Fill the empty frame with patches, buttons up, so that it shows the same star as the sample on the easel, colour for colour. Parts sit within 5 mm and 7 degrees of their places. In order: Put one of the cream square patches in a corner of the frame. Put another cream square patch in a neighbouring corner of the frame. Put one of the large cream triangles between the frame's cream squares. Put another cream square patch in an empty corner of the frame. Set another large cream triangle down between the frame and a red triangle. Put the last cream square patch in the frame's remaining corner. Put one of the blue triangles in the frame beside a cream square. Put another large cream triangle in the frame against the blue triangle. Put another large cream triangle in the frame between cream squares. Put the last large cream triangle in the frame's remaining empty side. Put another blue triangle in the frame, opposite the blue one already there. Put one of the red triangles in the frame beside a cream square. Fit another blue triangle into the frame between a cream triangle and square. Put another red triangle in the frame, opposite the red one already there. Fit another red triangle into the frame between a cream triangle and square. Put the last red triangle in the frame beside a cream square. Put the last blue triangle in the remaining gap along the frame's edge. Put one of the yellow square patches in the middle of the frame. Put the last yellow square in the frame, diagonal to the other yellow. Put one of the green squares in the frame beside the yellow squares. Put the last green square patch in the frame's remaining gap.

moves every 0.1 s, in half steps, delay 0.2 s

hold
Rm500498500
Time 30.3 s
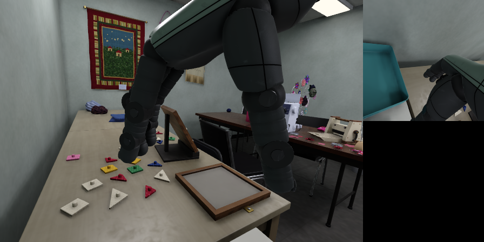C511 R501517281500600500406500534115t519487648i527625649m505626650r484626645e582528274

Ri497500500m500477498r500488501
Ri495500500m501448482r500451492
Ri493500499m502436455r502430465
Rm502454450r503441438
Rm502481465r504473445
hold
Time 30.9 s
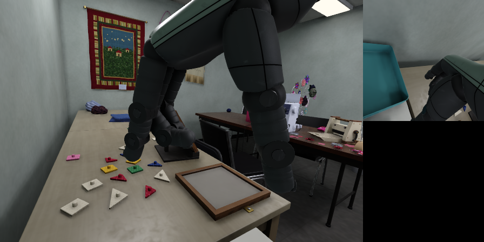C511 R501517281500600500406500534086t519487647i521622649m506562618r484562623e582528274

Rm500498492r500500491
Ri500501500m500499494
R496490491505498506500t500503501i500497500m500500496
R489478478512492514500t500507501i500494500
R482472462519488524500t500510501i500491500
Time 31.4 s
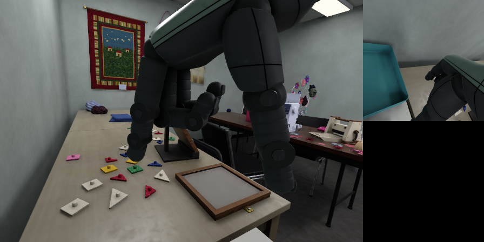C511 R501516281499600501406499534080t520487648i520621650m508552590r487548580e582528274

R475476450525484532500t500511500i500490500
R479482452522484531500t500510500i500490500
R483488466516488523500t500510500i500490498
R491494482509492513500t500510500i500490492
R496498493504496507500t500510495i501490486
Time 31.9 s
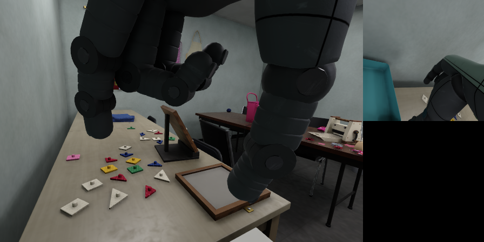C511 R494510271475595517406472520058t520502649i520606650m508552590r487548580e587533265

Rt501511488i502491483
Rt501510484i502491489
Rt501507487i501491495
Rt501507491i501490499
Rt501508496i501489500 B500500496
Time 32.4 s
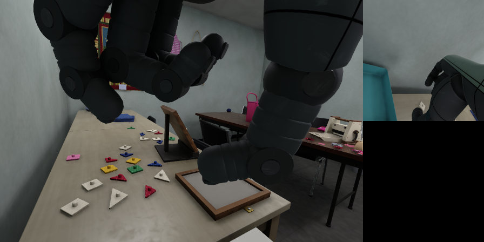C511 R493509270470593519407467516031t521520635i522588631m508552590r487548580e589536264

Rt501510498i501495500 B500500491
Ri500495500 B500500484
Rt500506500i500497500 B500500478
R500500504t500506500 B500500472
Rt500499499i501497499 B500500467
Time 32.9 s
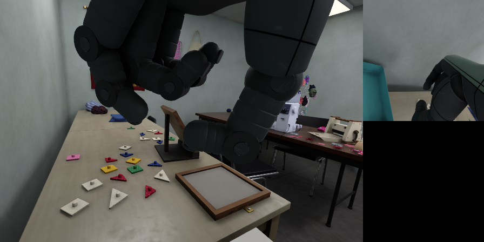C511 R494509276470593520408467520014t522532629i523577631m508552590r487548580e589536266

Rt500503497i501494497m500500497r500501497 B500500461
Rt500500499i500501500m500500499r500500501 B500500456
Rt500503501i499502501m500500501r500500501 B500500452
R501500502t500502500i500499500m500500501r500500501 B500500448
Rt500500501i500501500m500500501 B500500444
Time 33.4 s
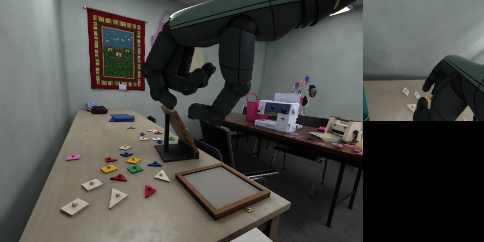C511 R497509303474593524412467533008t522536628i524573630m508552588r487548579e590536278

Rt500501500 B500500441
R501498501 B500500438
Rr500500501 B500500435
R500500500500502500500 B500500434
R500500500 B500500433
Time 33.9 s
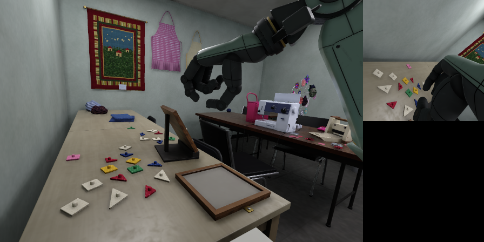C511 R511509343480593529421467552007t522537629i524575630m508552590r487549579e595536298

B500500432
B500500432
B500500432
B500500433
B500500435
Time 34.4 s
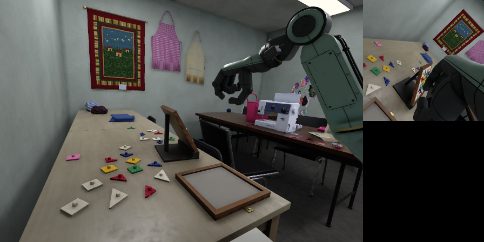C511 R537509384488594533438467571007t522538629i524575630m508552590r487549580e607535318

B500500438
B500500441
B500500444
B500500447
B500500451
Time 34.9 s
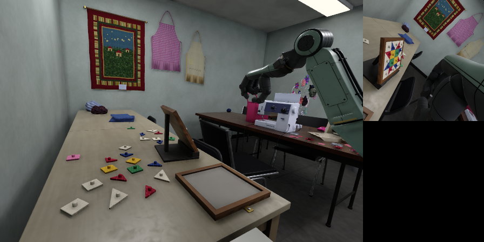C511 R570509415497594535457467584007t522538629i524575630m508552590r487549580e622535334

B500500455
B500500461
R498500498 B500500466
B500500472
B500500478
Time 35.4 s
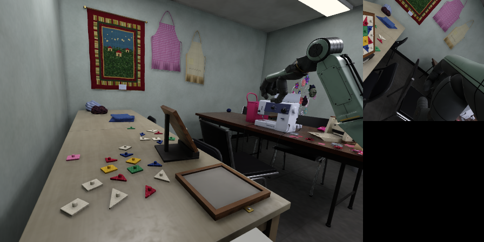C511 R596509430502594535471467590007t522538629i524575630m508552590r487549580e636535343

B500500484
R498500500500498500500 B500500489
hold
B503500498
B510500497
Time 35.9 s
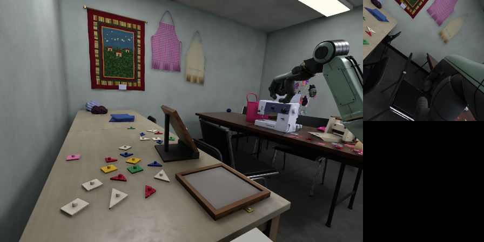C511 R609509436505594535478467592007t522538629i524575630m508552590r487549580e642535346

B518500493
B526500490
B532500487
B539499484
R500500500 B545499481
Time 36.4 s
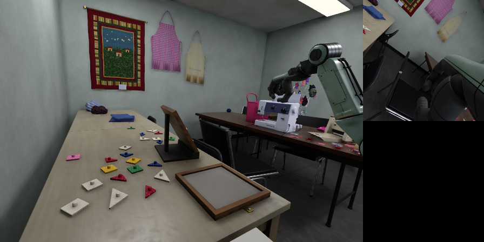C511 R613509447506593535480467592007t522538629i524575630m508552590r487549580e643536354

B550499481
B554499479
B557499477
B560499476
B561498474
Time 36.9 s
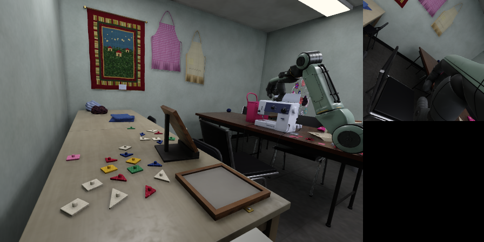C511 R626509478508593534487467593007t522538629i524575630m508552590r487549580e649536382

R502500502 B562498474
B562498477
B560499477
B557499477
B555499478
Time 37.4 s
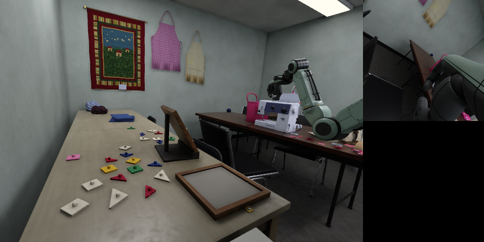C511 R647509517512594533496467594007t522538629i524575630m508552590r487549580e661535418

B551499479
B545499481
R499498498 B539499484
B533499488
B527499490
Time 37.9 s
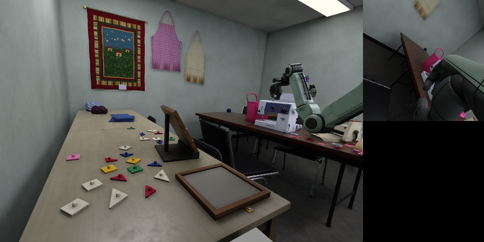C511 R667510547514594532504467594007t522538629i524575630m508552590r487549580e673535449

B519500493
B511500497
B505500499
B502500502
B503500508
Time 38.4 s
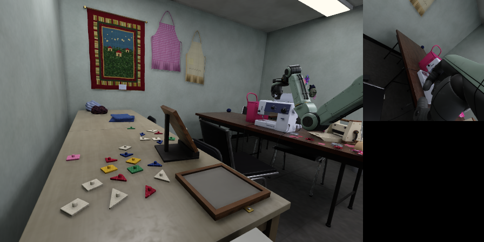C511 R675510558515594532506467594007t522538629i524575630m508552590r487549580e679535462

B506500515
R499502503 B510500522
R496502501 B512500528
B514500534
B516500539
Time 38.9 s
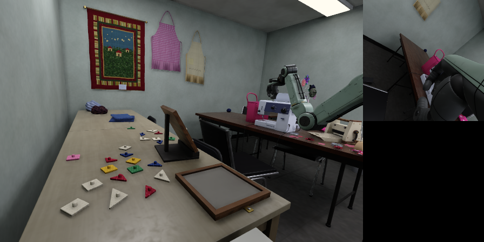C511 R665509560513594533501467594007t522538629i524575630m508552590r487549580e676535464

B519500545
B521501550
R498502502 B523501554
B524501557
B526501561
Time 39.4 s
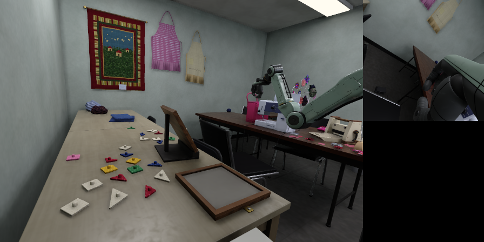C511 R640509563508594534488467594007t522538629i524575630m508552590r487549580e663535470

B527501564
R498500500 B528502566
B528502569
B529502569
B530502569
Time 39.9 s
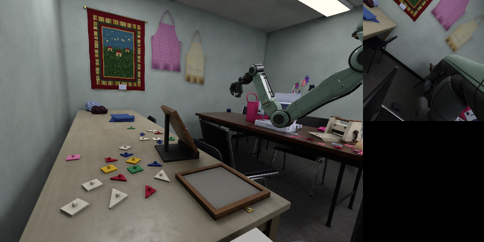C511 R594509560499594535464467587007t522538629i524575630m508552590r487549580e643535476

B530502569
B529502568
B528502567
B528502565
B527502562
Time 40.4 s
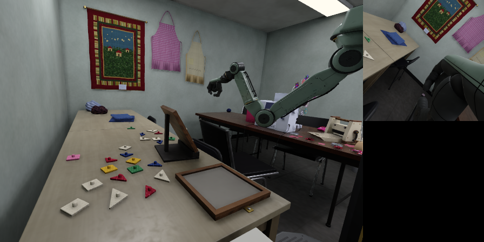C511 R551510545490594534443467575007t522538629i524575630m508552590r487549580e619535477

B525502559
B524502555
B523502551
B521502546
R502500501 B518501541
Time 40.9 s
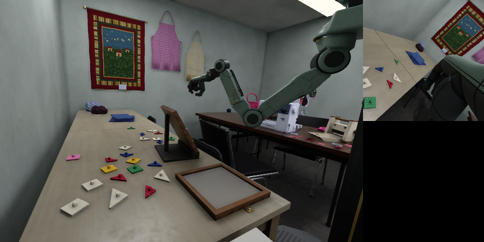C511 R516509523483594531427467560007t522538629i524575630m508552590r487549580e599535472

B516501536
B514501532
B511501527
R501500501 B509501521
R501498501 B507501515
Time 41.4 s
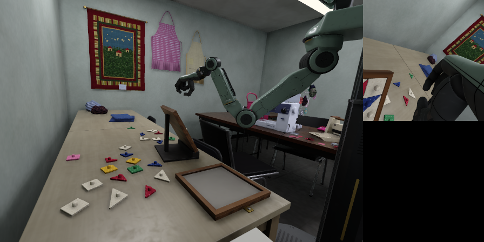C511 R498509505478594528419467548007t522538629i524575630m508552590r487549580e586535466

R503498503 B504501509
hold
hold
B500500500
B501500505
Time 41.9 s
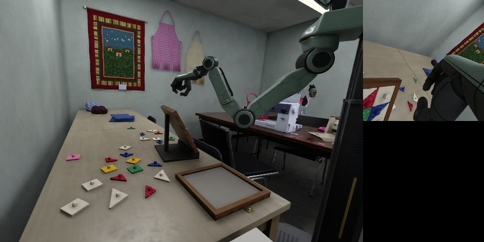C511 R493509500477594527417467545007t522538629i524575630m508552590r487549580e582535464

B504500516
B507500529
R497500497 B509500540
B511500549
R499500496 B513501554
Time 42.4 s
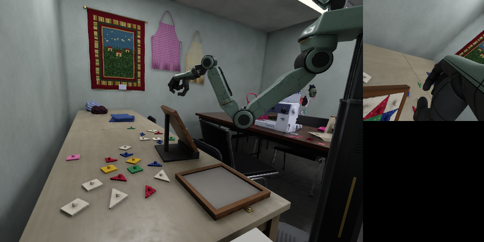C511 R488509490475594525414467540007t522538629i524575630m508552590r487549580e580536461

B513501554
B512501550
R501500502 B510500544
B508500535
B505500523
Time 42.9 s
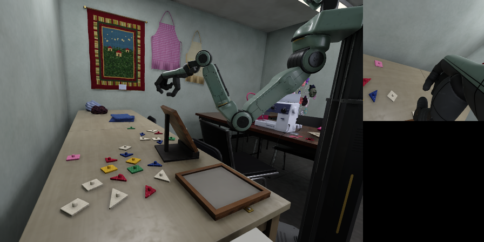C511 R475509456471594520408467522007t522538629i524575630m508552590r487549580e571535446

R501498502 B503500511
R502498504 B509500508
B521500515
R495504503 B534501523
R489508501 B542501527
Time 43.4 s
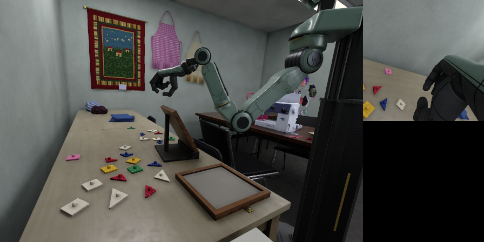C511 R471508445469593518407466515007t522538629i524575630m508552590r487549580e567535441

B544501526
B538501523
B525500517
B511500507
hold
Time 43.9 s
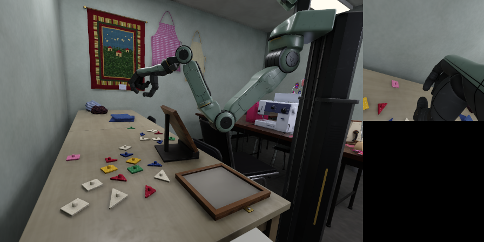C511 R451510433468594515406467506007t522538629i524575630m508552590r487549580e547535438

R505496502
R501500502
hold
hold
hold
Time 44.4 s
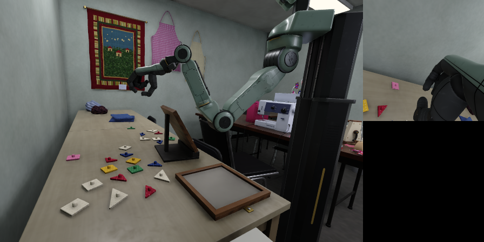C511 R449509432468594515406467505007t522538629i524575630m508552590r487549580e545535438

hold
hold
hold
Ri500501501
Rt515507503i499508505m500499505r500499501
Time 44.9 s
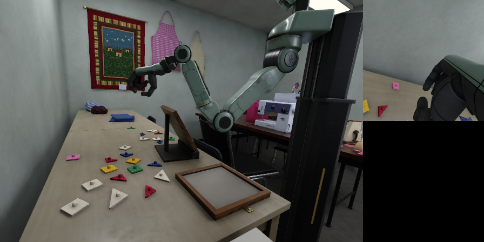C511 R449509432468594515406467505007t522538629i524575630m508552590r487549580e545536437

Rt541525499i496545511m498511536r499501521
Rt554546486i504576499m496562560r496528554
Rt542560469i512580479m498615536r492588555
Rt509562461i510549475m500612497r492619514
Rt488545469i508519485r495593481
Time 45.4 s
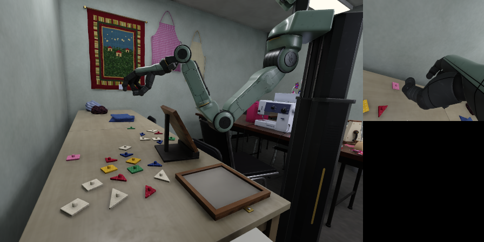C511 R449509432468594515406467505014t563560629i521621642m506566631r486550607e545536437

Rt486522485i503506494m501519486
Rt492506497m500510490r500511489
Rt497501501
R500490500t498500502m500505495e500490500
R500474500t498500502e500474500
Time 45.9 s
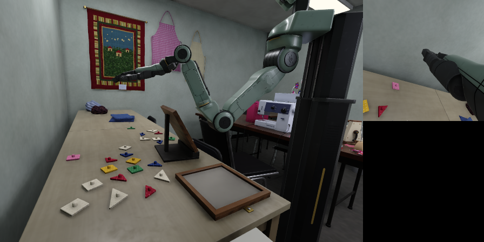C511 R449509432468594515406467505034t570624589i534671616m506681625r478672618e545535437

R500458500t501500500e497460499
R502452499t499501499e496456499
R500452500e496456499
R500460500t501500499e500460500
R500476500e509470501
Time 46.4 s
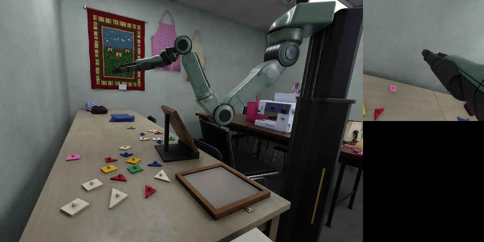C511 R449501432468594515406467505035t570624590i534671616m506684622r478673617e544528437

Rt501500500
Rt499500500
hold
Rt497501500
Rt494502500
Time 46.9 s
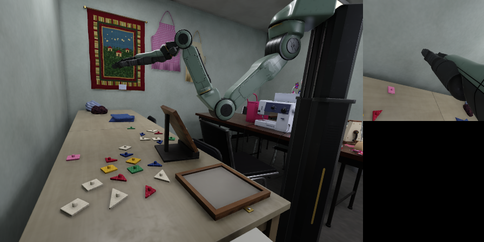C511 R449496432468594515406467505035t571623589i534672616m506684622r478673616e545522437

R499508509501498496500t498501500
R496532525500496487500t501500500
R490558544498494477500
R484582558499492466500
R483594567500490462500t501499500
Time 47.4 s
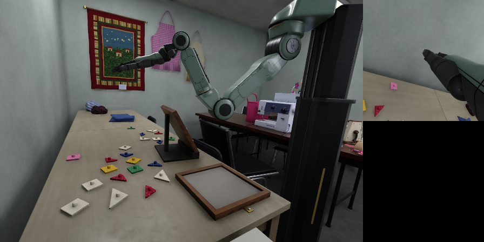C511 R449500435474596514404473503034t569624589i534672616m506684622r478673616e544521439

R484598571501490461500
R484598571503490461500t499500500
R483596567504490463500
R484594565505490466500
R486586558507492470500
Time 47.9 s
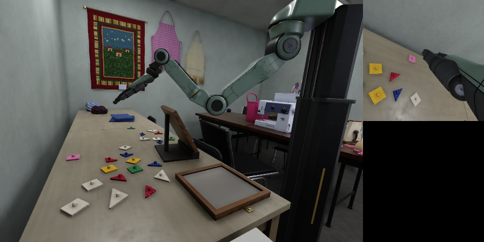C511 R446527454510598515401511494035t569624589i534672616m506684622r478673616e540518452

R489578553505494473500
R490568546505494477500
R490560537507494483500
R490554533506494485500
R492552530506494485500
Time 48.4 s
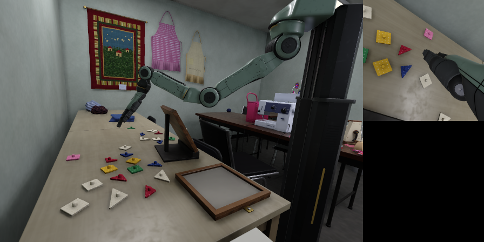C511 R444549469536591521409539488034t568624589i534672616m506684622r478673616e533509459

R493552528504496488500
R493550523505498490500
R494534515
R496512506503498501500
R498500501501498502500
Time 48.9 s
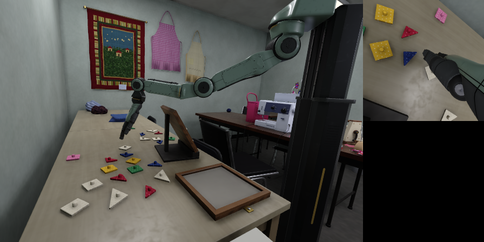C511 R443563477548583526416553487034t568624589i534672616m506684622r478673616e525498462

R499498498
hold
R501518504
R503544509501500502500
R504554511
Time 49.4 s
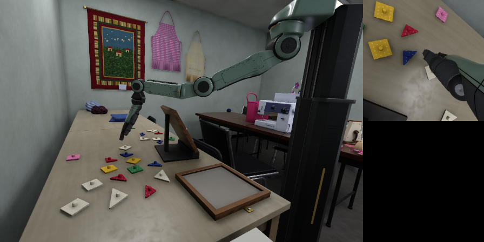C511 R442564477547584527416552487034t568624589i534672616m506684622r478673616e525497462

R505550509501500502500
R502538506
R503526501
R501510502
R502506506
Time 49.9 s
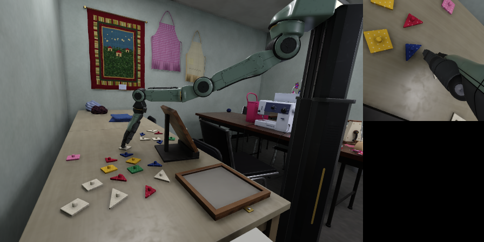C511 R443576480547584527415552487034t568624589i534672616m506684622r478673616e525497463

R505500513499500498500
R511498519501500496500
R514496527502500495500
R517494532504500494500
R521492537504500492500m500499500
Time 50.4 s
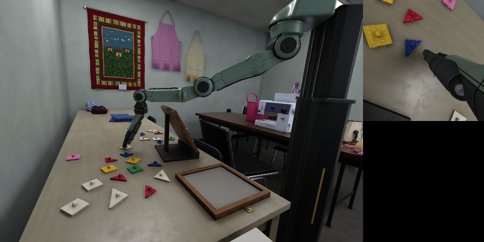C511 R445577483548583528416553487035t568624589i534672616m506685621r478673616e525497465

R521492541503500490500
R521492543505500490500
R521492543505500490500m500499501
R523494541503500490500m500500501
R523494541504500492500m500499502
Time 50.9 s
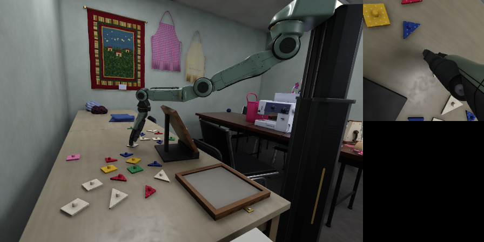C511 R451575494554578531420559489034t568624589i534672616m506684621r478673616e526497469

R519494538504500492500
R517494532504500492500
R514496527504500492500
R511498519
R508492510502500495500m499498502
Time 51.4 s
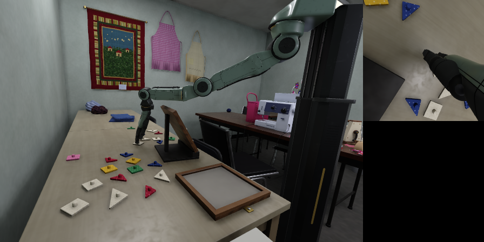C511 R456573504558574533424564490035t568624589i534672616m506684621r478673616e527497473

R503480501
R499466496
R499454498500500500500m500501499
R503450503
R507454508
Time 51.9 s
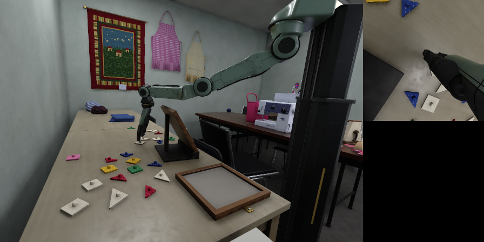C511 R457567506560572534425566491034t568624589i534672616m505683623r478673616e527497474

R507468508
hold
R500498500
hold
hold
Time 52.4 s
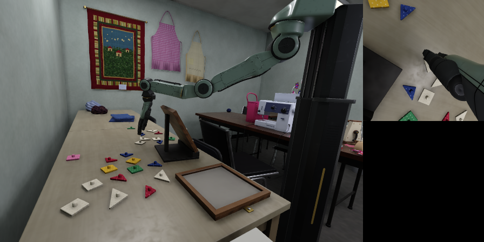C511 R458559507560573534425566491034t568624589i534672616m505684622r478673616e528499475

Rt506497502i499498503m500498502
Rt523476515i494487513m499473520r500487512
Rt524442537i489474523m499410524r503440528
Rt496410553i488466525m502379482r507391503
Rt445395546i492467519m503406446r508396455
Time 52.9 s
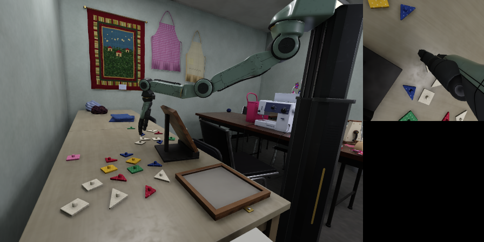C511 R458559507560572534426566491034t583611597i530664625m505666637r478665625e528498475

Rt430418523m504461446r505441438
Rt453455504i499489504
Rt478481496
Rt491493498r500500496
Rt494501500i499494502r500500498
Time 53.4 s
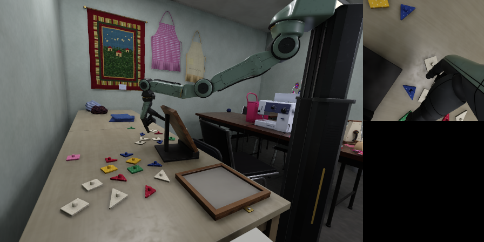C511 R458559507560572534426566491078t527491649i520625648m508553591r486549582e528498475

R491506503494504506500t497506501i499490502
R479516505486510515500t499510501i500487501
R465524510479516526500t499511500i500488500
R455528511473518533500t500510500i500490500
R453528512472520535500t500510499i500491498
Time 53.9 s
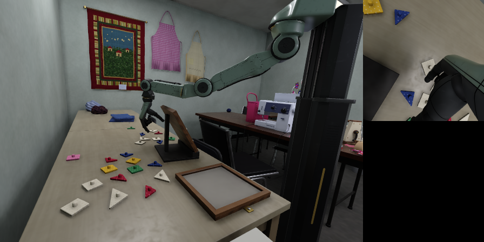C511 R454562508556579526420559490067t520496649i520612650m508552590r486549580e528498477

R451526513473522537500t500510499i500490492
R451528513473522539500t500509496i501490487
R453528512473522539500t501510489i502491484
R459530510474522541500t502511482i502491488
R463530511474522541500t502509484i502491494
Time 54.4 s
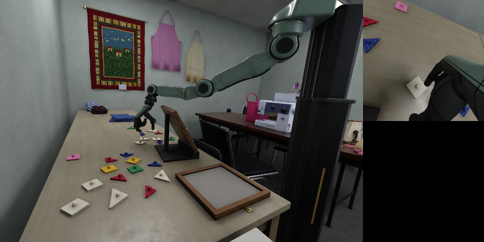C511 R441569509532595498405532495044t519511647i520596642m508552590r486549580e531498486

R478530510480516533500t501508491i501490498
R488524508487512524500t500508497i501490500
R495516504492508513500t500509499i500495500
Ri500495500
Rt500506500i500497500
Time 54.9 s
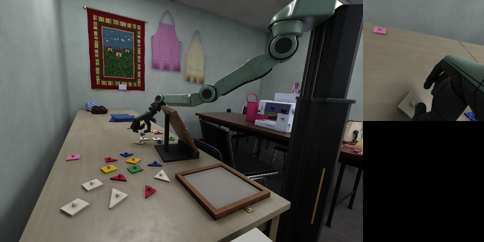C511 R432577511499597475400501509019t522528629i523579631m508552590r486549580e538506490

Ri500499500
Rt501499500i501497499m500500499r500500499
R500504500t500498500i500499500r500499500
R500514500t500502500r500499500e502516499
R500528500t500501500i500499500r500500501e502534499
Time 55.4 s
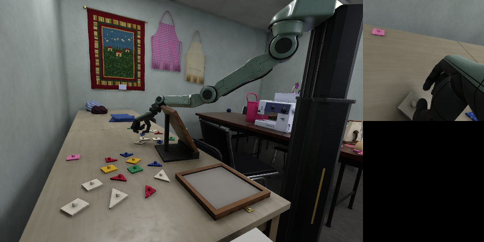C511 R432577511498597474400500509011t522534629i524575630m508552589r486549579e539507490

R500536500t500503499i500497499m500500498r500501498e502540499
R500528500t500501500i500501500m500500501r500501500e502532499
R500514500i500501500m500500501e502516499
Rt500502501
hold
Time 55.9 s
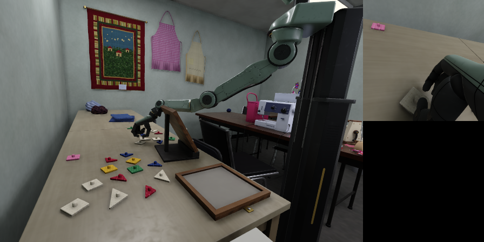C511 R432585511498597474400500509008t522536628i524574630m508552589r486549579e539514490

hold
hold
R499510490
R498520482
R499524485
R500522494t500501499i500499500
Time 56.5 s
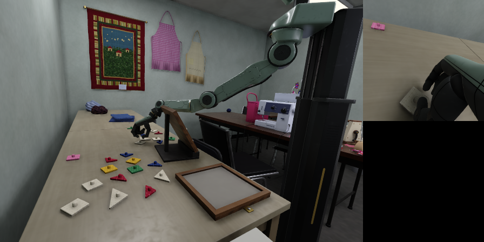C511 R432585511498597474400500509007t522538629i524575630m508552589r486549580e539514490

R500520500t500504499i500496500
R501518502t500504500
R501514502i501495500
R500510500t500503500i501495500
Rt500499499i500499499
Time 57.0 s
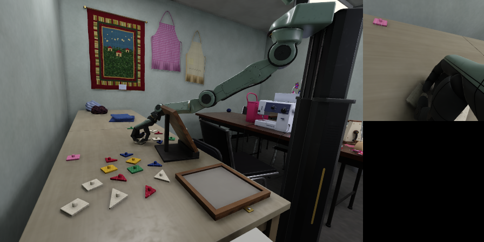C511 R431591508498597474400500509004t522540628i524573630m508552589r486549580e538513490

Rt500501498i500498498m500500497r500500498
Rt500504497i500496497m500499496r500500496
Rt500504499
Rt500505499i501496499m500500496r500500497
Rm500500496r500500497
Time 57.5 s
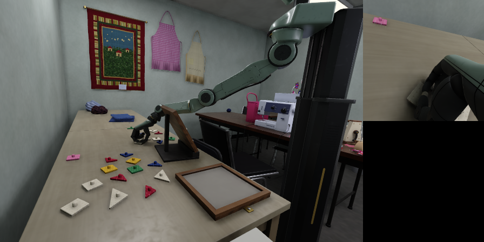C511 R431592508498597474400500509001t523541627i524570629m508552587r486549578e537511490

Ri501495498m500500496r500500497
Rm500500496r500501497
Rm500500496r500501497
R502500499
R502494499m500501497r500501497
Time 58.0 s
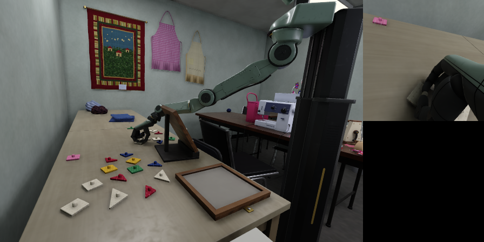C511 R431592508498597474400500509000t523542627i525570630m508552582r486549573e537511490

R500480500t500504499i500496498r500501497
R499460498500498500500t500502500i500497499m500502499
R491430493501492497500t500501500i500498499m500501501r500500501
R484408484500486494500m500500502
R491412469500488494500t500503499i500497499
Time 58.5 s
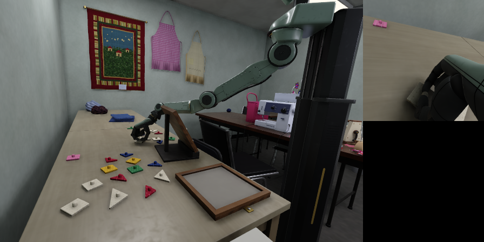C511 R431588508498597474400500509001t522541628i524570630m508553577r486551568e539515489

R503430454500494494500
R508440444499498492500t501504498i501496498m500500499r500500499
R512446437501500491500t501504498m500501498r500501498
R517456426502504493500t501505498i501495497
R523464420502508495500
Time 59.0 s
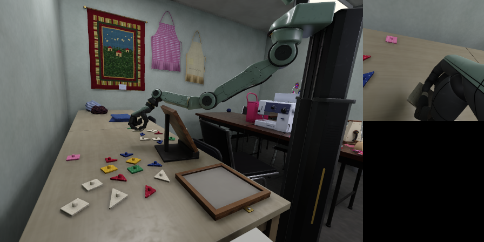C511 R431566499505597475400505502001t522541628i524570630m508553578r486551570e538516485

R528468410502512495500i501494498m500500499
R532474402502516495500
R537480392502520495500
R543488386503524497500
R548498384506526498500
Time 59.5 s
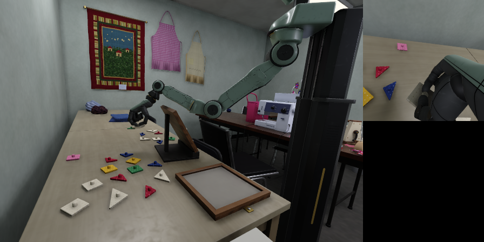C511 R438556476506597477401509512001t523541628i525569631m508554576r486552568e543527471

R551504385506528498500
R556512387504530499500
R559518390504530499500
R564526393506530500500
R568530398506530500500
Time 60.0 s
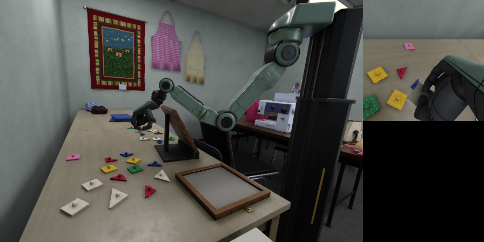C511 R451556446501598481408508538001t523541628i525569631m508554576r486552568e555539452

R575536404505530502500
R581540410503528503500
R589544420501526504500
R594546429501522504500
R600550440499518504500
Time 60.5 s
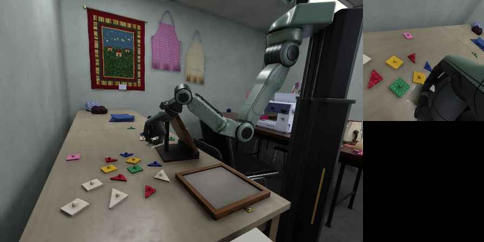C511 R468563421494599486421504561001t523541628i525569631m508554576r486552568e572547438

R603550449498514505500
R607550461496510506500
R608550469494506506500
R586540474494502506500
R556528478495500504500
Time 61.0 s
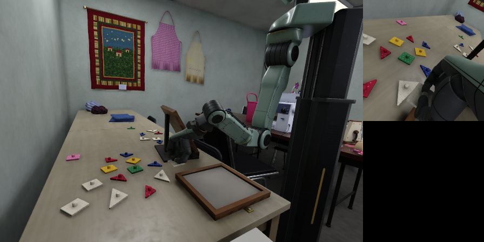C511 R498577404484598487434500575001t523541628i525569631m508554576r486552568e594555438

R527516486
Rt501504499i501495497r500500499
Ri500496497
R500500500t500502500i500498498m500500501r500500501
R502502499t500501500m500499502r500499502
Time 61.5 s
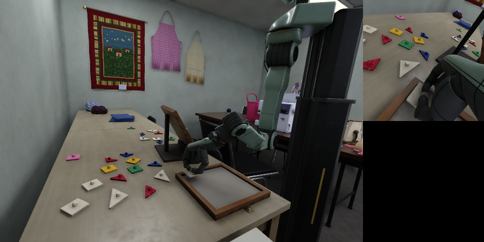C511 R511583399480597484435499576001t523541628i525569631m508554576r486552568e605557444

R500512500m500499504r500499503
R498526501t500502499i500498499m500499504r500499503
R499526503r500499503
R501520502m500500502
R496512501
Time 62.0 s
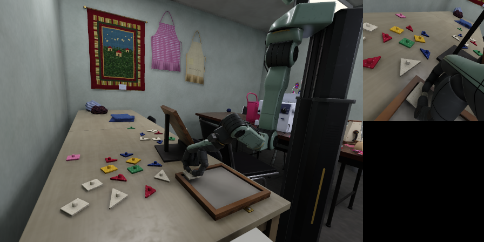C511 R511586399481597484435500576002t523541629i524570630m508553580r486551570e605557444

R492506503
R492502503
R496504501
hold
hold
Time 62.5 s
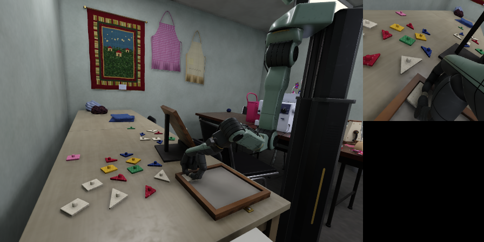C511 R510589400481597483435500576001t523541628i524570630m508553581r486550572e605557445

Rt500501500
R500504500t500501500i500499500
Rt500499500i500501500
hold
Rt500498500i500502500
hold
Rt500496501i499503500
Ri499503500
Ri499503500
Rt500497501
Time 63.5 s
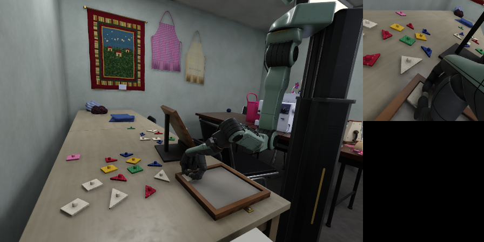C511 R510589400481597483435500576004t522539627i524572630m508553581r486550572e605557445

hold
hold
R500494500t500500502i500501501m499500508r500499508
R500474500t500501501i500499500r500499507
R484454501499496498500t500504499i501496499m500500503r500500503
R446444504500486494500t500501500i500501500m500500502r500500502
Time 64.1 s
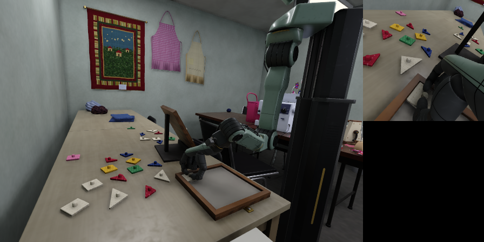C511 R510589400481597483435500576009t523536628i524575630m508553583r486549574e605557445

R413442511500478489500
R399444520500474489500i499502501
R397446532499472490500
R402448547499472490500
R408450559499472492500
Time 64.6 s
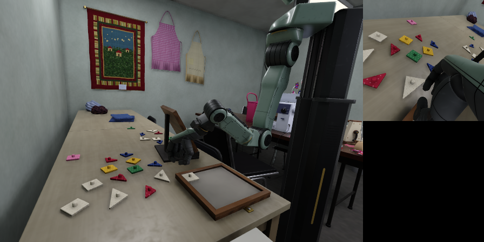C511 R493575402490598481424505565007t523537629i524575630m508552589r486549580e591554438

R413456573498472494500
R419462583498472494500
R428468591498474494500
R434472597498478494500
R442476601498480494500
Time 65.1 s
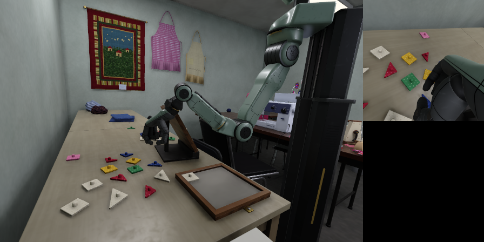C511 R469562419505598479410513542007t522537629i524575631m508552590r486549580e567546441

R448480605497480497500
R453484609497482497500
R458488612497486497500
R465492614497488499500
R470496614497488499500
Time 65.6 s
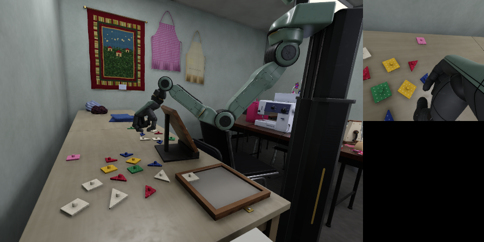C511 R453556447515597478404520522007t522537629i524575631m508552590r486549580e551536455

R474500615498492501500
R479504617498494501500
R486510617498496501500
R490514618497500503500
R494520616498504505500
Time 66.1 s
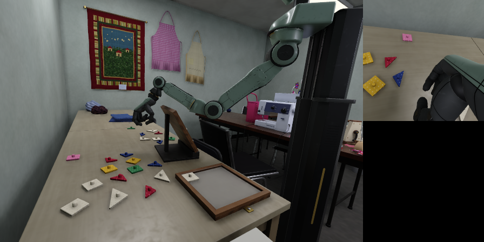C511 R445555479519595477403522511007t522537629i524575631m508552590r486549580e542525473

R498526615498508507500
R505534613499512509500
R515544609500516511500
R523556602498522513500
R531570589500528517500
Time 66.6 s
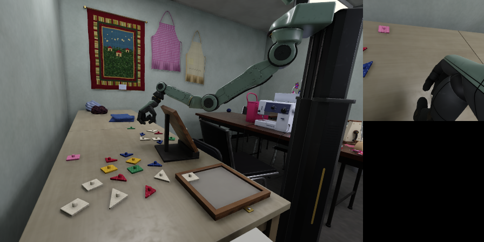C511 R444561512514595474403519515007t522537629i524575631m508552590r486549580e542518489

R541582570505532520500
R546580547507528519500
R541562522507514514500
R529538505507504508500
R512518498
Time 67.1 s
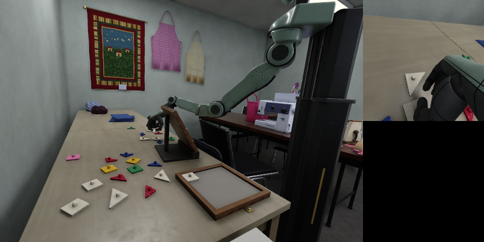C511 R452580534494596473407504538007t522537629i524575631m508552590r486549580e556530493

hold
hold
hold
R497510491
R492518484
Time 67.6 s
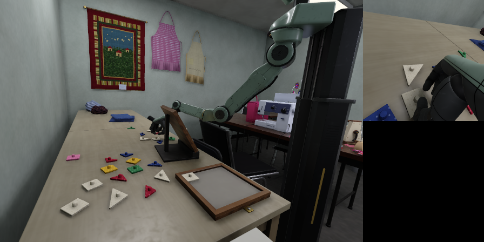C511 R456585535490597476408500539007t522537629i524575631m508552590r486549580e561535491

R495522485
R498520494t500503500i500498500
R500520500t500506500i501495500
R501518502i501495500
R500514500i501495500
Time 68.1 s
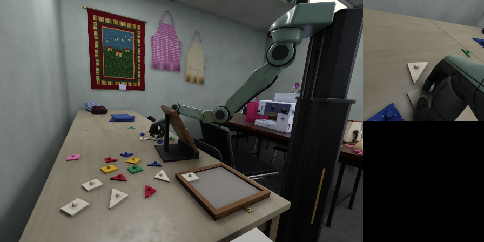C511 R455590532490597476408500539005t522539629i524574631m508552590r486549580e561535490

Rt500498499i500499499
Rt500500498i500497498m500500499r500500498
R500506500t500503498i500496497m500500496r500500496
Rt500505499i501495498
R502504499t500505499m500500496r500500496
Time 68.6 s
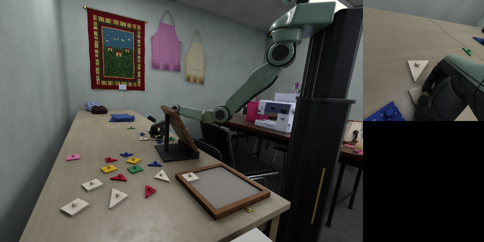C511 R455592533490597477408500539001t523541628i524570630m508552589r486549579e561535490

Ri501495498m500500496r500500497
Rm500500496r500500497
Rm500500496r500501497
hold
R502504499m500500496r500501497
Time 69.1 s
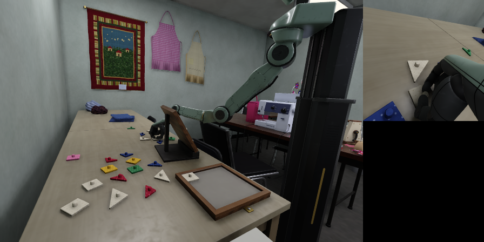C511 R455592533489597477408500539000t523542628i525570630m508553583r487549574e561535490

R502500499
R502494499i501494498m500501497r500501497
R500480500
R507464502
R541452507498492501500t501505498i501494497m500501499r500501499
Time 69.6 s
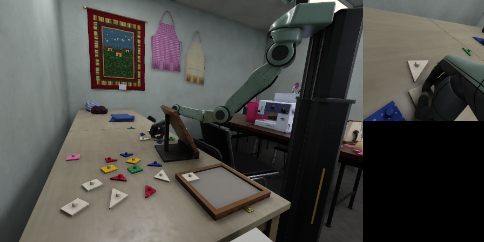C511 R455591532490597476408500539001t522542628i525570631m508553577r486551569e561535490

R580448510498482501500
R599446506499480503500
R606446495499482503500
R608450482498482501500
R610454468498480501500
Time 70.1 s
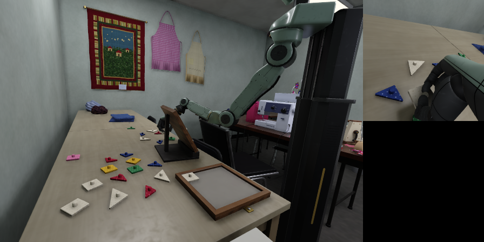C511 R473578534490596476404498529001t523542628i525569631m508554576r486552568e571541489

R606460452498476501500
R602466439499474498500
R597476426499474498500
R591484415497472499500
R582492406497468499500
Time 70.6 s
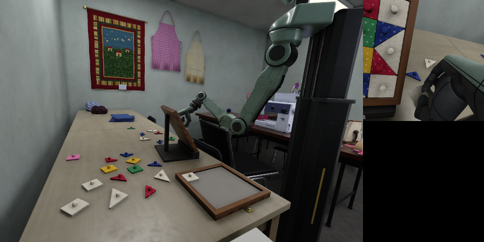C511 R502566522493597476401495510001t523542628i525569631m508554576r486552568e587550482

R573498400497466499500
R565504395497464499500
R559510390497462499500
R552516387497460499500
R547518384497460499500
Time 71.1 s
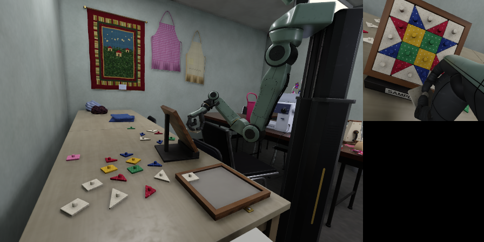C511 R523565495500597475402495480001t523542628i525569631m508554576r486552568e601556468

R542522382497458497500
R537524381497458497500
R533528381497456499500
R530530379499454498500
R526528385499454496500
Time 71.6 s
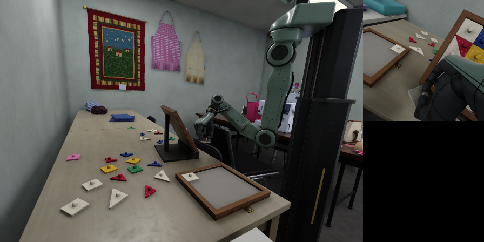C511 R534570466509597477415496448001t523542628i525569631m508554576r486552568e613558454

R521528391499456496500
R521528395499458498500
R520526400499458498500
R518524407499462498500
R518520424498470501500
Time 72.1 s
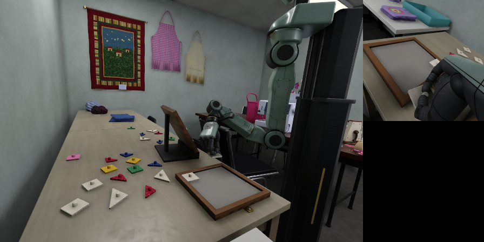C511 R542579433522597486447500415001t523542628i525569631m508554576r486552568e619558452

R515512446498478501500
R510506473
hold
R499500498498500501500
hold
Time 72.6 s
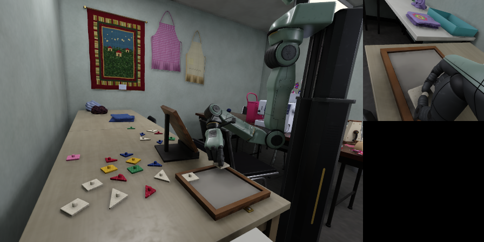C511 R546582418525597492466501406001t523542628i525569631m508554576r486552568e618558453

R500504500
R500516500498502501500t501504499
R502528499i501495497
R502526499t501503499
R500520500t500503499
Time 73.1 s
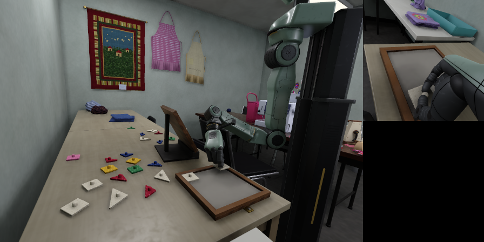C511 R546585418524597491466499406001t523541628i525569631m508554576r486552568e619558453

R502510506
R503504509i500496498
R502502506m500499501
R501504502
hold
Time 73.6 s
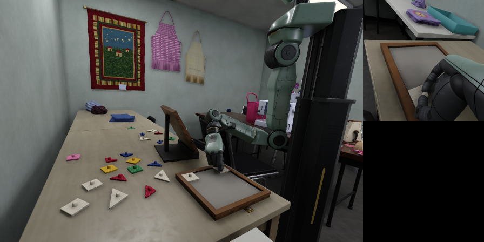C511 R547589419524597490465499406001t523541628i524570631m508554576r486552568e621558453

Rr500499501
hold
Rm500500501
Rt500502499i500497498
Rt500501500i500499500m501500500
Rt500499500i500501500m500500499
hold
Rt500498500i500501500
Ri500501500
Rt500496500i500503500
Rt500496500i500504499
Rt500496500
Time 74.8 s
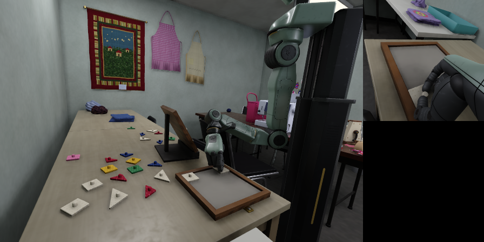C511 R547589419524597491465499406004t523540628i524572631m508553577r486551569e622558453

Rt500499500i500501500
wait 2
R500496500
R500478500
R497462510500504500500t500501500m500499505r500499504
R488460544498520501500m500500507r500499506
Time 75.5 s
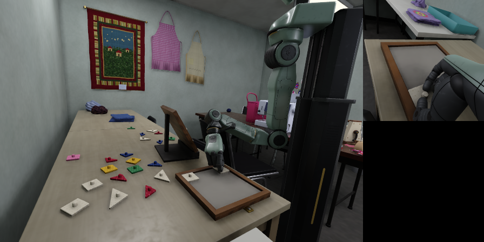C511 R547589419524597490465499406009t523536628i524575631m508553577r486551569e622558453

R479464579497534503500m500500507r500498508
R476466595498540505500m500500507r500499506
R477466597499542504500m500500506r500499505
R473466600501542504500m500500504
R468464609501542504500m500500502
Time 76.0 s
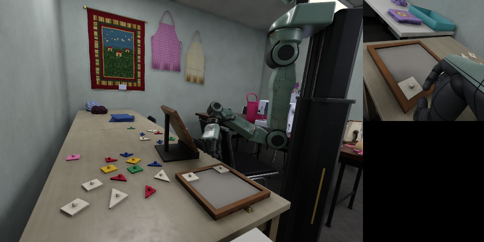C511 R542578434518597483446496416007t523537628i524575631m508553585r487549577e621558451

R463464612502540506500i499500500
R459464614504538505500
R457466613505538502500
R451468610505536502500
R444468608506534504500
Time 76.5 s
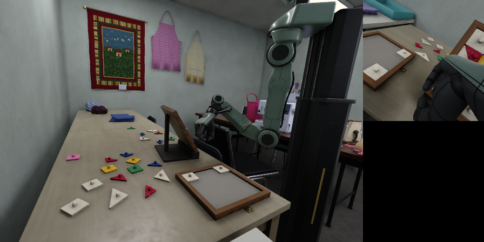C511 R533568463506597478418492444007t523537628i524575631m508552589r487548580e613558454

R439470606506532504500
R434472603507528502500
R429474601507526502500
R422478597507526502500
R418482592506524500500
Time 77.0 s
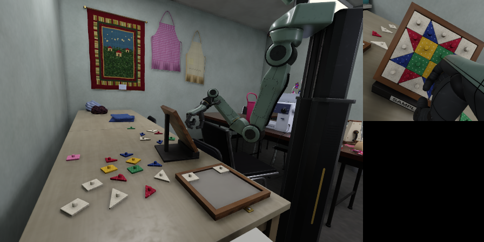C511 R517560493497598481405491471007t523537628i524575631m508552589r487548580e598555469

R409484587506520500500
R403488580509518501500
R396492572508518499500
R391498565508516499500
R387504554508514499500
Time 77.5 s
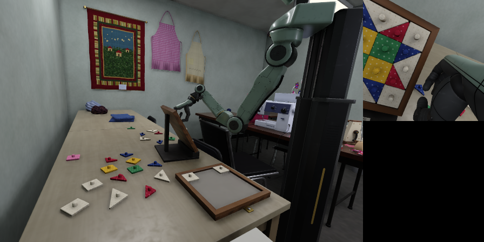C511 R494555518494599486401493491007t523537628i524575631m508552589r487548580e580547484

R385510542508512499500
R386514531508510497500
R392518518508508497500
R400520510510506499500
R408522498508506499500
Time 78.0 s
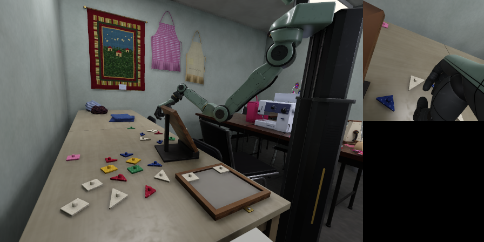C511 R467557532496599491400496502007t523537628i524575631m508552589r487548580e560532494

R414522490508506499500
R419524486508504499500
R430520482508504499500
R446514479507504502500
R469508483
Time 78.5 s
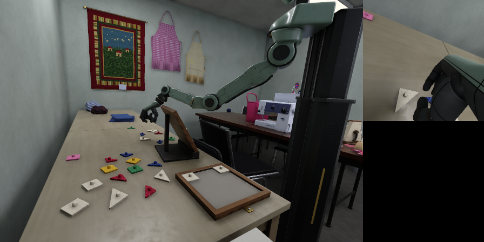C511 R439563533501600497400501507007t523537628i524575631m508552589r487548580e543516495

hold
hold
hold
hold
hold
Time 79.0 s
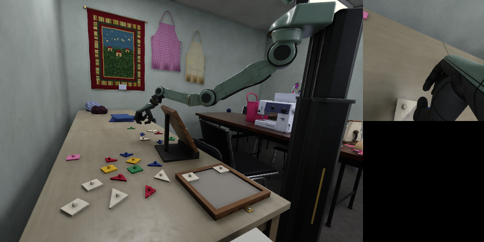C511 R432565530500600500400500509007t523537628i524575631m508552589r487548580e539512493

R499504498
R500514500e497512499
R500530500e498528501
R500544500e500538500
R498548501e500538500
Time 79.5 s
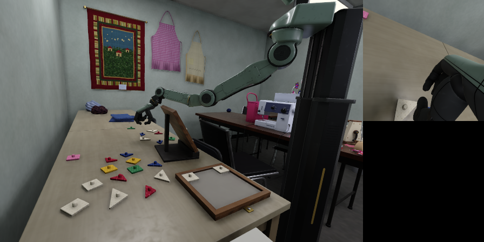C511 R432567530500600500400500509007t523537628i524575631m508552589r487548580e539513493

R500544500e500538500
R500536500e500538500
R500536500e500538500
R500536500e500538500
R500530500e500538500
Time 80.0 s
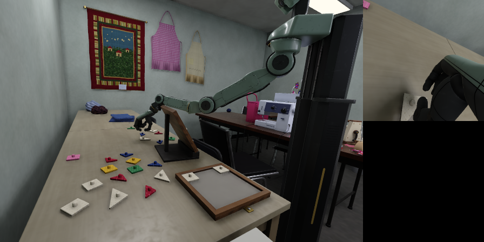C511 R432579530500600500400500509007t523537628i524575631m508552589r487548580e539523493

R500518500e500532500
hold
hold
hold
hold
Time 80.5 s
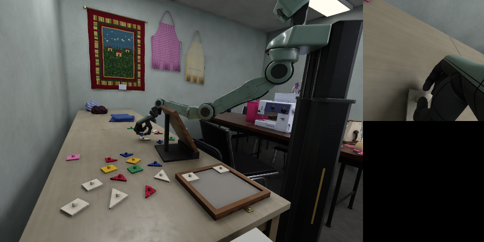C511 R432586530500600500400500509007t523537628i524575631m508552589r487548580e539532493

R500504500
R500516500
R502530499t499501501i500498500
R502530499502500499500t500504501i501495500
R500524500
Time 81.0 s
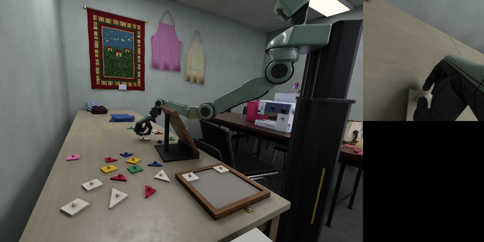C511 R432587530500600500400500509007t523537628i524575631m508552589r487548580e539532493

R500512500t500504500i501495500
R500506500t500498500i500499500
Rt500501499i500498499r500500499
Rt500503498i500497498m500500497r500500497
Rt501506497i501496498m500500496r500500496
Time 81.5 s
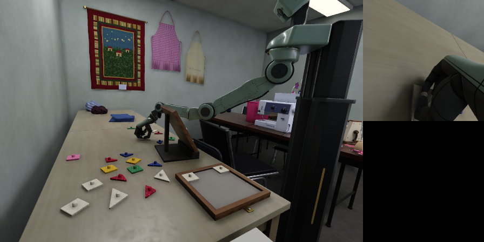C511 R432592530500600501400500509002t522540629i525570631m508552589r487548580e539532493

hold
Ri501495499m500500496r500500497
Rt500505498m500500496r500500497
Rm500500496r500500497
Rm500500496r500501497
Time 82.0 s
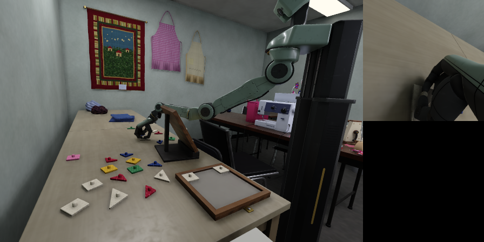C511 R432592530500600501400500509001t523541628i525569630m508552585r487548575e539532492

Rm500500496r500501497
R500500500
R500494500m500501497r500501497
R500478500
R499460496t501506498i501494498m500501498r500501498
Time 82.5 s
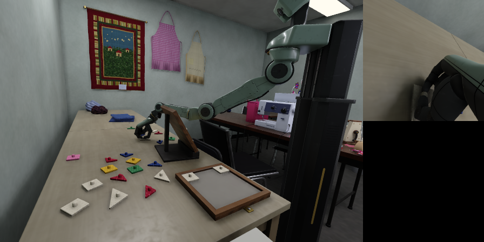C511 R432592530500600501400500509001t522541628i525569630m508553578r487549570e539532492

R488436483497494499500
R477416466496488495500t501505498i500495498r500502499
R480406443496486495500
R493412424496486495500i500496498m500500501r500501500
R503424410499486496500
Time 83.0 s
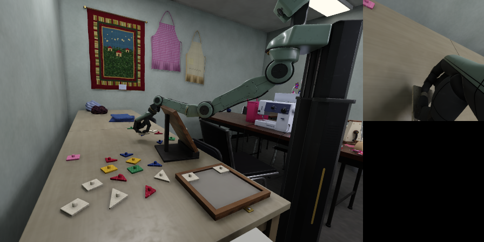C511 R429578526501600499400501505001t522541629i525569631m508554576r486551568e536528492

R510432401499484496500i501495497
R517442397496484495500t501506498
R522450393497486497500i501494497m500500499
R527458389499486496500
R533464389499486496500
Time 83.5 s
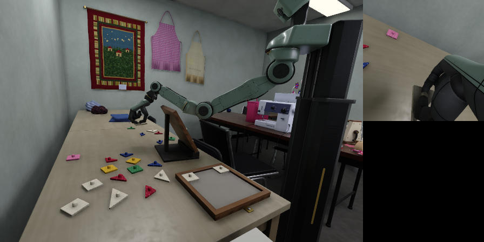C511 R431557501504600498401504491001t522541629i524569631m508554577r486552568e533530483

R537472388499486496500
R540480389499484496500
R544484389499484496500
R548488388499486496500
R553496391499486496500
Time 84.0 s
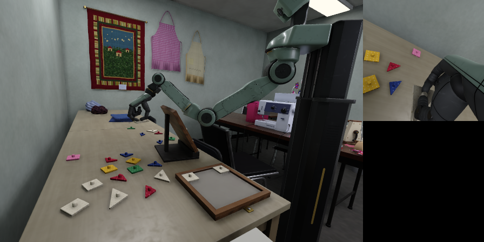C511 R440548471506600499403505477001t522541629i524569631m508554576r486552568e535538469

R557502391499484496500
R563506394499484498500
R566512399499484498500
R570518404499482498500
R576524408499482498500
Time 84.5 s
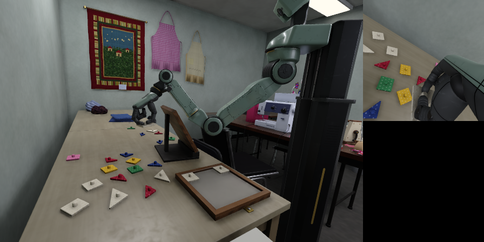C511 R455547441507600500407506464001t522541629i524569631m508554576r486552568e541546455

R580530413500482500500
R584534420498482501500
R591540428498480501500
R595546439500480500500
R597552451498480501500
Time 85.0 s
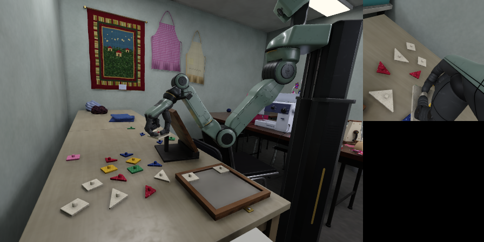C511 R474553419505600502413506451001t522541629i524569631m508554576r486552568e554558444

R601556463498478501500
R605560478498478501500
R606562495496478501500
R603562511496478501500
R597560523496478501500
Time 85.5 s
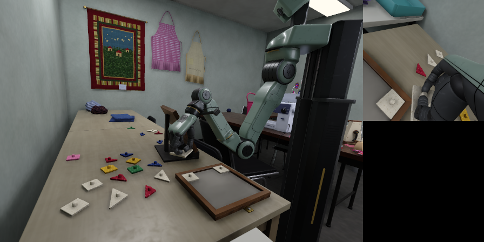C511 R504568405502600502426503433001t522541629i524569631m508554576r486552568e579571443

R576546524498482501500
R550530521497488499500
R523516511
R505506502499498498500
hold
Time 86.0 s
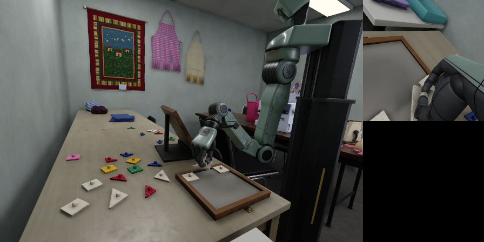C511 R525580409500600500438500422001t522541629i524569631m508554576r486552568e606577451

R500500500
R501504502
R500518500502498499500t501505498i501495497
R502530499
R502528499t501504499
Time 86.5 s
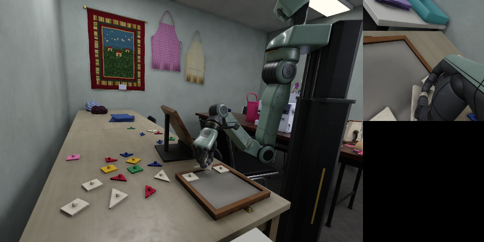C511 R527582410500600499439500421001t522541629i524569631m508554576r486552568e607577452

R502520499i501496498
R499512503
R496506506t500504498m500500501
hold
R499502503
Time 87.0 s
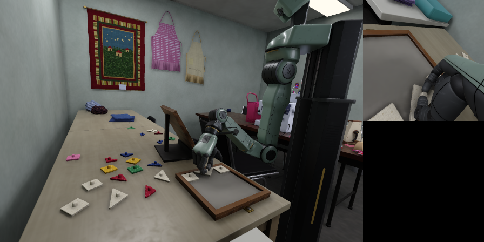C511 R527588410501600500440501420002t523540629i525569631m508554576r486552568e611578452

hold
R500502500m500500501r500499501
hold
hold
Rt500503499i500497499
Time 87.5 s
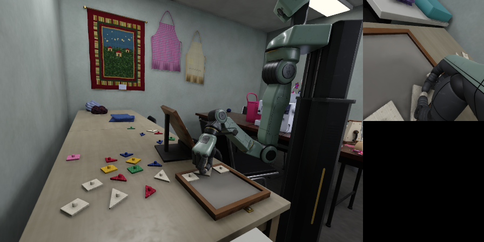C511 R527589411501600500440501420002t523541629i525569631m508554577r486552568e611578452

Rt500501500i500499500
Rt500499500i500501500
hold
Rt500499500i500501500
Rt500499500i500501500
Rt500497500i500503500
Rt500496500i499504500
Rt500498500
hold
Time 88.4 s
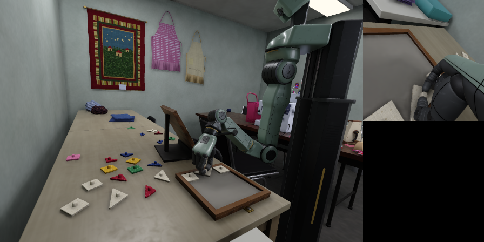C511 R527589410501600500440501420005t522538629i525571631m508554577r486551568e611578452

Rt500501500i500501500
hold
R500496500
R500480500i500499500
R493464498i500501500m500499504r500499504
R455470486501508497500t500501500m500499508r500499506
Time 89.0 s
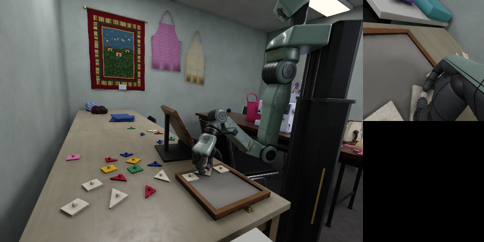C511 R527588411501600500440501420008t522537629i524574631m508554577r486551568e611578452

R414484473501516496500m500499509r500499507
R391496466500520494500m500500507r500499506
R384500464500522494500m500500504r500499505
R383502467501522496500
R381502469501522496500m500500501
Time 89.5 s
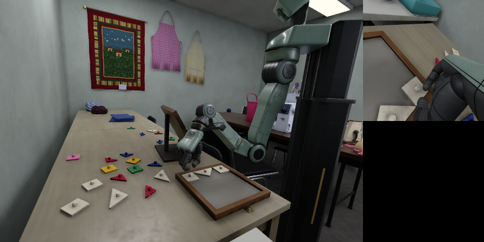C511 R507583405505600500431504428007t522537629i524575631m508552588r487549577e593575448

R380504472498524494500m500500501
R380504472497524497500
R383504473497522497500
R386504476495522498500
R391504479494524500500
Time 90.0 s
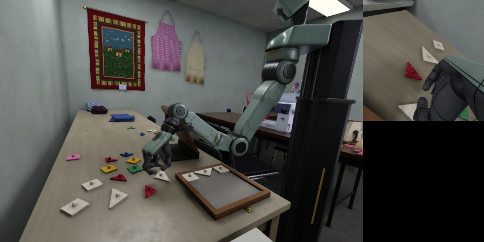C511 R475584396512599498417509444007t522538629i524575631m508552589r487549579e566565440

R393504480494524500500
R399502482492522501500r500500501
R406502484491522503500
R411502487491524505500
R416502489491524505500
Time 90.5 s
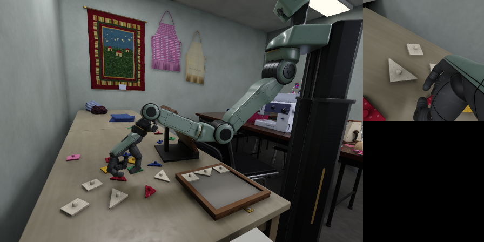C511 R446585390515598489408510462007t522538629i524575631m508552589r487549580e545548434

R420500490490522508500
R423500493488522508500
R434502498491522510500
R448502503493520509500
R471502502494512508500
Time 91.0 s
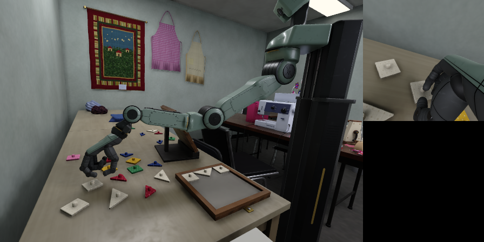C511 R423585386509597478402505481007t522538629i524575631m508552589r487549580e531531431

hold
R499502503
hold
hold
hold
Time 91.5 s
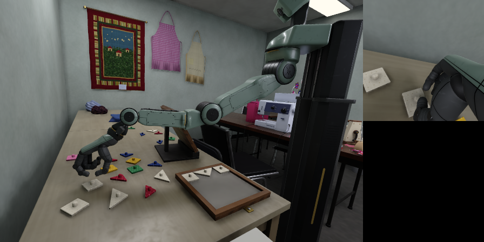C511 R418585386503597474401500488007t522538629i524575631m508552589r487549580e529526431

R500510489
R502518482
R502520487
R501520496t500501500i500498500
R500520500t500505500i501495500
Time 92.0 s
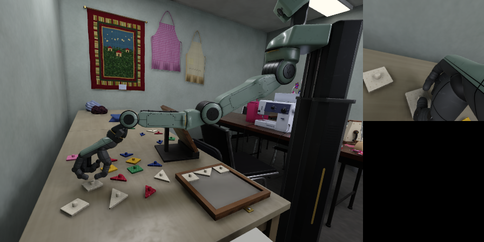C511 R418588384503597474401500488007t522538629i524575631m508552589r487549580e528525430

R500518500
R500514500i501495500
Rt500498500i499500500
R502506499t500500499i500498499m500500499r500500499
Rt500503498i500496498m500500497r500500496
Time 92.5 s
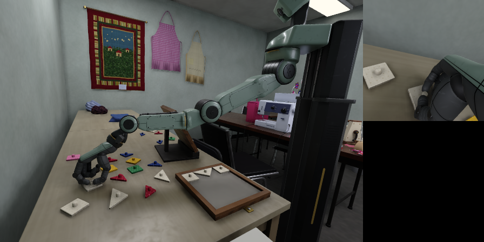C511 R418592384503597474401500488001t522541629i525571631m508552589r487549580e527524429

Rt500504498i501495497m500500496
Rm500500496r500500496
Rt500505499i501494498m500500496r500500497
Rm500500496r500500497
Rm500500496r500500497
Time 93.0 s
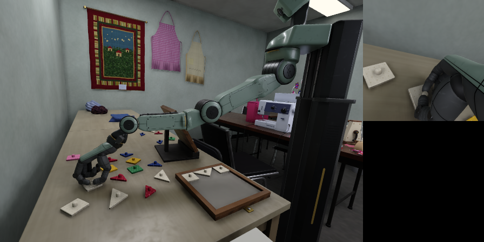C511 R418592384503597474401500488001t522542627i524570630m508553585r487549575e527524429

Rm500500496r500501497
hold
R500500500m500500497r500501497
R500494500
R502478499m500501497r500501497
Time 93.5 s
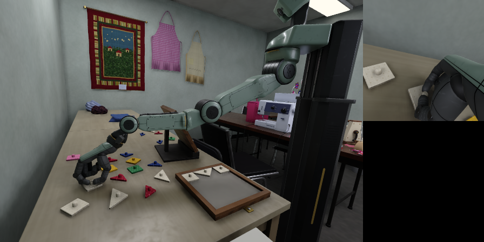C511 R418592384503597474401500488000t522542628i524570631m508553579r487550571e528524429

R504464501
R517466500500496500500
R534472499500492500500
R542476500499490498500
R542476500499490498500
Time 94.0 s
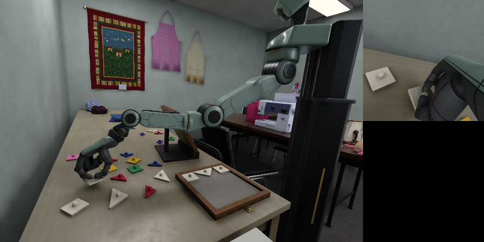C511 R421585384503597474401500486001t522542628i524570631m508554576r487551568e530528430

R553478501499486498500
R568482500499482498500
R576484499499482498500
R587484500501480497500
R599486499501476497500
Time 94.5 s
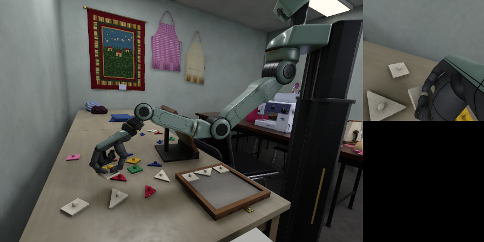C511 R436579384506597475403499474001t522542628i524570631m508554576r487551568e540543433

R609488498499474498500
R616488498499472496500
R618490499499470496500
R618494499501470496500
R618496499501470496500
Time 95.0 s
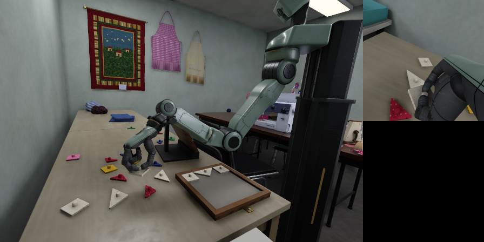C511 R465575383511597477412499453001t522542628i524570631m508554576r487551568e556558436

R618498499501470496500
R620500498501470496500
R620500497499472498500
R619502497499472498500
R620504498501470496500
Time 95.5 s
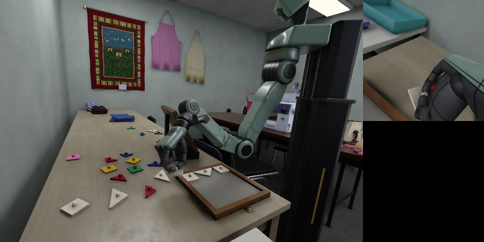C511 R499574383517597481427499432001t522542628i524570631m508554576r487551568e573568440

R618506499501470496500
R618508499499472496500
R620510498499472496500
R620512498501470497500
R618516497501470497500
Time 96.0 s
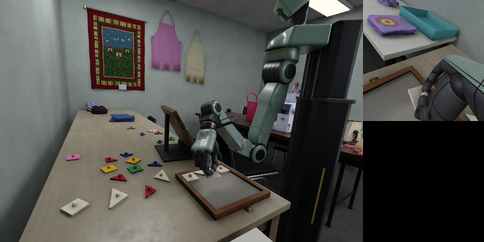C511 R532576383521597486447499415001t522542628i524570631m508554576r487551568e592575444

R618520497499472496500
R601522499499476496500
R571520498499482498500
R542516498499490498500
hold
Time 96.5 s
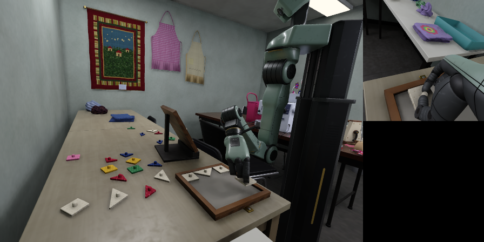C511 R562580383524597492469500405001t522542628i524570631m508554576r487551568e611578451

hold
R500500500499498498500t501504499i501494496r500501500
hold
hold
R500516500t500503499i501495497
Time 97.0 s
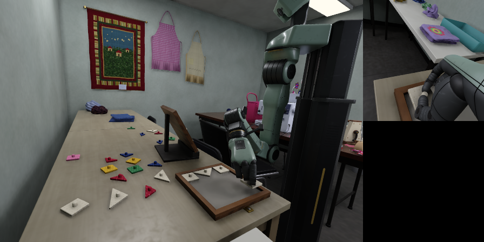C511 R565582383525596493473500404001t522541629i524569631m508554576r487551568e615578453

R500532500500502500500
R502530499i501496498
R502520499
R504510499
R508504497i500497499m500500501
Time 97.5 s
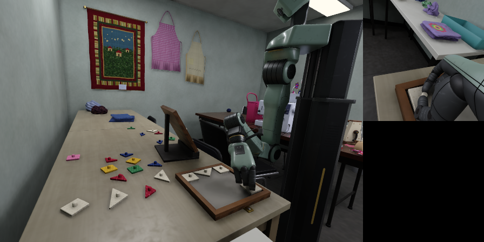C511 R566587383526596493472500404001t522541629i525569630m508554576r487552568e618578455

R508504497
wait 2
Rt501502499i501498499r500500501
Rt500501500i500499500r500500501
Rt500499500i500501500r500500499
R500502500r500500499
Rt500499500i500501500
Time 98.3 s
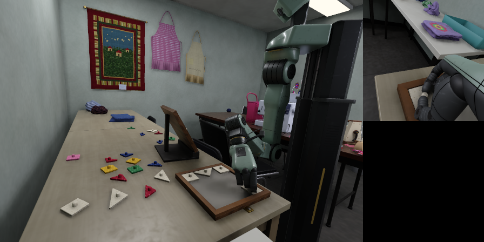C511 R567589383525596492472500404003t522540629i524570630m508554576r487552568e620578456

R500502500t500498500i500502500
Rt500496500i499504500
Rt500495500
hold
Rt500497501
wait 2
R500496500
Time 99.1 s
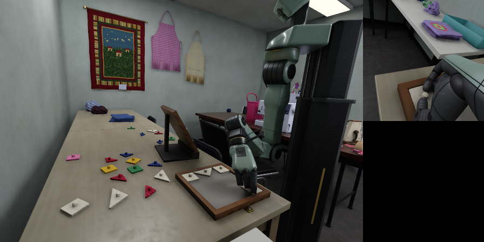C511 R567589383525596492472500404009t522536628i524574630m508554577r487552567e620578456

R500480500t500499501
R494462502501502502500t500501500m500499503r500499503
R467450507503518503500t500503500i500501500m500499507r500499506
R436450516503536503500m500498509r500499506
R416464521502544506500m500500507r500499507
R407478524505548507500m500500506r500499506
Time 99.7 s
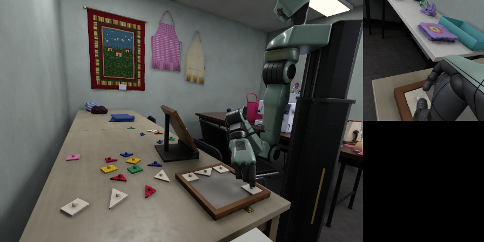C511 R564582383523597492466500406009t522536629i524574630m508553580r487551570e615578454

R405486525507552508500r500498505
R405492525507552508500
R407498524507552508500
R405502525507552508500
R407504524509552507500
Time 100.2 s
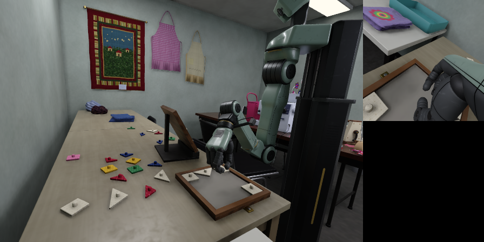C511 R538575390514598487428501431007t522537629i524575630m508552589r487548579e606577449

R404506523510552505500
R406508522510552505500
R406510522510552505500
R406514522510552505500
R407518524510552503500
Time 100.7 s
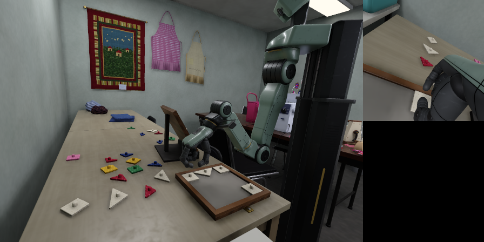C511 R512577397504599490403501474007t522537629i524575630m508552589r487548579e596576444

R406522522510552503500
R410526521511550500500
R429526516509538501500
R453524510505526502500
R479514505
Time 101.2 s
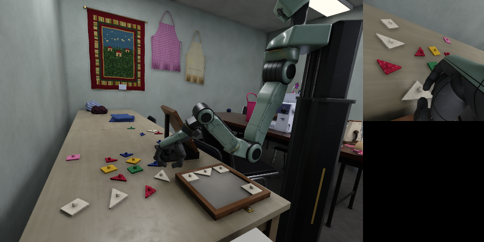C511 R486582403501600498403502523007t522537629i524575630m508552589r487548579e580570435

R494504502503504501500
R500502500
hold
hold
hold
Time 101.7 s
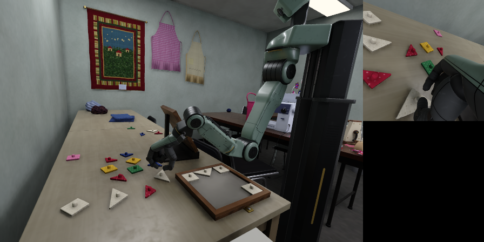C511 R480585405500600500406500535007t522537629i524575630m508552589r487548579e576568433

R500518500
R500534500498498501500t500501499i500499500
R501534502t500505499i500496500
R501522502
R500514500i500495500
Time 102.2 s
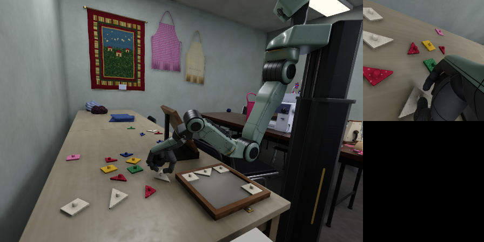C511 R480589405500600500406500534007t522538629i524575630m508552589r487548579e578569434

R500506500t500502500i500495500
Rt500499500i500499500
Rt501501498i501498498m500500498r500500498
Rt501504497i501496497m500500496r500500496
Rt501504498
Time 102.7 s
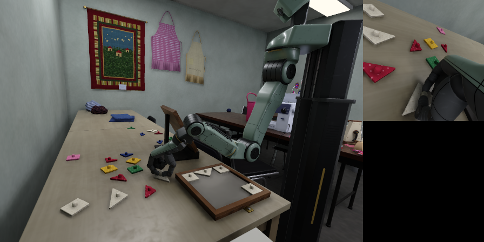C511 R480592405500600500406500534001t522541629i524570631m508552589r487548579e579570435

Rt501505499m500500496r500500496
Rm500500496r500500497
Ri501495499m500500496r500500497
R500502500m500500496r500501497
hold
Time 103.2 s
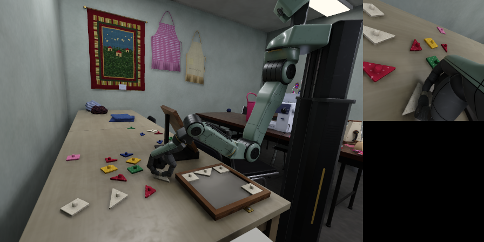C511 R480592405500600500406500534000t522542628i525570629m508552583r487548574e579570435

R500498500m500500496r500501497
R500492500
R500478500t500505498i500494498m500501498r500501497
R502466495t500504499i500496499m500502499
R519462470t500502499i500498499m500501500r500501500
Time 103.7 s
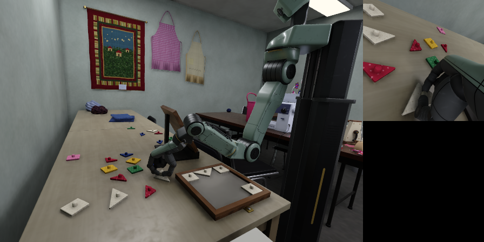C511 R480591405500600500406500534000t522542628i525570630m508552577r487550569e579570435

R537468441m500500502r500500502
R549486422t501503499m500499503
R552506418i501497499m500500502
R542518439t501504498i501496498
R527522461t501505498i501495498m500501498r500501499
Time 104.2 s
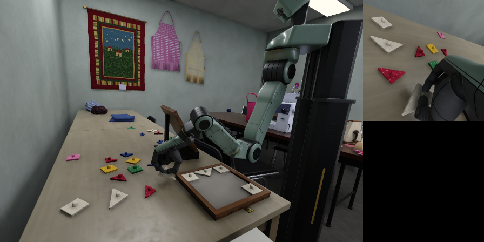C511 R487584394500600500406500534001t522541628i524570631m508553578r487550570e579569430

R512524481r500501498
R502524495m500500498
R501520502t500504498i500496498
R501516502t500502499i500498499r500500501
R500510500m500500502r500499502
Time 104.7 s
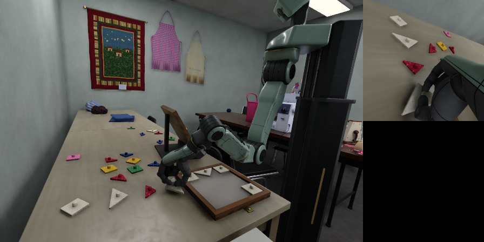C511 R493590384500600500406500534001t522542628i525570631m508554577r487551568e583569427

R498506501m500500503r500499503
hold
Rt501503499
Rt501504499i501497499
Rm500500499r500500499
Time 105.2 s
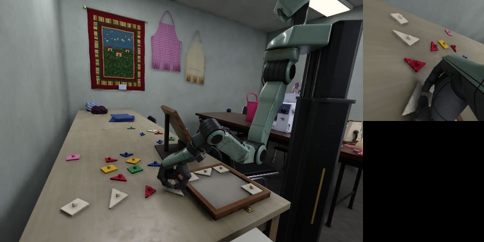C511 R493592384500600500406500534001t522541628i524569630m508553579r487550571e584570428

hold
R500502500t500501500i500499500
Rt500499500i499500500m500500501r500500501
Ri499501500m500500501
Rt500499500i500501500
Rt500499500i500502500
Rt500497500i499504500
Rt500496500i499504500
Rt500498500i499504501
Rt500501500
Rt500501500
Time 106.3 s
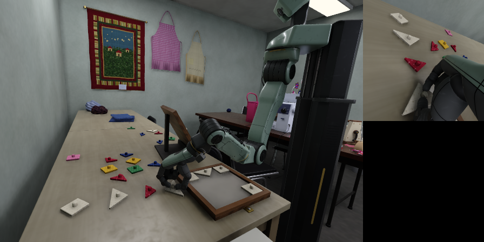C511 R493592384500600500406500534007t522537628i524573630m508553580r487550571e584570428

hold
R500498500
R500482500
R493462498
R464456489494500502500m500499504r500499503
R433460479487502505500m500499506r500499506
R410470474481500507500m500500507r500499506
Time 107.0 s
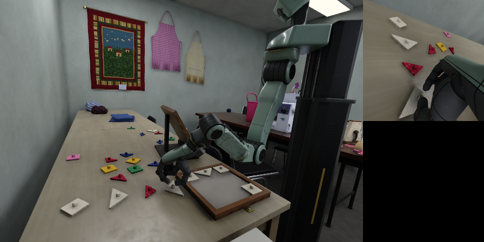C511 R492587383500600499406500534008t522537628i524575631m508553580r487550571e582569427

R401478471479500507500m500500506r500499505
R398484470480500509500m500500503
R398486468480500509500m500500502
R398488468478500510500r500500501
R398488468476500510500
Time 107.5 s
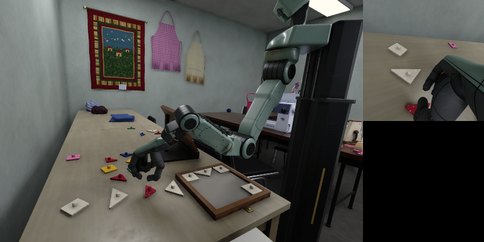C511 R466580375494598482406501534007t522537628i524575631m508552588r487548579e567560422

R398490468478502510500
R400490469479502512500
R405490470479500512500
R410492472480500509500
R426492477484502508500
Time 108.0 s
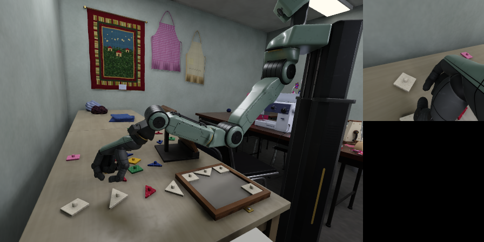C511 R438577365487592464406501534008t522537628i524575631m508553589r487548580e550547419

R445494483487502506500
R469496490491500505500
hold
hold
hold
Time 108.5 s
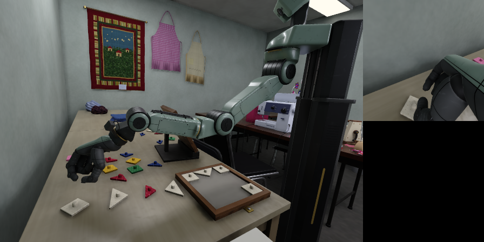C511 R422575360484587453406501534008t522537628i524575631m508553589r487548580e539534417

R500506500e502510499
R500522500e502524499
R500536500e502538499
R500542500e502544499
R500536500e502540499
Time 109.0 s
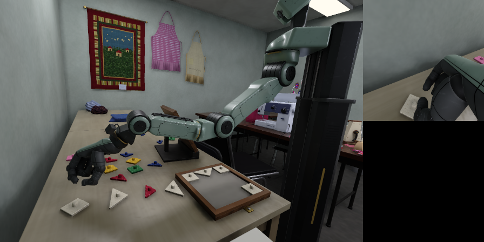C511 R422577360483587453406500534008t522537628i524575631m508553589r487548580e539537417

R500524500e500526500
hold
hold
hold
hold
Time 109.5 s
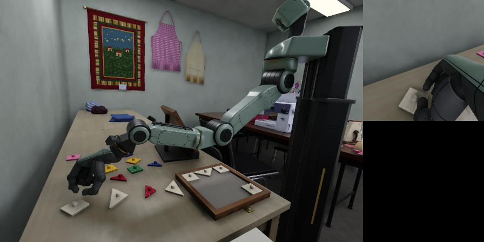C511 R422585360483587453406500534008t522537628i524575631m508553589r487548580e539545417

R493510479
R485518463501502502500
R490518472
R499520490t500501501i500498500
R500520500498500501500t500504501i500495500
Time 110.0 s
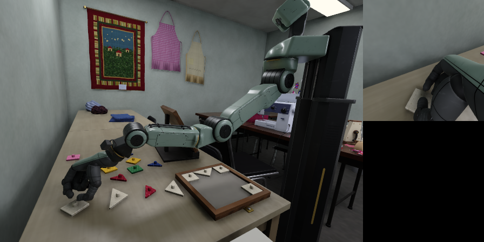C511 R420588355482587454406500535008t522537628i524575631m508553589r487548580e537540414

R501516502t500504500
R500512500500500500500t500504500i501495500
R500508500t500503500i501495500
Rt500500499i500498499
Rt501504497i501495496m500500497r500500497
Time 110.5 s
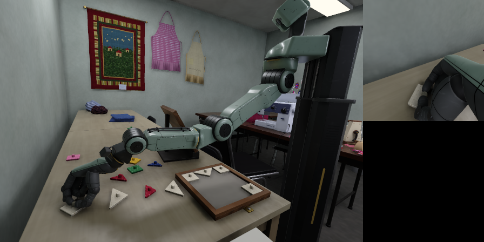C511 R420592354482586453406500535002t522541629i524571631m508553589r487548580e537539414

R500506500t501507495i502491494m500500496r500500496
Rt501508496
Rt500509497i501490496m500500496r500500497
Rt500507498i501492497m500500496r500500497
Rt500506498i501493497m500500496r500500497
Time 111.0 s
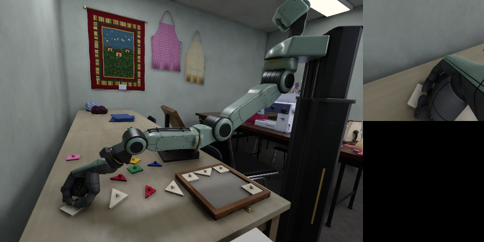C511 R420592355482587453406500535001t523541627i525569630m508553585r487548576e536539413

Rt501508497i502492496m500500496r500501497
Rt501509496i502490495m500500496r500501497
R500500500r500501497
R500494500t500510496m500501497r500501497
R500480500t500508497i501491496
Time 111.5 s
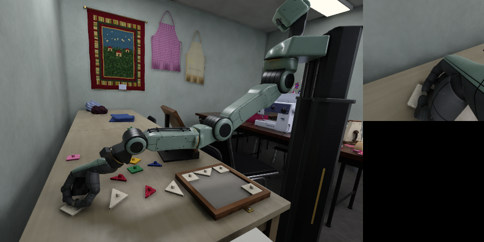C511 R420592355482587453406500535001t523541628i525569631m508553578r487550571e536539413

R505466496t500505498i501494497m500501498r500501498
R530462483503504501500t501504499i501495497r500501498
R559468469505508502500
R579474458506510504500t501506498i501493497
R595474450508510504500t501507497i501493496
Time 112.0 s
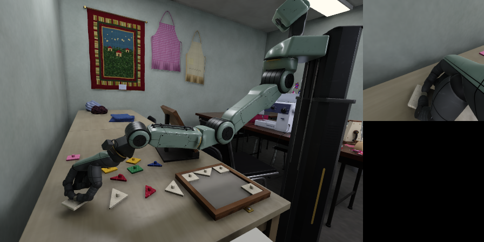C511 R424585352481587455407499537001t522541628i525569631m508554576r487551567e539542413

R609476447508508506500t501508497i501492496
R614476445508506506500t501509496i502491495
R617478447508506504500t501510495i502490494
R616478449506502504500
R616480451506498504500t501510496i501489494
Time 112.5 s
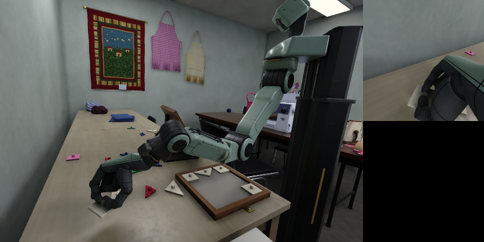C511 R452578339472588462411491544001t522541628i525569631m508554576r487551567e557556406

R620480454506496504500i502489494
R618482457506494504500
R620484462505490502500
R620484469503484501500
R624486478503478501500
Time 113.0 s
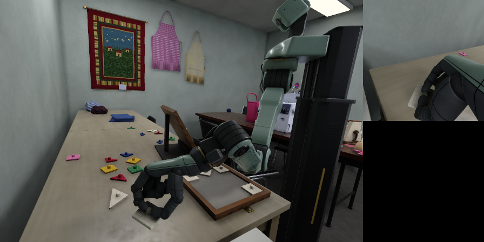C511 R484572327468588465410484541001t522541629i525569631m508554576r487551567e575565401

R622492491502472499500
R615498509499464496500
R603504530498456494500
R584510553497448491500
R560516570496446489500
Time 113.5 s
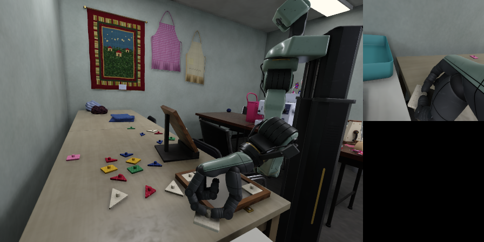C511 R517570325478588459403483517001t522541629i525569631m508554576r487551567e591575408

R536522579498450488500
R520526582498454488500
R510528583498456488500
R499528583500460487500
R494530580500464487500
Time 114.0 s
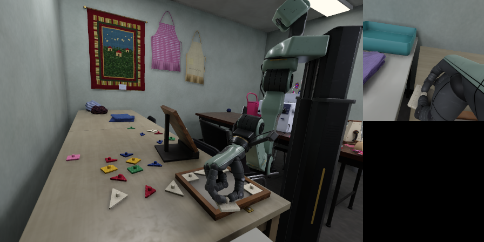C511 R531575345507588453404492472001t522541629i525569631m508554576r487551567e597584432

R493530566501470491500
R496526548500478494500
R497514527501488496500
hold
Rt502509497i501490495
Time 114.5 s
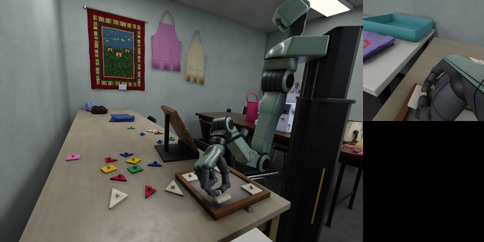C511 R531582363526587457415499447001t522541629i525569631m508554576r487551567e598586443

Rt501506498i500493496r500501500
R500502500t501504499i500495497
R500516500500506500500t501503499m500500501r500500501
R501528502500510500500i501496498m500500502r500499502
R501526502500508500500m500499503r500499503
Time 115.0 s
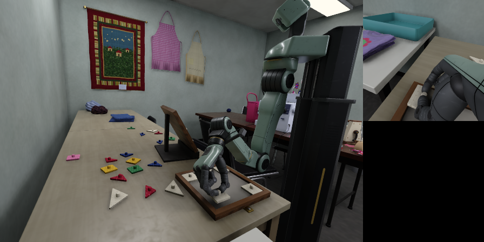C511 R531583363527587458416500446001t522541629i524569631m508554576r487552567e597586443

R500518500t500503499i501497498m500499503r500499503
R499512496m500499503r500499503
R497506491m500500503
R497502492r500499502
R499504498t501502499
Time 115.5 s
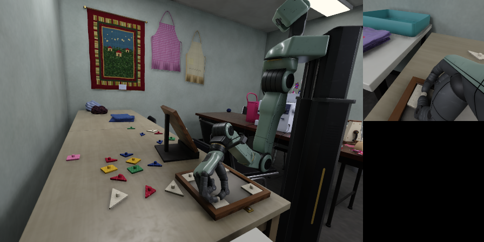C511 R530589363525587457413500451001t522541629i525569631m508553580r487550571e602587445

hold
Rt501503499
hold
Rt501504499i500496499m500500499r500501499
Rt501503499i500497499
Rt500501500i500499500r500500499
Rt500499500i501500500m500500501r500499501
Ri500501500m500500501
Rt500499500i500502500
Rt500499500
Rt500496500i500504499
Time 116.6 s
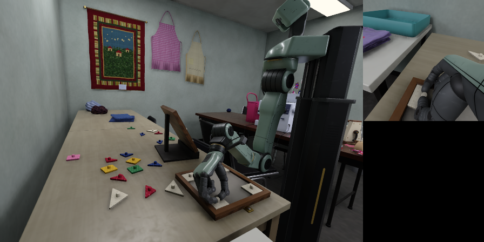C511 R530589362525587457413500451003t522539628i525569631m508553581r487549572e601587445

Rt500495501i500503500
hold
Rt500496501
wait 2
R500498500
R500482500i499502500m499499508r500499507
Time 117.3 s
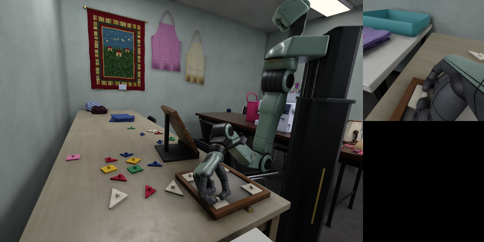C511 R530589362525587457413500451010t523535628i525573631m508553581r487549573e601587445

R500466500t500502501
R500472500t500503499i500498498m500500505r500500504
Rt500501500i499500500m500501502r500500502
Rt500501500r500500501
Rt500502501i500502501m500500501
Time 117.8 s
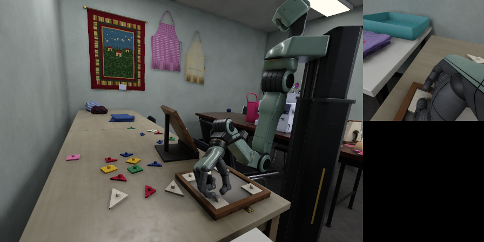C511 R530584362525587457413500451008t523536629i524574630m508552589r487548579e599587443

R500498500t500502500i500501500
R500488500e500488500
R500474500e500472500
R500462500e500462500
R500460500e500460500
R500466500e503462501
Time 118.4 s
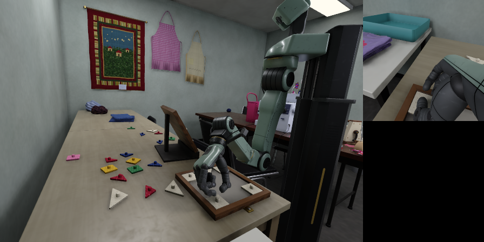C511 R530581362525587457413500451007t523537629i524575631m508552590r487548580e599584443

R500482500e503478501
hold
hold
hold
hold
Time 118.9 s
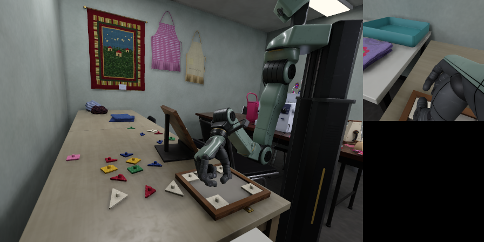C511 R530574362525587457413500451007t523537629i524575631m508552590r487548580e599576443

R483496519500512500500
R461494539500528500500
R443496554500540500500
R433498563500548500500
R431502569501552502500
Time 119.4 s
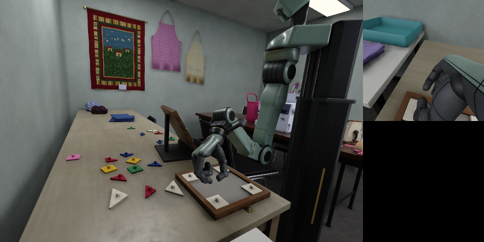C511 R526573366520587454409500460007t523537629i524575631m508552590r487548580e599577444

R431504569501552502500
R430504567502552499500
R428504567502552499500
R428506567501552502500
R428506567501554502500
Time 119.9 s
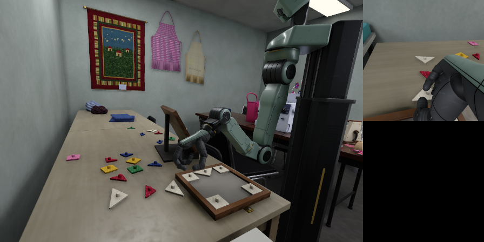C511 R506574384498586450400501506007t523537629i524575631m508552590r487548580e600577446

R428506567503554501500
R427506565503552501500
R427506565503552501500
R429506565503554501500
R429506565501554502500
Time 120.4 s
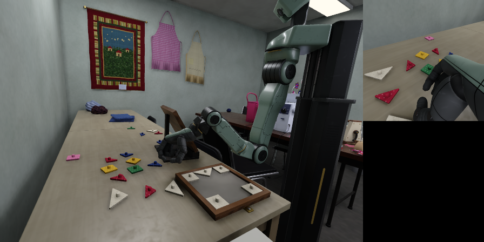C511 R485575403474586457415501552007t523537629i524575631m508552590r487548580e593575444

R427506565501552502500
R427508565502552499500
R427508564502554499500
R427508564503554501500
R429508563503552501500
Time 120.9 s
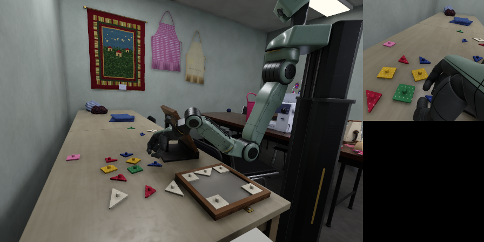C511 R464577422457586474450501587007t523537629i524575631m508552590r487548580e578570439

R434508559502548499500
R437508556500546500500
R443510549500542500500
R449510543502536499500
R454510539502532499500
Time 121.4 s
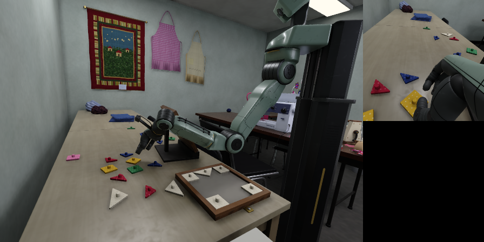C511 R445580440450587497495501600007t523537629i524575631m508552590r487548580e557558435

R459510535500530500500
R464514531500526500500
R474514524501518502500
R488506513501508502500
R499500503500502500500
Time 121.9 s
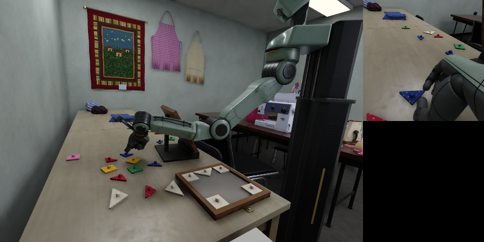C511 R432584451452587513526500597007t523537629i524575631m508552590r487548580e539542434

hold
hold
R479512505
R462522511
R474522509
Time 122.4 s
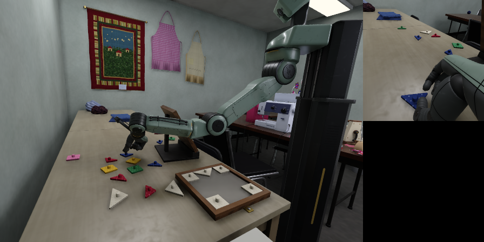C511 R431584453452586515529500596007t523537629i524575631m508552590r487548580e536539434

R492520503i500498500
R500518500t500504500i501495500
R500516500
R501512502i501495500
R501508502t500503500i500495500
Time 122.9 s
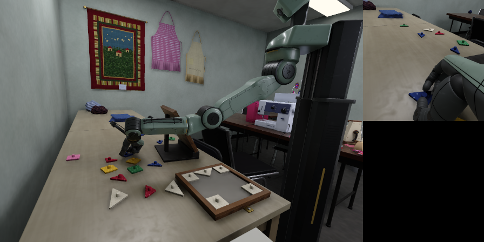C511 R426590454452586515529500596006t523538629i524573631m508552590r487548580e531531434

Rt500500499i500498499
Rt500503497i500496497m500500497r500500497
R500504500t500507496i501492495m500499496r500500496
Rt501509496
Rt501510497i502491496m500500496r500500496
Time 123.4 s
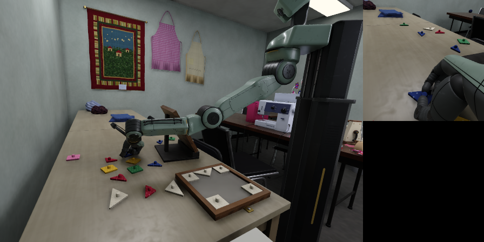C511 R426592455452586515529500596001t523540628i524569630m508552589r487548579e530531434

Rm500500496
Rm500500496r500500497
Rt500509496i501490495m500500496r500501497
hold
R500498500m500500496r500501497
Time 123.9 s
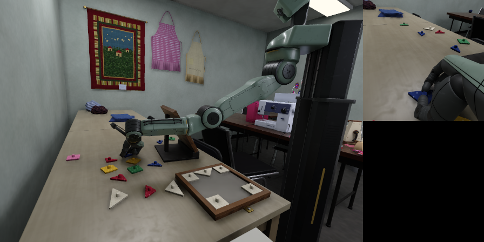C511 R426592454452586515529500596000t523542628i525569631m508552582r487548573e530531434

R500494500
R500478500m500501497r500501497
R502464499
R515468488500496500500
R528480478500490500500m500501499r500501499
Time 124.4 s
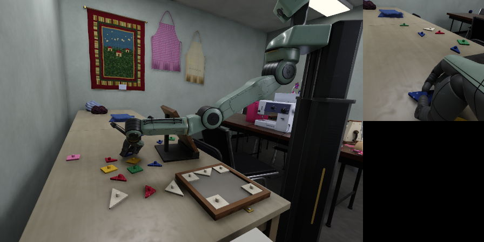C511 R426590454452587515529500596000t522542628i524569631m508552577r487550569e531532434

R535486473500488500500
R537484472500488500500
R544486468500486500500
R554488460500484500500
R560490454500482500500
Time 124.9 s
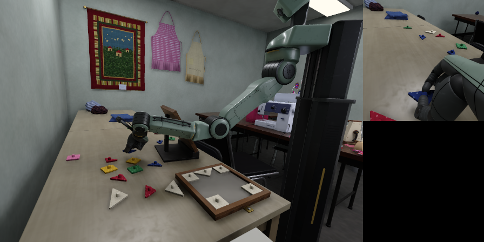C511 R432584449451587511522500597001t522542628i524569631m508554575r487551567e541544434

R568490447502478499500
R576490440502474499500
R583490435500472500500
R588490431500472500500
R588490431500472500500
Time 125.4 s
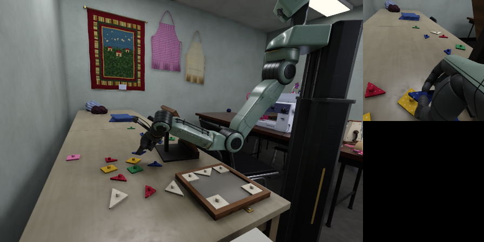C511 R451580435450587501501500600001t522542628i524569631m508554575r487551567e559559432

R588492431500470500500
R588492431499470498500
R588492429499470498500
R588494429500470500500
R588494431500472500500
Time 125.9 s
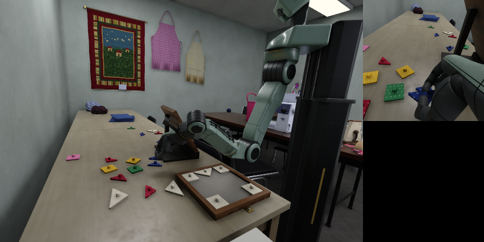C511 R473577417451586488477500597001t522542628i524569631m508554575r487551567e580570433

R588492431499472498500
R586492430499470498500
R586494430499470498500
R588494429499470498500
R588492429499470498500
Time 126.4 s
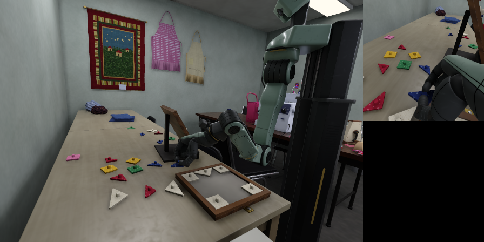C511 R500574396456586475449499586001t522542628i524569631m508554575r487551567e596575435

R586492430499470498500
R573494441497474499500
R551496459499482498500
R528498477499490498500
hold
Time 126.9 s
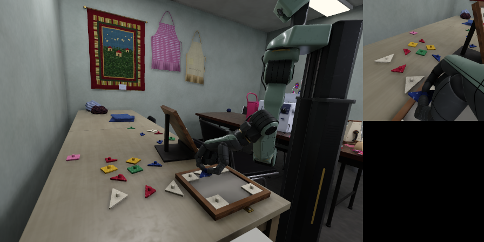C511 R523572378464586464428499570001t522542628i524569631m508554575r487551567e605576438

hold
R499500498499498498500
hold
hold
R500506500e501506502
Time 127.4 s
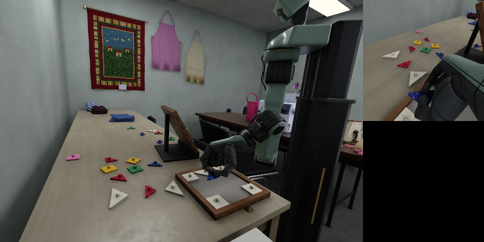C511 R527572375467587463425500566001t522542628i524569631m508554575r487551567e605576438

R500520500e501522502
R500536500e501536502
R500542500e501542502
R500536500e499540498
R500524500e499528498
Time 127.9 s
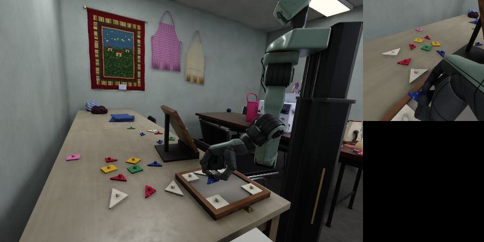C511 R527577374467587462425500566001t522542628i524569631m508554575r487551567e606581438

hold
hold
R498514501500502500500
R497530499t501506498i502491495
R497530499499502503500t501505498i502492495
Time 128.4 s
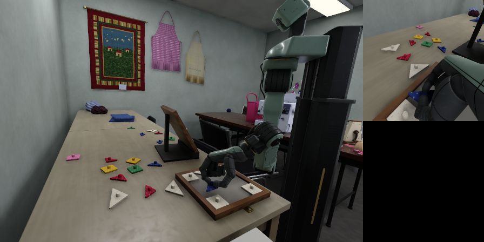C511 R527582374467587462425500566001t522542628i524569631m508554575r487551567e605586438

R500520500t500504498i501493496
R504512499500500500500t500504499i501494497
R502504495t500503499i501495497
R501502496
R499504498
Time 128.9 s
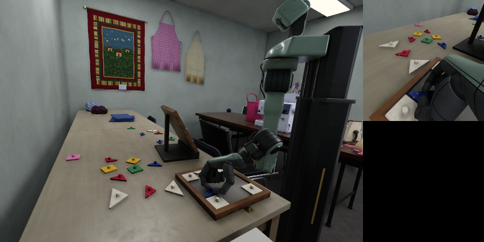C511 R527588374466586463426500567001t522541628i524569630m508554575r487551567e607587441

Ri501496498
Rt501503499m500500501
Rr500500501
hold
Rt500502499i500497499
Rt500501500i500499500
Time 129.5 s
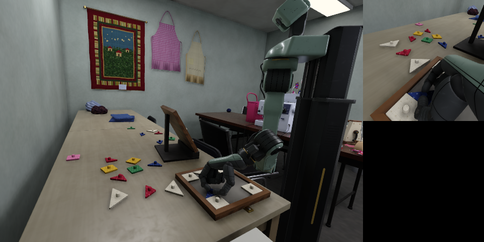C511 R527589374466586463426500567002t522541629i525569630m508554576r487551568e607587441

Rt500499500i500501500r500500499
hold
Rt500499500i500501500
R500500500t500499500i500501500
Rt500496500i500503500
Ri500504500
Rt500498500m500499502r500499502
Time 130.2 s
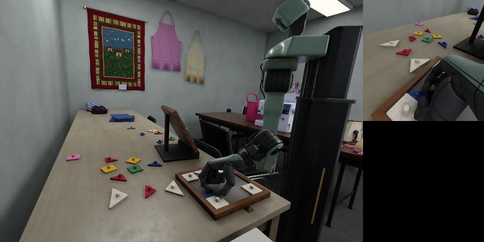C511 R527589373466586463426500567004t522539629i525570630m508554576r487551567e607587441

Rt500501500i499502500m500499506r500498506
Rm500500507r500499506
Ri499501500m500500507r500499507
R500496500m500500507r500499506
R500480500r500499505
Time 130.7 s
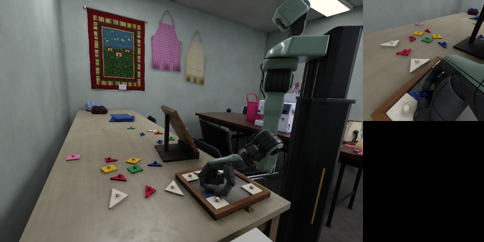C511 R527589373466586463426500567008t522537629i524574630m508553582r487550572e607587441

R501464508500502500500
R499462545502510506500m500500502r500500502
R497468582501520510500
R498470604502528512500
R501466612505534513500
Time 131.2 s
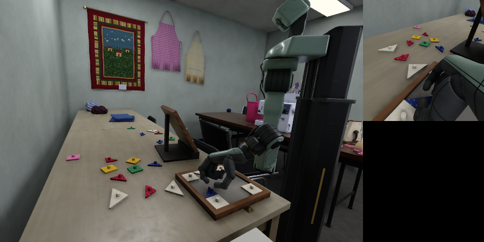C511 R526582378463586464428498570007t522537629i524575630m508553589r487549579e607587440

R500464610506536511500
R496462609507534508500
R491460609509534507500
R489460610509534507500
R487460608510532505500
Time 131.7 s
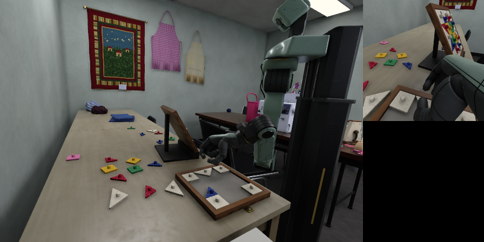C511 R525572408447582480452490587007t522537629i524575630m508553590r487549580e611588448

R482458608510532503500
R478458607510530503500
R474458607509528501500
R472458607507526502500
R467458607507524502500
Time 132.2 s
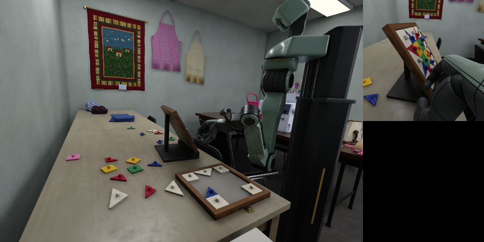C511 R521561439441581502479482596007t522537629i524575630m508553590r487549580e607587447

R463458606506522500500
R461460607506522498500
R458462606506518498500
R454464605506514498500
R450466606504512499500
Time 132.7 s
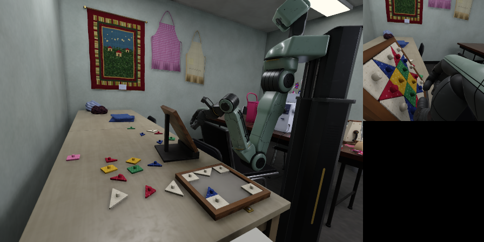C511 R513551466443581516497478598007t522537629i524575630m508553590r487549580e591585445

R448468607501510497500
R446472606501506497500
R443474604499504498500
R441478605497500497500
R437484606497496497500
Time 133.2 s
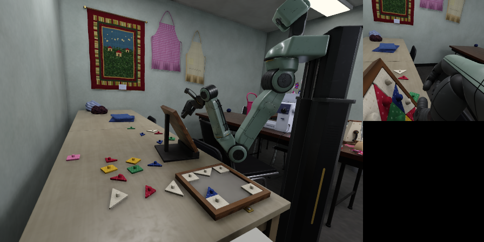C511 R498541498449583523507477597007t522537629i524575630m508553590r487549580e571578454

R435490605495492498500
R432496604493488498500
R432502604491482499500
R430510603489478500500
R429520601487476500500
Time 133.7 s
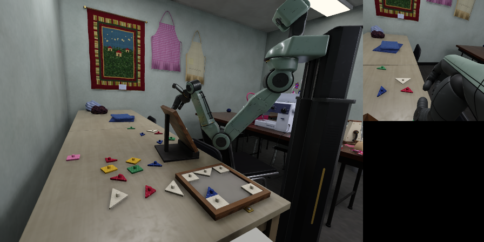C511 R481538526451586516501482598007t522537629i524575630m508553590r487549580e557568472

R430528598487472500500
R438534589487470500500
R445538580488472502500
R456536568491476503500
R469532551493482505500
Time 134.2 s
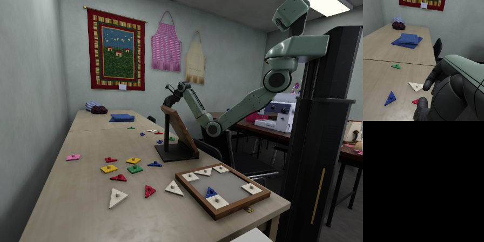C511 R462544551453588493476495597007t522537629i524575630m508553590r487549580e552556493

R481524532497490503500
hold
R499502503501500502500
hold
hold
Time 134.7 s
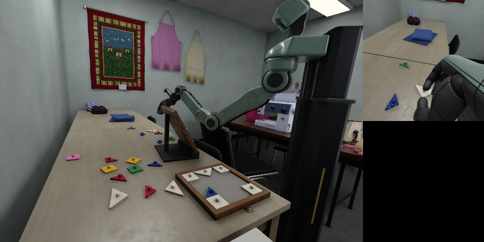C511 R454551563454587481462501593007t522537629i524575630m508553590r487549580e552550502

R500506500
R500518500e502520499
R500534500e500536500
R500542500e500544500
R498536501e498540501
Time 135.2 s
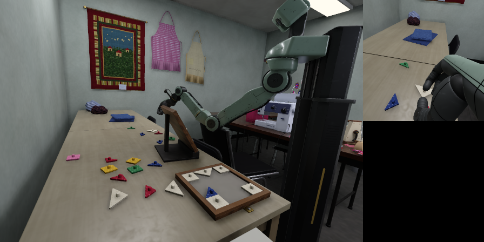C511 R454553563454587481462500593007t522537629i524575630m508553590r487549580e553552502

R499524498e500528500
hold
R500500500
hold
hold
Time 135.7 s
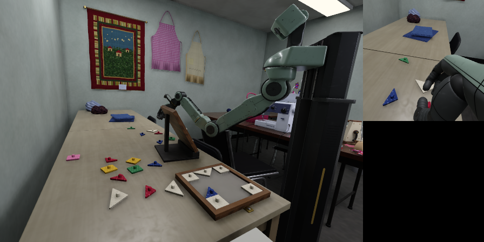C511 R454561563454587481462500593007t522537629i524575630m508553590r487549580e552560502

R491514524
R481528549500502500500
R474542566500504500500
R471556574501506502500
R473558569501506502500
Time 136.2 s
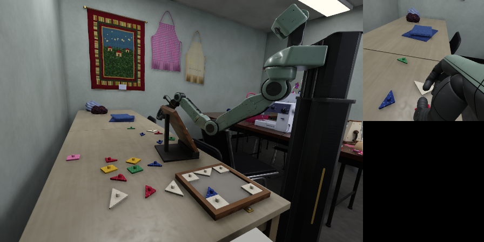C511 R452564568454587481463500593007t522537629i524575630m508553590r487549580e552558505

R477556561503506501500
R481552555
R485548541503504501500
R490542527
R494526515
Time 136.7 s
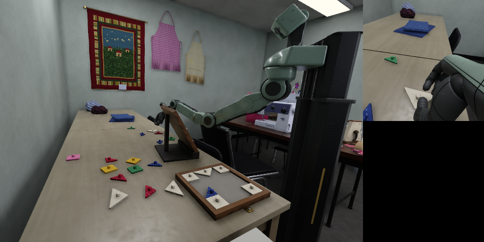C511 R445579586453587482466501594007t522537629i524575630m508553590r487549580e549547512

hold
hold
hold
R479508495500502500500
R464518487
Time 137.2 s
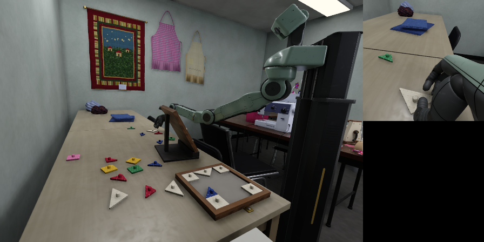C511 R443585590453587483467500594007t522537629i524575630m508553590r487549580e548544514

R473520490
R492520496t500501500i500499500
R500520500t500504500i500495500
R500520500t500504500
R500514500t500504500i501495500
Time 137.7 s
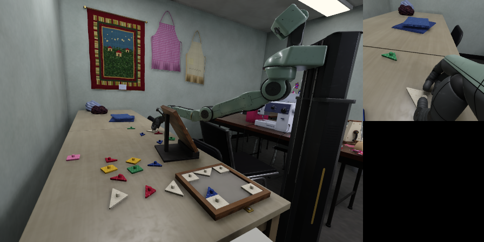C511 R438589588453587484468500595007t522538629i524575630m508553590r487549580e544538514

R500506500t500499500i501495500
Rt500501499i500497499m500500499r500500499
Rt501505497i501494496m500500496r500500496
Rt501509496i502492495
Rm500500496r500500496
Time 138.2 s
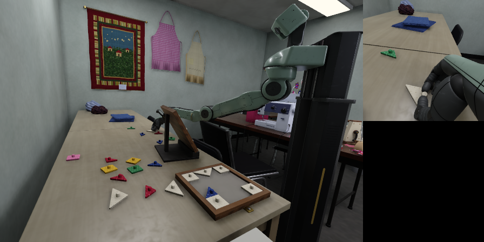C511 R438592588452586484468500595002t523540628i524569631m508553590r487549580e544538514

Rt500510497i501491496m500500496r500500497
Rm500500496r500500497
Rt500509496m500500496r500500497
Ri502490495m500500496r500501497
hold
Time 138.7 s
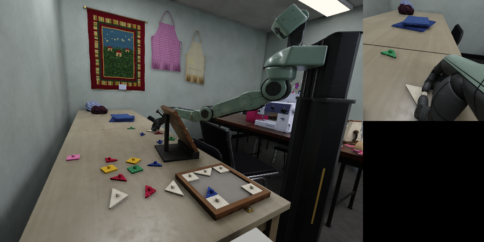C511 R438592588452587484468500595001t523542628i524570631m508553583r487549574e544538514

R500500500m500500497r500501497
R499494498
R499480498t501508497i502492496m500501497r500501497
R500466500t500504498i501495497
R500474500t500503499r500502499
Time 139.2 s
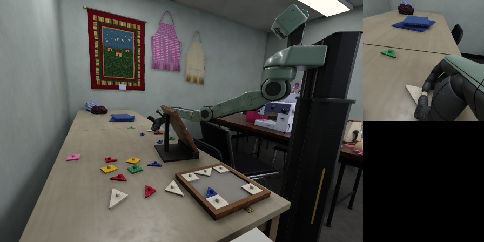C511 R438592588453587484468500595000t522542628i524569631m508553578r487550569e544538514

hold
R500500500i500496498
hold
hold
R500492500e500494500
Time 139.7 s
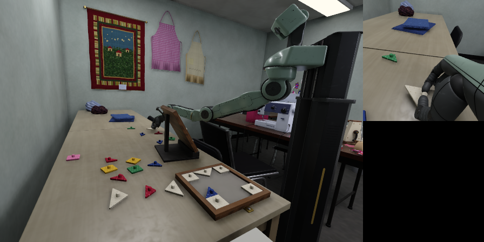C511 R438587588453587484468500595001t522541628i524569631m508554576r487552568e544539514

R500480500e500482500
R500464500e500468500
R502454499e500462500
R502448499e500460500
R500456500e500460500
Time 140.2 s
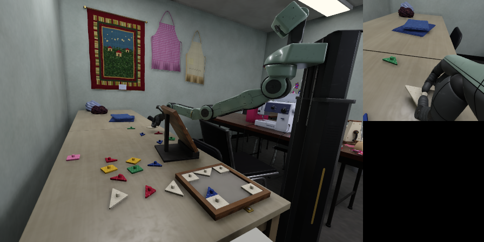C511 R438582588453587484468500595001t522541628i524569631m508554576r487552568e544535514

R500464500e500460500
R500462500e500460500
R500458500e500460500
R500460500e500462500
R500462500e500464500
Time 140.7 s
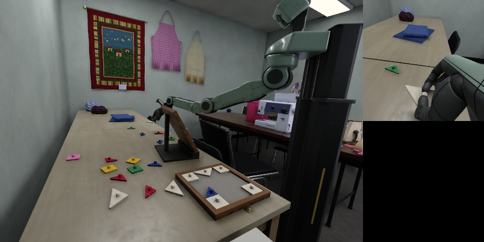C511 R438570588453587484468500595001t522541628i524569631m508554576r487552568e544524514

R500466500e500464500
R500466500e500464500
R499464498e500464500
R499466498e500464500
R500474500e500464500
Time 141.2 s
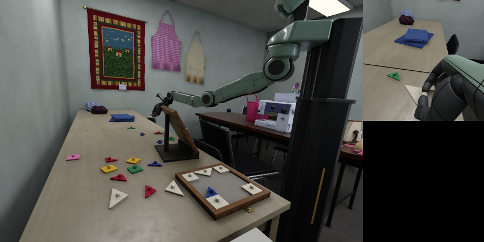C511 R438560588453587484468500595001t522541628i524569631m508554576r487552568e544514514

Re500476500
hold
hold
hold
hold
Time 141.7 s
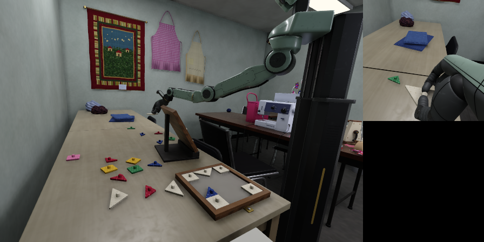C511 R438555588453587484468500595001t522541628i524569631m508554576r487552568e544506514

R514492487500492500500
R529486473501486502500
R538486468501482502500i501495497
R542484462501480502500t501505498i501494497
R548486456500480500500t501506497i501493496
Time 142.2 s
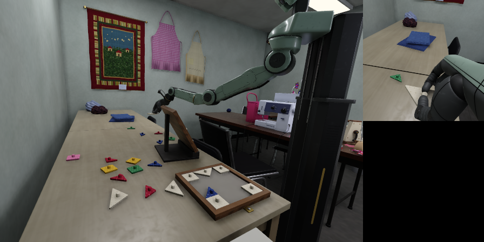C511 R440554586453587482464500593001t522541628i524569631m508554576r487552568e548514512

R551488451500478500500t501508497i501492496
R559486444498476501500i502491495
R568484434498472501500t502509496
R573484424498470501500
R577484416498470501500t502510496i502489494
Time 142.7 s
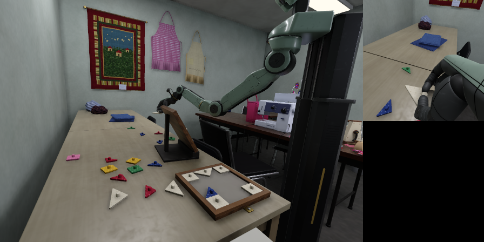C511 R455549572456586475446498584001t522541628i524569631m508554576r487552568e559530507

R579486411496468499500t501510496
R578488407496468499500
R576490408497468499500
R575490404497468499500
R571492401497470499500
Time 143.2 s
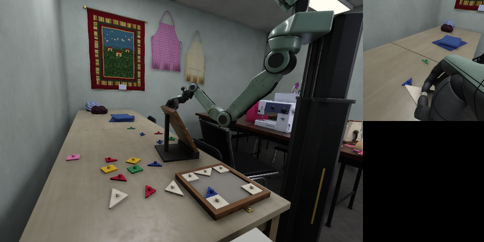C511 R476545549464586464426497567001t523541628i525569631m508554576r487552568e572545499

R569496400497470499500
R566498399497470499500
R564498397497470499500
R561500394497470499500
R558504393497472499500
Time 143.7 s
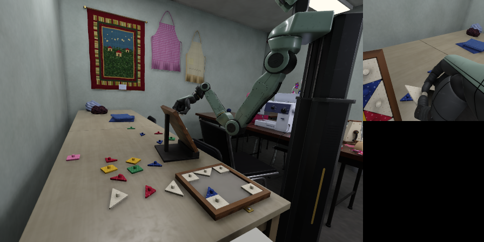C511 R496544521474586457411496545001t522541628i525569631m508554576r487552568e583554488

R555506390497472499500
R552508387497472499500
R548510388497474499500
R543514386497474499500
R538516383497474497500
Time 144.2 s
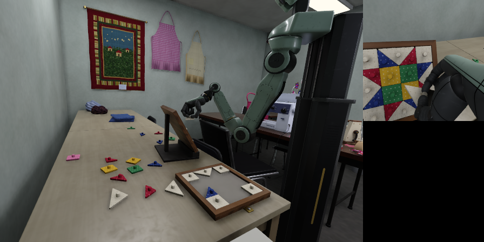C511 R513545491486586452402496521001t522541628i525569631m508554576r487552568e593561475

R533518383497476499500
R529522384499478498500
R525526383499478498500
R521528383498478501500
R514530387498480501500
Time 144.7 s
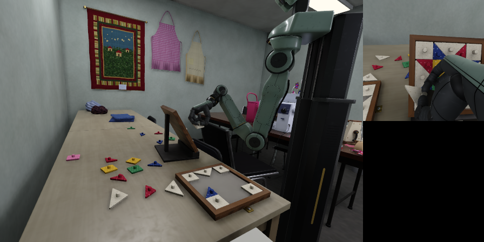C511 R523550460498587450400497499001t522541628i525569631m508554576r487552568e604565460

R509532391497482499500
R504536395497484499500
R499538399498484501500
R494538398498486501500
R490542398498486501500
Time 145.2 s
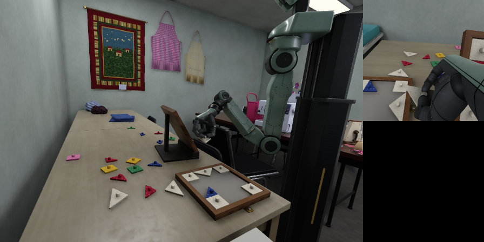C511 R527558429508587451402498481001t522541628i525569631m508554576r487552568e616566453

R485548395498486501500
R480552393498488501500
R473556393500488500500
R470558394500488500500
R474548412498490501500
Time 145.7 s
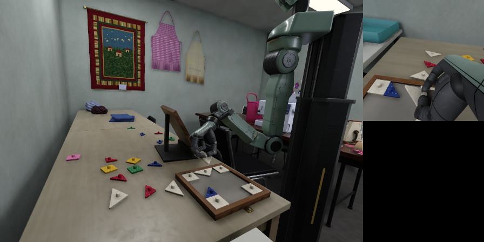C511 R525569403515587452405499468001t522541628i525569631m508554576r487552568e616566453

R483534440498494501500
R491520467
hold
Ri502490494
Rt501506498i501493496
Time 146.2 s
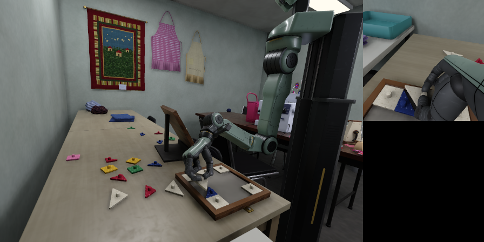C511 R519582381520587455409500459001t522541628i525569631m508554576r487552568e608566451

Rt501503499i500495497
R502510499500502500500i500496498
R503526501500506500500t501502499m500500502r500499501
R503528501i501497498m500500503r500499502
R502522499m500499504r500499503
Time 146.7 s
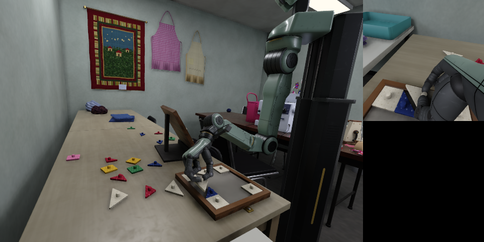C511 R519582380520587454408500460001t523541629i524569631m508554576r487552568e609566451

R499514496t499503500i500498499m500499503r500499503
R496506495m500499503r500499503
R496502495t500503499
R497504499
hold
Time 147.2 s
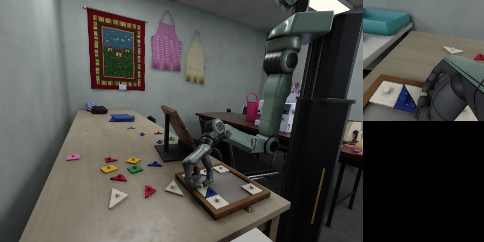C511 R519588380519587454407500462001t522541629i524569631m508553580r487550571e611566452

hold
Ri500498499
Rt500501500i500499500
Rt500500501i500501500
Rt500499500
hold
Rt500499500i500502500
Rt500498500i500503500
Rt500496500i499503500
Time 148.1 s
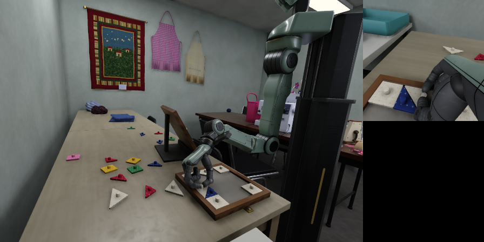C511 R519589380518587454407500462003t522538629i524569630m508552581r487550572e611566452

hold
Rt500497500
Rt500498500i500501500
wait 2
R500486500
R500466500
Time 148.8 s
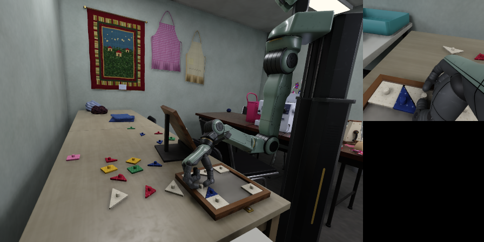C511 R519589380519587454407500462010t523534629i524573630m508552581r487550572e611566452

R477452495504506501500t500502500i500501500m500500503r500499503
R448446491511514502500t500503500i500502500m500500506r500499505
R421456485517518505500t500503500m500500506r500499505
R405474482519522506500m500500504r500499504
R398488480521524505500m500500502
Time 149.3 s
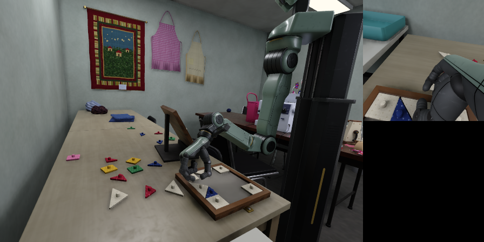C511 R513579379515589456405500467009t523535629i524574630m508552584r487549575e604565449

R396494481523524507500m500500502
R394498482525526504500r500500501
R394504482525526504500
R400510480522524503500
R405512482520524504500
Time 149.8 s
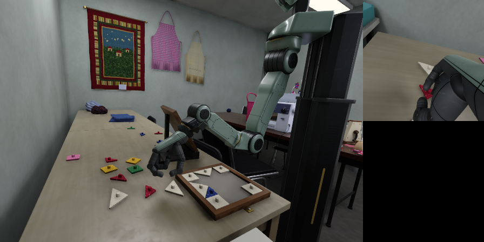C511 R485576375504596473401501489008t523537629i524575630m508552589r487548579e580558435

R414514485520522504500
R426516488518518502500
R434520487515516501500
R438522488513514500500
R452524491511512500500
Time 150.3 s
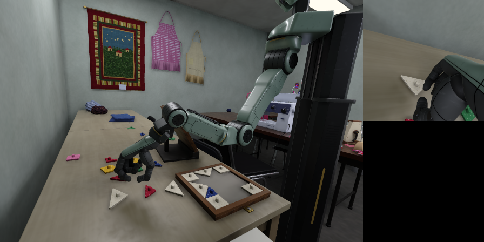C511 R459580371500600491401501510008t523537629i524575630m508552590r487548580e561544421

R466522495509508501500
R484514497
hold
hold
hold
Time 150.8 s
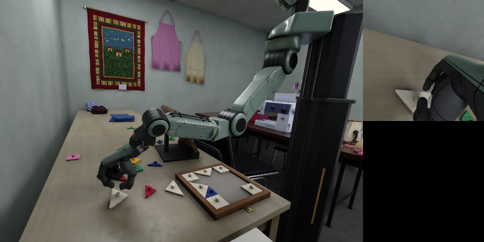C511 R448585369501600501402501519008t523537629i524575630m508552590r487548580e551533413

R500520500
R500536500t500501500i500499500
R500534500t499504500i500495500
R500524500498502501500
R500514500t500503500i501495500
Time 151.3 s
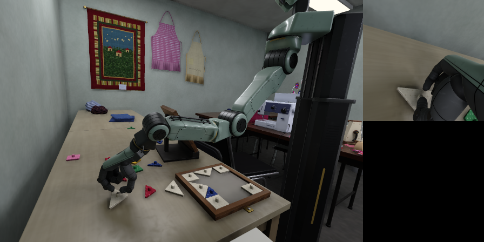C511 R448589369500600500402500519007t523537629i524575630m508552590r487548580e551533413

R501506502t500503500i500495500
Rt501499499i500499500
Rt500502498i500498499m500500497r500501497
Rt501504497i501496497m500499496r500500496
Ri501497498
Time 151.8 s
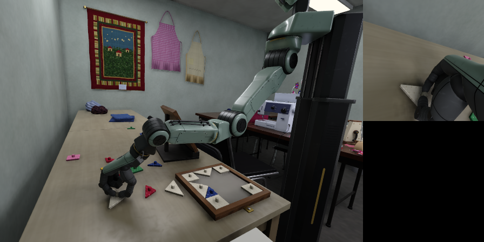C511 R448592369500600500402500520002t522540629i524570630m508552590r487548580e551533413

Rt501506498i501495498m500500496r500500497
R502502499m500500496r500500497
Rm500500496r500500497
Rt500505498m500500496r500500497
Rm500500496r500501497
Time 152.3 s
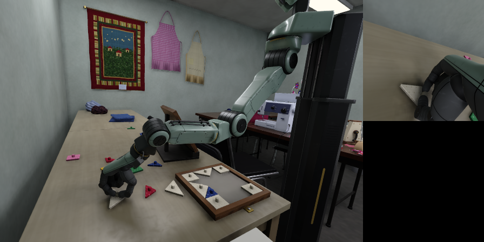C511 R448592369500600500402500520000t523541628i525570630m508552583r487549574e551534413

R500500500
R500492500m500501497r500501497
R500478500
R504464501500498500500
R522460501500488500500m500502499r499502499
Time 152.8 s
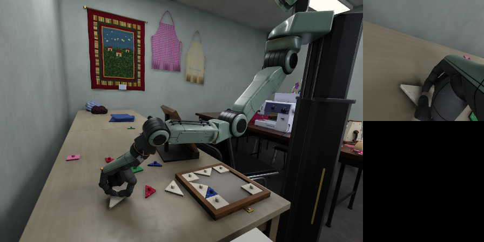C511 R448592369500600500402500520000t522541628i525569630m508552578r487550570e551534413

R543462502500478500500
R554464502500472500500
R565470503502468499500
R575478503501462497500
R584484503499456498500
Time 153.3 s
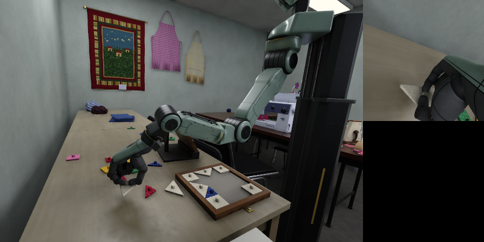C511 R456581369499600500400499506001t522541628i525569630m508554576r486552568e558541418

R591486505499452498500
R597488504501450497500
R599492504499450498500
R598496502499450496500
R598498502501450496500
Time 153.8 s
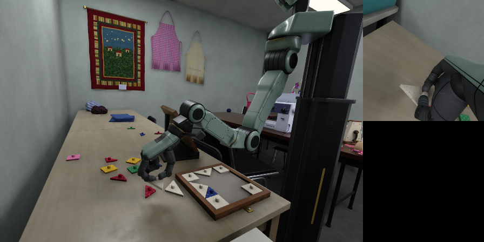C511 R482576370499600500408499460002t522541628i525569630m508554576r486552568e573554427

R596498503501450497500
R599500504499450498500
R599502504499450496500
R598506502501450496500
R598508502501450497500
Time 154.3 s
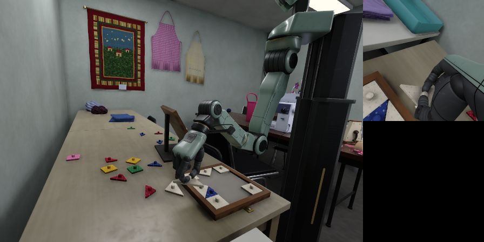C511 R509576371498600500436499423002t522541628i525569630m508554576r486552568e588561437

R598510502499450498500
R598514502499450496500
R601518503501450496500
R585522502501458497500
R559522500499470498500
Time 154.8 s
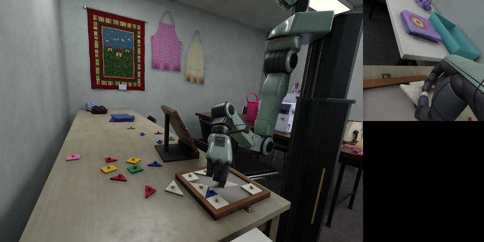C511 R536579372499600500478500402002t522541628i525569630m508554576r486552568e599564443

R534516501499482496500
R513508500
R502502499501498497500
hold
hold
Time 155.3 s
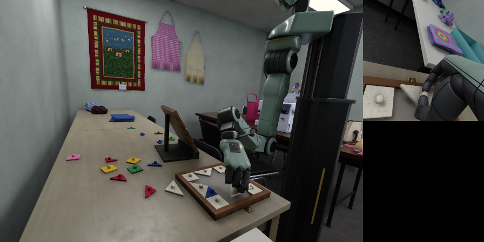C511 R548582373500600500498500400002t522541628i525569630m508554576r486552568e606565447

R500510500t501503499r500500499
R498524501i501496498
R500528500
R500524500t500503499
R502516499t500501500i500498499m500499501r500500501
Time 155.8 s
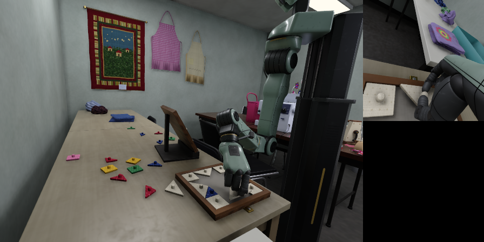C511 R548586373500600500498500400002t523541628i525569630m508554576r486552567e606565447

R503506497m500499503r501499503
R502502495m500499504r501498504
R501502496m500499504r500499504
R502502499
hold
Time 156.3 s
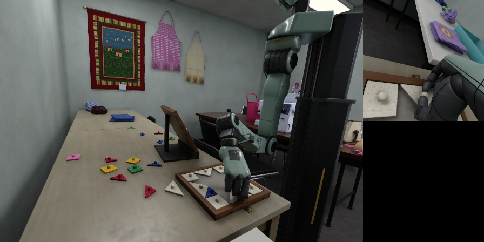C511 R548589372500600500498500400002t522540629i525569630m508553579r487550570e607565448

R500502500
hold
Ri500499500m500500501r500499501
Rt500501500
Rt500499500i500501500m500500499r500501500
Rm500500499r500501499
Rt500499500i500501500
Rt500499500i500501500
Rt500498500i500502500
Rt500497500i499504500
R500500500t500497500
Rt500497501
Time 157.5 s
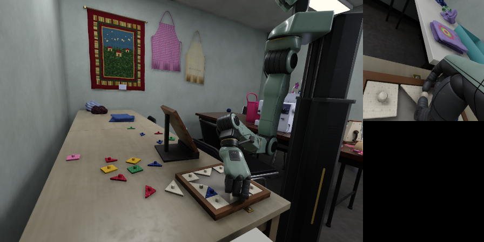C511 R548589372500600500498500400004t522538628i525571629m508553581r486551572e608566448

Ri500502501
Rt500501500
Rt500501500m500500509r500498508
R500488500t500503499i500498500m500500507r500498507
R500468500t500501500i499501501m500500507r500499506
R480452503499502498500
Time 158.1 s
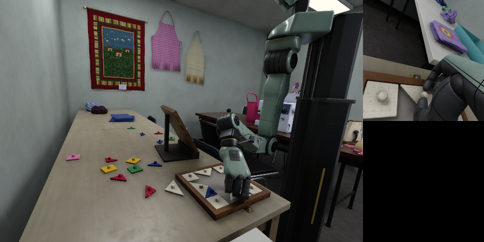C511 R548589372500600500498500400008t522537628i524574630m508552586r486549576e608566448

R451448511500506494500
R423456516500510489500
R403474519500512487500
R393490522500514487500
R393498522500516487500
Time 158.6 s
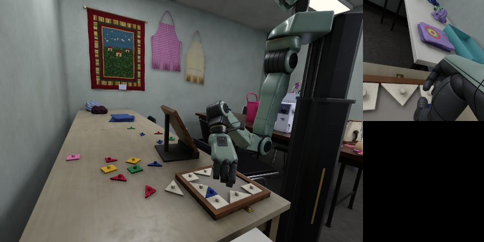C511 R536577374506600499493500400007t522538628i524575631m508552590r486549580e597564443

R393506522498516488500
R393512522498516488500
R395518522498516488500
R397526521497514491500
R415530517497512492500
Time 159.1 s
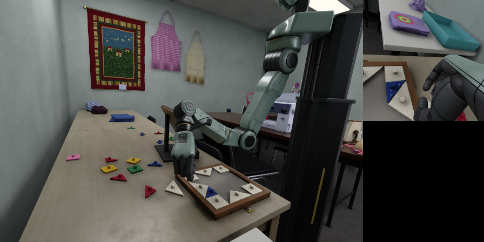C511 R507578380519598496478500402007t522537628i524575631m508552590r486549580e575557439

R445530513499510496500
R473522507
hold
hold
hold
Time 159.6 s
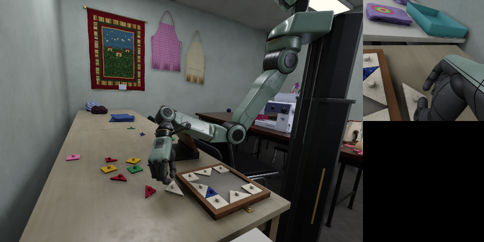C511 R491585384525596493471500404007t522537628i524575631m508552590r486549580e561550440

R501502497500500500500
R509512495
R516520492
R513522495
R506520498t500501500i500498500
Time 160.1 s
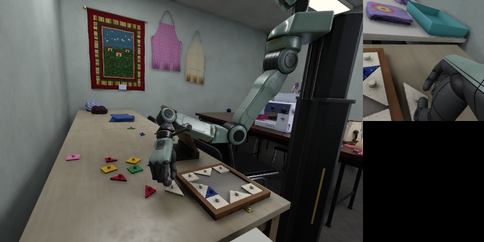C511 R492587383525597493471500404007t522537628i524575631m508552590r486549580e562551439

R502520499t500504500i501495500
R500520500i501495500
R500514500t500503500i501495500
R500506500t500498500i500499500
Rt500500499i500498499m500500499r500500499
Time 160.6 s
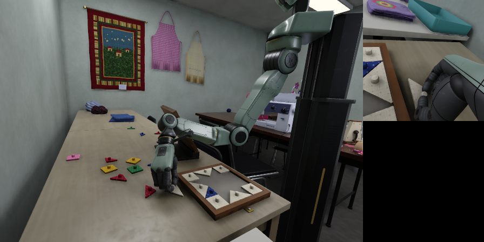C511 R493592383525597493471500404002t522540628i524571631m508552590r486549580e565552440

Rt500502499i500496498m500500496r500500497
Rt501505498i501495497r500500496
Ri501496498m500500496
Rt501505499i501495498m500500496r500500497
Rm500500496r500500497
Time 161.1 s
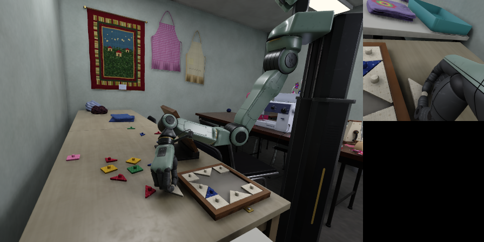C511 R493592382524597493471500404001t522541627i525569630m508552586r486549576e565552440

Rm500500496r500501497
Rm500500496r500501497
hold
R501500502m500500496r500501497
R501494502
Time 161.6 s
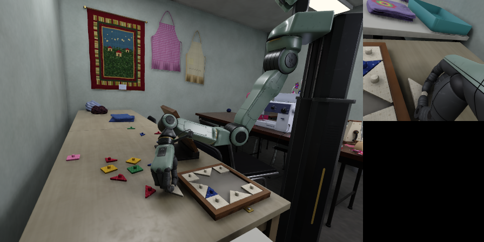C511 R493592382524597493471500404001t523541628i525569630m508552580r486550572e565552440

R500478500m500501498r500501497
R506464500
R541462507502496499500
R577466515503492501500
R600474525503492501500
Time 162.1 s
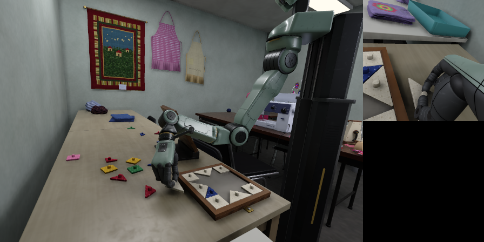C511 R495587383524597493471500404001t523541628i525569630m508553576r486551568e565552440

R608482530502494499500
R609490534501494497500
R608496537501494496500
R608500537498496494500
R608502537498496494500
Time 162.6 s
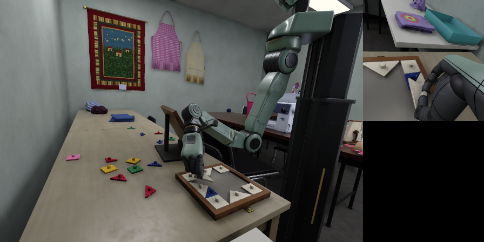C511 R522581391523597496477501403001t523541628i525569630m508553576r486551568e584561445

R610504536499494496500
R607504533499494496500
R583506524499494498500
R556506514
R527504505
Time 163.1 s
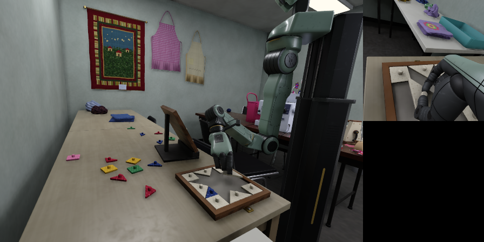C511 R551582400525597495480500402001t523541628i525569630m508553576r486551568e611566452

hold
R500502500
hold
R500502500499498498500
R501514502500496500500t500504499m500501499r500501499
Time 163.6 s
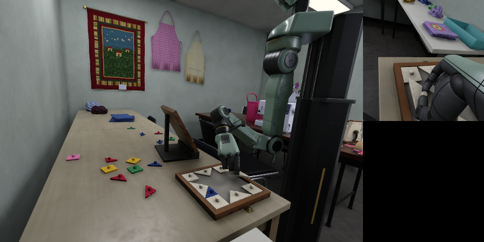C511 R557583401525597495482500402001t523541628i525569630m508553576r486551568e618566454

R501528502500496500500i501495498
R501528502
R500520500
R503512501i500496498m500500501r500500501
R505504502t500503498
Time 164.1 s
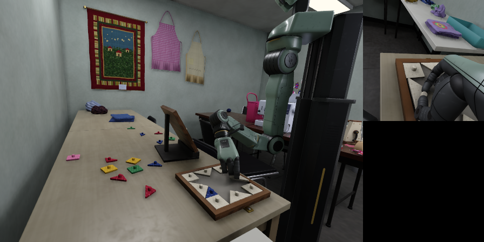C511 R557588401526596496484500401002t522541628i525569631m508554575r486552567e619566454

R503502503
hold
R500502500
R502502499t500503499m500499501r500499501
hold
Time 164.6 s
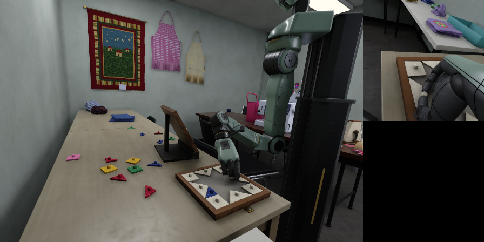C511 R557589402526597496484500401002t522541628i524569631m508554576r486552568e620566455

hold
Ri500497499
Rt500501500i500499500
Rt500499500i500501500
hold
Rt500499500i500501500
Rt500499500i500501500
Rt500496500i499503500
Ri499504500
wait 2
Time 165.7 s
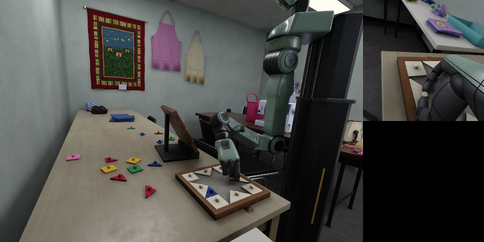C511 R558589402526597496484500401005t522538628i524571631m508553577r486551569e621566455

Ri500502500
Ri500501500
R500498500t501500501i500502500m499499512r500497511
R500480500i500499500
R496462506500502500500t501504499i501496498m500500507r500499506
R480462534498518501500t500508497i501492497m500501497r500501497
R464470566496534499500t500501500i500501500m500500502r500500501
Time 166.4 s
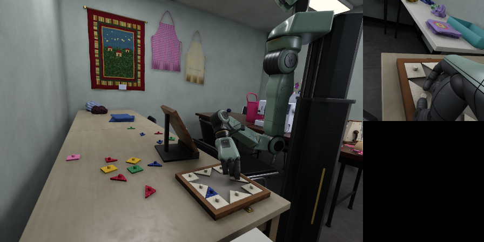C511 R558586402526597495484500401008t523536629i524575630m508552588r486548579e620566455

R461474583496540499500i499504502m500500503
R464476586496540499500m500500503
R468476585497540499500m500500501
R469476587500542500500
R468474590498544501500
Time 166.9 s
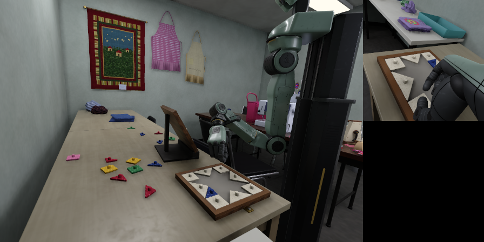C511 R549578418523596484456495410006t523538628i524575630m508552589r486548579e621566453

R466474597497544499500
R461474602497546499500
R458474606499550498500
R457476608499552498500
R455476609498550501500
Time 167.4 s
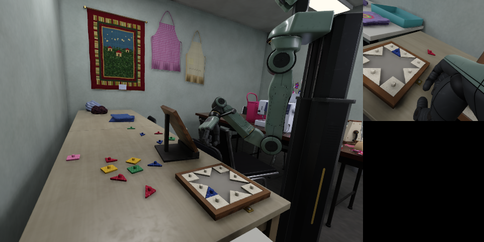C511 R538570446512595471420492440007t523538628i524575631m508552590r486548580e618566452

R453476607498550501500
R449478609497550499500
R448480607497550499500
R445482604498552501500
R442484603498550501500
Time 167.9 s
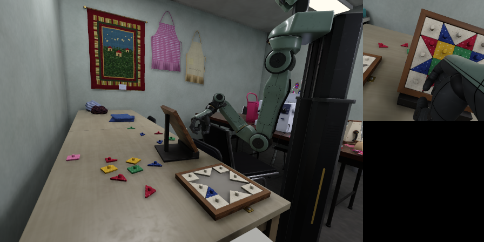C511 R525564476498594465402491484007t523538628i524575631m508552590r486548580e608565459

R438486602497550499500
R435488599497550499500
R432490596496548501500
R428492593497548503500
R423496590499548503500
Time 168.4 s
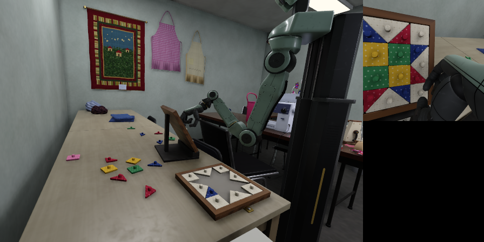C511 R507560503482592465405493531007t523538628i524575631m508552590r486548580e597563470

R420498587498548501500
R416500582496546501500
R412502577497544503500
R409506572497544503500
R403508570497542503500
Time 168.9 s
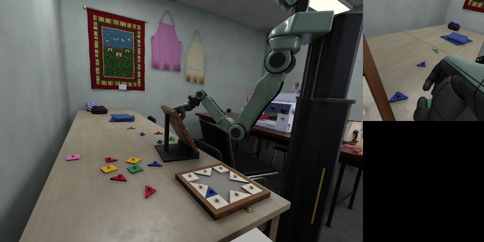C511 R485559528468590471427496568007t523538628i524575631m508552590r486548580e585558479

R402510564499540503500
R400512558499538503500
R401512549499536504500
R406512541499532504500
R413510535499528503500
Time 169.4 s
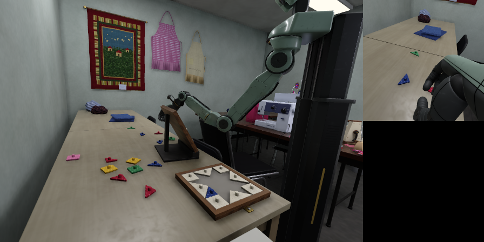C511 R458561546458589480456499590007t523538628i524575631m508552590r486548580e567548487

R421508529499522503500
R429506527501520504500
R435504525501518504500
R444496522501514502500
R460492518501510502500
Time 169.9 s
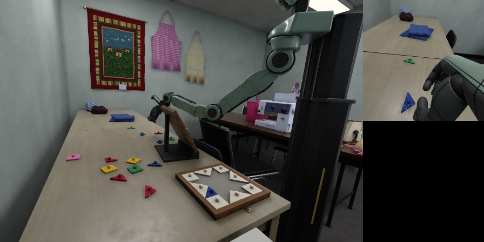C511 R438564555453587488475500597007t523538628i524575631m508552590r486548580e549532491

R480496509
R494500502
hold
hold
R500502500
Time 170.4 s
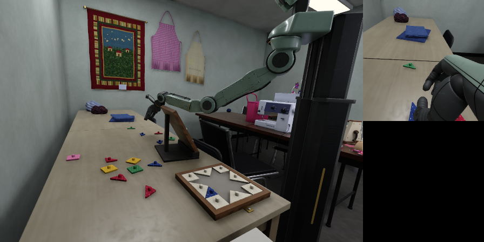C511 R429563559451587491482500598007t523538628i524575631m508552590r486548580e541522494

R500512500e499510498
R500526500e499526498
R500540500e499540498
R500550500e501544497
R500552500e501542497
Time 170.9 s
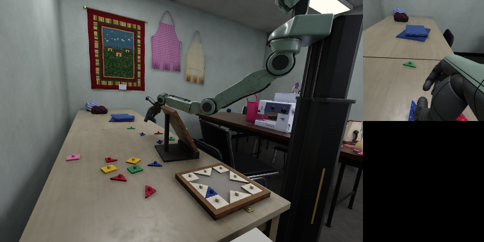C511 R429567559451587491482500598007t523538628i524575631m508552590r486548580e541525493

R500544500e500540500
R500538500e500540500
R500536500e500540500
R500536500e500540500
R500528500e500540500
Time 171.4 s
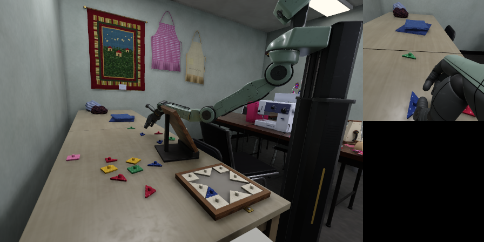C511 R428579559451587491482500598007t523538628i524575631m508552590r486548580e541536493

R500514500e500526500
hold
hold
R502502499500502500500
R500502500
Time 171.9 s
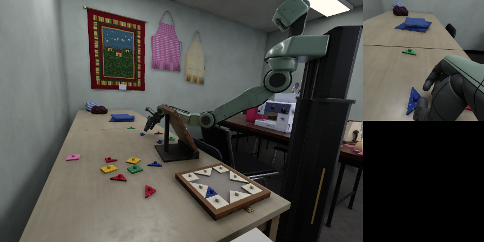C511 R428585559451587491482500598007t523538628i524575631m508552590r486548580e541544493

hold
R482508498
R465518495
R469520496
R489522498t499501500i500499500
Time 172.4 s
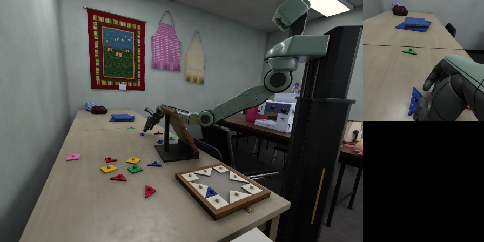C511 R426586559451587492483500599007t523538628i524575631m508552590r486548580e540542494

R499520498t500505500i501495500
R502518499t500505500
R500514500i501495500
R500510500t499499500i500495500
Rt500500499i500497498m500500499
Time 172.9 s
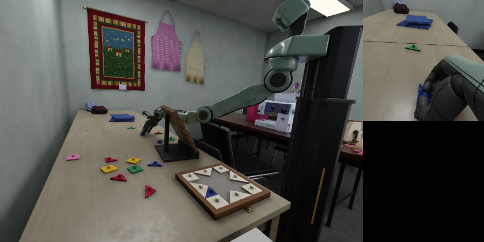C511 R423592558451587492483500599001t523542628i525571631m508552590r486548580e536537494

Rt501504497i501495496m500500497r500500497
Rt501509496i502492495m500500496
Rm500500496r500500496
Rt500509497i501491496m500500496r500500496
Rm500500496
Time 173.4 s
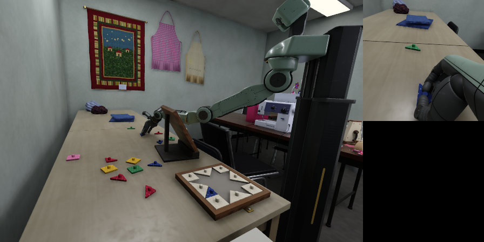C511 R423592558451587492483500599000t523541627i525569630m508552586r486548577e536537494

Rm500500496r500501497
Rm500500496r500501497
hold
R500502500t501509496m500500496r500501497
R500498500
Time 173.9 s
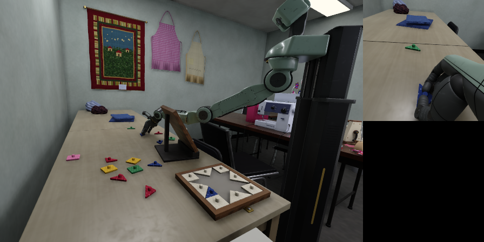C511 R423592558451587492483500599000t522542628i524569630m508552580r486549571e536537494

R502484499
R502466499m500502499r500501498
R514456497
R530454496500502500500
R539456495
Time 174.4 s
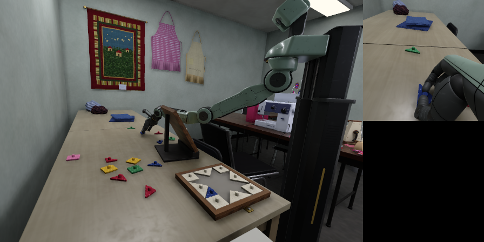C511 R424587558451587492483500599001t522542628i524569630m508553576r486551568e537538494

R542454492501502497500
R550452485501506497500
R555448481503510497500
R560446477503514497500
R567442468503516497500
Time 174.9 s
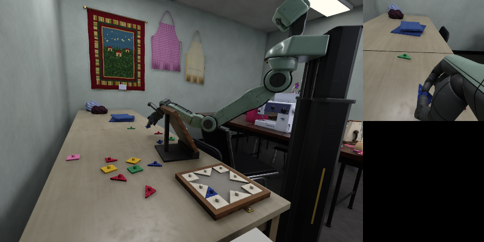C511 R434575556451587494487499599001t522542628i524569630m508554576r486551568e544549491

R574440462503518497500
R580438455505520496500
R585438447505520496500
R590444441504520494500
R592450436504518494500
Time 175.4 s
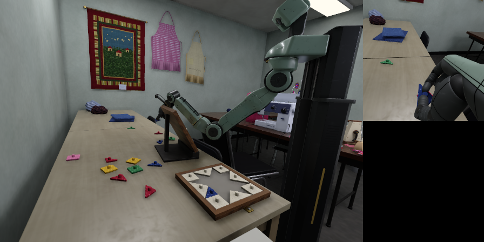C511 R456557546452588508505494600001t522542628i524569630m508554576r486551568e550559483

R593458432503514497500
R592468430503510497500
R591480426501504497500
R592492424499494498500
R590512424497480499500
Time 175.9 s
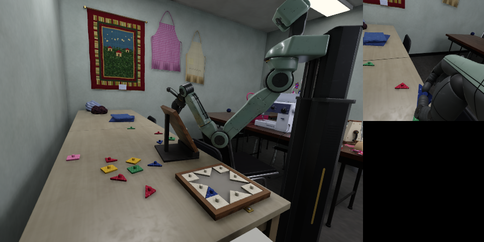C511 R482546528455588517518490598001t522542628i524569630m508554576r486551568e556567472

R585530428494466500500
R571544443492456501500
R556550459492452501500
R539552472489450500500
R527552480489450500500
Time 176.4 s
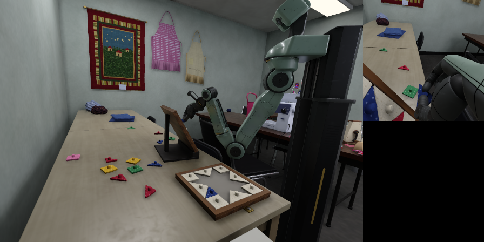C511 R504552509451587501490493599001t522542628i524569630m508554576r486551568e577580465

R519544489492460501500
R513532495494472500500
R506520500496484501500
R503508501498494501500
hold
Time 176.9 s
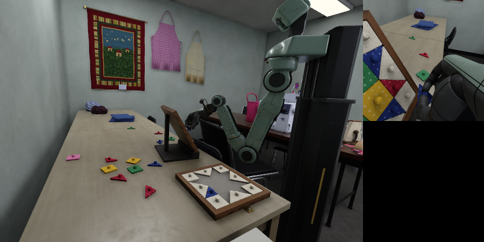C511 R510563504455587479457499590001t522542628i524569630m508554576r486551568e596585464

hold
hold
R500494500e502494499
R500482500e502480499
R500466500e500466500
R500454500e495458504
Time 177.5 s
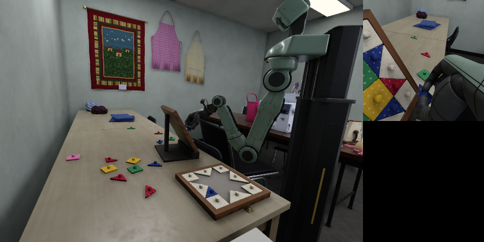C511 R511563504455586477454500589001t522542628i524569630m508554576r486551568e597585464

R500448500e491456505
R500454500e495458504
R500460500e500460500
R500460500e502460499
R500460500e502458499
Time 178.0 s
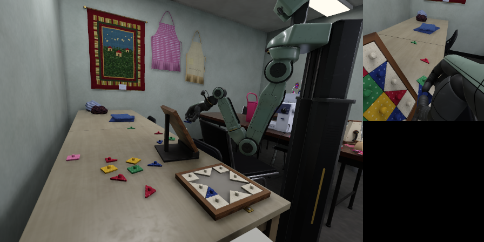C511 R511551504455586477454500589001t522542628i524569630m508554576r486551568e595574465

R500466500e507460495
R500480500e512472492
hold
hold
hold
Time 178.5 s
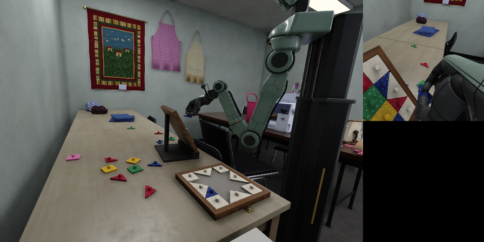C511 R511542504455586477454500589001t522542628i524569630m508554576r486551568e597564464

hold
hold
R507504483500486500500
R513510466500472500500
R520518449500462500500
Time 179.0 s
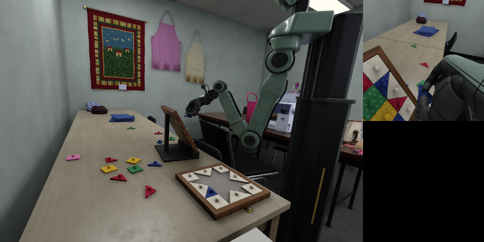C511 R511542503456586476453500588001t522542628i524569630m508554576r486551568e597564464

R526524434500452500500
R528528427500448500500
R527528425500448500500
R528528422497448499500
R528528422497450499500
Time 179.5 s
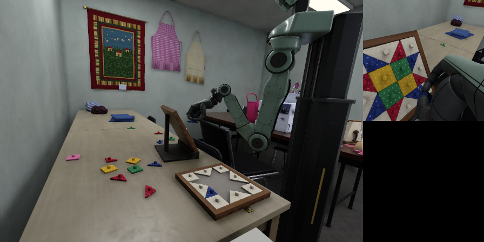C511 R518549486469587461421499562001t522542628i524569630m508554576r486551568e606565459

R530528422499450498500
R529528420500448500500
R529528420498448501500
R529528420497448499500
R531530417497448499500
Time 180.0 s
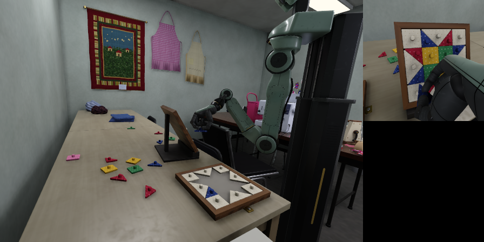C511 R526556466489587453403500523001t522542628i524569630m508554576r486551568e614566454

R531530417497448499500
R531530417499448498500
R531530417500448500500
R530532415498448501500
R530534415498450501500
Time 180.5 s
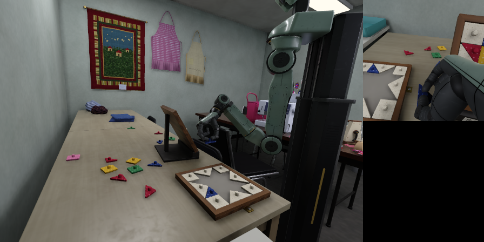C511 R536565441516587454405501469001t522542628i524569630m508554576r486551568e618566451

R530536415497450499500
R530536415497450499500
R528540416498448501500
R525542419498450501500
R519538438497462499500
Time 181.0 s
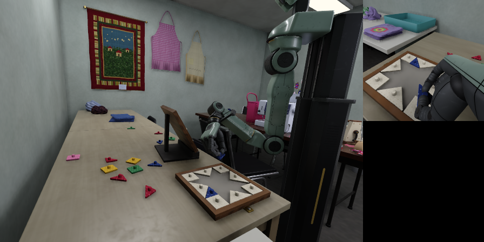C511 R544573421534587464427501431001t522542628i524569630m508554576r486551568e619566452

R510530461497476499500
R504516482498488501500
hold
hold
R499516498500502500500t501507498r500501500
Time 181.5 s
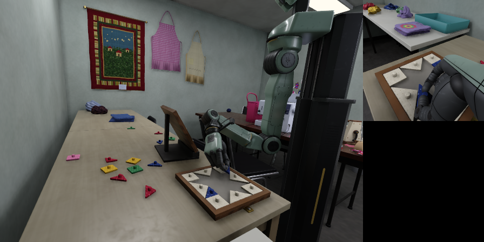C511 R549582407544587476452500412001t522542628i524569630m508554576r486551568e615566453

R497530499t501506499i502493496
R497528499500502500500t501504499i501494497
R500520500
R504512505t501503499i501495497
R510506509t500503499
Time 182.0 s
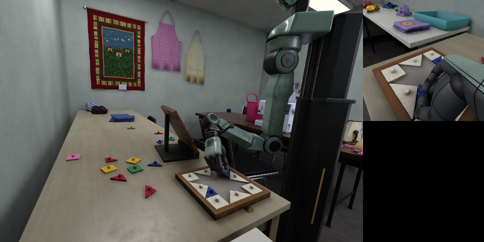C511 R549587407544587476451500413001t522542628i525569630m508554576r486552567e616566453

R507504508i501496498
Rt500503499
Ri500497498
R500502500
Rt500502499
hold
Ri500497499m500500501r500500501
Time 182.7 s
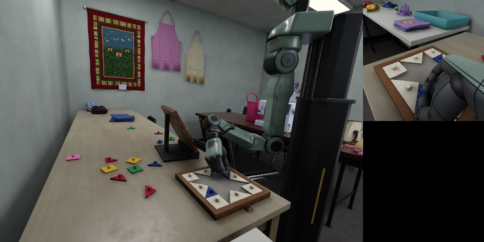C511 R550589408543587476451500413002t522541628i524569630m508554576r486552567e618566453

Rt500501500i500499500m500500501r500500501
Rt500500501i500501500m500500499r500500499
Rt500499500m500500499r500500499
R500502500t500499500i500501500
Rt500498500i500501500
Rt500497500i500503500
Rt500496500i500504500
Ri500502500
Rt500497501
hold
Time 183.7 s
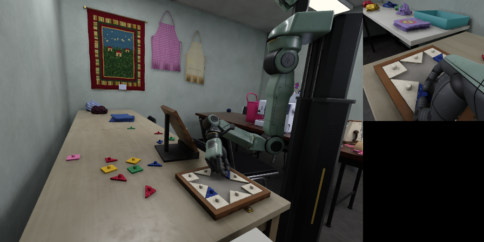C511 R550589408543587476451500413008t523537628i524574630m508554576r486552567e619566453

hold
R500498500t499499500
R500480500
R498462507500502500500t499501500i499501500m500499503r500499503
R492454539498518501500t500502500m500498508r500498507
R488454574498534501500m500498509r501497508
R483460591498542501500m500499508r500498508
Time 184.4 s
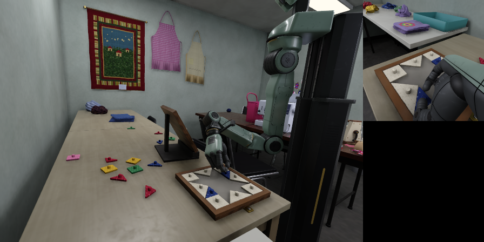C511 R550583410543587474449500414009t522536629i524574630m508553578r486551569e617566453

R480468594498542501500m500500506r500499505
R478474595500542500500m500500503r500500503
R477480597502544499500m500501502r500500502
R474482602503546501500
R468482609503548501500
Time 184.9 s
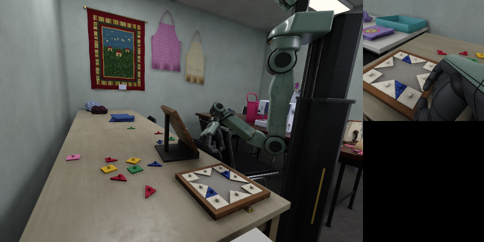C511 R544573434527586458419497441007t522537629i524575630m508552588r487548579e621566451

R463484612503552501500m500500501
R457490614502554499500
R457492614502552499500
R455494613503552501500
R450498613503554501500
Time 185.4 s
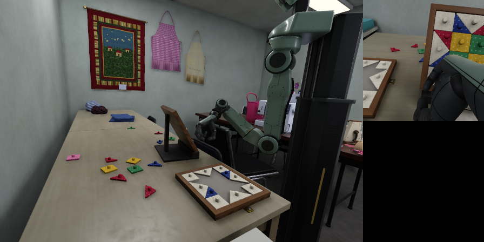C511 R533569464504586450401496486007t522537628i524575630m508552589r486548580e616566451

R450502611503554501500
R446504608504554499500
R444506606504554499500
R441508605503554501500
R438510602503556501500
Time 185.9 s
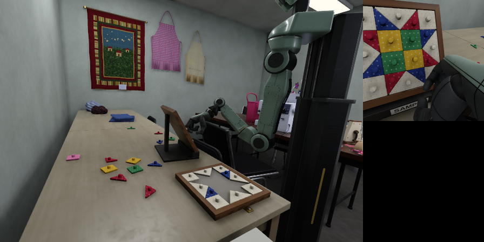C511 R518569495480587454407497535007t522537628i524575630m508552590r486548580e610566458

R436512601503556501500
R432514598503556501500
R430516596502556499500
R428518593502554499500
R426518591502554499500
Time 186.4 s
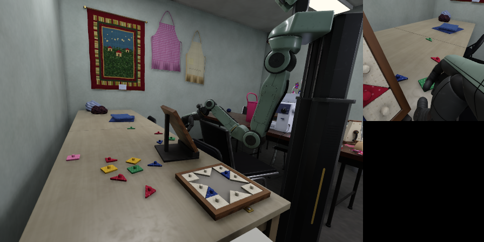C511 R502572520462587468432498573007t522537628i524575630m508552590r486548580e602564466

R423520588502556499500
R420522585503556501500
R423522578503552501500
R427520570502548499500
R434518561502542499500
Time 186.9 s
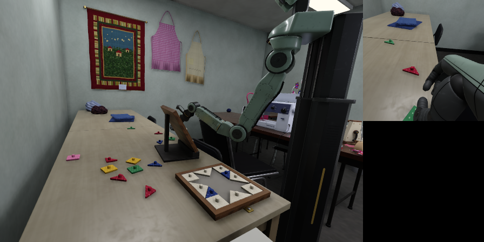C511 R481577546452587489477499597007t522537628i524575630m508552590r486548580e584559476

R444518551501536502500
R451518547501534502500
R454516544502532499500
R461514541502528499500
R473512533502522499500
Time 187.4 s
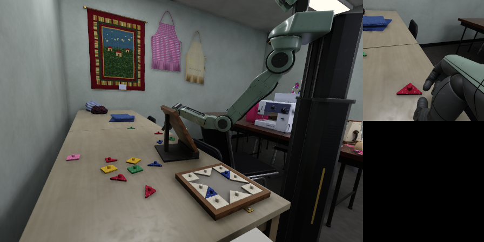C511 R463583565451587508517501598007t522537628i524575630m508552590r486548580e564547484

R489506517
R497502503
hold
hold
R479510505
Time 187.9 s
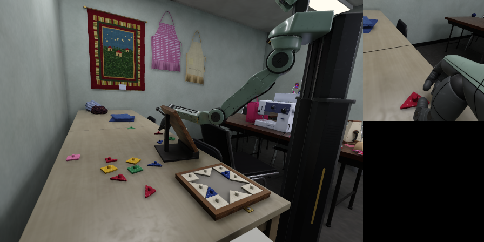C511 R458585571453587515529500596007t522537628i524575630m508552590r486548580e554538489

R462518511
R471520508
R492520503t500501500i500499500
R500518500t500504500i500496500
R500516500
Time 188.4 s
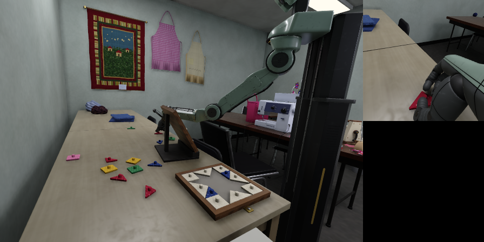C511 R453589573453587515529500596007t522537628i524575630m508552590r486548580e549532491

R499514498t500504500i501496500
R500508500i501496500
Rt500499500i500499500
Rt500503498i500495497m500500497r500500497
R500506500500500500500t500507496i501492495m500499496r500500496
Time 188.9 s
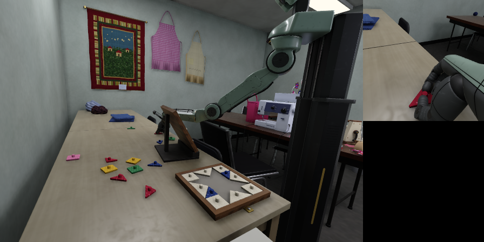C511 R453592573452587515529500596001t523541628i525571631m508552590r486548580e548531492

Rt501508496
R501504497t501509497i502491496m500500496r500500497
Rm500500496r500500497
Rm500500496r500500497
Rm500500496r500501497
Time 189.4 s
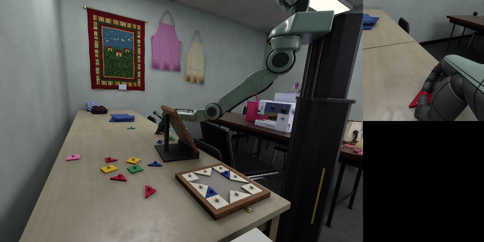C511 R453592573452587515529500596000t523542627i524570630m508552585r486548575e548531492

Rm500500496r500501497
R500500500
R500494500m500501497r500501497
R500480500t500506497i501492496r500501497
R503464497t499503499i500495498m500501498
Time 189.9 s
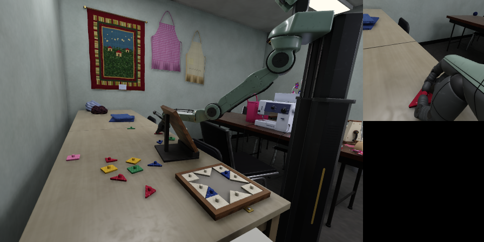C511 R453592573452587515529500596000t523542628i525570630m508552578r486550570e548532491

R518458490500502500500t500502499i500496498m500502498r500502498
R533460480t500503499m500501499
R542462475500502500500t501505498i501495497r500501500
R548460468502502499500i501494497
R554458460502502499500t501507497i502493496
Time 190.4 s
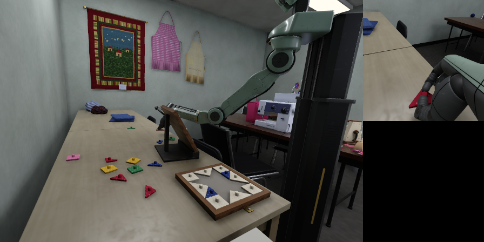C511 R458582570453587516530500595001t522541628i524570630m508554575r486552567e553537489

R560458454502504499500t501508497i502492496
R564456448t501509496i502491495
R568456440
R571458431501500497500t501509496i501490495
R574458419503498497500
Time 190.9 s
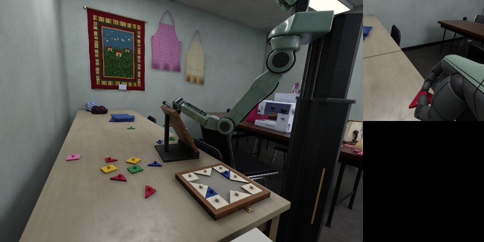C511 R474570558453586518533498594001t523542628i525570630m508554576r486552567e566549480

R575460410503496497500
R573466405501494497500
R568470402501492497500
R564474399501490497500
R561480394501490497500
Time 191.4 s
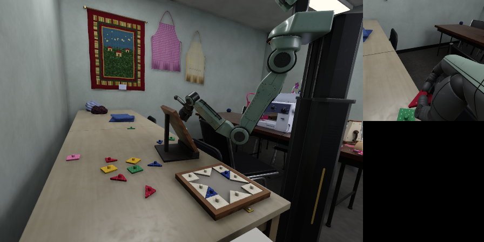C511 R495559534453586519529495595001t523542628i524570630m508554576r486552567e581559467

R556484392500488500500
R550488389500484500500
R547492386499482498500
R543496387499482498500
R538502391499482498500
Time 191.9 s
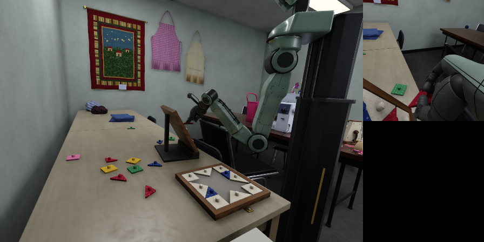C511 R510554504451586516518492598001t523542628i524570630m508554576r486552567e600565456

R535504393499482498500
R530506397498482501500
R527510400498480501500
R525512400497480499500
R523514401497480499500
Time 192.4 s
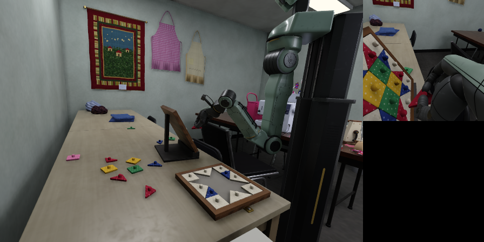C511 R520554477449586509504491600001t523542628i524570630m508554576r486552567e615566453

R520516400497478499500
R520518398497478499500
R519520396497478499500
R516524388496474499500
R514528383496472499500
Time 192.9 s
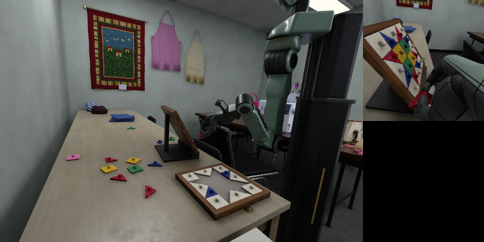C511 R527558446448586499483491598001t523542628i524570630m508554576r486552567e621565457

R516532380495472498500
R514534381495472498500
R512536383495472498500
R512536383495472498500
R512540383494472496500
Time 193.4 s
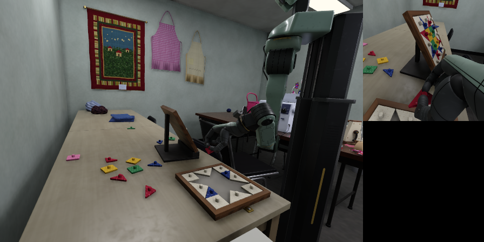C511 R531566414450586485460493591001t523542628i524570630m508554576r486552567e617566457

R512542383494470496500
R515544385494470496500
R516544393494472496500
R514536419496478495500
R511524447496484495500
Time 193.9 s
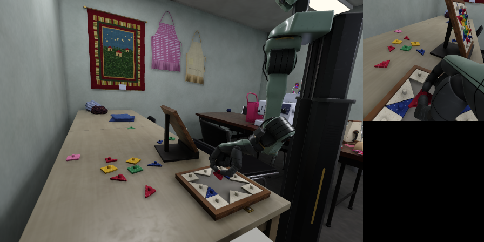C511 R535577382459586471438497579001t523542628i524570630m508554576r486552567e613566450

R508512474497490497500
hold
Rt500508497i502491495
Rt500504499i501494497
R500504500t500503499i501495498
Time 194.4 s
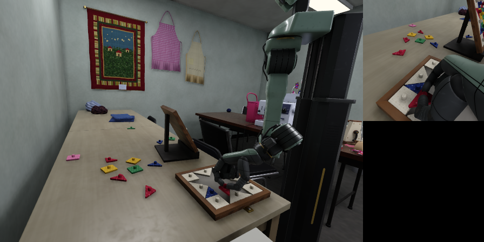C511 R538582372464587465431500572001t523542628i524570630m508554576r486552567e612566447

R500518500500498500500t500502499i501496498m500500501
R500530500500496500500m500500502r500499502
R500528500i500497498m500499503r500499503
R499520498t500502500m500499503r500499503
R499510492m500499503r500499503
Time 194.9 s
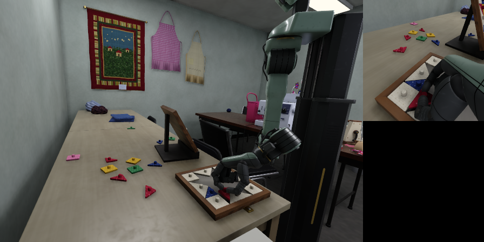C511 R538586372465587465429500571002t522541629i525570630m508554577r486551569e612566448

R500504487m500500503
R499502492t500502499
R501502497i500498499
hold
hold
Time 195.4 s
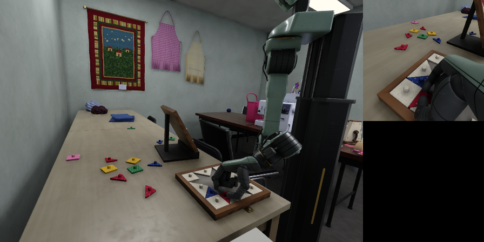C511 R538589370465587464429500571001t522541629i524570630m508553581r486550572e612566448

R500502500
Rt500501500i500499500
Rt500499500i500499500
Ri500501500
Rt500499500
Rt500499500i500502500
Rt500498500i500502500
Rt500496500i500503500
Rt500496501
Rt499496501
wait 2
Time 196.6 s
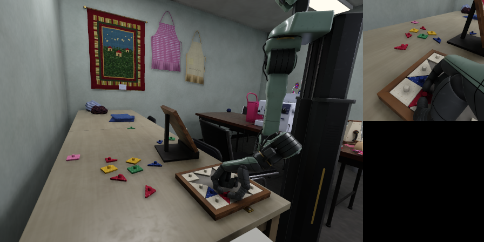C511 R538589370465587464429500571007t523537628i524574630m508553581r486550572e612566448

hold
R500488500
R498470501
R478466516503506497500t500501500i499501500m500500503r500499503
R449480543508514493500t500502499m500499505r500499505
R426492562511518490500m500500506r500499505
R419500571512520487500m500499504r500499504
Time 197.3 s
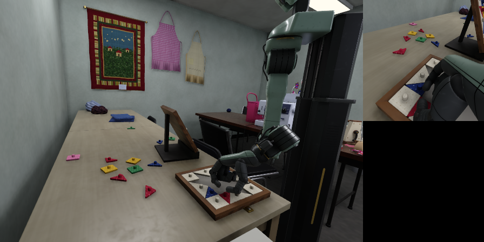C511 R534583373465588467432500573009t522535629i524574630m508553583r486549574e611565446

R417502573512522485500m500500503
R416500574512524485500t501501500r500500502
R416500574512524485500
R414500574512522485500
R414500574509522484500
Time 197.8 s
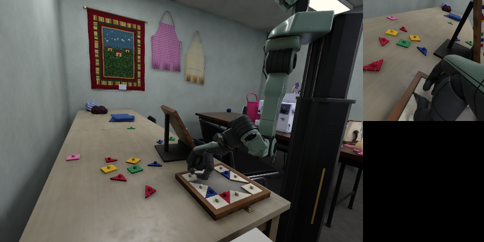C511 R512583393473595483447501585007t522537628i524575630m508552589r486548579e602564439

R414500574509522484500
R416500574509522484500
R414500574509522484500
R414502574507522483500
R414502574505522483500
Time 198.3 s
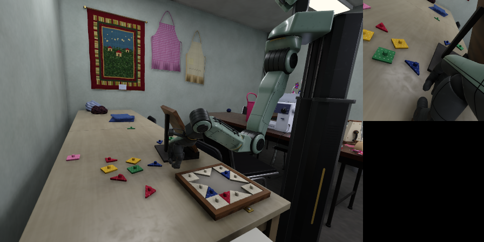C511 R489584414487599495466501594007t523537628i524575630m508552589r486549580e582558432

R427502564504518486500
R447504544503514490500
R471502525503508497500
hold
R500500500
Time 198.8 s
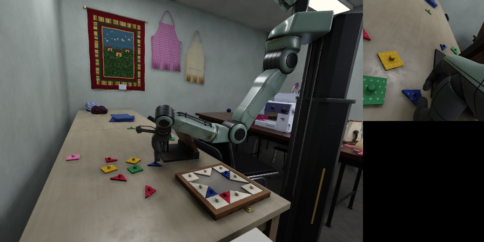C511 R471585431500600499483501598007t523537628i524575630m508552589r486549580e559547432

R501502497500500500500
hold
hold
R500512500
R498530501t500499500
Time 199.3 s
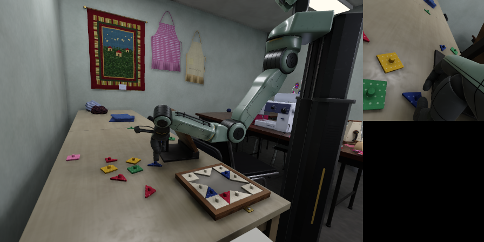C511 R470585431500600500483500599007t523537628i524575630m508552589r486549580e558546432

R499534503t500503500i501497500
R501526502t500504500i501495500
R500516500
R500508500t500503500i500495500
R499504498t500498500i499500500
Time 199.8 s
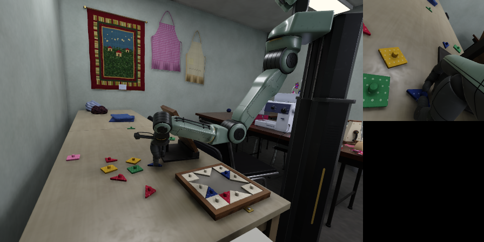C511 R470592431500600500483500599003t523540628i524572630m508552589r486549580e559547432

Rt500500499i500499499m500500499r500500499
Rt500503498i500497498m500500496r500500496
R500504500i501496499
Rm500500496r500500496
Rt501505499i501495499m500500496r500500497
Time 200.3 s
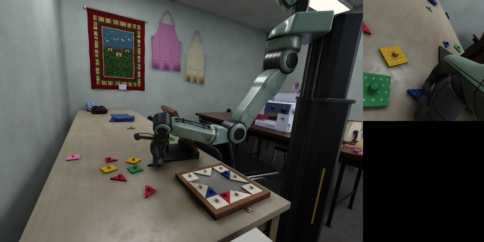C511 R470592431500600500483500599002t522540628i524570629m508552588r486549578e559547432

Rm500500496r500500497
R499502498500500500500m500500496r500501497
Rt500505498m500500496r500501497
R500502500
R500498500m500501497r500501497
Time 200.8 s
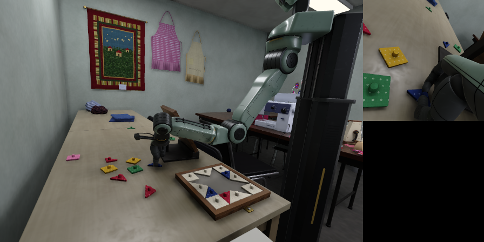C511 R470592431500600500483500599001t523541628i525569630m508552580r486549572e559547432

R500486500
R499470498
R509458495500488500500t501505498i501494498m500501499r500501498
R520454491500468500500
R529462486500456500500
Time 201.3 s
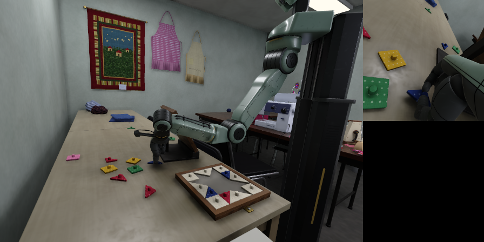C511 R470588431500600500482500598001t522541628i525569630m508553577r486551569e559547432

R533474484500450500500
R533484484502448499500
R532488483502448499500
R531490481500448500500
R532492483498448501500
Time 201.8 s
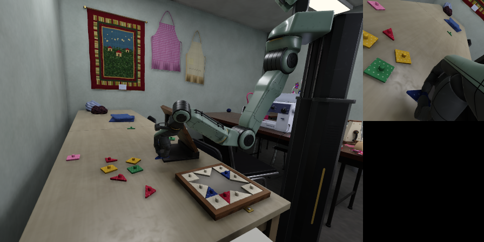C511 R478579427500600500441499581001t522541628i525569631m508554576r486551567e571554435

R533494484498450501500
R532496483499450498500
R532496483499450498500
R532496483500448500500
R532498483498448501500
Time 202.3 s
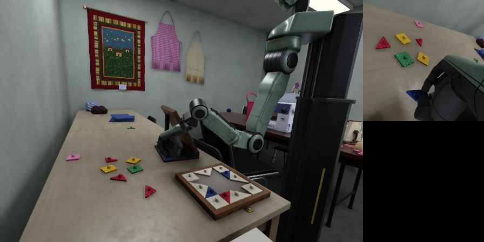C511 R487577422500600500410500543001t522541628i525569631m508554576r486551567e585561441

R531498481498450501500
R531498481500450500500
R531500481499448498500
R532500483497448499500
R532500483497450499500
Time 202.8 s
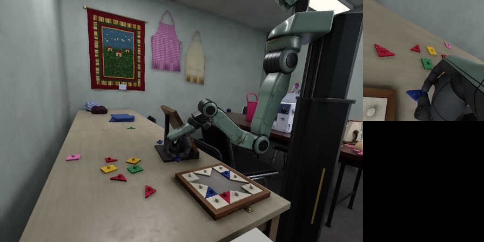C511 R496577417500600501400500494001t522541628i525569631m508554576r486551567e595564446

R532502483499450498500
R533502480499448498500
R533504480499448498500
R533504480499450498500
R533506480499450498500
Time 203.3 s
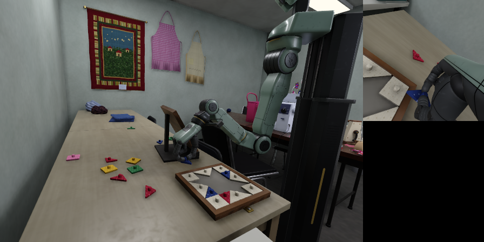C511 R505577411500600501415500447001t522541628i525569631m508554576r486551567e599565449

R531506481499448498500
R531506481499448498500
R533508480499450498500
R535512479499448498500
R533514480499448498500
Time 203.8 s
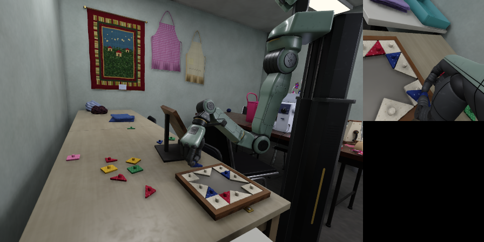C511 R514578406499600501451500413001t522541628i525569631m508554576r486551567e598564450

R528516484499458498500
R519516489499470498500
R513512494501482496500
Rt501505499i500494496
hold
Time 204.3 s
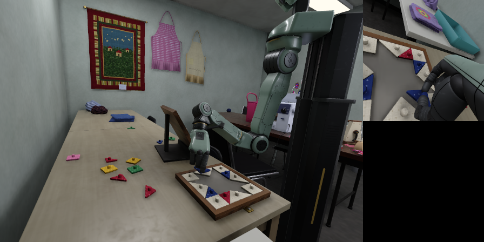C511 R522582401499600500487500401001t522541628i525569631m508554576r486551567e596564449

hold
R500514500498502501500
R497528499t501504499i501495497
R500528500500502500500
R500520500
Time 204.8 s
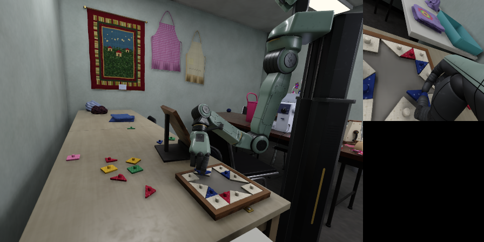C511 R522585401500600500488500401002t523541629i524568630m508554576r486551567e596564449

R495512504t501504499i501496498
R490504508
R492502507r500500501
R496504501m500500501
hold
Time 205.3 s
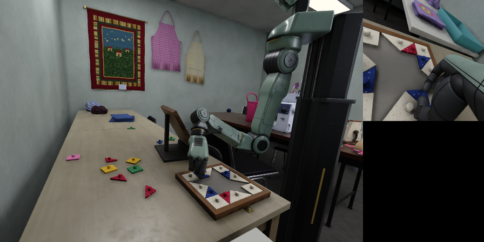C511 R520589402500600500487500401002t523540629i525569630m508554576r486551567e597564449

hold
Rt500502499i500497498
Rt500501500i500499500
Rt500499500i500501500
hold
Rt500499500i500501500
Rt500499500i500501500
Rt500496500i499504500
Rt500496500i499505500
Rt501496500i500504500
Ri500503500
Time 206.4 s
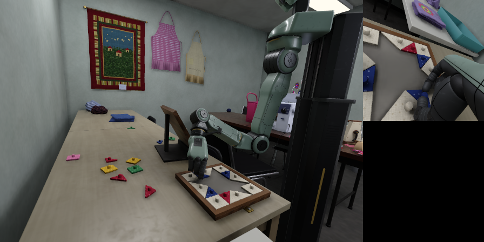C511 R520589402500600500487500401004t523539629i525570630m508554577r486551568e597564449

hold
Rt499500500m500498513r500497512
R500496500t499502499i500498499m500498512r500497511
R501480502t499505499i500495499m500499506r500499506
R495464498500498500500t500506498i501494498m500500496r500500496
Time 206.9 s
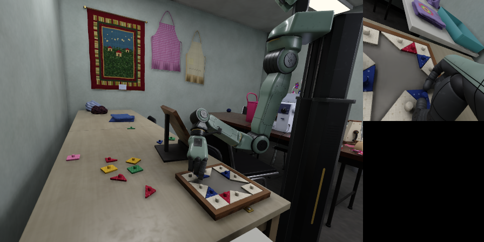C511 R520589402500600500487500401010t523535629i524576630m508553580r486550571e597564449

R467474473506486498500m500500496r500500496
R438490450509474495500t499499501i499504501m500500503r500500504
R423500448508470493500m500499504
R422502457504470494500t500497502i499505502m500500503r500500504
R424500465501472497500m500501502r500500501
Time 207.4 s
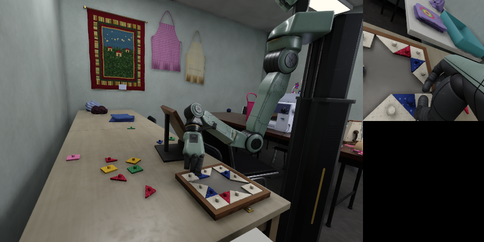C511 R513584397502600503498503400002t523540627i525571628m508552585r486548575e584561445

R426498471499476498500
R424498471497478499500
R424498469494482502500
R428498470493486505500
R431500471494490506500
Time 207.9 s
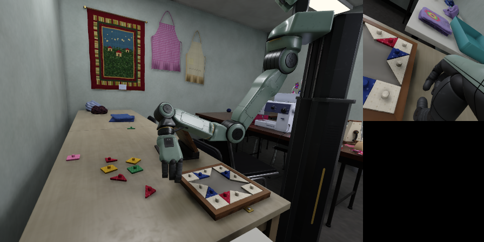C511 R492584387505600506524505403008t523537629i524576630m508552589r486549580e557546436

R438500473494494506500
R448504478494496506500
R466506487496500506500
R485502494498502505500
hold
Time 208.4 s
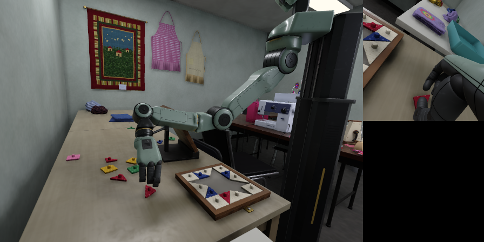C511 R474584379502600501533500406008t523537629i524576630m508553589r486549580e540530430

hold
hold
R500520500
R500538500t500503500i500499500
R501534502t500506500i501495501
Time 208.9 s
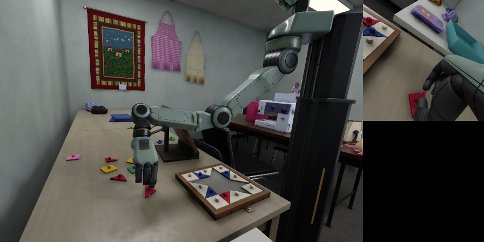C511 R472585378500600500532500405008t523537629i524576630m508553589r486549580e540529430

R500522500i501495500
R500514500i501495500
Rt500498499i500499499
Rt500500498i500498499m500500499r500500499
R500506500t500503498i500496498m500500496r500500496
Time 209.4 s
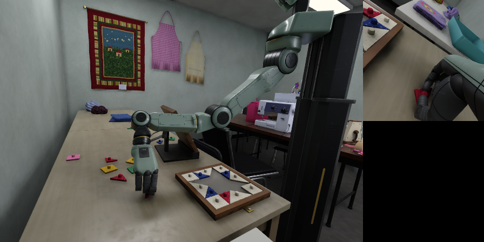C511 R472592378500600500532500405001t523542629i525571631m508553589r486549580e539529430

Rt500505498i500495498
Rm500500496r500500496
Rm500500496r500500497
Rm500500496r500500497
Rm500500496r500501497
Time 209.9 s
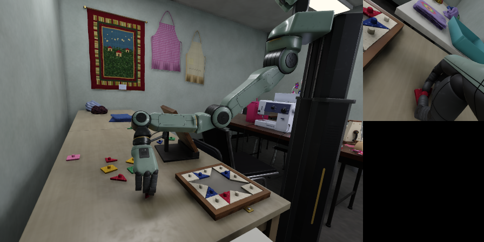C511 R472592378500600500532500405001t523542628i524570629m508553585r486549576e539529430

Rm500500496r500501497
R501502502
R501498502m500500497r500501497
R501492502
R500478500t501505498m500501498r500501497
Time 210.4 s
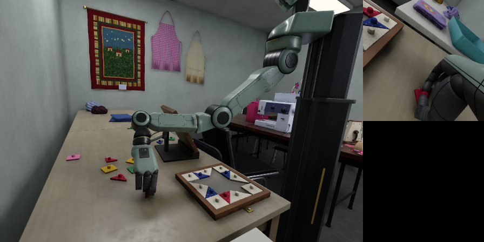C511 R472592378500600500532500405001t523542628i524570630m508553579r486550571e540529430

R504466501
R529466511502496499500
R554470521503494497500
R568476525505494496500
R571482526505500496500
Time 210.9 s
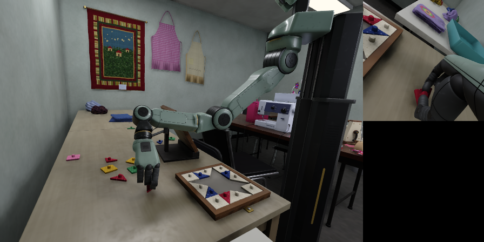C511 R475586379500600501533501406001t523542628i524570630m508554576r486551567e542532431

R574492529503506497500
R576496531503508497500
R577496533503514497500
R578498534503520497500
R581502538501524497500
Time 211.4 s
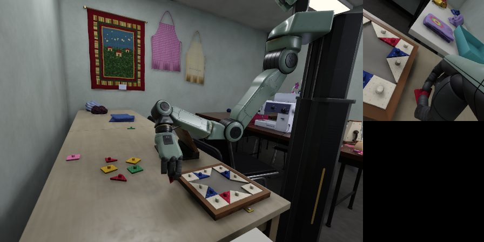C511 R494581387501600504532503405001t523542628i524570630m508554576r486551567e558547436

R582502541499530498500
R586502546500534500500
R587504550500532500500
R589506554496530501500
R585506555496528501500
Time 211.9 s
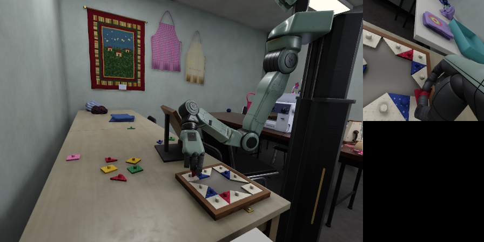C511 R517581398501600504506504400001t523542628i524570630m508554576r486551567e584561445

R569506546496520501500
R547506532498510501500
R522506516
hold
hold
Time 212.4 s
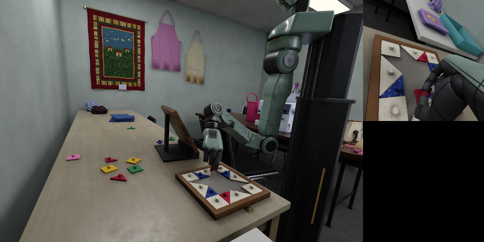C511 R537582410499600500485500401001t523542628i524570630m508554576r486551567e611566453

hold
R503514501499502498500
R503528501499504498500t500504499i501496499m500500499r500501500
R502528499t500503499
R500520500
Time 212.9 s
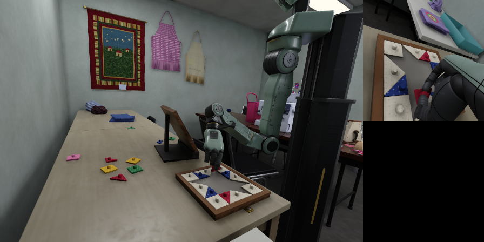C511 R537584411500600500485500401001t523542628i524570630m508554576r486551567e613566453

R500512506i500497499
R500504511m500500501
R501502508
Rr500500501
R500502500
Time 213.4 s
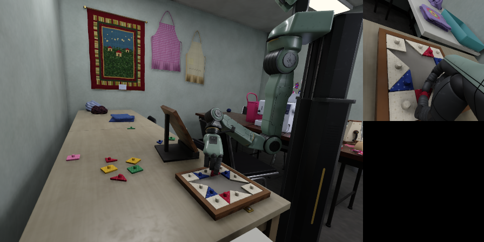C511 R538589412501600500483500401001t522542628i524570631m508554576r486552567e615566453

hold
Rm500500501
hold
Rt500502499i500498499
Rt500501500i500499500
Rt500499500i500501500m500500499
hold
Rt500499500i500501500
Rt500499500i500501500
Rt500497500i499504500
Rt500496500
Rt500498500i499504501
hold
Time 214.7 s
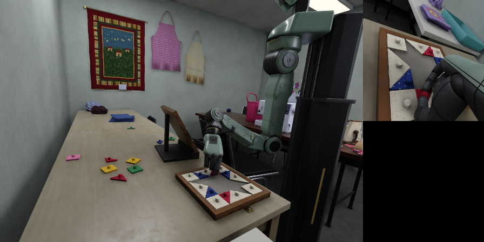C511 R538589412500600500483500401004t522539628i524572630m508554576r486552568e616566453

Rt500501500
hold
R498498501
R498482501
R493466498500504500500
R455470492501518502500m500499506r500498505
R412484484501534504500m500498509r500497508
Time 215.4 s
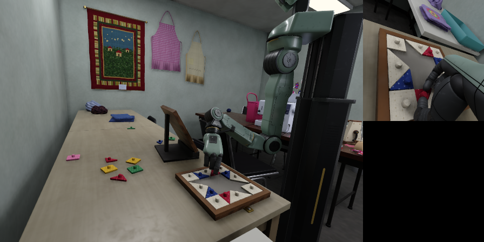C511 R537587412500600500483500401008t522538628i524575631m508554576r486552568e615566453

R388494477501544504500m500498509r500497508
R381500476501548504500m499500507r500499506
R380502476501548504500
R380500478502548506500r500500502
R378500479502548506500i500499500m500501501
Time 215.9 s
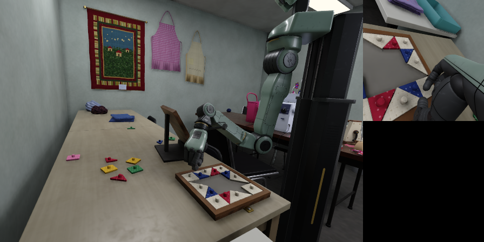C511 R514583408499600502453501412007t522538628i523576631m508551587r486548577e600565450

R378502479501546504500m500500501r500500501
R379500481499542504500
R378500483499538504500m500500501
R376500486499536503500
R377500488497532503500
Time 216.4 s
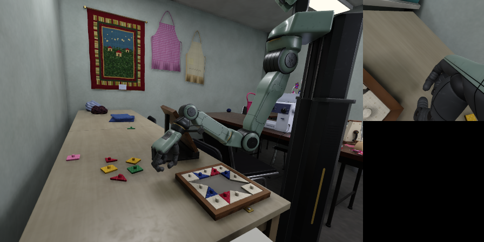C511 R484584403499600504423502437007t522538628i524575631m508552589r486548579e579559443

R385502491497526503500
R394504494496520501500
R412504497496514501500
R433504496497510503500
R461504497
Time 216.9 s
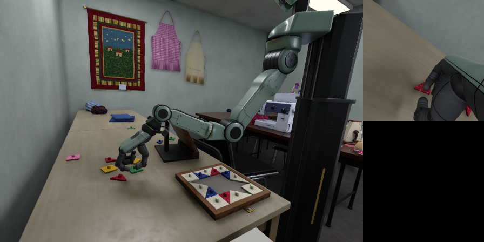C511 R449584399501600502407502463007t522538628i524575631m508552589r486548580e555545437

R487502498
hold
hold
R500504500
R498518501
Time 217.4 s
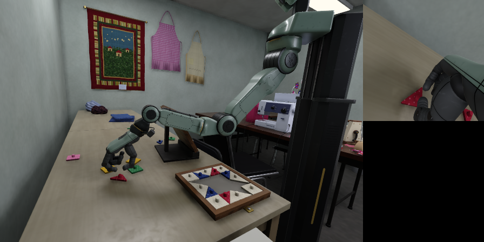C511 R439585399501600500405501467007t522538628i524575631m508552589r486548580e548539435

R498534501498500501500i500498500
R500532500t500504501i501495500
R500522500i501495500
R500512500t500504500i501495500
R500508500t500499500i500495500
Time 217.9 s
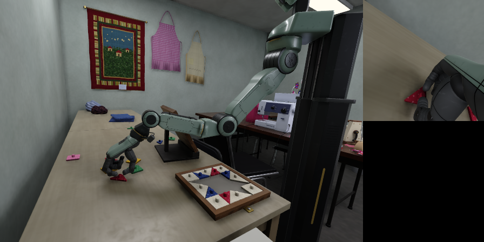C511 R439590399500600500405500467006t522538628i524574631m508552589r486548580e549540436

Rt500500499i500498499
Rt501503498i501497498m500500497r500500497
Rt501506497i501496497m500500496r500500496
hold
R502502499i500495498m500500496r500500497
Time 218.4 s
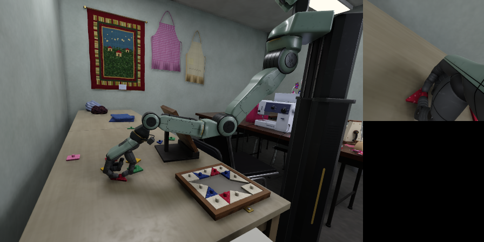C511 R439592398500600499405499468002t522540628i524569631m508552589r486548580e549540436

Rm500500496r500500497
Rt501505499m500500496r500500497
Rm500500496r500501497
Rm500500496r500501497
R500498500
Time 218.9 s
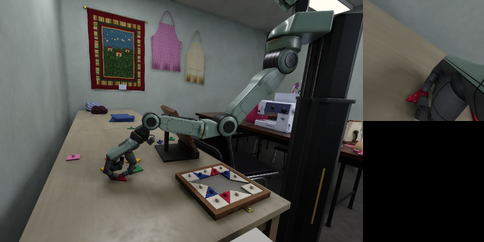C511 R439592398500600499405499468001t522541628i524569630m508552582r486549573e549540436

R500492500m500501497r500501497
R500478500
R504464501
R529454498500502500500m500501499r500502498
R557450495500504500500
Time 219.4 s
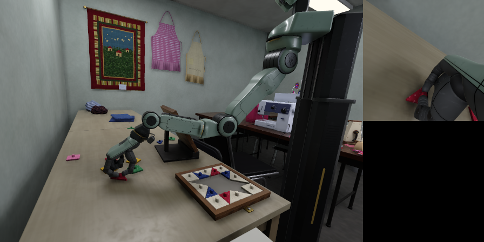C511 R439590398500600499405500468001t522541628i524569631m508553577r486550569e549540436

R580458491502504499500
R594470491502504499500
R605480491501506497500
R615486490501506497500
R619492490501506497500
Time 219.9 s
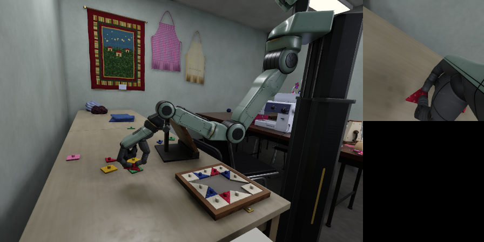C511 R453579397499600500405499470001t522541628i524569631m508554576r486552567e561549436

R621498490501506496500
R619502490501506496500
R619508490501506497500
R619512488501506497500
R619518488
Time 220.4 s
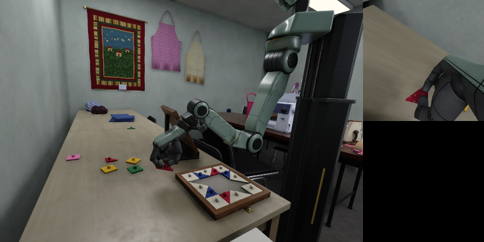C511 R488576394499600500403499477001t522541628i524569631m508554576r486552567e585560439

R605524491499504496500
R574526493499504498500
R541522496501502497500
R516512499
hold
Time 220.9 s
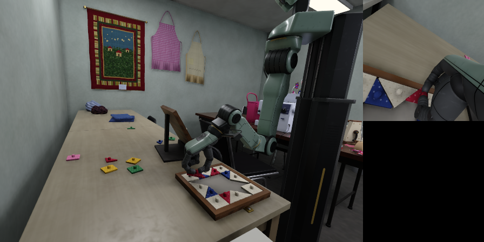C511 R516581392499600500402498482001t522541628i524569631m508554576r486552567e607565447

hold
hold
R500514500
R500528500499498498500t500504499
R500526500i501496498
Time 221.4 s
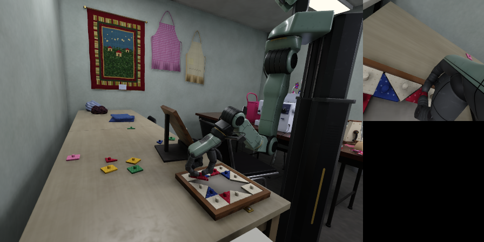C511 R518583392500600500402500482001t522541628i524569631m508554576r486552567e608565448

R498518501t500503499
R494512500
R492506501r500499501
R494502500499500503500
R498504501m500499501
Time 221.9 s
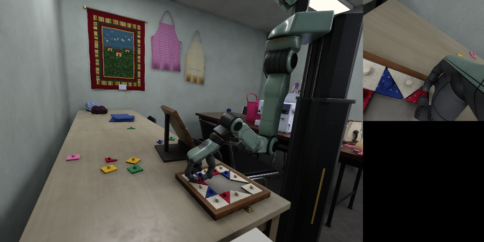C511 R518588392501600500402501481002t522541629i525569631m508554576r486552567e609566449

hold
R500502500
Rr500500501
Ri500497498
Rt500502499i500498499
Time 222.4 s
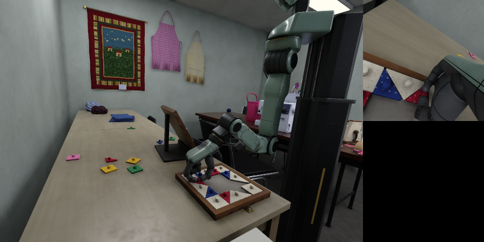C511 R517589392500600499402499481001t522541629i525569630m508553577r486551568e609566449

Rt500501500i500499500
Rt500499500i501500500r500500499
Ri500501500
Rt500499500i500501500
Rt500499500i499501500
Rt500497500i499504500
Rt500496500
Rt500497500i500504500
Rt501500500
Rt500502500
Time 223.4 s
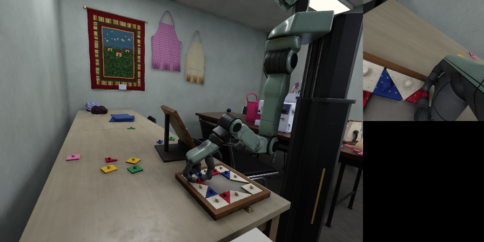C511 R517589392500600499402500481007t522537628i524573630m508553577r486551568e609566449

hold
R500496500t500501500i500501501
R500480500
R492462503500502500500m500499504r500499503
R462458518496516499500m500500507r500499506
R427464534489534498500m500499508r500499506
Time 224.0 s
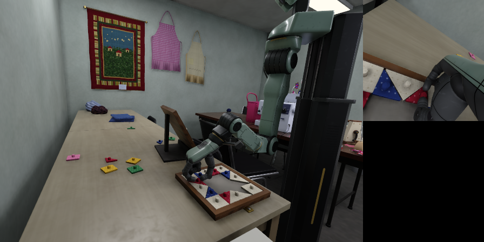C511 R517587392500600499402500481008t522538628i524575631m508553577r486551568e609566449

R405474544485544499500m500500507r500499507
R396482547485546501500i499500500m500500505r500499506
R396488547485546501500m500500503
R396488547485548505500m500500502r500499502
R396490547486548507500
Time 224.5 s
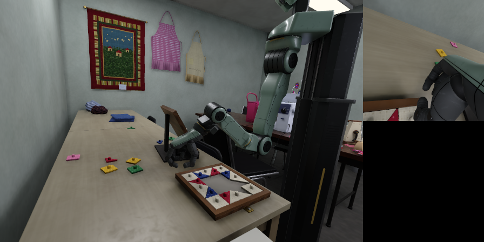C511 R497579400499599489401500511007t522538628i524575631m508552587r487549577e595563443

R396492547486548509500
R396492547487550511500
R397492546487548511500
R397494544488548513500
R397494544490548514500
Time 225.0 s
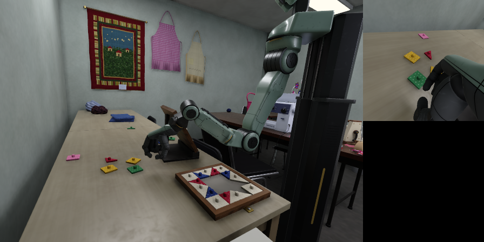C511 R468576413486597478416501554007t522538628i523575631m508552589r487548579e577558439

R397494544492548513500
R398494542493546515500
R408494539493542515500
R417494535494540515500
R428494529498534513500
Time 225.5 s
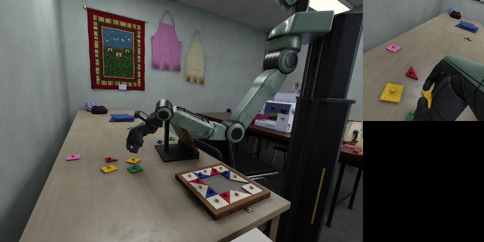C511 R438574425466592478448501585007t522538628i523575631m508552589r487548579e557546437

R444496522500526511500
R463498515498518507500
R485498505499508504500
hold
hold
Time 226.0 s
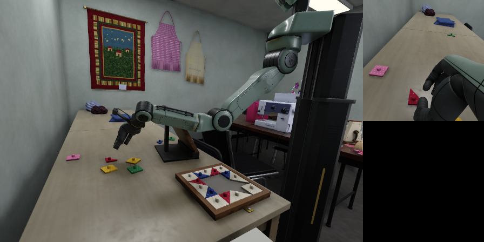C511 R421573433453587486473500596007t522538628i523575631m508552589r487548579e542533434

hold
R500504500
R500516500e500516500
R500534500e498532501
R500544500e500540500
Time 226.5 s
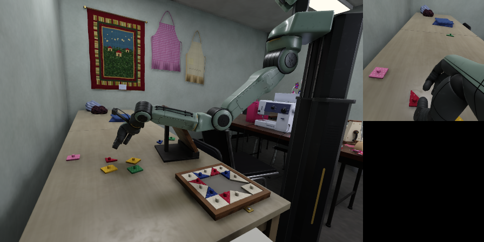C511 R420573433452587487474500597007t522538628i523575631m508552589r487548579e542533434

R498544501e500538500
R500538500e500538500
R500524500e500536500
hold
hold
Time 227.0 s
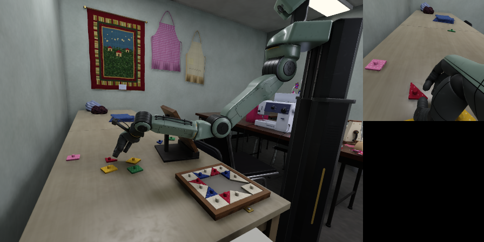C511 R419584433452587487474500597007t522538628i523575631m508552589r487548579e542543434

hold
hold
hold
R479508507
R457514517
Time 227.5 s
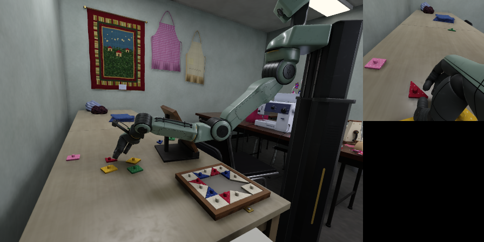C511 R419585433452587487474500597007t522538628i523575631m508552589r487548579e541545434

R450514520
R470516511
R492518503t500501500i500498500
R502520499t500504500i501495500
R500518500i501495500
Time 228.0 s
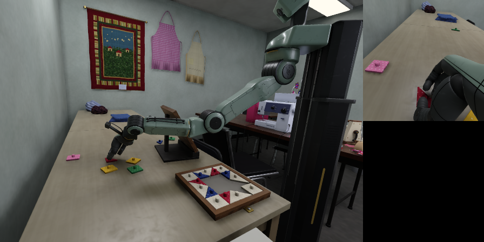C511 R411588436452587487474500597007t522538628i523575631m508552589r487548579e534536434

R500514500t500503500i501494499
R500508500t500499500i500497499
Rt500501499i500497498m500500499
Rt500505497i501494496m500500496r500500497
Rt501509496i502491495r500500496
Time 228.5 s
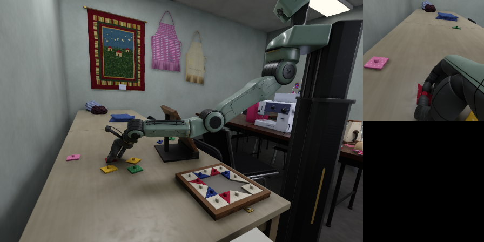C511 R411592436451586487474500597001t522541628i524570631m508552589r487548579e533535434

Rt501508497m500500496
Rt501509497i502491496m500500496r500500497
Rm500500496r500500497
Ri501490496m500500496r500500497
R500504500m500500496r500501497
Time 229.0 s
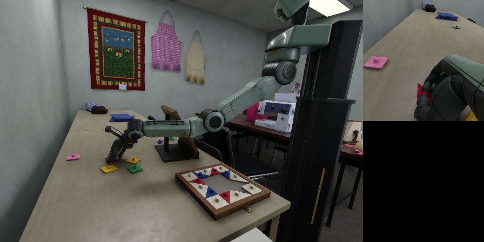C511 R411592436452586487474500597000t523541627i525570630m508552584r487548575e533535434

Rm500500496r500501497
R500502500
R500496500m500501498r500501497
R500480500
R505466496t500505497i501493496m500501498r500501498
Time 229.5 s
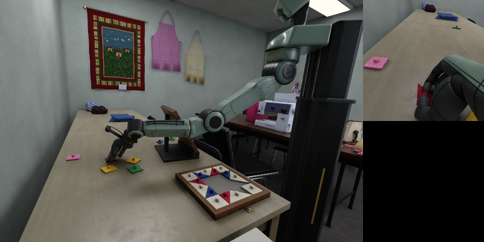C511 R411592436451586487474500597000t522542628i524569631m508552578r487549571e533535434

R525464481t500503499i501496498m500501499r500502499
R546470461500498500500i501495497
R562474447t500505498i501494497
R577482435500496500500t501507497
R586488426t501508497i502492496
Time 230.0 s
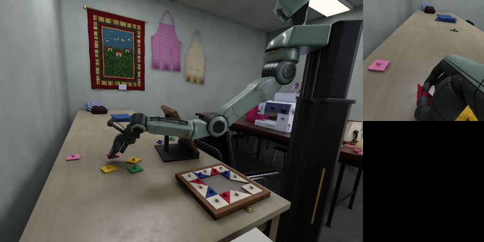C511 R416584432452586487474500596002t522541628i524569631m508554575r486552567e539541433

R591494422501496497500t501509496i502491495
R593496421501494497500
R593500421t501510496i501489495
R591502422500496500500
R591506422500494500500
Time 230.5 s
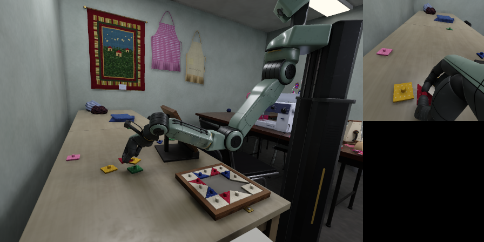C511 R440581412452587485470500595001t522541628i525569631m508554576r486552567e556555427

R593508421499494498500
R591510422499496498500
R591514422499496498500
R591518422499496498500
R583520429499496498500
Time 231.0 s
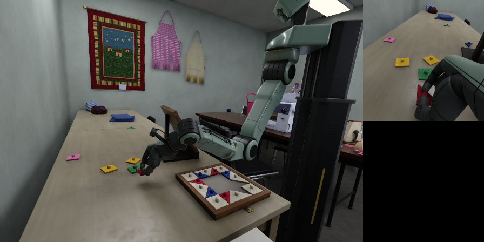C511 R465582391453586483466500594001t522541628i524569631m508554576r486552567e572563421

R560520447500496500500
R538522468
R516524486t501510496i502490494
R503524497t501506497i501493496
R500520500t501504498i501495497
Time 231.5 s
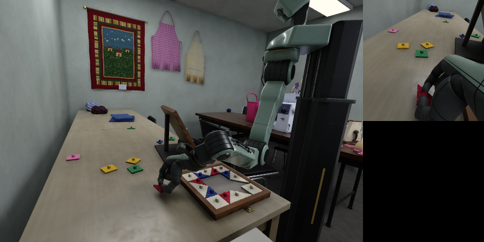C511 R484587375453586482463500593001t522541628i524569631m508554576r486552567e582566418

R500512500
R500508500
hold
R500504500t500506498
Ri501494497
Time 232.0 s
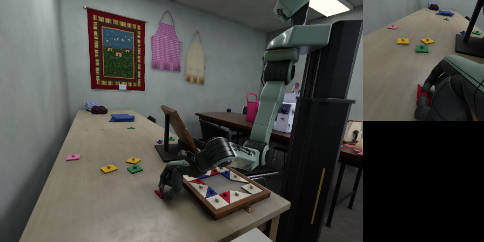C511 R485592374453586482463500593002t522541628i524569631m508554576r486552567e583567419

Rt501508497i502493496
Rt501509497i502492496
Rt501505498i501495497
Rt500501500i500499500
Rt499499500i499500500
Ri499501500
Rt500498500
Rt500498500i500502500
Rt500495500i500504500
Ri500505500
Rt499495500i499505500
Rt500497501
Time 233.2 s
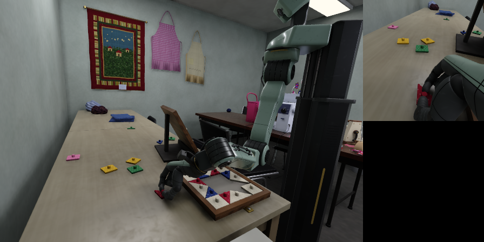C511 R485592374453586481463500593005t523538628i524571630m508554576r486552567e583567419

Ri499503500m500499507r500498506
Rt500501501i500501500m500498514r500496512
R500494500t500503500i501496499m500499511r500497510
R500476500t500506498i501492497m500500502r500500502
R498462501500492500500t501509496i502490496m500500496r500500496
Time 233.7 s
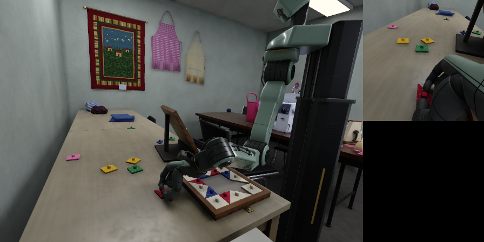C511 R485592374453586481463500593010t523535628i524576630m508553583r487549574e583567419

R496468501500474500500t499500501i499503502m500500502r500500502
R492480503500456500500m500499504
R491486503500448500500t499496503
R490488501500448500500m500501502
R490490501498446501500i500501500m500501501
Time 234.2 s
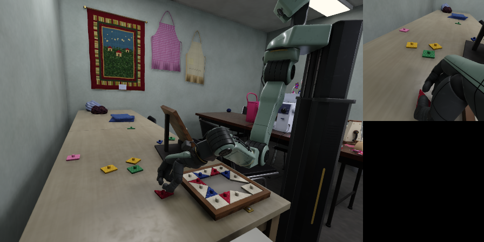C511 R484585374458587473446500584004t522539628i524573630m508552588r487548579e584569423

R490490501498446501500
R490490501498446501500
R489488500498446501500
R490492501498446501500
R490492501498446501500
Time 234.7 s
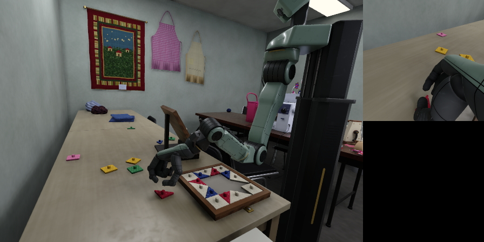C511 R482582373477587456412501547007t522538629i524575631m508552590r487548580e586572433

R489492500498446501500
R489492500498446501500
R489490500500446500500
R489490498499446498500
R489492498497446499500
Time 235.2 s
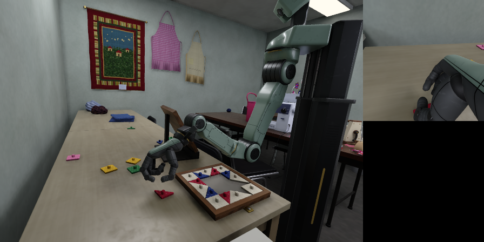C511 R480580373502587450400500497007t522538629i524575631m508552590r487548580e580571438

R489492500498446501500
R491492499500446500500
R490492497499446498500
R489492498499448498500
R490492497499448498500
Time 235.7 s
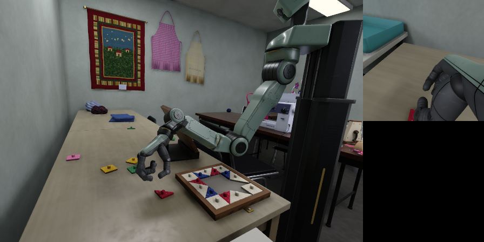C511 R479578373526587458415500448007t522538629i524575631m508552590r487548580e564564439

R490492497500446500500
R493490498500452500500
R495492498500464500500
R497496499500478500500
R498498501500490500500
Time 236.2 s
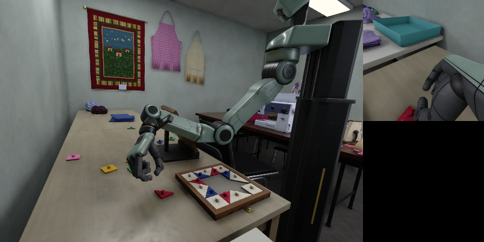C511 R477576373544586475450500413007t522538629i524575631m508552590r487548580e545548436

R500498500
hold
hold
R500504500
R500514500e501516502
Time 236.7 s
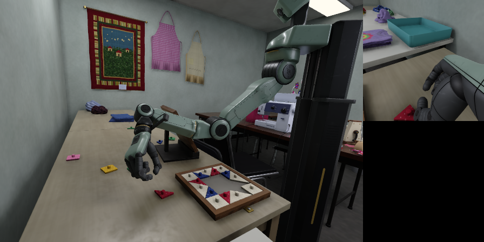C511 R477575373546586480460500408007t522538629i524575631m508552590r487548580e540544434

R500530500e501534502
R500540500e501544502
R500538500e501540502
R500526500e501528502
R500510500
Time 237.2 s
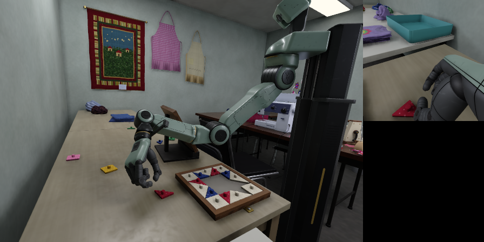C511 R477583373546586480460500408007t522538629i524575631m508552590r487548580e541550435

hold
hold
hold
hold
R534510507
R563520512498502501500
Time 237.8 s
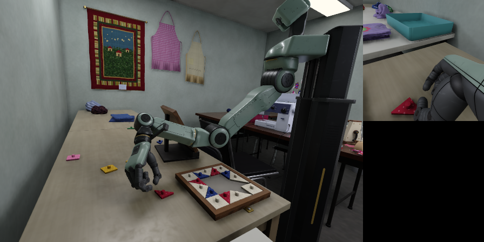C511 R477585373546586480460500408007t522538629i524575631m508552590r487548580e540553434

R549522506
R518520502t500502500i500498500
R500522500t500505500i500495500
R498522501
R500512500i501495500
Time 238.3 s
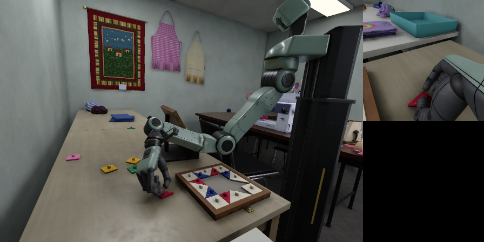C511 R486590374545587479459499409006t522539629i524574631m508552590r487548580e549562436

R502506499t500498500i500499500
Rt500502498i501496497m500500498r500500498
R500506500t500506497i501492496m500499496r500500496
Rt501509496i502491495
Rm500500496r500500496
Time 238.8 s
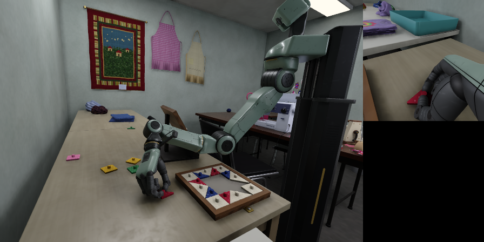C511 R486592374546586479459499409001t523542628i524570630m508553589r487549579e549562437

Ri502490496m500500496r500500497
Rm500500496r500500497
Rm500500496r500501497
hold
R503504501m500500496r500501497
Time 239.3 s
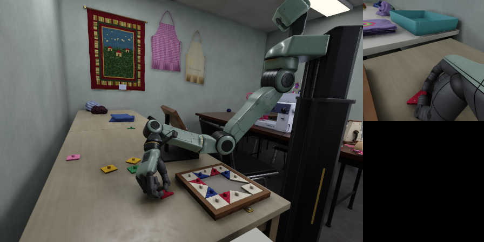C511 R486592374546587479459499409000t523542628i525570630m508552582r487549573e549562437

R503500501
R503494501m500501497r500501497
R500480500t500507497i501492496
R500468500t500504498i501495497m500501498r500501498
R500476500t499503499i500496498m500501499r500501499
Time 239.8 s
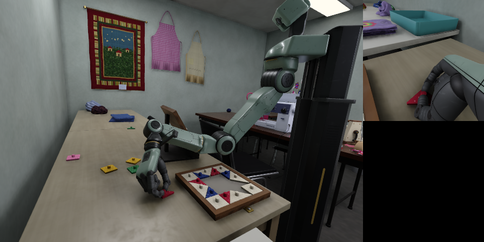C511 R486591374546586479459500409000t523542628i525570631m508553577r487550569e549563437

Rt500503499
hold
R500500500
R500498500
R500488500e499488498
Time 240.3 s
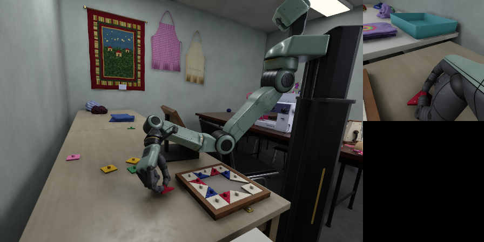C511 R486587374546586479459500409001t522541628i524570631m508554576r486551567e549562436

R500474500e499472498
R500462500e500460500
R500460500e500458500
R500466500e500466500
R500482500e500482500
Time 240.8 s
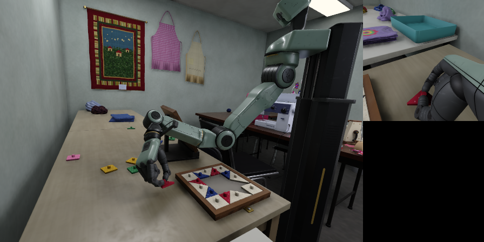C511 R486580374546586479459500409001t522541628i524570631m508554576r486551567e548556436

hold
hold
hold
hold
R530498507503498501500
R559500511
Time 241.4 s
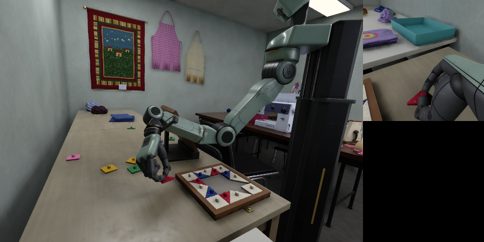C511 R486577374546586479459500409001t522541628i524570631m508554576r486551567e548552436

R584504515504498501500i501496497
R598504519504498501500t501506498i501494497
R605506521502502499500t501507497i501493496
R608508524502504499500t501508497i502492496
R608508526501504497500i502491495
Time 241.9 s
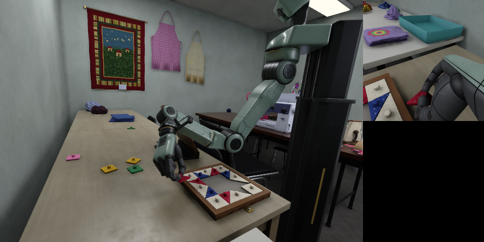C511 R500578377545588482460501408001t522541628i524570630m508554576r486551567e562562439

R609508528501506496500t501509496
R609508528499508496500t501510496i502490494
R607508528497510497500
R605508529497512497500
R603508528497512497500
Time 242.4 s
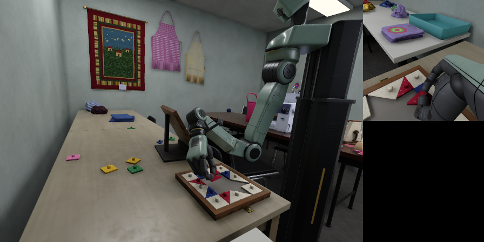C511 R532580385543588479454502411001t523542628i525570631m508554576r486551567e589574446

R584508524497508497500
R558506516499504498500
R530504508499502498500
hold
Rt501508497i500490495
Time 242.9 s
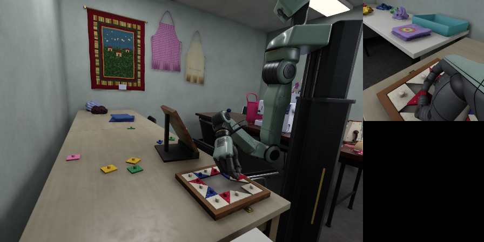C511 R556582391541587473445500416000t523542628i526570631m508554576r486551567e617578454

Rt501505498i500493496
R500502500t500503499i500495497
R500514500501504497500t501502499i501496498
R500528500499510498500m500500502r500500501
R500528500500508500500i500497498m500500503r500499503
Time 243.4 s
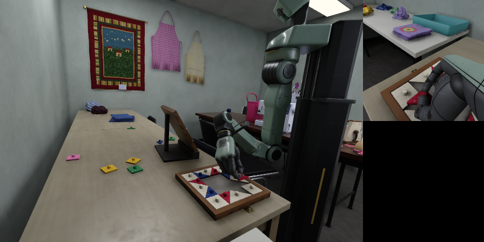C511 R557582391541587473445500417001t523542629i524570631m508554576r486551567e619578454

R502520499i500497499m500499503
R506512500t500502500m500499503r500499503
R511506500m500499503r500499502
R511504500r500499502
R504504501
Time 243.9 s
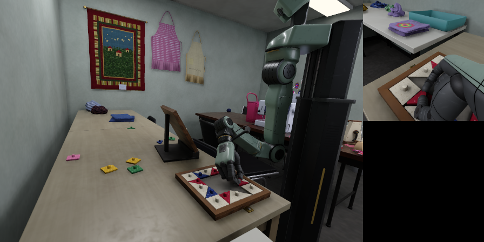C511 R558588391541586471441501419001t523541629i524570631m508553579r487550570e624577456

hold
hold
hold
Rt500501499i500498499
Rt500501500i500499500
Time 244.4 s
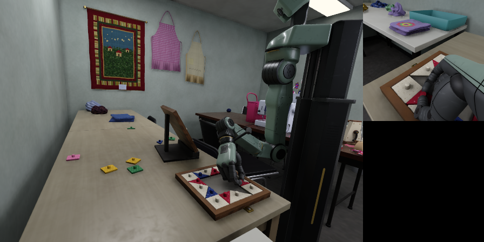C511 R559589391541587471441501419001t523541629i524570631m508552581r487549572e625577456

Rt500499500i500501500
hold
Rt500498500i500501500
Ri500501500
Rt500496500i499504500
Rt500495500
hold
Rt500499500i500501500
Rt500501500
hold
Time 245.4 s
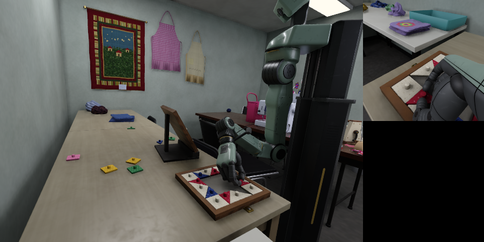C511 R559589391541587471441501419009t523535629i524574631m508552581r487549572e625577456

R500494500
R500474500
R486456503501502502500t500501500m500500503r500499503
R449448507501506504500m500500506r500499505
R417444510502510506500t500501500m500500506r500499505
R402436511500512506500m500500505r500500504
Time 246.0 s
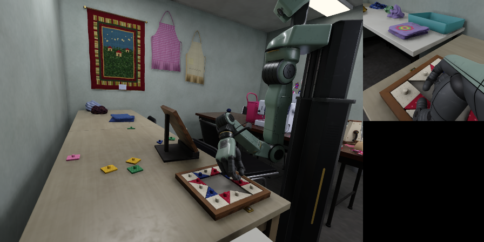C511 R557582392539587471440500420008t523536629i524575631m508552583r487549574e622577455

R401430509501512508500
R402428511501510510500r500500502
R403430515501510510500
R402432517501510510500
R402434521501508510500
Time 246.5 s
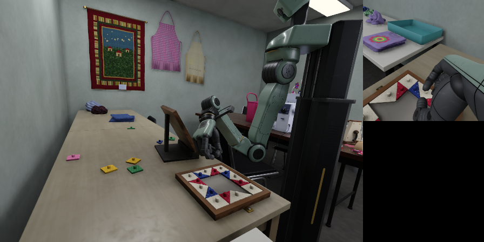C511 R529564395529590468432496427008t523537629i524575631m508552589r487548579e594576449

R402434528502506512500
R402438534502504512500
R401442539502504512500
R401448545504502511500
R405452554506500511500
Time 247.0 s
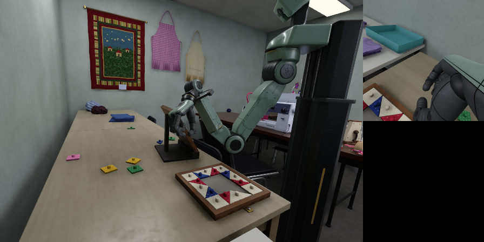C511 R501546402519593467429490431008t523537629i524575631m508552589r487548580e565565449

R407458562506498513500
R408468570506496513500
R413478579506492511500
R418486588506490511500
R427496595508488510500
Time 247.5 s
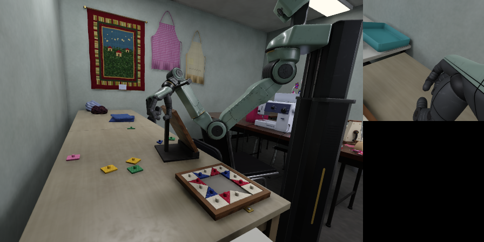C511 R475534419511596473432487428008t523537629i524575631m508552589r487548580e544550456

R436508601510486509500
R444518606509484507500
R453526609511482507500
R462534609511482507500
R470542610511482507500
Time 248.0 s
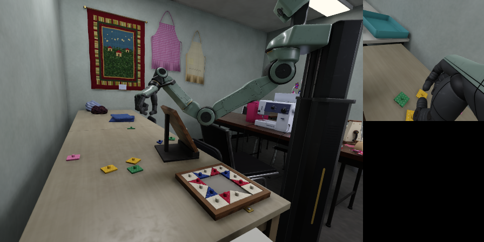C511 R456536447508598480444488418008t523537629i524575631m508552589r487548580e533535470

R479548611511482507500
R487552608510482505500
R495556608510480505500
R503560605510480505500
R510562602510482505500
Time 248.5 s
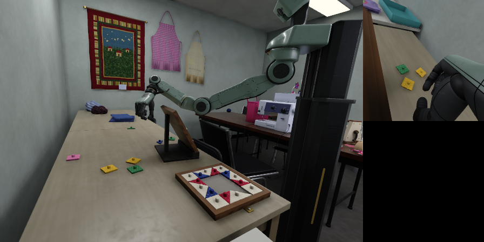C511 R450548478506599490460493409008t523537629i524575631m508552589r487548580e529524484

R518564600510484505500
R527566596510484505500
R540568592508486506500
R544560578506488506500
R544544553
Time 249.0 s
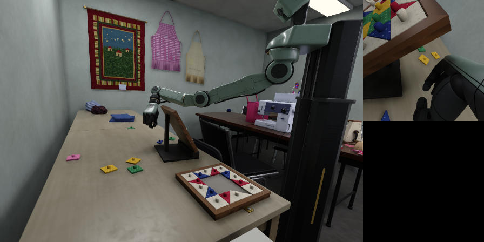C511 R455566506503600498476499403008t523537629i524575631m508552589r487548580e530514497

R533526527501498502500
R516512509
hold
hold
hold
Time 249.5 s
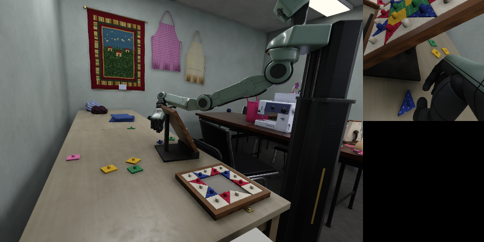C511 R463575517500600500481500402008t523537629i524575631m508552589r487548580e536520502

R500508500e500510500
R500524500e500524500
R500536500e502538499
R500540500e502542499
R500534500e502538499
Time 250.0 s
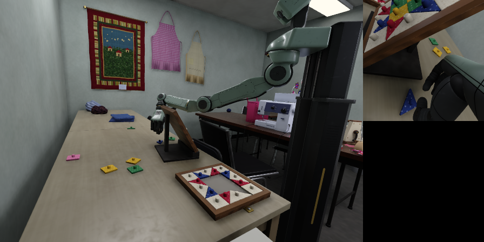C511 R463579517500600500480500402008t523537629i524575631m508552589r487548580e536522502

R500520500e500520500
hold
hold
hold
hold
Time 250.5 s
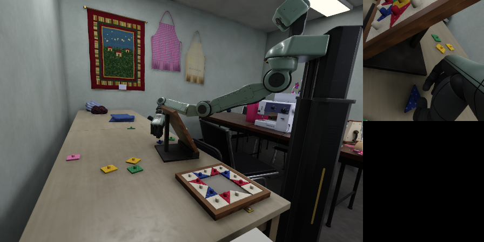C511 R463584517500600500480500402008t523537629i524575631m508552589r487548580e536529502

R500520500
R500538500t499501500i500497500
R500536500501500502500t500504500i501494500
R500522500t500504500
R500512500t500504500i501494500
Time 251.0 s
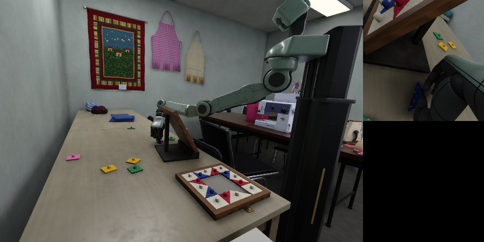C511 R463589517500600500481500402007t523537629i524574631m508552589r487548580e536529502

R500506500t500499499i500499499
Rt500501498i500497498m500500499r500500499
Rt500503498i500496498m500500496r500500497
Rt501505498i501495498r500500496
Rm500500496r500500496
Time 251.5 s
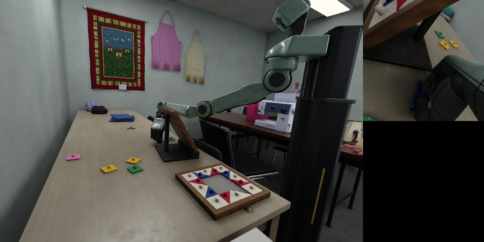C511 R463592516500600500481500402002t522539628i524569630m508552589r487548579e536530502

Rt501506498i501495498m500500496r500500496
Rm500500496r500500497
Rm500500496r500501497
Rt500505498m500500496r500501497
hold
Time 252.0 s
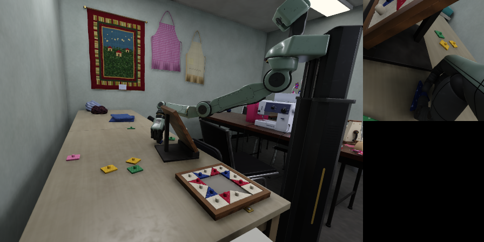C511 R463592516499600500481500402001t523540628i525568630m508552582r487548573e536530502

R500500500m500500497r500501497
R500494500
R500478500m500501498r500501498
R500464500
R500456500m500501499r500502499
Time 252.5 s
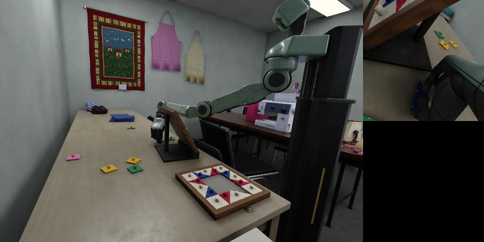C511 R463592516500600500480500402001t522540628i525568630m508552577r487550569e537530502

R500458500
R500474500
hold
hold
hold
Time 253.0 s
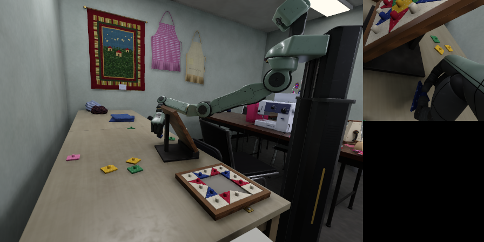C511 R463582517499600500480500402002t522540628i525568630m508554576r487552568e537530502

R500492500e498488501
R500480500e498478501
R500468500e498466501
R500460500e498458501
R500450500e498454501
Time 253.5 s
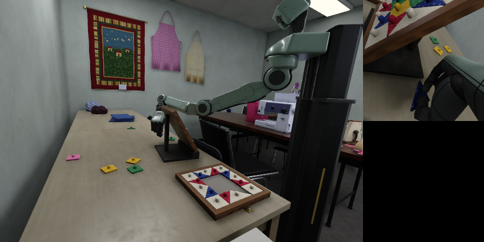C511 R463579517500600500481500402002t522540628i525568630m508554576r487552568e536528502

R500446500e498456501
R500452500e500458500
R502458499e500458500
R502458499e500456500
R500454500e498454501
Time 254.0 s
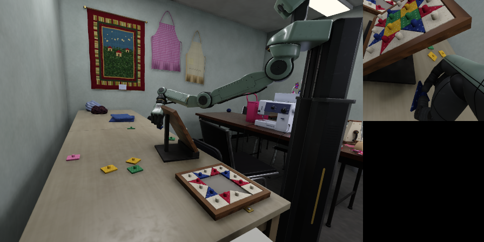C511 R463565517499600500480500402002t522540628i525568630m508554576r487552568e536516502

R500456500e498456501
R500460500e500458500
R500460500e500458500
R500458500e500458500
R500460500e500458500
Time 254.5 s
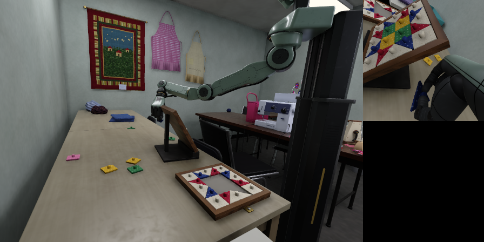C511 R463553517499600500481500402002t522540628i525568630m508554576r487552568e536504502

R501468497e500460500
R500478500e500468500
R500490500
R500498500
hold
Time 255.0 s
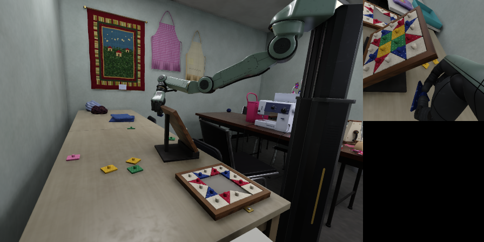C511 R463545517499600500481500402002t522540628i525568630m508554576r487552568e536493502

hold
hold
R481490477501500497500
R461484450503500497500
R457484418504504494500
R463486394504510494500
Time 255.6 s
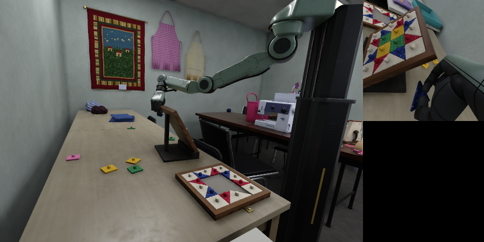C511 R461544515500600500480500402002t522540628i525568630m508554576r487552568e535492501

R471488381505512496500
R481490379503514497500
R492494380501518497500
R498498380501522496500
R507500379501524496500
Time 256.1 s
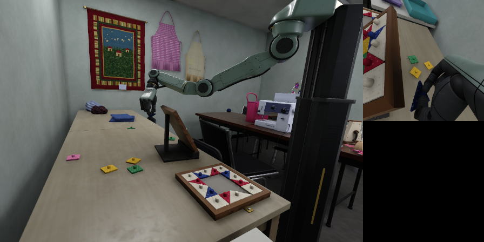C511 R452541486505600505472506404002t522540628i525568630m508554576r487552568e531499485

R514502381501526497500
R525506383501528497500
R534508384501530497500
R544514389499534498500
R552518393499536498500
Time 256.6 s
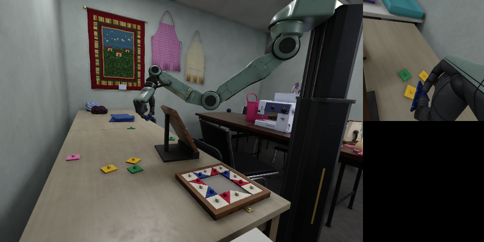C511 R455541453509599505450509414002t522540628i525568630m508554576r487552568e538515466

R561520401499536498500
R569524406498538501500
R577528412498540501500t502505499
R584530418500538500500
R589534427501538502500
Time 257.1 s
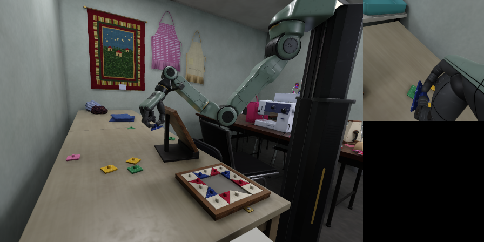C511 R470546424511599502423509436002t522540628i525568630m508554576r487552568e556533450

R593538434501540502500
R597538439501538502500
R599540444501538504500
R597542451501536504500
R595540456501534502500
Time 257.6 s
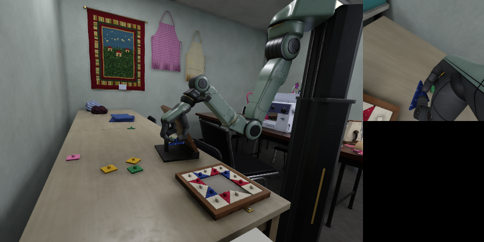C511 R493554406509600498406508466002t523540629i525568630m508554576r487552568e584546442

R592540461501532502500
R592542466503530503500
R593542468503528503500
R593542470503528501500
R592542472502528499500
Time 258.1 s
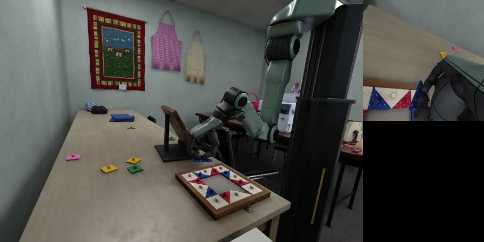C511 R522567392503600498400503503002t523540629i525568630m508554576r487552568e607550447

R594544472502530499500
R592544472502528499500
R574536476502522499500
R551526482501516497500
R524514490
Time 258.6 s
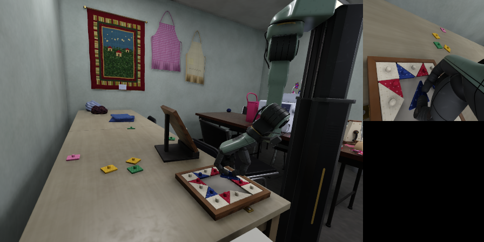C511 R548578385499600500405499530002t523540629i525568630m508554576r487552568e614551452

R505504496
hold
R500500500499500498500
hold
R500502500
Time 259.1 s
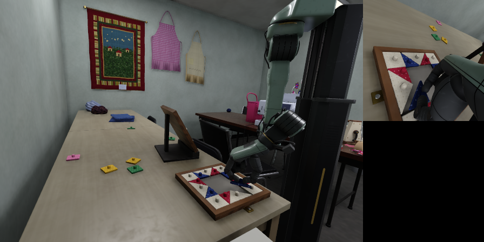C511 R555582382500600500407500537002t523540629i525568630m508554576r487552568e614551452

R499516498499494498500t500504498i501495498
R497530499499488498500i501496498
R498530501500492500500
R500520500t500503498
R507510495
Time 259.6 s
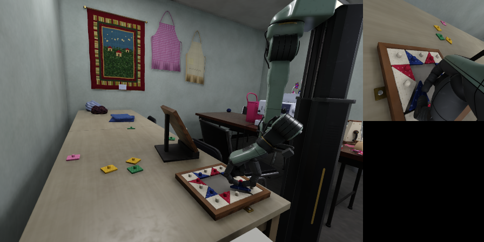C511 R554586382501600500405501532002t523540628i525568631m508554576r487552568e614551453

R510506492i500497499m500500501r500499500
R507504495
R502502499
R500502500
Rr500500501
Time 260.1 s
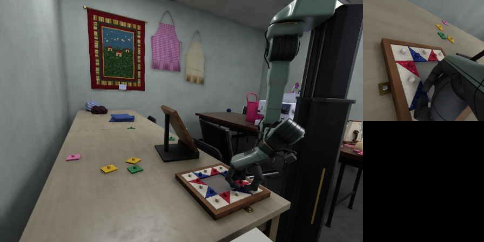C511 R556589381501600500405500532002t523540628i524568631m508554577r487551568e615551454

hold
Rt500503499m500500501
hold
Rt500501500i500499500m499500500
Rt500499500i500501500m500500499
hold
Rt500499500i500501500
Rt500499500i500501500
Rt500497500i499503500
Rt500496500i499504500
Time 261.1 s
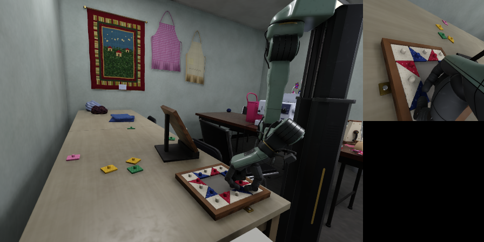C511 R556589381501600500405501532004t523538628i524570631m508554577r487551569e615551454

Rt500498500i499504500
Ri500503500
Rt500502500
Ri500501500
R500496500
R500480500
R494462502i500501500m500499505r500498504
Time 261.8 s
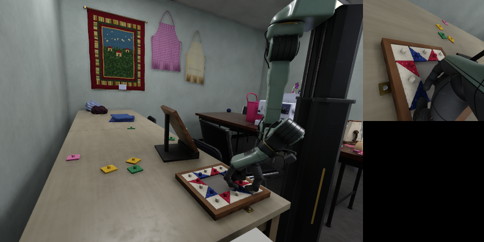C511 R556589381501600500405501532008t523537628i524575631m508554577r487551569e615551454

R466452512498502501500m500500507r500498507
R431452520496502501500m500500507r500498508
R406464528494504502500m500500507r500499506
R394476530495506504500m500499506r500500504
R391484534495506504500i500499500r500500502
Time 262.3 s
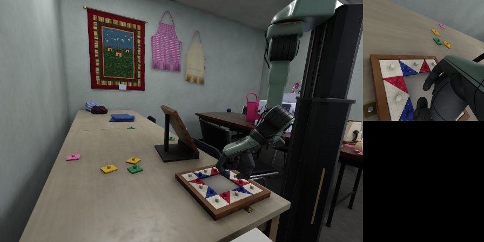C511 R545578384500600497406501533008t523537628i524576631m508553584r487549576e613551451

R391488534493504505500
R391494534494504506500r500500501
R388496532496506506500
R388498532496506506500m500500501
R388502532494506506500
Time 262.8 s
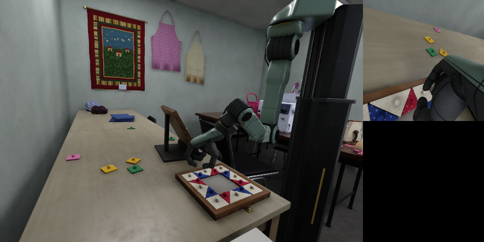C511 R515575393498600492407501537007t523537628i524575631m508552589r487549579e606550445

R391504534493506505500
R391504534493504505500
R390506532494504506500
R390508532496506506500
R391512534496506506500
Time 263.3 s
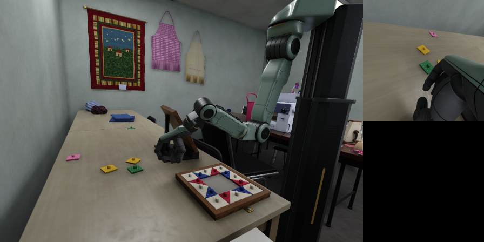C511 R484575402495599486409502541007t523537628i524575631m508552590r487549580e590547440

R389514534494506506500
R390516532494506506500
R392516531494506506500
R399520531494506506500
R406524528496504506500
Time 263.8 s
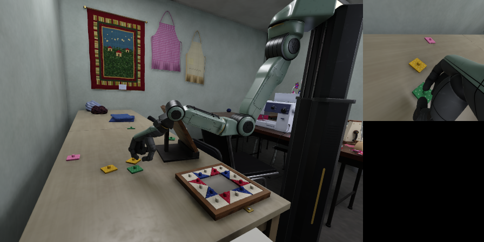C511 R454579410491598481411501546007t523537628i524575631m508552590r487549580e570539438

R425524522495504504500
R446522515
R471516508499502504500
R490506501
hold
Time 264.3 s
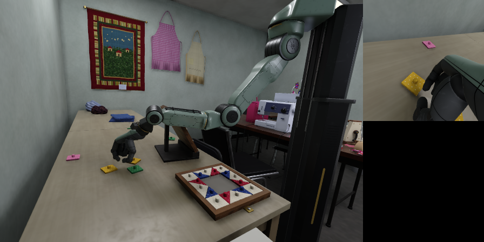C511 R433585417489597477412501548007t523537628i524575631m508552590r487549580e553529438

hold
hold
hold
R482504498
R462506494
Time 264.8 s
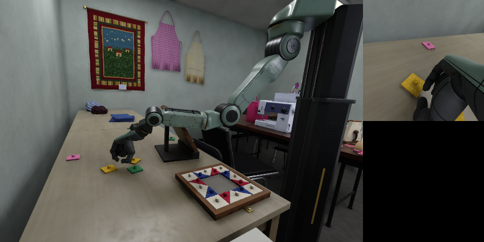C511 R432585417487597478413500549007t523537628i524575631m508552590r487549580e552528438

R456508494
R456510494498500501500
R458508495
R473510497
R491516499t499500500i500499500
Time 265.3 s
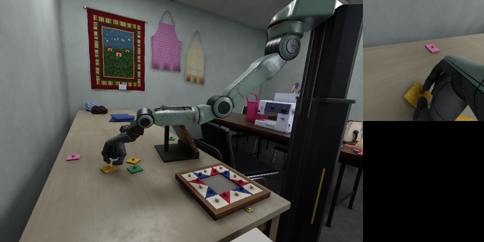C511 R422587415488596477413500548007t523537628i524575631m508552590r487549580e542519437

R498520501t499504500i500496500
R500520500i500495500
R500514500t500504500i501495500
R501508502t500503500i500495500
R501504502t500499500i500499499
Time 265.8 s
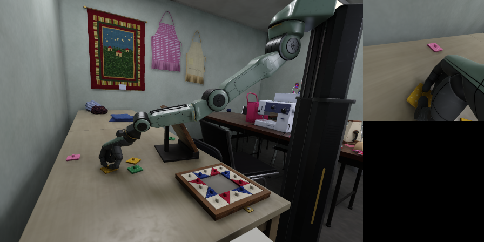C511 R420592415487596477413500549002t522541628i524571631m508552590r487549580e536511435

Rt500501499i500498498m500500498r500500498
Rt501503498i501496497m500499496r500500496
hold
Rt500505499i501494498m500500496r500500496
Rm500500496r500500497
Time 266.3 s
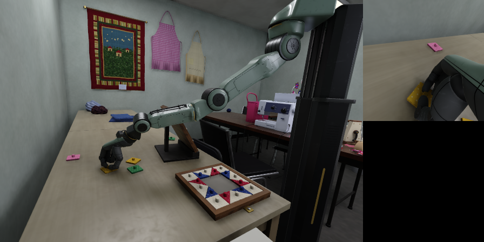C511 R420592415487596477413500549001t523541627i524570630m508552587r487549577e535510435

Rm500500496r500500497
Rm500500496r500501497
hold
R502500499m500500496r500501497
R502496499
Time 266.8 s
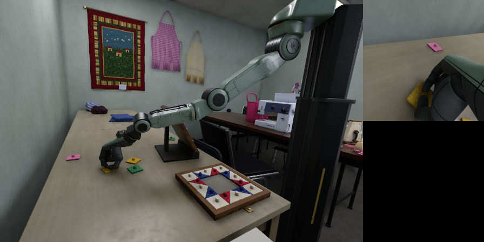C511 R420592415487596477413500549000t522541628i524569631m508552581r487549572e535511435

R500482500t501504499i501495498m500501497r500501497
R500466500t500502499i500497498
R514462497500502500500t500501499m500502500r500501500
R531468491t500502499m500501502r500500502
R540474488500504500500i501497498
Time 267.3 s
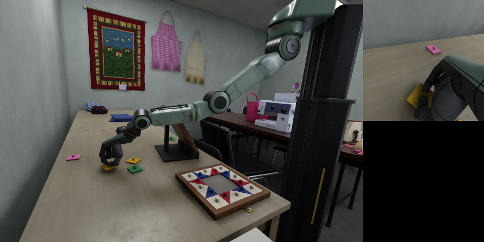C511 R420587415487596477413500549001t522541628i524569631m508553577r487551568e537513436

R542474486t501504499i501496498m500500501
R554478483499504498500m500500499r500500499
R567480481499506498500t501505498m500500498r500501498
R577482478502506499500i501495497
R592484472502506499500r500501498
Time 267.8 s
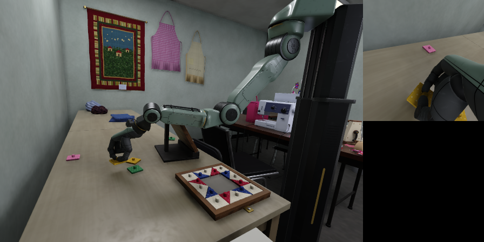C511 R433580411486596477415500552001t522541628i525569631m508554578r487551570e550526436

R607488467499508498500t500506498i501494497m500500499
R613490467499510498500
R615492466501510497500
R615496466501510497500
R615498466499508498500
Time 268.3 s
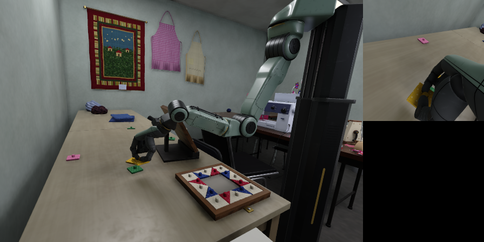C511 R461576404483596479419499559001t522541628i525569631m508554576r487552567e572540435

R615500466499508498500
R615502466501510496500
R615506466501510496500
R615508464499508498500
R615510464499508498500
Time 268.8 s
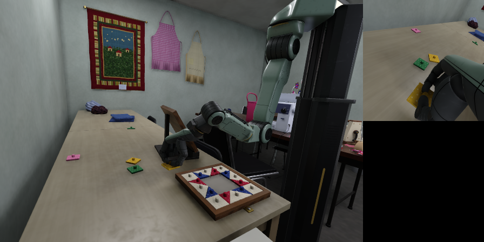C511 R493575395482596481425500566001t522541628i525569631m508554576r487552567e592547437

R615512466501510497500
R613518467501510497500
R612522468499508496500
R588524474499506496500
R560522483501504497500
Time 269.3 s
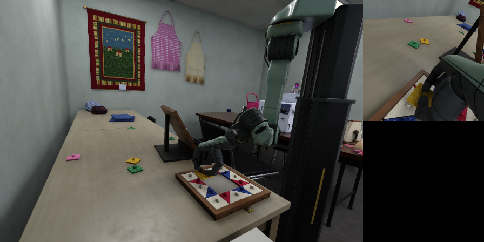C511 R524578386480596482432499573001t522541628i525569631m508554576r487552567e606550443

R531516491501502497500
hold
Rt501504499
R500500500499500498500t501502499i500496498
Rt501501500i500497499m500500502r500499502
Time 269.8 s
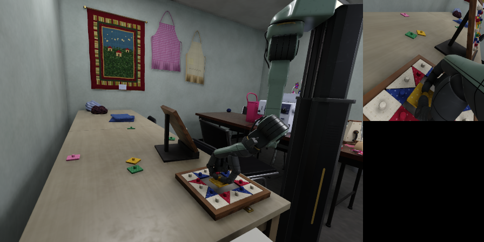C511 R535582383480597483434499575001t522541628i525569631m508554576r487552567e610550445

R501512497499502498500m500500503r500498503
R501526497499504498500m500499504r500498504
R500528500500504500500m500499503r500499503
R500522500m500500503r500500502
R499514496
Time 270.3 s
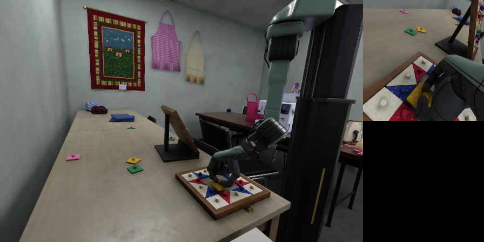C511 R535586382481597483435501576002t523540629i524569631m508553579r487550571e610550445

R497506492
R497502492
R499502496
R500502500
hold
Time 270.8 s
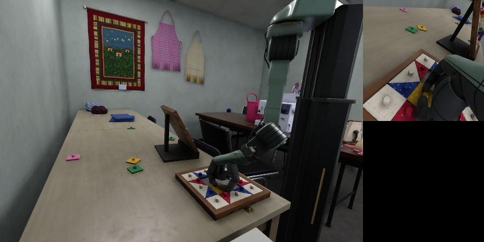C511 R535589381481597483436500577002t523540629i524569631m508553582r487550572e609550444

hold
Rt500502499i500498499r500500501
Rt500501500i500499500
Rt500499500i500501500r500500499
Rr500500499
Rt500499500i500501500
Rt500499500i500501500
Rt500497500i499503500
Rt500495500i499504500
hold
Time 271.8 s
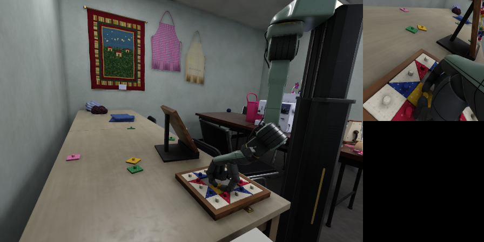C511 R535589381481597483436500576004t523539629i524571631m508553582r487550572e609550444

Rt500498500
Rt500501500i500501500
Rt500502500
R500498500t500502500
R500484500
R498464501i500501500m500500502r500499503
R474452516500502500500m500499505r500499505
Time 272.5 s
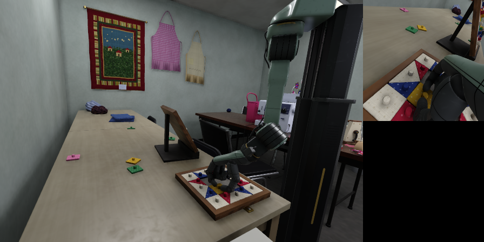C511 R535589381481597483436500576008t522536629i524574631m508553582r487550572e609550444

R443450537500506500500t500501500m500499506r500499506
R420460551500508500500
R408474559500508500500m499500503r500500503
R403484563501508502500
R402492564501508502500
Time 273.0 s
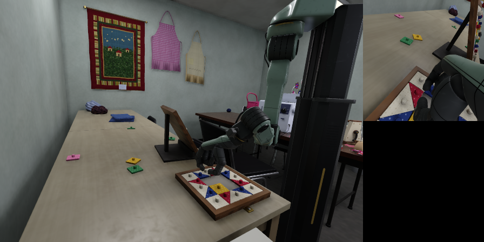C511 R521577390481597484439501579007t523537629i524575631m508552588r487549578e606550442

R402496564501510502500
R400500565501510504500
R402504564501510504500
R402506564503510501500
R402508564503508501500
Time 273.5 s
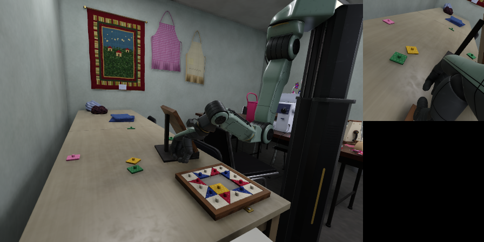C511 R494575408479597485445501584007t523538629i524575631m508552589r487549579e595548439

R402510564501508502500
R402514564501510502500
R402516564501510502500
R403522563501508502500
R407526560501508504500
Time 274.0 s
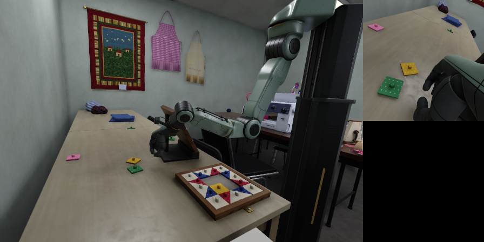C511 R467578425479597487453501588007t523538629i524575631m507552589r487549580e577543438

R425528547501508504500
R452524532
R476516515501502502500
hold
hold
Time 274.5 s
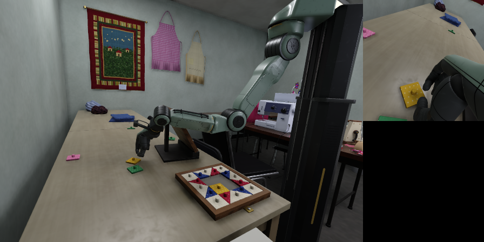C511 R447585439478597489458500591007t523538629i524575631m507552589r487549580e560534440

hold
hold
R477510502
R458520502
R468522500
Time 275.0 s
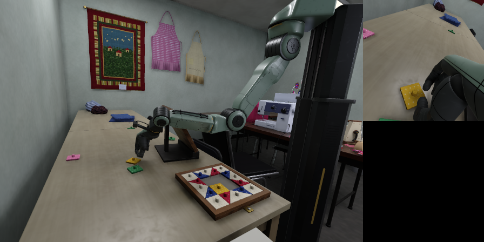C511 R446585439477597489458500591007t523538629i524575631m507552589r487549580e560534440

R489520500499500503500i500498499
R500518500t500504500i501494500
R504518501
R503514501i501495500
R498508501t500499500i500499499
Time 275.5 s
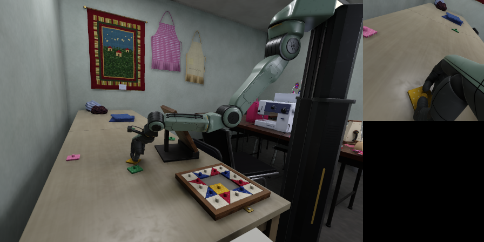C511 R440591439476596489458500591003t523540629i524572631m507552589r487549580e554530439

Rt500500499i500498498
Rt500502499i500496498m500500497r500500497
Rt501504499i501495498m501500496
Rr500500496
Rt501505499i501495498m500500496r500500497
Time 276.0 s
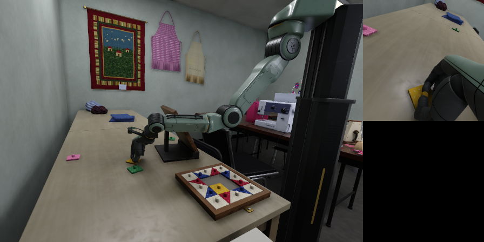C511 R440592439476596489458500591001t522540627i524569630m508552587r487549578e554530439

Rt500505499m500500496r500500497
Rm500500496r500500497
Rm500500496r500501497
hold
R500500500m500500496r500501497
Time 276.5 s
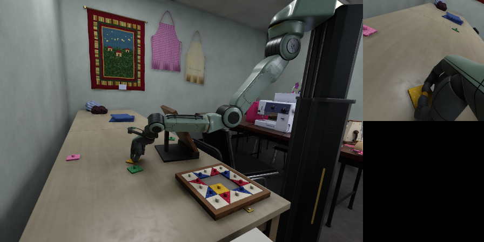C511 R440592439476596489458500591001t523541628i525569630m508552581r487549573e554530439

R500494500
R500478500m500501498r500501497
R503464497500498500500i501493497m500502499
R520460478502484499500
R537462462501470497500
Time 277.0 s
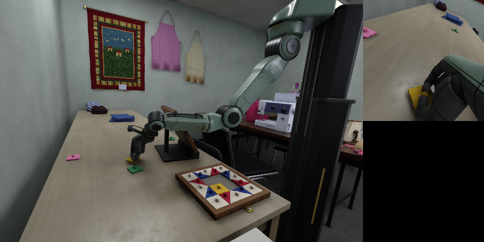C511 R440589439476596489458500591001t522541628i525569631m508553577r487551569e555530439

R553468452501460497500
R564472448500452500500
R573478447500450500500
R576482450500448500500
R575486455500448500500
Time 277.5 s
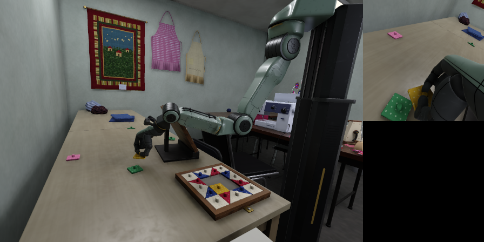C511 R454580427481597483430499571001t522541628i525569631m508554576r487551568e568539441

R575490459499448498500
R575492461499448498500
R575492466499448498500
R574494470497448499500
R575496472497448499500
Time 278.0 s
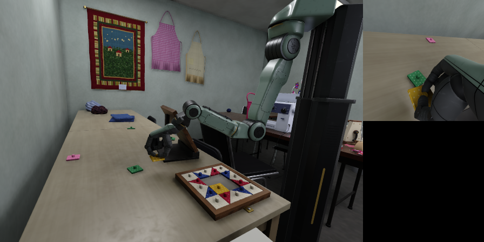C511 R475576415491597477405498530001t522541628i525569631m508554576r487551568e588547445

R575498472497448499500
R574500474499448498500
R572500477499448498500
R571502479497448499500
R572504481497450497500
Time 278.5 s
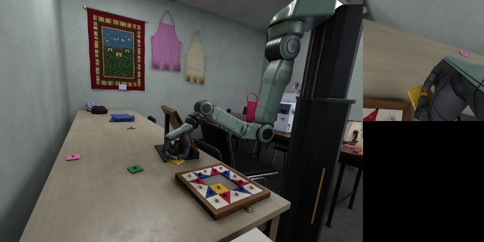C511 R494575408502597476401498486001t522541628i525569631m508554576r487551568e601550450

R573504483499450496500
R573508483499448498500
R573508483499448498500
R572512488499448496500
R571514490499448496500
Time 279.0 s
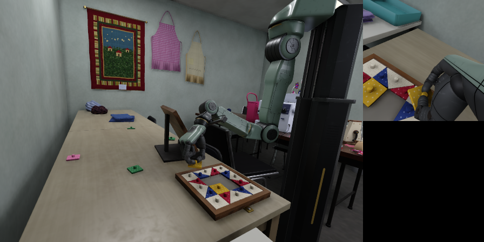C511 R514576403513597480419499442001t522541628i525569631m508554576r487551568e608550452

R571516490499448496500
R571518490501448496500
R559520492501456496500
R540520494499470498500
R524514496499482498500
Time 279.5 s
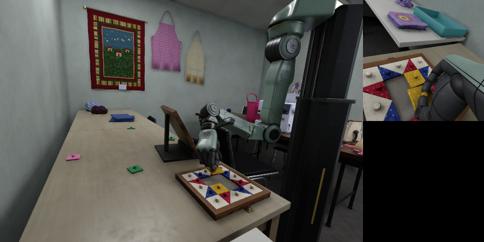C511 R536580400523597490460500408001t522541628i525569631m508554576r487551568e611551453

hold
hold
R500502500
R500514500i501495497r500501499
R500528500i501495498
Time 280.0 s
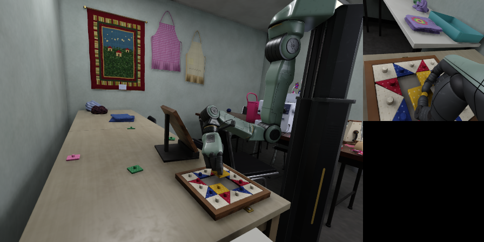C511 R541582399525597492470500404001t522541628i525569631m508554576r487551568e612551453

R500528500t501504499
R501520502
R500510506500500500500t501503499
R503504508i500496498r500500501
R502502506
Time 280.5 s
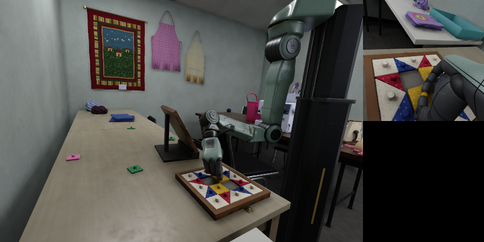C511 R541588400525596492470500405002t523541629i525569631m508554576r487552567e613551453

R501504502r500499501
hold
Rm500499501
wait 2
Rt500502499i500498499
Rt501500500i500499500m500501499
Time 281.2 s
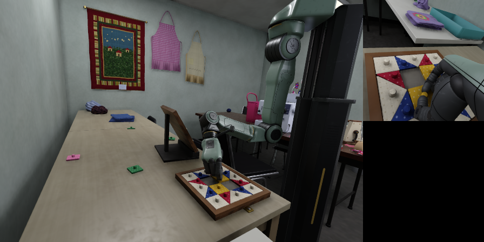C511 R541589401525597492470500404003t523540629i524569631m508554577r487551568e613551453

Rt500499500i500501500
hold
Rt500499500i500502500
Rt500498500
Rt500495500i499504500
Ri499505500
Rt500497500
hold
Rt500501500
Rt499503501i500501500m500498514r500497512
R500490500t499501500i500499499m500498513r500497511
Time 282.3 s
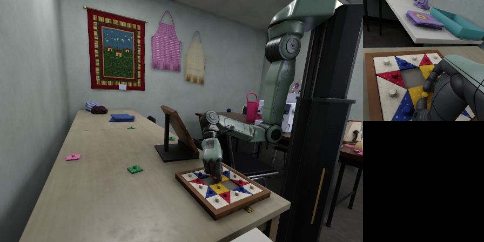C511 R541589401525597492470500404011t523535628i524575631m508554576r487551568e614551453

R500470500t500503499i501496498m500499508r500499506
R475464500501510502500t500501500i500500499m500500503r500500502
R433476502505528507500i500501501m500500501
R402490504507542508500r500500502
R389496505508546510500
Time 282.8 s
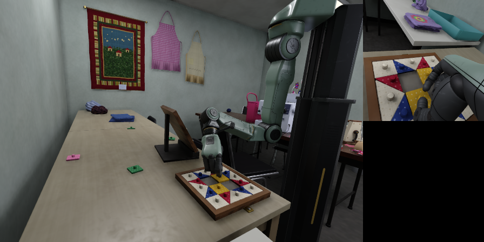C511 R539584401524597492467500405006t522538628i524573629m508552588r487548578e612551453

R385498504508548512500
R383498505508550512500
R384498507510550511500
R384500508510550511500
R384500513510552511500
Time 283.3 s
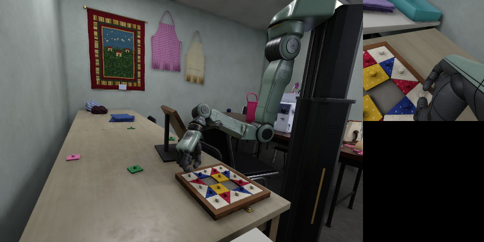C511 R509583402513599491431502428007t522537629i524575631m508552589r487548580e600550450

R385500517510552509500
R385502521509550507500
R385504527508550506500
R387504535508552506500
R392506542506552504500
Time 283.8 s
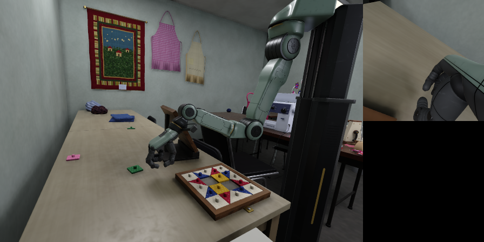C511 R476583406504600496405502468007t522537629i524575631m508552589r487548580e582545444

R409508542504544505500
R437508537504532505500
R466506524503520503500
R487502511
R499500503501502502500
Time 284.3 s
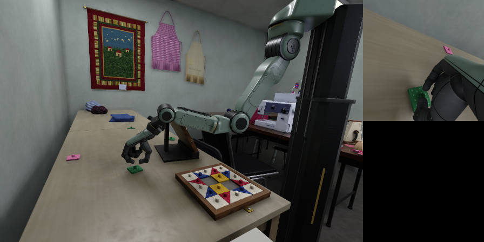C511 R450585416501600500401501510007t522537629i524575631m508552589r487548580e563536440

hold
hold
hold
R500518500
R499536503t500502500i500498500
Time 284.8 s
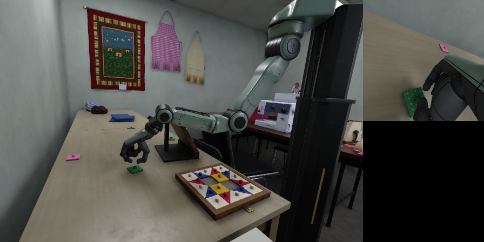C511 R449585418500600500401500514007t522537629i524575631m508552589r487548580e562535440

R499534503t500505500i500495500
R500522500
R500512500t500504500i501495500
R500506500t500498499i500499499
Rt500501498i500497498m500501499r500500499
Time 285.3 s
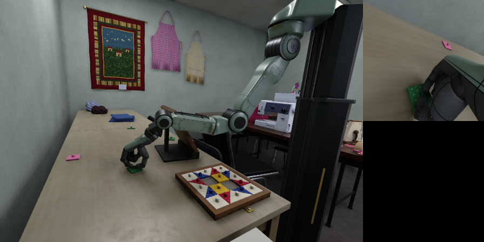C511 R448592418500600500401500514001t522541629i524571631m508552589r487548580e562535440

Rt501503498i501496498m500500496r500500496
Rt501505498i501495498
Rm500500496r500500496
R502504499t500505498m500500496r500500497
Rm500500496r500500497
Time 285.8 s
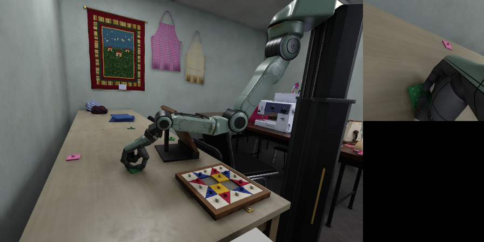C511 R448592418500600500401500514001t522541628i525569630m508552587r487548577e562535440

Rm500500496r500500497
Rm500500496r500501497
R502502499
R502500499m500501497r500501497
R500494500
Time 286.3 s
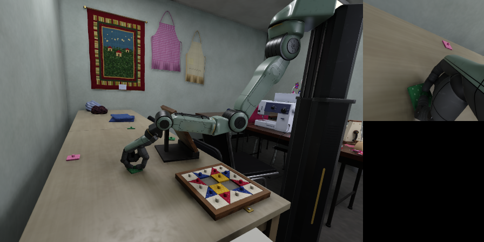C511 R448592418500600500401500514001t522541628i525570630m508552580r487549572e562535440

R500478500
R504462499i501495498m500501499r500501498
R535450490500504500500
R567444481500506500500
R596454471500506500500
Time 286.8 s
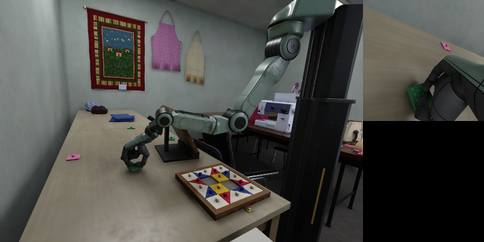C511 R449589418500600500401500514001t522541628i525570630m508553577r487550569e563536440

R612470468501508497500
R619484465501510497500
R619490465501510497500
R621496464501508497500
R621500464499508498500
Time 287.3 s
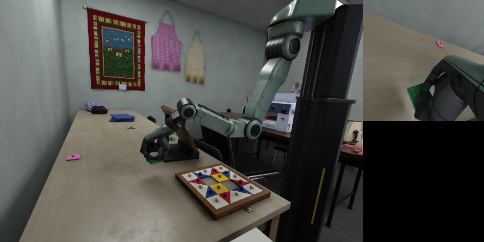C511 R471577411499600500402499520001t522541628i525569630m508554576r487551567e582544440

R623504464499508496500
R621508464501508496500t501505499r500501500
R621516464501510496500
R617522464501508497500
R590526473499506498500
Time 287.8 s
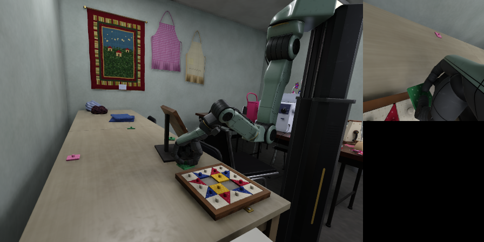C511 R505576401499600500404499528001t522541628i525569630m508554576r487551567e603550445

R558526484499504496500
R529516492
R508506497
hold
hold
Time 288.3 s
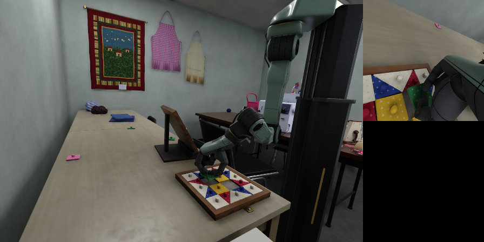C511 R529582394499600500406499534001t522542628i525569630m508554576r487552567e612551451

R502514499500506500500
R501530497500508500500
R499530498500506500500t501504498
R498520501i500496498
R499510503t501503499
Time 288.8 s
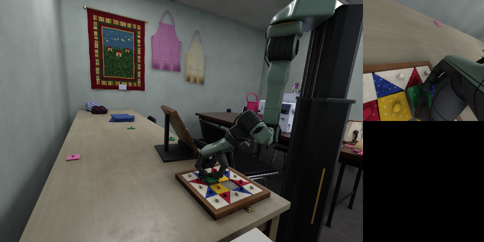C511 R529586394500600500407500537001t522542628i525569630m508554576r487552567e612551450

R497504503
R497502503
R498504501r500500501
Ri501497499m500500501
hold
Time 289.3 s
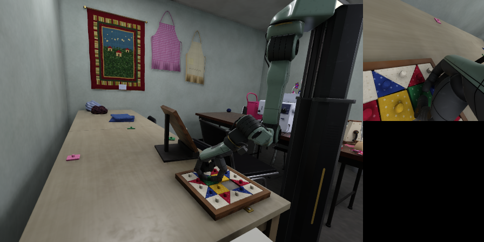C511 R528589395500600500408500539002t523541629i524569630m508554576r487552567e612551451

hold
Rt501502499i500498499
Rt500499500i499500500m500500499
hold
Rt500499500i500501500
Rt500499500i500502500
Rt500499500
Rt500497500i499504500
hold
Rt500499500i499504501
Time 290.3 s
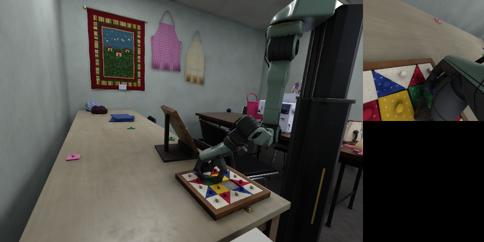C511 R528589394500600500408500539005t523539628i524571630m508554576r487552568e612551451

hold
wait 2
R500490500
R500470500
R503454522500506500500m500499504r500499503
R510450560500520500500m500500507r500498507
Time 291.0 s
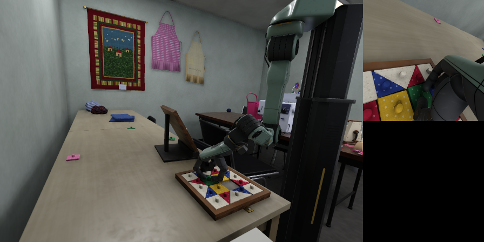C511 R528587395500600500408500538008t522538628i524575631m508554576r487552568e612551451

R511450592500530500500m500500507r500497508
R508450607500534500500m500500507r500499506
R503454613500534500500m500499506r500499504
R500458614500532500500m500499505r500500503
R496464616501530502500
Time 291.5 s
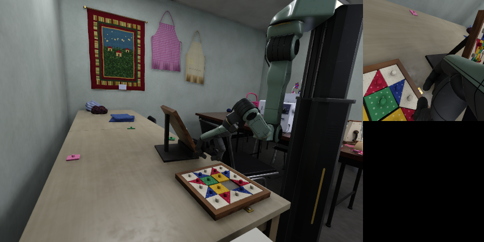C511 R530573415500600499419500558008t522537628i523576631m508553585r487549577e616551454

R492468617501526502500
R489472616501522502500
R486478611501520504500
R481484604501516504500
R479488598501512504500
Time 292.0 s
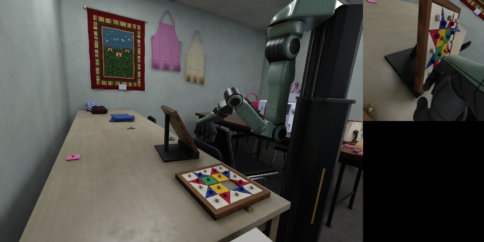C511 R528564447498600496435501576008t522537628i523576631m508552589r487549579e621550456

R477492597502510506500
R474498596502506506500
R471502595501504504500
R469504593499502504500
R463508595500498506500
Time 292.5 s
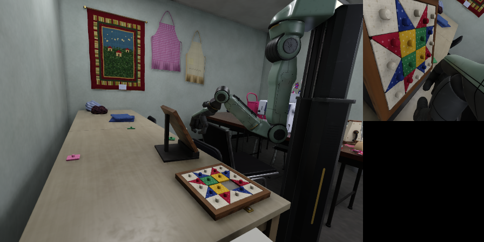C511 R522562474494600495442501582008t522537628i523576631m508552589r487549579e620550453

R460512599500496506500
R455518602500494506500
R448526605499490509500
R441532605497484510500
R439536604496482508500
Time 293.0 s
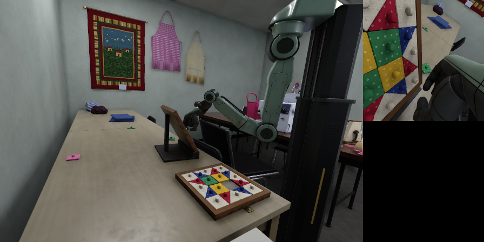C511 R511566500491599492439500579008t522537628i523576631m508552589r487549579e610551455

R437542598496480508500
R435546593497476510500
R438544585496476508500
R443542575496478506500
R450538564496482506500
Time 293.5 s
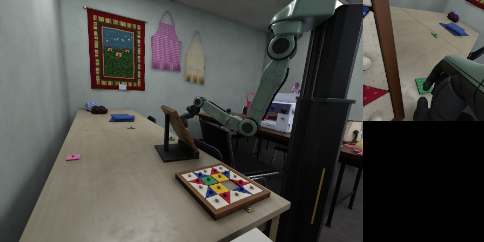C511 R494577527487598484424500565007t523537628i523576631m508552589r487549579e594548468

R461528554496486506500
R475516538498492505500
R489506518
R498502505501500502500
hold
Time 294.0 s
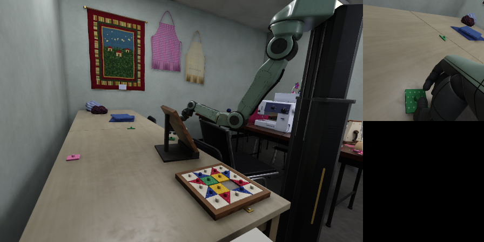C511 R483585540487597478416501554007t522537628i523576631m508552589r487549579e582541483

hold
hold
R493510492
R488520485
R492522488
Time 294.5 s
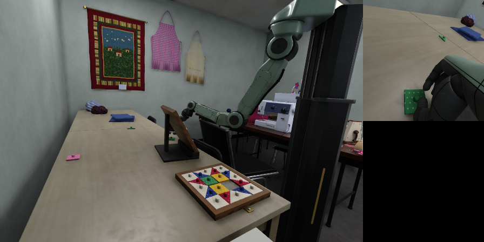C511 R483585541486597478416500554007t522537628i523576631m508552589r487549579e582541483

R496520495t500501500i501498500
R500520500t500504500i501495500
R503520501i501495500
R500514500i500495500
R500506500t499502500i500495500
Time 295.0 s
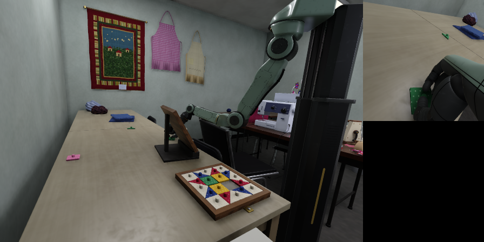C511 R482591539486597478416500554004t523540628i524572631m508552589r487549579e582541482

Rt500499500i500499499
Rt500501499i500497498m500500498r500500498
Rt501504498i501496497m500500496r500500496
hold
Rt500505498i501494497m500500496r500500497
Ri501494498m500500496r500500497
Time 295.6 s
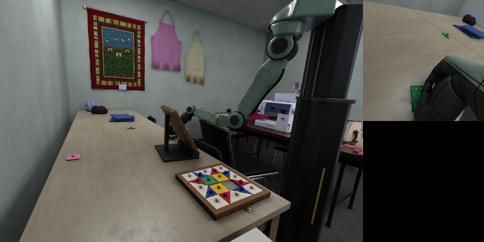C511 R481592539486597478416500554001t522541628i524570630m508553587r487549577e582541482

Rm500500496r500500497
Rm500500496r500501497
Rm500500496r500501497
R499498498
R499492498m500501497r500501497
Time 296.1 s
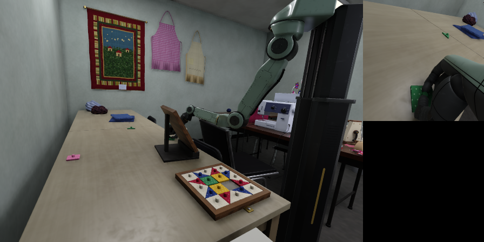C511 R482592539486597478416500554001t522541628i524569631m508553581r487549572e582541482

R500478500
R506462500501498502500
R536450494501488502500m500501499r500501498
R569444480499478503500
R586446462499472503500
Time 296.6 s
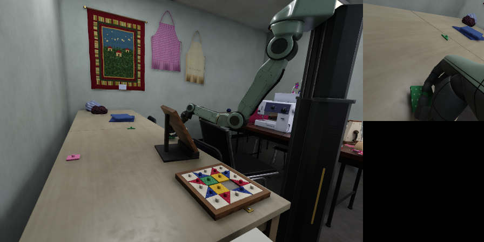C511 R482588538486597478415499553001t522541628i524569631m508554577r487551568e582541482

R590456443498466501500
R585466428498462501500
R580474419497460499500
R573480411497458499500
R568484404497456499500
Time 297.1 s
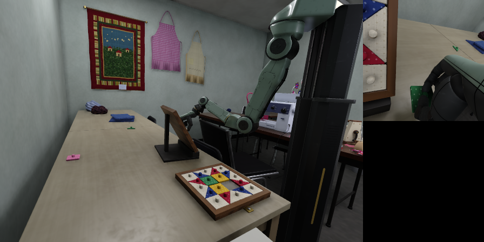C511 R504574526490597476404497529002t522541628i524569631m508555576r487551567e595547475

R562488398497456499500
R554494394497456499500
R549498390497456497500
R545500387497454497500
R541504386497454499500
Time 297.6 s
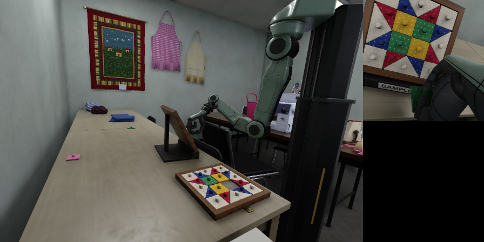C511 R523571499499597475401497489002t522541628i524569631m508555576r487551567e606550463

R536506386497456499500
R533508383497456497500
R529510382497456499500
R526514381497456499500
R524514381497456499500
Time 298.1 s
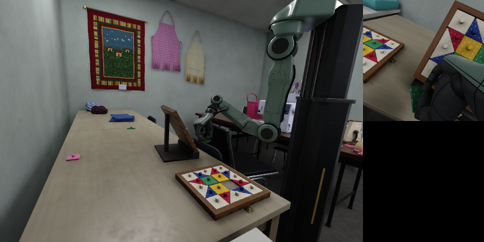C511 R535572468512597477414499450002t522541628i524569631m508555576r487551567e615551453

R522514386497458499500
R518514392497460499500
R517516397496462501500
R516516399496462501500
R513516398497464499500
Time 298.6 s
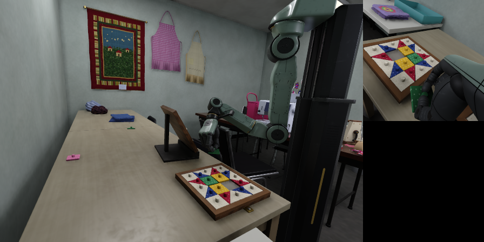C511 R542575437521596485441500420002t522541628i524569631m508555576r487551567e621550451

R511514399498464501500
R511516399498462501500
R511516397498462501500
R512516394498462501500
R512512407496466501500
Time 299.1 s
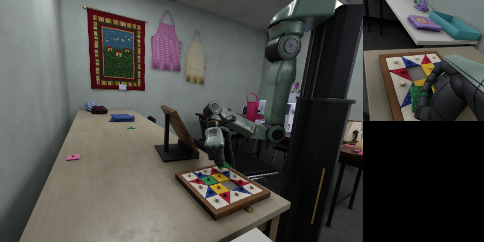C511 R546580410525597494473501404002t522541628i524569631m508555576r487551567e616551453

R509506429496474501500
R505502458496484501500
hold
R501500497
hold
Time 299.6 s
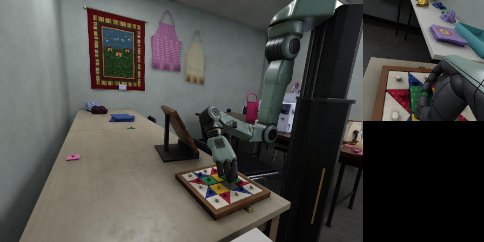C511 R548583389525597501501501400002t522541628i524569631m508555576r487551567e606550450

hold
R497508499t501504499i501495497
R497522499499502498500t501503499
R498528501
R501524502500502500500i501496498
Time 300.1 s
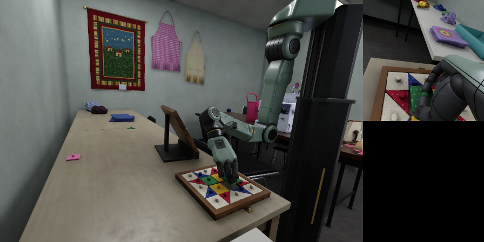C511 R548583388525597500501500400002t522541628i524569631m508555576r487551567e606550450

R500514500t501503500r500500501
R499506498m500499500
R499502496t500503499m500499501
R499504498
hold
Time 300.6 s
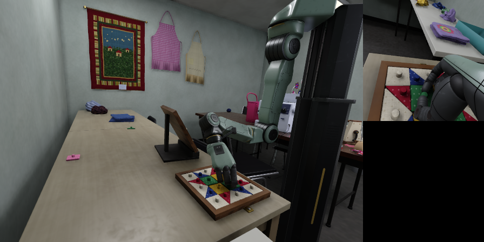C511 R548589389526597500500500400002t523540629i525569631m508555576r487551567e607550450

Rr500500501
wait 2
Rt500502500i500497499
Rt500501500i500499500
Rt500499500i500501500
hold
Rt500499500i500501500
Rt500498500i500501500
Rt500496500i500504500
Rt500496500
Rt500496500i500504500
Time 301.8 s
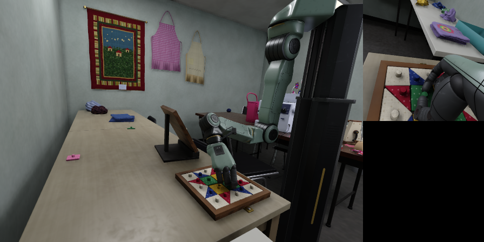C511 R548589388526597500499500400004t523539628i525571631m508554577r487552569e607550450

hold
Rt500500501
Rt499501501i499501500m499499513r500497511
R500496500t499500500i499500499
R500480500t500502499i500497499m500500508r500498507
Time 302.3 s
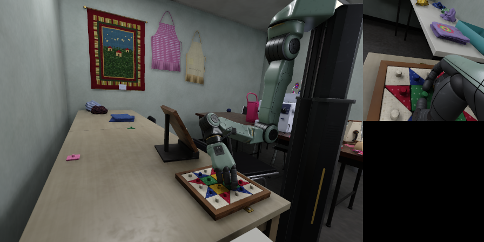C511 R548589388526597500499500400010t523535628i525575630m508554577r487552569e607550450

R498458505500502500500t500505498i500495498m500500497r500501497
R490436527501510502500i501495498m500500496r500500496
R484426552501522502500t500497501i499506501m500500502r500500502
R479434579499534503500t500491502i499511502m500500503
R474448596499542504500t500488503i498513502r500500504
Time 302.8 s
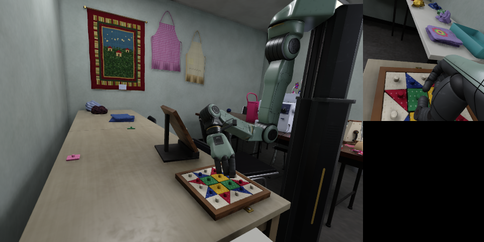C511 R546578392525597498493500400003t523540627i525571628m508552585r487549575e606550450

R473458605501544504500t499489502i498511501m500500502
R469464606503546503500t499489503i498511503
R468468609503546503500t498492504i498508504
R472470601503544503500t499495503
R479478579503534503500t499498502
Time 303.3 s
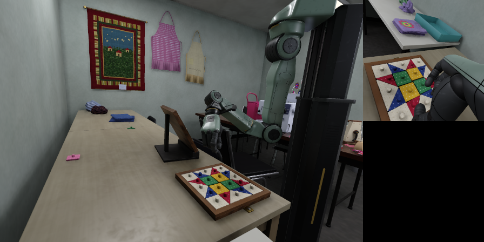C511 R539565419518598488454498411029t522523631i521590633m508552590r487549580e613551453

R486486551504522501500t499499501i500500501
R493494523504510501500
Rt501500500
R500500500t501500500
hold
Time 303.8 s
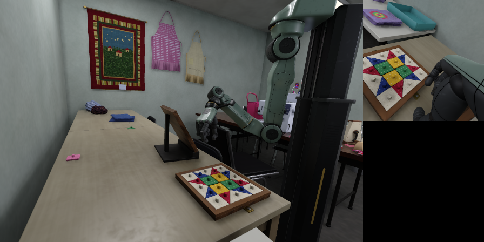C511 R534560434513598486435497424034t520519634i521593635m508552590r487549580e614551453

hold
hold
hold
hold
hold
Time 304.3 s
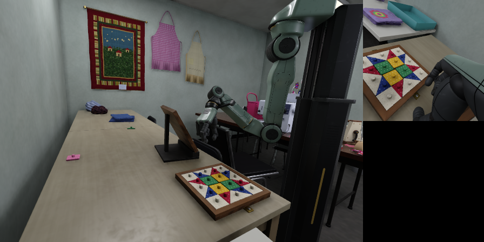C511 R534560434513598486435498424034t521519634i521593635m508552590r487549580e614551453

hold
hold
hold
hold
hold
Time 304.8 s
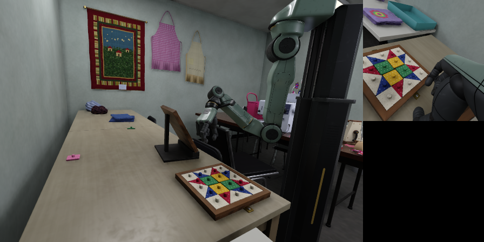C511 R534560434513598486435498424034t521519634i521593635m508552590r487549580e614551453

done
